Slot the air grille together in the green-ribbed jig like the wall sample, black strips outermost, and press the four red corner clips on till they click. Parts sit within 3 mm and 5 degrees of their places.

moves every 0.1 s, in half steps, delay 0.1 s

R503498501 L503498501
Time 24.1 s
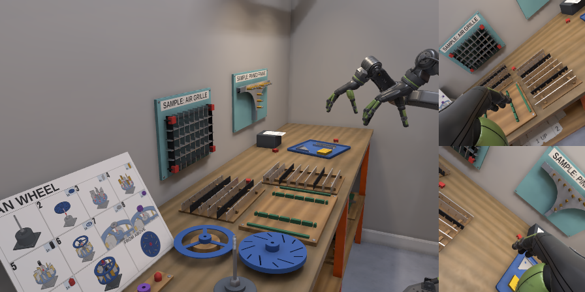C516 R636570644500600500411500546096t515488623i521606624m504606625r487607622l472604602e713559673 L638563540500600500589500455096t515512623i521394624m504394625r487393622l472396602e690537462

hold
Ri501500500r500489501l500498501
Ri502500500m501500500r500458494l502476507
Rm502500500r502436467l506446496
Rm502500500r503447447l507438468
Ri501500500r502475452l504460454
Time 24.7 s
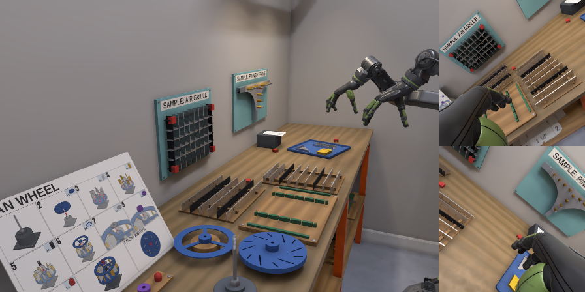C516 R636570643500600500411500546096t515488623i523605624m505606625r488565615l474579609e713559673 L638563540500600500589500455096t515512623i521394624m504394625r487393622l472396602e690537462

hold
Rr500500493l501500485
Rr500500498l501500497
Rl501500498
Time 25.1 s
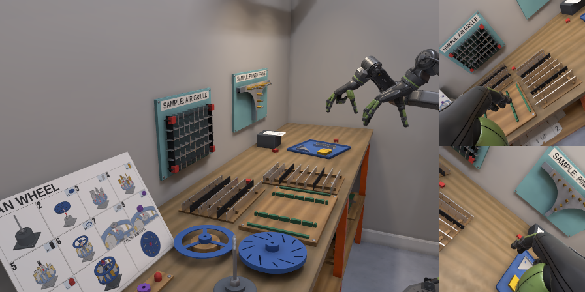C516 R636570643500600500411500546096t515488623i524605624m506606625r490540568l478539564e713559673 L638563540500600500589500455096t515512623i521394624m504394625r487393622l472396602e690537462

R502498496498500501500r500500499l500501497
R500500490495498503500
R499500481492496506500l500500498e501498502
R498500475487494506500e507490507
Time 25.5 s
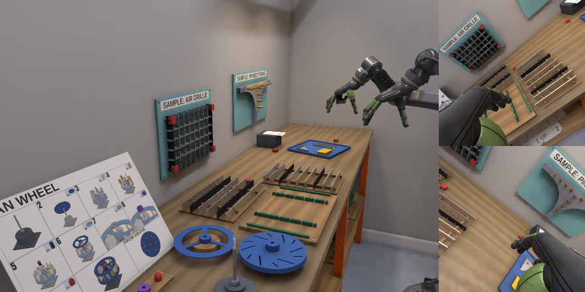C516 R636571641498600497411499545096t515488623i524605624m506606625r490540566l478540560e713560673 L638563540500600500589500455096t515512623i521394624m504394625r487393622l472396602e690537462

R498500465485494506500e506492506
R498502458480494506500e506496506
R500504450476492507500e507494507
R504504442471492507500e508492509
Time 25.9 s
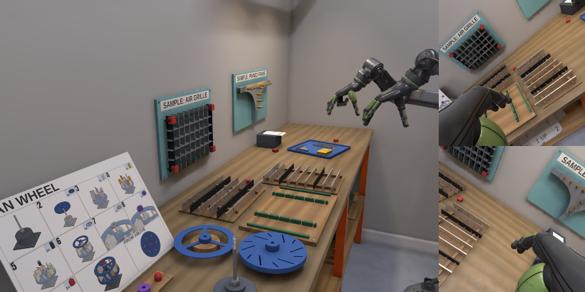C516 R635571633494599484409501541096t515488623i524605624m506606625r490540566l478539560e714558674 L638563540500600500589500455096t515512623i521394624m504394625r487393622l472396602e690537462

R508502434467492505500e508496509
R511502427461492502500e507492507
R516500424456494499500e512492511
R524498421450496498500e513492513
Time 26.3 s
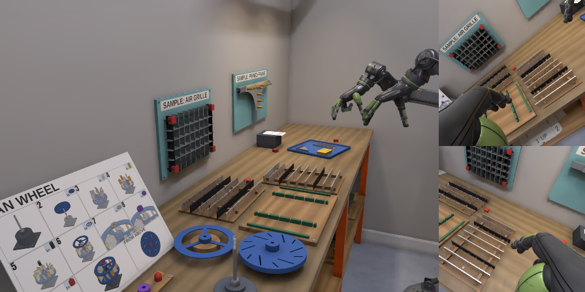C516 R636572616494591459406509534096t515488623i524605624m506606625r490540566l478539560e716557676 L638563540500600500589500455096t515512623i521394624m504394625r487393622l472396602e690537462

R531496417447498493500e513492513
R536490418441500487500e512490511
R539484423434504482500e517490515
R541478429432508474500e516490513
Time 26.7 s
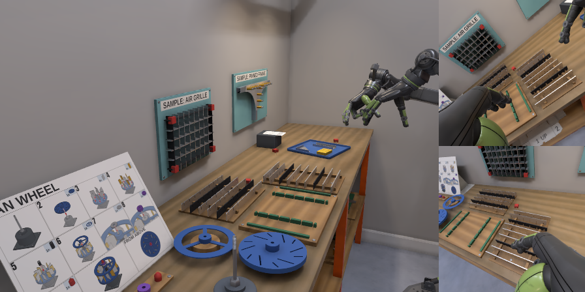C516 R643571596500566425408529525096t515488623i524605624m506606625r490540566l478539560e719554678 L638563540500600500589500455096t515512623i521394624m504394625r487393622l472396602e690537462

R540472437428510469500e516490513
R536468447424516462500e520488515
R529464464422522456500e520492515
R520462479422526449500e519492514
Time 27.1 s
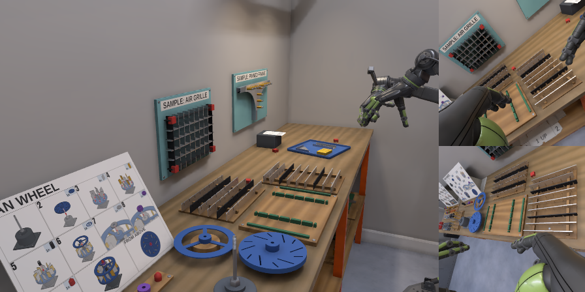C516 R651563582501516401422562509096t515488623i524605624m506606625r490540566l478539560e723552682 L638563540500600500589500455096t515512623i521394624m504394625r487393622l472396602e690537462

R508464494420530443500e521486513
R502470506420536436500e521478510
R501478512425538432500
R506486508432534432500
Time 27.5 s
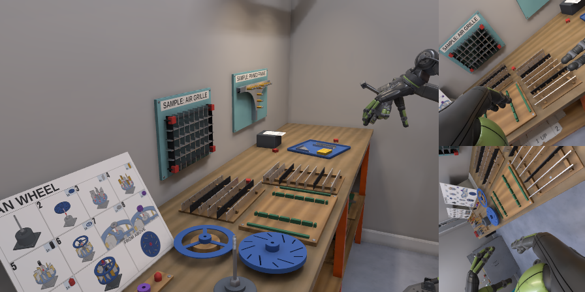C516 R651554582470464412457587479096t515488623i524605624m506606625r490540566l478539560e728548684 L638563540500600500589500455096t515512623i521394624m504394625r487393622l472396602e690537462

R514494503443528437500
R521500498450522440500
R521502498451522442500e512450485
R517502503449524443500e512446482
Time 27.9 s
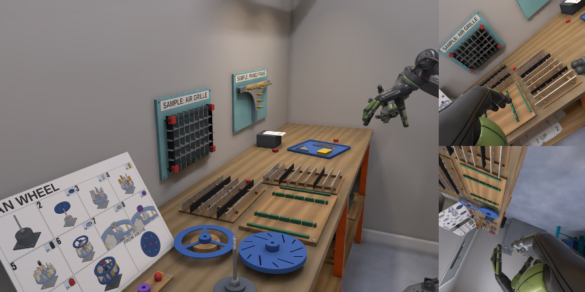C516 R652554583433455441492584446096t515488623i524605624m506606625r490540566l478539560e731539684 L638563540500600500589500455096t515512623i521394624m504394625r487393622l472396602e690537462

R508498512442526443500e510456483
R491492523428534440500e506470484
R471480536414544440500e495486486
R457476551404550444500e488500489
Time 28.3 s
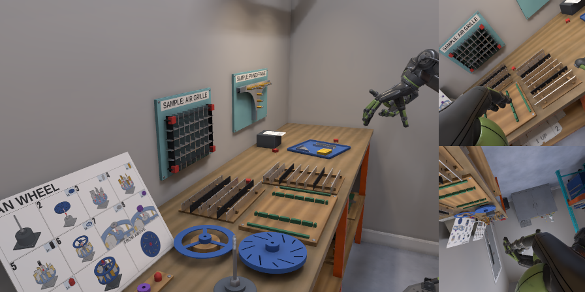C516 R649553590404476486504540408096t515488623i524605624m506606625r490540566l478539560e733529679 L638563540500600500589500455096t515512623i521394624m504394625r487393622l472396602e690537462

R449482561400554449500e481512493
R453496563405554453500e477518494
R463508563409554455500e477520494
R477522559413554457500e479518495
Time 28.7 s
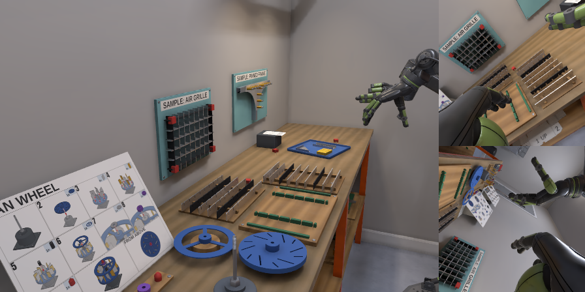C516 R638553605406520529467474409096t515488623i524605624m506606625r490540566l478539560e729532678 L638563540500600500589500455096t515512623i521394624m504394625r487393622l472396602e690537462

R488532554417554459500e479520495
R498536547424552462500e481518493
R508542540432550464500e482518495
R516544535438550465500e484516494
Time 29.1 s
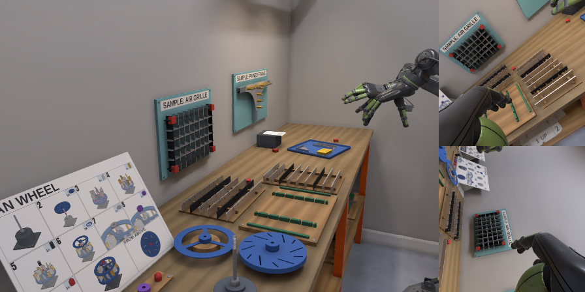C516 R637562614430561536430450449096t515488623i524605624m506606625r490540566l478539560e726536677 L638563540500600500589500455096t515512623i521394624m504394625r487393622l472396602e690537462

R523544528444548468500
R530542519453544469500
R533536514458542470500
R534532511464538471500
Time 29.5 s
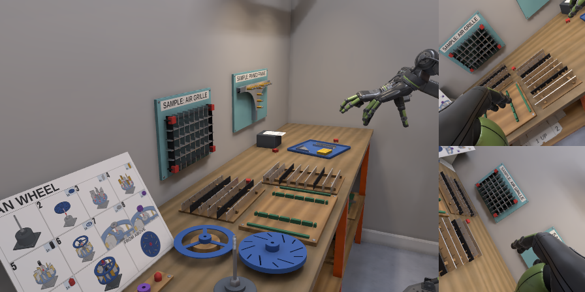C516 R643573619460588525409459497096t515488623i524605624m506606625r490540566l478539560e723540677 L638563540500600500589500455096t515512623i521394624m504394625r487393622l472396602e690537462

R534528508469534472500
R534524504474532476500
R533520502479528480500
R530514501483522482500
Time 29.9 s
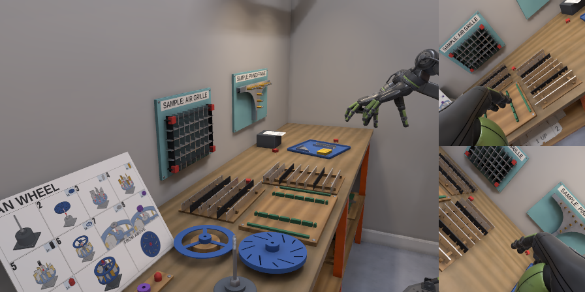C516 R651580620483598511406481529096t515488623i524605624m506606625r490540566l478539560e721543676 L638563540500600500589500455096t515512623i521394624m504394625r487393622l472396602e690537462

R526510499487518485500
R522508500491514487500
R517506500493512490500
R511502502496508493500
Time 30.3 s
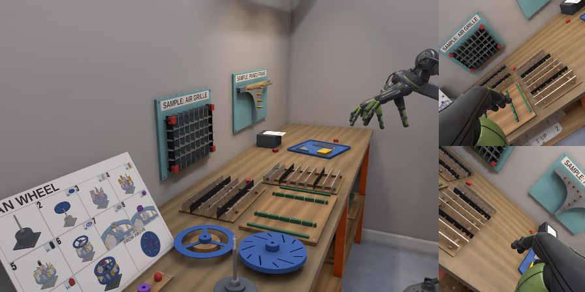C516 R656583620495600503410494543096t515488623i524605624m506606625r490540566l478539560e720544675 L638563540500600500589500455096t515512623i521394624m504394625r487393622l472396602e690537462

R506500501
hold
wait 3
R506496501
R506494501
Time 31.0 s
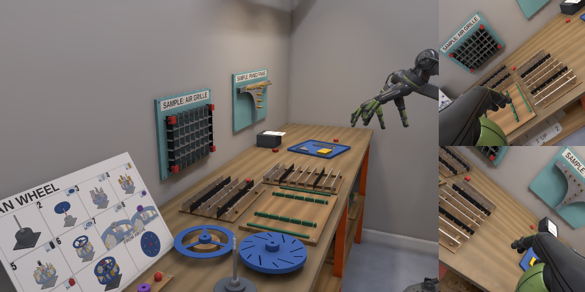C516 R657583620497600502411497545096t515488623i524605624m506606625r490540566l478539560e719544675 L638563540500600500589500455096t515512623i521394624m504394625r487393622l472396602e690537462

hold
hold
hold
B501501500
B503506500
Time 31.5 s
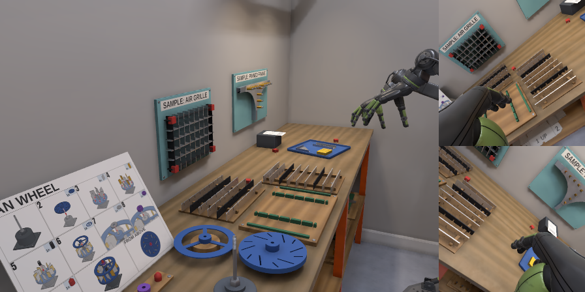C516 R657582620497600502411497545096t515488623i524605624m506606625r490540566l478539560e719544675 L638563540500600500589500455096t515512623i521394624m504394625r487393622l472396602e690537462

B506512500
B509518500
R498500497 B513524500
B516530500
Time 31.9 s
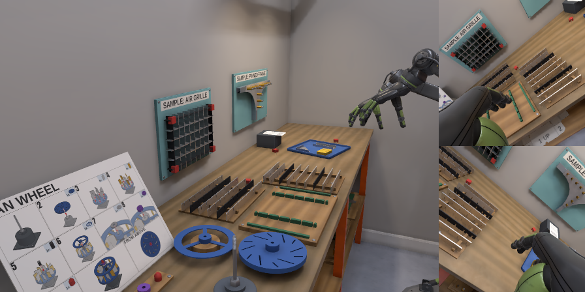C516 R652582616497600502411497545096t515488623i524605624m506606625r490540566l478539560e715544672 L633562536500600500589500455096t515512623i521394624m504394625r487393622l472396602e686537459

B519535500
B521539499
B523544499
B525548500
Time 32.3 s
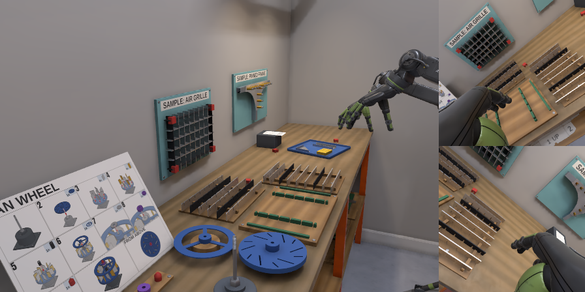C516 R635583604497600502411497545096t515488623i524605624m506606625r490540566l478539560e697544659 L616562524500600500589500455096t515512623i521394624m504394625r487393622l472396602e667537446

B528552500
B529555500
B530557500
B531558500
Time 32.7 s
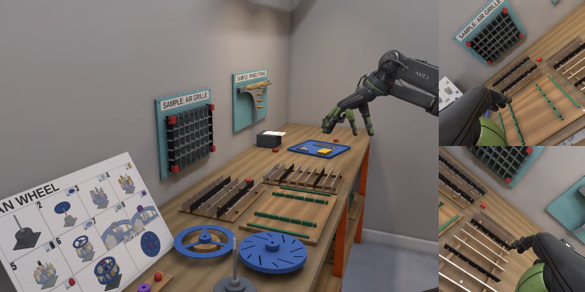C516 R612583589497600502411497545096t515488623i524605624m506606625r490540566l478539560e674544644 L593563508500600500589500455096t515512623i521394624m504394625r487393622l472396602e645537430

B532560499
B532561499
B532561500
B531560500
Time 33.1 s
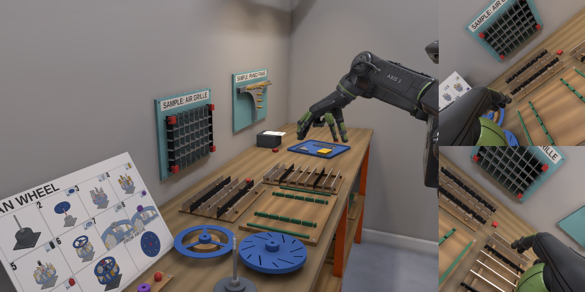C516 R590583574497600502411497545096t515488623i524605624m506606625r490540566l478539560e656544631 L571563494500600500589500455096t515512623i521394624m504394625r487393622l472396602e626537418

B531558499
B530556499
B529554500
B527551500
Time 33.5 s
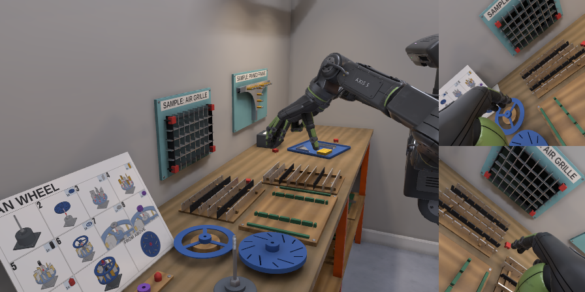C516 R567583557497600502411497545096t515488623i524605624m506606625r490540566l478539560e632544614 L547563477500600500589500455096t515512623i521394624m504394625r487393622l472396602e601537401

B525548500
B523543500
B520538500
B517533500
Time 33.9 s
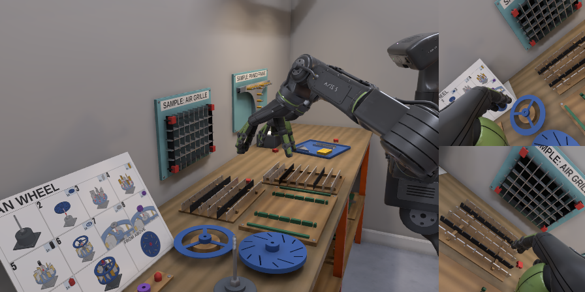C516 R547583544497600502411497545096t515488623i524605624m506606625r490540566l478539560e612544601 L528563464501600500589500455096t515512623i521394624m504394625r487393622l472396602e582537387

B515528499
B512522499
B509516500
B505511500
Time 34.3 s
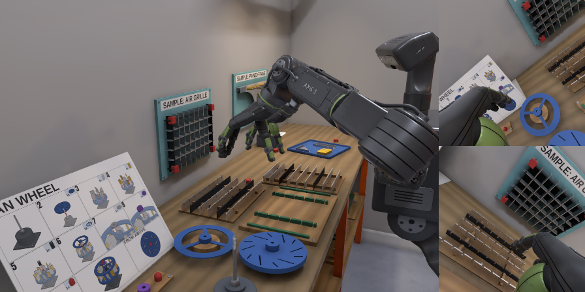C516 R537583537497600502411497545096t515488623i524605624m506606625r490540566l478539560e601544593 L517563457501600500589500455096t515512623i521394624m504394625r487393622l472396602e570537379

hold
hold
hold
hold
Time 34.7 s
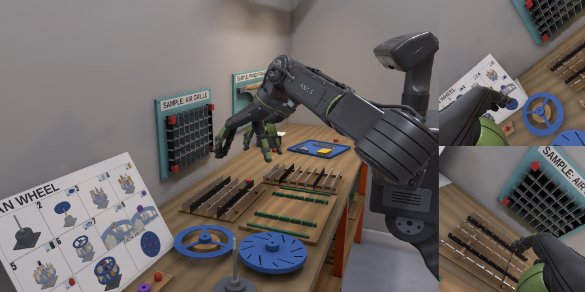C516 R536582536497600502411497545096t515488623i524605624m506606625r490540566l478539560e598544591 L517562456500600500589500454096t515512623i521394624m504394625r487393622l472396602e567537377

hold
hold
hold
hold
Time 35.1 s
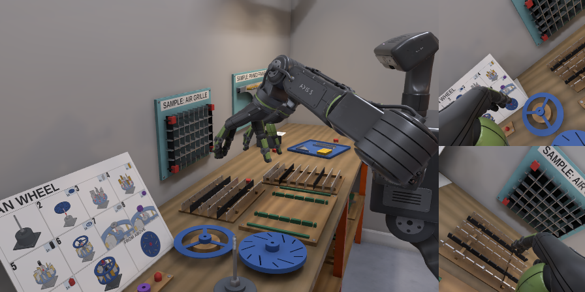C516 R535583536497600502411497545096t515488623i524605624m506606625r490540566l478539560e598544591 L516563456501600500589500455096t515512623i521394624m504394625r487393622l472396602e567537377

hold
hold
R494498506t500504501i500494501m500495500 L494508499
R483500511t500512501i500485501m500488500 L484522494
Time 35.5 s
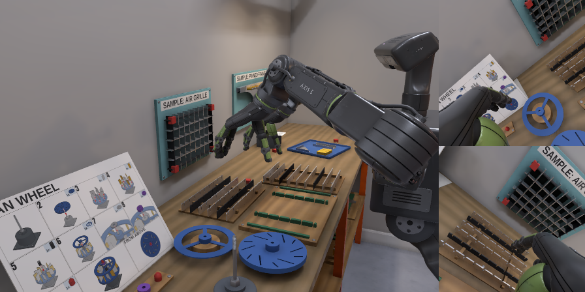C516 R535582536497600502411497545096t515488623i524604625m506605625r490540566l478539560e598544591 L516563456500600500589500455096t515512623i521394624m504394625r487393622l472396602e567538377

R476500514t500511501i500486501m500488500 L468540488
R471500517t500513500i500489500m500488500 L453556484
R461502524t500512500i500489500m500488500 L447566483500502500500
R451506531t500513500i500489500m500488500 L450562483
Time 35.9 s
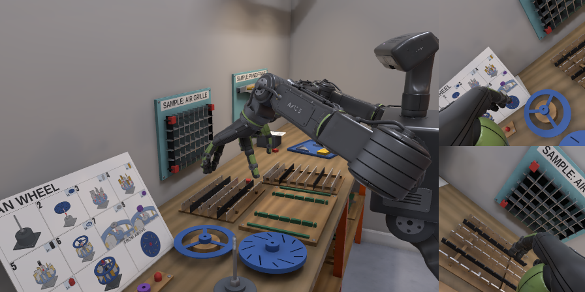C516 R529583539497600502411497545074t515502624i524589626m506592625r490540566l478539560e597545590 L507573452501600500589499454096t515512623i521394624m504394625r487393622l472396602e565543376

R446510534t500514500i500489500m500488500 L463544489
R444512535t500512500i500488500m500488500 L478526493499500503500
R443514536t500510500i500488500m500488500e484514487 L493510497
R443518534t500509500i500487500m500488500e482514483
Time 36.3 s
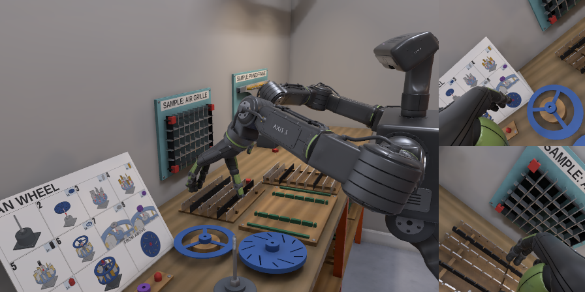C516 R516585547498600502411497545043t515517624i524574626m506577625r490540566l478539560e595548589 L499583450500600500589500454096t515512623i521394624m504394625r487393622l472396602e562549376

R445524533t500509500m500488500e482516483
R446532531t500510500i500494500m500495500
R448536530t500509500i500496500m500495500 L503498501
R450540529t500504500m500497500
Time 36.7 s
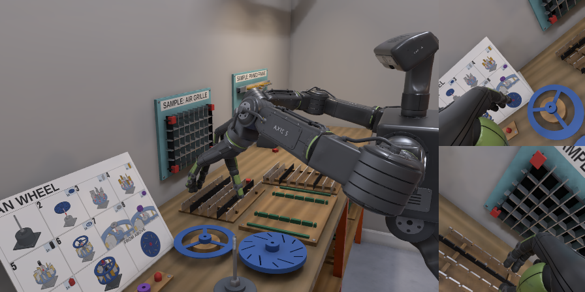C516 R501593554498600502411497545019t515530624i524563626m506565626r490540566l478539560e590554584 L499583450500600500589500454096t515512623i521394624m504394625r487393622l472396602e562550376

R456546527t500502499i500497499m500497499
R461552524t501511496i499493497m500493497r500501498l501500498
R466556521t500501500i500500499m500499500r500501500l501500500
R471556517i500502501
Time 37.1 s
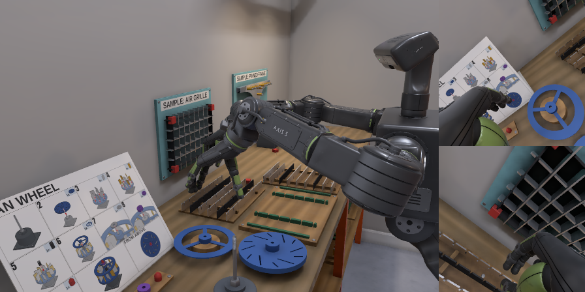C516 R491604559498600502411497545006t516537622i523557624m506559624r490540565l479539559e586561580 L499583450500600500589500454096t515512623i521394624m504394625r487393622l472396602e562550376

R476558514r500500501
R479558512e488530479
R485548510e490522482
R491534508
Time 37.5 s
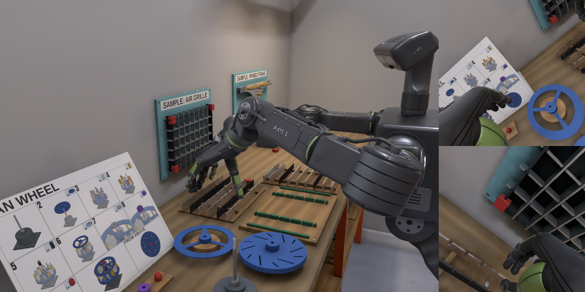C516 R486616562497600502411497545014t515533624i523561626m506561625r490540566l479539560e584567577 L499583450500600500589500454096t515512623i521394624m504394625r487393622l472396602e562550376

R494526506
R495518503
R499510503
hold
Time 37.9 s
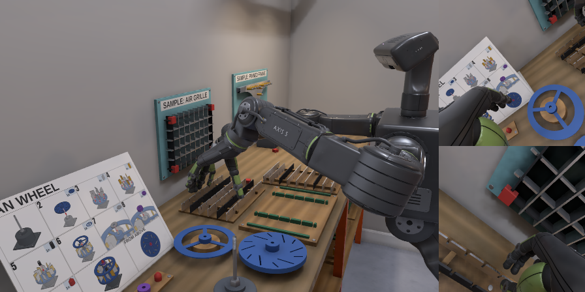C516 R484621563497600502411497545014t515532624i523561626m506561625r490540566l479539560e582570574 L499583450500600500589500454096t515512623i521394624m504394625r487393622l472396602e562550376

hold
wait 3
L506496501
L507494503
hold
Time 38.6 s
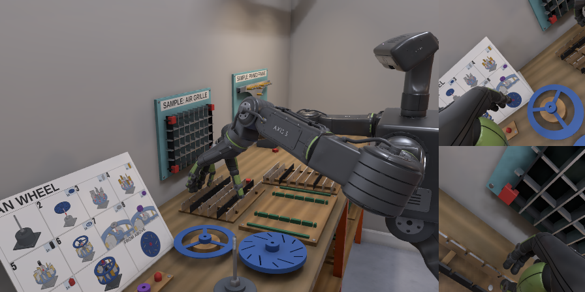C516 R484622563497600502411496545014t515532624i523561626m506561625r490540566l479539560e582570574 L500582450500600500589500454096t515512623i521394624m504394625r487393622l472396602e562550376

hold
L503498501
R502500499
R499506496
R497514492
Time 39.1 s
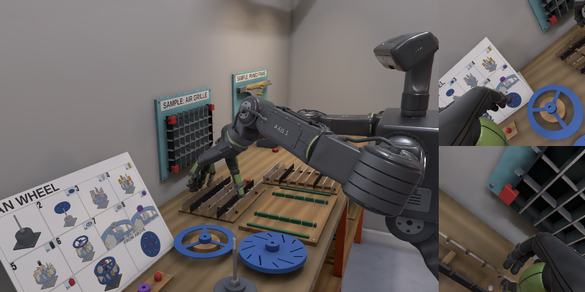C516 R484622563497600502411497545014t515532624i523561626m506561625r490540566l479539560e582571574 L500582450500600500589500454096t515512623i521394624m504394625r487393622l472396602e562550376

R498520494
R501522497
R503514501
hold
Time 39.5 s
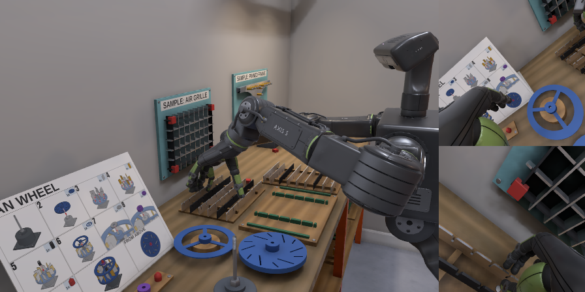C516 R483627562497600502411497545014t515532624i523561626m506561625r490540566l479539560e581573572 L500582450500600500589500454096t515512623i521394624m504394625r487393622l472396602e562550376

hold
R504496502498502501500t500505500i500494500m500495500
hold
R504498502t500505500i500494500m500495500
R504498502500502500500t500505500i500493500m500495500
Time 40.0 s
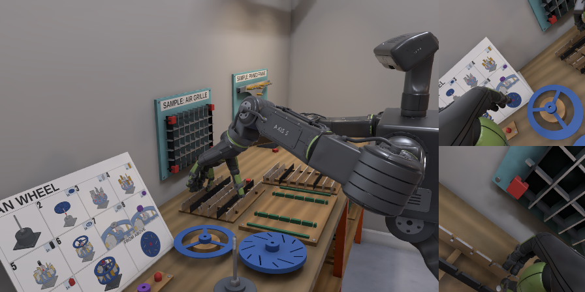C516 R484627562497600501411496546006t515536624i524557626m506557625r490540566l479539560e582573572 L500582450500600500589500454096t515512623i521394624m504394625r487393622l472396602e562550376

Rt500504500m500495500
Rt500504500i500495499m500495500
Rt501511496i498493497m500496497r500500499l500500499
R503494501t504531484i496484492m499487491r500500497l500500498
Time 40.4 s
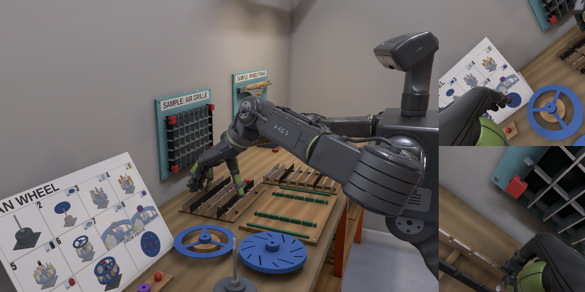C516 R484627562497600501412497547000t515538625i524553626m506553626r490540566l479539560e582573572 L500582450500600500589500454096t515512623i521394624m504394625r487393622l472396602e562550376

R503482501t507546468i493476486m498479485l500500497
R506462498t508548464i491473484m498477483r500500497
R524442489i488474485m498477484r500500497l501500497
R544432480501498502500t509546466i491473484r500500497e520458540 Le500500500
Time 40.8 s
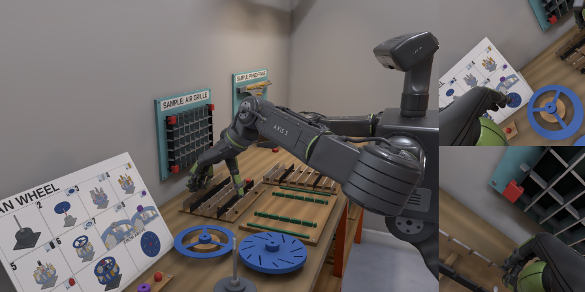C516 R484623562497600501412497547000t515541623i525552625m506553624r490540563l479539557e582572573 L500582450500600500589500454096t515512623i521394624m504394625r487393622l472396602e562550376

R570450467t509546466i491472484m498476484r500500497l501501498e531464554
R592478457503500501500r500500497l500500498e533478552
R605492448504500502500e535482549
R610498445r500501497l500500498
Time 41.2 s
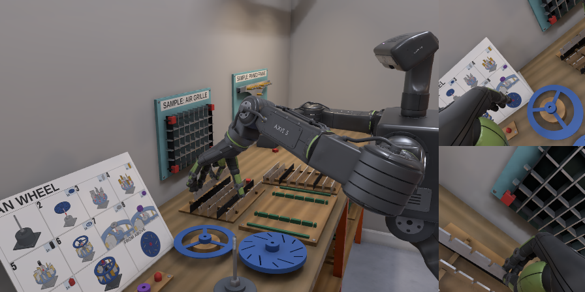C516 R498614555495600503411495546000t515542623i524552626m506553624r490540560l479540554e588564584 L500582450500600500589500454096t515512623i521394624m504394625r487393622l472396602e562549376

R612498444503500501500
R611496442503500501500e518490519
R611498442503500501500i491471483r500501499l500501499e509490510
R610498445503500501500e501494502
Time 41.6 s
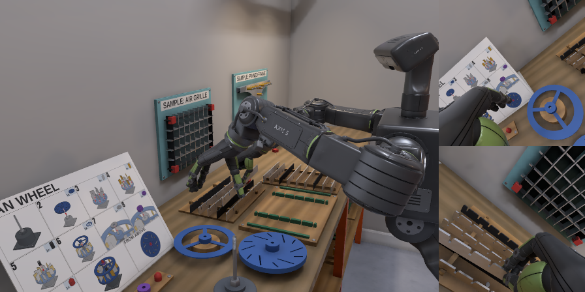C516 R525614541493600506411491546000t515542623i524552626m506553625r490541557l479540552e594562592 L500582450500600500589500454096t515512623i521394624m504394625r487393622l472396602e562550376

R606498446e495498496
R601506449503498501500r499501499l500501499e487500485
R569516466
R532524483
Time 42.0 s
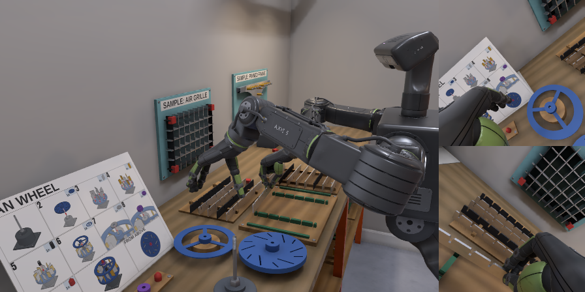C516 R544614532492599507411489545000t515542623i524552626m506553625r490542557l478541552e593561590 L500582450500600500589500454096t515512623i521394624m504394625r487393622l472396602e562549376

R511520495
hold
hold
hold
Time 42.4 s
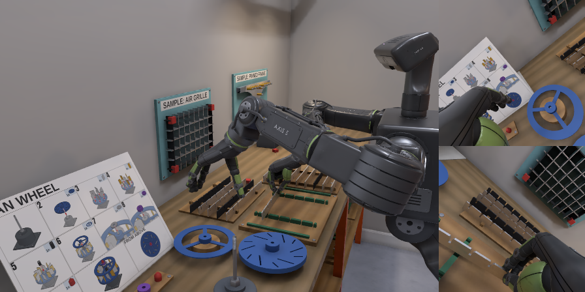C516 R548618530492599508411489545000t515542623i524552626m506553625r490542556l478542551e592564589 L500582450500600500589500454096t515512623i521394624m504394625r487393622l472396602e562549376

R503498501
R503502501
R502506503498502501500
R502506503
R502506503499502503500
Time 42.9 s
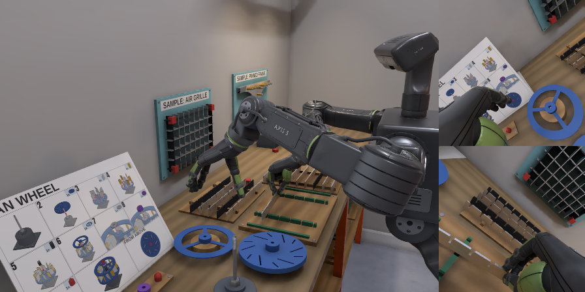C516 R548619530492599507411490545000t515542623i524552626m506553625r490542556l478542551e592564589 L500582450500600500589500454096t515512623i521394624m504394625r487393622l472396602e562549376

R502506503
R504508502499500503500
R504508502498500504500
R502506503
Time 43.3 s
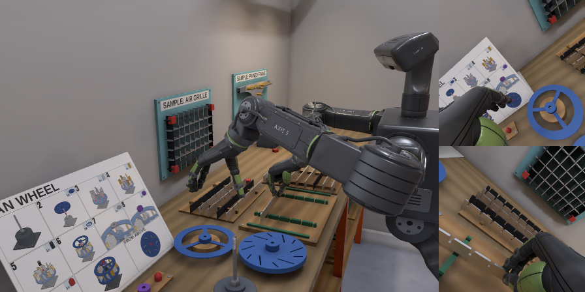C516 R548621530490599507412488546000t515542623i524552626m506553625r490542556l478542551e593566590 L500582450500600500589500454096t515512623i521394624m504394625r487393622l472396602e562549376

R502506503
R504508502
R503510501
R503510501
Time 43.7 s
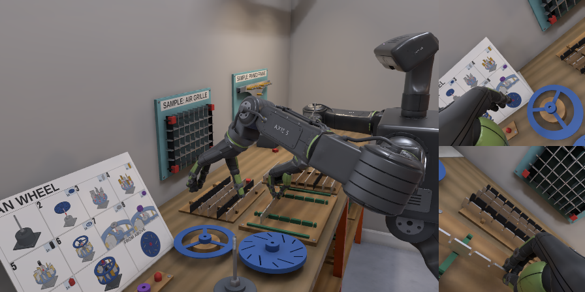C516 R548623531489599506412488546000t515542623i524552626m506553625r490542556l478542551e593567590 L500582450500600500589500454096t515512623i521394624m504394625r487393622l472396602e562549376

R502508499498502501500
R499504496497502502500
R501504497497500502500
R503506501495500503500
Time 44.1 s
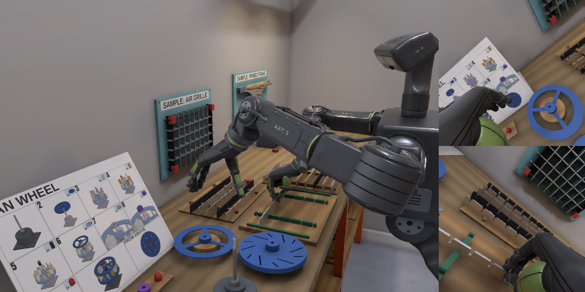C516 R548625530489599505413488547000t515542623i524552626m506553625r490542556l478542551e593569590 L500582450500600500589500454096t515512623i521394624m504394625r487393622l472396602e562549376

R503508501
Rt510546467i491470482r500501500
hold
hold
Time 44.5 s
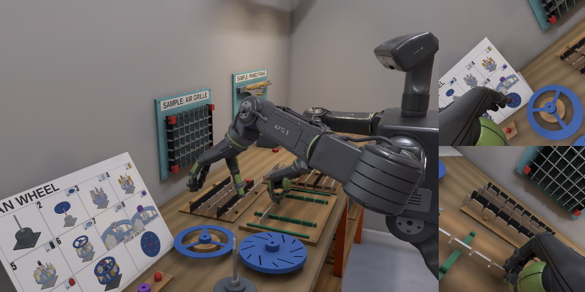C516 R548627530488599503413488548000t515542623i524552626m506553625r490543556l478542551e594571591 L500582450500600500589500454096t515512623i521394624m504394625r487393622l472396602e562550376

R502500499t505529485i495483492m499486492
Rt500503499i500498499m500498499r500499500
Rt500498500i500502500m500502500
Rt500497500i499504500m500504500
Rt500493500i499510500m500507500r500500502l500499501
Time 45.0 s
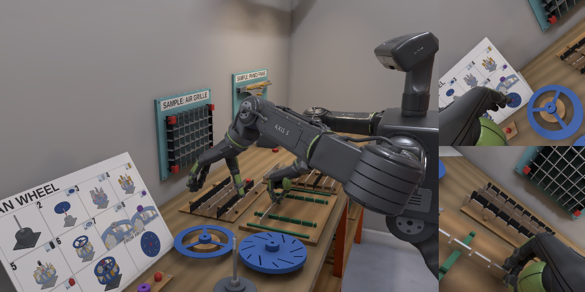C516 R548627530487599503413488548000t514539624i525554626m506555625r490542556l478542551e593571591 L500582450500600500589500454096t515512623i521394624m504394625r487393622l472396602e562550376

Rt501492500i499510499m500508500r500499504l500498504
Rt500494501i500506500m500505501l500499503
Rt500498501i500501500r500499506l501499505
Rm500499500
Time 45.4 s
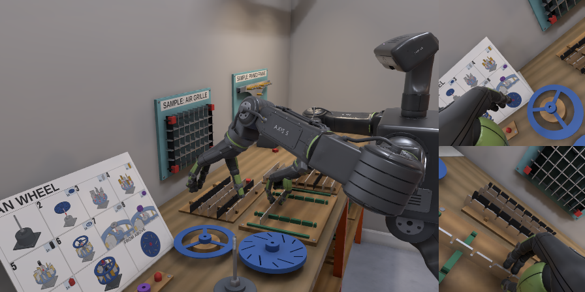C516 R548627530488599503413488547015t515532624i524563625m506562625r490541560l478540554e593571591 L500582450500600500589500454096t515512623i521394624m504394625r487393622l472396602e562549376

Rr500499505l500500503
Rr500500502l500500502
Rr500500502l500500502
R504490502e500490500
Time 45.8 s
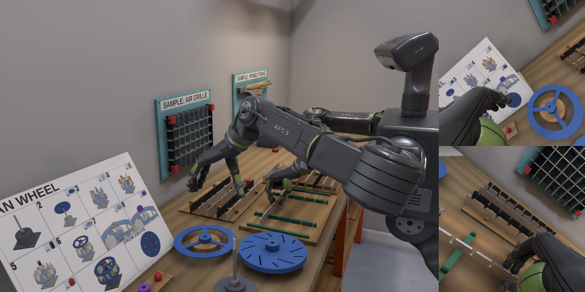C516 R548627530488599503413488547014t515532625i524562626m506561625r490540565l478540558e594571591 L500582450500600500589500454096t515512623i521394624m504394625r487393622l472396602e562549376

R504476502e501480504
R490464507e503476505
R466454518499498498500l501499501e509470510
R438456533e511470509
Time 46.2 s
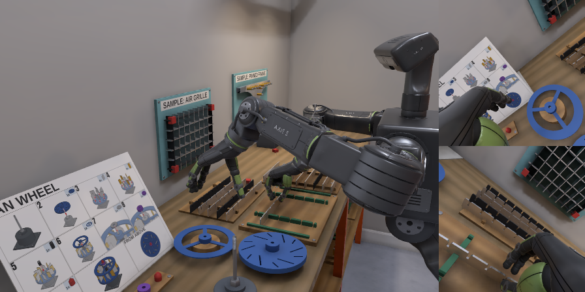C516 R547623531488599503413488547014t515532625i524562626m506561625r490540566l478540559e594568591 L500583450500600500589500454096t515512623i521394624m504394625r487393622l472396602e562550376

R415478545499500496500e506484506
R400492553498500494500e500496500
R397496555499498496500e493502493
R399502554499498496500e483508482
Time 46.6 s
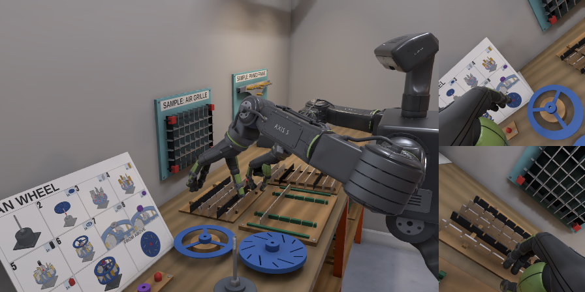C516 R529617539491600502412491547014t515532625i524562626m506561625r490540566l479539560e595563593 L500582450500600500589500454096t515512623i521394624m504394625r487393622l472396602e562549376

R398500552e479504476
R398500552499500498500
R400502553501500497500
R415514545501498497500
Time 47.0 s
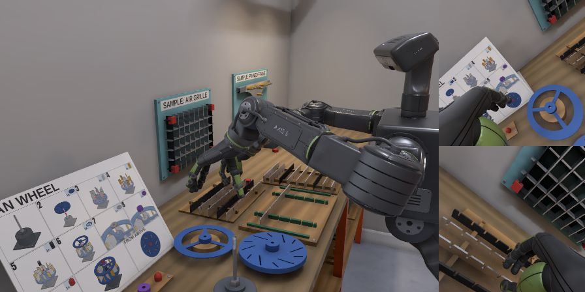C516 R506617551495600501412495546014t515532625i524562626m506561625r490540566l479539560e591565588 L500582450500600500589500454096t515512623i521394624m504394625r487393622l472396602e562550376

R439534531
R466544518500500500500
R488542508
R500528500
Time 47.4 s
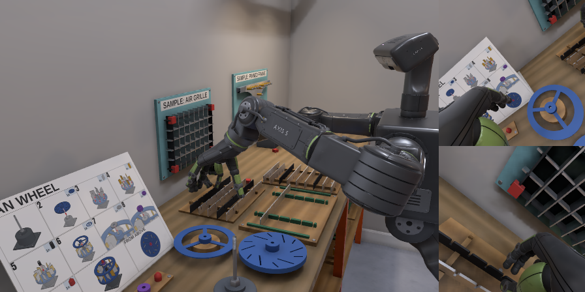C516 R491623558497600501411497546014t515532625i524562626m506561625r490540566l479539560e585570579 L500582450500600500589500454096t515512623i521394624m504394625r487393622l472396602e562550376

R503514498
Re497496495
R503498501
hold
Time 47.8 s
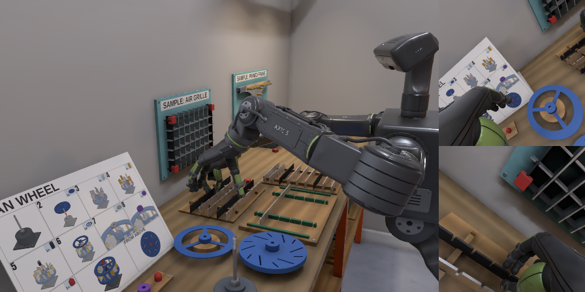C516 R491627558497600502411497546014t515532625i524562626m506561625r490540566l479539560e585571579 L500582450500600500589500454096t515512623i521394624m504394625r487393622l472396602e562549376

Rt500506500i500494500m500496500
R504498502
R505498504t500506500i500494500m500496501
Rt500506499i500493499m500495500
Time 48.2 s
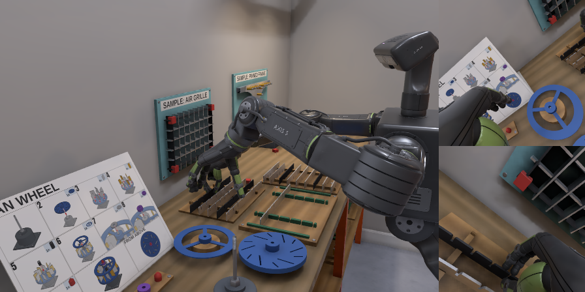C516 R491627558497600502411496546005t515537625i524557626m506558625r490540566l479539560e585571579 L500582450500600500589500454096t515512623i521394624m504394625r487393622l472396602e562549376

Rt500505500i500494500m500495500
Rt500502500i500496500m500494500
Rt501509497i498495498m500497498l500500499
Rt504530485i495486492m499488492r500500498l500500498
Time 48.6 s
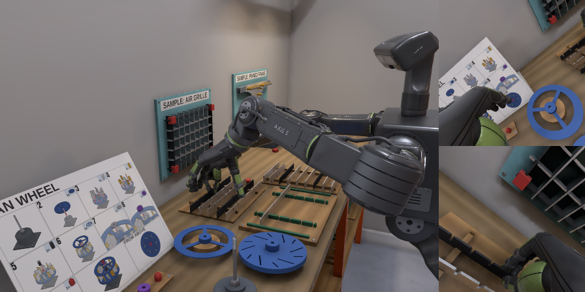C516 R491627559497600502411496546000t515539625i525554627m506554626r490540566l479539560e585571579 L500582450500600500589500454096t515512623i521394624m504394625r487393622l472396602e562549376

R503492501t508547469i494479487m498481486r500500497l501500497
R503476501t509550462i494474483m498478484
R511458498t509548464i494472483m498476484r500500497l501501497
R527440489t509547466i494472484r500500497
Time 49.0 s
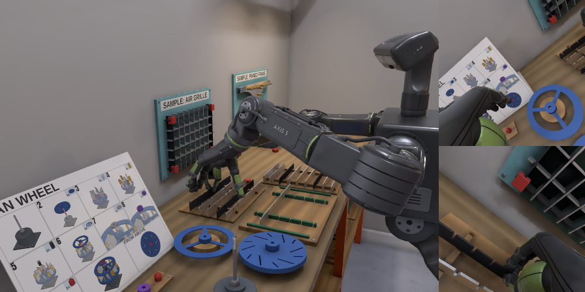C516 R491626559497600501411497546000t515543623i523553625m506554625r490540564l479539557e585571579 L500582450500600500589500454096t515512623i521394624m504394625r487393622l472396602e562549376

R551442475503500501500l500500498
R580464461504500502500r500500497l500500498e529472539
R600488452504500502500e531476539
R608498449504500502500r500501497l500501498
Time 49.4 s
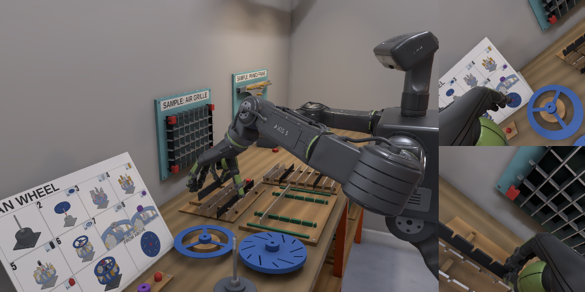C516 R502616553496600503411495546000t515543623i523553626m507554625r490540561l479539555e589564586 L500582450500600500589500454096t515512623i521394624m504394625r487393622l472396602e562550376

R608498449504500502500
R605496448504500502500
R603500449503500501500t508546466r500501498l500501498e505490504
R596508452503498501500
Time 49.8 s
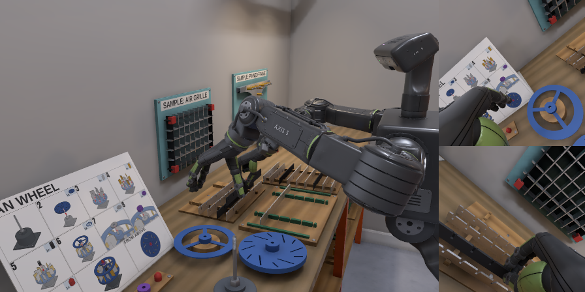C516 R525615542493600506411491545000t515543623i523553626m507554625r490541558l479540553e594562592 L500582450500600500589500454096t515512623i521394624m504394625r487393622l472396602e562550376

R575516464503498501500
R541526482502500499500r499501499l500501499
R514526495
hold
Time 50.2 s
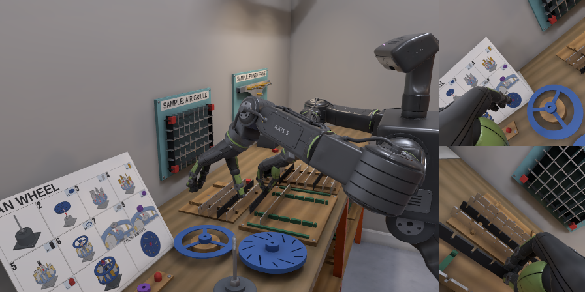C516 R540619535492599508411489544000t515543623i523553626m507554625r490542556l478541551e594563591 L500582450500600500589500454096t515512623i521394624m504394625r487393622l472396602e562550376

hold
hold
hold
R502500499
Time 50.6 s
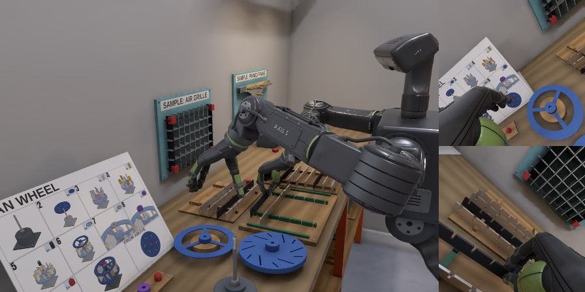C516 R540621535492599508411490545000t515543623i523553626m507554625r490542556l478542551e594564591 L500582450500600500589500454096t515512623i521394624m504394625r487393622l472396602e562550376

R502504499503502501500
R503506501506504501500
R504504499506504501500
R503504498
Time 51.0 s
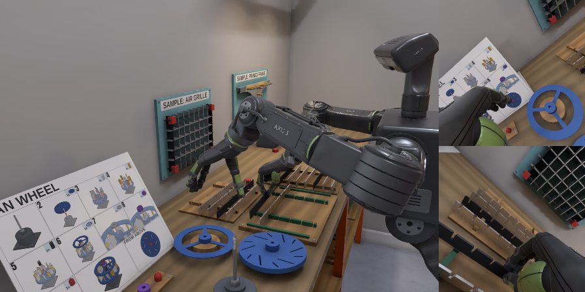C516 R540622535492599510412488546000t515543623i523553626m507554625r490542556l478542551e593565590 L500582450500600500589500454096t515512623i521394624m504394625r487393622l472396602e562550376

R503508501501500502500
R501510502
R503508501
R502506499498500501500
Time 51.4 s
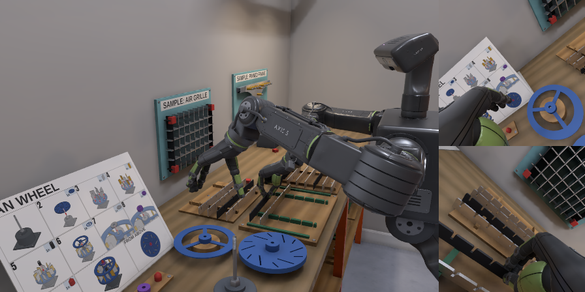C516 R540624534492599512412487546000t515543623i523553626m507554625r490542556l478542551e592566589 L500582450500600500589500454096t515512623i521394624m504394625r487393622l472396602e562550376

R501506497
R501506497497500502500
R503506501495500503500
R503506501
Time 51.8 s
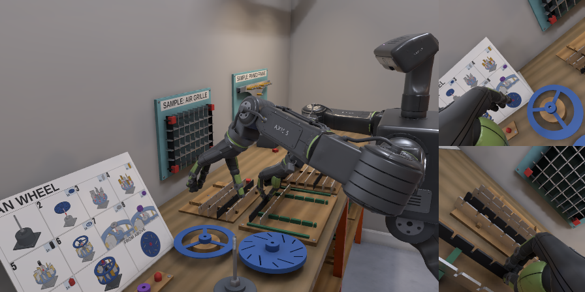C516 R540626534491599511412487546000t515543623i523553626m507554625r490542556l478542551e592567589 L500582450500600500589500454096t515512623i521394624m504394625r487393622l472396602e562550376

R503504501498500501500
hold
hold
hold
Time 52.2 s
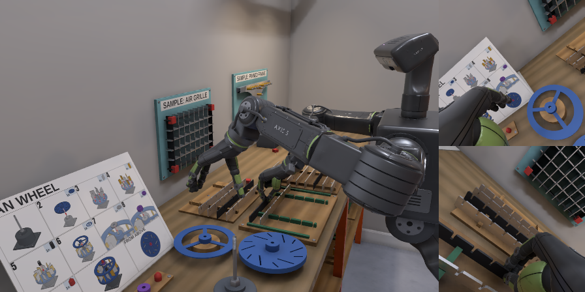C516 R540627534490599509412487547000t515543623i523553626m507554625r490542556l478542551e593569590 L500582450500600500589500454096t515512623i521394624m504394625r487393622l472396602e562550376

Rt503526487i497485493m498487493
R502498499t499500500i500499500m500499500
Rt500498500i500502500m501502500
Rt501497500i499504500m502504500
Rt501492499i500508499m501508499r500499502l500499501
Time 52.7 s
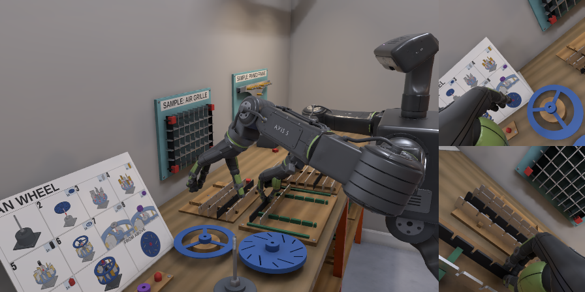C516 R540627534490599509412487547001t514540624i524555626m506556625r490542556l478542551e592569590 L500582450500600500589500454096t515512623i521394624m504394625r487393622l472396602e562550376

Rt501491500i500509499m500508500r501497503l501497503
Rt500493500i500505500m500504500r500498506l500499504
Rt500497501m500500501r500499504l501498505
Rt500500501i500498501r500500503l501499506
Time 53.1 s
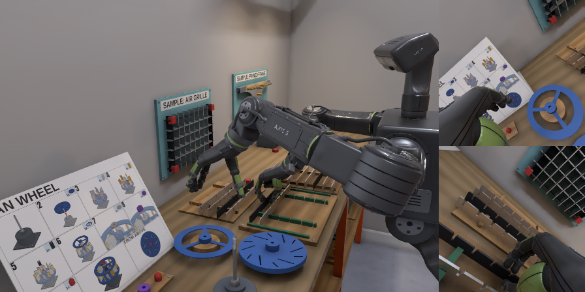C516 R540627534490599509412487546016t515532624i524563625m506563625r490540560l478540554e592569590 L500582450500600500589500454096t515512623i521394624m504394625r487393622l472396602e562550376

Rr500500502l501499504
Ri500499500r500500502
Rr500500502l500500501
R503490501r500500502l500500501
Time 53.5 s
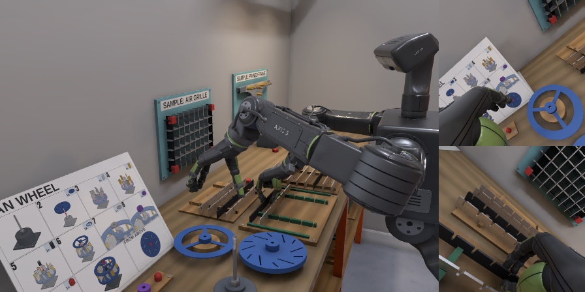C516 R540627534490599509412487546014t515532625i524561626m506562626r490540563l479539558e592569590 L500582450500600500589500454096t515512623i521394624m504394625r487393622l472396602e562550376

R503476501r500500502e500482500
R491462508497500499500r500500502e504472502
R471450517
R445458530498498497500
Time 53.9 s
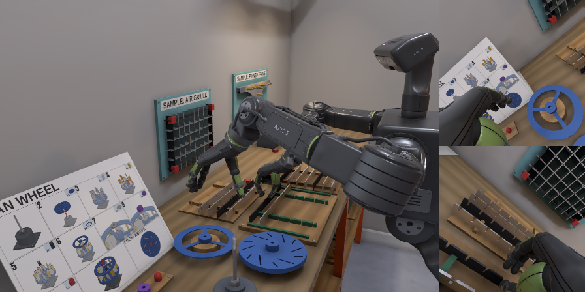C516 R538621535490599508412488547014t515532625i524561626m506561626r490540565l479539559e593565590 L500582450500600500589500454096t515512623i521394624m504394625r487393622l472396602e562550376

R420476542497498495500
R405492552495500496500e498496497
R402498554495500496500
R402500552495498496500
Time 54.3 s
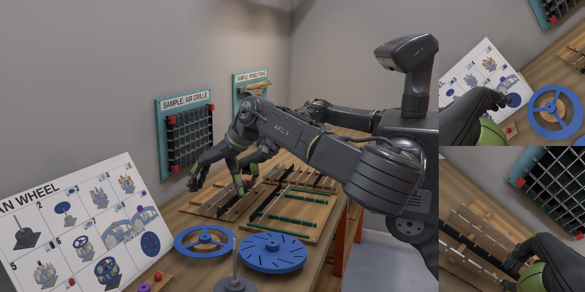C516 R519617544494600505412492546014t515532625i524561626m506561626r490540566l479539559e594563591 L500582450500600500589500454096t515512623i521394624m504394625r487393622l472396602e562550376

R409504547495498496500
R424516542e475518471
R449536528497500499500e480522475
R473546513e489522483
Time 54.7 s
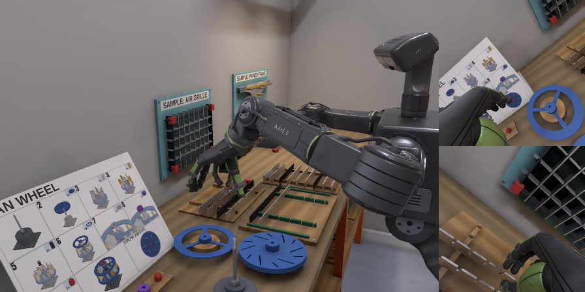C516 R501619553497600502411496546014t515532625i524561626m506561626r490540566l479539559e589566586 L500582450500600500589500454096t515512623i521394624m504394625r487393622l472396602e562550376

R492544506e492524488
R501524502
hold
hold
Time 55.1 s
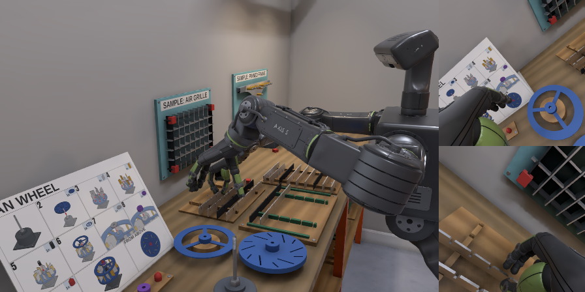C516 R498627555497600501411497546014t515532625i524561626m506561626r490540566l479539559e588569583 L500582450500600500589500454096t515512623i521394624m504394625r487393622l472396602e562549376

hold
R506500501t500506500i500494500m500494500
R507502500501500502500
R507500500t500506500i500494500m500494500
Rt500505500i500494500m500494500
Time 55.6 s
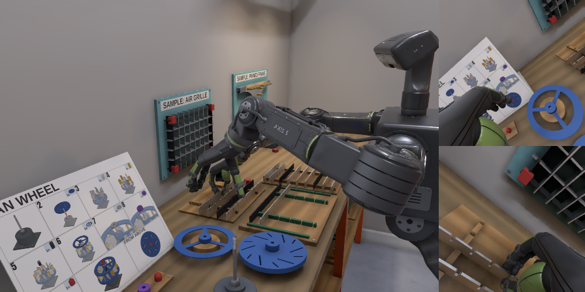C516 R499628554496600502411496546005t515537625i524556626m506557626r490540566l479539559e588570584 L500582450500600500589500454096t515512623i521394624m504394625r487393622l472396602e562549376

Rt500505500i500494500m500494500
Rt500502499i500498499m500499499
Rt502522490i497490495m499491494r500501499l500500499
R503496501t506540476i495481489m498482487r500500497l501500497
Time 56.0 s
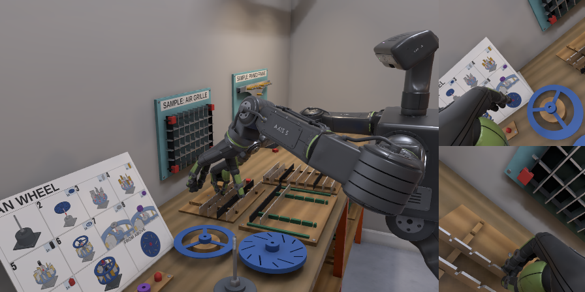C516 R499627555496600502411496546000t515538625i524553626m506553626r490540566l479539559e588570584 L500582450500600500589500454096t515512623i521394624m504394625r487393622l472396602e562549376

R503480501t509550463i493475483m498476483
R506460498t509547466i494474484r500500497
R530446487i494473484m498475483r500500497l501501497
R557440474503500501500m498475483
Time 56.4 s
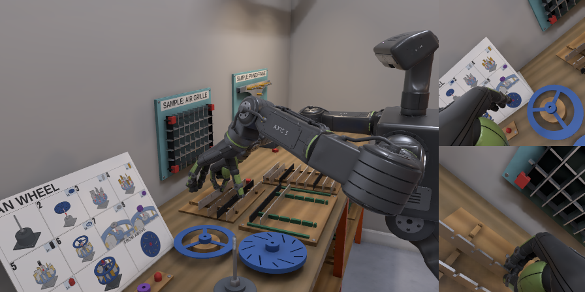C516 R500622554496600502411496546000t515542623i524553625m506553625r490540563l479539556e589567586 L500582450500600500589500454096t515512623i521394624m504394625r487393622l472396602e562549376

R586458459504500502500r500500497e525470529
R608482446504500502500r500500497l500500498e522480526
R619498444503500501500e518488519
R618498442504500502500e512490514
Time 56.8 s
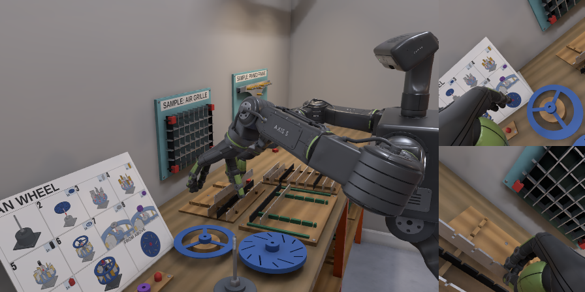C516 R519616544494600504411493546000t515542623i524553625m506553625r490540559l479540553e594562591 L500582450500600500589500454096t515512623i521394624m504394625r487393622l472396602e562549376

R618500442r500501498l500501498e502494503
R615498442503498501500e492494488
R612504444504498499500e482496476
R602510451503500501500e475492466
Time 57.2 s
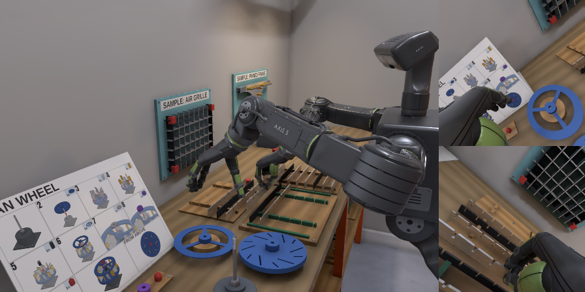C516 R542616533492600506411490545000t515542623i524553625m506553625r490541557l479541552e594561591 L500582450500600500589500454096t515512623i521394624m504394625r487393622l472396602e562549376

R567520467503500501500r499502499l500501500e477486472
R528530488e486498483
R509520499e493504490
hold
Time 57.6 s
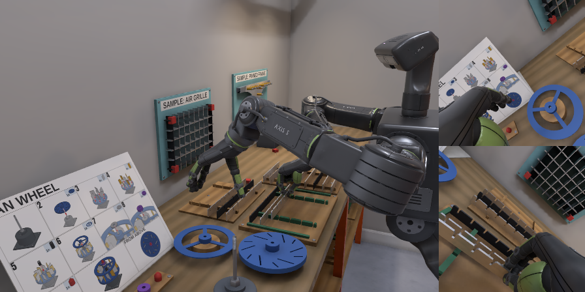C516 R556621526492599509411489544000t515542623i524553625m506553625r490542556l478542551e590560586 L500582450500600500589500454096t515512623i521394624m504394625r487393622l472396602e562549376

hold
hold
hold
R503500501501500502500
R503504501503500501500
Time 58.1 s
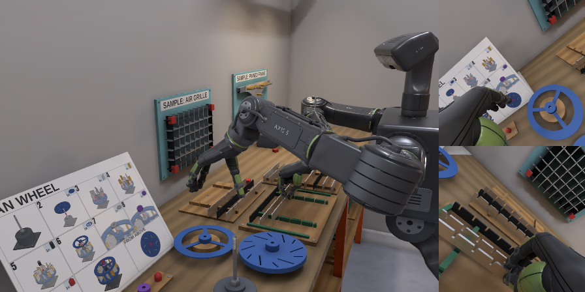C516 R556621526492599509411489544000t515542623i524553625m506553625r490542556l478542551e590560586 L500582450500600500589500454096t515512623i521394624m504394625r487393622l472396602e562549376

R503506501506498501500
R503504501506498501500
R503504501
R503508501
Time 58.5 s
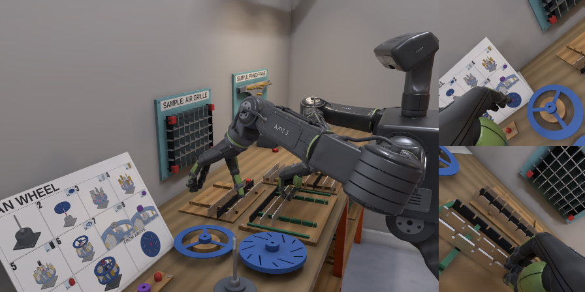C516 R556623526492599512411487543000t515542623i524553625m506553625r490542556l478542551e589560584 L500582450500600500589500454096t515512623i521394624m504394625r487393622l472396602e562549376

R503510501
R503510501
R501508497498500501500
R499504496497500502500
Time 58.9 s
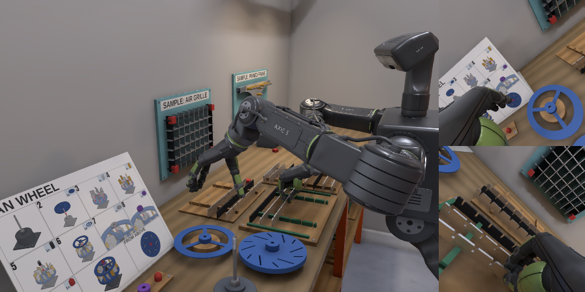C516 R556625526492599512411487543000t515542623i524553625m506553625r490542556l478542551e588562584 L500582450500600500589500454096t515512623i521394624m504394625r487393622l472396602e562549376

R501504497497500502500
R503506501497500502500
R503508501497500502500
hold
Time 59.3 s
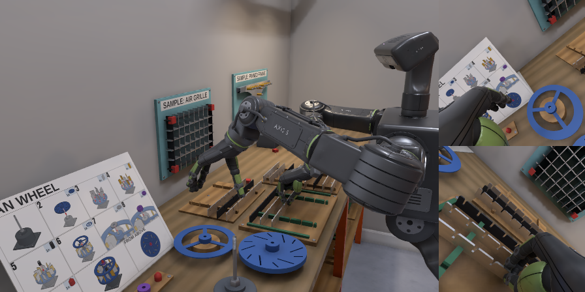C516 R556627526490599510411487544000t515542623i523553625m506553625r490542556l478542551e589563584 L500582450500600500589500454096t515512623i521394624m504394625r487393622l472396602e562549376

hold
Rt508544470i493474485m498476484
Rt503523489i497487494m499487493
Rt500499500i500501500m500500501
Rt500498500i500503500m500502500
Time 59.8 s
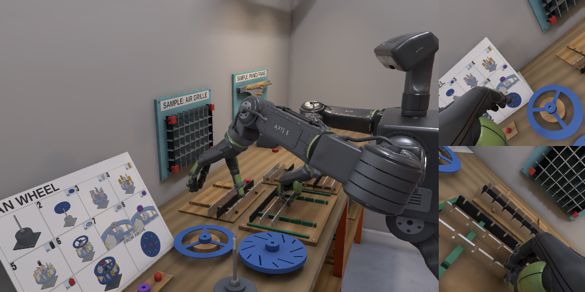C516 R556627526490599509411487544000t515542623i524553625m506553625r490542556l478542551e589564585 L500582450500600500589500454096t515512623i521394624m504394625r487393622l472396602e562549376

Rt500496500i500504500m500504500
Rt500494500i500507500m500507499r500499502l500499501
Rt501492501m500507500r500499504l501497503
Rt500495501i500504500m500504500r500497505l501498505
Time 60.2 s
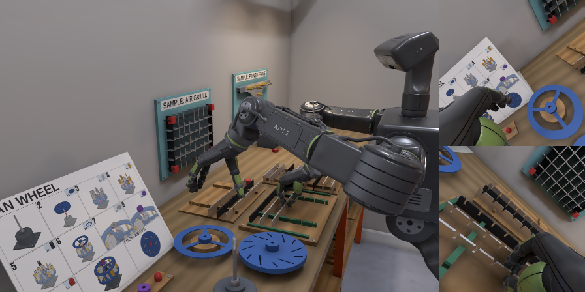C516 R556628526490599509411487544005t515538623i524558625m506557625r490542557l478542551e589564585 L500582450500600500589500454096t515512623i521394624m504394625r487393622l472396602e562549376

Rr500499506l500499503
Rl500500502
Rr500501503l500500502
Rr500500502
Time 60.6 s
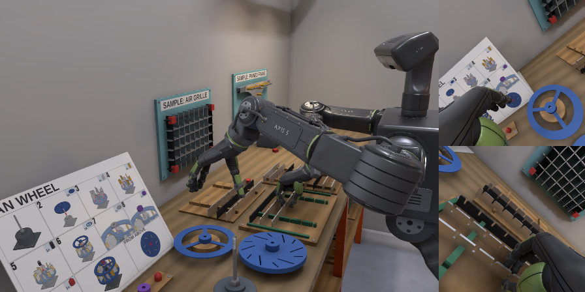C516 R556628526490599509411487544014t515533624i524561625m506562625r490540563l478539556e589564585 L500582450500600500589500454096t515512623i521394624m504394625r487393622l472396602e562549376

Rr500500502
R503488501l501500502
R503470501r500500501
R483456511498500501500e511468509
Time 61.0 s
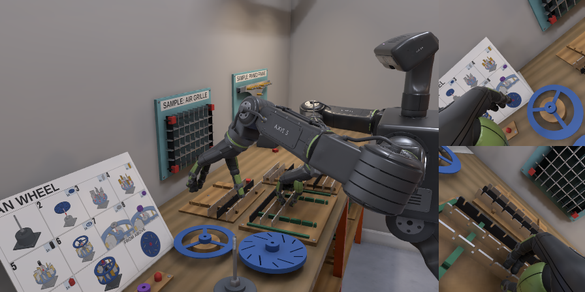C516 R556626526490599509411487544014t515533624i524561625m506561625r490540565l479539558e589564585 L500582450500600500589500454096t515512623i521394624m504394625r487393622l472396602e562549376

R453450527497500499500l500500501e522462521
R424460542495500496500e527476530
R403480553495502496500e521492524
R392494558495502496500e512502514
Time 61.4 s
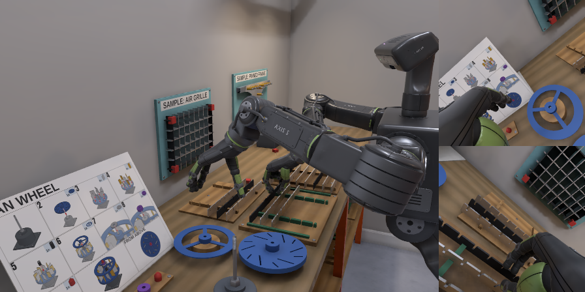C516 R543617532492599507411490544014t515533624i524561625m506561625r490540566l479539559e593557589 L500582450500600500589500454096t515512623i521394624m504394625r487393622l472396602e562549376

R391500559495500496500e502508503
R394502557495500496500e494510494
R396502556496502498500
R412516548497502499500
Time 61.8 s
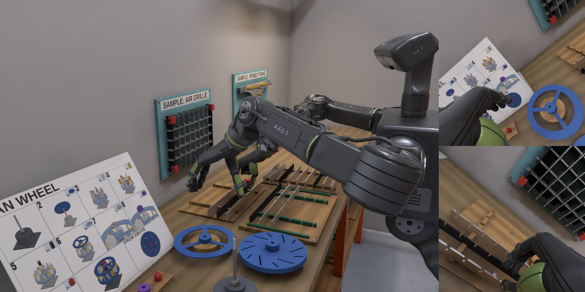C516 R519617545496600503411495545014t515533624i524561625m506561625r490540566l479539559e594558591 L500582450500600500589500454096t515512623i521394624m504394625r487393622l472396602e562549376

R436538534497500499500
R465548519
R487544506
R500530500
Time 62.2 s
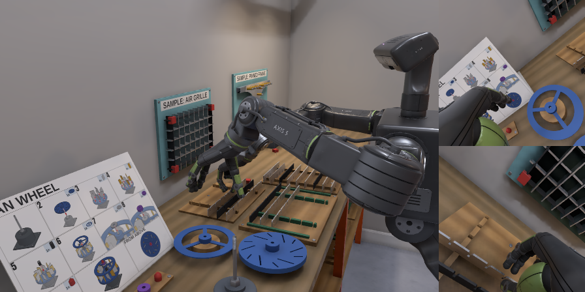C516 R506625551497600501411497546014t515533624i524561625m506561625r490540566l479539559e590565587 L500582450500600500589500454096t515512623i521394624m504394625r487393622l472396602e562550376

R504512499
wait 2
Rt500501500i500499500m500499500
Rt500505500i500495500m500495500
R504498502499500498500
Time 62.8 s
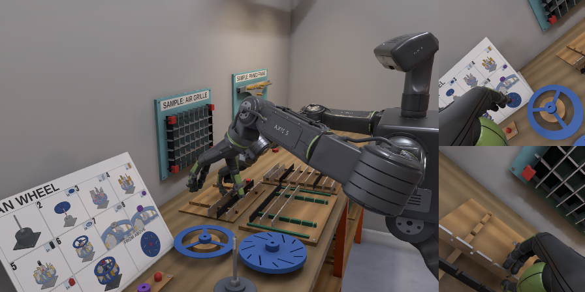C516 R506628551497600502411496546014t515533624i524561625m506561625r490540566l479539559e590567587 L500582450500600500589500454096t515512623i521394624m504394625r487393622l472396602e562550376

Rt500505500i500495500m500495500
Rt500505500i500495500m500495500
Rt500505500i500495500m500495500
Rt500505500i500495500m500495500
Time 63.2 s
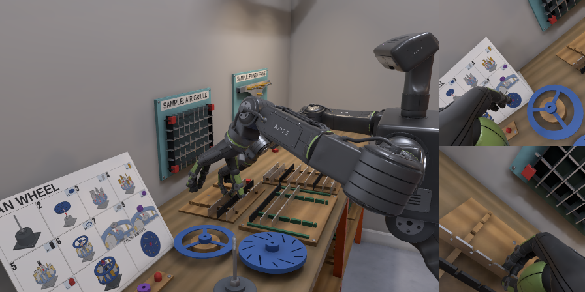C516 R506628551497600501411497546002t515538625i524556626m506556625r490540566l479539559e590567587 L500582450500600500589500454096t515512623i521394624m504394625r487393622l472396602e562550376

Rt502519492i498491496m499491495r500500499l500500499
R503494501t506538477i495482490m498483488r500500497l501500497
R503480501t509550462i493475485m498476482e498482497
R506460498t509547464r500500497
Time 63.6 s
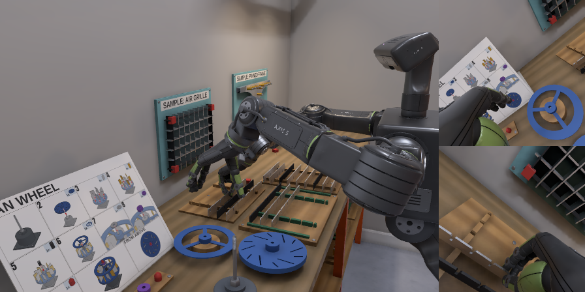C516 R507628551498600501411497546000t515541624i524553625m506553625r490540565l478539558e590567587 L500582450500600500589500454096t515512623i521394624m504394625r487393622l472396602e562550376

R530446487501500502500t509547465i493474485m497475483r500500497l501501498
R557440474t509546466l501501498
R586458459504500502500r500500497l500500498
R607482447504500502500r500500497l500500498e513480513
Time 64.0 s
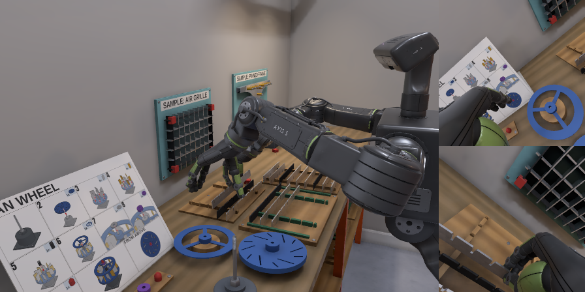C516 R513618548497600502411496546000t515543623i523553625m506553625r490540561l479540555e592560589 L500582450500600500589500454096t515512623i521394624m504394625r487393622l472396602e562550376

R616496443504500502500e509480506
R616498443504500502500r500501497l500501498e501486497
R618498442503500501500e491492487
R617498440503498501500e482494476
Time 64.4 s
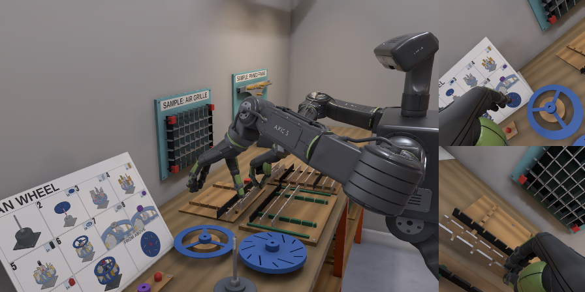C516 R537616536494600505411492546000t515543623i523553625m506553625r490540559l479540553e595556591 L500582450500600500589500454096t515512623i521394624m504394625r487393622l472396602e562550376

R613502443503498501500r500501499l500501499e472500466
R602506448503500501500e465490451
R567518467503500501500e470482452
R532528486r499501499e481494469
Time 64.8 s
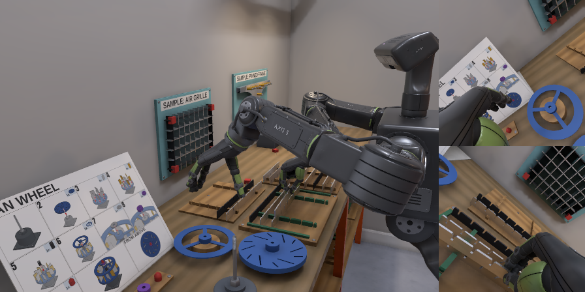C516 R560616524492599507411490545000t515543623i523553625m506553625r490541557l478541551e590555584 L500582450500600500589500454096t515512623i521394624m504394625r487393622l472396602e562549376

R509520496
hold
hold
hold
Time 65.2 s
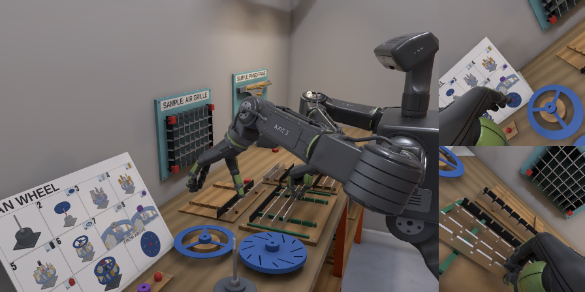C516 R564621523493599508411490545000t515543623i523553625m506553625r490542556l478542551e587554581 L500582450500600500589500454096t515512623i521394624m504394625r487393622l472396602e562549376

R504498499
R504502499498500501500
R504506502499500503500
R504508502501500504500
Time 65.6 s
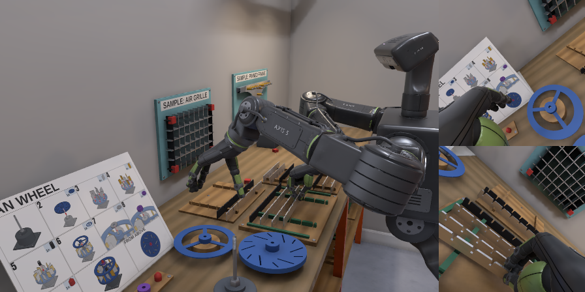C516 R564621522492599507411490545000t515543623i523553625m506553625r490542556l478542551e587554581 L500582450500600500589500454096t515512623i521394624m504394625r487393622l472396602e562549376

R504508502499500506500
R504508502
R503508501
R503510501
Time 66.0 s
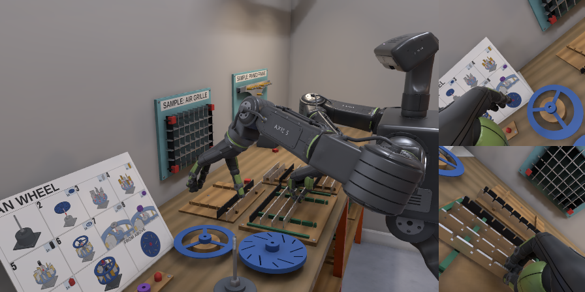C516 R564623523490599507411488545000t515543623i523553625m506553625r490542556l478542551e587556581 L500582450500600500589500454096t515512623i521394624m504394625r487393622l472396602e562549376

R503510501
R502506499498500501500
R499504496497500502500
R501506497497500502500
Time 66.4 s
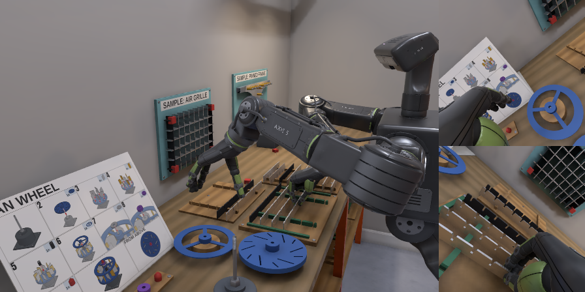C516 R564626522489599506411488545000t515543623i523553625m506553625r490542556l478542551e587558581 L500582450500600500589500454096t515512623i521394624m504394625r487393622l472396602e562549376

R503508501497500502500
R504508502496500501500
hold
hold
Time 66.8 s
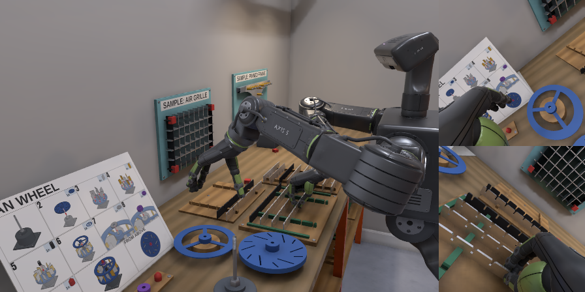C516 R564628522488599504412488545000t515543623i523553625m506553625r490542556l478542551e587560581 L500582450500600500589500454096t515512623i521394624m504394625r487393622l472396602e562549376

Rt508546467r500501499
hold
R503500501t505535480i496481491m498481489r500501500
Rt501511496i499494498m499494497r500499500
Rt500499500i500501500m500501500
Rt500497500i501503500m500503500
Rt500494499i500505499m500505499r500500501
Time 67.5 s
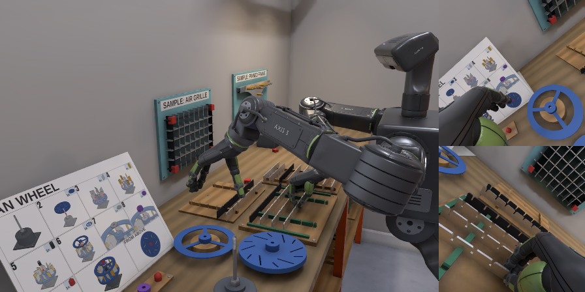C516 R564627522488599504412488545000t514541624i523554626m506554625r490542556l478542551e587560582 L500582450500600500589500454096t515512623i521394624m504394625r487393622l472396602e562549376

Rt501491500i500509500m500508500r500500503l500500503
Rt501491500i500507500r500499504l500499503
Rt501495501i500503501m500503501r500499507l501498506
Rt500499501i500499500
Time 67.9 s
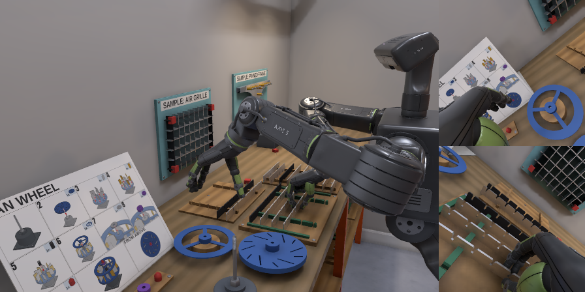C516 R564628522489599504412488545014t515533623i523562625m506562625r490542559l478541553e587560582 L500582450500600500589500454096t515512623i521394624m504394625r487393622l472396602e562549376

Rm500499500r500499504l500500503
Rm500499500r500500502l500500502
Rt500501500r500500502
R501492502
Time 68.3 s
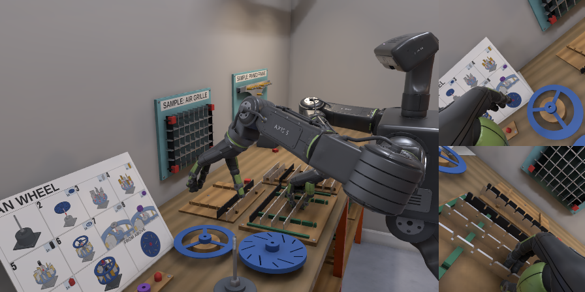C516 R564628522489599504412488545015t515532624i523562625m506562625r490540564l478540558e587560582 L500582450500600500589500454096t515512623i521394624m504394625r487393622l472396602e562549376

R501478502
R496464505l501499501
R471454517e520462518
R439452531499500498500e531458532
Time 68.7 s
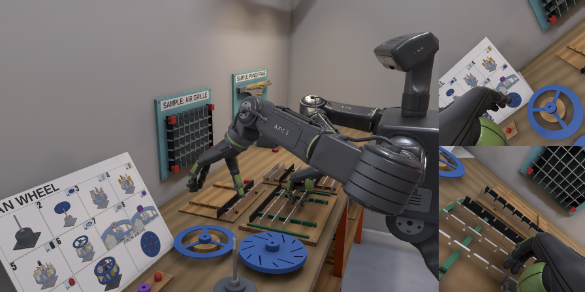C516 R563623523489599504411488545014t515532624i523561625m506561625r490540566l479539559e589555584 L500582450500600500589500454096t515512623i521394624m504394625r487393622l472396602e562549376

R412470545498500497500e534476535
R398490552498500494500
R391498557498500494500
R391500557498500494500e504508507
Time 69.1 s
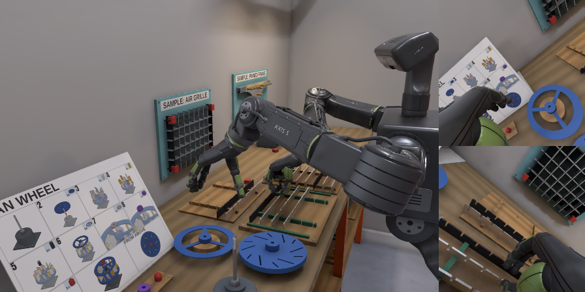C516 R546617531492600503411491545014t515532624i523562625m506561625r490540566l479539560e594552590 L500582450500600500589500454096t515512623i521394624m504394625r487393622l472396602e562549376

R393502556498500497500e495508496
R399506551498500497500
R421524541
R449542528500500500500
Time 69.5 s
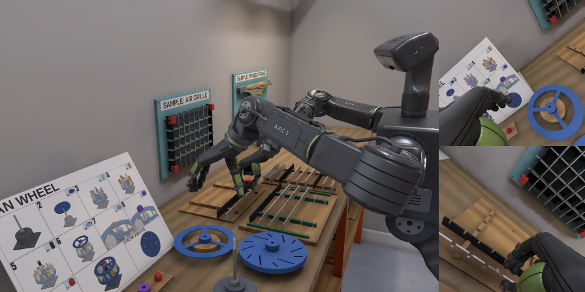C516 R522618543497600502411496546014t515532624i523562625m506561625r490540566l479539560e594555590 L500582450500600500589500454096t515512623i521394624m504394625r487393622l472396602e562549376

R477544513
R497536502
R502520499
hold
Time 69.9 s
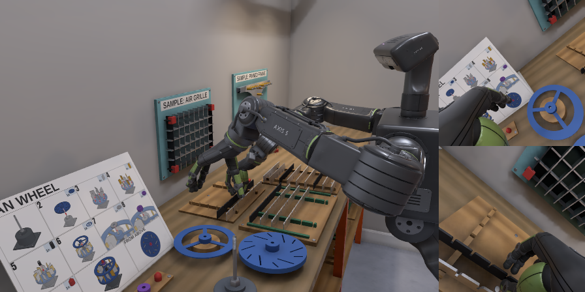C516 R514626546497600501411497546014t515532624i523562625m506561625r490540566l479539560e592561588 L500582450500600500589500454096t515512623i521394624m504394625r487393622l472396602e562550376

R504500499500500500500
hold
Rt500505500i500495500m500495500
R503498505500502500500
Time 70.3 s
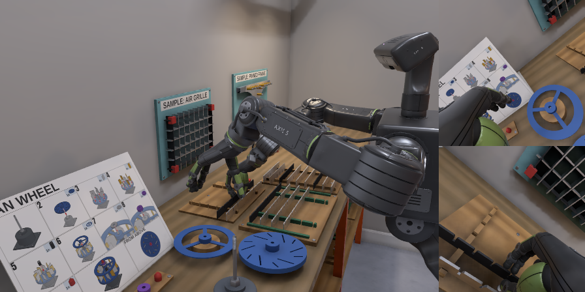C516 R514627546497600501411497546014t515532624i523562625m506561625r490540566l479539560e591562588 L500582450500600500589500454096t515512623i521394624m504394625r487393622l472396602e562550376

R503500508t500505500i500495500m500494500
Rt500505500i500495500m500494500
R502498503t500504500i500495500m500494500
Rt500505500i500495500
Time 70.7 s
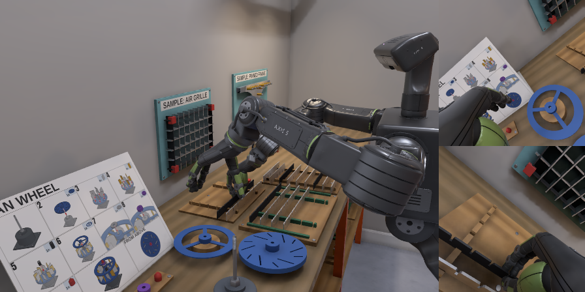C516 R514628547497600501412497546003t515538624i524556626m506555626r490540566l479539560e592562588 L500582450500600500589500454096t515512623i521394624m504394625r487393622l472396602e562549376

Rt501512496i499495498m499494497l500500499
Rt504532483i496486492m498485490r500500497l500500498
R503494501t508547467i494477486m498477483l501500497
R503482501t508547464i494475485m497475481r500500497e497486495
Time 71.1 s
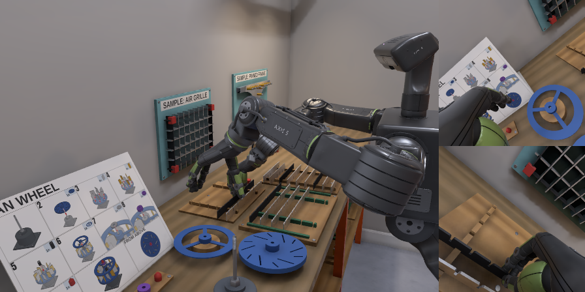C516 R514627547497600502411497546000t515540624i523553625m507553626r490540565l479539559e592562588 L500582450500600500589500454096t515512623i521394624m504394625r487393622l472396602e562549376

R506466498t508547465m495474482r500500497l501501497e502476499
R517448493t508546466i494475486r500500497e506468501
R535440488501500502500l500500498
R568456476504500502500r500500497l500500498
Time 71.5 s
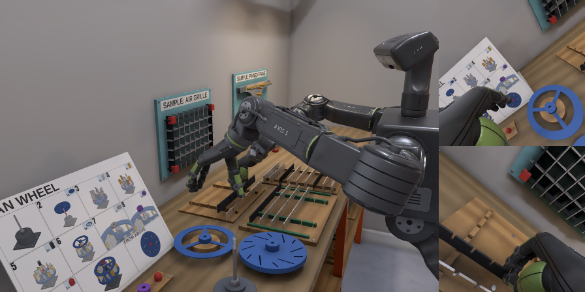C516 R516621547497600502411497546000t515542623i523553625m506553625r490540561l479540555e593557589 L500582450500600500589500454096t515512623i521394624m504394625r487393622l472396602e562550376

R596480467504500502500
R604492464505498504500r500501497l500501498e514482510
R602496462505498504500e507482503
R596498464506500501500e498486494
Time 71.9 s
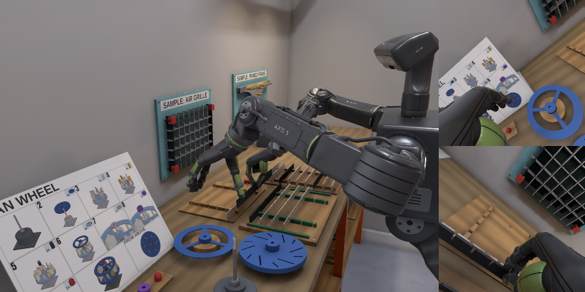C516 R534615540494600505411493545000t516542623i524553625m506553625r490540558l479540553e597552592 L500582450500600500589500454096t515512623i521394624m504394625r487393622l472396602e562549376

R585500469504500499500r500501499l500501499e493490490
R562498477503500501500
R537498487
R518500495r499501499l500501499
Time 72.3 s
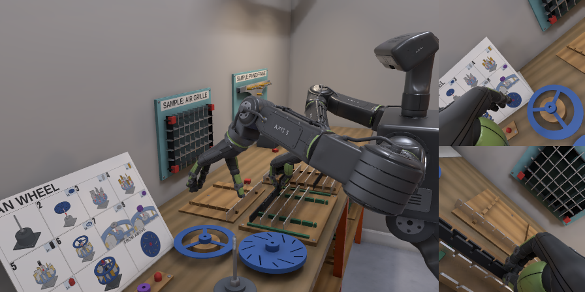C516 R551615534492599508411490545000t516542623i524553625m506553625r490542557l478541552e596549591 L500582450500600500589500454096t515512623i521394624m504394625r487393622l472396602e562549376

hold
hold
hold
B495501500
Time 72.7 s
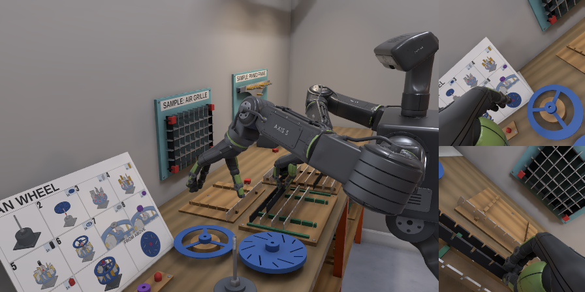C516 R553615533493599508411490545000t516542623i524553625m506553625r490542556l478542551e596550590 L500582450500600500589500454096t515512623i521394624m504394625r487393622l472396602e562549376

B483502500
B468503500
B455505500
B448506500
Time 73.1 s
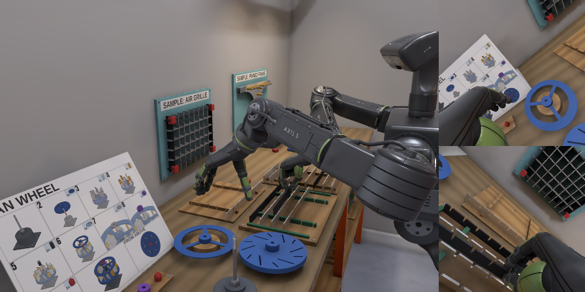C516 R563616526493599508411491545000t516542623i524553625m506553625r490542556l478542551e606549583 L509583444500600500589499454096t515512623i521394624m504394625r487393622l472396602e573551368

R506496498501500502500 B450506500
B457505500
R491504508 B469504499
B485502499
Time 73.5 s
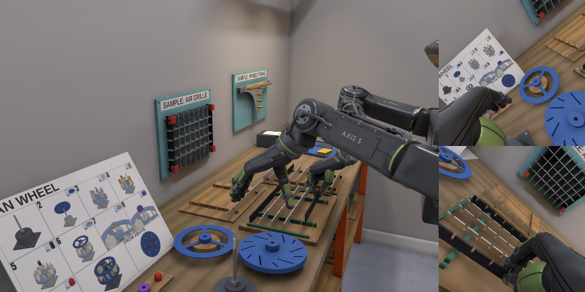C516 R580615515492599509411489545000t516542623i524553625m506553625r490542556l478542551e620550574 L527582432499600500589501454096t515512623i521394624m504394625r487393622l472396602e586549359

hold
hold
hold
hold
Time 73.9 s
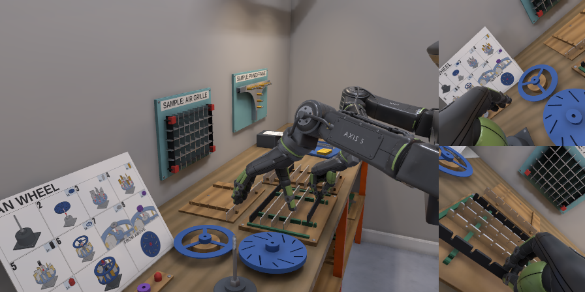C516 R580616515493599508411490545000t516542623i524553625m506553625r490542556l478542551e623550572 L526583432500600500589500454096t515512623i521394624m504394625r487393622l472396602e589548358

hold
hold
hold
hold
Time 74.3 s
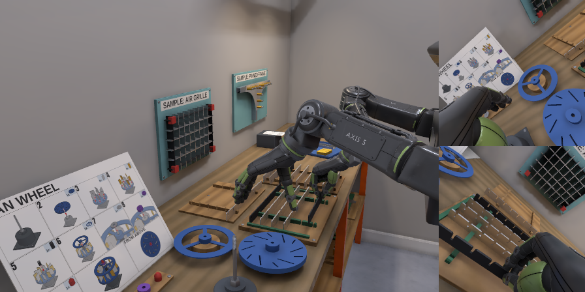C516 R581615514493599508411490545000t516542623i524553625m506553625r490542556l478542551e623550572 L527582432500600500589500454096t515512623i521394624m504394625r487393622l472396602e589550357

hold
R501510502501498502500
R503520501
R503524501499498503500t507545467m497473481r500501500
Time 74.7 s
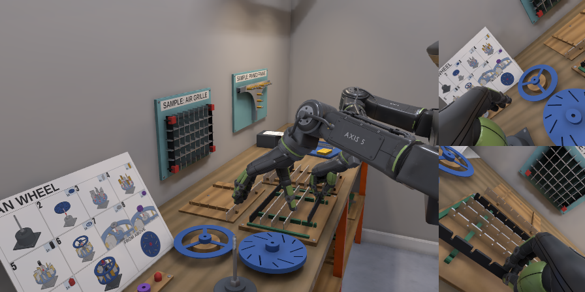C516 R580617515492599509411489544000t516542623i524553625m506553625r490542556l478542551e622550572 L527582432500600500589500454096t515512623i521394624m504394625r487393622l472396602e589549357

R503522501
R504514502
hold
hold
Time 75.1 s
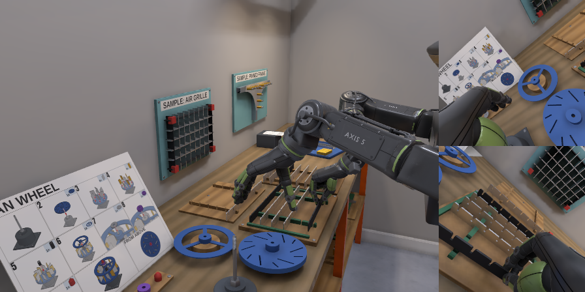C516 R580621515491599508411489544000t515542623i524553625m506553625r490543556l478542551e622554572 L527582432500600500589500454096t515512623i521394624m504394625r487393622l472396602e589549357

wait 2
R502502499
R502506499501502502500
R503508501
R503508501500500500500
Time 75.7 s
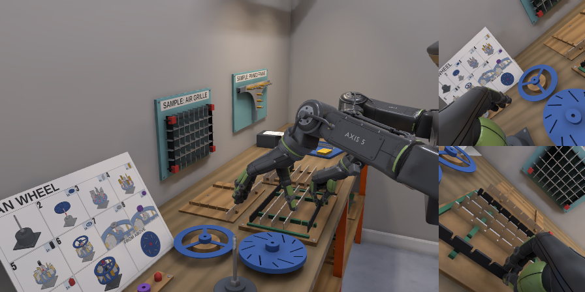C516 R580623515491599509411488545000t515542623i524553625m506553625r490543556l478542551e621554571 L527582432500600500589500454096t515512623i521394624m504394625r487393622l472396602e589549357

R503510501
R503508501
R501506497498500501500
R499504496497500502500
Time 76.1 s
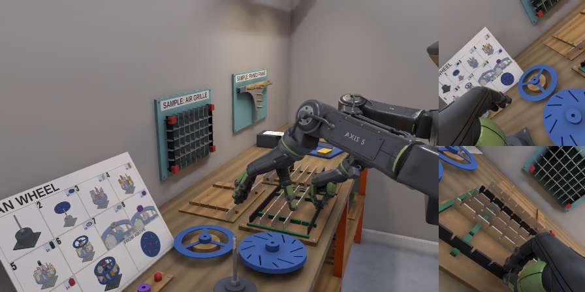C516 R580625514491599509411488544000t515542623i524553625m506553625r490543556l478542551e621556571 L527582432500600500589500454096t515512623i521394624m504394625r487393622l472396602e589549357

R502506499495500503500
R503508501495500503500
R503506501
hold
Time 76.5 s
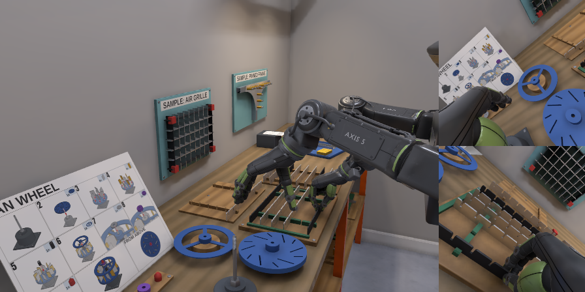C516 R580627514489599506411488545000t515542623i524553625m506553625r490543556l478542551e621558572 L527582432500600500589500454096t515512623i521394624m504394625r487393622l472396602e589549357

hold
R503500501t505535480i495482491m498480488
Rt501511496i499494498m499494497
Rt500499500i500501500m500501500
Rt500497500i499503500m500503500
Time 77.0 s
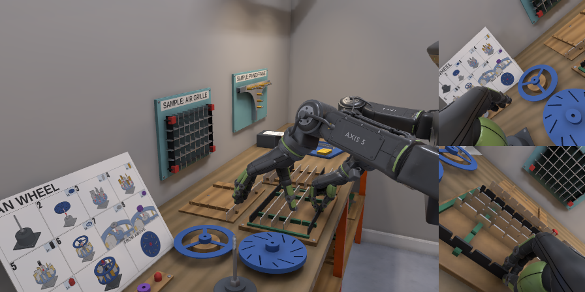C516 R580627514489599506412488545000t515541624i525553625m506553625r490543556l478542551e621558572 L527582432500600500589500454096t515512623i521394624m504394625r487393622l472396602e589549357

Rt500495500i500505500m500506500
Rt500493500i500507499m500508499r500500503l500500503
Rt500493501i499506500m500506500r500498506l501498505
Rt500496500m500503500r500499504l501497505
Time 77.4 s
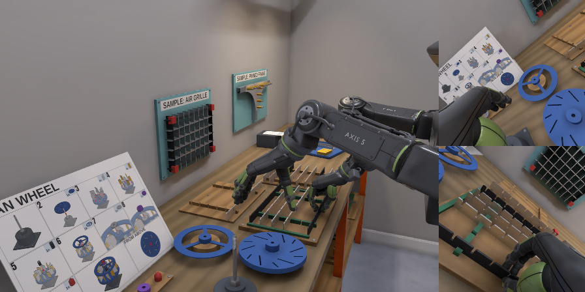C516 R580627514489599506411488545010t515535624i524559625m506560625r490543558l478542552e621559572 L527582432500600500589500454096t515512623i521394624m504394625r487393622l472396602e589549357

Rr500498506l501498505
Rr500498503l500500503
Rr500498503l500500502
Rr500500502l500500502
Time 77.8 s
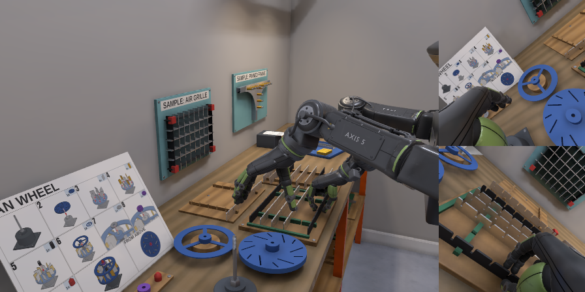C516 R580627514489599506411488545014t515532624i523562625m506562625r490540564l478539558e621559572 L527582432500600500589500454096t515512623i521394624m504394625r487393622l472396602e589549357

R503492501t500500501
R503478501e503480501
R495464503r500500501e507470503
R466454518499500498500e517468510
R435454536e523476520
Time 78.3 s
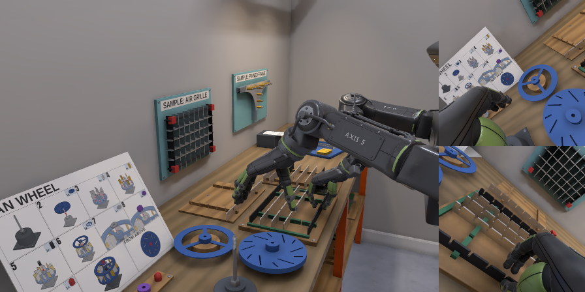C516 R580623514489599506411488545015t515532625i523562625m506562625r490540566l478539560e622555572 L527582432500600500589500454096t515512623i521394624m504394625r487393622l472396602e589549357

R410472549498500497500e516488513
R396490556498500497500e504504507
R392500558498500497500e492512496
R392500558498500497500e484514487
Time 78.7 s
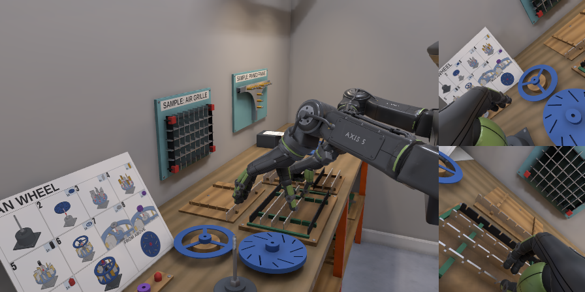C516 R558617525493600504411492545014t515532625i523562625m506562625r490540566l478539560e625553575 L527582432500600500589500454096t515512623i521394624m504394625r487393622l472396602e589549357

R394500557498500497500e479514480
R393500556e471520471
R399504554499502498500e463528463
R410510549499502498500e462528458
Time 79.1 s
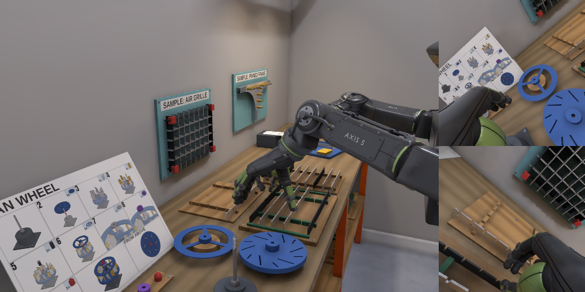C516 R536617536496600503411495545014t515532625i523562625m506562625r490540566l478539560e621555571 L527582432500600500589500454096t515512623i521394624m504394625r487393622l472396602e589550357

R440518533499500498500e472524466
R470522516
R489514505
hold
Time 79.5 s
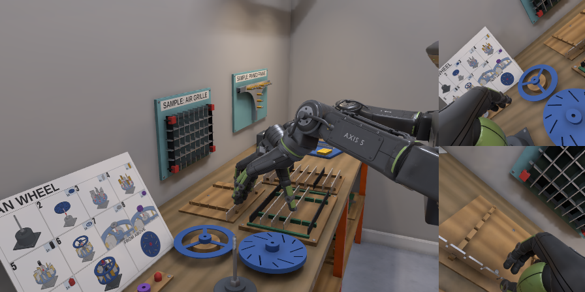C516 R522620544498600502411497546014t515532625i523562625m506562625r490540566l478539560e615561564 L526582432500600500589500454096t515512623i521394624m504394625r487393622l472396602e589550357

hold
hold
hold
hold
hold
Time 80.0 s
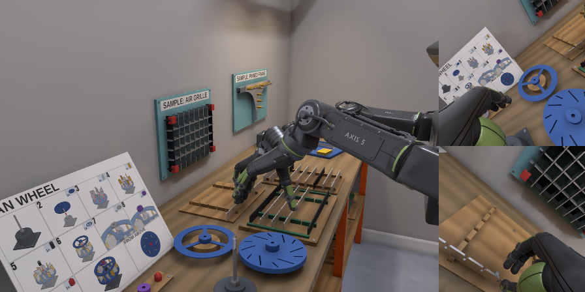C516 R521621544497600502411497546014t515532625i523562625m506562625r490540566l478539560e614561564 L527582432500600500589500454096t515512623i521394624m504394625r487393622l472396602e589549357

hold
R503512498
R505526497498500501500
R506532498
R503526501
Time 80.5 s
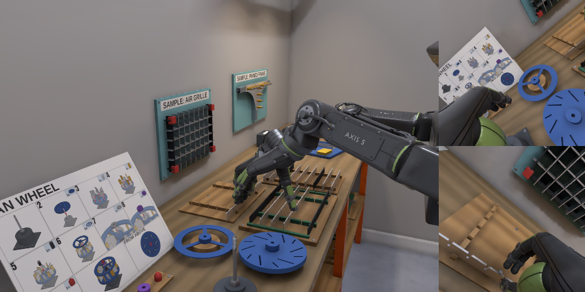C516 R521625543497600501411497546014t515532625i523562625m506562625r490540566l478539560e614564564 L527582432500600500589500454096t515512623i521394624m504394625r487393622l472396602e589549357

R503516501
hold
hold
hold
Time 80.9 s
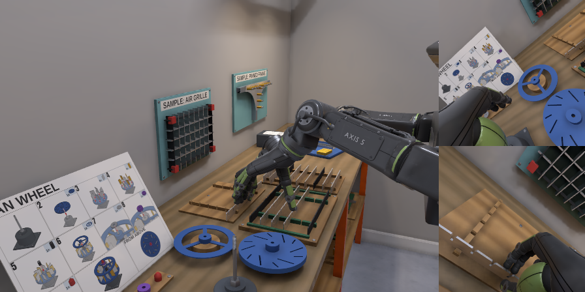C516 R521628543497600501411497546014t515532625i523562625m506562625r490540566l478539560e614565564 L527582432500600500589500454096t515512623i521394624m504394625r487393622l472396602e589549357

hold
hold
hold
R503496501
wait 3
R502496503t500506500i500496500m500495500
R502496503500498500500
R502496503t500506500i500496500m500495500
Rt500506500i500496500m500495500
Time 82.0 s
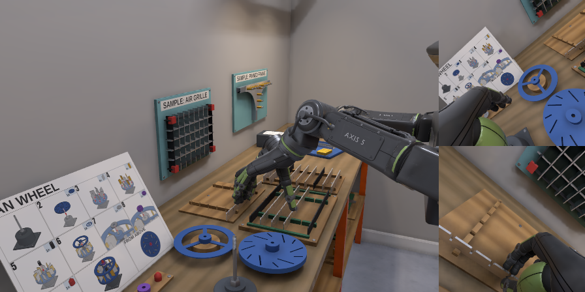C516 R521628543497600501411497546008t515536625i523559625m506558625r490540566l478539560e614565564 L527582432500600500589500454096t515512623i521394624m504394625r487393622l472396602e589549357

Rt500506500i500496500m500495500
Ri500496500m500495500
Rt500501499i500495500m500500499
R503496501t501513495i499496498m500494497r500500499
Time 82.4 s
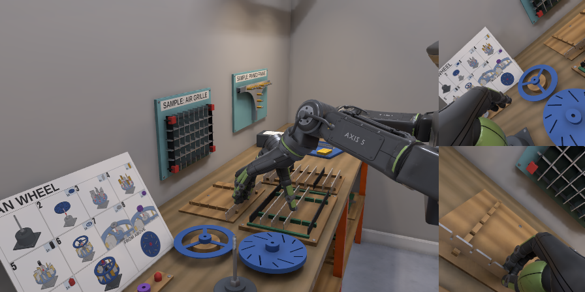C516 R521627544497600501411497545000t515540626i524555626m506555626r490540566l478539560e614565564 L527582432500600500589500454096t515512623i521394624m504394625r487393622l472396602e589549357

R503484501t504533483i497487493m499485491r500500497l501500498
R506466498t508549467i495478487m498476485
R522446490501500502500t509550463i494475486m497474483r500500497l501500497
R544438480r500500497e518452519
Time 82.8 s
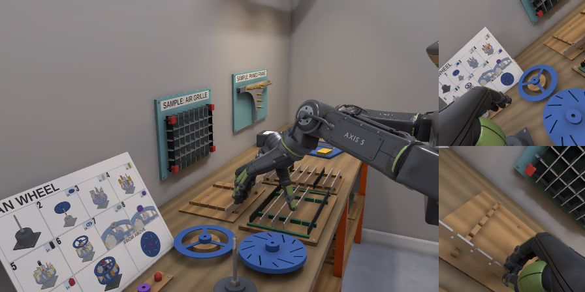C516 R522624543497600501411497545000t515542624i523554625m507554625r490540564l479539558e615564565 L526582432500600500589500454096t515512623i521394624m504394625r487393622l472396602e589549357

R574454467504500502500t508548464l501500498
R598480456504500502500i494475486r500500497l501500498
R608496449504500502500l500500498
R608498446504500502500e522478519
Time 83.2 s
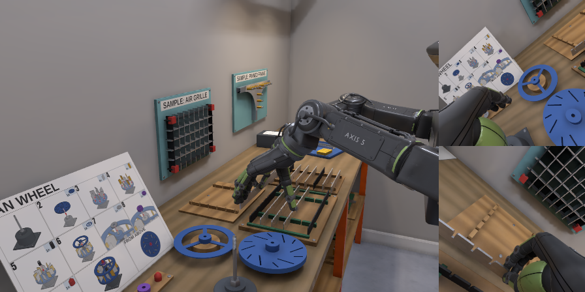C516 R539616535495600504411493545000t516543624i524554625m506554625r490540561l479539555e623554573 L527582432500600500589500454096t515512623i521394624m504394625r487393622l472396602e589550357

R608498446r500501497l500500498e517476510
R607498447503500501500e510486508
R602504451504500502500e500494500
R589510457r500501498l500501498e493498493
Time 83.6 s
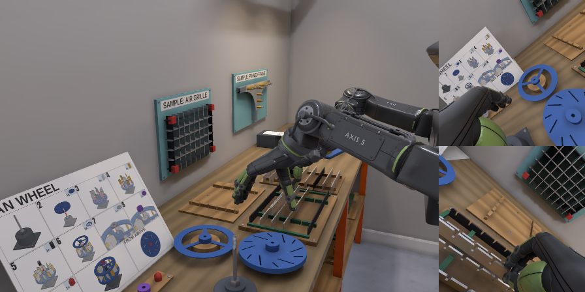C516 R560616525493600506411491545000t516543624i524554625m506554625r490541558l479540553e625551575 L527582432500600500589500454096t515512623i521394624m504394625r487393622l472396602e589549357

R557522474502498499500e490508492
R522528490e490514492
R506518498t508548465m497474482r499502499l500501499
hold
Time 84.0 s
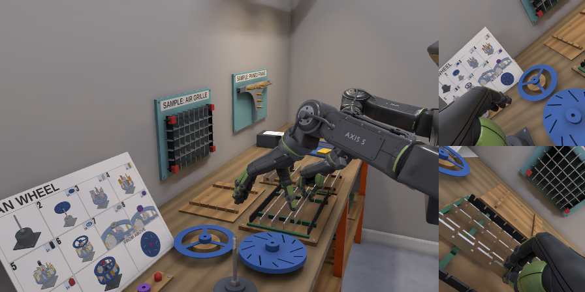C516 R572621519492599508411489544000t516543624i524554625m506554625r490541556l478541551e624552574 L527582432500600500589500454096t515512623i521394624m504394625r487393622l472396602e589549357

hold
R503498501
hold
R503502501503500501500
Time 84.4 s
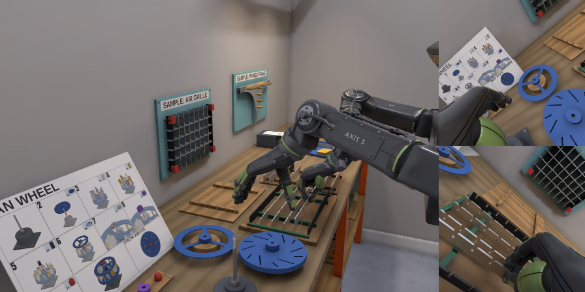C516 R572621519492599508411490544000t516543624i524554625m507554625r490543556l478541551e624552574 L527582432500600500589500454096t515512623i521394624m504394625r487393622l472396602e589549357

R502504499
R503506498503498501500
R503506498503498501500
R503506498
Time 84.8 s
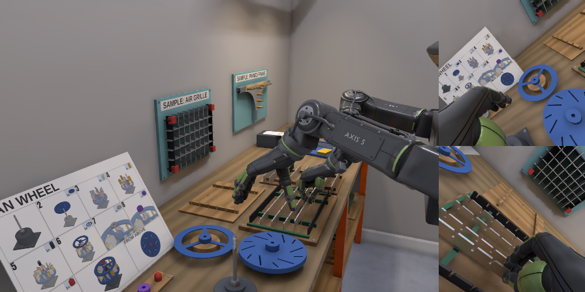C516 R572622519492599510411489543000t516543624i524554625m507554625r490543556l478541551e623553573 L527582432500600500589500454096t515512623i521394624m504394625r487393622l472396602e589549357

R503508501
R503508501
R503508501
R502508499498500501500
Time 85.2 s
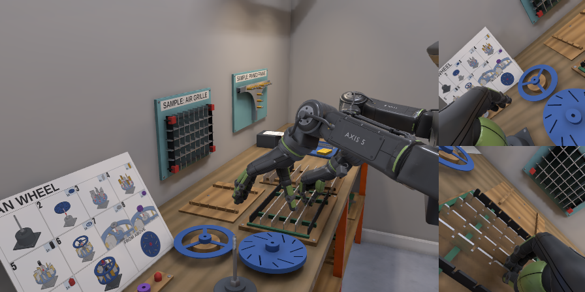C516 R572624518492599510410488543000t516543624i524554625m507554625r490543556l478541551e622555572 L527582432500600500589500454096t515512623i521394624m504394625r487393622l472396602e589549357

R501506497497500502500t507547465i494474485
R502506499497500502500
R503506501497500502500
R503506501497500502500
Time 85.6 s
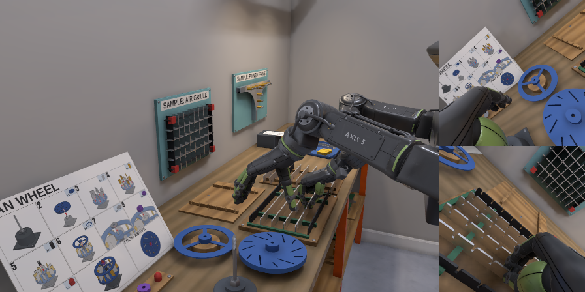C516 R572626518491599509411488543000t516543624i523554625m507554625r490543556l478541551e622556573 L527582432500600500589500454096t515512623i521394624m504394625r487393622l472396602e589549357

R503504501
hold
hold
Rt504536479i496481490m498481488
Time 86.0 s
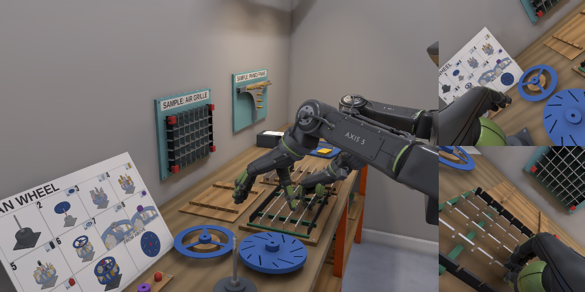C516 R572627518490599507411488543000t516543624i523554625m507554625r490543556l478541551e622557573 L527582432500600500589500454096t515512623i521394624m504394625r487393622l472396602e589549357

Rt501511496i499494498m499494497
Rt500499500i500501500m500501500
Rt500497500i500504500m501503500
Rt500494499i500506500m501505500
Rt500490500i500509500m500508500r500499502l501498503
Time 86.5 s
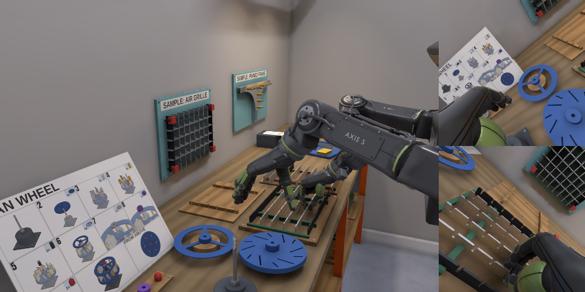C516 R572627518490599507411488543001t515540624i523556625m507556626r490543556l478541551e622557573 L527582432500600500589500454096t515512623i521394624m504394625r487393622l472396602e589549357

R501498502t500491500i500506500r500498506l501498505
Rt500495501i500501501m499502500r500498505
Rt500499500i500498500r500497505
Rt500501500r500498503l500500502
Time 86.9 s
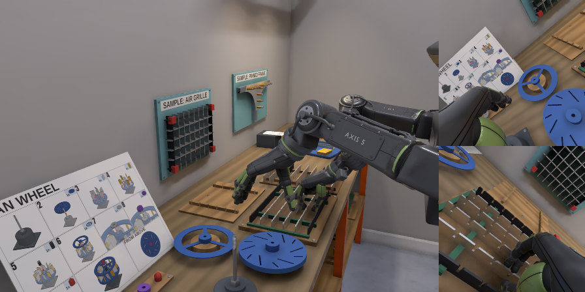C516 R572628518490599507411488543017t515531624i523563626m506563625r490541561l479539555e622557573 L527582432500600500589500454096t515512623i521394624m504394625r487393622l472396602e589549357

Rr500499503
Rl500500502
R503494501r500500502
R503480501r500501502l501500502
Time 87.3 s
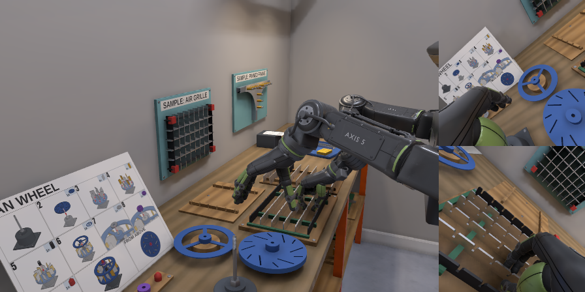C516 R572627518490599507411488543014t515532624i523561625m506561625r490539564l478539557e622557573 L527582432500600500589500454096t515512623i521394624m504394625r487393622l472396602e589549357

R500466507
R496454534e530466523
R492452563497500499500l500500501e554462541
R488468590
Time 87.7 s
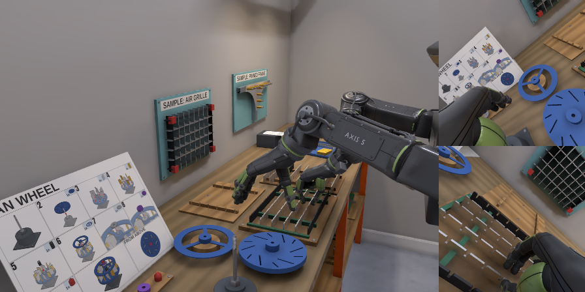C516 R571620523490599507411488543014t515532624i523561625m506561625r490540566l479539559e629551578 L527582432500600500589500454096t515512623i521394624m504394625r487393622l472396602e589549357

R484488612499500498500
R483498618498502497500
R483500618e568506541
R483500618499500498500e563504532
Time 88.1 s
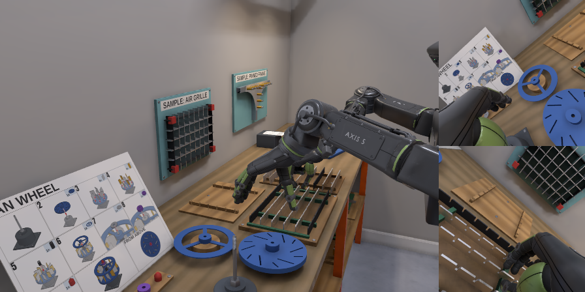C516 R568617543492600505411490544014t515532624i523561625m506561625r490540566l478539560e642552588 L527582432500600500589500454096t515512623i521394624m504394625r487393622l472396602e589549357

R482496616499500498500e553506525
R483498618e548508521
R483498618499500498500e536506514
R483500618498500497500
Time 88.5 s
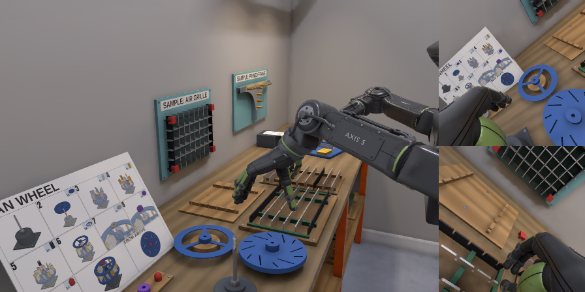C516 R563617572494600504411493544014t515532624i523561625m506561625r490540566l478539560e656553594 L527582432500600500589500454096t515512623i521394624m504394625r487393622l472396602e589550357

R483498618
R482498616499502498500
R482500613499502498500
R485506609499500498500
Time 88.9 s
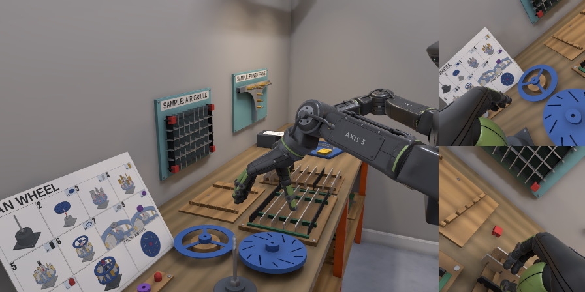C516 R558617598496600502411496545014t515532624i523561625m506561625r490540566l478539560e657556595 L527582432500600500589500454096t515512623i521394624m504394625r487393622l472396602e589550357

R486510594e479514495
R492516563500500500500
R497518531
R501512509
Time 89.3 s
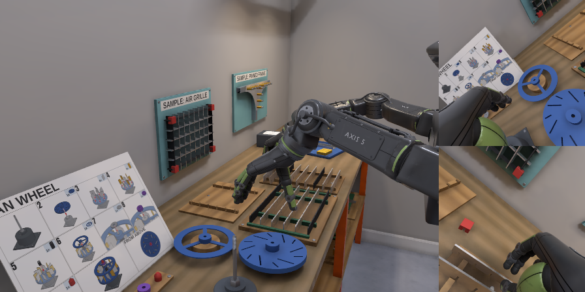C516 R555620615497600501411497545014t515532624i523561625m506561625r490540566l478539560e653559594 L527582432500600500589500454096t515512623i521394624m504394625r487393622l472396602e589550357

R503502501
hold
hold
hold
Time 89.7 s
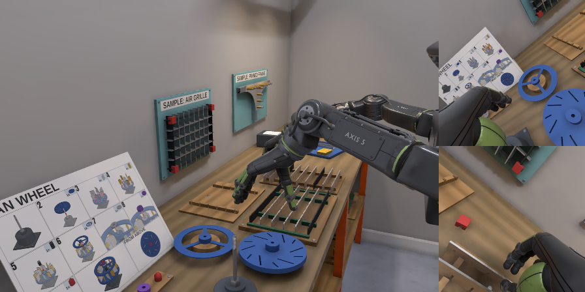C516 R555621616497600502411496545014t515532624i523561625m506561625r490540566l478539560e653560594 L527582432500600500589500454096t515512623i521394624m504394625r487393622l472396602e589550357

hold
R502498499
R501498497
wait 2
R502500499
R499510498500502500500
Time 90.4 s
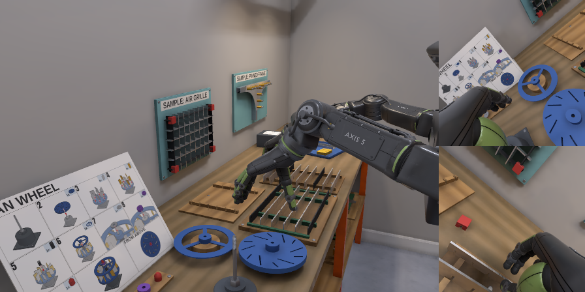C516 R555621616497600502411496545014t515532624i523561625m506561625r490540566l478539560e653560594 L527582432500600500589500454096t515512623i521394624m504394625r487393622l472396602e589550357

R495520496
R498526497
R500524500
R503514501
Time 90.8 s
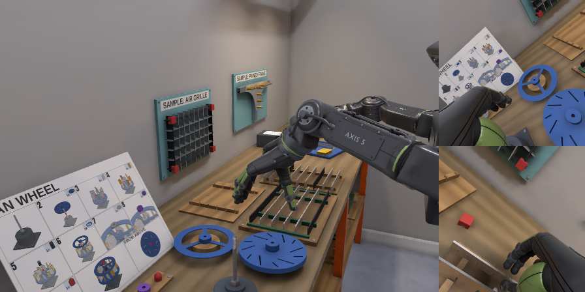C516 R554626615497600502411497546014t515532624i523561625m506561625r490540566l478539560e651563594 L527582432500600500589500454096t515512623i521394624m504394625r487393622l472396602e589550357

R503504501
hold
hold
Rt500504500i500496500m500495500
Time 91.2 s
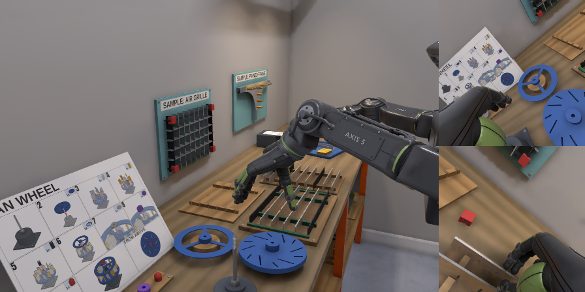C516 R554628615497600502411497546014t515532624i523561625m506561625r490540566l478539560e651563594 L527582432500600500589500454096t515512623i521394624m504394625r487393622l472396602e589550357

hold
Rt500504500m500495500
Rt500504500i500496500m500495500
Rt500504500i500496500m500495500
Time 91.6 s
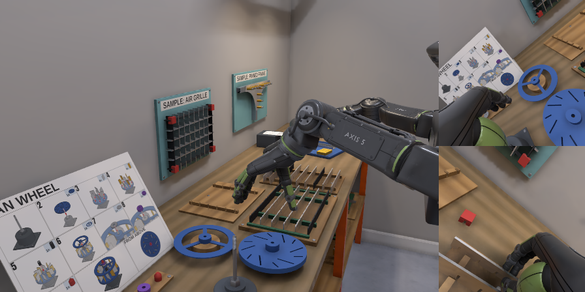C516 R554628615497600502411497546006t515536624i523557625m506556625r490540566l478539560e651563594 L527582432500600500589500454096t515512623i521394624m504394625r487393622l472396602e589550357

Rt500504500i500496500m500495500
Rt500499500i500496500m500499499
R503494501t501509497i499497499m500495497
R503480501t504530486i497487494m499486491r500500498l500500498
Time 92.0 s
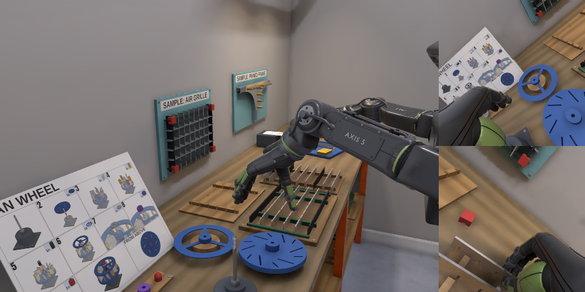C516 R554628615497600502411497546001t515537625i524553625m506553626r490540566l478539560e651563594 L527582432500600500589500454096t515512623i521394624m504394625r487393622l472396602e589550357

R502462496501498502500t507546471i495479488m498478486r500500497l501500497
R509446474499484503500t508548465i495476486m498475483
R516442448498466504500t508547466r500500497l501501497e536476510
R522460422498448504500i494475485r500500497
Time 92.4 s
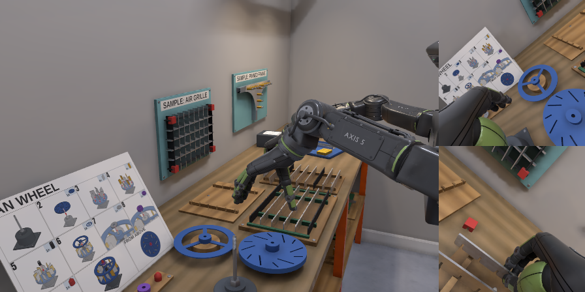C516 R555619612496600501408496538000t516541623i523553625m506552625r490540563l479539557e654560595 L527582432500600500589500454096t515512623i521394624m504394625r487393622l472396602e589550357

R529486403499434506500l501500498
R532498397497428507500r500500497l500500498
R529498396496428508500
R529498393494426506500r500501497l500500498
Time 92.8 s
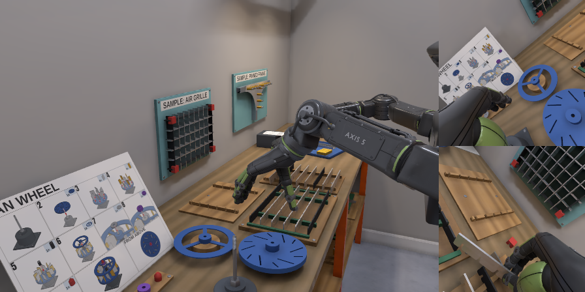C516 R561616591492600498401492490000t516541623i524553625m506552625r490540560l479540554e663561598 L527582432500600500589500454096t515512623i521394624m504394625r487393622l472396602e589550357

R529498393494426506500e498524501
R531500392496426508500r500501498l500501498e489522498
R529500393497426507500e481520496
R528502399496430505500
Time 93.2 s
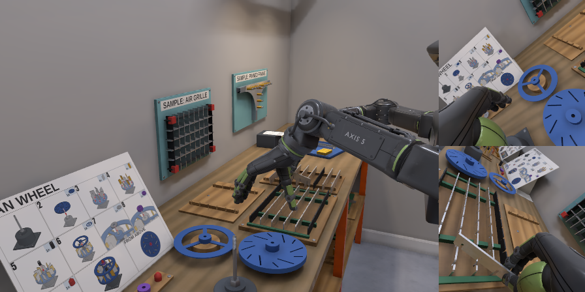C516 R568616565490599490426486434000t516541623i524553625m506552625r490541557l478541552e663567598 L527582432500600500589500454096t515512623i521394624m504394625r487393622l472396602e589550357

R525500406496436505500r500501499l500501499
R519508432496454505500
R512510461497474502500
R508508483498488501500r499501499
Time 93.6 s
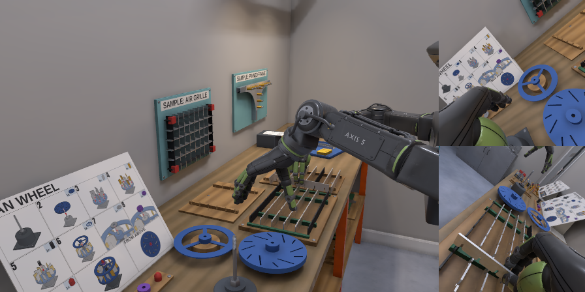C516 R571617550491599485452483414000t516541623i524553625m506552625r490542556l478542551e658571596 L527582432500600500589500454096t515512623i521394624m504394625r487393622l472396602e589550357

hold
R503498501499500498500
hold
R501496502500500500500
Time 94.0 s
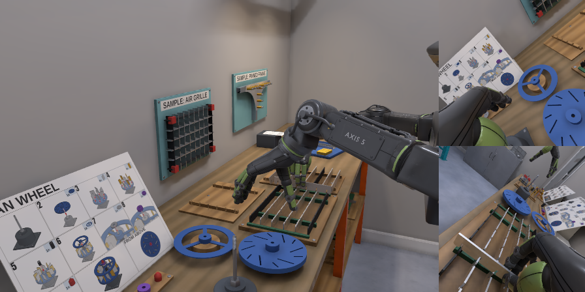C516 R572618549492598485455483412000t516541623i524553625m506552625r490542556l478542551e657572596 L527582432500600500589500454096t515512623i521394624m504394625r487393622l472396602e589550357

R501498502
R500500500502496499500
R500502500503494498500
R500502500503492498500t506545467m497476484r500501500
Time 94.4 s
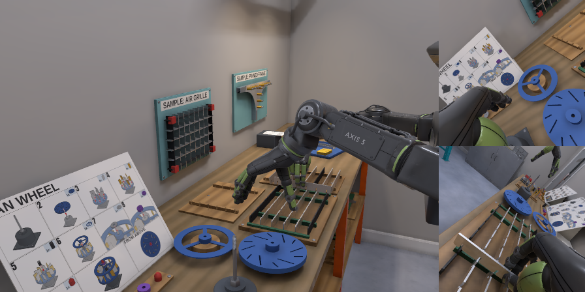C516 R572619549493599486457484411000t516541623i524553625m506552625r490542556l478542551e655572596 L527582432500600500589500454096t515512623i521394624m504394625r487393622l472396602e589550357

R500504500502492496500
R502506499
R503508501
R504510502
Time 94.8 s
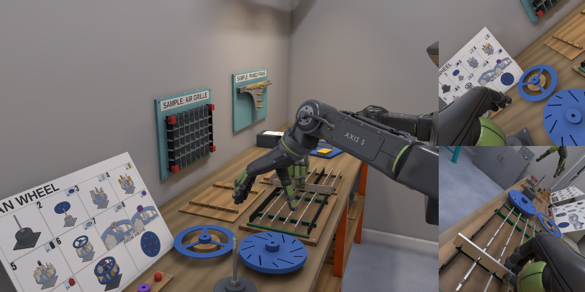C516 R571620548496599486460486409000t516542623i524553625m507552625r490543556l478542551e653572595 L527582432500600500589500454096t515512623i521394624m504394625r487393622l472396602e589550357

R503510501
R503510501
R503508501
R503508501
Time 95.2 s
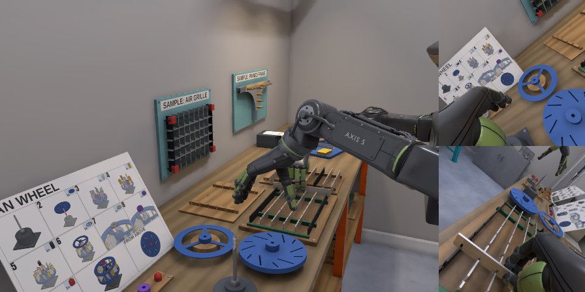C516 R572623549496599486460486409000t516542623i524553625m507552625r490543556l478542551e653574595 L527582432500600500589500454096t515512623i521394624m504394625r487393622l472396602e589550357

R503508501
R503510501e500498500
R503510501
R503508501
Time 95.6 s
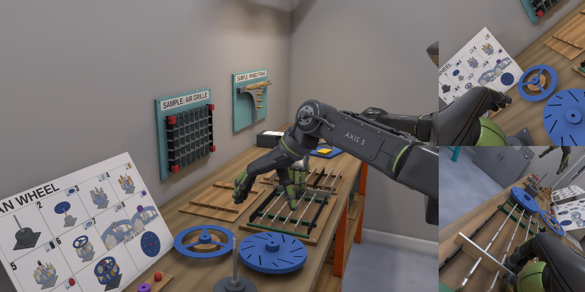C516 R572625549496599486460486409000t516542623i524553625m507552625r490543556l478542551e653574595 L527582432500600500589500454096t515512623i521394624m504394625r487393622l472396602e589550357

R503510501
R502508499
hold
hold
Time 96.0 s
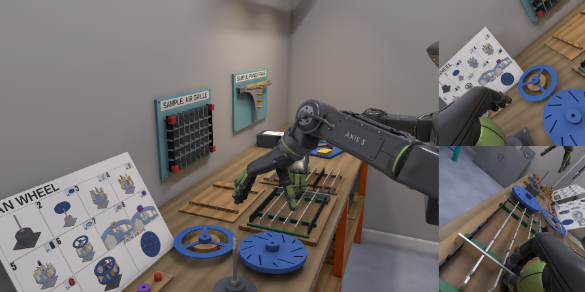C516 R572627549496599486460486409000t516542623i524553625m507552625r490543556l478542551e653575595 L527582432500600500589500454096t515512623i521394624m504394625r487393622l472396602e589550357

R503498501
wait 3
Rt503532482i495482491m498483490
Rt500508497i499496498m499496498
Rt500499500i500502500m500501500
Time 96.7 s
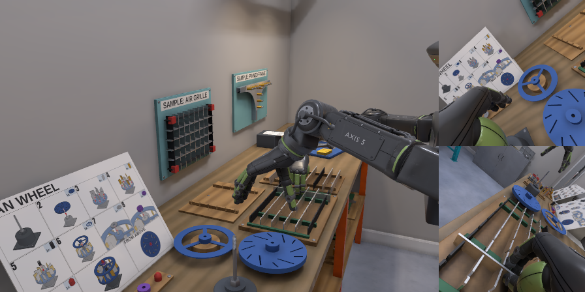C516 R572627549496599486460486409000t516541623i524553625m507552625r490543556l478542551e653575595 L527582432500600500589500454096t515512623i521394624m504394625r487393622l472396602e589550357

Rt500497500i499504500m501504500
Rt500494500i500506500m501508500r500499501l500500501
Rt499493500i500507500m500510500r500497503l500498504
Ri500508501m500510501r500498506l500499503
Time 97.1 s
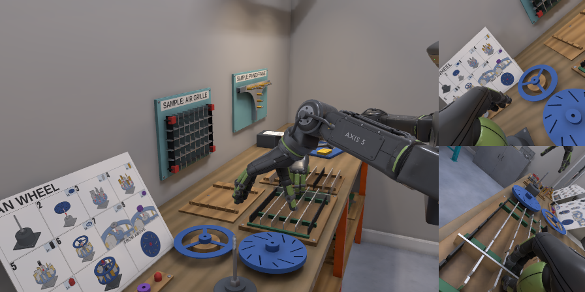C516 R572627549496599487460486409003t516537624i524556625m507555624r490543556l478542551e653575595 L527582432500600500589500454096t515512623i521394624m504394625r487393622l472396602e589550357

Rt499497501i499508501m499508501r500500505l501498505
Ri500508502m500507502r500500503l501500503
Rr500500502l500500503
Ri501507502r500500502l500500502
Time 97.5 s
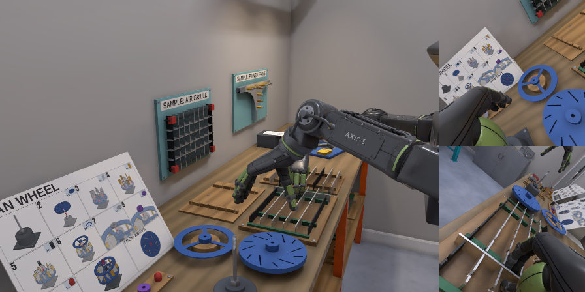C516 R572627549496599486460486409014t515532624i523560624m506562624r490541562l478540556e653575595 L527582432500600500589500454096t515512623i521394624m504394625r487393622l472396602e589550357

Rr500500502
R499496496i501507502m500504503r500500502l501500501
R499480496r500500502l501500501
R498464504500506500500m500503502
R496452529502524499500i500497500m500497500r500499501
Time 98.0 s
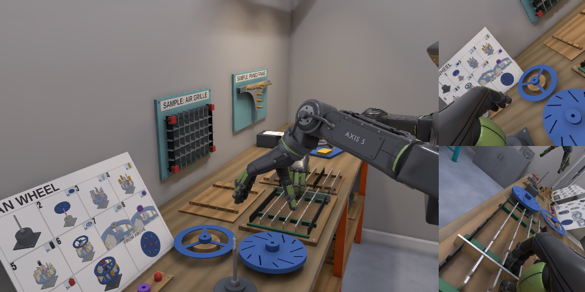C516 R572625549496599486460486409019t515532625i524566626m506566627r490541565l479540558e653574595 L527582432500600500589500454096t515512623i521394624m504394625r487393622l472396602e589549357

R495454557502542499500i500495499m500496499r500499501l500499501
R491472576503558498500i500495499m500496499e543470514
R486490587502568496500e542472508
R484496588502570496500m500499499e532476508
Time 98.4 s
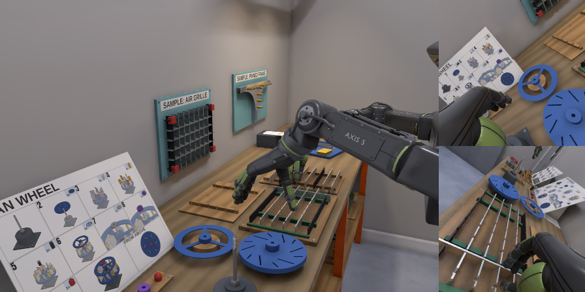C516 R569617560494599490435488425016t515532625i524563626m506563626r490540566l479539559e660568597 L527582432500600500589500454096t515512623i521394624m504394625r487393622l472396602e589550357

R486500589504570495500e525478505
R486498589504570495500e521476503
R484498588502570496500e507474500
R484498588502570496500
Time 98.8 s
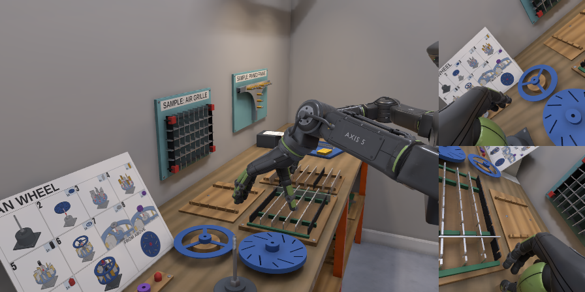C516 R566617580493600494405492469015t515532625i524562626m506562625r490540566l478539560e666563598 L527582432500600500589500454096t515512623i521394624m504394625r487393622l472396602e589550357

R484498588504570495500
R484500588506570494500
R484508581505564497500
R488530561503550498500
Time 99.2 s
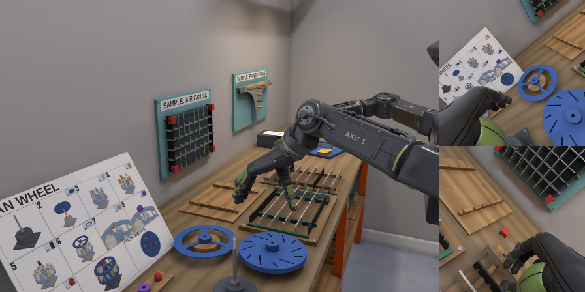C516 R561617601495600500404495527015t515532625i524562626m506562625r490540566l478539560e662559597 L527582432500600500589500454096t515512623i521394624m504394625r487393622l472396602e589549357

R494548541503532498500e468506492
R499548520503516498500e479508495
R501534504
R503518498
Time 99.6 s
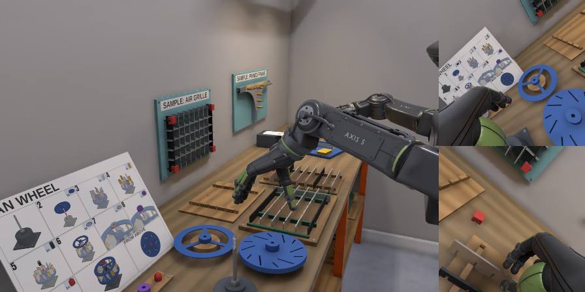C516 R559625609496600502411496546015t515532625i524562626m506562625r490540566l478539560e658560596 L527582432500600500589500454096t515512623i521394624m504394625r487393622l472396602e589550357

hold
hold
hold
Rt500505500i500494500m500495500
R503498498497500499500
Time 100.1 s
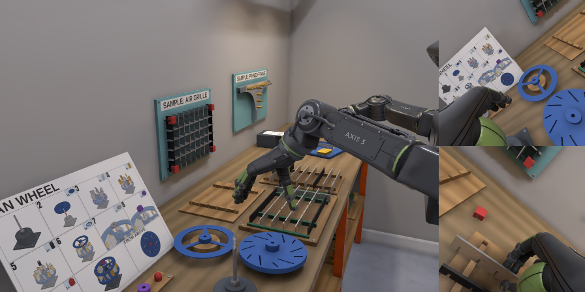C516 R560628609496600502411496546015t515532625i524562626m506562625r490540566l478539560e657561596 L527582432500600500589500454096t515512623i521394624m504394625r487393622l472396602e589550357

Rt500505500i500494500m500495500
Rt500505500i500494500m500495500
Rt500505500i500494500m500495500
Rt500505500m500495500
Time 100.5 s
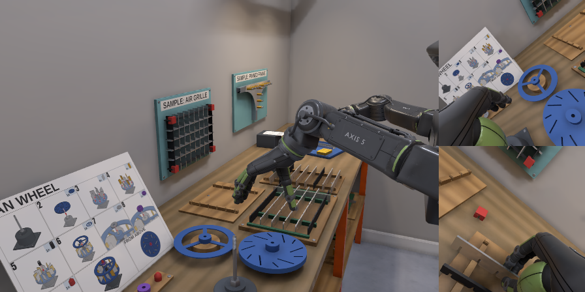C516 R560628609497600501411497546003t515537625i524555626m506556625r490540566l478539560e658561596 L527582432500600500589500454096t515512623i521394624m504394625r487393622l472396602e589550357

Rt501510496i498494497m500496497
R503494501t504531484i495485492m499487492r500501498l501501498
R503480501t508546468i493477486m498480485r500500497
R502462496500496500500t509549464i493474484m497477484l501500497
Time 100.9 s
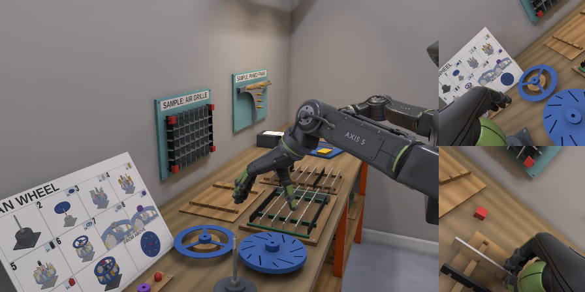C516 R560628609497600501411497546000t515540624i523552626m507553625r490540566l479539559e658561596 L527582432500600500589500454096t515512623i521394624m504394625r487393622l472396602e589550357

R505448475501482502500i494473484r500500497l501500497
R507442449499466503500t509547466i493473485m497476484r500500497
R509458421496448505500r500500497l500500498
R513482402496434508500r500500497l500500498
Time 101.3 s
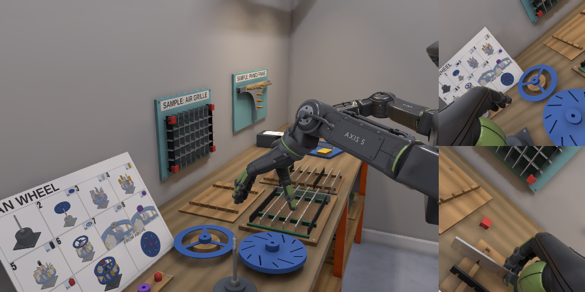C516 R560618603496600501406496534000t515542623i524552625m506553624r490540562l479539556e661558597 L527582432500600500589500454096t515512623i521394624m504394625r487393622l472396602e589550357

R513496395496428508500e518514505
R513498395497428507500r500501497l500501498e504516502
R512500393497428507500e493522500
R512500393496428508500e484526498
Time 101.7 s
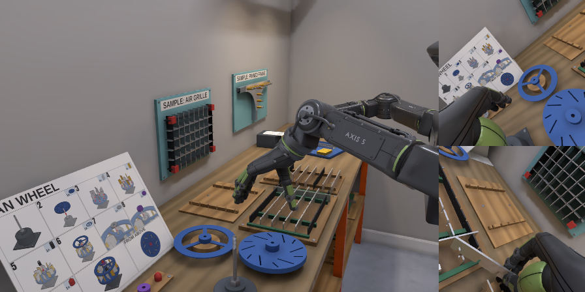C516 R563616581492600496402491482000t515541624i524552626m506553624r490540559l479540554e665560598 L527582432500600500589500454096t515512623i521394624m504394625r487393622l472396602e589550357

R514498392496426508500r500501498l500501498
R512496393496428508500
R513500397494430506500
R511502406496436505500r499502499
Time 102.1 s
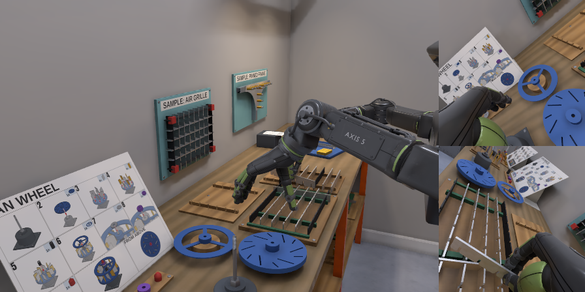C516 R566616557490599489426486434000t515541624i524552626m506553624r490541557l478541551e660566597 L527582432500600500589500454096t515512623i521394624m504394625r487393622l472396602e589549357

R508506434498454504500
R506508459498472504500e477508491
R506506484498488501500
hold
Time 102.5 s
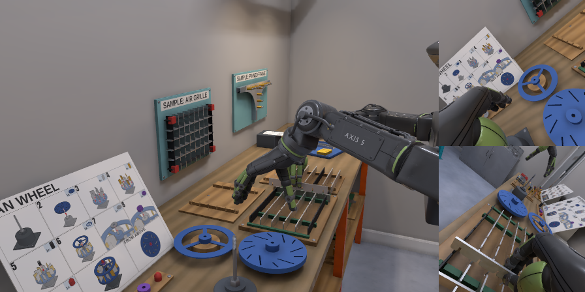C516 R567617541492598484455482413000t515541624i524552626m506553624r490543556l478541551e651570594 L526582432500600500589500454096t515512623i521394624m504394625r487393622l472396602e589550357

hold
R501498502
hold
hold
R502500499
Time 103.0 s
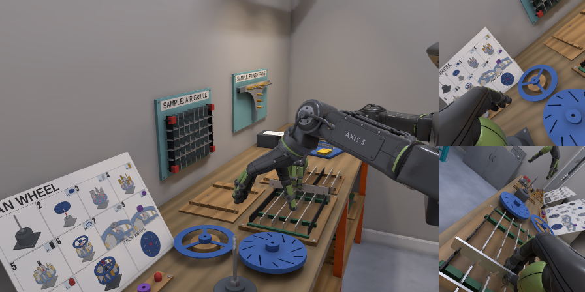C516 R567617541493598484456482412000t515541624i524552626m506553624r490543556l478541551e650570594 L527582432500600500589500454096t515512623i521394624m504394625r487393622l472396602e589550357

R503504498504504499500
R505508497506506498500
R503508498505504497500
R503508498503504498500
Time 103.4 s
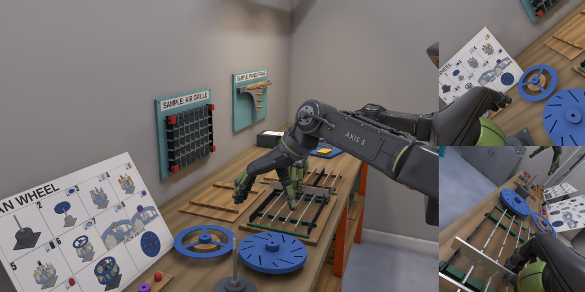C516 R568619540494599487453486413000t515541624i524552626m506553624r490543556l478541551e650570594 L527582432500600500589500454096t515512623i521394624m504394625r487393622l472396602e589550357

R503508501
R504510502
R503510501
R503510501
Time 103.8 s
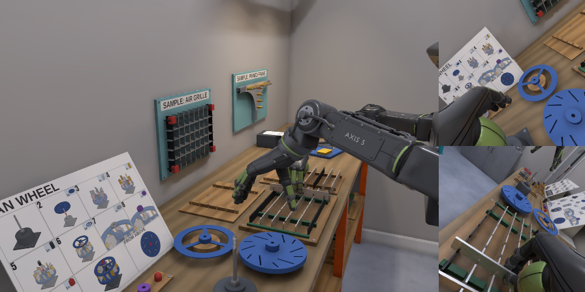C516 R568621540494599488452487413000t515541624i524552626m507553624r490543556l478541551e650570594 L527582432500600500589500454096t515512623i521394624m504394625r487393622l472396602e589550357

R503510501
R503508501
R503508501
R503510501
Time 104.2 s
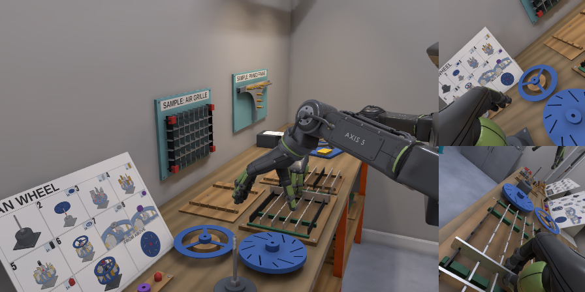C516 R568624540494599488452487413000t515541623i524552626m507553624r490543556l478541551e650572594 L527582432500600500589500454096t515512623i521394624m504394625r487393622l472396602e589550357

R503510501
R503510501
R502508499
R502508499
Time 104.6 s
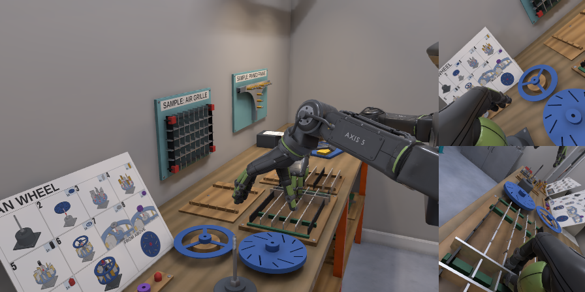C516 R568627540494599488452487413000t515541624i524552625m507553625r490543556l478541551e650573594 L527582432500600500589500454096t515512623i521394624m504394625r487393622l472396602e589550357

R503506501
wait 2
Rt505534481i495482491m498484490
Rt501509497i499496498m500496498
Rt500498500i500502500m500501500
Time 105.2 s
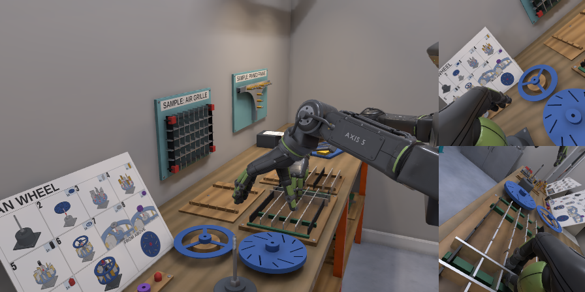C516 R568627540493599488452487413000t515541624i524552626m507553625r490543556l478541551e650574593 L527582432500600500589500454096t515512623i521394624m504394625r487393622l472396602e589550357

Rt500497500i500504500m500503500
Rt500493500i500506500m500506500r500500501l500500501
Rt500490500i500509499m500509500r500498504l500500503
Rt500489501i500506500m499506500r500499503l500499503
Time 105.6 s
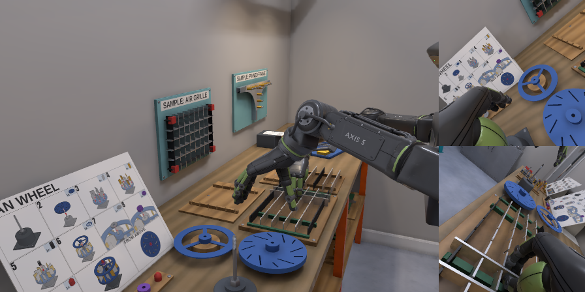C516 R568627540493599488452487413003t515540623i524557625m507558625r490543556l478541551e650574593 L527582432500600500589500454096t515512623i521394624m504394625r487393622l472396602e589550357

Rt500488502m499502500r500498506l501498506
Rt500488503r500500504l501499503
Rt500487503i500499500r500500504l500500503
Rt500487503r500500502l500500502
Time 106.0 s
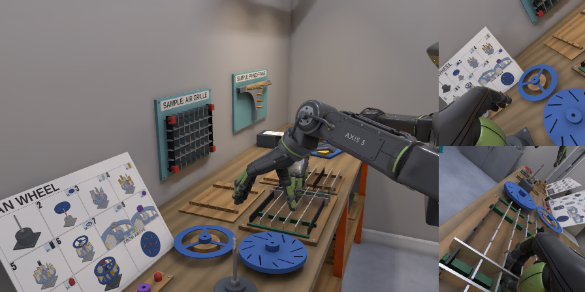C516 R567627540493599488452486413010t515537622i524562625m506562625r490541562l478540557e650574593 L527582432500600500589500454096t515512623i521394624m504394625r487393622l472396602e589550357

Rt500486503r500500502
R506498506t500486503r500500502
R506486506t500485503r500500502l501500501
R505470514502504499500t500485503
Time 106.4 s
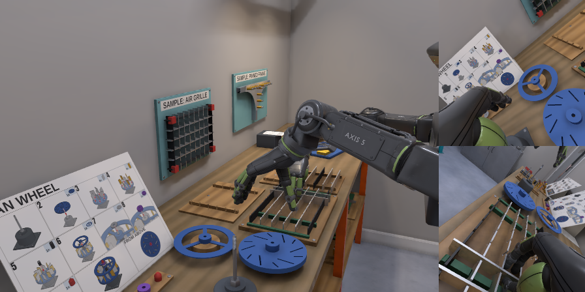C516 R567626540494599488452486413014t516532624i524561625m506561625r490541565l478539559e650573593 L527582432500600500589500454096t515512623i521394624m504394625r487393622l472396602e589549357

R505454535502520499500r500499501e521468510
R505448557501538497500t500503500e540462516
R507468582501554497500t500507499e558466518
R506488598502564496500t500510499
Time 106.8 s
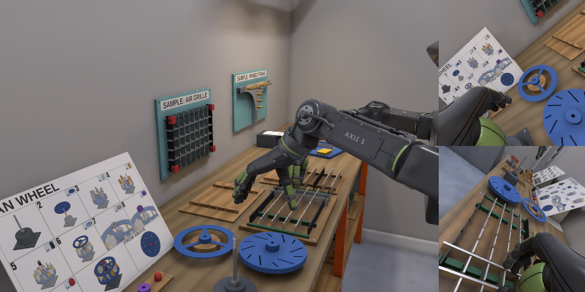C516 R568617552493599491431488429021t515526625i524561625m506561625r490540566l479539559e658566597 L527582432500600500589500454096t515512623i521394624m504394625r487393622l472396602e589550357

R506498602501568494500
R505498600502568496500
R503498601502568496500
R505498600502568496500e526476502
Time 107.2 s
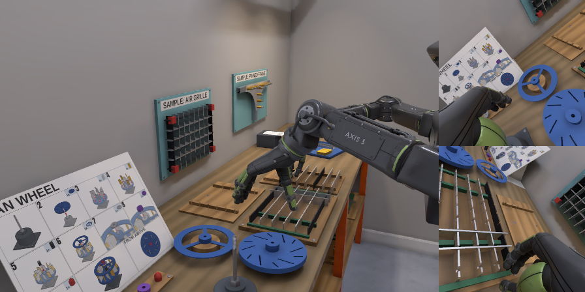C516 R568617572492600495406491466015t515532625i524561625m506561625r490540566l479539559e667563598 L527582432500600500589500454096t515512623i521394624m504394625r487393622l472396602e589550357

R505498600502568496500e514476500
R504498599502568496500
R504502599503568493500
R504510592503562493500
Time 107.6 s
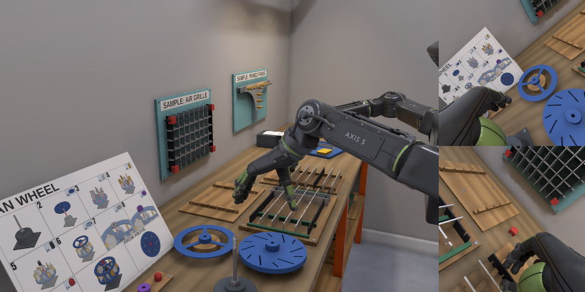C516 R569617594494600499402495517014t515532625i524561625m506561625r490540566l479539559e671559599 L527582432500600500589500454096t515512623i521394624m504394625r487393622l472396602e589549357

R502528567503546498500
R502544542502528499500
R502544518502514499500
R502534503
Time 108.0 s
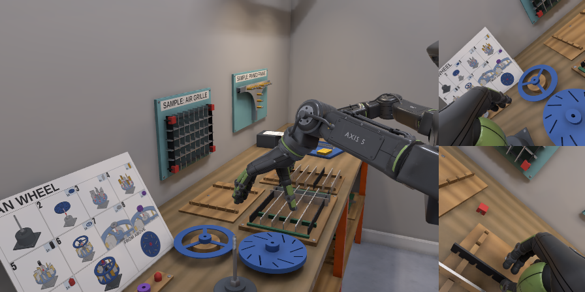C516 R569624608497600501411496545014t515532625i524561625m506561625r490540566l479539559e668560598 L527582432500600500589500454096t515512623i521394624m504394625r487393622l472396602e589549357

hold
R503502498
hold
hold
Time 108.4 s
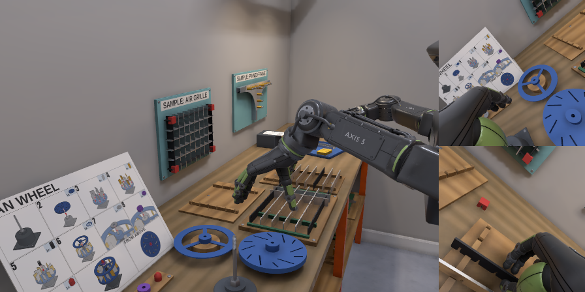C516 R569628607497600502411496546014t515532625i524561625m506561625r490540566l479539559e667562598 L527582432500600500589500454096t515512623i521394624m504394625r487393622l472396602e589550357

R500500500t500506500i500495500m500496501
R500500500499498498500
Rt500506500i500495500m500496500
Rt500506500i499494500m500494500
Rt500506500i500495500m500494500
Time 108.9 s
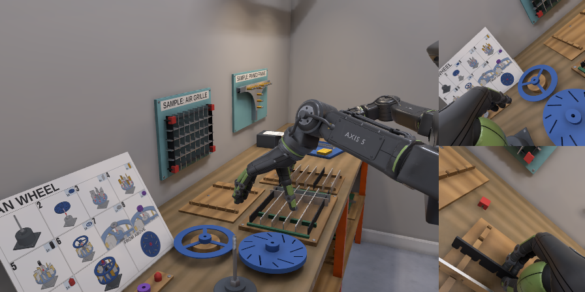C516 R569628608497600501411497546005t515537625i524557625m506558626r490540566l479539559e667562598 L527582432500600500589500454096t515512623i521394624m504394625r487393622l472396602e589550357

Ri500495500
Rt501513495i499494497m500496497
R503496501t504533483i496485493m499487491r500500497l500500498e497494499
R503482501t507548467i493477487m498479485e504488499
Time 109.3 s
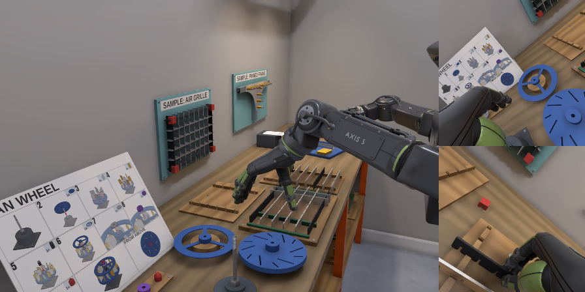C516 R569628607497600501411497545000t515539626i525553626m506554626r490540566l479539559e667562598 L527582432500600500589500454096t515512623i521394624m504394625r487393622l472396602e589550357

R501462497499498503500t509550462i492473484m497476483r500500497l501500497e507486500
R504446481499484503500t508550463r500500497e520484501
R506442462499466503500t509549464m497475483r500500497l501501498e523484502
R510460443498448504500i492472484l500500498e528494503
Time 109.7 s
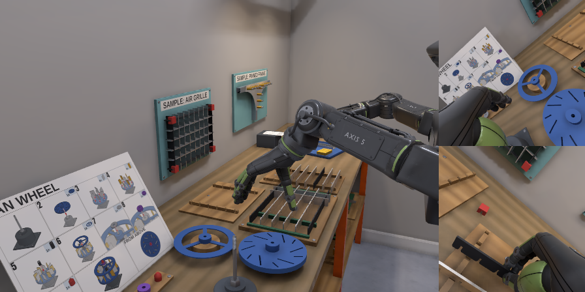C516 R569619605496600501407496537000t515543624i524553626m507554625r490540562l479540556e670558599 L527582432500600500589500454096t515512623i521394624m504394625r487393622l472396602e589550357

R511484427497434507500r500500497l500500498e524508503
R512496422496428508500
R513498419496426508500r500501497l500501498
R512500422496428508500
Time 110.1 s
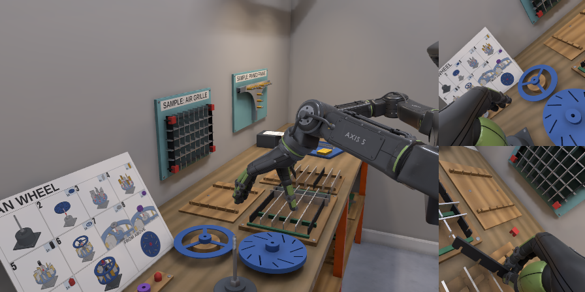C516 R571616589492600497401492489000t515542624i524553626m507554625r490540559l479540554e674561599 L527582432500600500589500454096t515512623i521394624m504394625r487393622l472396602e589549357

R513500419496428508500
R513498419496428508500r500501498l500501498
R512498422497428507500e463518496
R511500423497430507500e455514494
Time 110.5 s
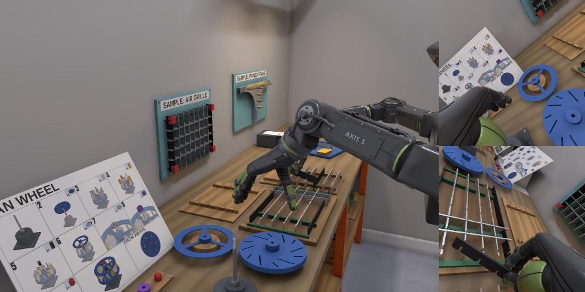C516 R574616573490599491417487445000t515542624i524553626m507554625r490541557l478541552e671566599 L527582432500600500589500454096t515512623i521394624m504394625r487393622l472396602e589549357

R511500430496436505500r500502499
R510506450498454504500
R505508472498472504500
R504504488
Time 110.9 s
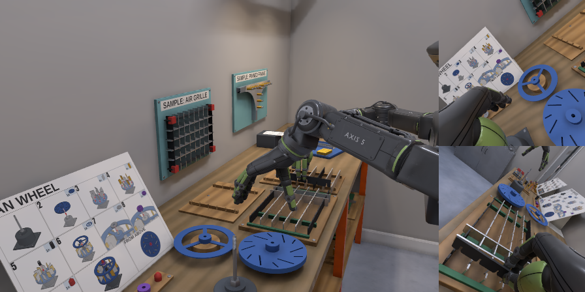C516 R575617558492599485451483415000t515542624i524553626m507554625r490543556l478542551e663569598 L527582432500600500589500454096t515512623i521394624m504394625r487393622l472396602e589549357

hold
R503498501500500500500
hold
hold
R502502499503500498500
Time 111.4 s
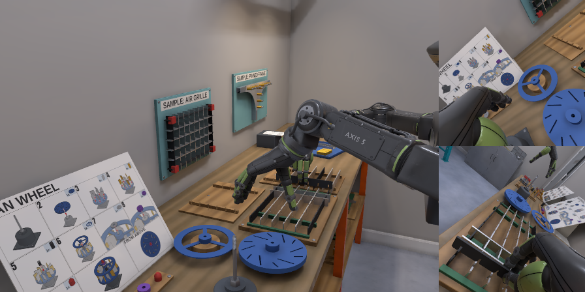C516 R576618557492598484456482412000t515542624i524553626m507554625r490543556l478542551e661570597 L527582432500600500589500454096t515512623i521394624m504394625r487393622l472396602e589550357

R503506501505502497500
R503506501504502495500
R504506499504502495500
R503508498
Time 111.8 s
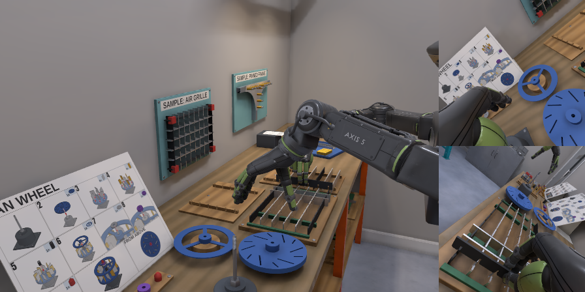C516 R576619557495599486455486412000t515542624i524553626m507554625r490543556l478542551e660570597 L527582432500600500589500454096t515512623i521394624m504394625r487393622l472396602e589550357

R502510499502500499500
R503510501
R503510501
R503508501
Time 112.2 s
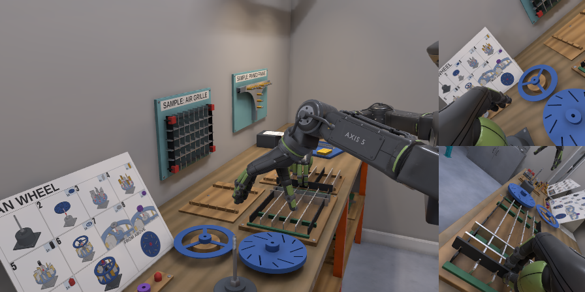C516 R576621557496599488454488412000t515542624i524553626m507554625r490543556l478542551e660570597 L527582432500600500589500454096t515512623i521394624m504394625r487393622l472396602e589550357

R503508501
R503510501
R502510499
R502508499
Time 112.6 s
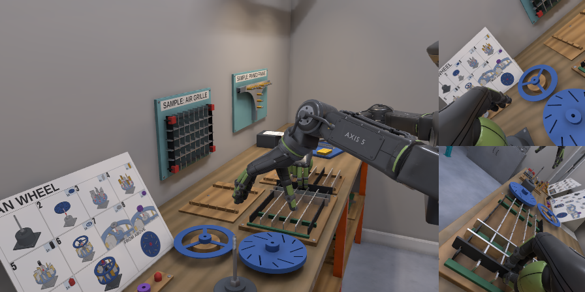C516 R576624557496599488454488412000t515542624i524553626m507554625r490543556l478542551e660571597 L527582432500600500589500454096t515512623i521394624m504394625r487393622l472396602e589550357

R503508501
R503510501
R503510501e497498499
R502508499
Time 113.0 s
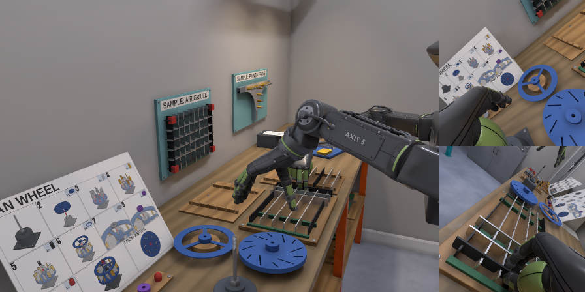C516 R576626557496599488454488412000t515542624i524553626m507554625r490543556l478542551e660572597 L527582432500600500589500454096t515512623i521394624m504394625r487393622l472396602e589550357

hold
hold
hold
R503502501t508545469i493474485m498478486
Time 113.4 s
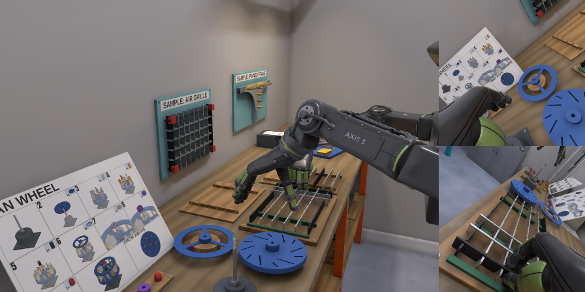C516 R576627557496599488454488412000t515542624i524553626m507554625r490543556l478542551e659572597 L527582432500600500589500454096t515512623i521394624m504394625r487393622l472396602e589550357

Rt503523490i497488495m499489495
Rt500499500i500501500m500501500
Rt500497500i500503500m500502500
Rt500496500i500504500m500504500
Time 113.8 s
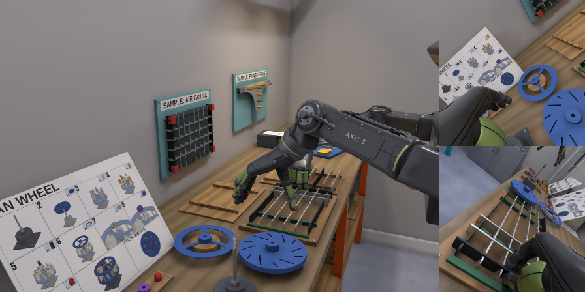C516 R576627557496599488454487412000t515541624i525554626m507554625r490543556l478542551e659572597 L527582432500600500589500454096t515512623i521394624m504394625r487393622l472396602e589549357

Rt500491499i500508499m500509499r500499502l500499501
Rt500490499i500508499m500509500r500498506l501498505
Rt500490500i499505500m500504500r500498504l500499504
Rt499490501r500497505l501498504
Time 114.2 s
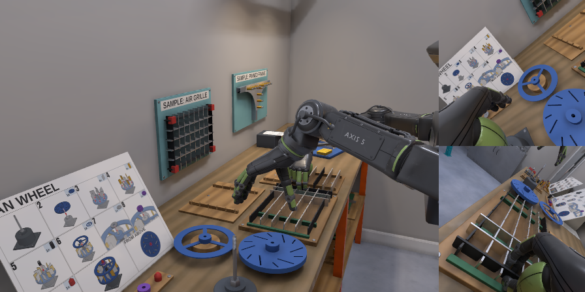C516 R576628557496599488454488412010t515537622i524562625m506561624r490541559l478540553e659572597 L527582432500600500589500454096t515512623i521394624m504394625r487393622l472396602e589549357

Rt499490502i500499501m500501502r500498504l500499504
Ri500498500l501499504
Rt499490503l500501503
R504498502t499490503r500500502l500500502
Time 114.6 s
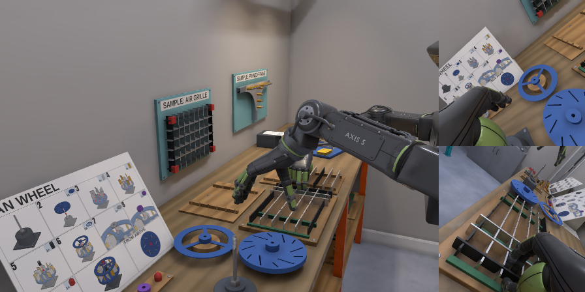C516 R576627556496599488454487412012t515535622i524562626m506561625r490539564l479539558e659572597 L527582432500600500589500454096t515512623i521394624m504394625r487393622l472396602e589549357

R504488502t499489503r500501501l500500501
R503474505m500502501r500501501
R503458515500514500500t500495502m500501500r500501501
R501446531502532499500t501505500m500500499
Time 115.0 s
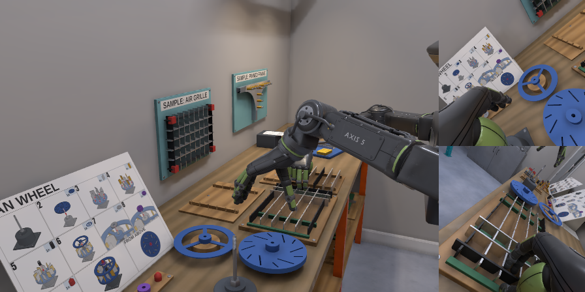C516 R576625557496599488454488412021t514525625i524561625m506562626r490540565l478539560e660571597 L527582432500600500589500454096t515512623i521394624m504394625r487393622l472396602e589549357

R502458549503548498500t501508499m500499499
R503480561502560496500e549474508
R503496565502566496500e548478506
R503498568503568498500e541478504
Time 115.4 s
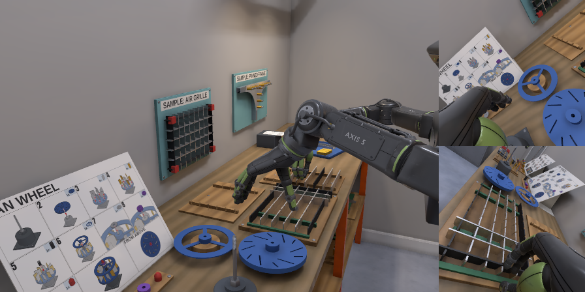C516 R576617567495599491427490432016t515531625i524561625m506561625r490540566l479539560e669566599 L527582432500600500589500454096t515512623i521394624m504394625r487393622l472396602e589550357

R501498569502570496500
R502498567502568496500
R502498567504568495500
R502498567505568497500
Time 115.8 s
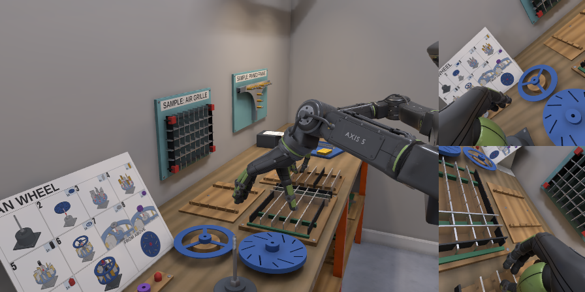C516 R576617582494600496403493477014t515532625i524561625m506561625r490540566l479539560e676561599 L527582432500600500589500454096t515512623i521394624m504394625r487393622l472396602e589549357

R502498567503568498500
R500502565502568496500e492488498
R501520555502556496500e477494498
R501542538503540498500
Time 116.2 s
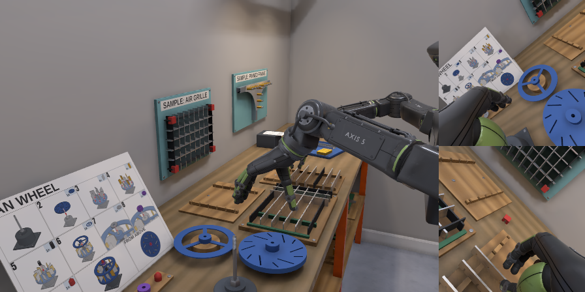C516 R576618597496600500404496528014t515532625i524561625m506561625r490540566l479539560e677559599 L527582432500600500589500454096t515512623i521394624m504394625r487393622l472396602e589549357

R502548521502522499500
R502540506
R503524501
hold
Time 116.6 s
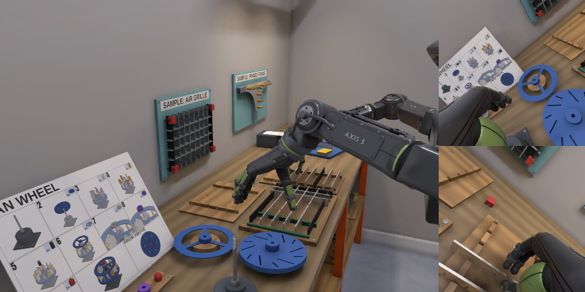C516 R575627602497600501411497545014t515532625i524561625m506561625r490540566l479539560e673561599 L527582432500600500589500454096t515512623i521394624m504394625r487393622l472396602e589549357

hold
R503498501t500502500i500498500m500498500
R503500501500502500500t500505500i500495500m500495500
hold
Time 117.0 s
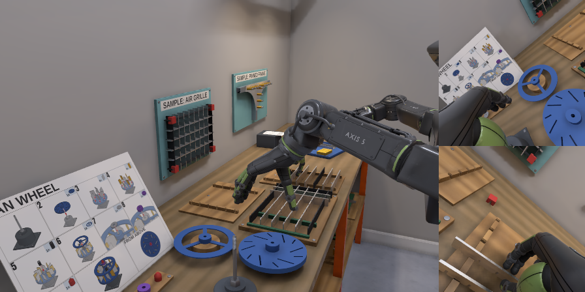C516 R576628603497600502411497545013t515533625i524560625m506560625r490540566l479539560e673562599 L527582432500600500589500454096t515512623i521394624m504394625r487393622l472396602e589549357

Rt500505500i500495500m500495500
Rt500505500i500495500m500495500
Rt500505500i500495500m500495500
R503496501i500495500m500495500
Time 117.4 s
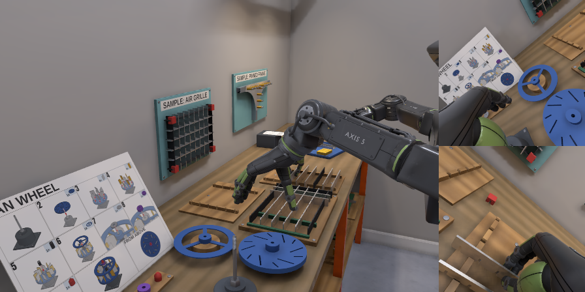C516 R576628602497600502411497546001t515538625i524554626m506554625r490540566l479539560e673562599 L527582432500600500589500454096t515512623i521394624m504394625r487393622l472396602e589549357

R503494501t502520491i498491496m499492495r500500499l500500499
R502480499t505539477i495482490m498483488r500500497l501500497
R499464496501498502500t509550462i493476484m498477482
R497448473499484503500t508547465r500500497
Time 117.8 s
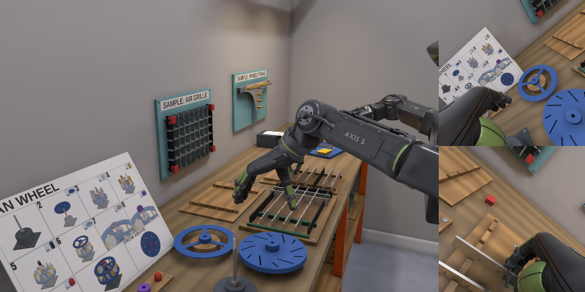C516 R576626602497600502411497546000t515541624i524553625m506553625r491540564l479539558e674561599 L527582432500600500589500454096t515512623i521394624m504394625r487393622l472396602e589549357

R493442447499466503500t508547466i493473485m497475484r500500497l501501497
R487458420498448504500t508546467e499486498
R482484399497434507500m498475483r500500497e489492498
R479496391497428507500i493473484r499500497l500500498
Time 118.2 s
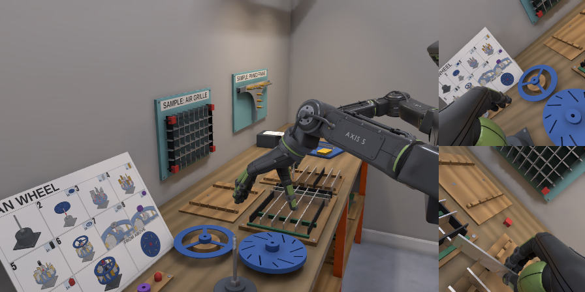C516 R573616586493600499401494511000t515542623i524553625m507553625r491540561l480540554e674558599 L527582432500600500589500454096t515512623i521394624m504394625r487393622l472396602e589549357

R481500390497426507500
R481500390496426508500r500501497l500500498
R479498391496428508500
R481498390496428508500
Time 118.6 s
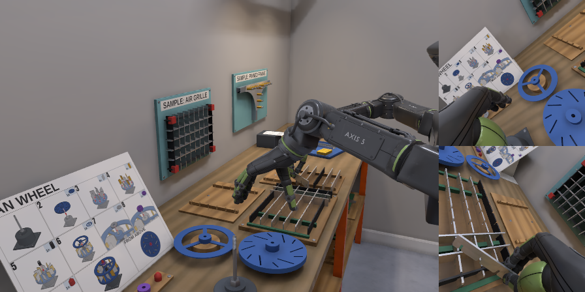C516 R569617565491599494408489463000t515542623i524553625m506553625r490540558l479540553e668560598 L527582432500600500589500454096t515512623i521394624m504394625r487393622l472396602e589549357

R482500391497428507500r499501499l500501499e426528483
R481500397497430507500e425526478
R482498406496436508500e420528472
R489502430496454505500r500502499l500501499
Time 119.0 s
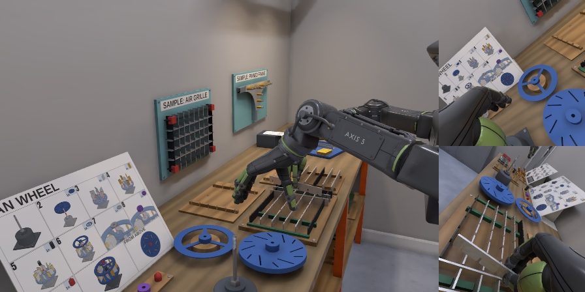C516 R564617541491599487440485422000t515542623i524553625m506553625r490541557l479541551e653566595 L527582432500600500589500454096t515512623i521394624m504394625r487393622l472396602e589549357

R495506460499472503500
R500502483
R503500498498498501500
hold
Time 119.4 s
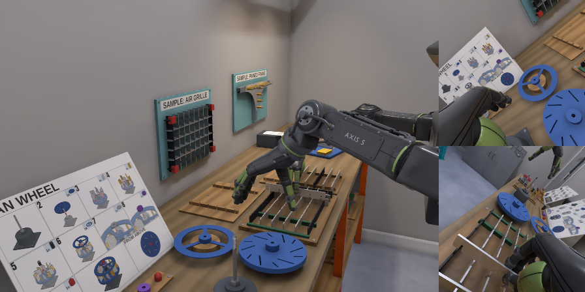C516 R563618533492599485455483412000t515542623i524553625m506553625r490543556l478542551e644569591 L527582432500600500589500454096t515512623i521394624m504394625r487393622l472396602e589550357

hold
R503498501500500500500
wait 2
R504498502
hold
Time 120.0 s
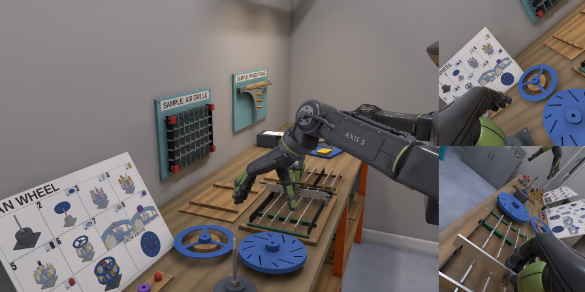C516 R563618533492599485455483412000t515542623i524553625m506553625r490543556l478542551e644570591 L527582432500600500589500454096t515512623i521394624m504394625r487393622l472396602e589550357

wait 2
R503500501
R504504499
R506506498502498499500
R507506500
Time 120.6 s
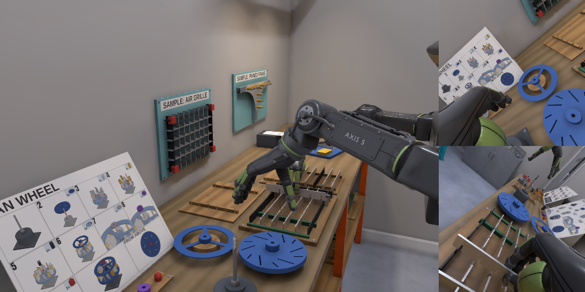C516 R563619533492599485455483412000t515542623i524553625m506553625r490543556l478542551e645570591 L527582432500600500589500454096t515512623i521394624m504394625r487393622l472396602e589550357

R506506501
R503508501
R503508501
R503508501
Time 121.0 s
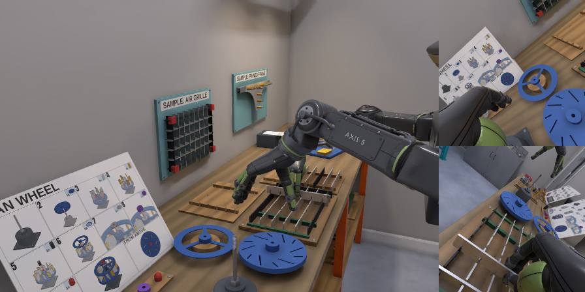C516 R564621533493599485456484412000t515542623i524553625m506553625r490543556l478542551e644571591 L527582432500600500589500454096t515512623i521394624m504394625r487393622l472396602e589550357

R503510501
R503510501
R503510501
R503508501t508545468i493473484m498474482
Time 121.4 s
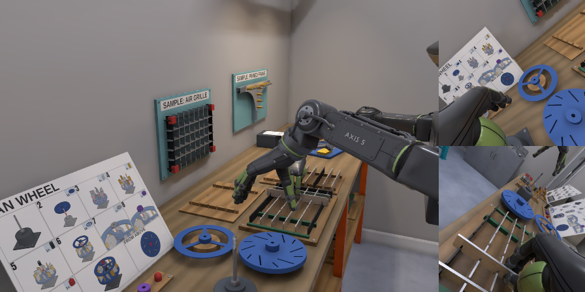C516 R564623533493599485456484412000t515542623i524553625m506553625r490543556l478542551e644573591 L527582432500600500589500454096t515512623i521394624m504394625r487393622l472396602e589550357

R503508501
R503508501
R503510501
R503510501
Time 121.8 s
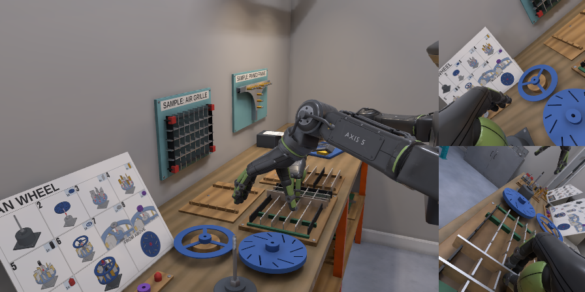C516 R564625533493599485456484412000t515542623i524553625m506553625r490543556l478542551e644573591 L527582432500600500589500454096t515512623i521394624m504394625r487393622l472396602e589550357

R503510501
hold
R503500501
hold
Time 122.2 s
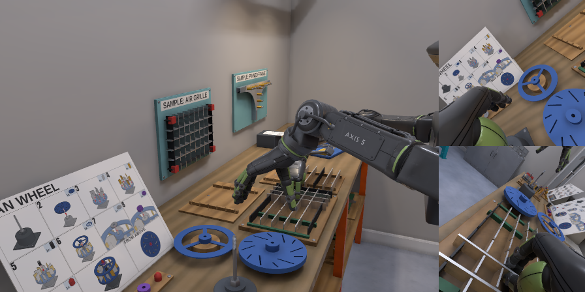C516 R564628533493599485456484412000t515542623i524553625m506553625r490543556l478542551e644575591 L527582432500600500589500454096t515512623i521394624m504394625r487393622l472396602e589550357

hold
Rt504533482i495481491m499482489
Rt501508497i499495498m500495498
Rt500498500i500502500m500501500
Rt500497500i499504500m500504500
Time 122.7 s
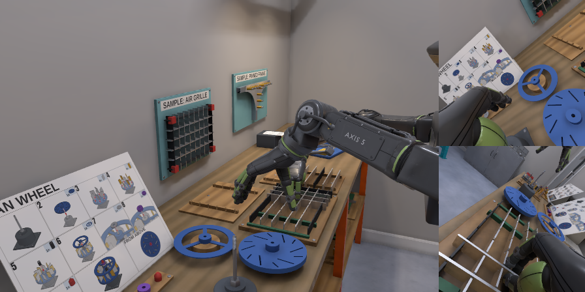C516 R564628533493599485456484412000t515540624i524553626m506553625r490543556l478542551e644575591 L527582432500600500589500454096t515512623i521394624m504394625r487393622l472396602e589549357

Rt500494500i500506500m500507500r500499501l500500501
Rt500491500i500509500m500509500r500498504l500499503
Rt500493500i500507500m500505500r500499503l501497504
Rt500497500i500503500r500498506l500499504
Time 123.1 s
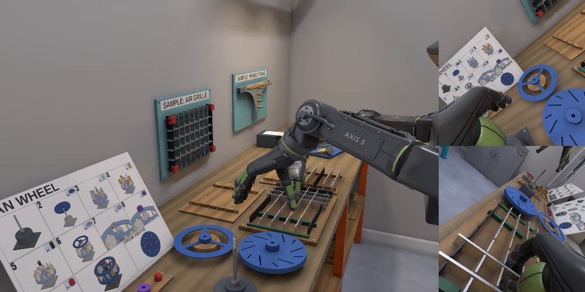C516 R564628533493599485456484412012t515534624i524561625m506561625r490542558l478541552e644575591 L527582432500600500589500454096t515512623i521394624m504394625r487393622l472396602e589549357

Rt500499501i500499500r500499504l500499502
Rl500500502
Rr500500502
Rr500500502l501500502
R504492502r500500502
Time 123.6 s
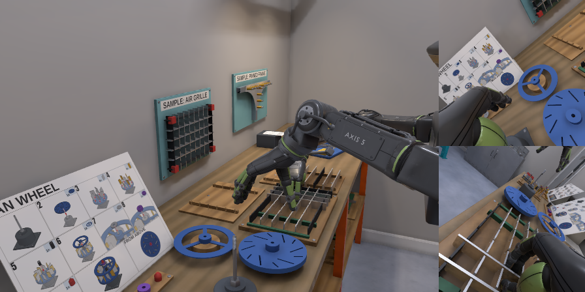C516 R564628532493599485456484412014t515533624i524561625m506562625r490540563l478539556e644575591 L527582432500600500589500454096t515512623i521394624m504394625r487393622l472396602e589550357

R503478501t499499500r500500502l500500502
R504462509500506500500r500500502l500500502e506472506
R511450534502522499500
R521450560502540496500
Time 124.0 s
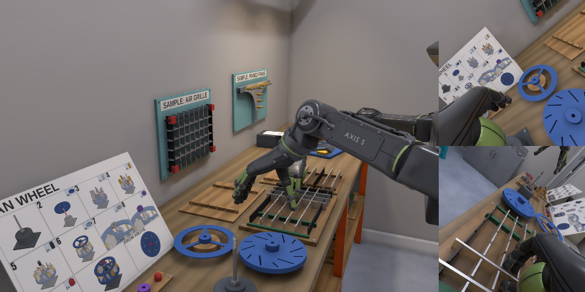C516 R564624533493599486454484412015t515532624i524561625m506562625r490540565l478539558e645572591 L527582432500600500589500454096t515512623i521394624m504394625r487393622l472396602e589550357

R530468584501556494500t500501500
R533490596501564494500
R534498600501568494500e586466519
R534498600503570493500
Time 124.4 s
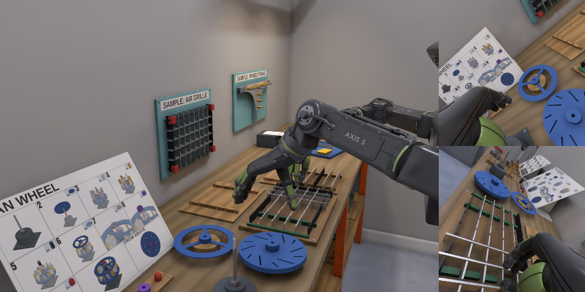C516 R569617550491599490424487437014t515532624i524561625m506562625r490540566l478539559e661564597 L527582432500600500589500454096t515512623i521394624m504394625r487393622l472396602e589550357

R532498601503570493500
R532498601503570493500
R532498601503570493500
R532498601503570493500
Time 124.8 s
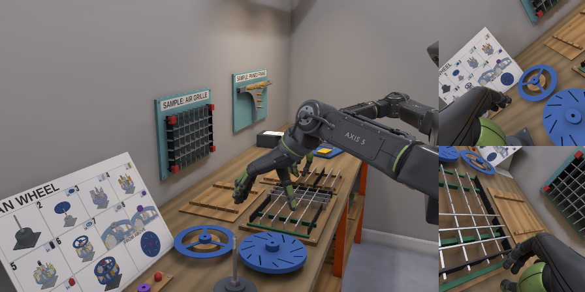C516 R576617573492600496402491483014t515533624i524561625m506562625r490540566l478539559e676559599 L527582432500600500589500454096t515512623i521394624m504394625r487393622l472396602e589549357

R532502597504568495500e526496499
R529510589504562495500e516494499
R522532568504546495500e503504501
R514548542502530496500
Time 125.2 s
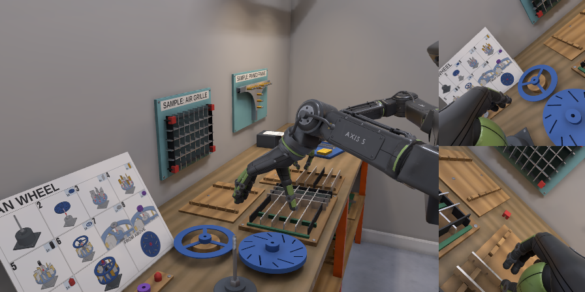C516 R583618595495600500406495533014t515533624i524561625m506562625r490540566l478539559e683559599 L527582432500600500589500454096t515512623i521394624m504394625r487393622l472396602e589549357

R507546517501514497500
R502534503
R502518499
hold
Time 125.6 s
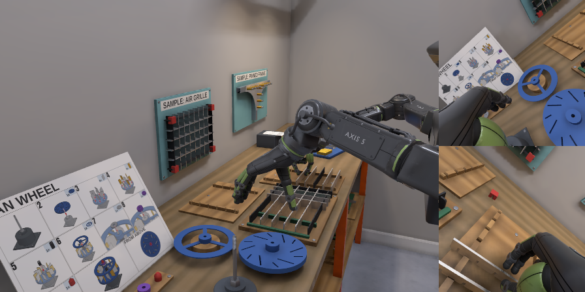C516 R584628600497600501411497546014t515533624i524561625m506562625r490540566l478539559e681561600 L527582432500600500589500454096t515512623i521394624m504394625r487393622l472396602e589549357

hold
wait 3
R502496499
hold
hold
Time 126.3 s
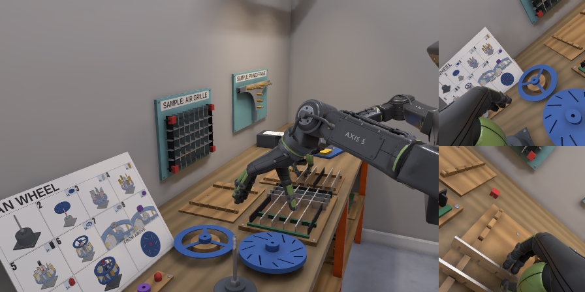C516 R584628600497600502411497545014t515533624i524561625m506562625r490540566l478539559e681562600 L527582432500600500589500454096t515512623i521394624m504394625r487393622l472396602e589549357

R500498500t500503500i500498500m500498500
R500498500501502502500t500505500i500495500m500495500
Rt500505500i500495500
R502496499t500505500i500495500m500495500
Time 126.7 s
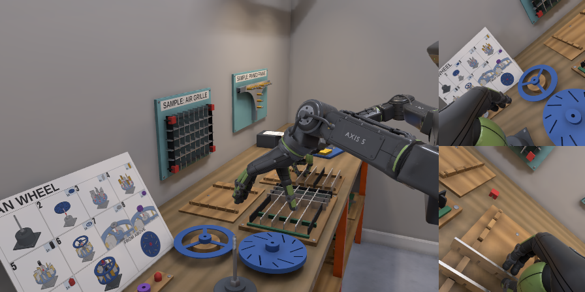C516 R584628600497600502411496546008t515536625i524558626m506559625r490540566l478539559e681562600 L527582432500600500589500454096t515512623i521394624m504394625r487393622l472396602e589549357

Rt500505500i500494500m500495500
Rt500505500i500495500m500495500
Rt500500499i500495500m500495500
R502496499t503522491i497490495m500492495r500500499
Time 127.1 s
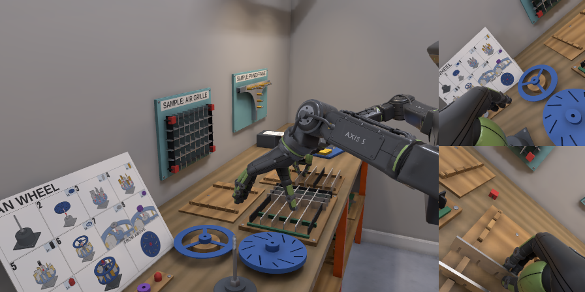C516 R584628600496600502411496546001t515538625i524554626m506554626r490540566l478539559e681562600 L527582432500600500589500454096t515512623i521394624m504394625r487393622l472396602e589549357

R502482499t506540477i495481490m499484489r500500497l501500498
R501464494500498500500t509552462i493476484m498478483
R494448473498484501500t509550464i494475485r500500497l501500497
R482442445499466503500t510548465i495473484r500500497
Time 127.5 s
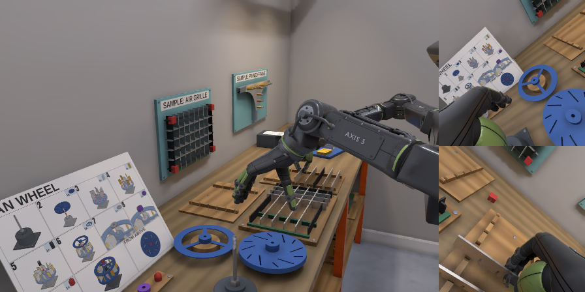C516 R583621598496600501409496542000t514542623i523553625m506553624r490540563l479539557e682560599 L527582432500600500589500454096t515512623i521394624m504394625r487393622l472396602e589549357

R472458413499448506500m498477484r500500497l500500498
R465484391497434507500i494474485r500500497l500500498e470488499
R462498383497428507500
R461498382497428507500r500500497l500501498
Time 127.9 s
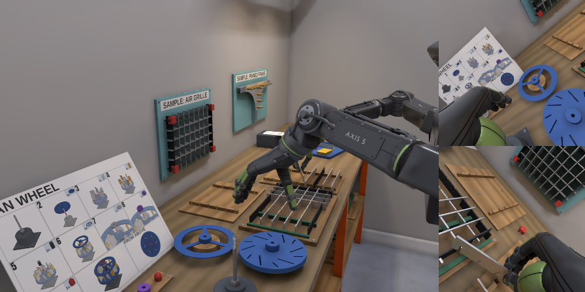C516 R577616579493600499400493504000t515542623i523553625m506553624r490540560l479539555e679558599 L527582432500600500589500454096t515512623i521394624m504394625r487393622l472396602e589549357

R463500380497426507500
R463500380496426508500i494474485r500501498l500501498
R461498382496428508500
R461498382496428508500e407530476
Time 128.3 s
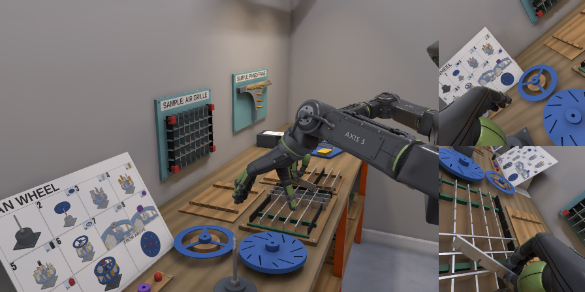C516 R567616549490599492417487445000t515542623i523553625m506553624r491541558l479541552e660561597 L527582432500600500589500454096t515512623i521394624m504394625r487393622l472396602e589549357

R463500385497430507500t509547466r499501499l500501499e403530467
R467502397497436507500e405536460
R477504426496454505500e430532465
R488506457498474504500r500501499
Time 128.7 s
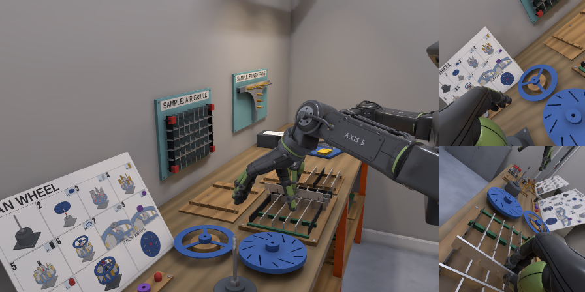C516 R560617528492599486448484416000t515542623i523553625m506553624r490542557l478542552e644566591 L526582432500600500589500454096t515512623i521394624m504394625r487393622l472396602e589550357

R498506482499488503500
hold
hold
hold
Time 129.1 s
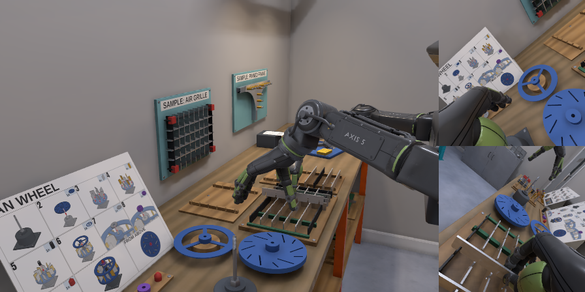C516 R559618524492599485456483412000t515542623i523553625m506553624r490542556l478542551e638569588 L527582432500600500589500454096t515512623i521394624m504394625r487393622l472396602e589549357

hold
hold
R504498502
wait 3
R503500501
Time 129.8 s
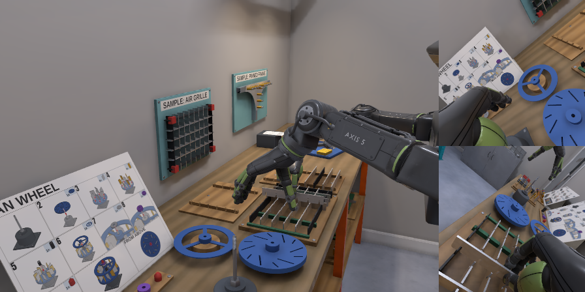C516 R559618525492599485455483412000t515542623i523553625m506553624r490542556l478542551e638569588 L527582432500600500589500454096t515512623i521394624m504394625r487393622l472396602e589549357

R506502501500502500500
R507504503
R507504503503502501500
R506504501503502501500
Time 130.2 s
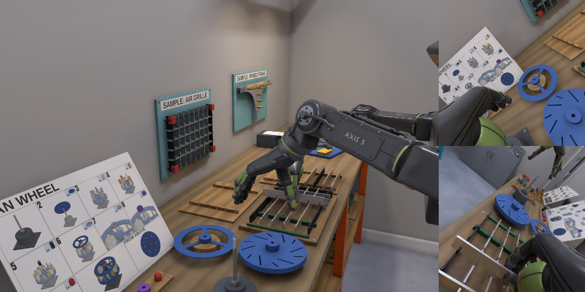C516 R560620525492599486454484413000t515542623i523553625m506553624r490542556l478542551e639569588 L527582432500600500589500454096t515512623i521394624m504394625r487393622l472396602e589549357

R504506499
R503508501
R503510501
R503510501
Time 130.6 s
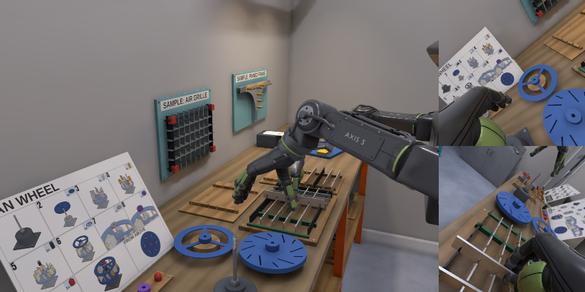C516 R560621525492599486454484413000t515542623i523553625m506553624r490542556l478542551e639570588 L527582432500600500589500454096t515512623i521394624m504394625r487393622l472396602e589549357

R503510501
R503508501
R503508501
R503508501
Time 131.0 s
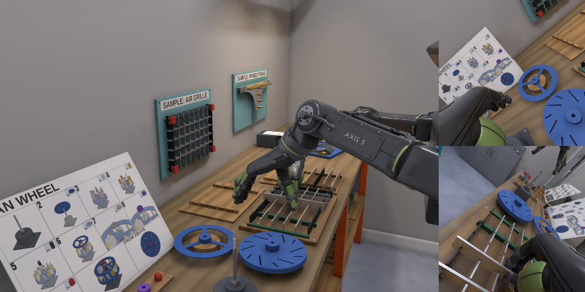C516 R560624525492599486454484413000t515542623i523553625m506553624r490542556l478542551e639571588 L527582432500600500589500454096t515512623i521394624m504394625r487393622l472396602e589549357

R503510501
R503510501
R503510501
R503508501
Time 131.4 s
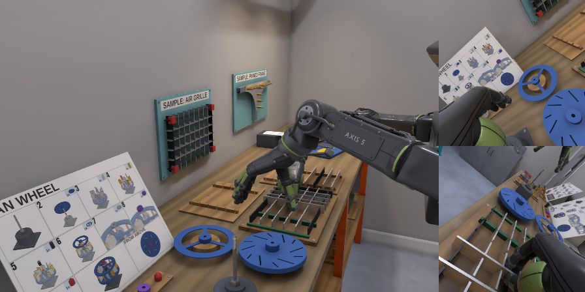C516 R560626525492599486454484413000t515542623i523553625m506553624r490542556l478542551e639573588 L527582432500600500589500454096t515512623i521394624m504394625r487393622l472396602e589549357

R503504501
hold
hold
hold
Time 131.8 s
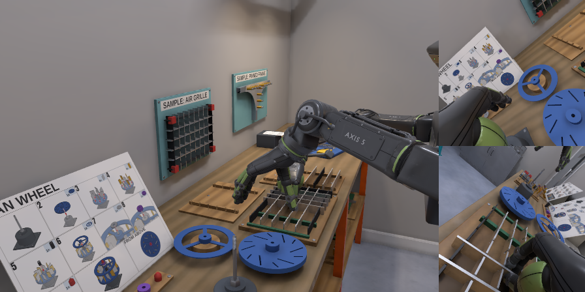C516 R560627525492599486454484413000t515542623i523553625m506553624r490542556l478542551e639573588 L527582432500600500589500454096t515512623i521394624m504394625r487393622l472396602e589549357

hold
Rt506540476i495479489m498480488
Rt502517493i498492496m499492496
Rt500499500i500501500m500501500
Rt500497500i500503500m500503500
Rt500495500i500504500m500504500
Rt500491500i500508500m500508500r500498503l500499503
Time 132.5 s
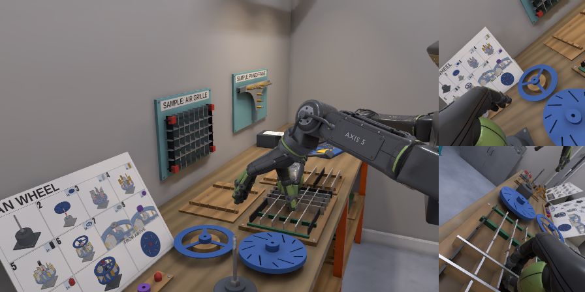C516 R560627525492599486454484413002t514539624i524555625m506556625r490542556l478542551e639573588 L527582432500600500589500454096t515512623i521394624m504394625r487393622l472396602e589549357

Ri500508500r500498506
R503498501t501495500i500505500m500503500r500500505l501497504
Ri500501500r500500503l501499504
Rt501499501i500498500r500500502l500500503
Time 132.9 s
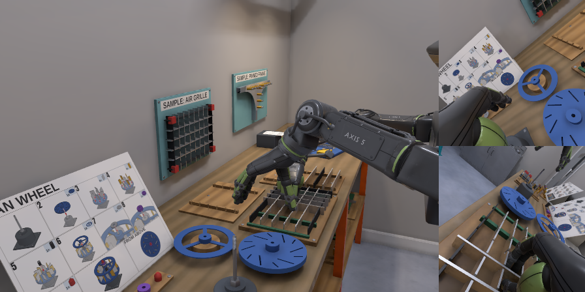C516 R560628525492599486454484413015t515533624i523563625m506562625r490541561l478539555e639573588 L527582432500600500589500454096t515512623i521394624m504394625r487393622l472396602e589549357

Rr500500502l500500503
Rr500500502
R501496502t500498501r500500502
R501484502r500500502l501500501
R503468505500502500500
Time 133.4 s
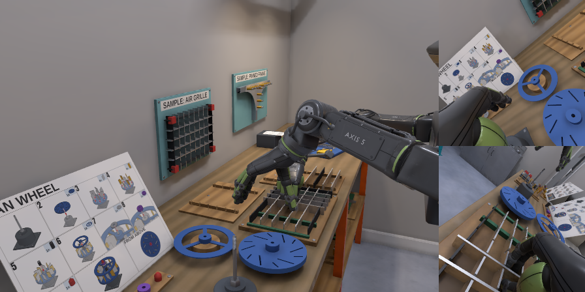C516 R560627525492599486454484413013t515533624i523561625m506562625r490541564l478539558e639573588 L527582432500600500589500454096t515512623i521394624m504394625r487393622l472396602e589549357

R514454524500516500500t500500499r500500501e527460518
R528448551501534497500t500501499
R540462581501550494500
R548482600501562494500
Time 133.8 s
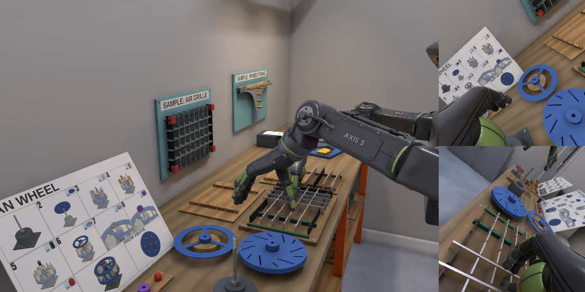C516 R563619530491599488443485419014t515532624i523561625m506562625r490541565l479539559e645566592 L526582432500600500589500454096t515512623i521394624m504394625r487393622l472396602e589550357

R551496608501568494500
R550498609503568493500e596466520
R550498606503568493500e582474510
R550498606502568492500e583490509
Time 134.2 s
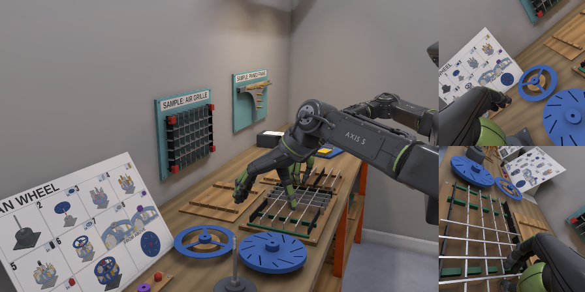C516 R574617557491599494408489462014t515532624i523561625m506562625r490541565l479539559e672557599 L527582432500600500589500454096t515512623i521394624m504394625r487393622l472396602e589549357

R551500608502568492500e573502504
R550500609503570493500e563506501
R548500607503570493500e555508499
R547504601503566493500e540512499
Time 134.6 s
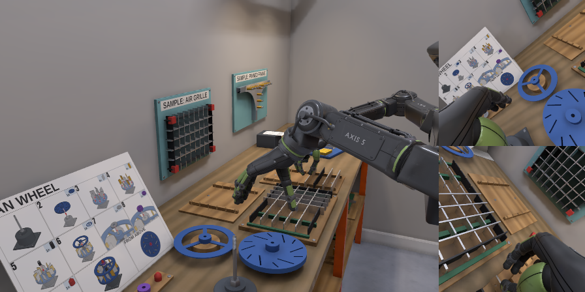C516 R584617578493600498400493506014t515532624i523561625m506562625r490541565l479539559e683558599 L527582432500600500589500454096t515512623i521394624m504394625r487393622l472396602e589550357

R537524579501550494500e523512499
R523544552502532496500
R512546525502516496500
R506536508502506499500
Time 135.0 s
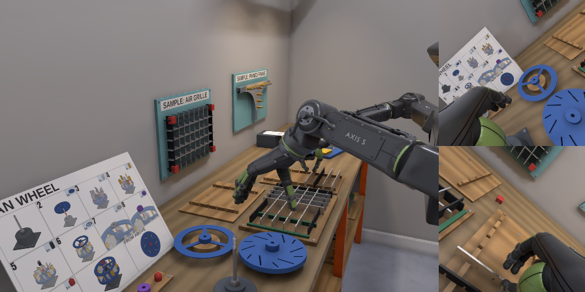C516 R591623595496600501410496543014t515532624i523561625m506562625r490541565l479539559e689561599 L527582432500600500589500454096t515512623i521394624m504394625r487393622l472396602e589550357

R502522499
hold
hold
hold
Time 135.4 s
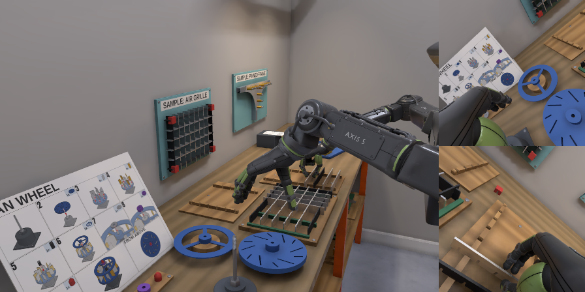C516 R592628596497600502411497545014t515532624i523561625m506562625r490541565l479539559e689562599 L527582432500600500589500454096t515512623i521394624m504394625r487393622l472396602e589550357

hold
hold
R500498500
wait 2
Rt500504500i500496500m500496500
R502500499500502500500
Ri500495500m500496500
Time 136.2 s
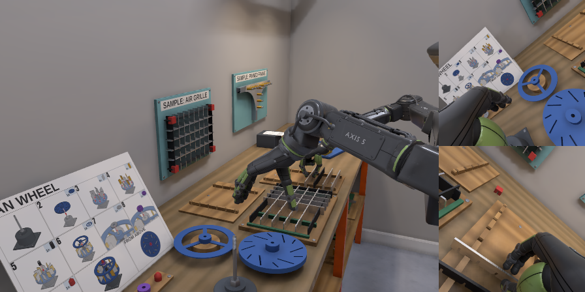C516 R592628596497600502411497546011t515534624i524559625m506560625r490541565l479539559e688562599 L527582432500600500589500454096t515512623i521394624m504394625r487393622l472396602e589550357

Rt500504500i500495500m500496500
Ri500495500m500496500
Rt500503500i500495500m500496500
Rt500504500i500496500m500496500
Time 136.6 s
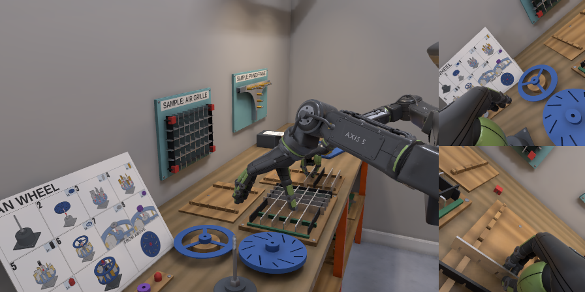C516 R592628596497600502411497546002t515538624i524554626m506555625r490541565l479539559e688562599 L527582432500600500589500454096t515512623i521394624m504394625r487393622l472396602e589550357

R503496501t501509497i499495498m500497498
R503482501t504529486i496486493m499488493r500500498l500500498
R499466496500498500500t507544471i494477487m498480486r500500497
R490448478499488503500t508547465i493474484m498477484l500500497
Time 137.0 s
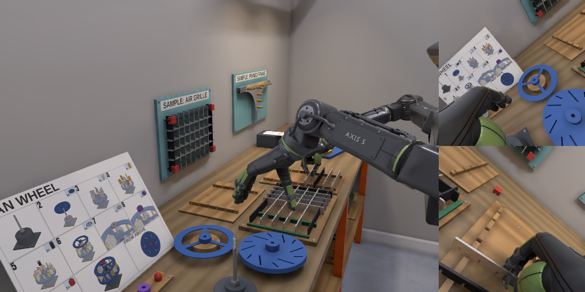C516 R592626596497600502411497546000t515541624i523553625m506553624r490541565l479539558e689562599 L527582432500600500589500454096t515512623i521394624m504394625r487393622l472396602e589550357

R480442456499474503500t508546467i494472484m498476484r500500497
R468458428498458504500i493472484r500500497l501501498e478478500
R456482402496444505500l501501498
R450496391497438507500r500500497l501501498
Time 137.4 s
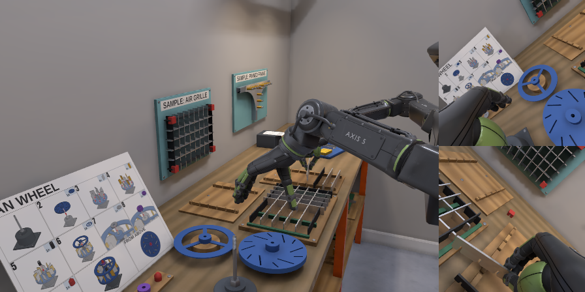C516 R585616581494600499402494518000t515542623i524552626m506553624r490541561l479540555e684558599 L527582432500600500589500454096t515512623i521394624m504394625r487393622l472396602e589549357

R449500389497436507500
R452498393497436507500r500501497l500500498
R452498393497438507500e418492490
R453498392497438507500l500500498e416498487
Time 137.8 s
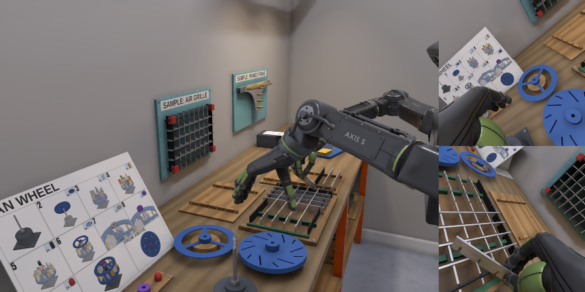C516 R574616557492599494405490470000t515542623i524552626m506553624r490541558l479540553e668556598 L527582432500600500589500454096t515512623i521394624m504394625r487393622l472396602e589549357

R452498390496436508500e410512481
R452498393496438508500r499501499l500501499e409530477
R450498394497438507500e400542466
R455500398497440507500e405546460
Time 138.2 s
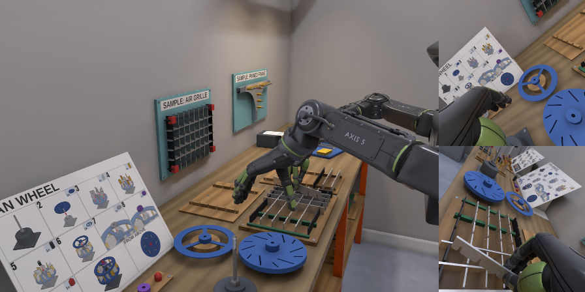C516 R562616532492599489430486430000t515542623i524552626m506553624r490542557l479541552e647561592 L527582432500600500589500454096t515512623i521394624m504394625r487393622l472396602e589549357

R462500408497446507500e414542455
R474504436497462507500e438530462
R485506464498478504500
R495502486499490503500
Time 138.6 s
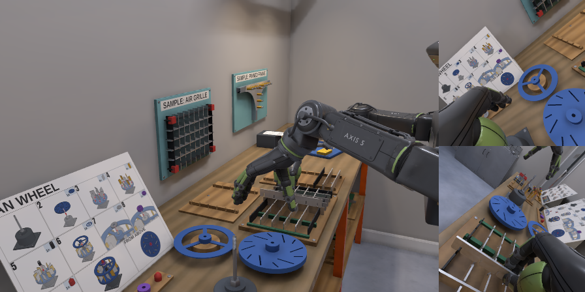C516 R556617518492599485453483413000t515542623i524552626m506553624r490542557l478541551e635567585 L526582432500600500589500454096t515512623i521394624m504394625r487393622l472396602e589550357

hold
hold
hold
hold
hold
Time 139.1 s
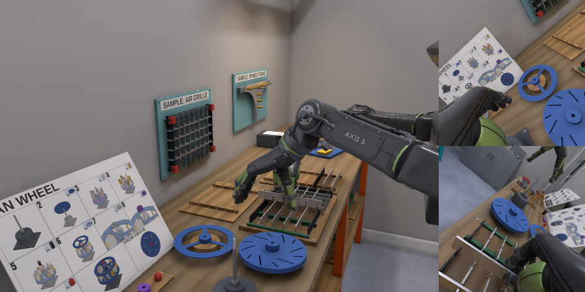C516 R556618516492598484456482412000t515542623i524552626m506553624r490542557l478541551e633569584 L527582432500600500589500454096t515512623i521394624m504394625r487393622l472396602e589549357

R504498502
hold
hold
hold
R503500501
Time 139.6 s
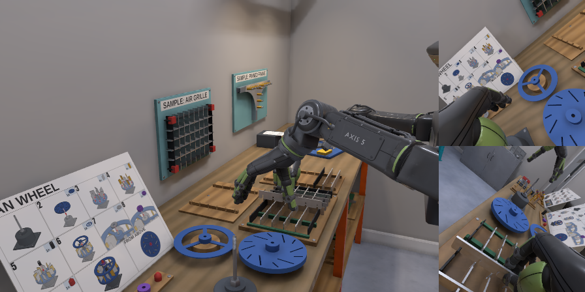C516 R556618517492598484456482412000t515542623i524552626m506553624r490542557l478541551e633569584 L527582432500600500589500454096t515512623i521394624m504394625r487393622l472396602e589549357

R503504501499502498500
R506506501
R506506501500502500500
R506506501500502500500t508544468i492472483r500501499l500501499
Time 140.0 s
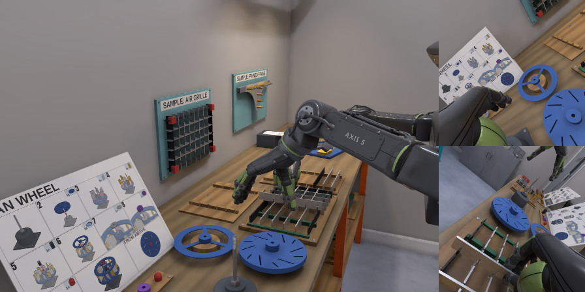C516 R556619517492598484454482413000t515542623i524552626m506553624r490542557l478541551e633569584 L527582432500600500589500454096t515512623i521394624m504394625r487393622l472396602e589549357

R503508501
R503508501
R503510501
R503510501
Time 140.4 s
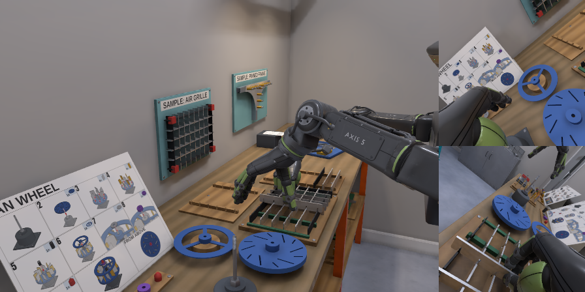C516 R556621516493598484454482413000t515542623i524552626m506553624r490543556l478542551e633570584 L527582432500600500589500454096t515512623i521394624m504394625r487393622l472396602e589549357

R501508502
R503508501
R503508501
R503510501
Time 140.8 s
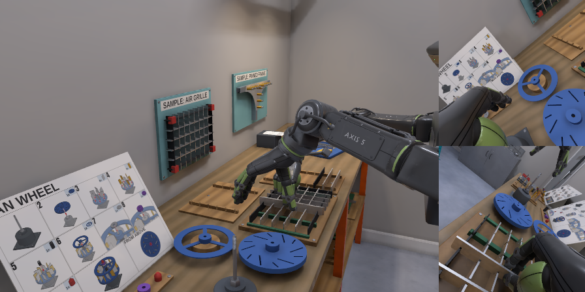C516 R556624517493598484454482413000t515542623i524552626m506553624r490543556l478542551e633572584 L527582432500600500589500454096t515512623i521394624m504394625r487393622l472396602e589549357

R503510501
R503510501
R503508501
R503508501
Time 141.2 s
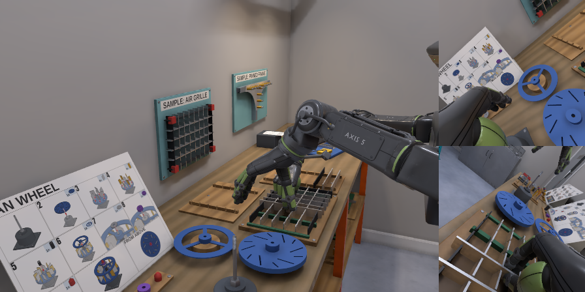C516 R556626517493598484454482413000t515542623i524552626m506553624r490543556l478542551e633573584 L527582432500600500589500454096t515512623i521394624m504394625r487393622l472396602e589549357

R503506501
hold
hold
hold
Rt504532483i495480490m499484491
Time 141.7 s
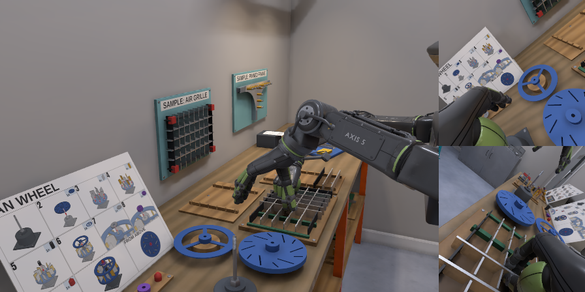C516 R556627517492598484454482413000t515542623i524552626m506553624r490543556l478542551e633574584 L527582432500600500589500454096t515512623i521394624m504394625r487393622l472396602e589549357

Rt501508497i499495498m500496498
Rt500498500i500501500m500501500
Rt500497500i501504500m500503500
Rt500494500i500508500m500507500r500500501l500499501
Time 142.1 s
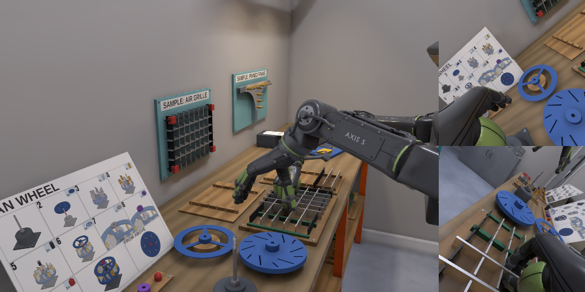C516 R556627517492598484454482413001t515539623i524554626m506555625r490543556l478542551e633574584 L527582432500600500589500454096t515512623i521394624m504394625r487393622l472396602e589549357

Rt500493500i500509499m500508500r500498504l500498503
Rt500494501i500506500r500499504l501497504
Rt500497501i500502500m500502501r500498506l501498506
Rt500498501
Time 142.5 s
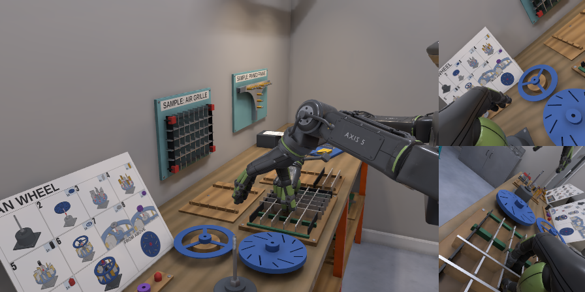C516 R556628517493598484454482413014t515534624i524562625m506562625r490542559l478540554e633574584 L527582432500600500589500454096t515512623i521394624m504394625r487393622l472396602e589549357

Rr500500504
Rr500500502l500500502
Rt500498501r500500502
R503492501r500500502l500500502
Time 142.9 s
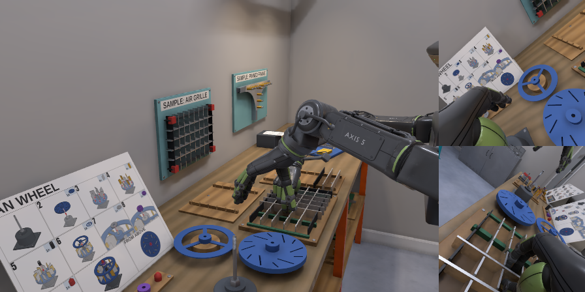C516 R556628516493598484454483413014t515533624i524562625m506562626r490541564l478539558e633574584 L527582432500600500589500454096t515512623i521394624m504394625r487393622l472396602e589549357

R503480501r500500502
R506464508500504500500
R519450528501518497500t500501500r500499501l501500500e527454523
R534450554502532496500e556440537
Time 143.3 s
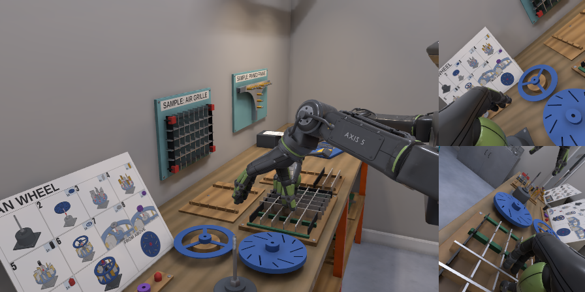C516 R557622518493599484451483414016t515531625i524562625m506562626r490541566l478539560e634572584 L527582432500600500589500454096t515512623i521394624m504394625r487393622l472396602e589549357

R549468580502546496500e585448547
R558488596502556496500e597452543
R560496599501558494500
R559500598503560493500
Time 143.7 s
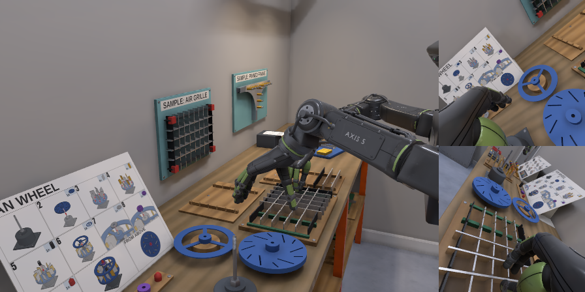C516 R567617536491599489423486437015t515532625i524562625m506562626r490540566l479539560e651560594 L527582432500600500589500454096t515512623i521394624m504394625r487393622l472396602e589549357

R560498599503562493500
R559496598503560493500
R560498599503560493500
R561498601503560493500e584506503
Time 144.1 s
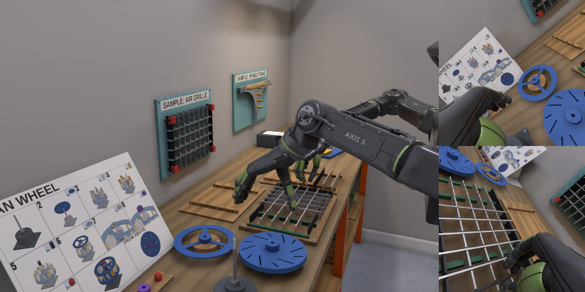C516 R580617558491599495403490478015t515532625i524562625m506562626r490540566l479539560e672556599 L527582432500600500589500454096t515512623i521394624m504394625r487393622l472396602e589550357

R560500599503560493500
R557500599503560493500
R556502597504558492500
R551512586503552493500
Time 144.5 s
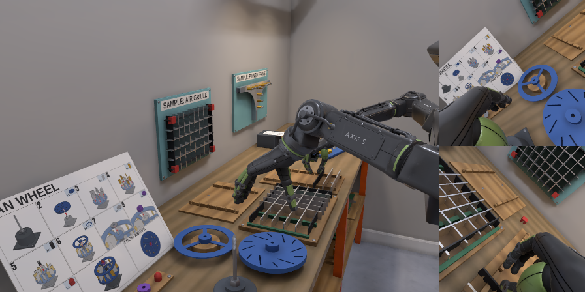C516 R594617583495600500404495528015t515532625i524562625m506562626r490540566l479539560e693560598 L527582432500600500589500454096t515512623i521394624m504394625r487393622l472396602e589549357

R537534562502538496500
R522548536502522496500
R510546515
R502532503502502499500
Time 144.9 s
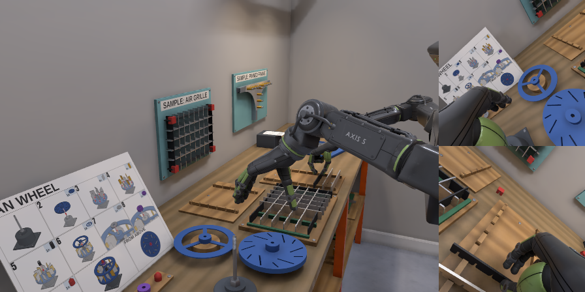C516 R600625592497600501411497546015t515532625i524562625m506562626r490540566l479539560e697563598 L527582432500600500589500454096t515512623i521394624m504394625r487393622l472396602e589549357

R500514500
hold
hold
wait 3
R499498498
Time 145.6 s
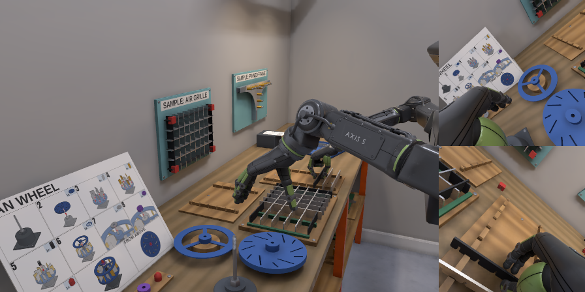C516 R600628593497600502411497546015t515532625i524562625m506562626r490540566l479539560e696564598 L527582432500600500589500454096t515512623i521394624m504394625r487393622l472396602e589549357

hold
hold
R500500500t500504500i500497500m500497500
Rt500507500i500495500m500494500
Ri500495500
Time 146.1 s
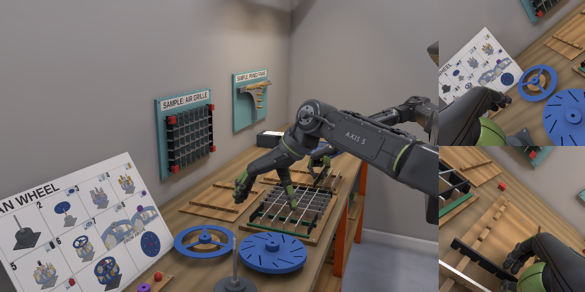C516 R599628592497600502411497546012t515534625i524560626m506560626r490540566l479539560e695564598 L527582432500600500589500454096t515512623i521394624m504394625r487393622l472396602e589549357

R503500501t500507500i500494500m500494500
Rt500506500i500494500m500494500
Rt500502499i500494500
R500498500t501513495i499495498m500495497r500500499
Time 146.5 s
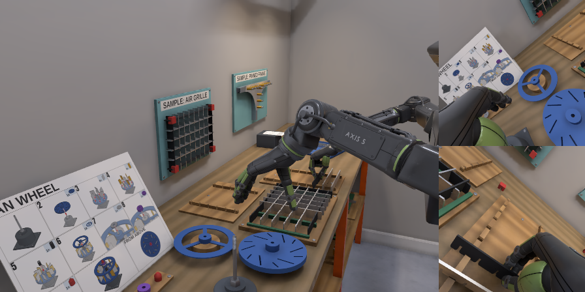C516 R599629593497600502411497546001t515539626i524555626m506555626r490540566l479539560e696564598 L527582432500600500589500454096t515512623i521394624m504394625r487393622l472396602e589549357

R500496500t504534482i496486492m499486490r500500497l500500498
R500484500t508550466i494479487m498478484e502490499
R498466497500498500500t509551462i494476485m497476482r500500497l501500497
R488446479499490503500t509550464r500500497
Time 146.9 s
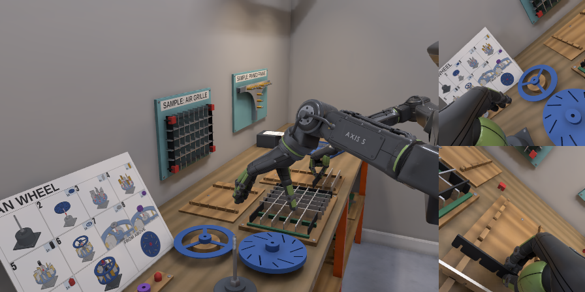C516 R599627593497600501411497546000t515542624i524553625m507553625r490540564l479539558e696563598 L527582432500600500589500454096t515512623i521394624m504394625r487393622l472396602e589549357

R475440456499480503500i494475486m497475483r500500497l501501497
R459458429499468503500t509548464r500500497
R448484405498458504500r500500497l500500498
R442496397498452504500i494474485r500501497l500500498e431478505
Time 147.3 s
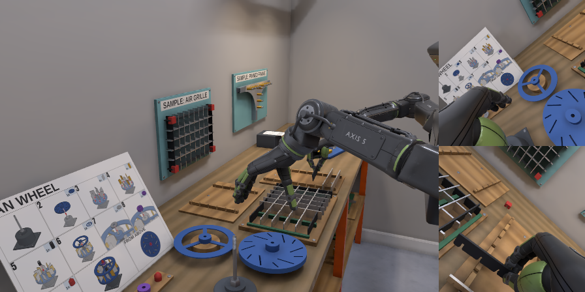C516 R594617583495600501406495533000t515543624i523554625m507553625r490540561l479540555e692559599 L527582432500600500589500454096t515512623i521394624m504394625r487393622l472396602e589549357

R442498397498452504500e423474501
R442498397497452507500e417480496
R442498397497452507500t509548465r500501498l500501498e414484491
R443498398497454507500e409486484
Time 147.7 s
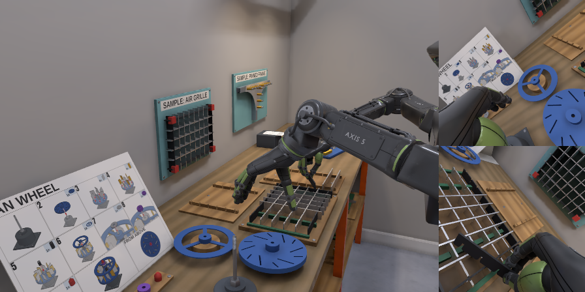C516 R581617560493600497400493496000t515543624i524554625m507554625r490541558l479540553e675555599 L527582432500600500589500454096t515512623i521394624m504394625r487393622l472396602e589549357

R444498396497452507500
R442496397496452505500r499501499l500501499
R443498398498454504500
R442498397497452507500
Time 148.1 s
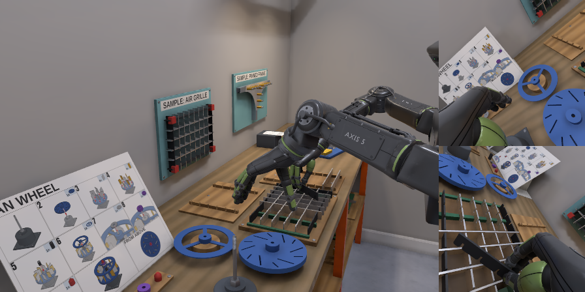C516 R568617537491599493408489461000t515543624i523554625m507554625r490541556l478541551e654552594 L527582432500600500589500454096t515512623i521394624m504394625r487393622l472396602e589549357

R443498398497452507500
R443498398497452507500e408536446
R446498399497452507500
R448498405497456507500
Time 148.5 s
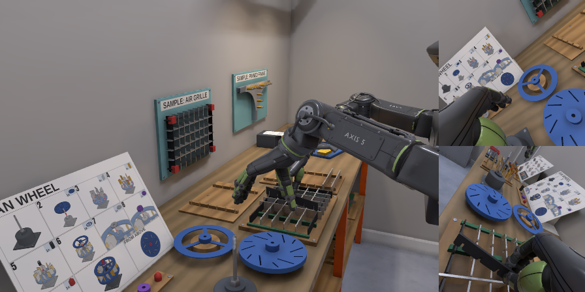C516 R555617513491599488429486431000t515543624i523554625m507554625r490542556l478542551e633558583 L527582432500600500589500454096t515512623i521394624m504394625r487393622l472396602e589549357

R453500413499460506500
R467502438498470504500
R483504463499482503500
R494502487499492503500
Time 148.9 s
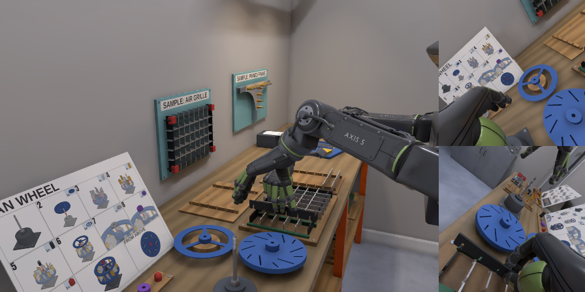C516 R545617494493599485453483414000t515543624i523554625m507554625r490542556l478542551e618569569 L526582432500600500589500454096t515512623i521394624m504394625r487393622l472396602e589549357

hold
hold
R503498501
hold
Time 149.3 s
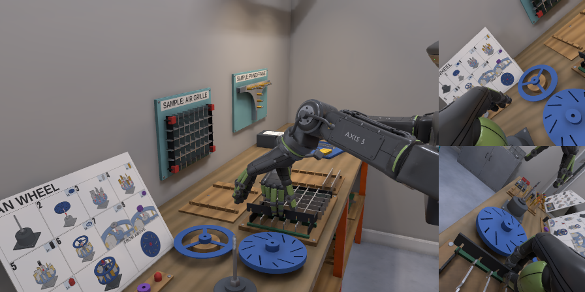C516 R543618493492598484456482412000t515543624i523554625m507554625r490542556l478542551e616570567 L527582432500600500589500454096t515512623i521394624m504394625r487393622l472396602e589549357

hold
hold
R504498502
hold
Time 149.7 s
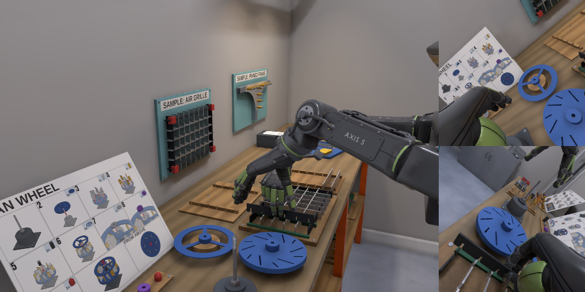C516 R543618492492598484456482412000t515543624i523554625m507554625r490542556l478542551e616571567 L527582432500600500589500454096t515512623i521394624m504394625r487393622l472396602e589549357

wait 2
R503498501t508547466m497474482r500501500
R506502501501500502500
R507504503501498502500
R505504504501498502500
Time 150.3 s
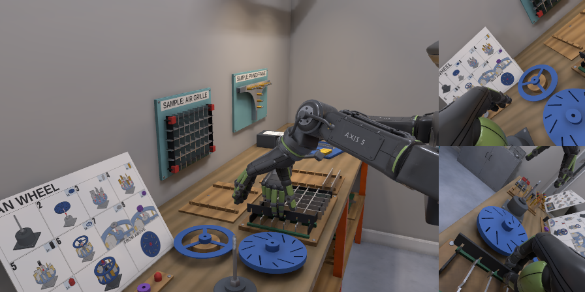C516 R544619493492598485456483412000t515543624i523554625m506553625r490543556l478542551e617571567 L527582432500600500589500454096t515512623i521394624m504394625r487393622l472396602e589549357

R504506502501498502500e499496498
R504508499
R503508501
R503508501
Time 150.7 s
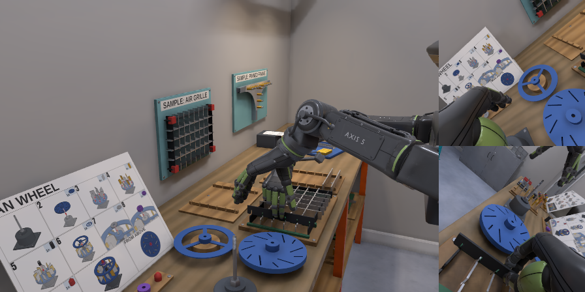C516 R544621493491599485457483411000t515543624i523554625m506553625r490543556l478542551e617571567 L527582432500600500589500454096t515512623i521394624m504394625r487393622l472396602e589549357

R503508501
R503508501
R503508501
R503510501
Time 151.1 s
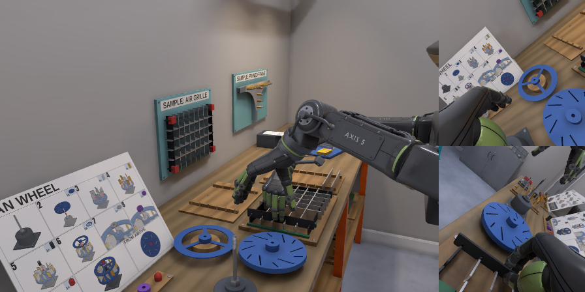C516 R544623493491598485457483411000t515543624i523554625m506553625r490543556l478542551e617572567 L527582432500600500589500454096t515512623i521394624m504394625r487393622l472396602e589549357

R503510501
R503508501
R503508501
R503508501
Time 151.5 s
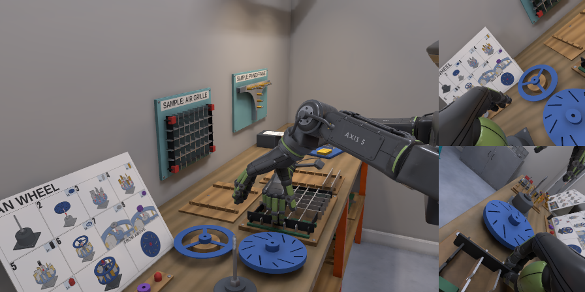C516 R544626493491598485457483411000t515543624i523554625m506553625r490543556l478542551e617574567 L527582432500600500589500454096t515512623i521394624m504394625r487393622l472396602e589549357

R503508501
R503506501
hold
hold
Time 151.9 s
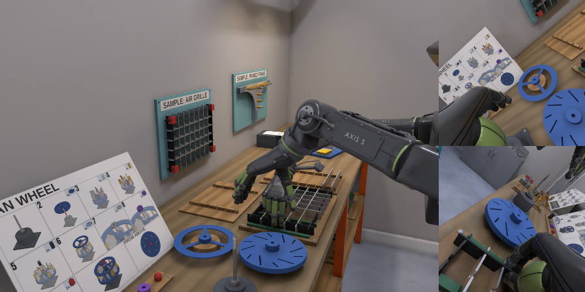C516 R544628493491598485457483411000t515543624i523554625m506553625r490543556l478542551e617575567 L527582432500600500589500454096t515512623i521394624m504394625r487393622l472396602e589549357

Rt507543472i494477487m498476484
Rt503522490i498489495m499488494
Rt500499500i500501500m500501500
Rt500498500i500503500m500502500
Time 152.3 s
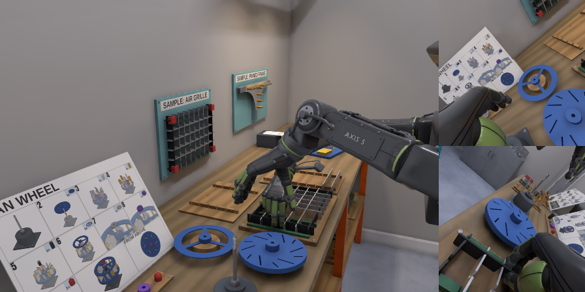C516 R544628493491598485457483411000t515541624i524554625m507554625r490543556l478542551e617575567 L527582432500600500589500454096t515512623i521394624m504394625r487393622l472396602e589549357

Rt500496500i499504500m500504500
Rt500491500i499508500m500508500r500498502l500499501
Rt500490500i499508500m500508500r500499504l501498505
Rt500494500i500503500m499504500l500499504
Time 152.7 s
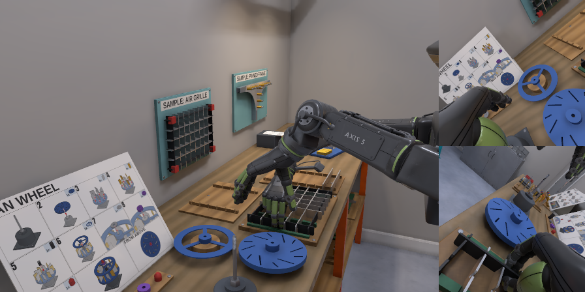C516 R544628493491599485457483411010t515536624i523560625m507560625r490542557l478541551e617575567 L527582432500600500589500454096t515512623i521394624m504394625r487393622l472396602e589549357

Rr500499506l500499503
Rt500501500m500498500l501498503
Rr500499505l501498503
Rr500500502
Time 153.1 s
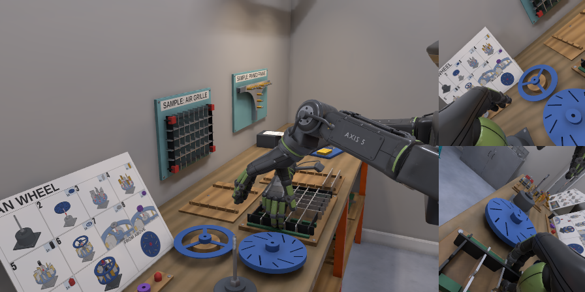C516 R544628493491598485457483411015t515532624i524562625m506562625r490540563l479539556e617575567 L527582432500600500589500454096t515512623i521394624m504394625r487393622l472396602e589549357

Rr500500502l500500502
R503486501
R503470501
R514456517502508499500l500501501
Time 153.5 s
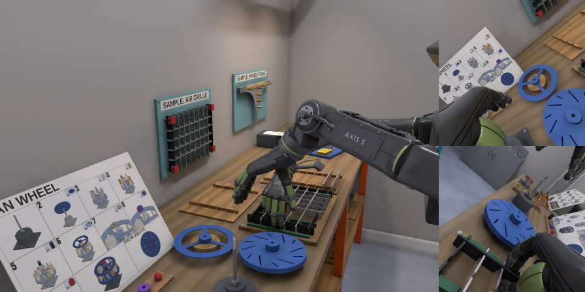C516 R544626493491598485457483411014t515532624i524562625m506561625r490540566l478538559e617575567 L527582432500600500589500454096t515512623i521394624m504394625r487393622l472396602e589549357

R530446540502520499500e531444542 Le502500499
R545458566501532497500e557434563
R559478588501540497500e572436567
R568492597502546496500
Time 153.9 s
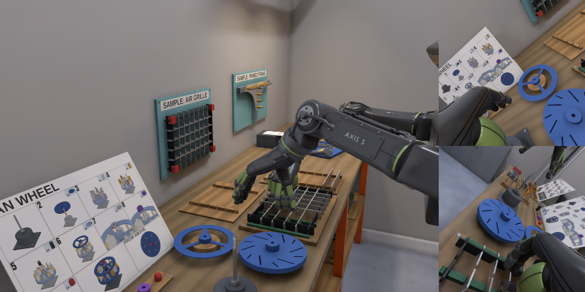C516 R553617506490599488438484423014t515532624i524562625m506561625r490540566l478539559e628560580 L527582432500600500589500454096t515512623i521394624m504394625r487393622l472396602e589549357

R569498598501548494500
R568498597501548494500
R568498597501548494500
R568498597501548494500e596488539
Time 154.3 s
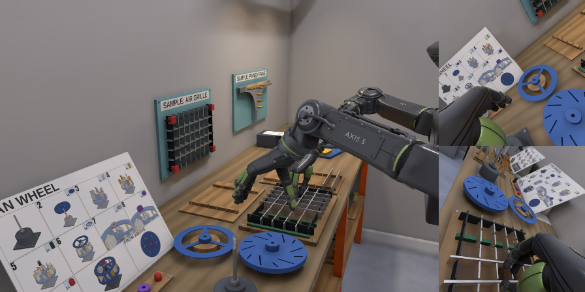C516 R566617525489599492417487446014t515532624i524562625m506561625r490540566l478539559e644552589 L527582432500600500589500454096t515512623i521394624m504394625r487393622l472396602e589549357

R568498597501548494500e596496532
R568498597501548494500
R566498598501546494500
R566500598501546494500
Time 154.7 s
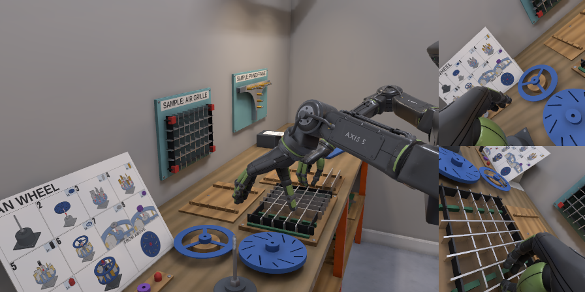C516 R582617550490599496402490483014t515532624i524562625m506561625r490540566l478539559e672553598 L527582432500600500589500454096t515512623i521394624m504394625r487393622l472396602e589549357

R567498599503548493500
R567498599503548493500
R566498598501548494500e588520494
R564502594501546494500
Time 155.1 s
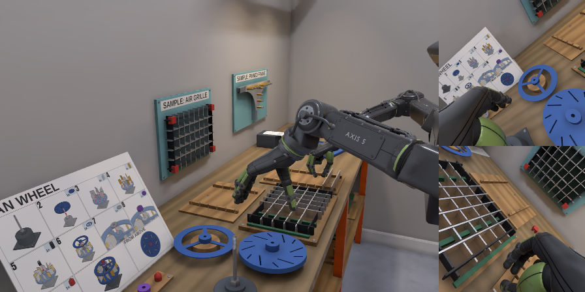C516 R594617569493600499401493515014t515532624i524562625m506561625r490540566l478539559e688558599 L527582432500600500589500454096t515512623i521394624m504394625r487393622l472396602e589549357

R563506590503544493500
R549522573503534493500
R532542548502524496500
R518548527
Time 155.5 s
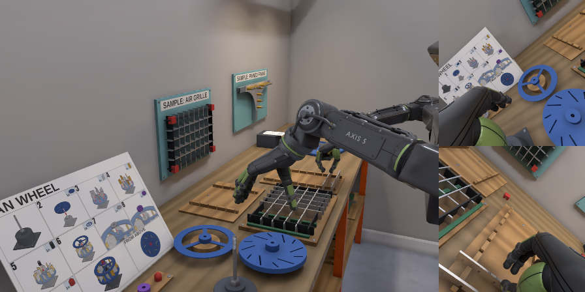C516 R606620586496600501410496543014t515532624i524562625m506561625r490540566l478539559e703563596 L527582432500600500589500454096t515512623i521394624m504394625r487393622l472396602e589549357

R507540510500504500500
R501524502
hold
hold
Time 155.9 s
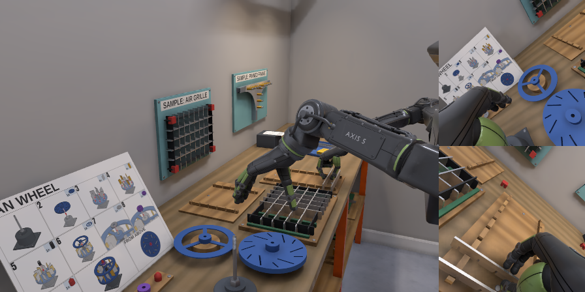C516 R608628589497600502411496546014t515532624i524562625m506561625r490540566l478539559e704565596 L527582432500600500589500454096t515512623i521394624m504394625r487393622l472396602e589549357

hold
hold
R499498498
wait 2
R498500501t500502500i500499500m500497500
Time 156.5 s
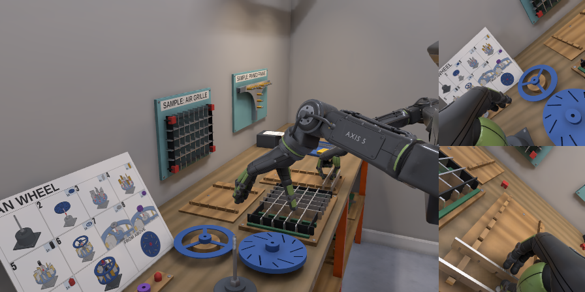C516 R607628588497600502411496546014t515532624i524562625m506561625r490540566l478539559e704565596 L527582432500600500589500454096t515512623i521394624m504394625r487393622l472396602e589549357

R498502501t500505500i500496500m500495500
Rm500495500
R500500500501500497500t500504500i500496500m500495500
R500498500t500504500i500496500m500495500
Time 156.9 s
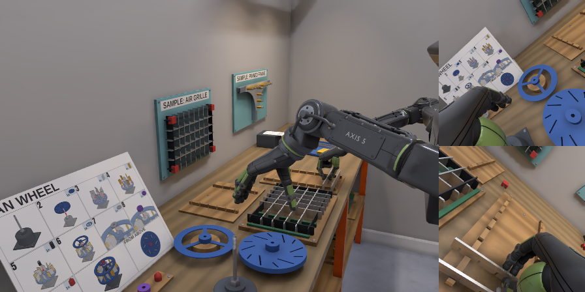C516 R607628589497600502411497546005t515537624i524558625m506556625r490540566l478539559e703565597 L527582432500600500589500454096t515512623i521394624m504394625r487393622l472396602e589549357

R500496500500500500500t500504500i500496500m500495500
R501498502t500504500i500495500
R501496502t500499500i500495500m500499499
R502484499t501511496i499496498m499493496
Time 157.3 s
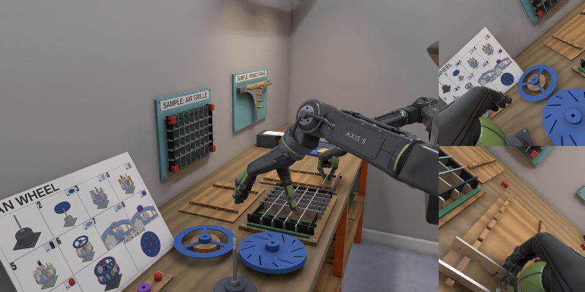C516 R607628589498600502411497546001t515538625i524553626m507553626r490540566l478539559e703565597 L527582432500600500589500454096t515512623i521394624m504394625r487393622l472396602e589549357

R499468496500498500500t504532484i497488493m498484490r500500498l501500498
R489450483501490502500t507548469i495480488m497477485r500500497
R475440464499480503500t508549464i494477486m497475483l501501497
R456458435498464504500t508548465r500500497
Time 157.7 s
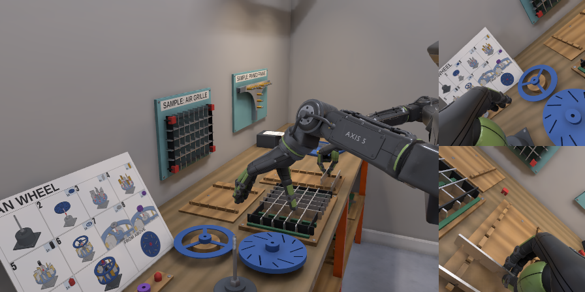C516 R604618585496600501408496539000t515541624i523553624m507552625r490540563l479539557e702563597 L527582432500600500589500454096t515512623i521394624m504394625r487393622l472396602e589549357

R440484415498452504500t508547466i495476486r500500497l501500498
R435496407498446504500l500500498
R433500405496444505500r500500497l500500498
R433500405497444507500e410476503
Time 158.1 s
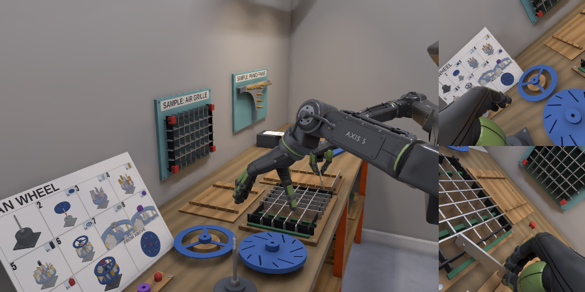C516 R590617565494600498400494501000t515541623i523553624m506552625r490540560l479540555e686559599 L527582432500600500589500454096t515512623i521394624m504394625r487393622l472396602e589549357

R435498404497446507500r500501497l500501498e403474496
R435498404497446507500e402484491
R435500404497446507500e401494485
R435500407496446505500r500501498l500501498e398498477
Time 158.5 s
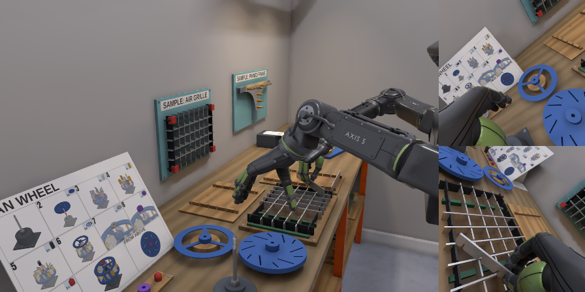C516 R578617546492600494407490465000t515541623i523553624m506552625r490541558l478541553e670555598 L527582432500600500589500454096t515512623i521394624m504394625r487393622l472396602e589549357

R435500407496446505500e399512472
R433498405496444508500e400534466
R436498406497444507500r499501499e398544456
R441500412497448507500e405546448
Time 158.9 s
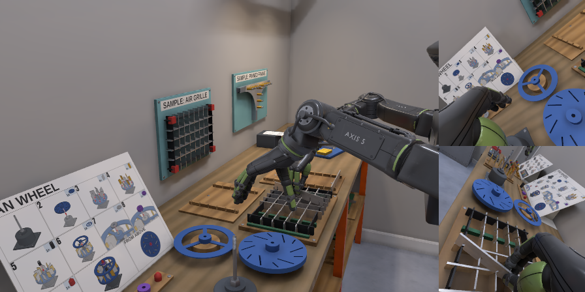C516 R563617524492599489430486430000t515541623i523553624m506552625r490542556l478542551e646558591 L527582432500600500589500454096t515512623i521394624m504394625r487393622l472396602e589549357

R447502422497454507500
R465504444498468504500
R481506469498482504500
R495504489499492503500
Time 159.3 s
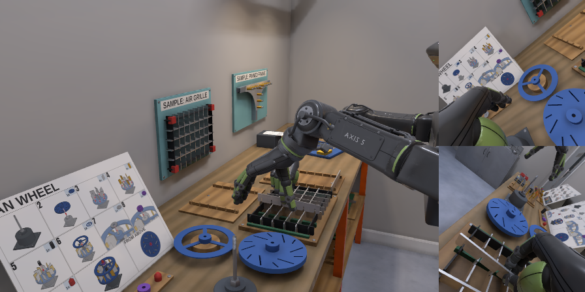C516 R552618509493599485453484413000t515541623i523553624m506552625r490542556l478542551e628567580 L526582432500600500589500454096t515512623i521394624m504394625r487393622l472396602e589549357

hold
R503498501
hold
hold
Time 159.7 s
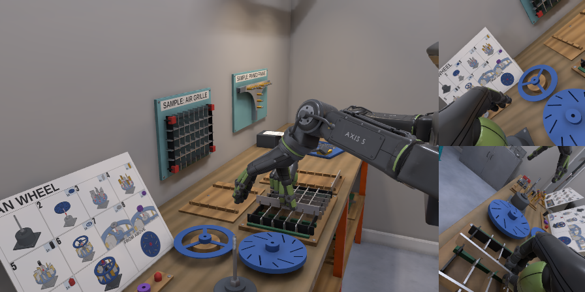C516 R552619508493599485455483412000t515541623i523553624m506552625r490542556l478542551e627569579 L527582432500600500589500454096t515512623i521394624m504394625r487393622l472396602e589549357

hold
hold
R504498502
hold
hold
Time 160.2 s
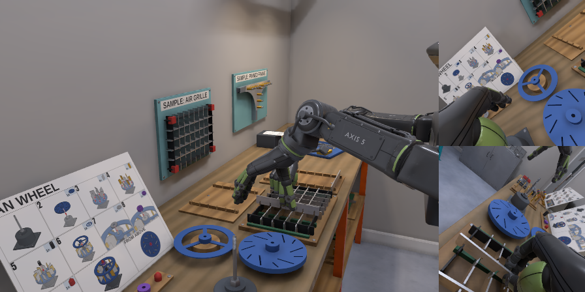C516 R552619508493599485455483412000t515541623i523553624m506552625r490542556l478542551e627569579 L527582432500600500589500454096t515512623i521394624m504394625r487393622l472396602e589549357

hold
R503498501500498500500t507546467r500501500
R503498501504494499500
R503498501506492498500
R503500501506490498500
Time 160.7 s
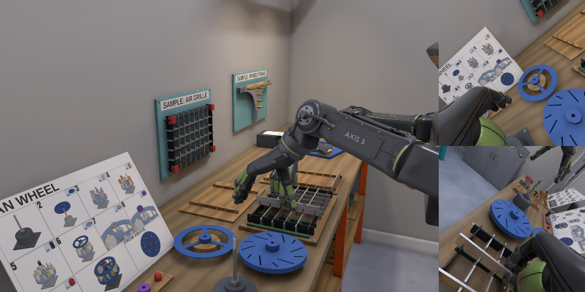C516 R552619508494599487458486410000t515541623i523553624m506552625r490543556l478542551e626569578 L527582432500600500589500454096t515512623i521394624m504394625r487393622l472396602e589549357

R503502501504492499500
R503506501
R503508501
R503510501
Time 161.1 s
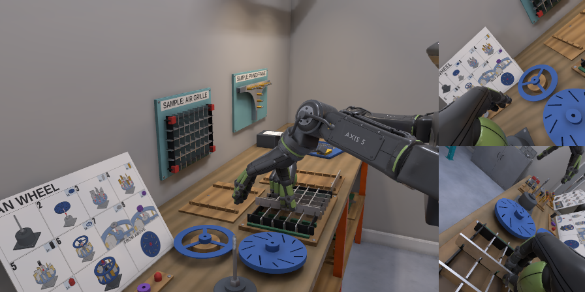C516 R552621508495599489461488409000t515541623i523553624m506552625r490543556l478542551e625570577 L527582432500600500589500454096t515512623i521394624m504394625r487393622l472396602e589549357

R503510501
R503508501
R503508501
R503510501
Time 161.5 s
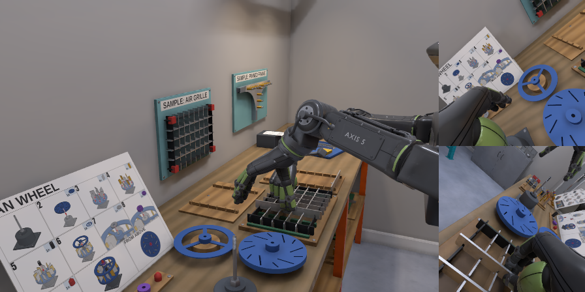C516 R552623508495599489461488409000t515541623i523553624m506552625r490543556l478542551e625571577 L527582432500600500589500454096t515512623i521394624m504394625r487393622l472396602e589549357

R503510501
R503508501
R503508501
R503508501
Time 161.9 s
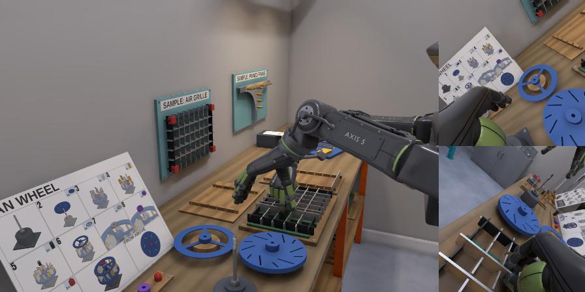C516 R552626508495599489461488409000t515541623i523553624m506552625r490543556l478542551e625573577 L527582432500600500589500454096t515512623i521394624m504394625r487393622l472396602e589549357

R503508501
R503506501
hold
hold
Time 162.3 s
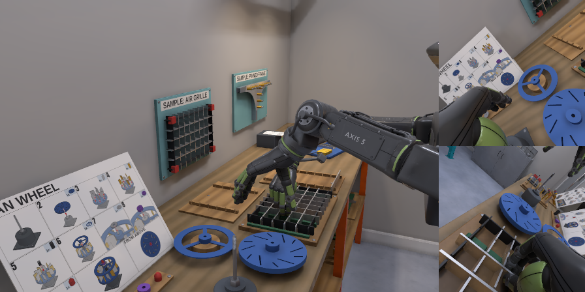C516 R552627508495599489461488409000t515541623i523553624m506552625r490543556l478542551e625573577 L527582432500600500589500454096t515512623i521394624m504394625r487393622l472396602e589549357

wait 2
Rt504541474i496480489m498478486
Rt501519492i498491496m499490495
Rt500499500i500501500m500501500
Rt500497500i500503500m500503500
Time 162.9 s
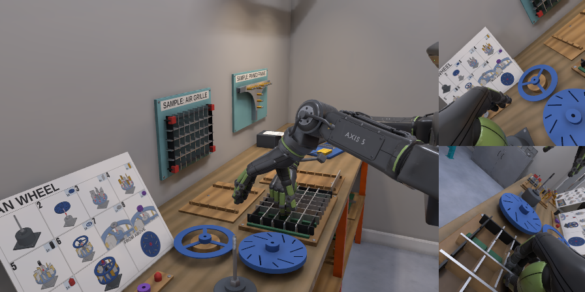C516 R552627508495599489461488409000t515541624i523554625m506552625r490543556l478542551e625573577 L527582432500600500589500454096t515512623i521394624m504394625r487393622l472396602e589549357

Rt500496500i500504500m500504500
Rt500494500i500507500m500509500r500499502l501498502
Rt500493500i501508500m500510500r500498506l501497503
Rt500496501i501508501m500510501r500499505l500498505
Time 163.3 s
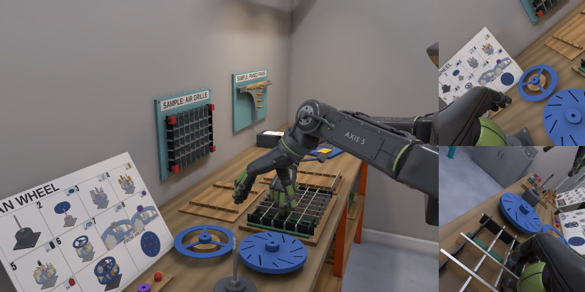C516 R552627509495599489461488409009t515534624i523558624m506558624r490542558l479540553e625573577 L527582432500600500589500454096t515512623i521394624m504394625r487393622l472396602e589549357

Ri501507502m500509502r500499503l500499504
Ri501507502r500500502
Ri502507502m500506502r500500502l501500502
R501500497i502508502r500500502
R501498497m501505502r500500502l501500502
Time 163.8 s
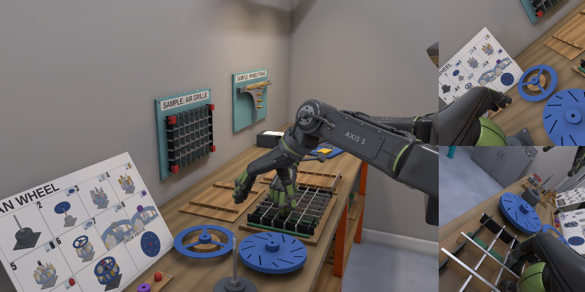C516 R552627509495599489461488409014t515532625i523560624m506562624r490541562l478539557e625573577 L527582432500600500589500454096t515512623i521394624m504394625r487393622l472396602e589549357

R502486496i502508503m501505503r500500502e496484498
R503470498i501509503r500500502l500500502e497476499
R520456518500514500500i500502501m500499501
R542448549501530497500i499498499m499495499r500499501
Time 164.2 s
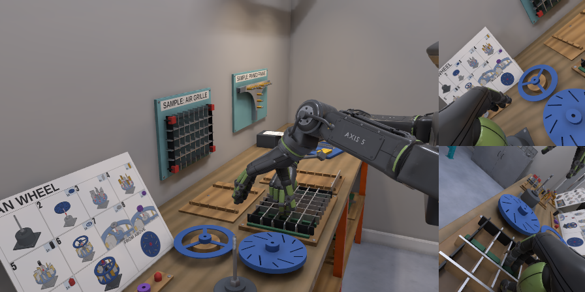C516 R552624508495599489461488409020t515532625i525568627m507567627r490541565l479539559e625571577 L526582432500600500589500454096t515512623i521394624m504394625r487393622l472396602e589549357

R563462576501546497500i499493499r500499501
R576484591501556497500i499494499e606442564
R581496595502560496500
R580496593502562496500i500498499
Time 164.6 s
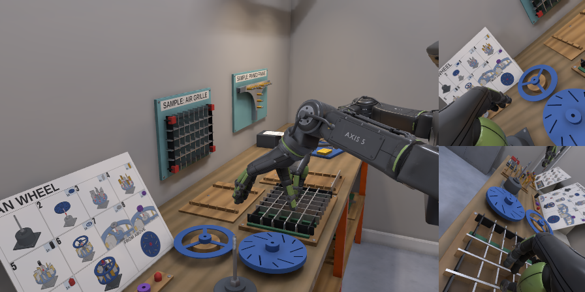C516 R564617523493599492434489425015t515532625i524563626m506562626r490540566l478539560e643559590 L527582432500600500589500454096t515512623i521394624m504394625r487393622l472396602e589549357

R580498590499562496500
R582498592499562496500
R581500595501562494500
R579500596504560495500e612518509
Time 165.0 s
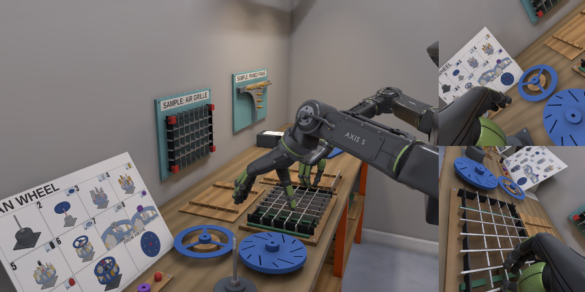C516 R582617544492600495407491464014t515532625i524561625m506562626r490540566l479539560e669554598 L527582432500600500589500454096t515512623i521394624m504394625r487393622l472396602e589549357

R580498598504562495500e611522500
R582498597501562494500e607530490
R579502596501562494500
R577506593503560493500
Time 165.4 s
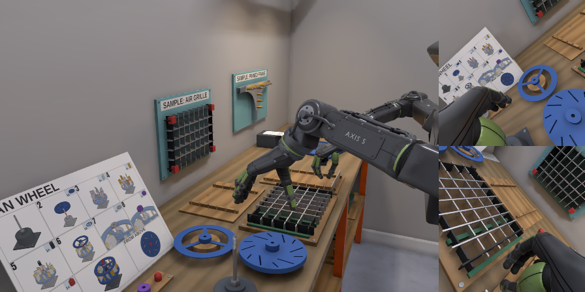C516 R599617565493600498401494509014t515532625i524561625m506562626r490540566l479539560e695560598 L527582432500600500589500454096t515512623i521394624m504394625r487393622l472396602e589549357

R563522576503548493500
R542542551502532496500
R522550529502518496500
R508544512
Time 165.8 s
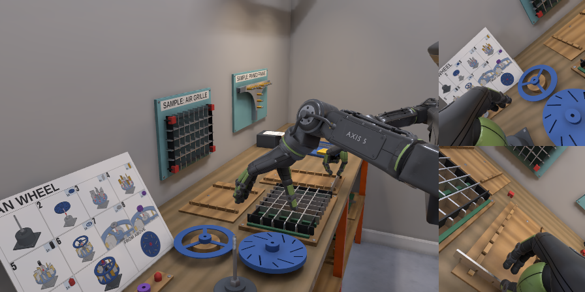C516 R613623582496600501411496545014t515532625i524561625m506562626r490540566l479539560e709567594 L527582432500600500589500454096t515512623i521394624m504394625r487393622l472396602e589549357

R501526502
R500508500
hold
hold
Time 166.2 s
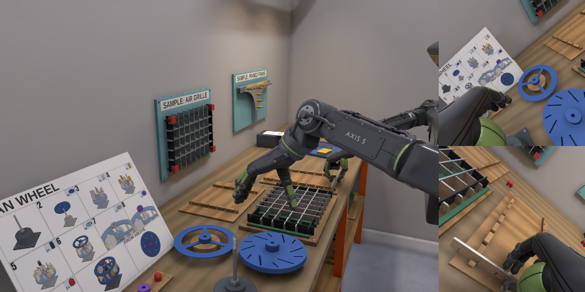C516 R613628583497600502411497546014t515532625i524561625m506562626r490540566l479539560e709567595 L527582432500600500589500454096t515512623i521394624m504394625r487393622l472396602e589549357

hold
hold
hold
R497498499
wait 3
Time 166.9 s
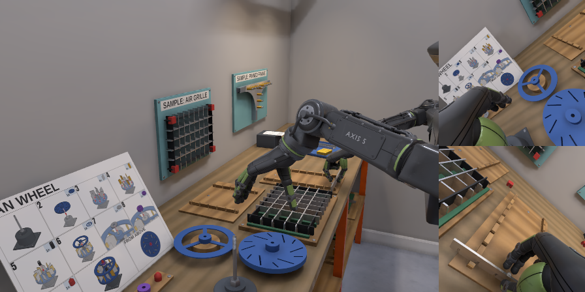C516 R613628583497600502411497546014t515532625i524561625m506562626r490540566l479539560e708567595 L527582432500600500589500454096t515512623i521394624m504394625r487393622l472396602e589549357

R503500501t500506499i500496500m500494499
R504502499
Rt500506500i500495500
Rt500504500i500495500m500495500
R500498500t500503500i500495500
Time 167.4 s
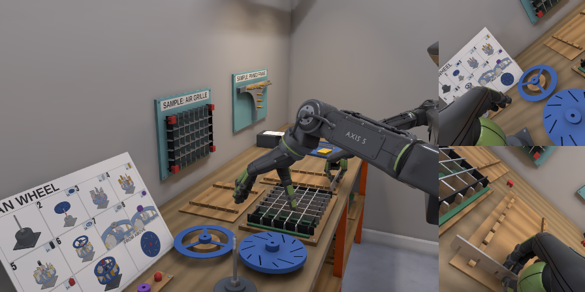C516 R613629583497600502411497546004t515538624i524557625m506556625r490540566l479539560e709567595 L527582432500600500589500454096t515512623i521394624m504394625r487393622l472396602e589549357

Rt500499500i500495500m500496500
Rt501510497i499496499m500496498
R500496500t504531485i497487493m499488492r500500497l500501498
R500482500t507547469i494479488m498480486l501500497
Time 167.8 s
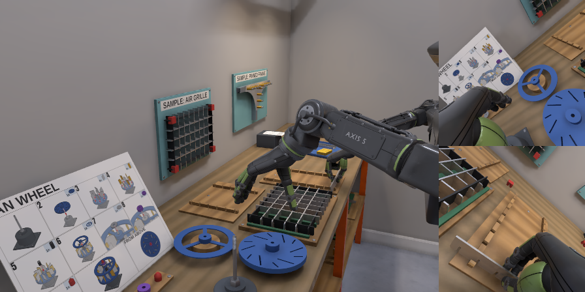C516 R613628583497600502411497546000t515538625i524553626m506553625r490540566l479539560e709567595 L527582432500600500589500454096t515512623i521394624m504394625r487393622l472396602e589549357

R498464497499498503500t509549464i494476486m498478484r500500497
R484448480499490503500m499477484r500500497l501501497
R466442457499478503500t508546466r500500497l501501497
R444460432499462503500i494474485e443468519
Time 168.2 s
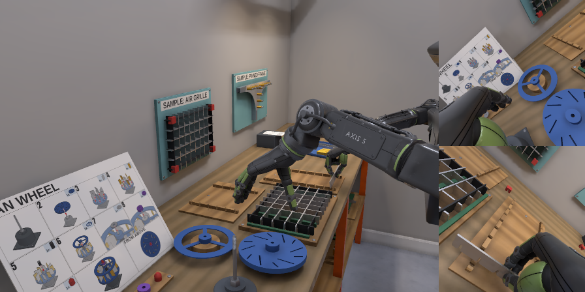C516 R612622581496600501410496543000t515542623i523553625m506553624r490540563l479539557e708566595 L527582432500600500589500454096t515512623i521394624m504394625r487393622l472396602e589549357

R429484413498450504500r500500497l500500498e414460519
R423496407499446506500e402460516
R422500406497446507500r500501497l500500498
R423500405497446507500
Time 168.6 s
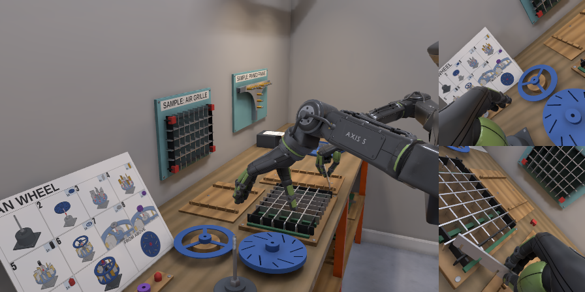C516 R597616563493600499401493510000t515542623i523553625m506553624r490540559l479540554e691558599 L527582432500600500589500454096t515512623i521394624m504394625r487393622l472396602e589549357

R423498405497446507500
R423498405497446507500t508546467r500501499l500501499e385476484
R423498405497446507500e387476475
R423498405497446507500
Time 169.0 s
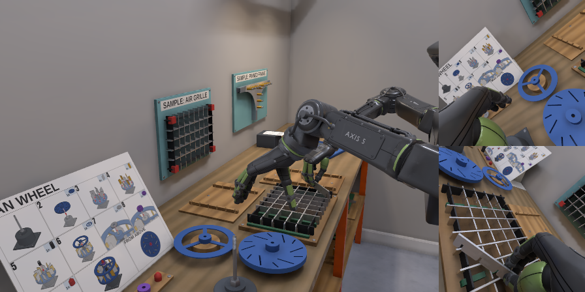C516 R578617539491599494407489465000t515542623i523553625m506553624r490541557l479541552e660551595 L527582432500600500589500454096t515512623i521394624m504394625r487393622l472396602e589549357

R423498405497446507500r499501499l500501499
R423498405497446507500
R425498406497448507500
R428500411496450505500
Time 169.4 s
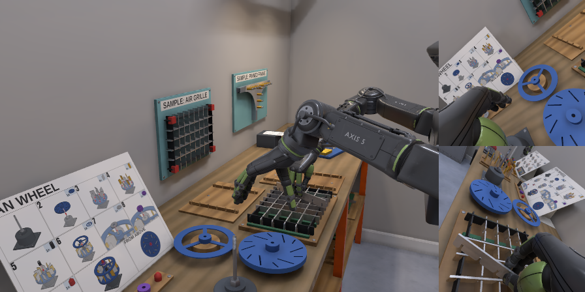C516 R563616520491599490426486434000t515542623i523553625m506553624r490542556l478542551e642554588 L527582432500600500589500454096t515512623i521394624m504394625r487393622l472396602e589549357

R435500418496452505500
R455504441497466507500e437546446
R476506468499480506500e465522466
R492502488
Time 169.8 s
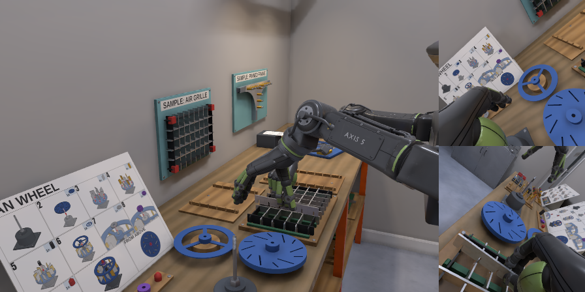C516 R549617502492599485452483414000t515542623i523553625m506553624r490542556l478542551e623567576 L526582432500600500589500454096t515512623i521394624m504394625r487393622l472396602e589549357

hold
hold
hold
hold
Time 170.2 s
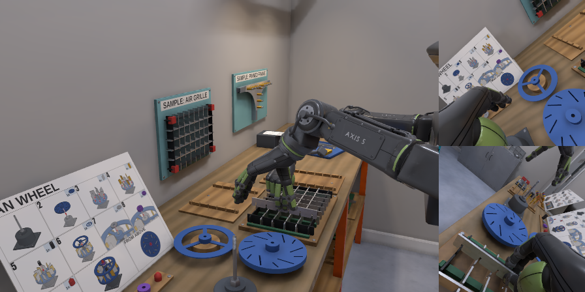C516 R548618501492598485456482412000t515542623i523553625m506553624r490542556l478542551e622568574 L527582432500600500589500454096t515512623i521394624m504394625r487393622l472396602e589549357

hold
hold
R506498501
hold
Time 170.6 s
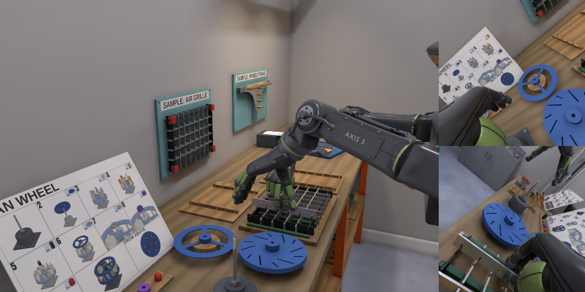C516 R548618501492598485455482412000t515542623i523553625m506553624r490542556l478542551e622568574 L527582432500600500589500454096t515512623i521394624m504394625r487393622l472396602e589549357

hold
hold
R501500502500498500500
R501504502
R503506501497496499500
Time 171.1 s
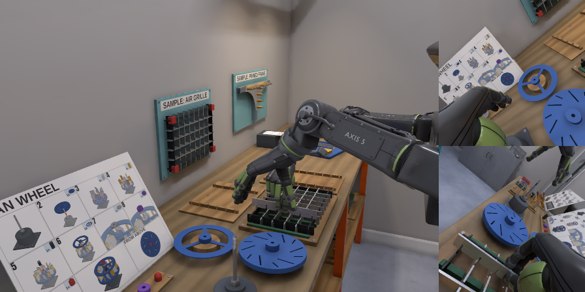C516 R548618501492598485456483412000t515542623i523553625m506553624r490542556l478542551e622568574 L527582432500600500589500454096t515512623i521394624m504394625r487393622l472396602e589549357

R503506501
R503506501498498501500
R503506501t508545468r500501499
R503508501
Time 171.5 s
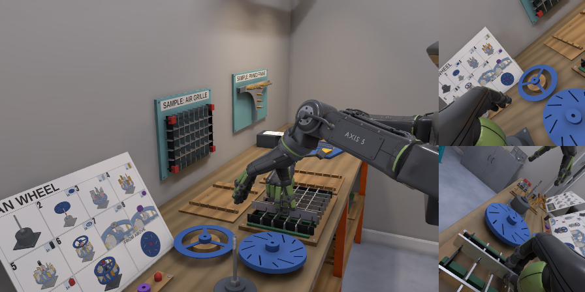C516 R548620501492598483458481411000t515542623i523553625m506553624r490542556l478542551e622571574 L527582432500600500589500454096t515512623i521394624m504394625r487393622l472396602e589549357

R503508501
R503510501
R503510501
R503508501
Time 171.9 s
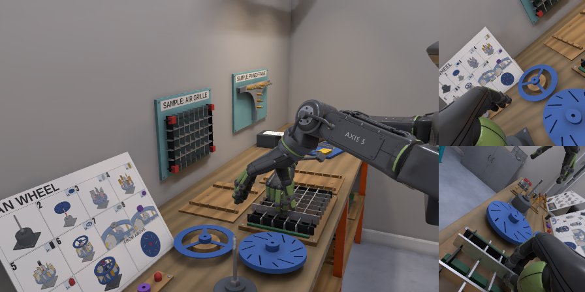C516 R548623501492598483458481411000t515542623i523553625m506553624r490543556l478542551e622573573 L527582432500600500589500454096t515512623i521394624m504394625r487393622l472396602e589549357

R503508501
R503510501
R503508501
R503508501
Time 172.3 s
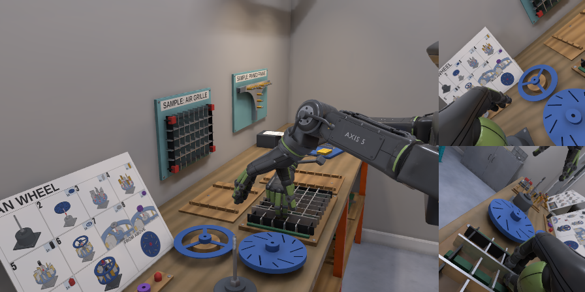C516 R548626501492598483458481411000t515542623i523553625m506553624r490543556l478542551e622574573 L527582432500600500589500454096t515512623i521394624m504394625r487393622l472396602e589549357

R503508501
R503510501
R503506501
hold
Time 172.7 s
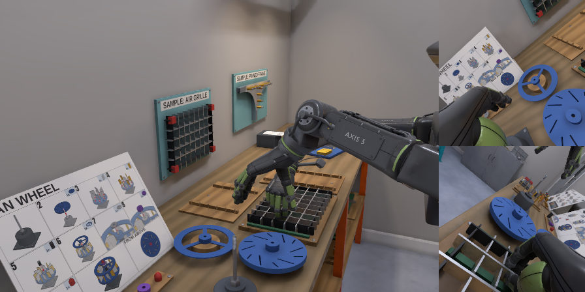C516 R548627500492598483458481411000t515542623i523553625m506553624r490543556l478542551e622575573 L527582432500600500589500454096t515512623i521394624m504394625r487393622l472396602e589549357

hold
Rt504532483i496482491m499484491
Rt501508497i499496498m500496498
Rt500498500i500501500m500501500
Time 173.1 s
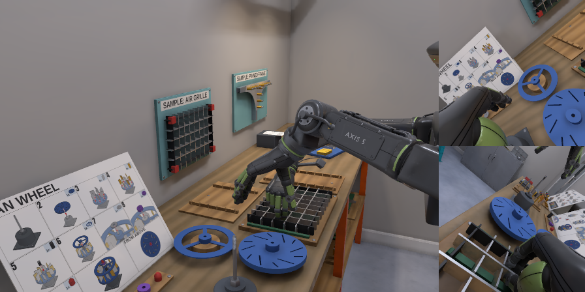C516 R548627500492598483458481411000t515542623i523553625m506553624r490543556l478542551e622575573 L527582432500600500589500454096t515512623i521394624m504394625r487393622l472396602e589549357

Rt500496500i500503500m500503500
Rt500493501i500506500m499506500r500500501l500500501
Rt500477501i500520499m499520500r500498504l500498504
Rt500466501i500524500m500525500r500497505l500499503
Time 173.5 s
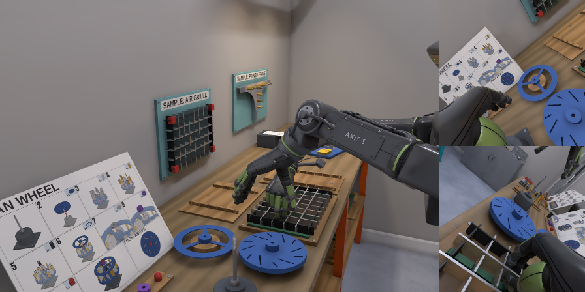C516 R548627500492598483458481411006t515540622i523562625m505561625r490542557l478541552e622575573 L527582432500600500589500454096t515512623i521394624m504394625r487393622l472396602e589549357

Rt500461500i500518500m501519500r500498506l500499504
Rt500460500m501517501
Rt499461500i501506500m501514501l501498504
Rt502466499i501508501m501514502r500500502
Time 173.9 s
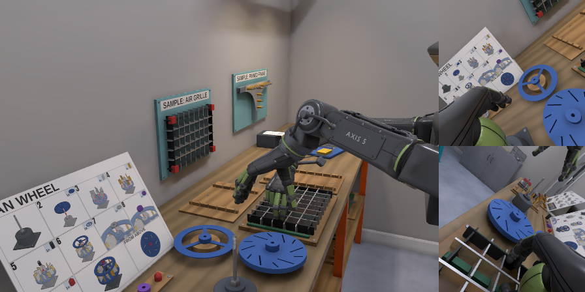C516 R547625500491598483458480411033t516525622i523573624m506573623r490540562l478540556e621575573 L527582432500600500589500454096t515512623i521394624m504394625r487393622l472396602e589549357

Ri501511501m501516503r500500502l501499503
Rt502472499i501512501m501515503r500500502
Rt502474499i501513501m501514503r500500502
Rt502476499i501514501m501513503
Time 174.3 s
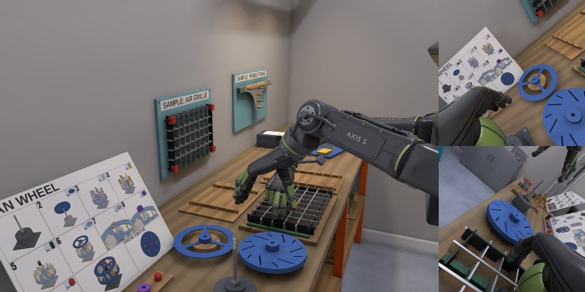C516 R547624499491598483458481411041t516521622i523574624m506578623r490540565l479539559e621574573 L527582432500600500589500454096t515512623i521394624m504394625r487393622l472396602e589549357

Rt503478499i502514501m500513503
R506520508t503480499i502515501m500513503
R507506507t503481500i502515501m500512504
R505488514501502497500t503481500e503486505
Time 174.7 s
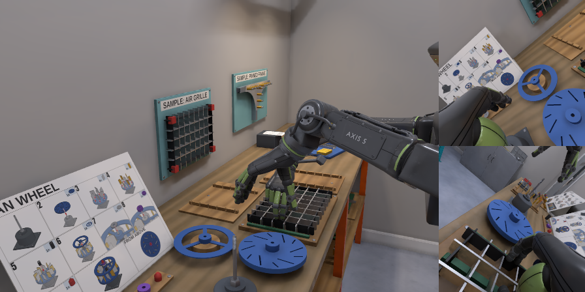C516 R548624500491598483458481411041t517522621i524577625m507581625r490540566l479539559e621574573 L527582432500600500589500454096t515512623i521394624m504394625r487393622l472396602e589549358

R496464537499514496500i501513500e513468515
R489452570502526496500i499495500m500498500e525458529
R487464598502538496500t498497501i499490500m500490498e535458534
R482486613503548493500t496507502m500490498
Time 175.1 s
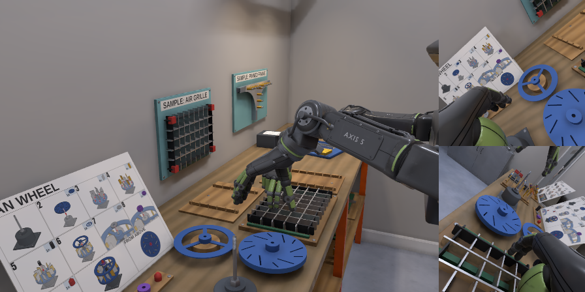C516 R545617511492599485446483418068t519505622i524587626m507588628r490540566l479539559e624568576 L526583432500600500589500454096t515512623i521394624m504394625r487393622l472396602e589549357

R477494617503550493500t496509502
R476496618503550493500
R476500618504550492500e525472515
R477500617506550494500m500499499e516474509
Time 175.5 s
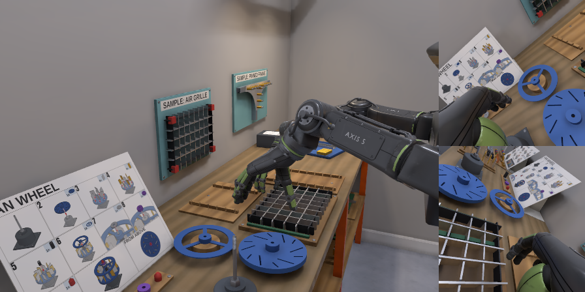C516 R540616537493599490418488444052t515513624i524580626m507580626r490540566l479539559e632562583 L527582432500600500589500454096t515512623i521394624m504394625r487393622l472396602e589549357

R477498619506550494500e509476503
R479500618503550493500e501482497
R477496617504550495500
R477498617506550494500
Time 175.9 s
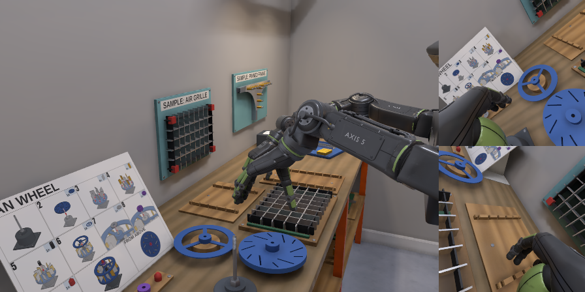C516 R534616563495600495402494479051t515514624i524580626m507579625r490540566l479539559e634557584 L527582432500600500589500454096t515512623i521394624m504394625r487393622l472396602e589549357

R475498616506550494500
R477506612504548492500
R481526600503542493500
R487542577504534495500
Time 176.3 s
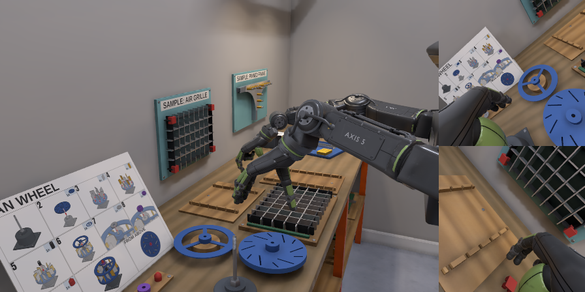C516 R528618591499600498402500519051t515514624i524580626m507579625r490540566l479539559e627559578 L527582432500600500589500454096t515512623i521394624m504394625r487393622l472396602e589549357

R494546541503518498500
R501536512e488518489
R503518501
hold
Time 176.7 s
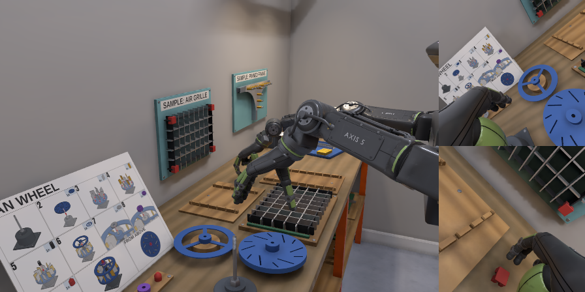C516 R527626596500600500404500527051t515514624i524580626m507579625r490540566l479539559e624564576 L527582432500600500589500454096t515512623i521394624m504394625r487393622l472396602e589549357

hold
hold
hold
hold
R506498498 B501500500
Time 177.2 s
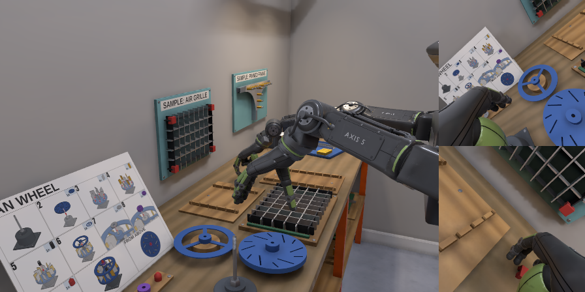C516 R527626596500600500404500527051t515514624i524580626m507579625r490540566l479539559e624564576 L527582432500600500589500454096t515512623i521394624m504394625r487393622l472396602e589549357

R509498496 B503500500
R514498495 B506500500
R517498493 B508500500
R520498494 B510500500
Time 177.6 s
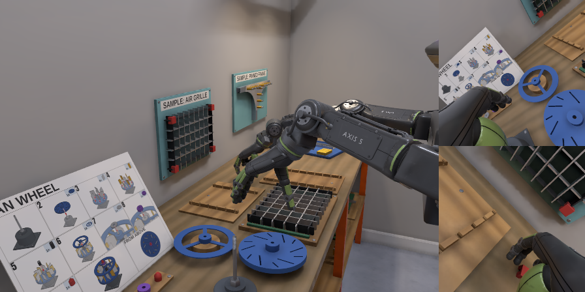C516 R527626596500600500404500527051t515514624i524580626m507579625r490540566l479539559e624562579 L525582433500600500589500454096t515512623i521394624m504394625r487393622l472396602e587549358

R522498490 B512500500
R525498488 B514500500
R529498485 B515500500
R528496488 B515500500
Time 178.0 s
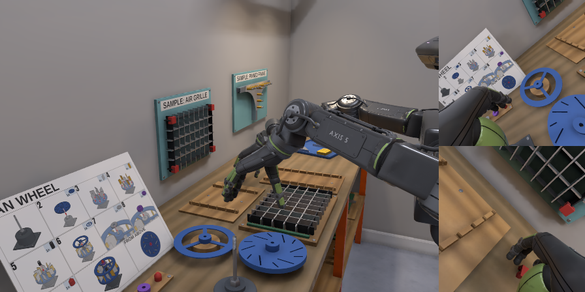C516 R527626596500600500404500527051t515514624i524580626m507579625r490540566l479539559e624558586 L519582436500600500589500454096t515512623i521394624m504394625r487393622l472396602e582549361

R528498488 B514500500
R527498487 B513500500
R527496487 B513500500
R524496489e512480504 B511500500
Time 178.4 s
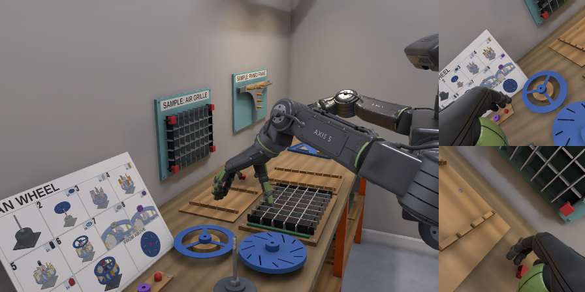C516 R527626596500600500404500527051t515514624i524580626m507579625r490540566l479539559e623555590 L515582438500600500589500454096t515512623i521394624m504394625r487393622l472396602e578549363

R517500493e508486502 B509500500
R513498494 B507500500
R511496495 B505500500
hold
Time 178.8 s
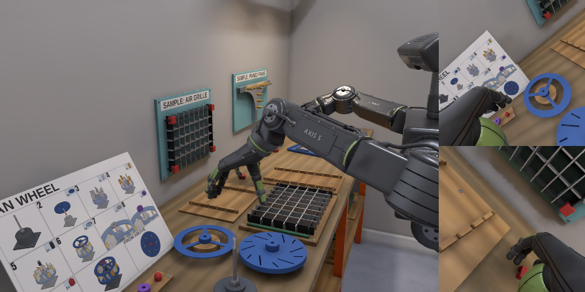C516 R527626596500600500404500527051t515514624i524580626m507579625r490540566l479539559e622551593 L511582440500600500589500454096t515512623i521394624m504394625r487393622l472396602e574550365

hold
hold
R503484501e505504504
R501468504e510506508
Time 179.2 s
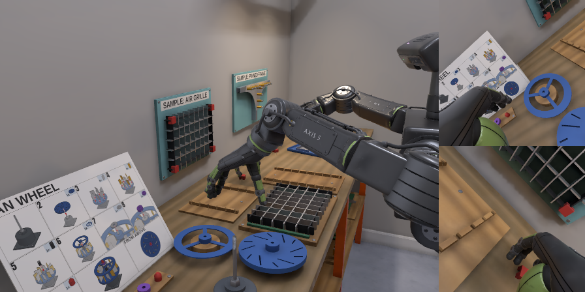C516 R527625596500600500404500527051t515514624i524580626m507579625r490540566l479539559e623552594 L511582440500600500589500454096t515512623i521394624m504394625r487393622l472396602e574549365

R495454525
R488456547500502500500
R484490559
R483530557
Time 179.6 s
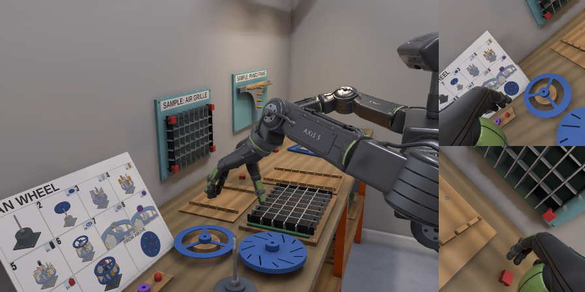C516 R524618604500600500404500528051t515514624i524580626m507579625r490540566l479539559e622554594 L511582440500600500589500454096t515512623i521394624m504394625r487393622l472396602e574549365

R490544538
R497534514
R503516501
hold
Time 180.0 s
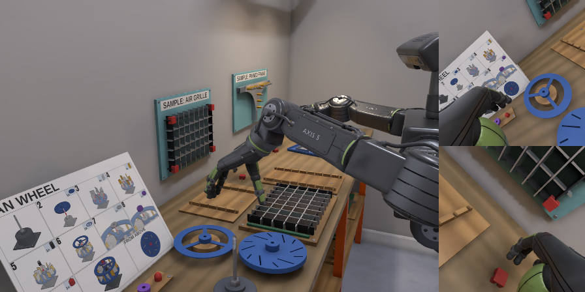C516 R522626609500600500404501528051t515514624i524580626m507579625r490540566l479539559e619561593 L511582440500600500589500454096t515512623i521394624m504394625r487393622l472396602e574549365

hold
hold
R498510501501502502500t500505500i500494499m500496500
R497522502
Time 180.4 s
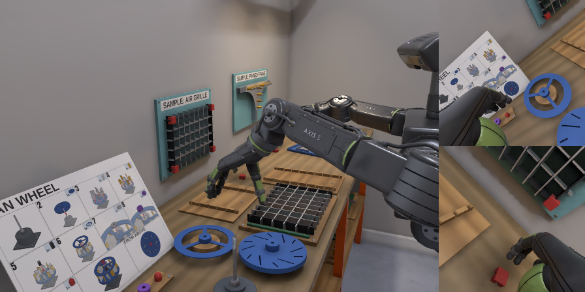C516 R522626609500600500404500528051t515514624i524580626m507579625r490540566l479539559e620561593 L511582440500600500589500454096t515512623i521394624m504394625r487393622l472396602e574549365

R498526501m500496501
R503522501t500504500i500496500m500496500
R504514499i500496500m500495500
Rt500503501m500495500
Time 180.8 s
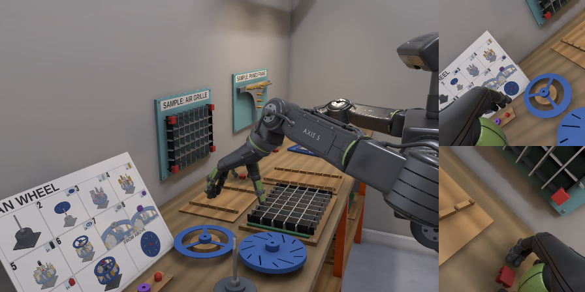C516 R522632609500600500404500529039t515519624i524573625m507574625r490540566l479539559e618564593 L511582440500600500589500454096t515512623i521394624m504394625r487393622l472396602e574549365

Rt500503500i500496500m500495500
Rt500504500i500496500m500495500
Rt500505500m500495500
Ri500496500m500495500
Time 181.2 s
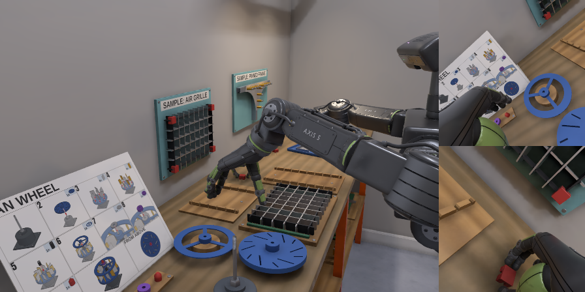C516 R522632609500600500404500529030t515523624i524568625m506568625r490540566l479539559e618564593 L511582440500600500589500454096t515512623i521394624m504394625r487393622l472396602e574549365

Rt500504500i500496500m500495500
Rt500505500m500495500
Rt500505500i500496500m500495500
Rt499500500i500496501m500500499
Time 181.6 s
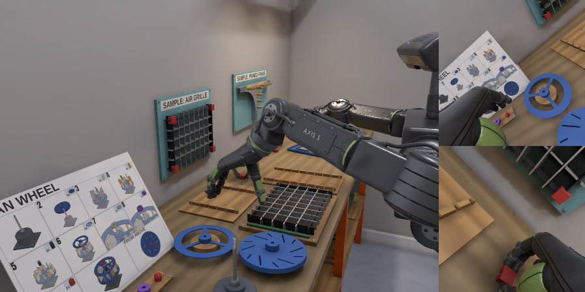C516 R522632609500600500404500529022t516527625i524564625m507563626r490540566l479539559e618564593 L511582440500600500589500454096t515512623i521394624m504394625r487393622l472396602e574549365

Rt500503499i499500500m500498499
R503496501t501514496i499496498m499494497r500500499l500500499
R503480501t502525492i498492497m499489496r500500497l501500497
R502460496t503530489i498487496m499486494e499472498
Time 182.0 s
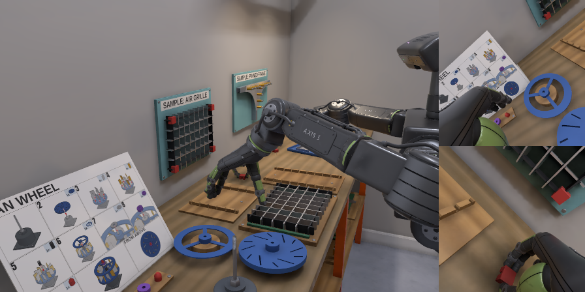C516 R522631609500600500404500529020t515528624i524563625m506562625r490540565l478539559e618564593 L511582440500600500589500454096t515512623i521394624m504394625r487393622l472396602e574549365

R509434477500502500500i498487496m499485494r500500497
R516420453t502527490i498486495r500500497l501501498
R528440420500504500500l501500498
R536476393500504500500r500500497l500500498e525456505
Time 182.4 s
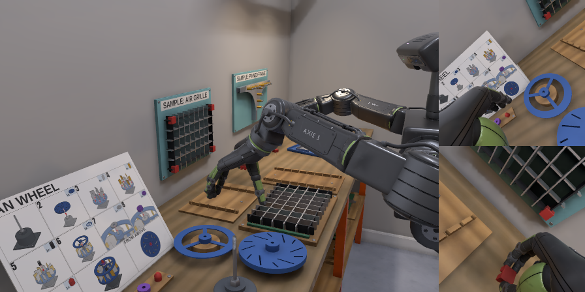C516 R524617602499600501405499530018t516529624i523563625m505562625r490540561l479540556e621554593 L511582440500600500589500454096t515512623i521394624m504394625r487393622l472396602e574549365

R540494381500504500500r500501497l500500498e514468500
R539498379500506500500
R540498377499506498500r500501498l500501498
R540496377497504499500
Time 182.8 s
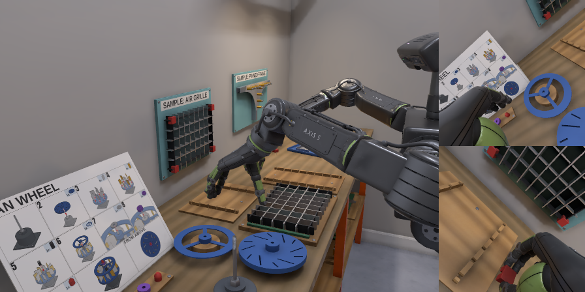C516 R533616576499600501406499534018t516529624i523563625m505562625r490541559l479540553e625545593 L511582440500600500589500454096t515512623i521394624m504394625r487393622l472396602e574549365

R541498378497504499500r500501498
R542498380499506498500e468474466
R540498381500506500500t501528489l500501499e458476456
R539498379498506501500e452482450
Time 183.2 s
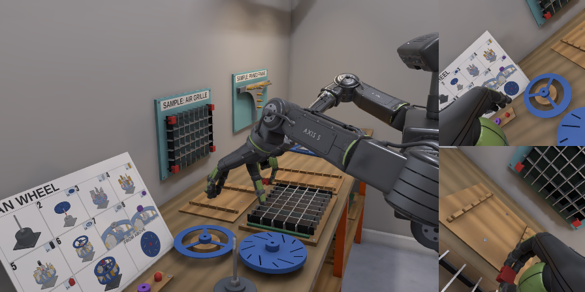C516 R541616549500600501407499537018t516529624i523563625m505562625r490542557l479540552e620540588 L511582440500600500589500454096t515512623i521394624m504394625r487393622l472396602e574549366

R541498378r499501499e448488444
R541498378499504498500e444486432
R541498378499506498500e442488421
R541498378e443492413
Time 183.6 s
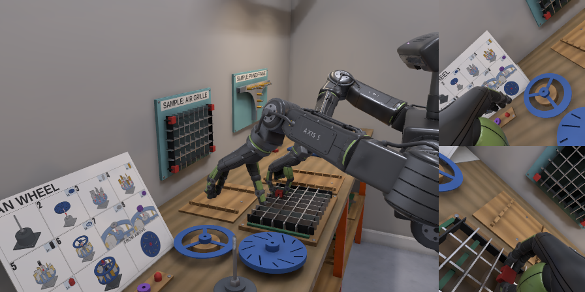C516 R550617522500600501409499540018t515529624i523563625m505562626r490542556l478541551e609536575 L511582440500600500589500454096t515512623i521394624m504394625r487393622l472396602e574549366

R541498378500504500500
R540500384500506500500e445530414
R539500387e443570430
R536504396499504498500e446592435
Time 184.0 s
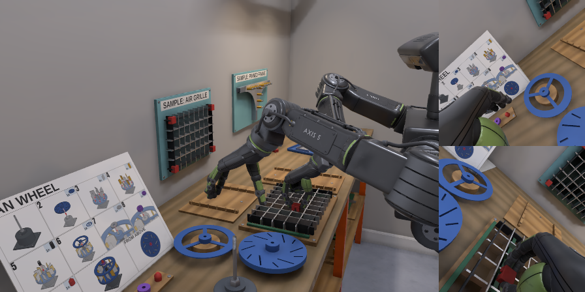C516 R560617493500600501410499544018t515529624i523563625m505562626r490542556l478541551e594542553 L511582440500600500589500454096t515512623i521394624m504394625r487393622l472396602e574549366

R525510430e462582451
R516516463498502501500e479560469
R507510486e491530487
Re497512495
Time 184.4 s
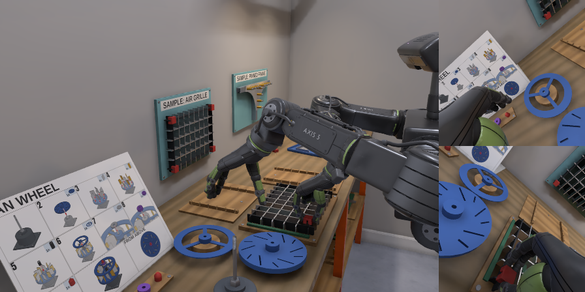C516 R563619482500600500411500546018t515529624i523563625m505562626r490542556l478541551e589555545 L511582440500600500589500454096t515512623i521394624m504394625r487393622l472396602e574548366

hold
hold
R504500502
R504502502500498500500
R505506504500494500500e499518506
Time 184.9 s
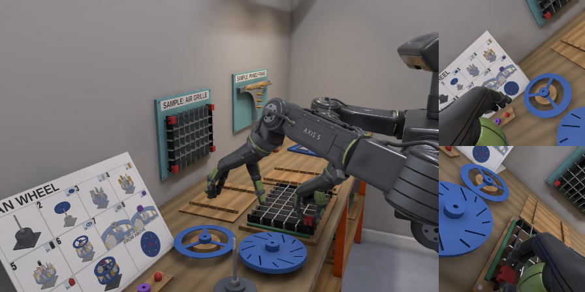C516 R563620482500600500411500546018t515529624i523563625m505562626r490542556l478541551e588555546 L511582440500600500589500454096t515512623i521394624m504394625r487393622l472396602e574549366

R505506504500494500500e498526508
R507506503500494500500e499524506
R504508502e498524501
R504508502e498526497
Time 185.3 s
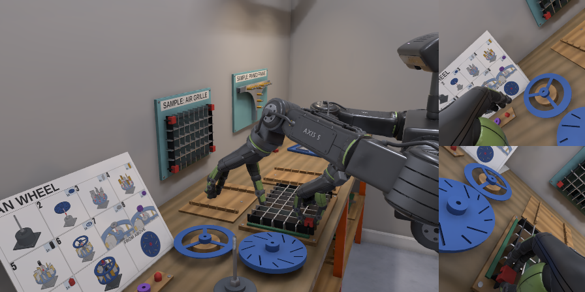C516 R564621482500600500409500541018t515529624i523563625m505562626r490542556l478541551e588561548 L511582440500600500589500454096t515512623i521394624m504394625r487393622l472396602e574549366

R503508501t501527490m500485493r500501500e498524497
R503510501e498522501
R502508503e499518496
R502504503
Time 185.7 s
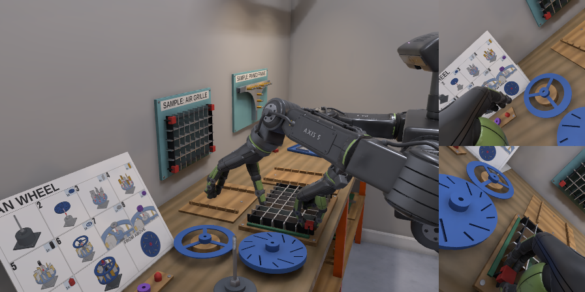C516 R564624482500600500409500541018t514529624i523563625m505562626r490543556l478541551e588564548 L511582440500600500589500454096t515512623i521394624m504394625r487393622l472396602e574548366

hold
hold
hold
hold
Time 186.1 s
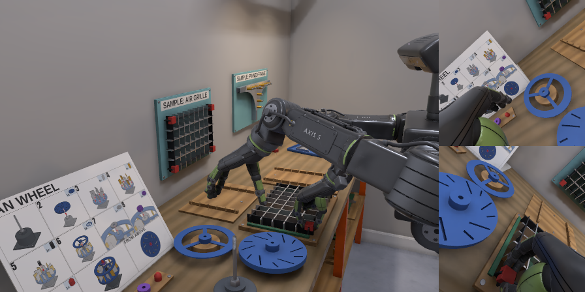C516 R564624482500600500409500541018t514529624i523563625m506562626r490543556l478541551e588565548 L511582440500600500589500454096t515512623i521394624m504394625r487393622l472396602e574549366

Rt502525491i499488496m500486494
Rt501511497i500495498m500494497
Rt500499500i500501500m500501500e498516497
Rt500498500i499503500m499503500
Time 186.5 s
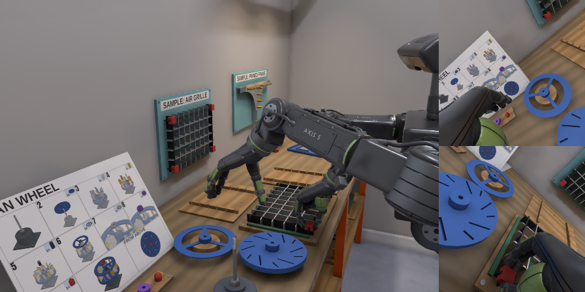C516 R564624483500600500409500541019t514529624i524563625m506562626r490543556l478541551e588565548 L511582440500600500589500454096t515512623i521394624m504394625r487393622l472396602e574549366

Rt500496500i499505500m499504500
Rt500495500i500507500m500508500r500499502l500499502
Rt501495500i501507501m501506500r500500504l500499503
Rt501498500i501502501r500499504
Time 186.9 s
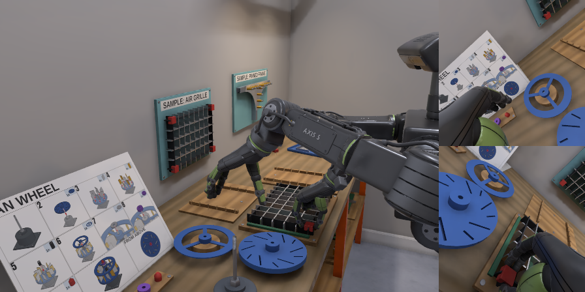C516 R564624483500600500409500541028t514525624i523568625m505567626r490543556l478541551e588567549 L511582440500600500589500454096t515512623i521394624m504394625r487393622l472396602e574549366

Rr500498506l501499505
Ri500499500r500498505e499506496
Rr500499504l500500503e500516500
Rr500500502l500500502
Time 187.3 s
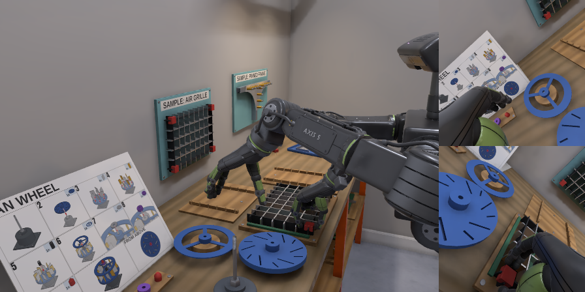C516 R564624482500600500409500541033t515523624i524570626m506571626r490541563l478540557e588568549 L511582440500600500589500454096t515512623i521394624m504394625r487393622l472396602e574549366

Rr500500502
R503490501
R503480501l501500501
R516478499
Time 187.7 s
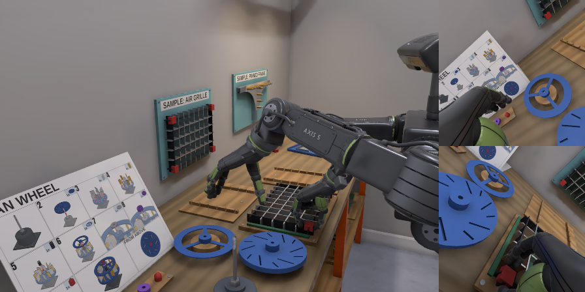C516 R564624482500600500409500541033t515523624i524571626m506571626r490540566l478539559e588569549 L511582440500600500589500454096t515512623i521394624m504394625r487393622l472396602e574549366

R535480498
R537490497
R525502498
R514510500
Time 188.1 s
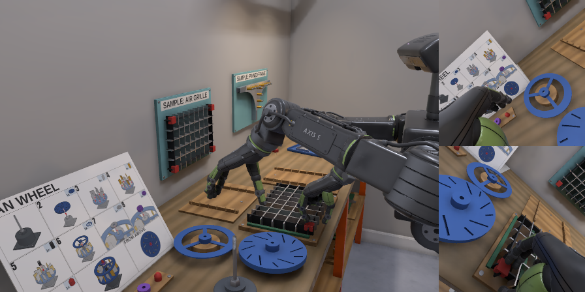C516 R570620482499600500409499541033t515523624i524571626m506571626r490540566l479539559e588569548 L511582440500600500589500454096t515512623i521394624m504394625r487393622l472396602e574549366

R506512501
R504518502501500497500
R504524502i500501500
R504526502
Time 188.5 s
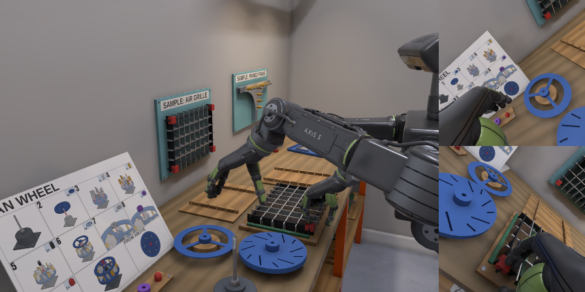C516 R570621482498600500409499541032t515523624i523569625m506571626r490540566l479539559e588569548 L511582440500600500589500454096t515512623i521394624m504394625r487393622l472396602e574549366

Ri500502501
hold
Ri501503502
hold
R506514501m500499499
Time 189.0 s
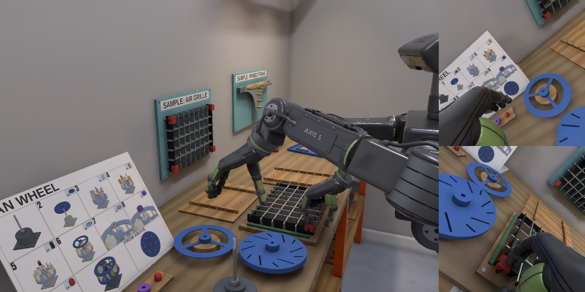C516 R570622482497600500409497542032t515523624i523569624m506571626r490540566l479539559e588569548 L511582440500600500589500454096t515512623i521394624m504394625r487393622l472396602e574549366

R506500501
R504490502i501503502
R501482502
R501476502i500499500e500480500
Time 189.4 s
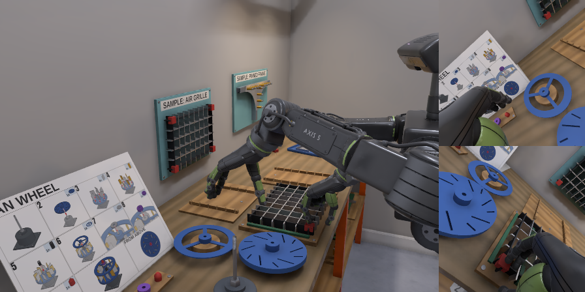C516 R571620482500600500409500541033t515523624i524572626m506570625r490540566l479539559e588569548 L511582440500600500589500454096t515512623i521394624m504394625r487393622l472396602e574549366

R504476502i499498499e500470500
R503482501
R503492501
hold
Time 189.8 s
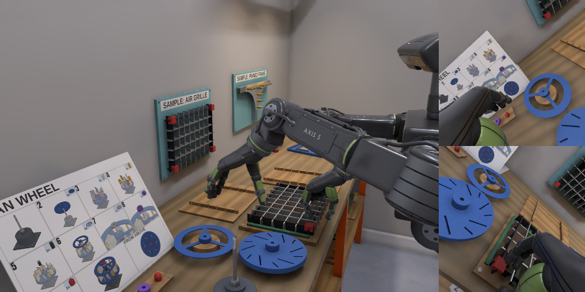C516 R571617482500600500409500541032t515523624i524571626m506570625r490540566l479539559e588565548 L511582440500600500589500454096t515512623i521394624m504394625r487393622l472396602e574549366

hold
R501498502
R498498501 B499500500
R495498503 B497499500
R491498504 B494498500
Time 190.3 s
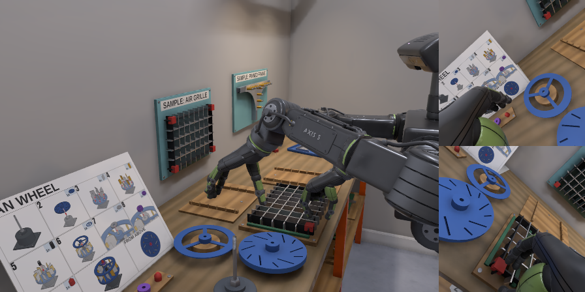C516 R570617482501600500409500541032t515523624i524571625m506570625r490540566l479539559e588565548 L511582440500600500589500454096t515512623i521394624m504394625r487393622l472396602e574549366

R489498505 B491498500
R486498505 B489498500
R482498505 B488497500
R476498507 B487497500
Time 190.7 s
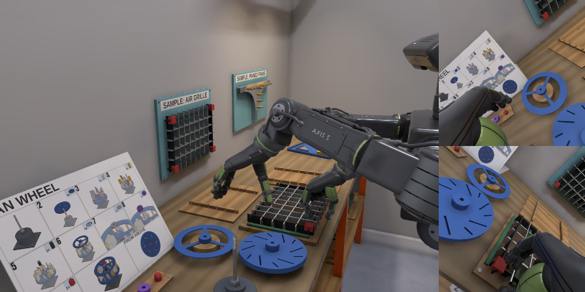C516 R571616482501600500409500541032t515523624i524571625m506570625r490540566l479539559e592565548 L516582439500600500589500454096t515512623i521394624m504394625r487393622l472396602e577549365

R473500511 B486497500
R475500510 B486497500
R476498507 B486496500
R474498508 B485496500
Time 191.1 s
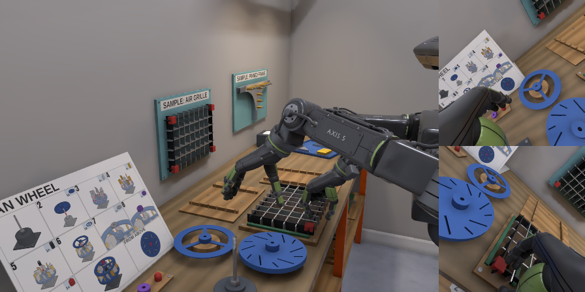C516 R571617482501600500409500541032t515523624i524571625m506570625r490540566l479539559e600564548 L522582437500600500589500454096t515512623i521394624m504394625r487393622l472396602e585549363

R474498508 B485497500
R478498507 B486497500
R480498506 B488497500
R481498508 B490498500
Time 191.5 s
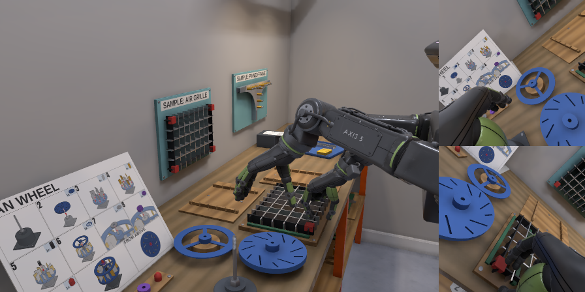C516 R571617481501600500409500541032t515523624i524571625m506570625r490540566l479539559e605565547 L528582435500600500589500454096t515512623i521394624m504394625r487393622l472396602e590549362

R485498506e500492500 B492498500
R488500503 B493498500
R495500503 B495499500
R499498503
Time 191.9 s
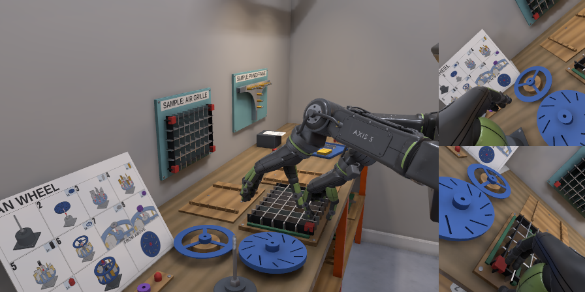C516 R571617481501600500409500541032t515523624i524571625m506570625r490540566l479540559e609564547 L531582435500600500589500454096t515512623i521394624m504394625r487393622l472396602e594549361

hold
hold
hold
hold
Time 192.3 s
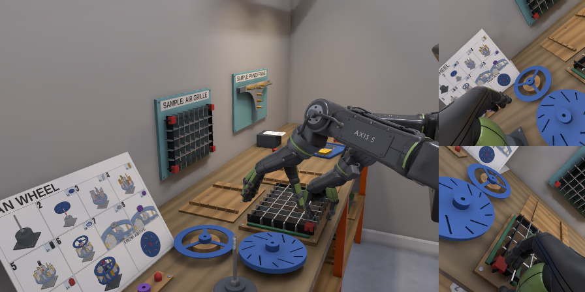C516 R571617481501600500409500541032t515523624i524571625m506570625r490540566l479540559e610564547 L531582435500600500589500454096t515512623i521394624m504394625r487393622l472396602e594549360

hold
R505488514t500493500i500507500m500508500
R508480533500502500500t500486500i500515500m500516500
R513482569500506500500
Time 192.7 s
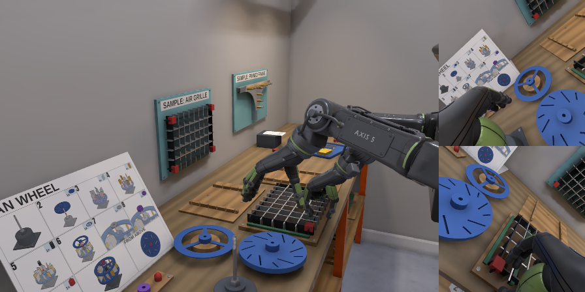C516 R571615483500600500409500541039t515520624i524574626m506574625r490540566l479539559e610563548 L532582434500600500589500454096t515512623i521394624m504394625r487393622l472396602e594549360

R519488600500510500500t500491500
R522494618500510500500e552494598
R524498624500510500500e561494594
R522498625500512500500e571500594
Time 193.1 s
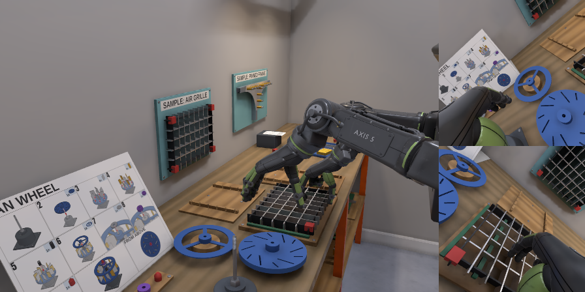C516 R575613506500600500412500547062t515509624i524585625m506586625r490540566l479539559e618562565 L531582435500600500589500454096t515512623i521394624m504394625r487393622l472396602e594549360

R522498625500512500500e580504590
R523500627502510499500e588498580
R523502627502510499500
R523498627500512500500
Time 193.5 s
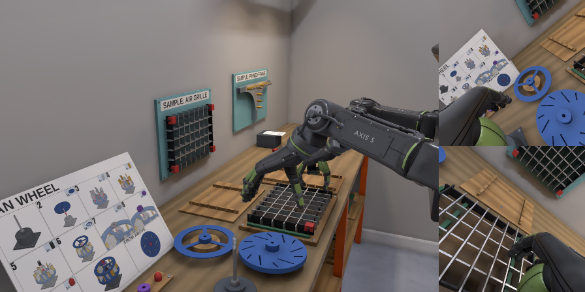C516 R579614537501600500417500556062t515508624i524585625m506586625r490540566l479540559e641562589 L531583435500600500589500454096t515512623i521394624m504394625r487393622l472396602e594550360

R524496624500512500500
R523498627500510500500e597502543
R523498627501510502500e596498534
R523500627501512502500e586502524
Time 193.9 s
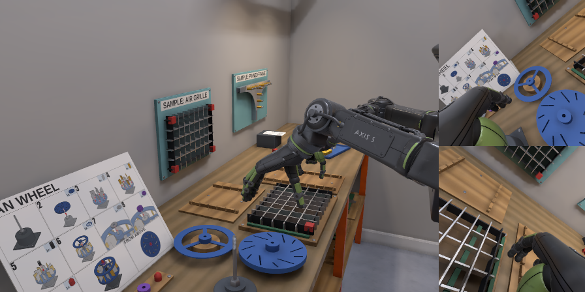C516 R583613561500600499421501561062t515508624i524585625m506586625r490540566l479540559e658563598 L531582435500600500589500454096t515512623i521394624m504394625r487393622l472396602e594549360

R524500624500512500500e576506516
R523498627500512500500e574508513
R523498627501510502500e562504506
R523500627503510501500
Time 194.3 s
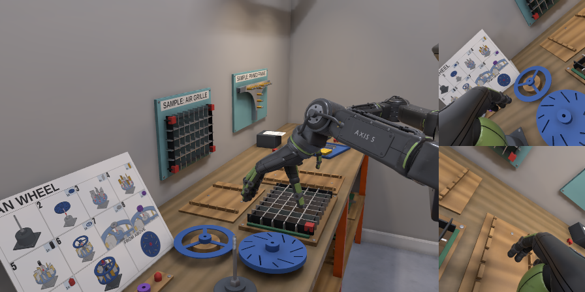C516 R588614593500600499427500569062t515508624i524585625m506586625r490540566l479540559e679564602 L532582435500600500589500454096t515512623i521394624m504394625r487393622l472396602e594549360

R524498624500512500500
R524498624500512500500
R523498627501512502500
R521498624501510502500e507498500
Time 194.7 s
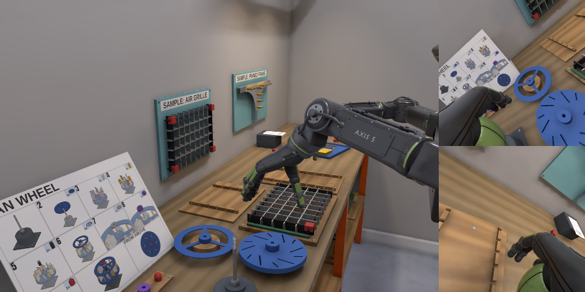C516 R592614618500600499433501574062t515508624i524585625m506586625r490540566l479540559e685566603 L532582435500600500589500454096t515512623i521394624m504394625r487393622l472396602e594549360

R522498625500510500500e496496501
R522498622503512501500e488502501
R521500621503512501500e476502500
R519498617501510502500
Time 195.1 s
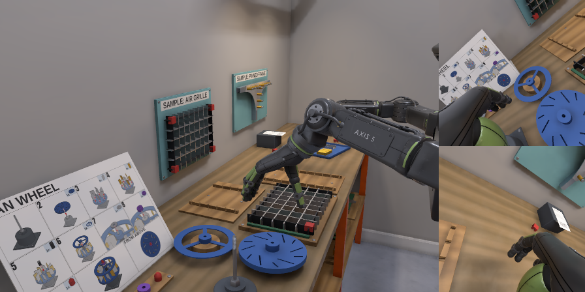C516 R596614646500600500439500579062t515508624i524585625m506586625r490540566l479540559e685566603 L532582435500600500589500454096t515512623i521394624m504394625r487393622l472396602e594549360

R518496609501510502500
R513498580
R509498549502504499500
R505496521
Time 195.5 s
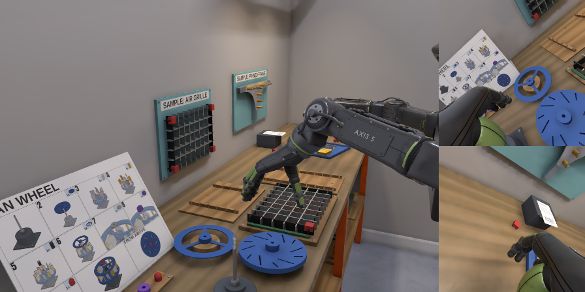C516 R600614668500600499444501583062t515508624i524585625m506586625r490540566l479540559e675567602 L532582435500600500589500454096t515512623i521394624m504394625r487393622l472396602e594549360

hold
hold
R501498497
hold
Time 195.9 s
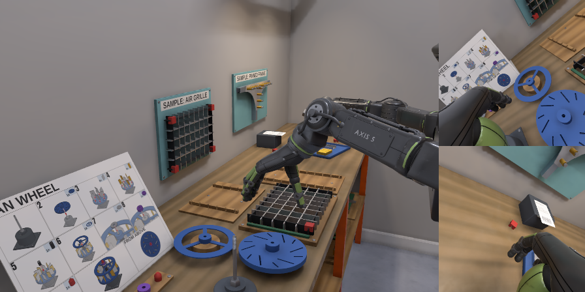C516 R600613668500600500445500583062t515508624i524585625m506586625r490540566l479540559e674567602 L532582435500600500589500454096t515512623i521394624m504394625r487393622l472396602e594549360

R499498498
R498498497
hold
hold
hold
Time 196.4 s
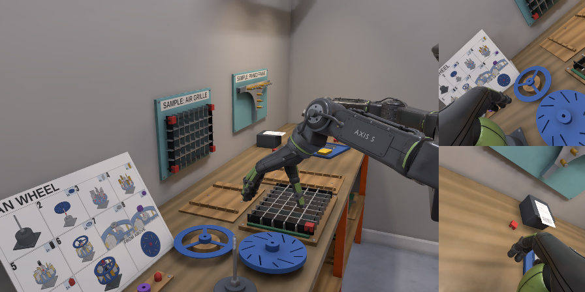C516 R599614668500600500445500583062t515508624i524585625m506586625r490540566l479540559e674567602 L532582435500600500589500454096t515512623i521394624m504394625r487393622l472396602e594549360

B503498500
B512493500
B525487499
B536480499
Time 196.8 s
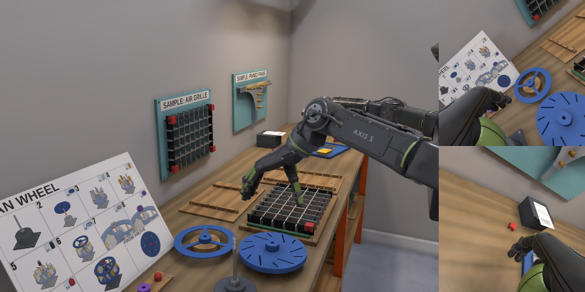C516 R598612670500600500445499583062t515508624i524585625m506586625r490540566l479540559e673567604 L530582437499600500589501454096t515512623i521394624m504394625r487393622l472396602e593549362

B545475499
B550472499
B551472499
B548473499
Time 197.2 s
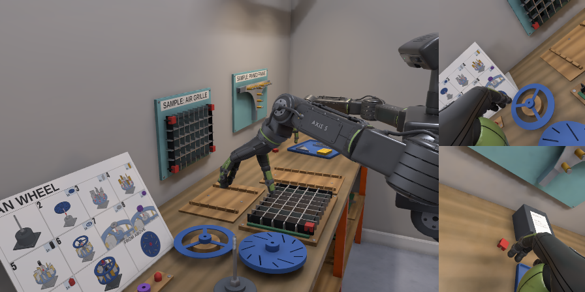C516 R583614694500600500445500583062t515508624i524585625m506586625r490540566l479540559e658567627 L515582461500600500588500453096t515512623i521394624m504394625r487393622l472396602e577549386

B541477499
B532482499
B520489499
B508496500
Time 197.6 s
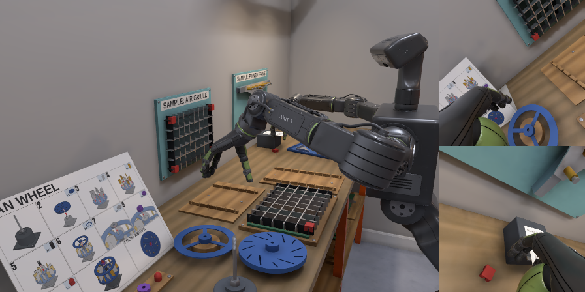C516 R575614708500600499445501584062t515508624i524585625m506586625r490540566l479540559e651567639 L506582476500600499588500453096t515512623i521394624m504394625r487393622l472396602e569550398

hold
hold
hold
hold
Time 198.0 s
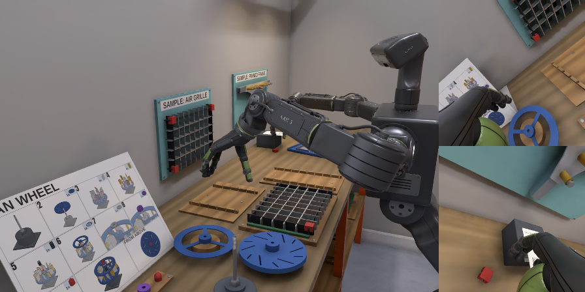C516 R576613707500600500445500584062t515508624i524585625m506586625r490540566l479540559e650567641 L506582474500600500588500453096t515512623i521394624m504394625r487393622l472396602e568550400

hold
hold
hold
hold
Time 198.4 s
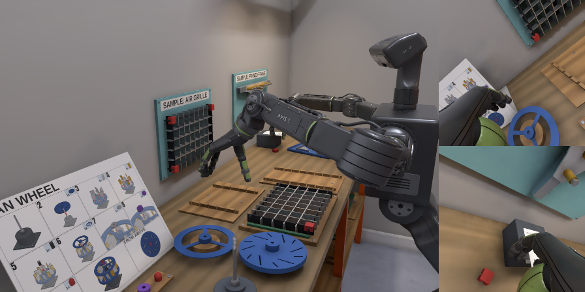C516 R575614708500600500445500584062t515508624i524585625m506586625r490540566l479540559e649567641 L505582475500600500588500453096t515512623i521394624m504394625r487393622l472396602e568549400

hold
R497514499t500505500i500495500m500495501
R490536500500502500500
R484560498500504500500t500505500m500495500
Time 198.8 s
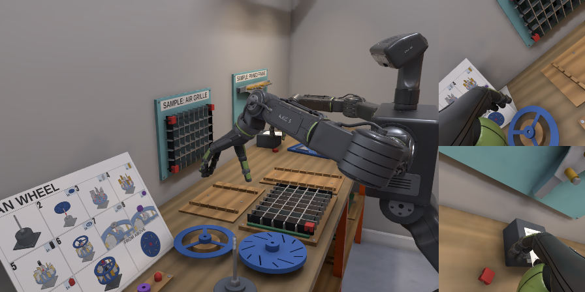C516 R574616708500600500445500584058t515510624i524583625m506584625r490540566l479540559e649567641 L506582475500600500588500453096t515512623i521394624m504394625r487393622l472396602e568549400

R484574498500504500500t500504500i500495500m500495500
R492564498t500504500i500495500m500495500
R497540499501502502500t500504500i500495500m500495500
R502516499t500504500i500495500m500495500
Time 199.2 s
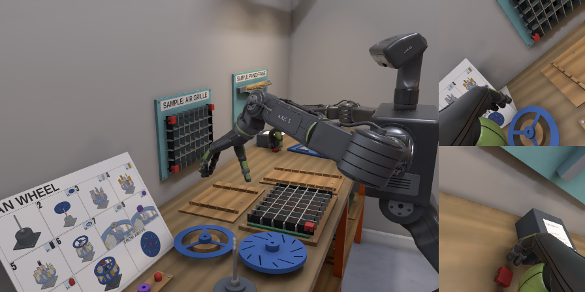C516 R571630708500600499447501585047t515515624i524577626m506577626r490540566l479540559e644573640 L505582475500600500588500453096t515512623i521394624m504394625r487393622l472396602e568549400

Rt500504500i500495500m500495500
R502496499t500504500i500495500m500495500
Rt500504500i500495500m500495500
Rt500504500i500495500m500495500
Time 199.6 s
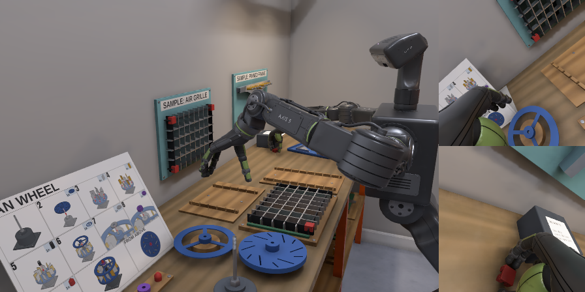C516 R571632708500600500448500585035t515520625i524571626m506571625r490540566l479540559e644574640 L506582475500600500588500453096t515512623i521394624m504394625r487393622l472396602e568549400

Rt500505500i500495500m500495500
Rt500505500i500495500m500495500
Rt500505500i500495500m500495500
Rt500505500i500494500m500495500
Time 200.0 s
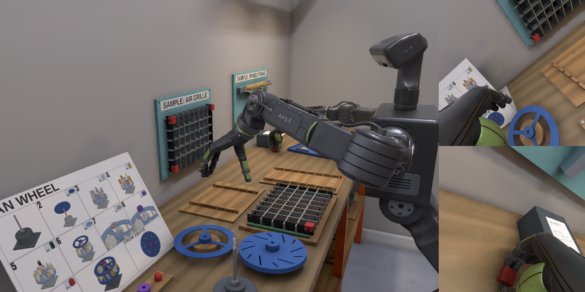C516 R571632708500600500448500585025t515525625i524565626m506565626r490540566l479540559e644574640 L506582475500600500588500453096t515512623i521394624m504394625r487393622l472396602e568549400

Rt500505500i500494500m500495500
Rt500502499i500499499m500499499
Rt501513497i499495498m500495498r500500499l500500499
Rt502524492i498491496m500491495r500500497l500500497
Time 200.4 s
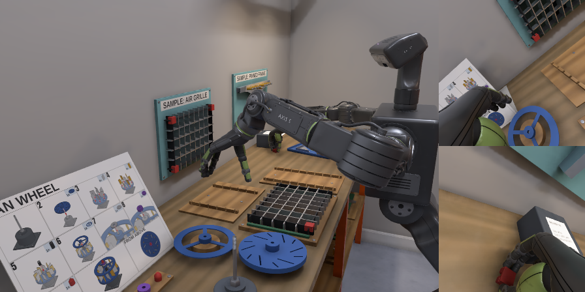C516 R571632708500600500448500585021t515526625i524562626m506563626r490540566l479540559e644574640 L506582475500600500588500453096t515512623i521394624m504394625r487393622l472396602e568549400

R502494499t503529489i498486495m499487494
R502480499r500500497
R501460497t502527490i498485495m499486494r500500497l501501498
R497430485500496500500l501501498
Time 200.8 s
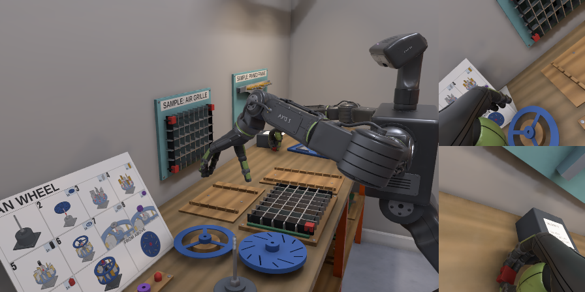C516 R571628708500600500448500585018t516529624i524562625m506562625r490540562l479540556e645573640 L506582475500600500588500453096t515512623i521394624m504394625r487393622l472396602e568549400

R493408464500490500500r500500497l501501498e526458506 Le502498499
R486420430500480500500r500500497l500500498
R478448399500470500500
R474474383500464500500t503528490r500501497l500500498
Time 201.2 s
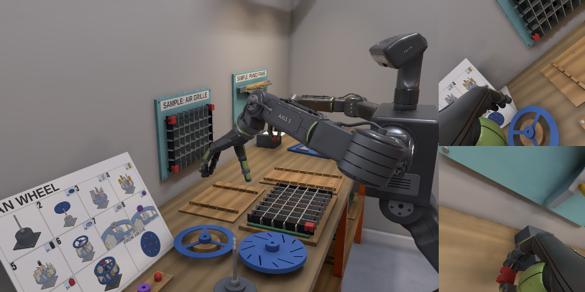C516 R569613697500600500438500579018t515529624i524562625m507562625r490540560l479541554e650567641 L506582475500600500588500453096t515512623i521394624m504394625r487393622l472396602e568549400

R472490376499464498500
R471498375497464499500e517496500
R470500373497462499500r500501499l500501499e512494499
R472500376498462501500
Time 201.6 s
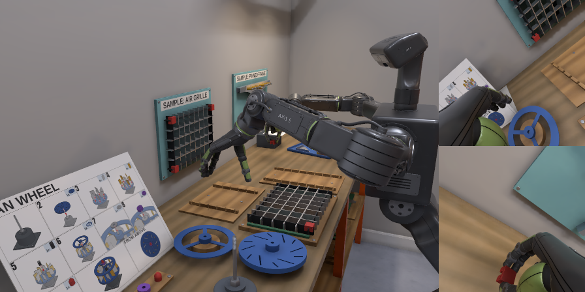C516 R563611670500600501419500559018t515529624i524562625m507562625r490541557l479541552e658566642 L506582475500600500588500453096t515512623i521394624m504394625r487393622l472396602e568549400

R472500376498462501500
R471496375498462501500r499501499
R471498375497464499500
R472500376497464499500e467496498
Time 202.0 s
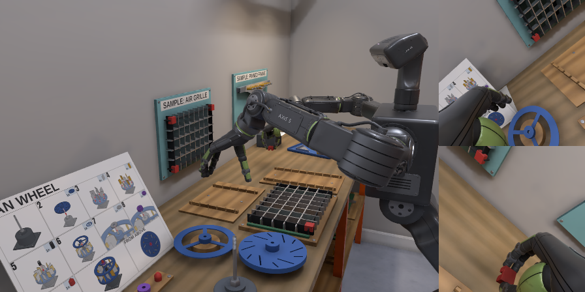C516 R556611643500600501406500534018t515529624i524562625m507562625r490542556l478542551e657566642 L506582475500600500588500453096t515512623i521394624m504394625r487393622l472396602e568549400

R472500376500464500500e462494497
R472498376500464500500e452494494
R474498375498462501500
R474496375498462501500
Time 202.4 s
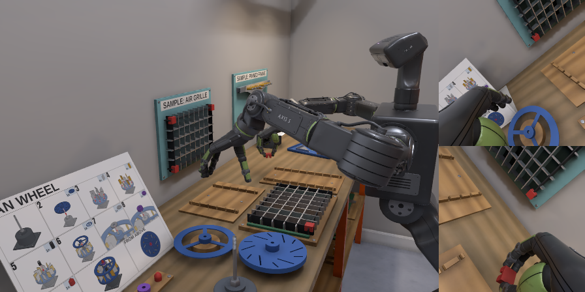C516 R550611615500600501400500507018t515529624i524562625m507562625r489542556l478542551e648565641 L505583475500600500588500453096t515512623i521394624m504394625r487393622l472396602e568549400

R472496376498464501500
R472498379500464500500e428498479
R473498378500464500500e423494472
R473498378498464501500e420494464
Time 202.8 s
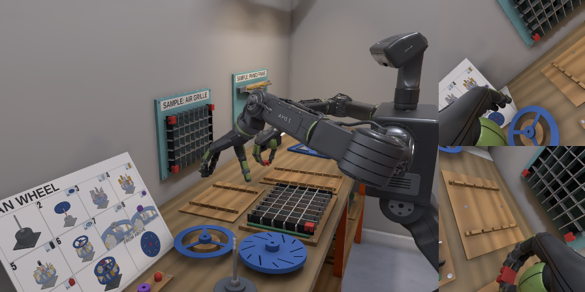C516 R544611588500600501402500478018t515529624i524562625m507562625r489542556l478542551e633565637 L505582475500600500588500453096t515512623i521394624m504394625r487393622l472396602e568549400

R473498378498464501500
R475496377498464501500
R474496375498464501500
R473498381498464501500
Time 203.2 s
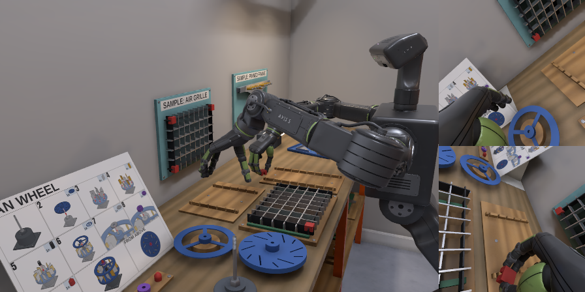C516 R538611560500600500412500452018t515529624i524562625m507562625r489542556l478542551e615565628 L505582475500600500588500453096t515512623i521394624m504394625r487393622l472396602e568549400

R473498378498462501500e421500426
R473498378500464500500
R473496378498464501500t504528490
R474498380498464501500
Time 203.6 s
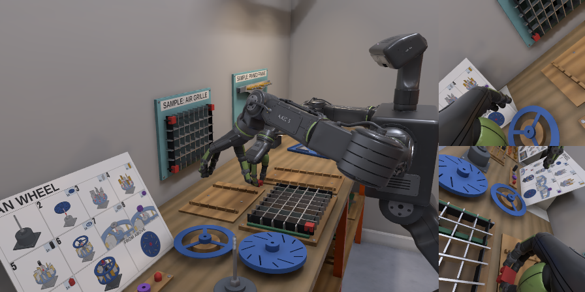C516 R530611529500600500431501427018t515529624i524562625m507562625r489542556l478542551e594566607 L505582475500600500588500453096t515512623i521394624m504394625r487393622l472396602e568549400

R474500380498464501500
R478512389498466501500
R482524401498470501500e466520403
R489534440498482501500
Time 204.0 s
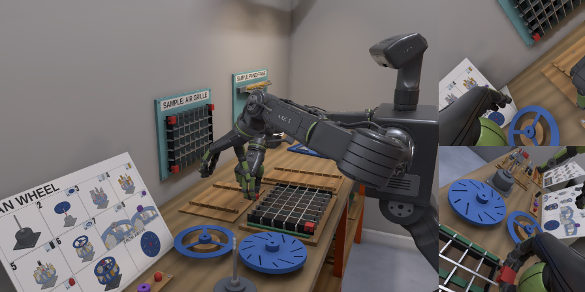C516 R525614504501600500453501412018t516529624i524562625m507562625r489542556l478542551e584571584 L505582475500600500588500453096t515512623i521394624m504394625r487393622l472396602e568548400

R497532478499494503500
R502520499
hold
hold
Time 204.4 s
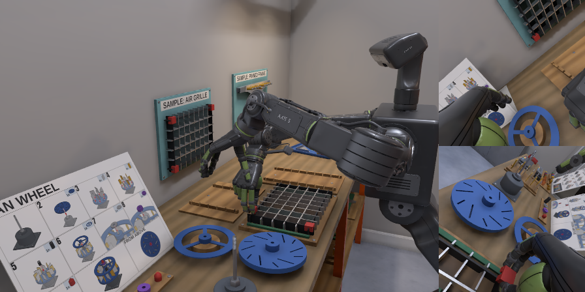C516 R524619502500600500455500411018t516529624i524562625m507562625r489542556l478542551e583573581 L506582475500600500588500453096t515512623i521394624m504394625r487393622l472396602e568548400

hold
hold
R503498501
R504498502
R505498504
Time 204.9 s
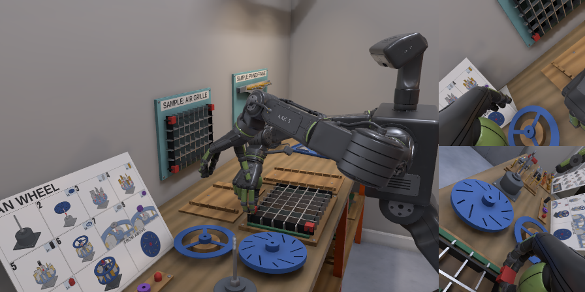C516 R524619501500600500455500411018t516529624i524562625m507562625r489542556l478542551e583573581 L505582475500600500588500453096t515512623i521394624m504394625r487393622l472396602e568548400

hold
hold
hold
hold
R501502502499500498500
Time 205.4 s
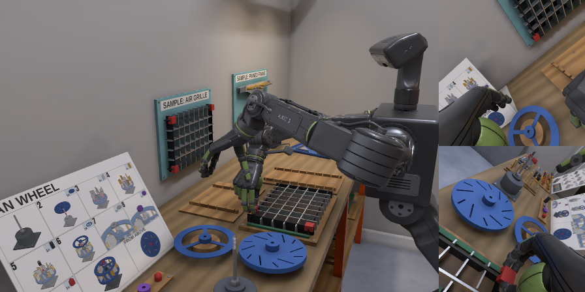C516 R524619502500600500455500411018t516529624i524562625m507562625r489542556l478542551e583574582 L505582475500600500588500453096t515512623i521394624m504394625r487393622l472396602e568548400

R498504501501500497500
R498504501501500497500
R501504502
R501506502
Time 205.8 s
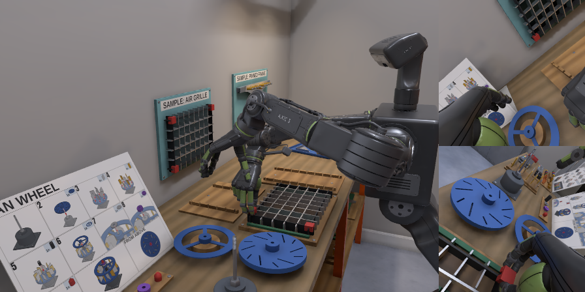C516 R524621502502600500455501411018t516529624i524562625m507562625r489542556l478542551e583575580 L505582475500600500588500453096t515512623i521394624m504394625r487393622l472396602e568548400

R501506502
R503508501
R504506502
hold
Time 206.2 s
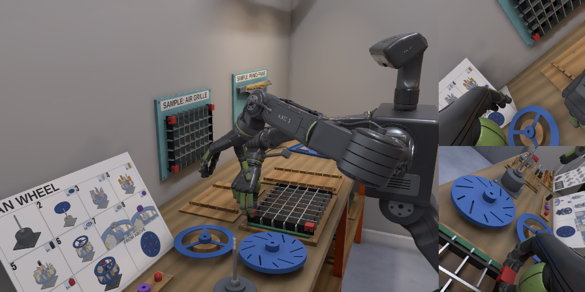C516 R524622502502600500455501411018t516529624i524562625m507562625r489542556l478542551e583576580 L506582475500600500588500453096t515512623i521394624m504394625r487393622l472396602e568548400

hold
Rt502521493i498488496m499490496
Rt500507498i499496499m500496499
Rt500499500i500501500m500501500
Rt500497500i500503500m500503500
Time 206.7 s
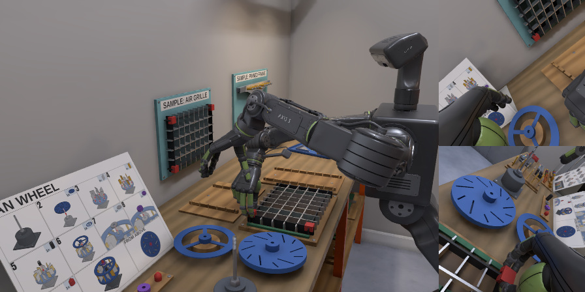C516 R524622502502600500455501411019t516529624i524562626m506562626r489542556l478542551e583576580 L506582475500600500588500453096t515512623i521394624m504394625r487393622l472396602e568548400

R503500501t500495500i500505500m500505500
Rt500493500i500508499m500508499r500499502l500499502
Rt499494500i500506499m500506499r500498506l501497503
Rt499494501i500503500m500503500r500500505l501498505
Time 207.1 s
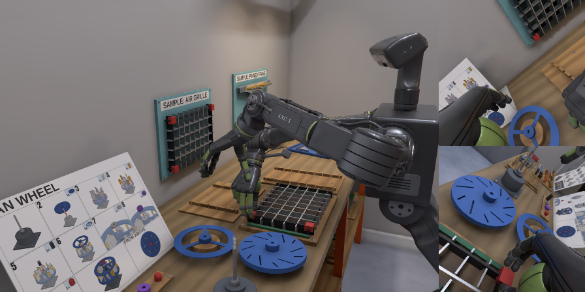C516 R524623502502600500455501411028t516525624i524568626m507568626r489542557l478541552e583576580 L505582475500600500588500453096t515512623i521394624m504394625r487393622l472396602e568548400

Rr500499503l500499503
Rr500500502l500500502
Rr500500502l500500502
Rt499499500r500500502
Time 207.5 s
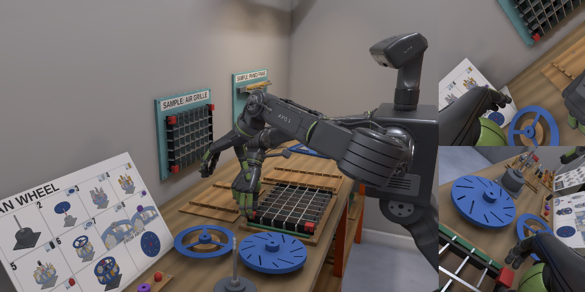C516 R524622502502600500455501411035t515521625i524571625m507571625r490541562l478539556e583575580 L506582475500600500588500453096t515512623i521394624m504394625r487393622l472396602e568548400

Rr500500502l501500502
R504490502t499500500r500500502l501500502
R503482505t500501500
R506480523t500502500r500500502
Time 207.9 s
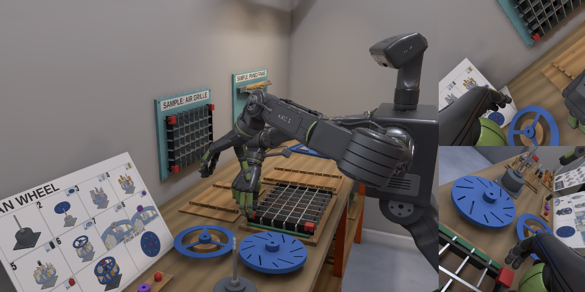C516 R524621502502600500455501411035t514520625i524571625m507571625r490541565l479539559e583575581 L505582475500600500588500453096t515512623i521394624m504394625r487393622l472396602e568548400

R509484538499500503500t501503500r500499501
R508494533
R506504520
R504512507
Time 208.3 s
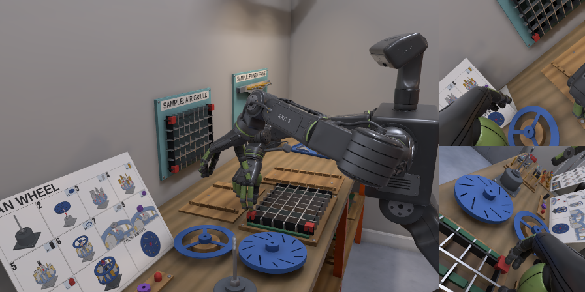C516 R525620508501600500455500411033t515523625i524571625m507571625r490540566l479539559e585574586 L506582475500600500588500453096t515512623i521394624m504394625r487393622l472396602e568548400

R504512502
R504516502
R502524503
hold
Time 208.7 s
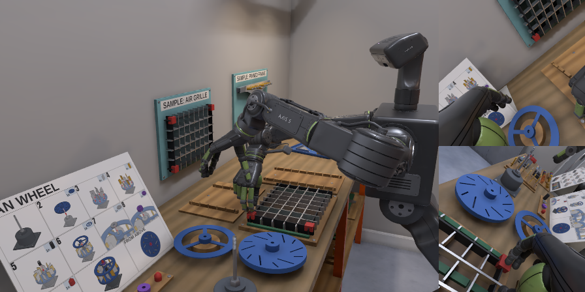C516 R525621508500600498455498411031t515523625i523568624m507571625r490540566l479539559e585576587 L506582475500600500588500453096t515512623i521394624m504394625r487393622l472396602e568548400

R503522505
Ri500503502
Ri500504502
R504518507t500494500i500511502m500506500
R504508507t500489500i501519501m500513500e498492497
R503494505i501521501m500514500e498484497
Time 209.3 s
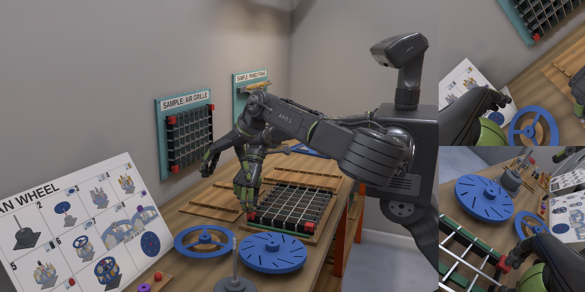C516 R525621508500600498455498411032t515522625i523568625m506571626r490540566l479539559e585577587 L506582475500600500588500453096t515512623i521394624m504394625r487393622l472396602e568548400

R501478502i501521500m500510499e497480495
R502460503503500501500i500509499m500501499
R505442528502506503500i500496500m500497500
R505432562502512503500i500492500e515452548
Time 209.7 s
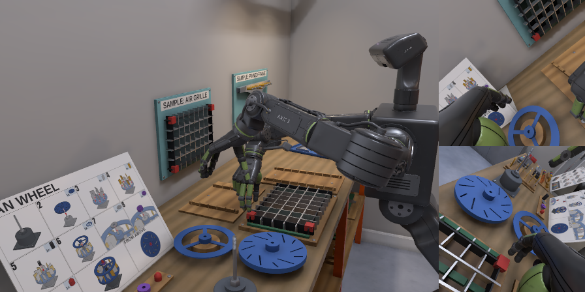C516 R525616510500600500454500411060t515512625i524590625m506584625r490540566l479539559e585571590 L505582475500600500588500453096t515512623i521394624m504394625r487393622l472396602e568548400

R508454594502520503500e529456567
R508480615503524505500i500496500e544476583
R508496623503526505500e552494583
R508496623503526505500e554494577
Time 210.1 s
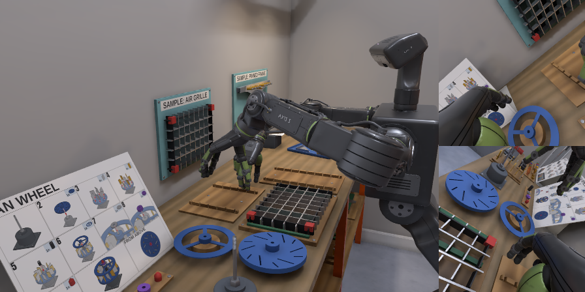C516 R525608528497600502443500418055t515512625i524582625m506581625r490540566l479539559e591565602 L506582475500600500588500453096t515512623i521394624m504394625r487393622l472396602e568549400

R507498621503526505500e553498568
R506500624503526505500e557498563
R506500624503526505500e557496556
R508500623502526503500e558500550
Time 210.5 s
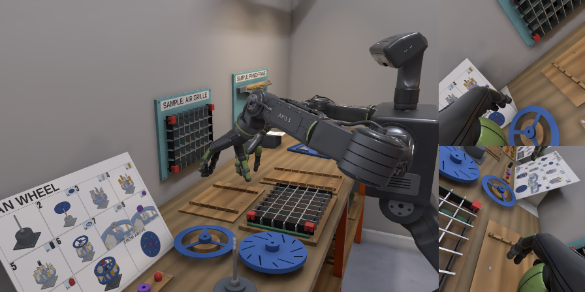C516 R526607555493600505428498431054t515512625i524581625m506581625r490540566l479539559e604564619 L505582475500600500588500453096t515512623i521394624m504394625r487393622l472396602e568549400

R508494623503526505500
R508500623503526505500
R508500623503526505500
R507498621503524505500
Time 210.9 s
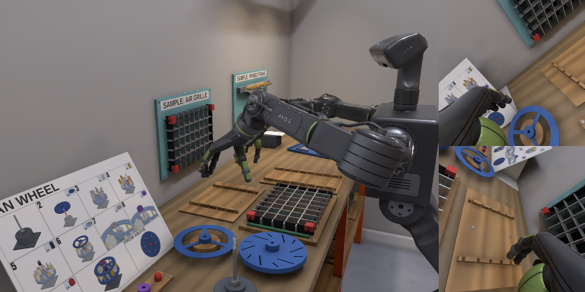C516 R527607583491599508415497447054t515512625i524581625m506581625r490540566l479539559e617565629 L506582475500600500588500453096t515512623i521394624m504394625r487393622l472396602e568549400

R508498623503526505500e545498523
R508500623504526507500e543500521
R509498617504524507500e536502517 Le500494500
R506498605503522505500e527502511
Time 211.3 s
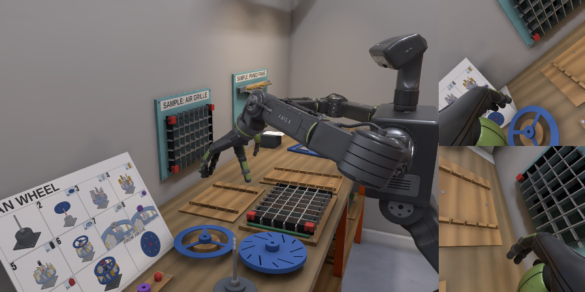C516 R528608610489599512407494464054t515512625i524581625m506581625r490540566l479539559e628565635 L506582475500600500588500453096t515512623i521394624m504394625r487393622l472396602e568549400

R505500579502516503500e516504506
R504496548501510502500
R505498521501506502500
R503498505
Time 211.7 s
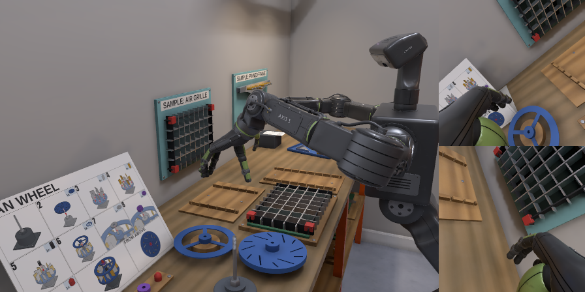C516 R528607628488598515403492477054t515512625i524581625m506581625r490540566l479539559e632566637 L506582475500600500588500453096t515512623i521394624m504394625r487393622l472396602e568549400

R502498499
hold
hold
hold
B499498500
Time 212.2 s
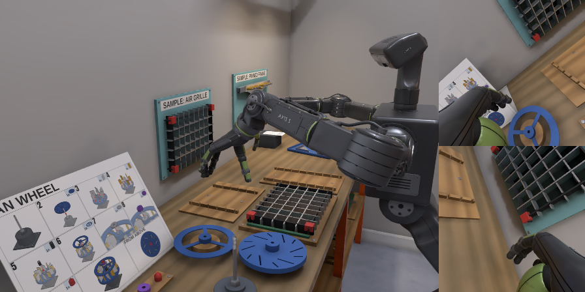C516 R528607628488598515403492477054t515512625i524581625m506581625r490540566l479539559e632566637 L505582475500600500588500453096t515512623i521394624m504394625r487393622l472396602e568549400

B495491500
B490482500
B485473499
B480464499
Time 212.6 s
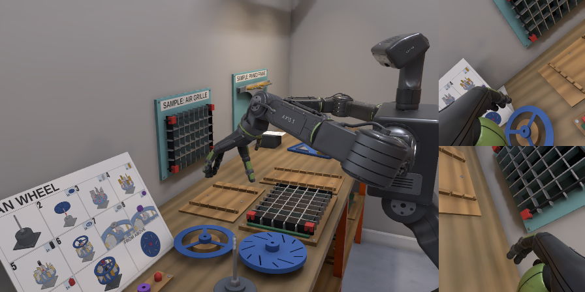C516 R532608631488598516403492477054t515512625i524581625m506581625r490540566l479539559e636566639 L510583478500600500588500453096t515512623i521394624m504394625r487393622l472396602e572549402

B476456499
B474451500
B471447499
B469444499
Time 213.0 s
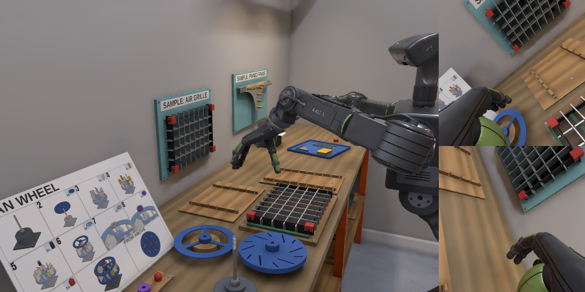C516 R553607644488598515403491477054t515512625i524581625m506581625r490540566l479539559e654566651 L530582491500600500588500453096t515512623i521394624m504394625r487393622l472396602e589548414

B468443499
B468443499
B469444499
B472448499
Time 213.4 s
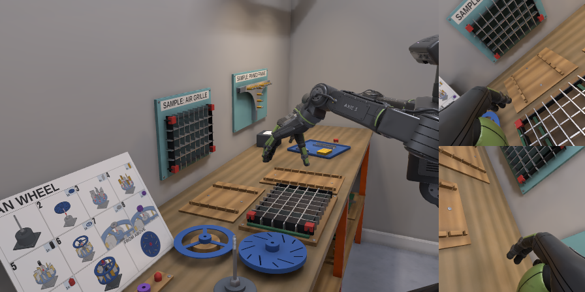C516 R577607660488598515403491478054t515512625i524581625m506581625r490540566l479539559e678566666 L554582507500600500588500453096t515512623i521394624m504394625r487393622l472396602e613549430

B474453500
B477459500
B482466499
B487475499
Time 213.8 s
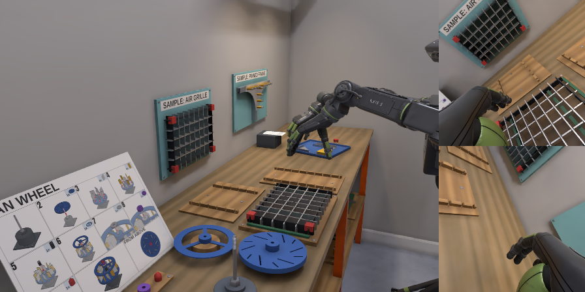C516 R599607674488598515403491478054t515512625i524581625m506581625r490540566l479539559e702566682 L575582521500600500588500452096t515512623i521394624m504394625r487393622l472396602e636548445

B491484500
hold
B502495500
B507489500
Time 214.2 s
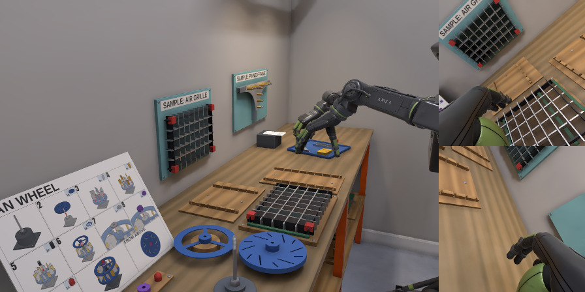C516 R603607677488598515403491478054t515512625i524581625m506581625r490540566l479539559e706566684 L579582524500600500588500452096t515512623i521394624m504394625r487393622l472396602e640549448

B512478500
B516469500
B520460500
B524454500
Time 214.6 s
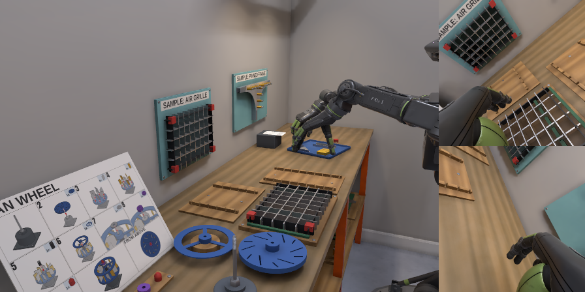C516 R602607691488598515403492478054t515512625i524581625m506581625r490540566l479539559e707566699 L579582538500600500588500452096t515512623i521394624m504394625r487393622l472396602e640547463

B527448500
B529445500
B530443500
B531442500
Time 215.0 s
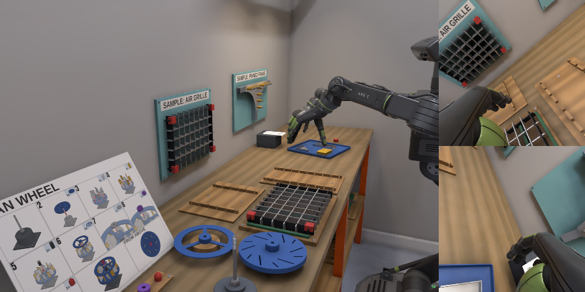C516 R602608715488598515403492478054t515512625i524581625m506581625r490540566l479539559e707566719 L579582562500600500588500452096t515512623i521394624m504394625r487393622l472396602e640548483

B530443500
B530444500
B527449500
B525453500
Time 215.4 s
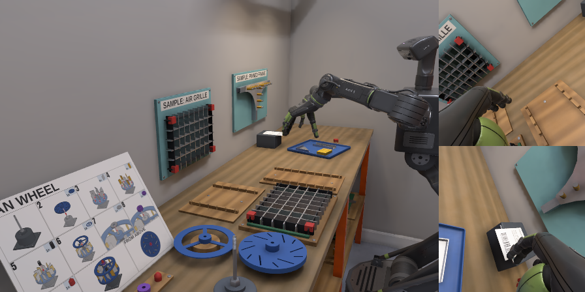C516 R603608747488598515403491478054t515512625i524581625m506581625r490540566l479539559e707566754 L579582594500600500588500452096t515512623i521394624m504394625r487393622l472396602e641549518

B521460500
B517468500
B513476500
B508485501
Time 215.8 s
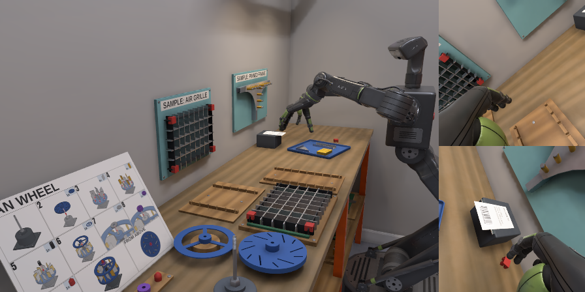C516 R603608763488598515403491478054t515512625i524581625m506581625r490540566l479539559e707566768 L579582610500600499588500452096t515512623i521394624m504394625r487393622l472396602e641549532

hold
hold
hold
hold
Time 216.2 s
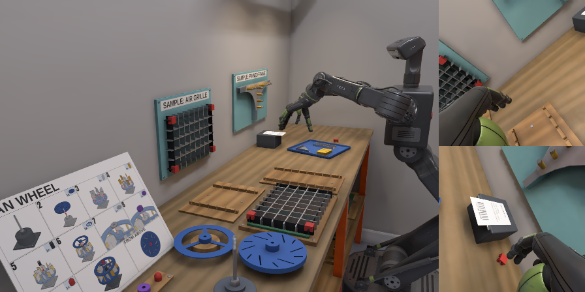C516 R603607764488598516403491478054t515512625i524581625m506581625r490540566l479539559e707566773 L579582611500600500588500453096t515512623i521394624m504394625r487393622l472396602e641549536

hold
hold
hold
hold
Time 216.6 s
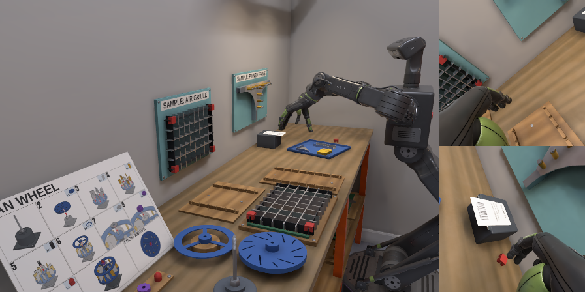C516 R603608765488598515403492478054t515512625i524581625m506581625r490540566l479539559e707566772 L579582612500600500588500453096t515512623i521394624m504394625r487393622l472396602e641548536

hold
R488506501t500503500i500498500m500498500
R470520506500502500500t501512499i499494500m500494499r500500498l500500499
R443538509500504500500t500505500i499497500m500497500r501500500l501500500
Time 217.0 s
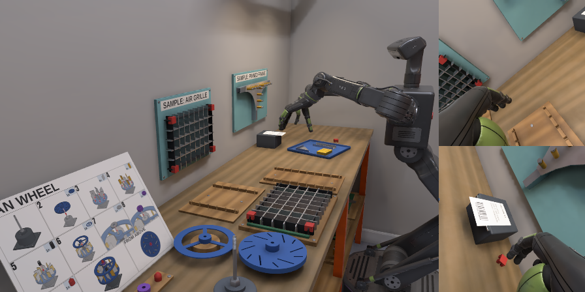C516 R601609765488598515403491478052t515513625i524580625m506580625r490540566l479539559e706566772 L579582611500600500588500453096t515512623i521394624m504394625r487393622l472396602e641549536

R424552513500506500500t500499500i499500500m500501500l500500501
R424560513i500502500m500502500r500500501l500500501
R436560512
R458548509501502502500
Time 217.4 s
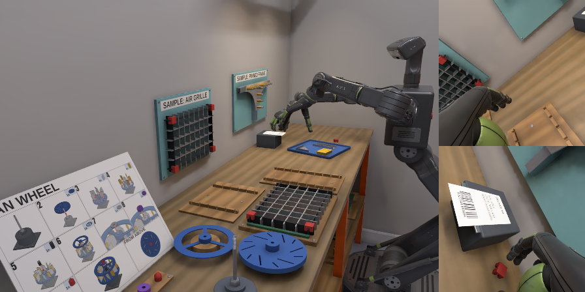C516 R585621767489598515402492481049t515515625i523579625m506579625r490540566l479539560e691572764 L579582611500600500588500453096t515512623i521394624m504394625r487393622l472396602e641549536

R476534507
R492516506
hold
hold
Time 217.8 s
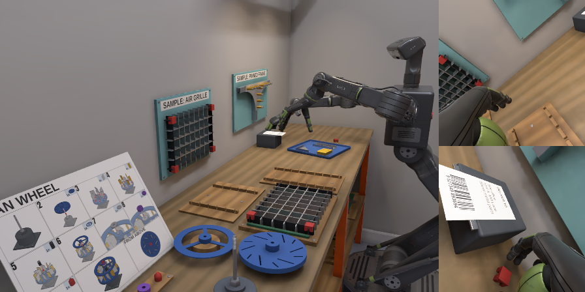C516 R580627768489598515402492482050t515514625i523579625m506579625r490540566l478539560e683577758 L579582611500600500588500453096t515512623i521394624m504394625r487393622l472396602e641549536

hold
R496508505500496500500t500506500i500495500m500496501
R493518507500494500500
R493524504t500506500i500495500m500495500
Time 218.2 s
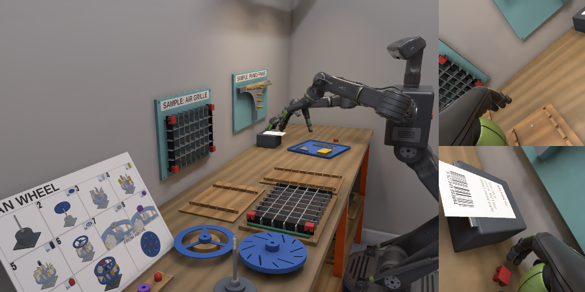C516 R579629769488598515402492480045t515517625i523577626m506577625r490540566l478539560e683577757 L579582611500600500588500453096t515512623i521394624m504394625r487393622l472396602e641549536

R496522505t500505500i500495500m500494500
R498512504t500504500i500495500m500494500
Rt500504500i500495500m500495500
Rt500505500i500495500m500494500
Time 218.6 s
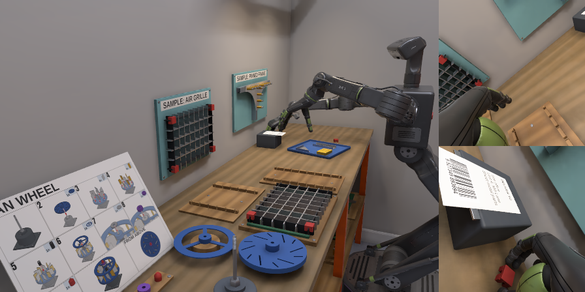C516 R577632770488598515403492479035t515521625i523571626m506570626r490540566l478539560e680580754 L579582611500600500588500453096t515512623i521394624m504394625r487393622l472396602e641549536

Rt500506500i500495500m500494500
Rt500506500i500495500m500494500
Rt500507500i500494500m500494500
Rt501507500i500494500m500494500
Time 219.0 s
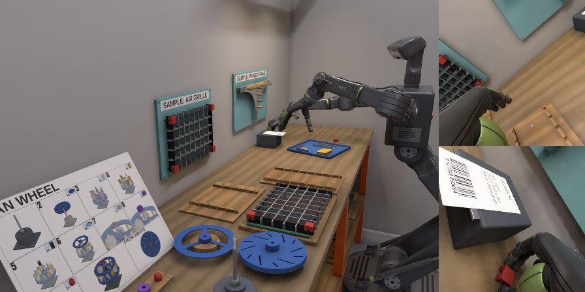C516 R577632770489598516403492479024t514525625i523564626m506563626r490540566l478539560e679580754 L579582611500600500588500453096t515512623i521394624m504394625r487393622l472396602e641548536

Rt501508500i500494500m500494500
Rt501505499i500498499m500498499
R506502501t502515496i499495498m499494497r500500499l501500499
R509490499t503526491i498490496m499490494r500500497l501500497
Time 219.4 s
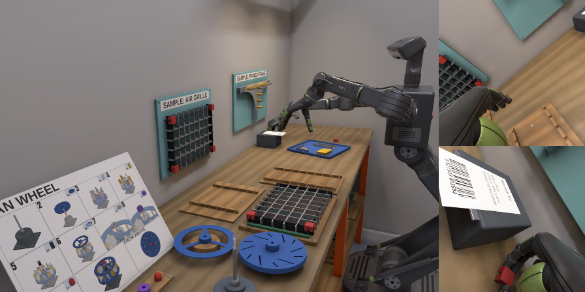C516 R577631770488598516403492479021t514525626i524561626m507561626r490540566l478539560e679580754 L579582611500600500588500453096t515512623i521394624m504394625r487393622l472396602e641548536

R515472494499498503500t504532488i498486495m499486493
R536450478499492503500r500500497e545470545
R562440460500486500500t503528490r500500497l501500497
R584444446500482500500t502523492i498488496m499488495
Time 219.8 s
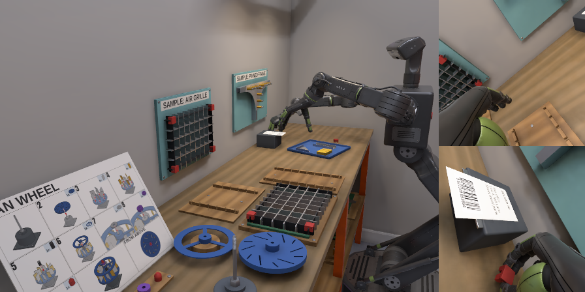C516 R582625767487598515404491475018t515528625i524561625m506561626r490540563l479539557e685577760 L579582611500600500588500453096t515512623i521394624m504394625r487393622l472396602e641549536

R593450435500478500500t503526491i498487495m499487494r500500497
R584458421499474498500t503529489i498485494m499485493r500500497l500500498
R569462405497470499500t503530488l500500498e542484520
R538472392497468499500i497485495r500501498l500500498e508484504
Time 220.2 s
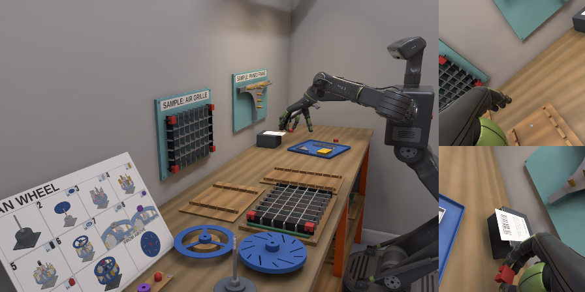C516 R601615751484598513409491459018t514528625i524561625m505561625r490540559l479539554e702571771 L579582611500600500588500453096t515512623i521394624m504394625r487393622l472396602e641549536

R507482382499466498500r500501498l500501498e473492489
R483496379499468498500e444500475
R465496381498470501500
R459500385500470500500t504530489r499501499l500501499
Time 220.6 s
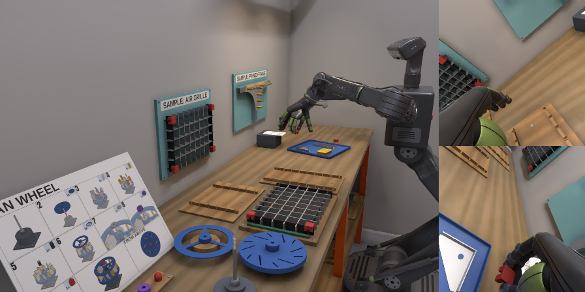C516 R601612725482598509422491438018t514528624i523561626m505561625r490540557l479540552e698569769 L579582611500600500588500453096t515512623i521394624m504394625r487393622l472396602e641549536

R457502387499470498500
R457502387498472501500
R459502385498472501500i498485494r500502499l500501500e424504431
R460502392500472500500
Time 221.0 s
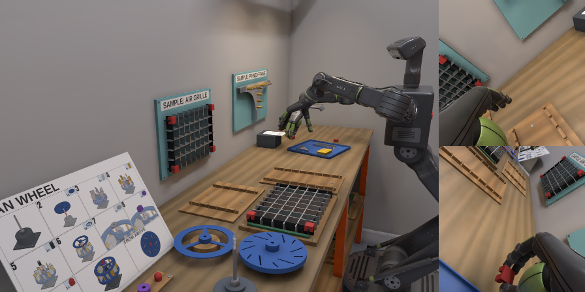C516 R591613699481598504438491422018t514528624i523561626m505561625r490541556l478541551e681572757 L579582611500600500588500453096t515512623i521394624m504394625r487393622l472396602e641549536

R464500401499474503500
R474500426498480501500
R483498454498488501500
R494498477
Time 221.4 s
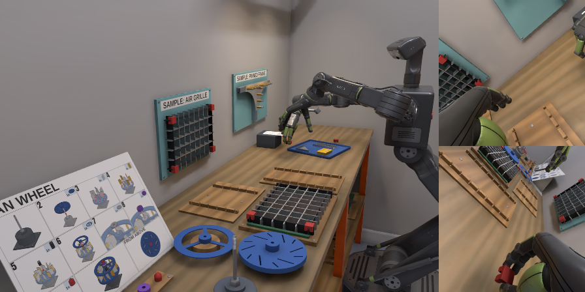C516 R584614680481598501452492413018t514528624i524560625m505561625r490543556l478542551e668573741 L579582611500600500588500453096t515512623i521394624m504394625r487393622l472396602e641548536

hold
hold
hold
hold
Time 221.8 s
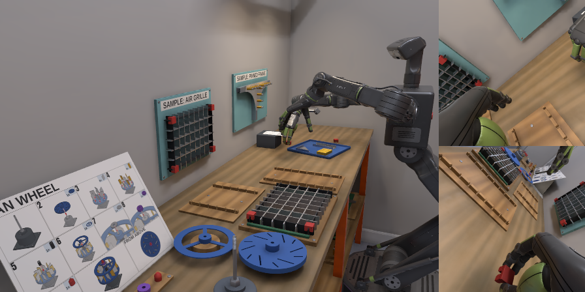C516 R583614678480598500453491412018t514528624i524560625m505561625r490543556l478542551e666573739 L579582611500600500588500453096t515512623i521394624m504394625r487393622l472396602e641548536

B498505500
B494514501
B489525501
B484534502
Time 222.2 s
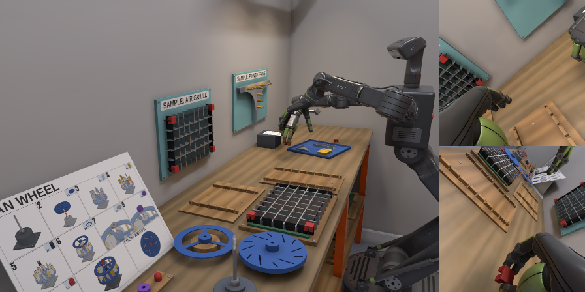C516 R583614675480598500453491412018t514528624i524560625m505561625r490543556l478542551e666574736 L579582608500600499588500453096t515512623i521394624m504394625r487393622l472396602e641549533

R502496492 B480542502
B478548502
B477551502
B476552502
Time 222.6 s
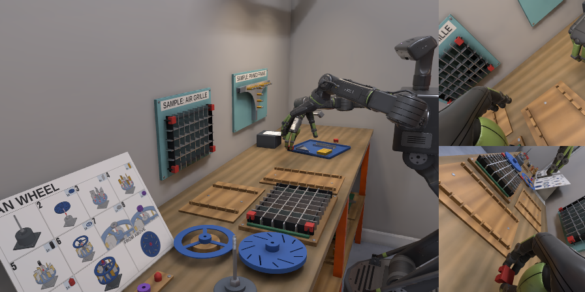C516 R581614651480598500454491412018t514528624i524560625m505561625r490543556l478542551e664573716 L578582585500600500588500453096t515512623i521394624m504394625r487393622l472396602e641549513

B477551502
B479547502
B481542502
B484535502
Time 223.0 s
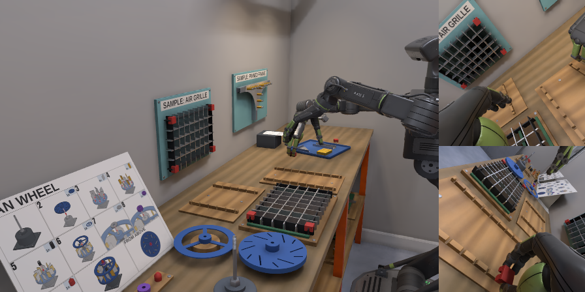C516 R579614626481598500454491412018t514528624i524560625m505561625r490543556l478542551e662573691 L576582559500600500589500454096t515512623i521394624m504394625r487393622l472396602e640548488

B488526502
Ri497484494 B492516501
B497506500
B500506500
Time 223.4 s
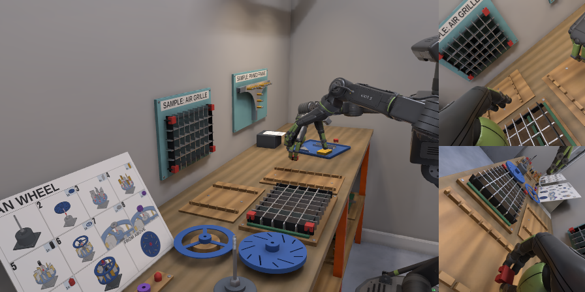C516 R579614614480598500455491411018t514528624i524560625m505561625r490543556l478542551e661574678 L576582548500600500589500454096t515512623i521394624m504394625r487393622l472396602e639547475

B500515500
B499526501
B499536501
B499544501
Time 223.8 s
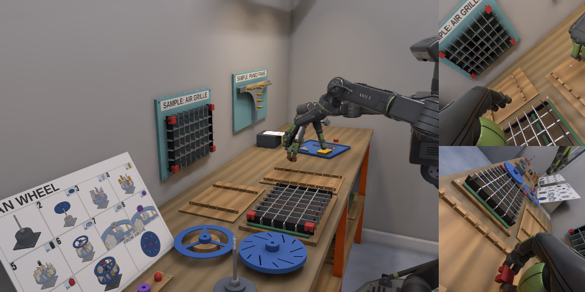C516 R576614609480598499455490411018t514528624i524560625m505561625r490543556l478542551e658574672 L573582543500600499589500454096t515512623i521394624m504394625r487393622l472396602e637548469

B498549501
B498551502
R503498505500500500500 B499552502
B499550501
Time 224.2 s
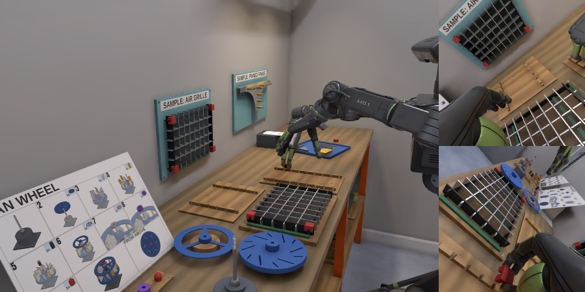C516 R564614585480598500455491411018t514528624i524560625m505561625r490543556l478542551e646573647 L562582518500600500589500455096t515512623i521394624m504394625r487393622l472396602e626549444

B498546501
B498540501
B499532501
B500522501
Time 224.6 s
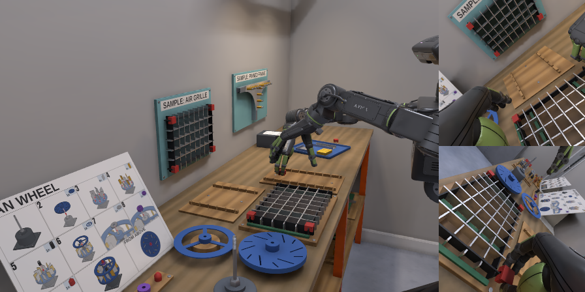C516 R557614569481598500456492411018t514528624i524560625m505561625r490543556l478542551e640573634 L555583502500600500589500455096t515512623i521394624m504394625r487393622l472396602e620548431

B500512500
hold
hold
hold
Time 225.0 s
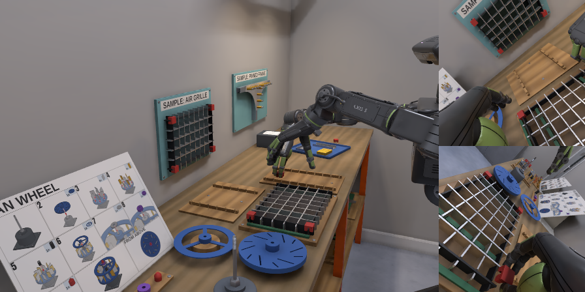C516 R555614566481598500455491411018t514528624i524560625m505561625r490543556l478542551e637574629 L554582499500600500589500455096t515512623i521394624m504394625r487393622l472396602e617547425

Rt505530489i496483493
hold
hold
hold
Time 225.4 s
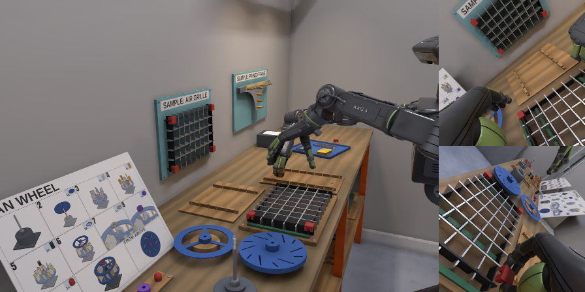C516 R555614565481598500456491411018t514528625i522561625m505560625r490543556l478542551e637573628 L553582499500600500589500455096t515512623i521394624m504394625r487393622l472396602e617549425

hold
R505508504501498497500 L504496502
R504518502500496493500t503527491i499485494m501487494
R502524503500496490500t502522493i499488495m501489495
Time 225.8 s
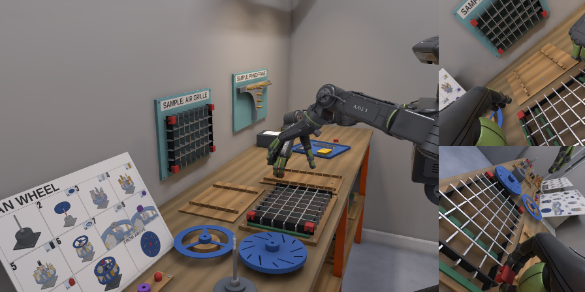C516 R556616566483599500457493410018t515527625i522561625m506560625r490543556l478542551e636575627 L553582499500600500589500455096t515512623i521394624m504394625r487393622l472396602e617548425

R502522503502496492500m500490495
R502510503i498488496m499491496 L503498501
hold
hold
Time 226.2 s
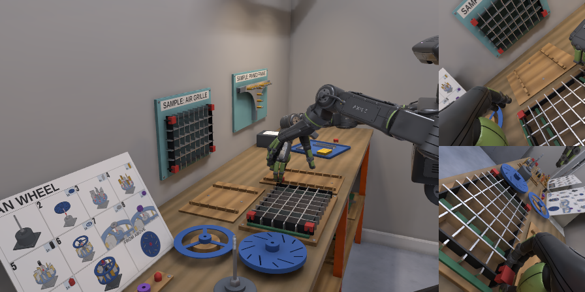C516 R555620566487599501458495409019t515527625i523561625m507560625r490543556l478542551e636576625 L553582499500600500589500455096t515512623i521394624m504394625r487393622l472396602e617548425

R503498501
hold
R502502499503502501500
R502506499506504501500
R502506499
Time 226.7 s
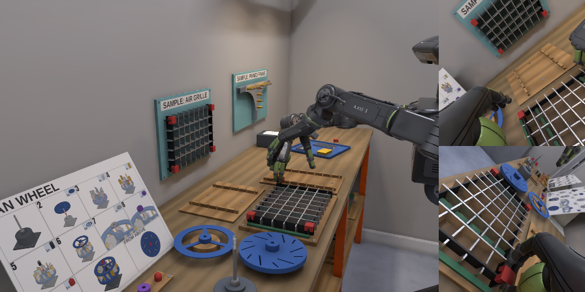C516 R555620566487599502457496410019t514527625i523561625m507560625r490543556l478542551e635576625 L553582499500600500589500455096t515512623i521394624m504394625r487393622l472396602e617548425

R502508499
R503510501
R504510502
R504508502t502524493m499490496
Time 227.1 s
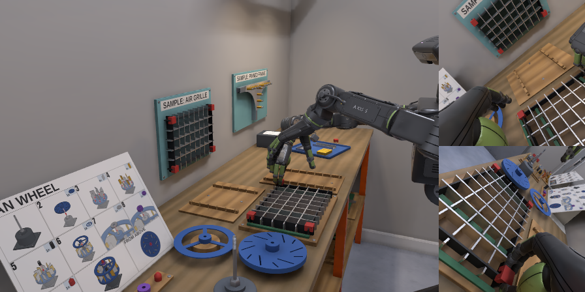C516 R555622566486599503456497410018t514527625i523560625m507560625r490543556l478542551e635577625 L553582499500600500589500455096t515512623i521394624m504394625r487393622l472396602e617548425

R502510503t503527491i498487495m499488495
R501498502t503530489i498485494m499487494
hold
hold
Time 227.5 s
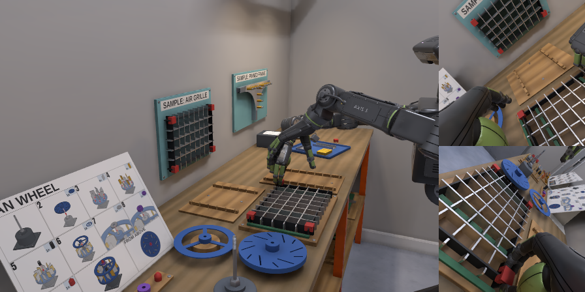C516 R555622566486599503456497410018t514527625i522560625m507560625r490543556l478542551e635577624 L553582499500600500589500455096t515512623i521394624m504394625r487393622l472396602e617548425

Rt504530490
hold
R504498502
R504496502t504523493i499489496m498490496
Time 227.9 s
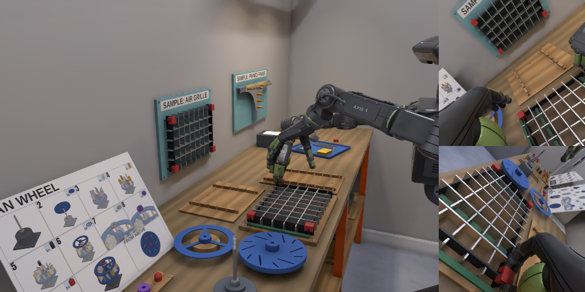C516 R555622566487599503456497410018t513527625i523560625m508560625r490543556l478542551e635577624 L553582499500600500589500455096t515512623i521394624m504394625r487393622l472396602e617548425

R504490502
R503488501500504500500
R503492501501508502500
R503498501501508502500
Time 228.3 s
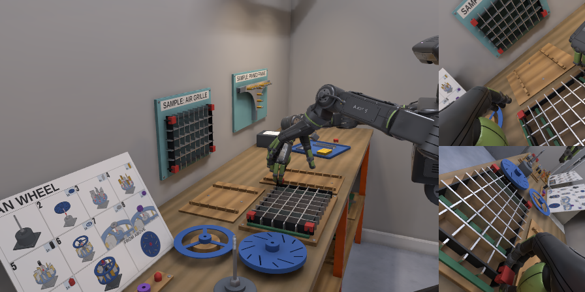C516 R555621566487599503455497411019t514527625i523560625m506560625r490543556l478542551e635576625 L553582499500600500589500455096t515512623i521394624m504394625r487393622l472396602e617548425

R503502501
R504506502500502500500
R504510502
R503508501
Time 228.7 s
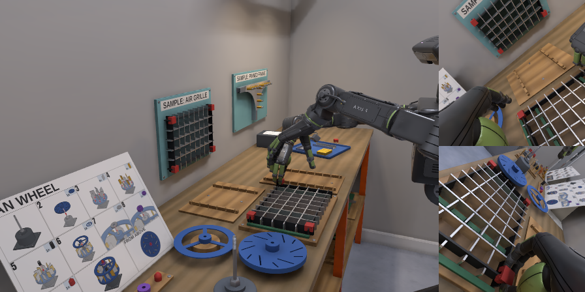C516 R555622566486599505452497412019t514527625i523560625m506560625r490543556l478542551e636576626 L553582499500600500589500455096t515512623i521394624m504394625r487393622l472396602e617548425

Rt504526492i498488496m499488495
Rt504529490i498487495m499487494
Rt504532488i498485494m499486493
hold
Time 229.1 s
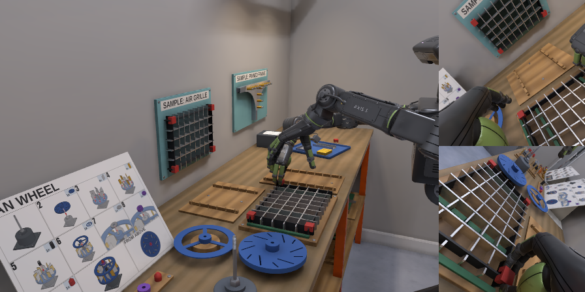C516 R555622566486599504452497413018t514527625i523560625m506560625r490543556l478542551e636576626 L553582499500600500589500455096t515512623i521394624m504394625r487393622l472396602e617548425

R503498501500500500500i498486495
hold
hold
hold
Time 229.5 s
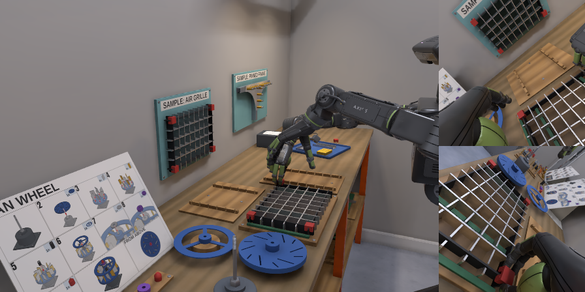C516 R555622566486599504452497413018t514527625i524560625m506560625r490543556l478542551e636576626 L553582499500600500589500455096t515512623i521394624m504394625r487393622l472396602e617548425

R503498501
hold
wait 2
Rt503524492i497489496m500489495
R503502501t501508499i499496499m500496499
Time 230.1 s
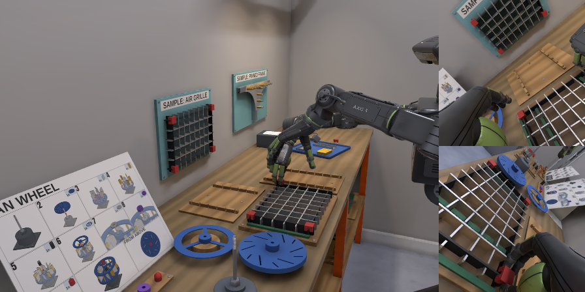C516 R555622566486599504452497413018t514527625i524560625m506560625r490543556l478542551e636576626 L553582499500600500589500455096t515512623i521394624m504394625r487393622l472396602e617548425

R503506501t500499500i500501500m500501500
Rt500497500i501503500m499503500
R502506503502500499500t500496499i501506500m500506500
Rt501495499i501512501m500511500r500498504l501498502
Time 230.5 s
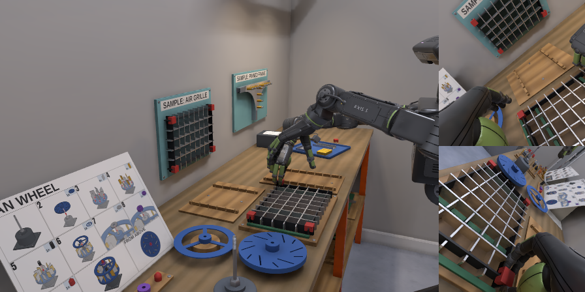C516 R555622566486599504452496413022t513524625i523560625m506561625r490543556l478542551e636577626 L553582499500600500589500455096t515512623i521394624m504394625r487393622l472396602e617548425

Rt502497499i500513501m500508500r500499504l500499503
Rt501501500i500515502m500504500r500498507l501498506
R503504501t501503500i500513501
Ri501511501r500500504l500499502
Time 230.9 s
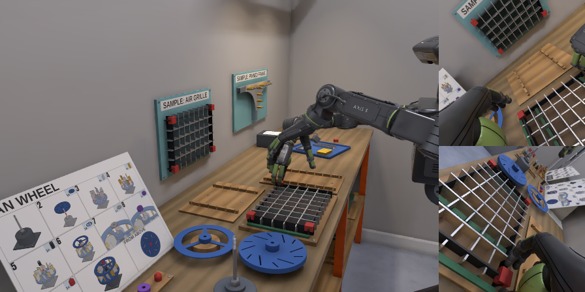C516 R555622566486599504452497413034t515521624i523569624m506571625r490541561l478540555e636577626 L553582499500600500589500455096t515512623i521394624m504394625r487393622l472396602e617548425

Ri501508501r500500502l500500502
Rr500500502
R503502501i501504502r500500502
R503492501i501502502r500500502l500500502
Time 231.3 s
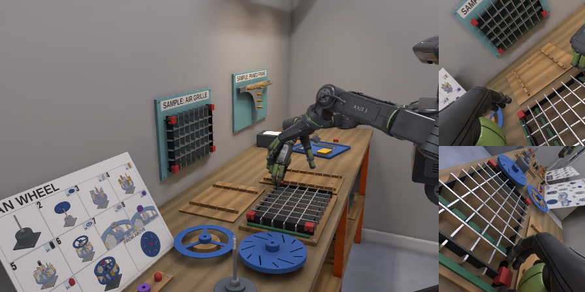C516 R555622566486599504452497412035t515523624i524575625m506570625r490541564l478539558e636577626 L553582499500600500589500455096t515512623i521394624m504394625r487393622l472396602e617548425

R502484506501500497500i501501501
R504478524497500488500i500496500
R511482541493500478500i499494499l501500500
R510496537494500480500
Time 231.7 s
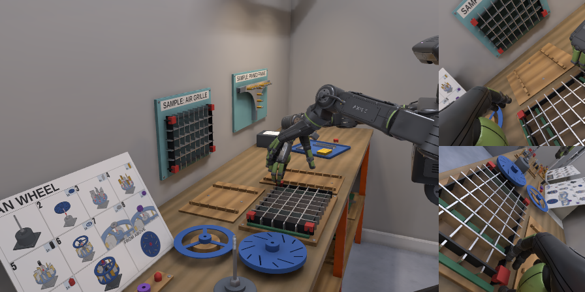C516 R556620568490599503452498413035t515523624i524576626m506570625r490541566l478539560e636576625 L553582498500600500589500455096t515512623i521394624m504394625r487393622l472396602e617548425

R506508520498500489500
R504512507498500497500i500499500
R504514502i500499500
R504522502502500499500
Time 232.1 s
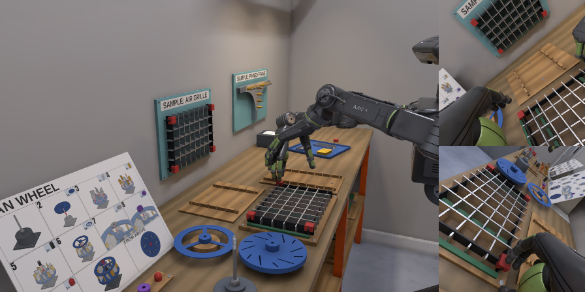C516 R557620573500600500451499413033t515523624i523571625m506570625r490541566l479539559e635576625 L553582499500600500589500455096t515512623i521394624m504394625r487393622l472396602e617548425

R504528502
R503528505
R504526507i501501501
hold
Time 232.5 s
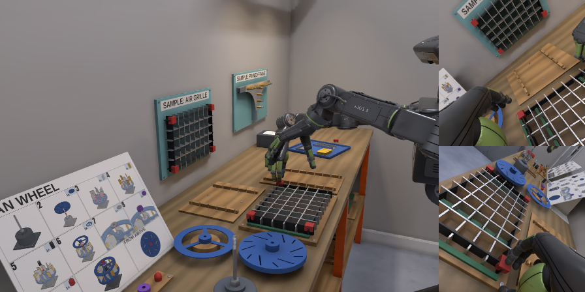C516 R557621572499600498451498413032t515523624i523569625m506570625r490541566l479539559e635577624 L554582498500600500589500455096t515512623i521394624m504394625r487393622l472396602e617548425

Ri501502501
R504524507t500494500i501509501m501507500
R506512506t500491500i501514501m501509500
R506498506t500492500i501516501
R504482502i501515501m500504500
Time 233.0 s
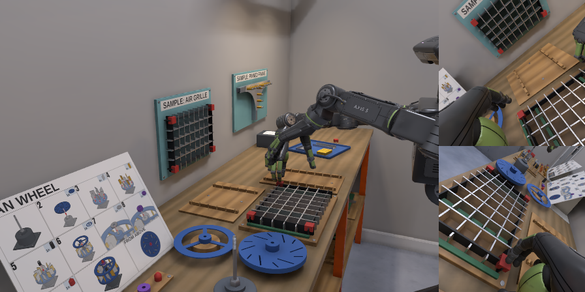C516 R557621573500600499451499413043t515517624i524573625m507577625r490541566l479539559e635577625 L553582499500600500589500455096t515512623i521394624m504394625r487393622l472396602e617548425

R504464507503502501500i500511501
R524452535501516502500i499499500e522470548
R547454570500530500500i499494500e552464588
R561470597500538500500e573474600
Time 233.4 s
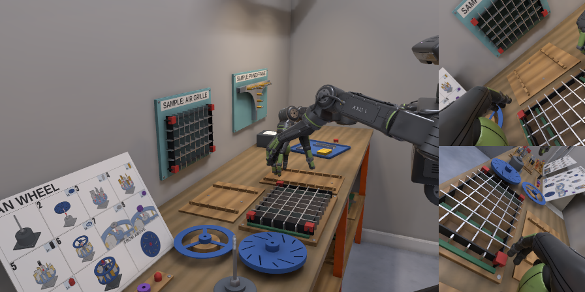C516 R560614578500600500444500417053t515514624i524585626m506579625r490541566l479539559e638573630 L553582498500600500589500455096t515512623i521394624m504394625r487393622l472396602e617549425

R566488605500544500500i500496500
R567496607502546499500
R567500607502546499500
R566498605500546500500
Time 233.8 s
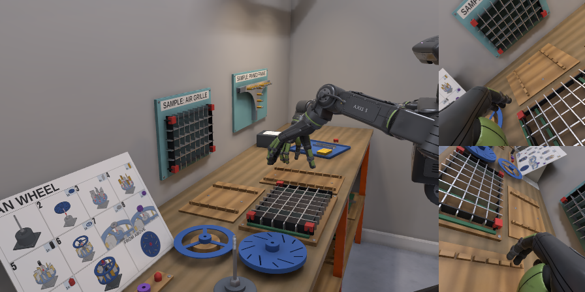C516 R574611602500600500420500440050t515514624i524580626m506579625r490541566l479539559e656569651 L553582499500600500589500455096t515512623i521394624m504394625r487393622l472396602e617549425

R567498607500546500500e597490555
R568498608501546497500e595488544
R568498608501548497500e597490536
R566498605500546500500
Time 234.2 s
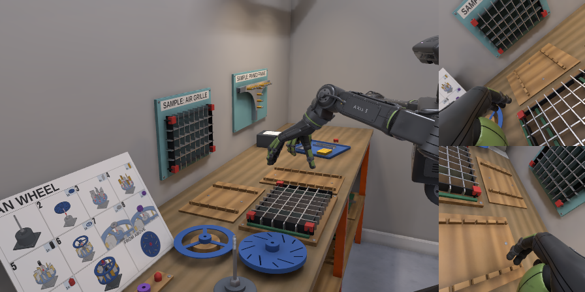C516 R590611628500600500403500476050t515514624i524579626m506579625r490541566l479539559e683567666 L553582499500600500589500455096t515512623i521394624m504394625r487393622l472396602e617549425

R567498607500546500500
R568498608502546499500
R567498607502546499500
R567498607502546499500
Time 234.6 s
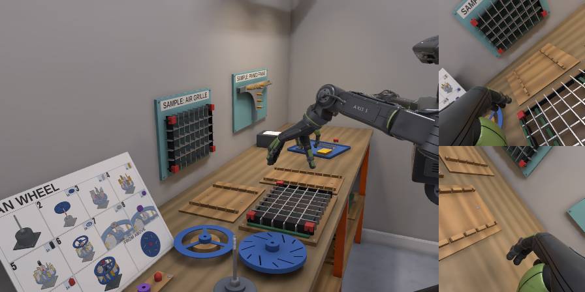C516 R603611649500600500400500507050t515514624i524579626m506579625r490541566l479539559e698567669 L553582499500600500589500455096t515512623i521394624m504394625r487393622l472396602e617549425

R566498605500546500500
R567498607500546500500e564494495 Le502500499
R567498607502546499500e554494495
R567496607502546499500e548498492
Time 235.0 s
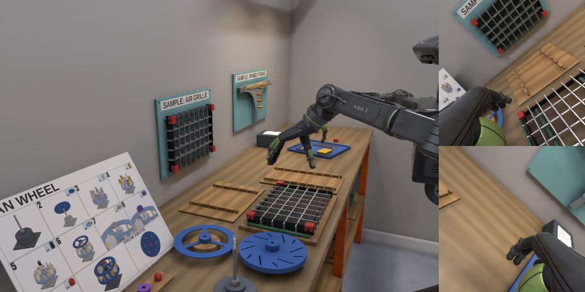C516 R617611673500600500409500541050t515514624i524579626m506579625r490541566l479539559e714567668 L553582499500600500589500455096t515512623i521394624m504394625r487393622l472396602e617549425

R566498605502546499500e540500492
R564498606502546499500e532500493
R566498605500546500500
R566498605502546499500
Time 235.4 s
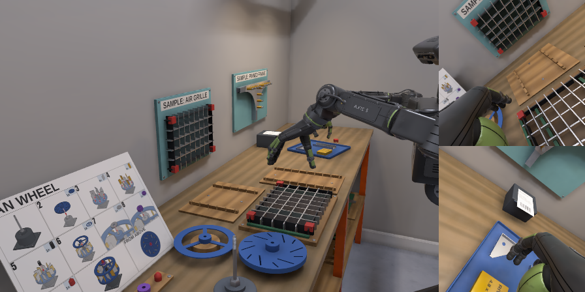C516 R633611700500600500432500574050t515514624i524579626m506579625r490541566l479539559e725567667 L554582499500600500589500455096t515512623i521394624m504394625r487393622l472396602e617548425

R566498605502546499500
R566498605502546499500
R566498605502546499500
R563498604502546499500
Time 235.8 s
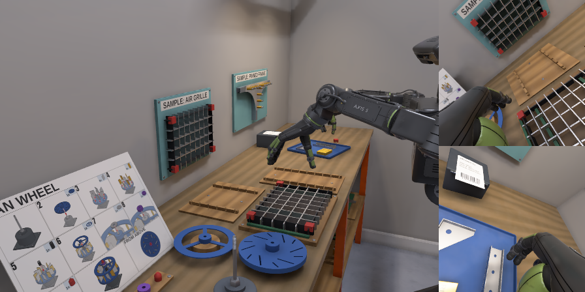C516 R646611721500600500458500591050t515514624i524579626m506579625r490541566l479539559e726567666 L554582499500600500589500455096t515512623i521394624m504394625r487393622l472396602e617548425

R563498604502546499500
R563500604503546501500e461496507
R561508601503544501500e449496510
R550536582502536499500e446506510
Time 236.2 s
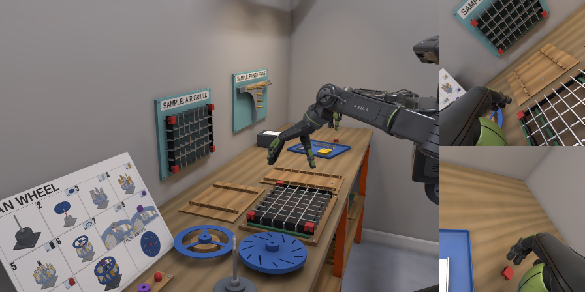C516 R660611745500600499493501600050t515514624i524579626m506579625r490541566l479539559e720567668 L554582499500600500589500455096t515512623i521394624m504394625r487393622l472396602e617548425

R536564557502526499500e448518506
R519560531503514501500
R504542509
R499522498502500499500
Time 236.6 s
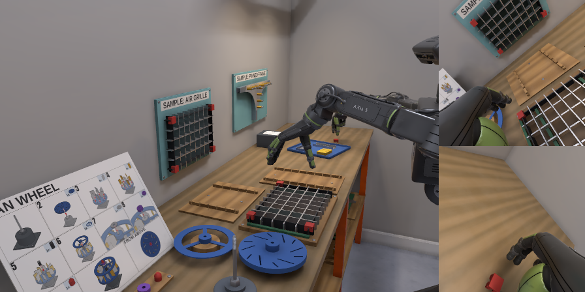C516 R666624756500600500509500600050t515514624i524579626m506579625r490541566l479539559e710570669 L553582499500600500589500455096t515512623i521394624m504394625r487393622l472396602e617548425

hold
hold
hold
hold
hold
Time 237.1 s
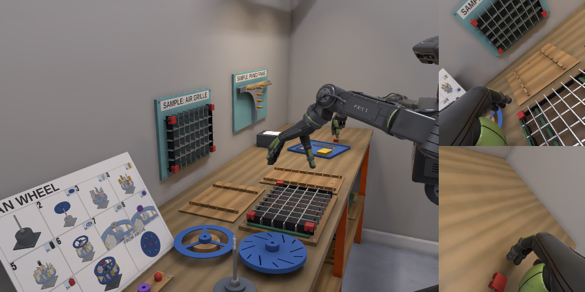C516 R666625756500600500509500600050t515514624i524579626m506579625r490541566l479539559e709571669 L554582499500600500589500455096t515512623i521394624m504394625r487393622l472396602e617548425

hold
R499496496
hold
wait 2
R503510493500502500500t500505500i500495500m500495500
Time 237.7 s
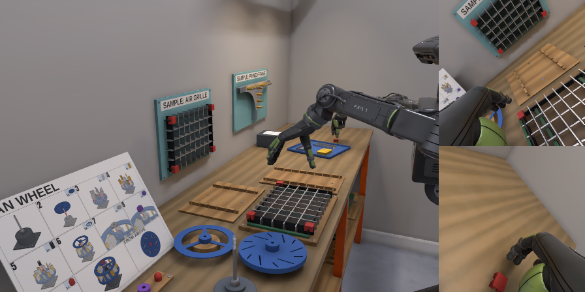C516 R666625755500600500509500600050t515514624i524579626m506579625r490541566l479539559e710571669 L554582499500600500589500455096t515512623i521394624m504394625r487393622l472396602e617548425

R502522489500506500500
R502528492i500494500m500495500
R502526496t500504500i500494500m500495500
R501514497t500504500i500494500m500495500
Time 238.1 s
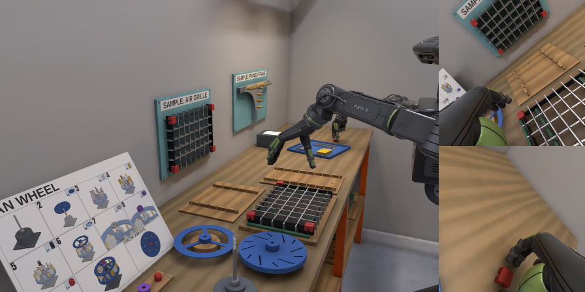C516 R666631754500600500512500599039t515519624i524573626m506573625r490541566l479539559e710572669 L554582499500600500589500455096t515512623i521394624m504394625r487393622l472396602e617548425

Ri500494500m500495500
Rt500504500i500494500m500495500
Rt500504500i500494500m500495500
Rt500504500i500494500m500495500
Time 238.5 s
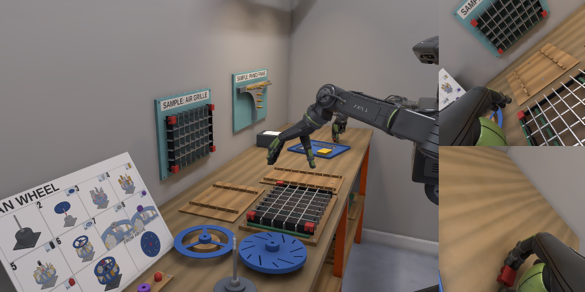C516 R666632754500600500512500599029t515523624i524566626m506568625r490541566l479539559e710573669 L554582499500600500589500455096t515512623i521394624m504394625r487393622l472396602e617548425

R502498499t500504500i500494500m500495500
Rt500504500i500494500m500495500
Rt500499500i500498500m500494500
Rt500505499i499496499m500497499
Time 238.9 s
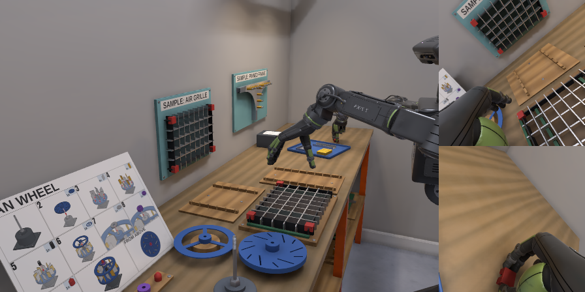C516 R666632754500600500512500599022t515525625i524561626m506563626r490541566l479539559e710573669 L554582499500600500589500455096t515512623i521394624m504394625r487393622l472396602e617548425

R502494499t501517496i498492497m499494497r500500498l500500498
R502480499t503528491i498487495m499491495r500500497
R499460496t503530489i498486494m499488494l500500497
R495432486500498500500t503530489i498484494m500487494r500500497
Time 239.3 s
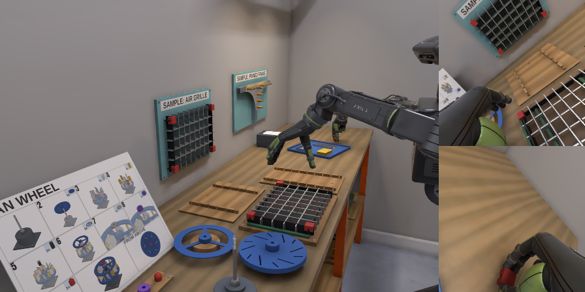C516 R666628754500600500512500599018t515527624i524560626m506561625r490541564l479539557e711571669 L553582499500600500589500455096t515512623i521394624m504394625r487393622l472396602e617548425

R487410470500494500500i497484494r500500497l501501498
R473418439500488500500l501501498
R462446408500484500500r500500497l501501498
R455472390500482500500
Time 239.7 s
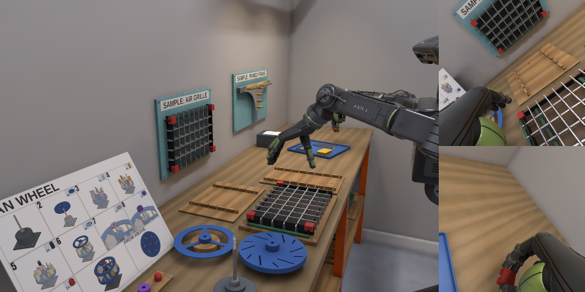C516 R662613744500600500506500600018t515527624i524560626m507561625r490541561l479540555e717568668 L554582499500600500589500455096t515512623i521394624m504394625r487393622l472396602e617548425

R453490387500480500500r500500497l500500498
R450498384498480501500
R449500382497480499500r500501497l500500498e517496496
R450502384497480499500e504494499
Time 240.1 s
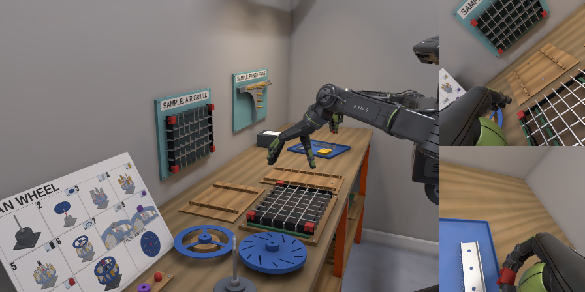C516 R652611720500600501491499600018t515527624i524560626m507561625r490540558l479540553e726567666 L554582499500600500589500455096t515512623i521394624m504394625r487393622l472396602e617548425

R450502384497480499500e496496501
R450502384497478499500t504529489r499501499l500501499e488498503 Le501500502
R449502382498478501500
R452500383498480501500
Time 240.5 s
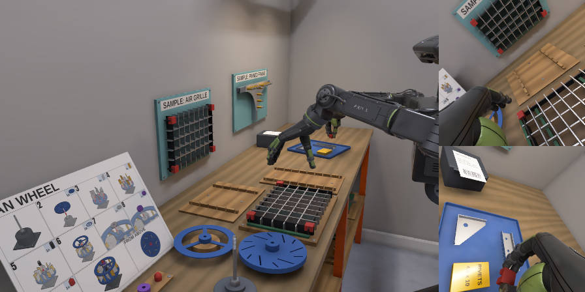C516 R641611694500600501475499597018t515527624i524560626m507561625r490542556l479541551e726566666 L553582499500600500589500455096t515512623i521394624m504394625r487393622l472396602e617548425

R455500383497480499500
R455500383497480499500
R456500385497480499500
R458498384500480500500e431494505
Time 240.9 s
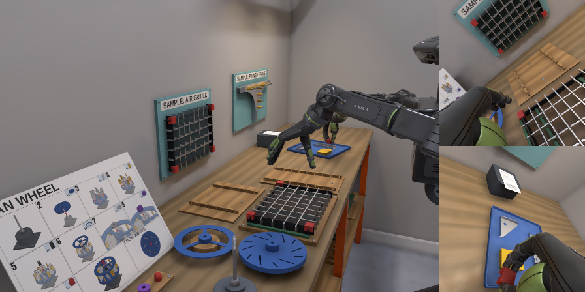C516 R630611665500600500459500591018t515528624i524560626m507561625r490542556l478542551e713567669 L553582499500600500589500455096t515512623i521394624m504394625r487393622l472396602e618548425

R458498384500480500500e420492503
R459498383498480501500e410490496
R461500382497480499500
R462498383499478498500
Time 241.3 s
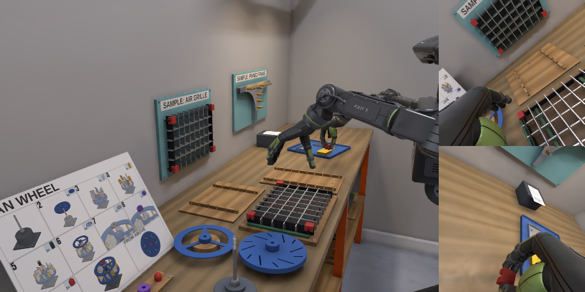C516 R622611642500600501447499585018t515528624i524560626m507561625r490542556l478542551e699565669 L553582499500600500589500455096t515512623i521394624m504394625r487393622l472396602e618548425

R463498385500480500500
R464500382498480501500e390494463
R465500381498480501500e391476453
R468496381498480501500e397462444
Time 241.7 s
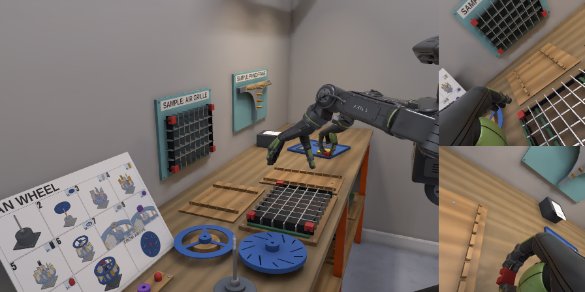C516 R613612613500600501433499575018t515528624i524560626m507561625r490542556l478542551e669563660 L553582499500600500589500455096t515512623i521394624m504394625r487393622l472396602e617548425

R468496381498480501500e403458435
R470500380499480498500e406468426
R469496383500480500500e416462419
R468498381498480501500e423466407
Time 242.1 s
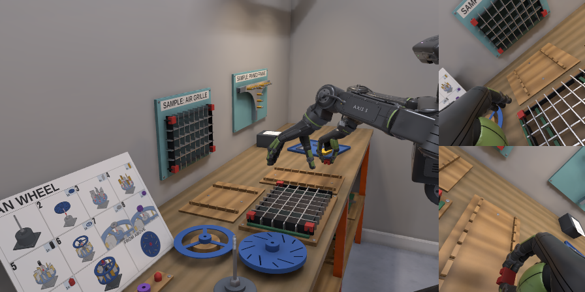C516 R607612590501600501424500565018t515528624i524560626m507561625r490542556l478542551e653557648 L553582498500600500589500455096t515512623i521394624m504394625r487393622l472396602e618548425

R469498383498480501500
R471498382498480501500
R472500384498480501500
R473512393498482501500
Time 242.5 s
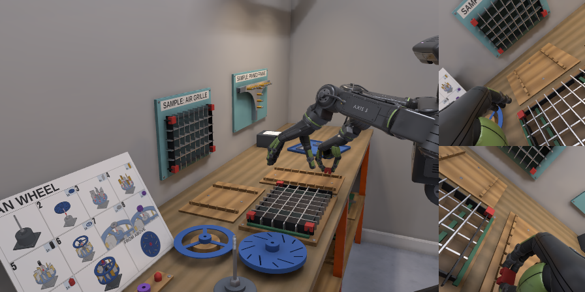C516 R600612563500600501415500553018t515528624i524560626m507561625r490542556l478542551e638553627 L553582499500600500589500455096t515512623i521394624m504394625r487393622l472396602e618548425

R476524408498484501500e466530424
R487532441498490501500e478546452
R497532478498496501500e489548481
R502518499e497530495
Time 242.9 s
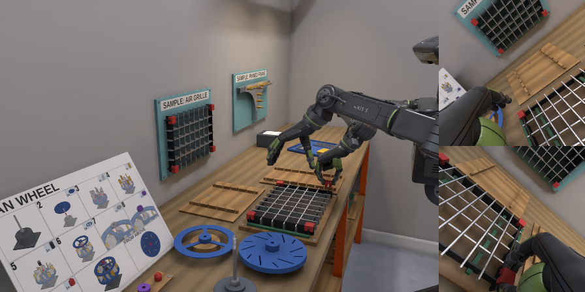C516 R595618546500600500410500545018t515528624i524560626m507561625r490542556l478542551e630559611 L553582498500600500589500455096t515512623i521394624m504394625r487393622l472396602e618548425

Re499512498
hold
hold
hold
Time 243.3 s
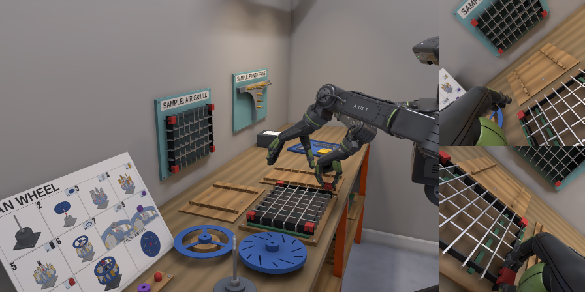C516 R595619546500600500410500544018t515528624i524560626m507561625r490542556l478542551e630563611 L553582499500600500589500455096t515512623i521394624m504394625r487393622l472396602e618548425

hold
R504500502
hold
R504498502t505529489r500501499
hold
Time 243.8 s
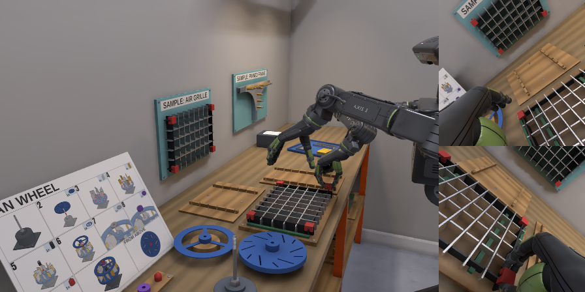C516 R595620546500600500410500544018t515528624i524560626m507561625r490542556l478542551e630563611 L553582499500600500589500455096t515512623i521394624m504394625r487393622l472396602e618548425

hold
R501498502
R502500503500504500500
R503504505499508503500
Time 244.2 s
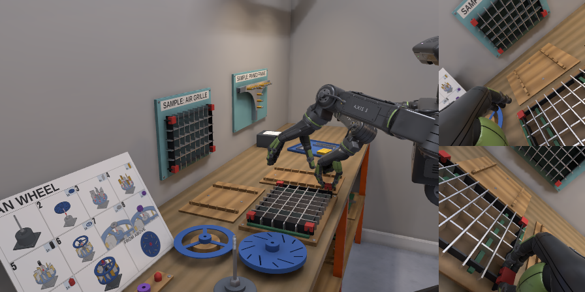C516 R595619546500600500410500544018t517528624i524560626m507561625r490543556l478542551e630563612 L553582499500600500589500455096t515512623i521394624m504394625r487393622l472396602e618548425

R505506504498510504500
R504506502497510502500
R504506502498506501500
R504508502
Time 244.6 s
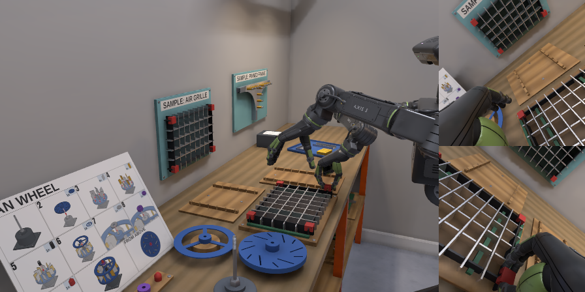C516 R595621547498600498414499550018t517528624i524560626m507561625r490543556l478542551e630565611 L553582499500600500589500455096t515512623i521394624m504394625r487393622l472396602e618548425

R503508501t502529489m498487494
R503510501e498516497
R503508501e500524500
Re499510498
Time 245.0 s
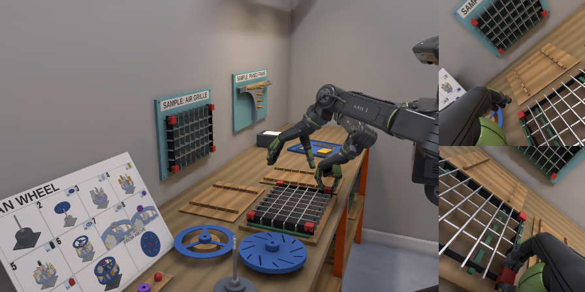C516 R595623547498600498414499551018t516528624i524560626m506561625r490543556l478542551e630567611 L553582499500600500589500455096t515512623i521394624m504394625r487393622l472396602e618548425

hold
hold
hold
Rt501519494i498489496m500491496
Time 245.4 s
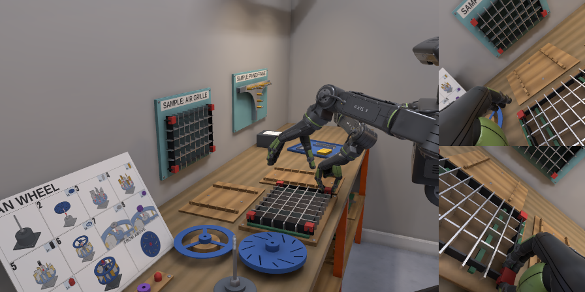C516 R596624547498600498414499551018t516528624i524560626m506561625r490543556l478542551e630568611 L553582498500600500589500455096t515512623i521394624m504394625r487393622l472396602e618548425

Rt500505499i500497499m500498499
Rt500499500i500502500m500502500
Rt500497500i500504500m500504500
Rt500494500i500509500m500507500r500500501l500500501
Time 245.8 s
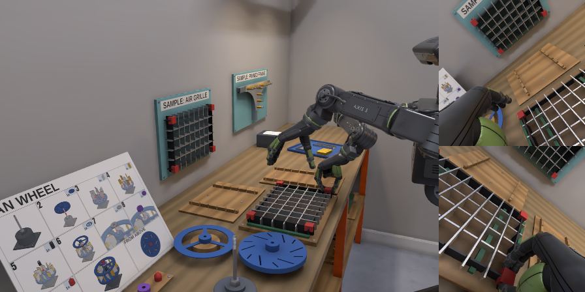C516 R595624547498600498414499551021t516526624i524561626m506562625r490543556l478542551e630568611 L553582499500600500589500455096t515512623i521394624m504394625r487393622l472396602e618548425

Rt499494500i499510499m500508500r500500503l500500503
Rt499496500i500507499m500505500r500497505l500499503
Rt499501500i500502500r500498506l501498506
Rr500499503l500499503
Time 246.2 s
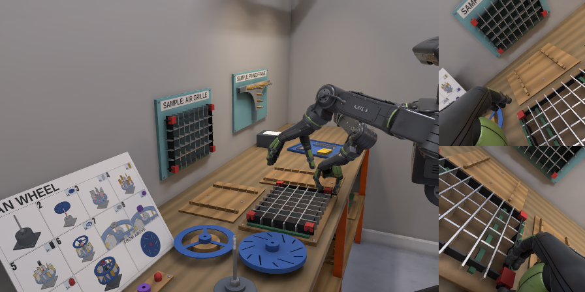C516 R595624547498600498414499551035t515520624i524571625m506570625r490542558l478541553e630568611 L553582499500600500589500455096t515512623i521394624m504394625r487393622l472396602e618548425

Rt500503500i500499500r500500502
Rr500500502l500500502
hold
R501494502r500500502
R501486502r500500502
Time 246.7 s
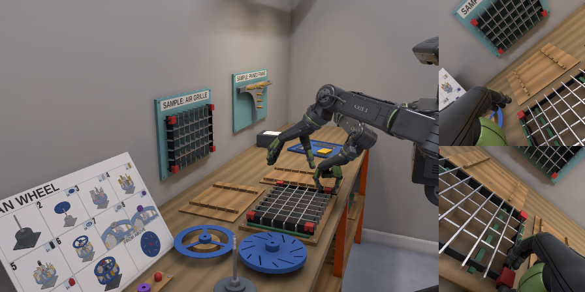C516 R595624547498600498414499551032t515523624i524570625m506570625r490540563l478540558e630568611 L553582499500600500589500455096t515512623i521394624m504394625r487393622l472396602e618548425

R510478500r500500502l501500501
R528478495502500499500
R540486492503500498500
R533498492503500498500l500499501
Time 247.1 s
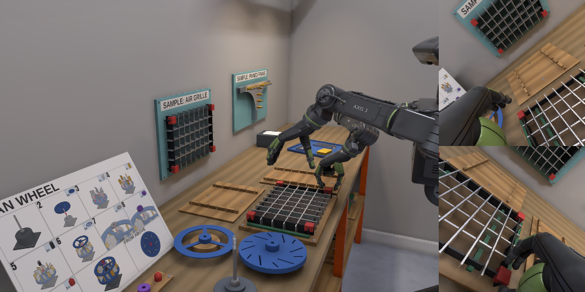C516 R598620547498600499414499551032t515523624i524570625m506570625r490540566l479540559e630567611 L553582499500600500589500455096t515512623i521394624m504394625r487393622l472396602e618548425

R519506497
R509510499501500497500
R503514501
R503520501
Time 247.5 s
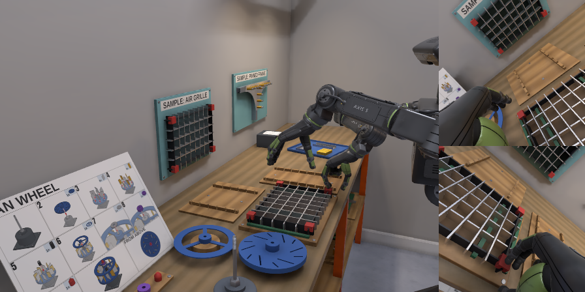C516 R602621546500600500414500551032t515523624i524569625m506570625r490540566l478539560e629568609 L553582499500600500589500455096t515512623i521394624m504394625r487393622l472396602e618548425

R506524501i500502501
hold
R507522500i500504502
hold
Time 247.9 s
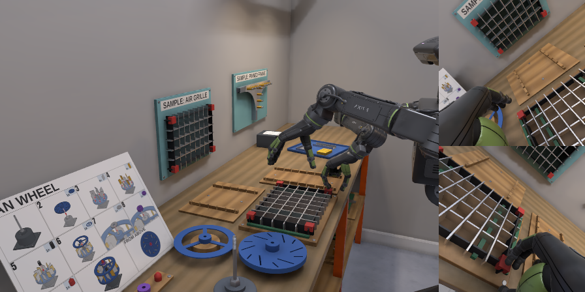C516 R602622546498600500414498551031t515523624i524568624m506570625r490540566l478539560e629568609 L554582498500600500589500455096t515512623i521394624m504394625r487393622l472396602e618548425

R506522501
R506518501i500505503
R506506501
R506492501i501505503
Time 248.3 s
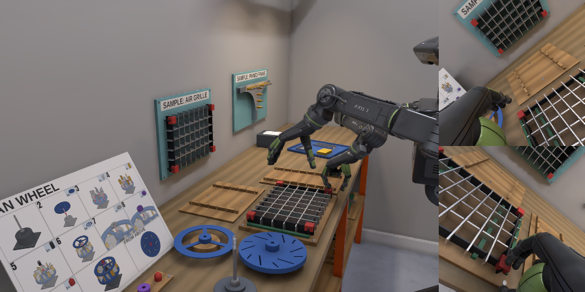C516 R602621545498600500414498551031t515523624i523569625m506570625r490540566l478539560e629568609 L554582498500600500589500455096t515512623i521394624m504394625r487393622l472396602e618548425

R502476503
R500452507499498498500i500501500e503460508
R497418517500490500500i500498498e513404520
R491400533500478500500i500497498e532376544
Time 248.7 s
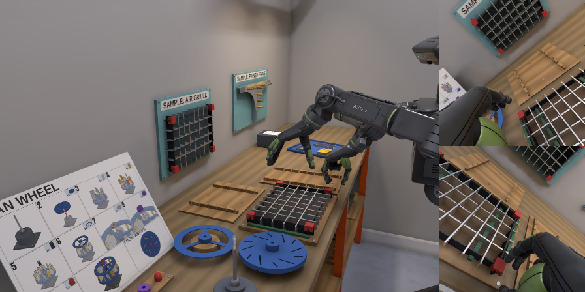C516 R602614546500600500413500549033t515523624i524573627m506570625r490540566l478539560e629564610 L553582499500600500589500455096t515512623i521394624m504394625r487393622l472396602e618548425

R483404560499458498500i500498499e553412585
R472420587499440498500
R467448602498432501500
R465470606498428501500
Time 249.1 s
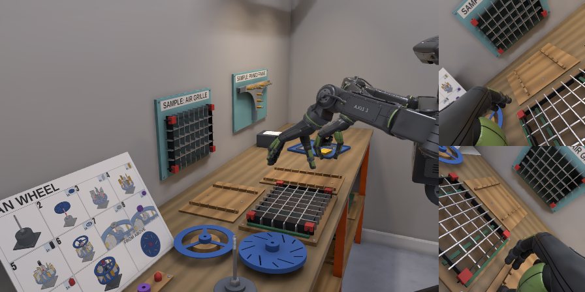C516 R597595561500600500401500516032t515523624i524570626m506570625r490540566l478539560e640546628 L553582498500600500589500455096t515512623i521394624m504394625r487393622l472396602e618548425

R467488602500428500500
R471494589500436500500
R480498564501454502500
R488498539501472502500
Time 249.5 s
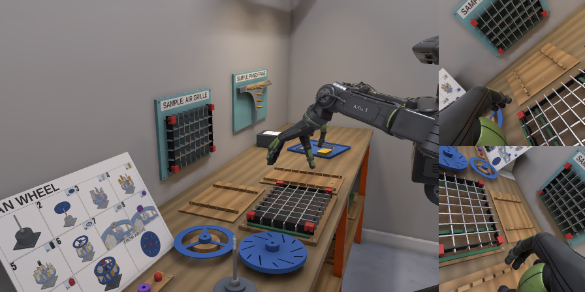C516 R590592581501600500405501468032t515523624i524570626m506570625r490540566l478539560e656555650 L553582499500600500589500455096t515512623i521394624m504394625r487393622l472396602e618548425

R495498518501486502500
hold
hold
hold
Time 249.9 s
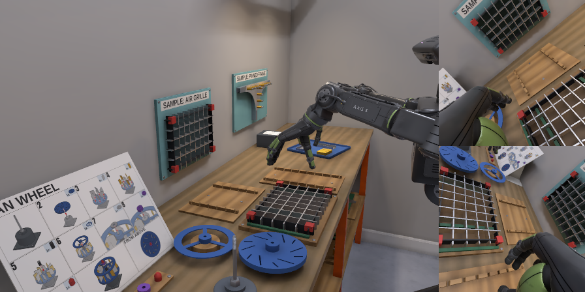C516 R588592585500600500409500459032t515523624i524570626m506570625r490540566l478539560e659557653 L553582498500600500589500455096t515512623i521394624m504394625r487393622l472396602e618548425

hold
hold
hold
hold
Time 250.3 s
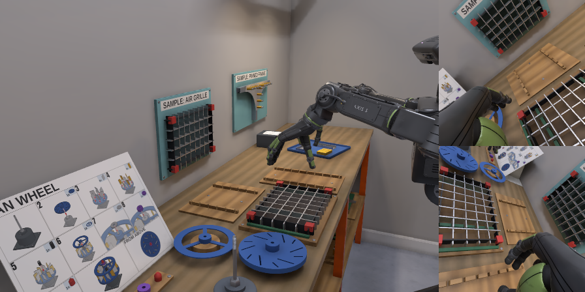C516 R588592585500600500409500459032t515523624i524570626m506570625r490540566l478539560e659557653 L553582499500600500589500455096t515512623i521394624m504394625r487393622l472396602e618548425

hold
hold
hold
hold
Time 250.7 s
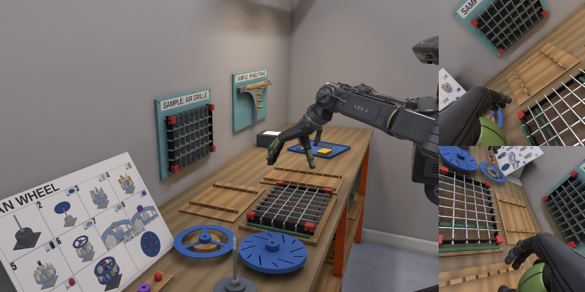C516 R588592585500600500409500459032t515523624i524570626m506570625r490540566l478539560e659557653 L553582499500600500589500455096t515512623i521394624m504394625r487393622l472396602e618548425

done
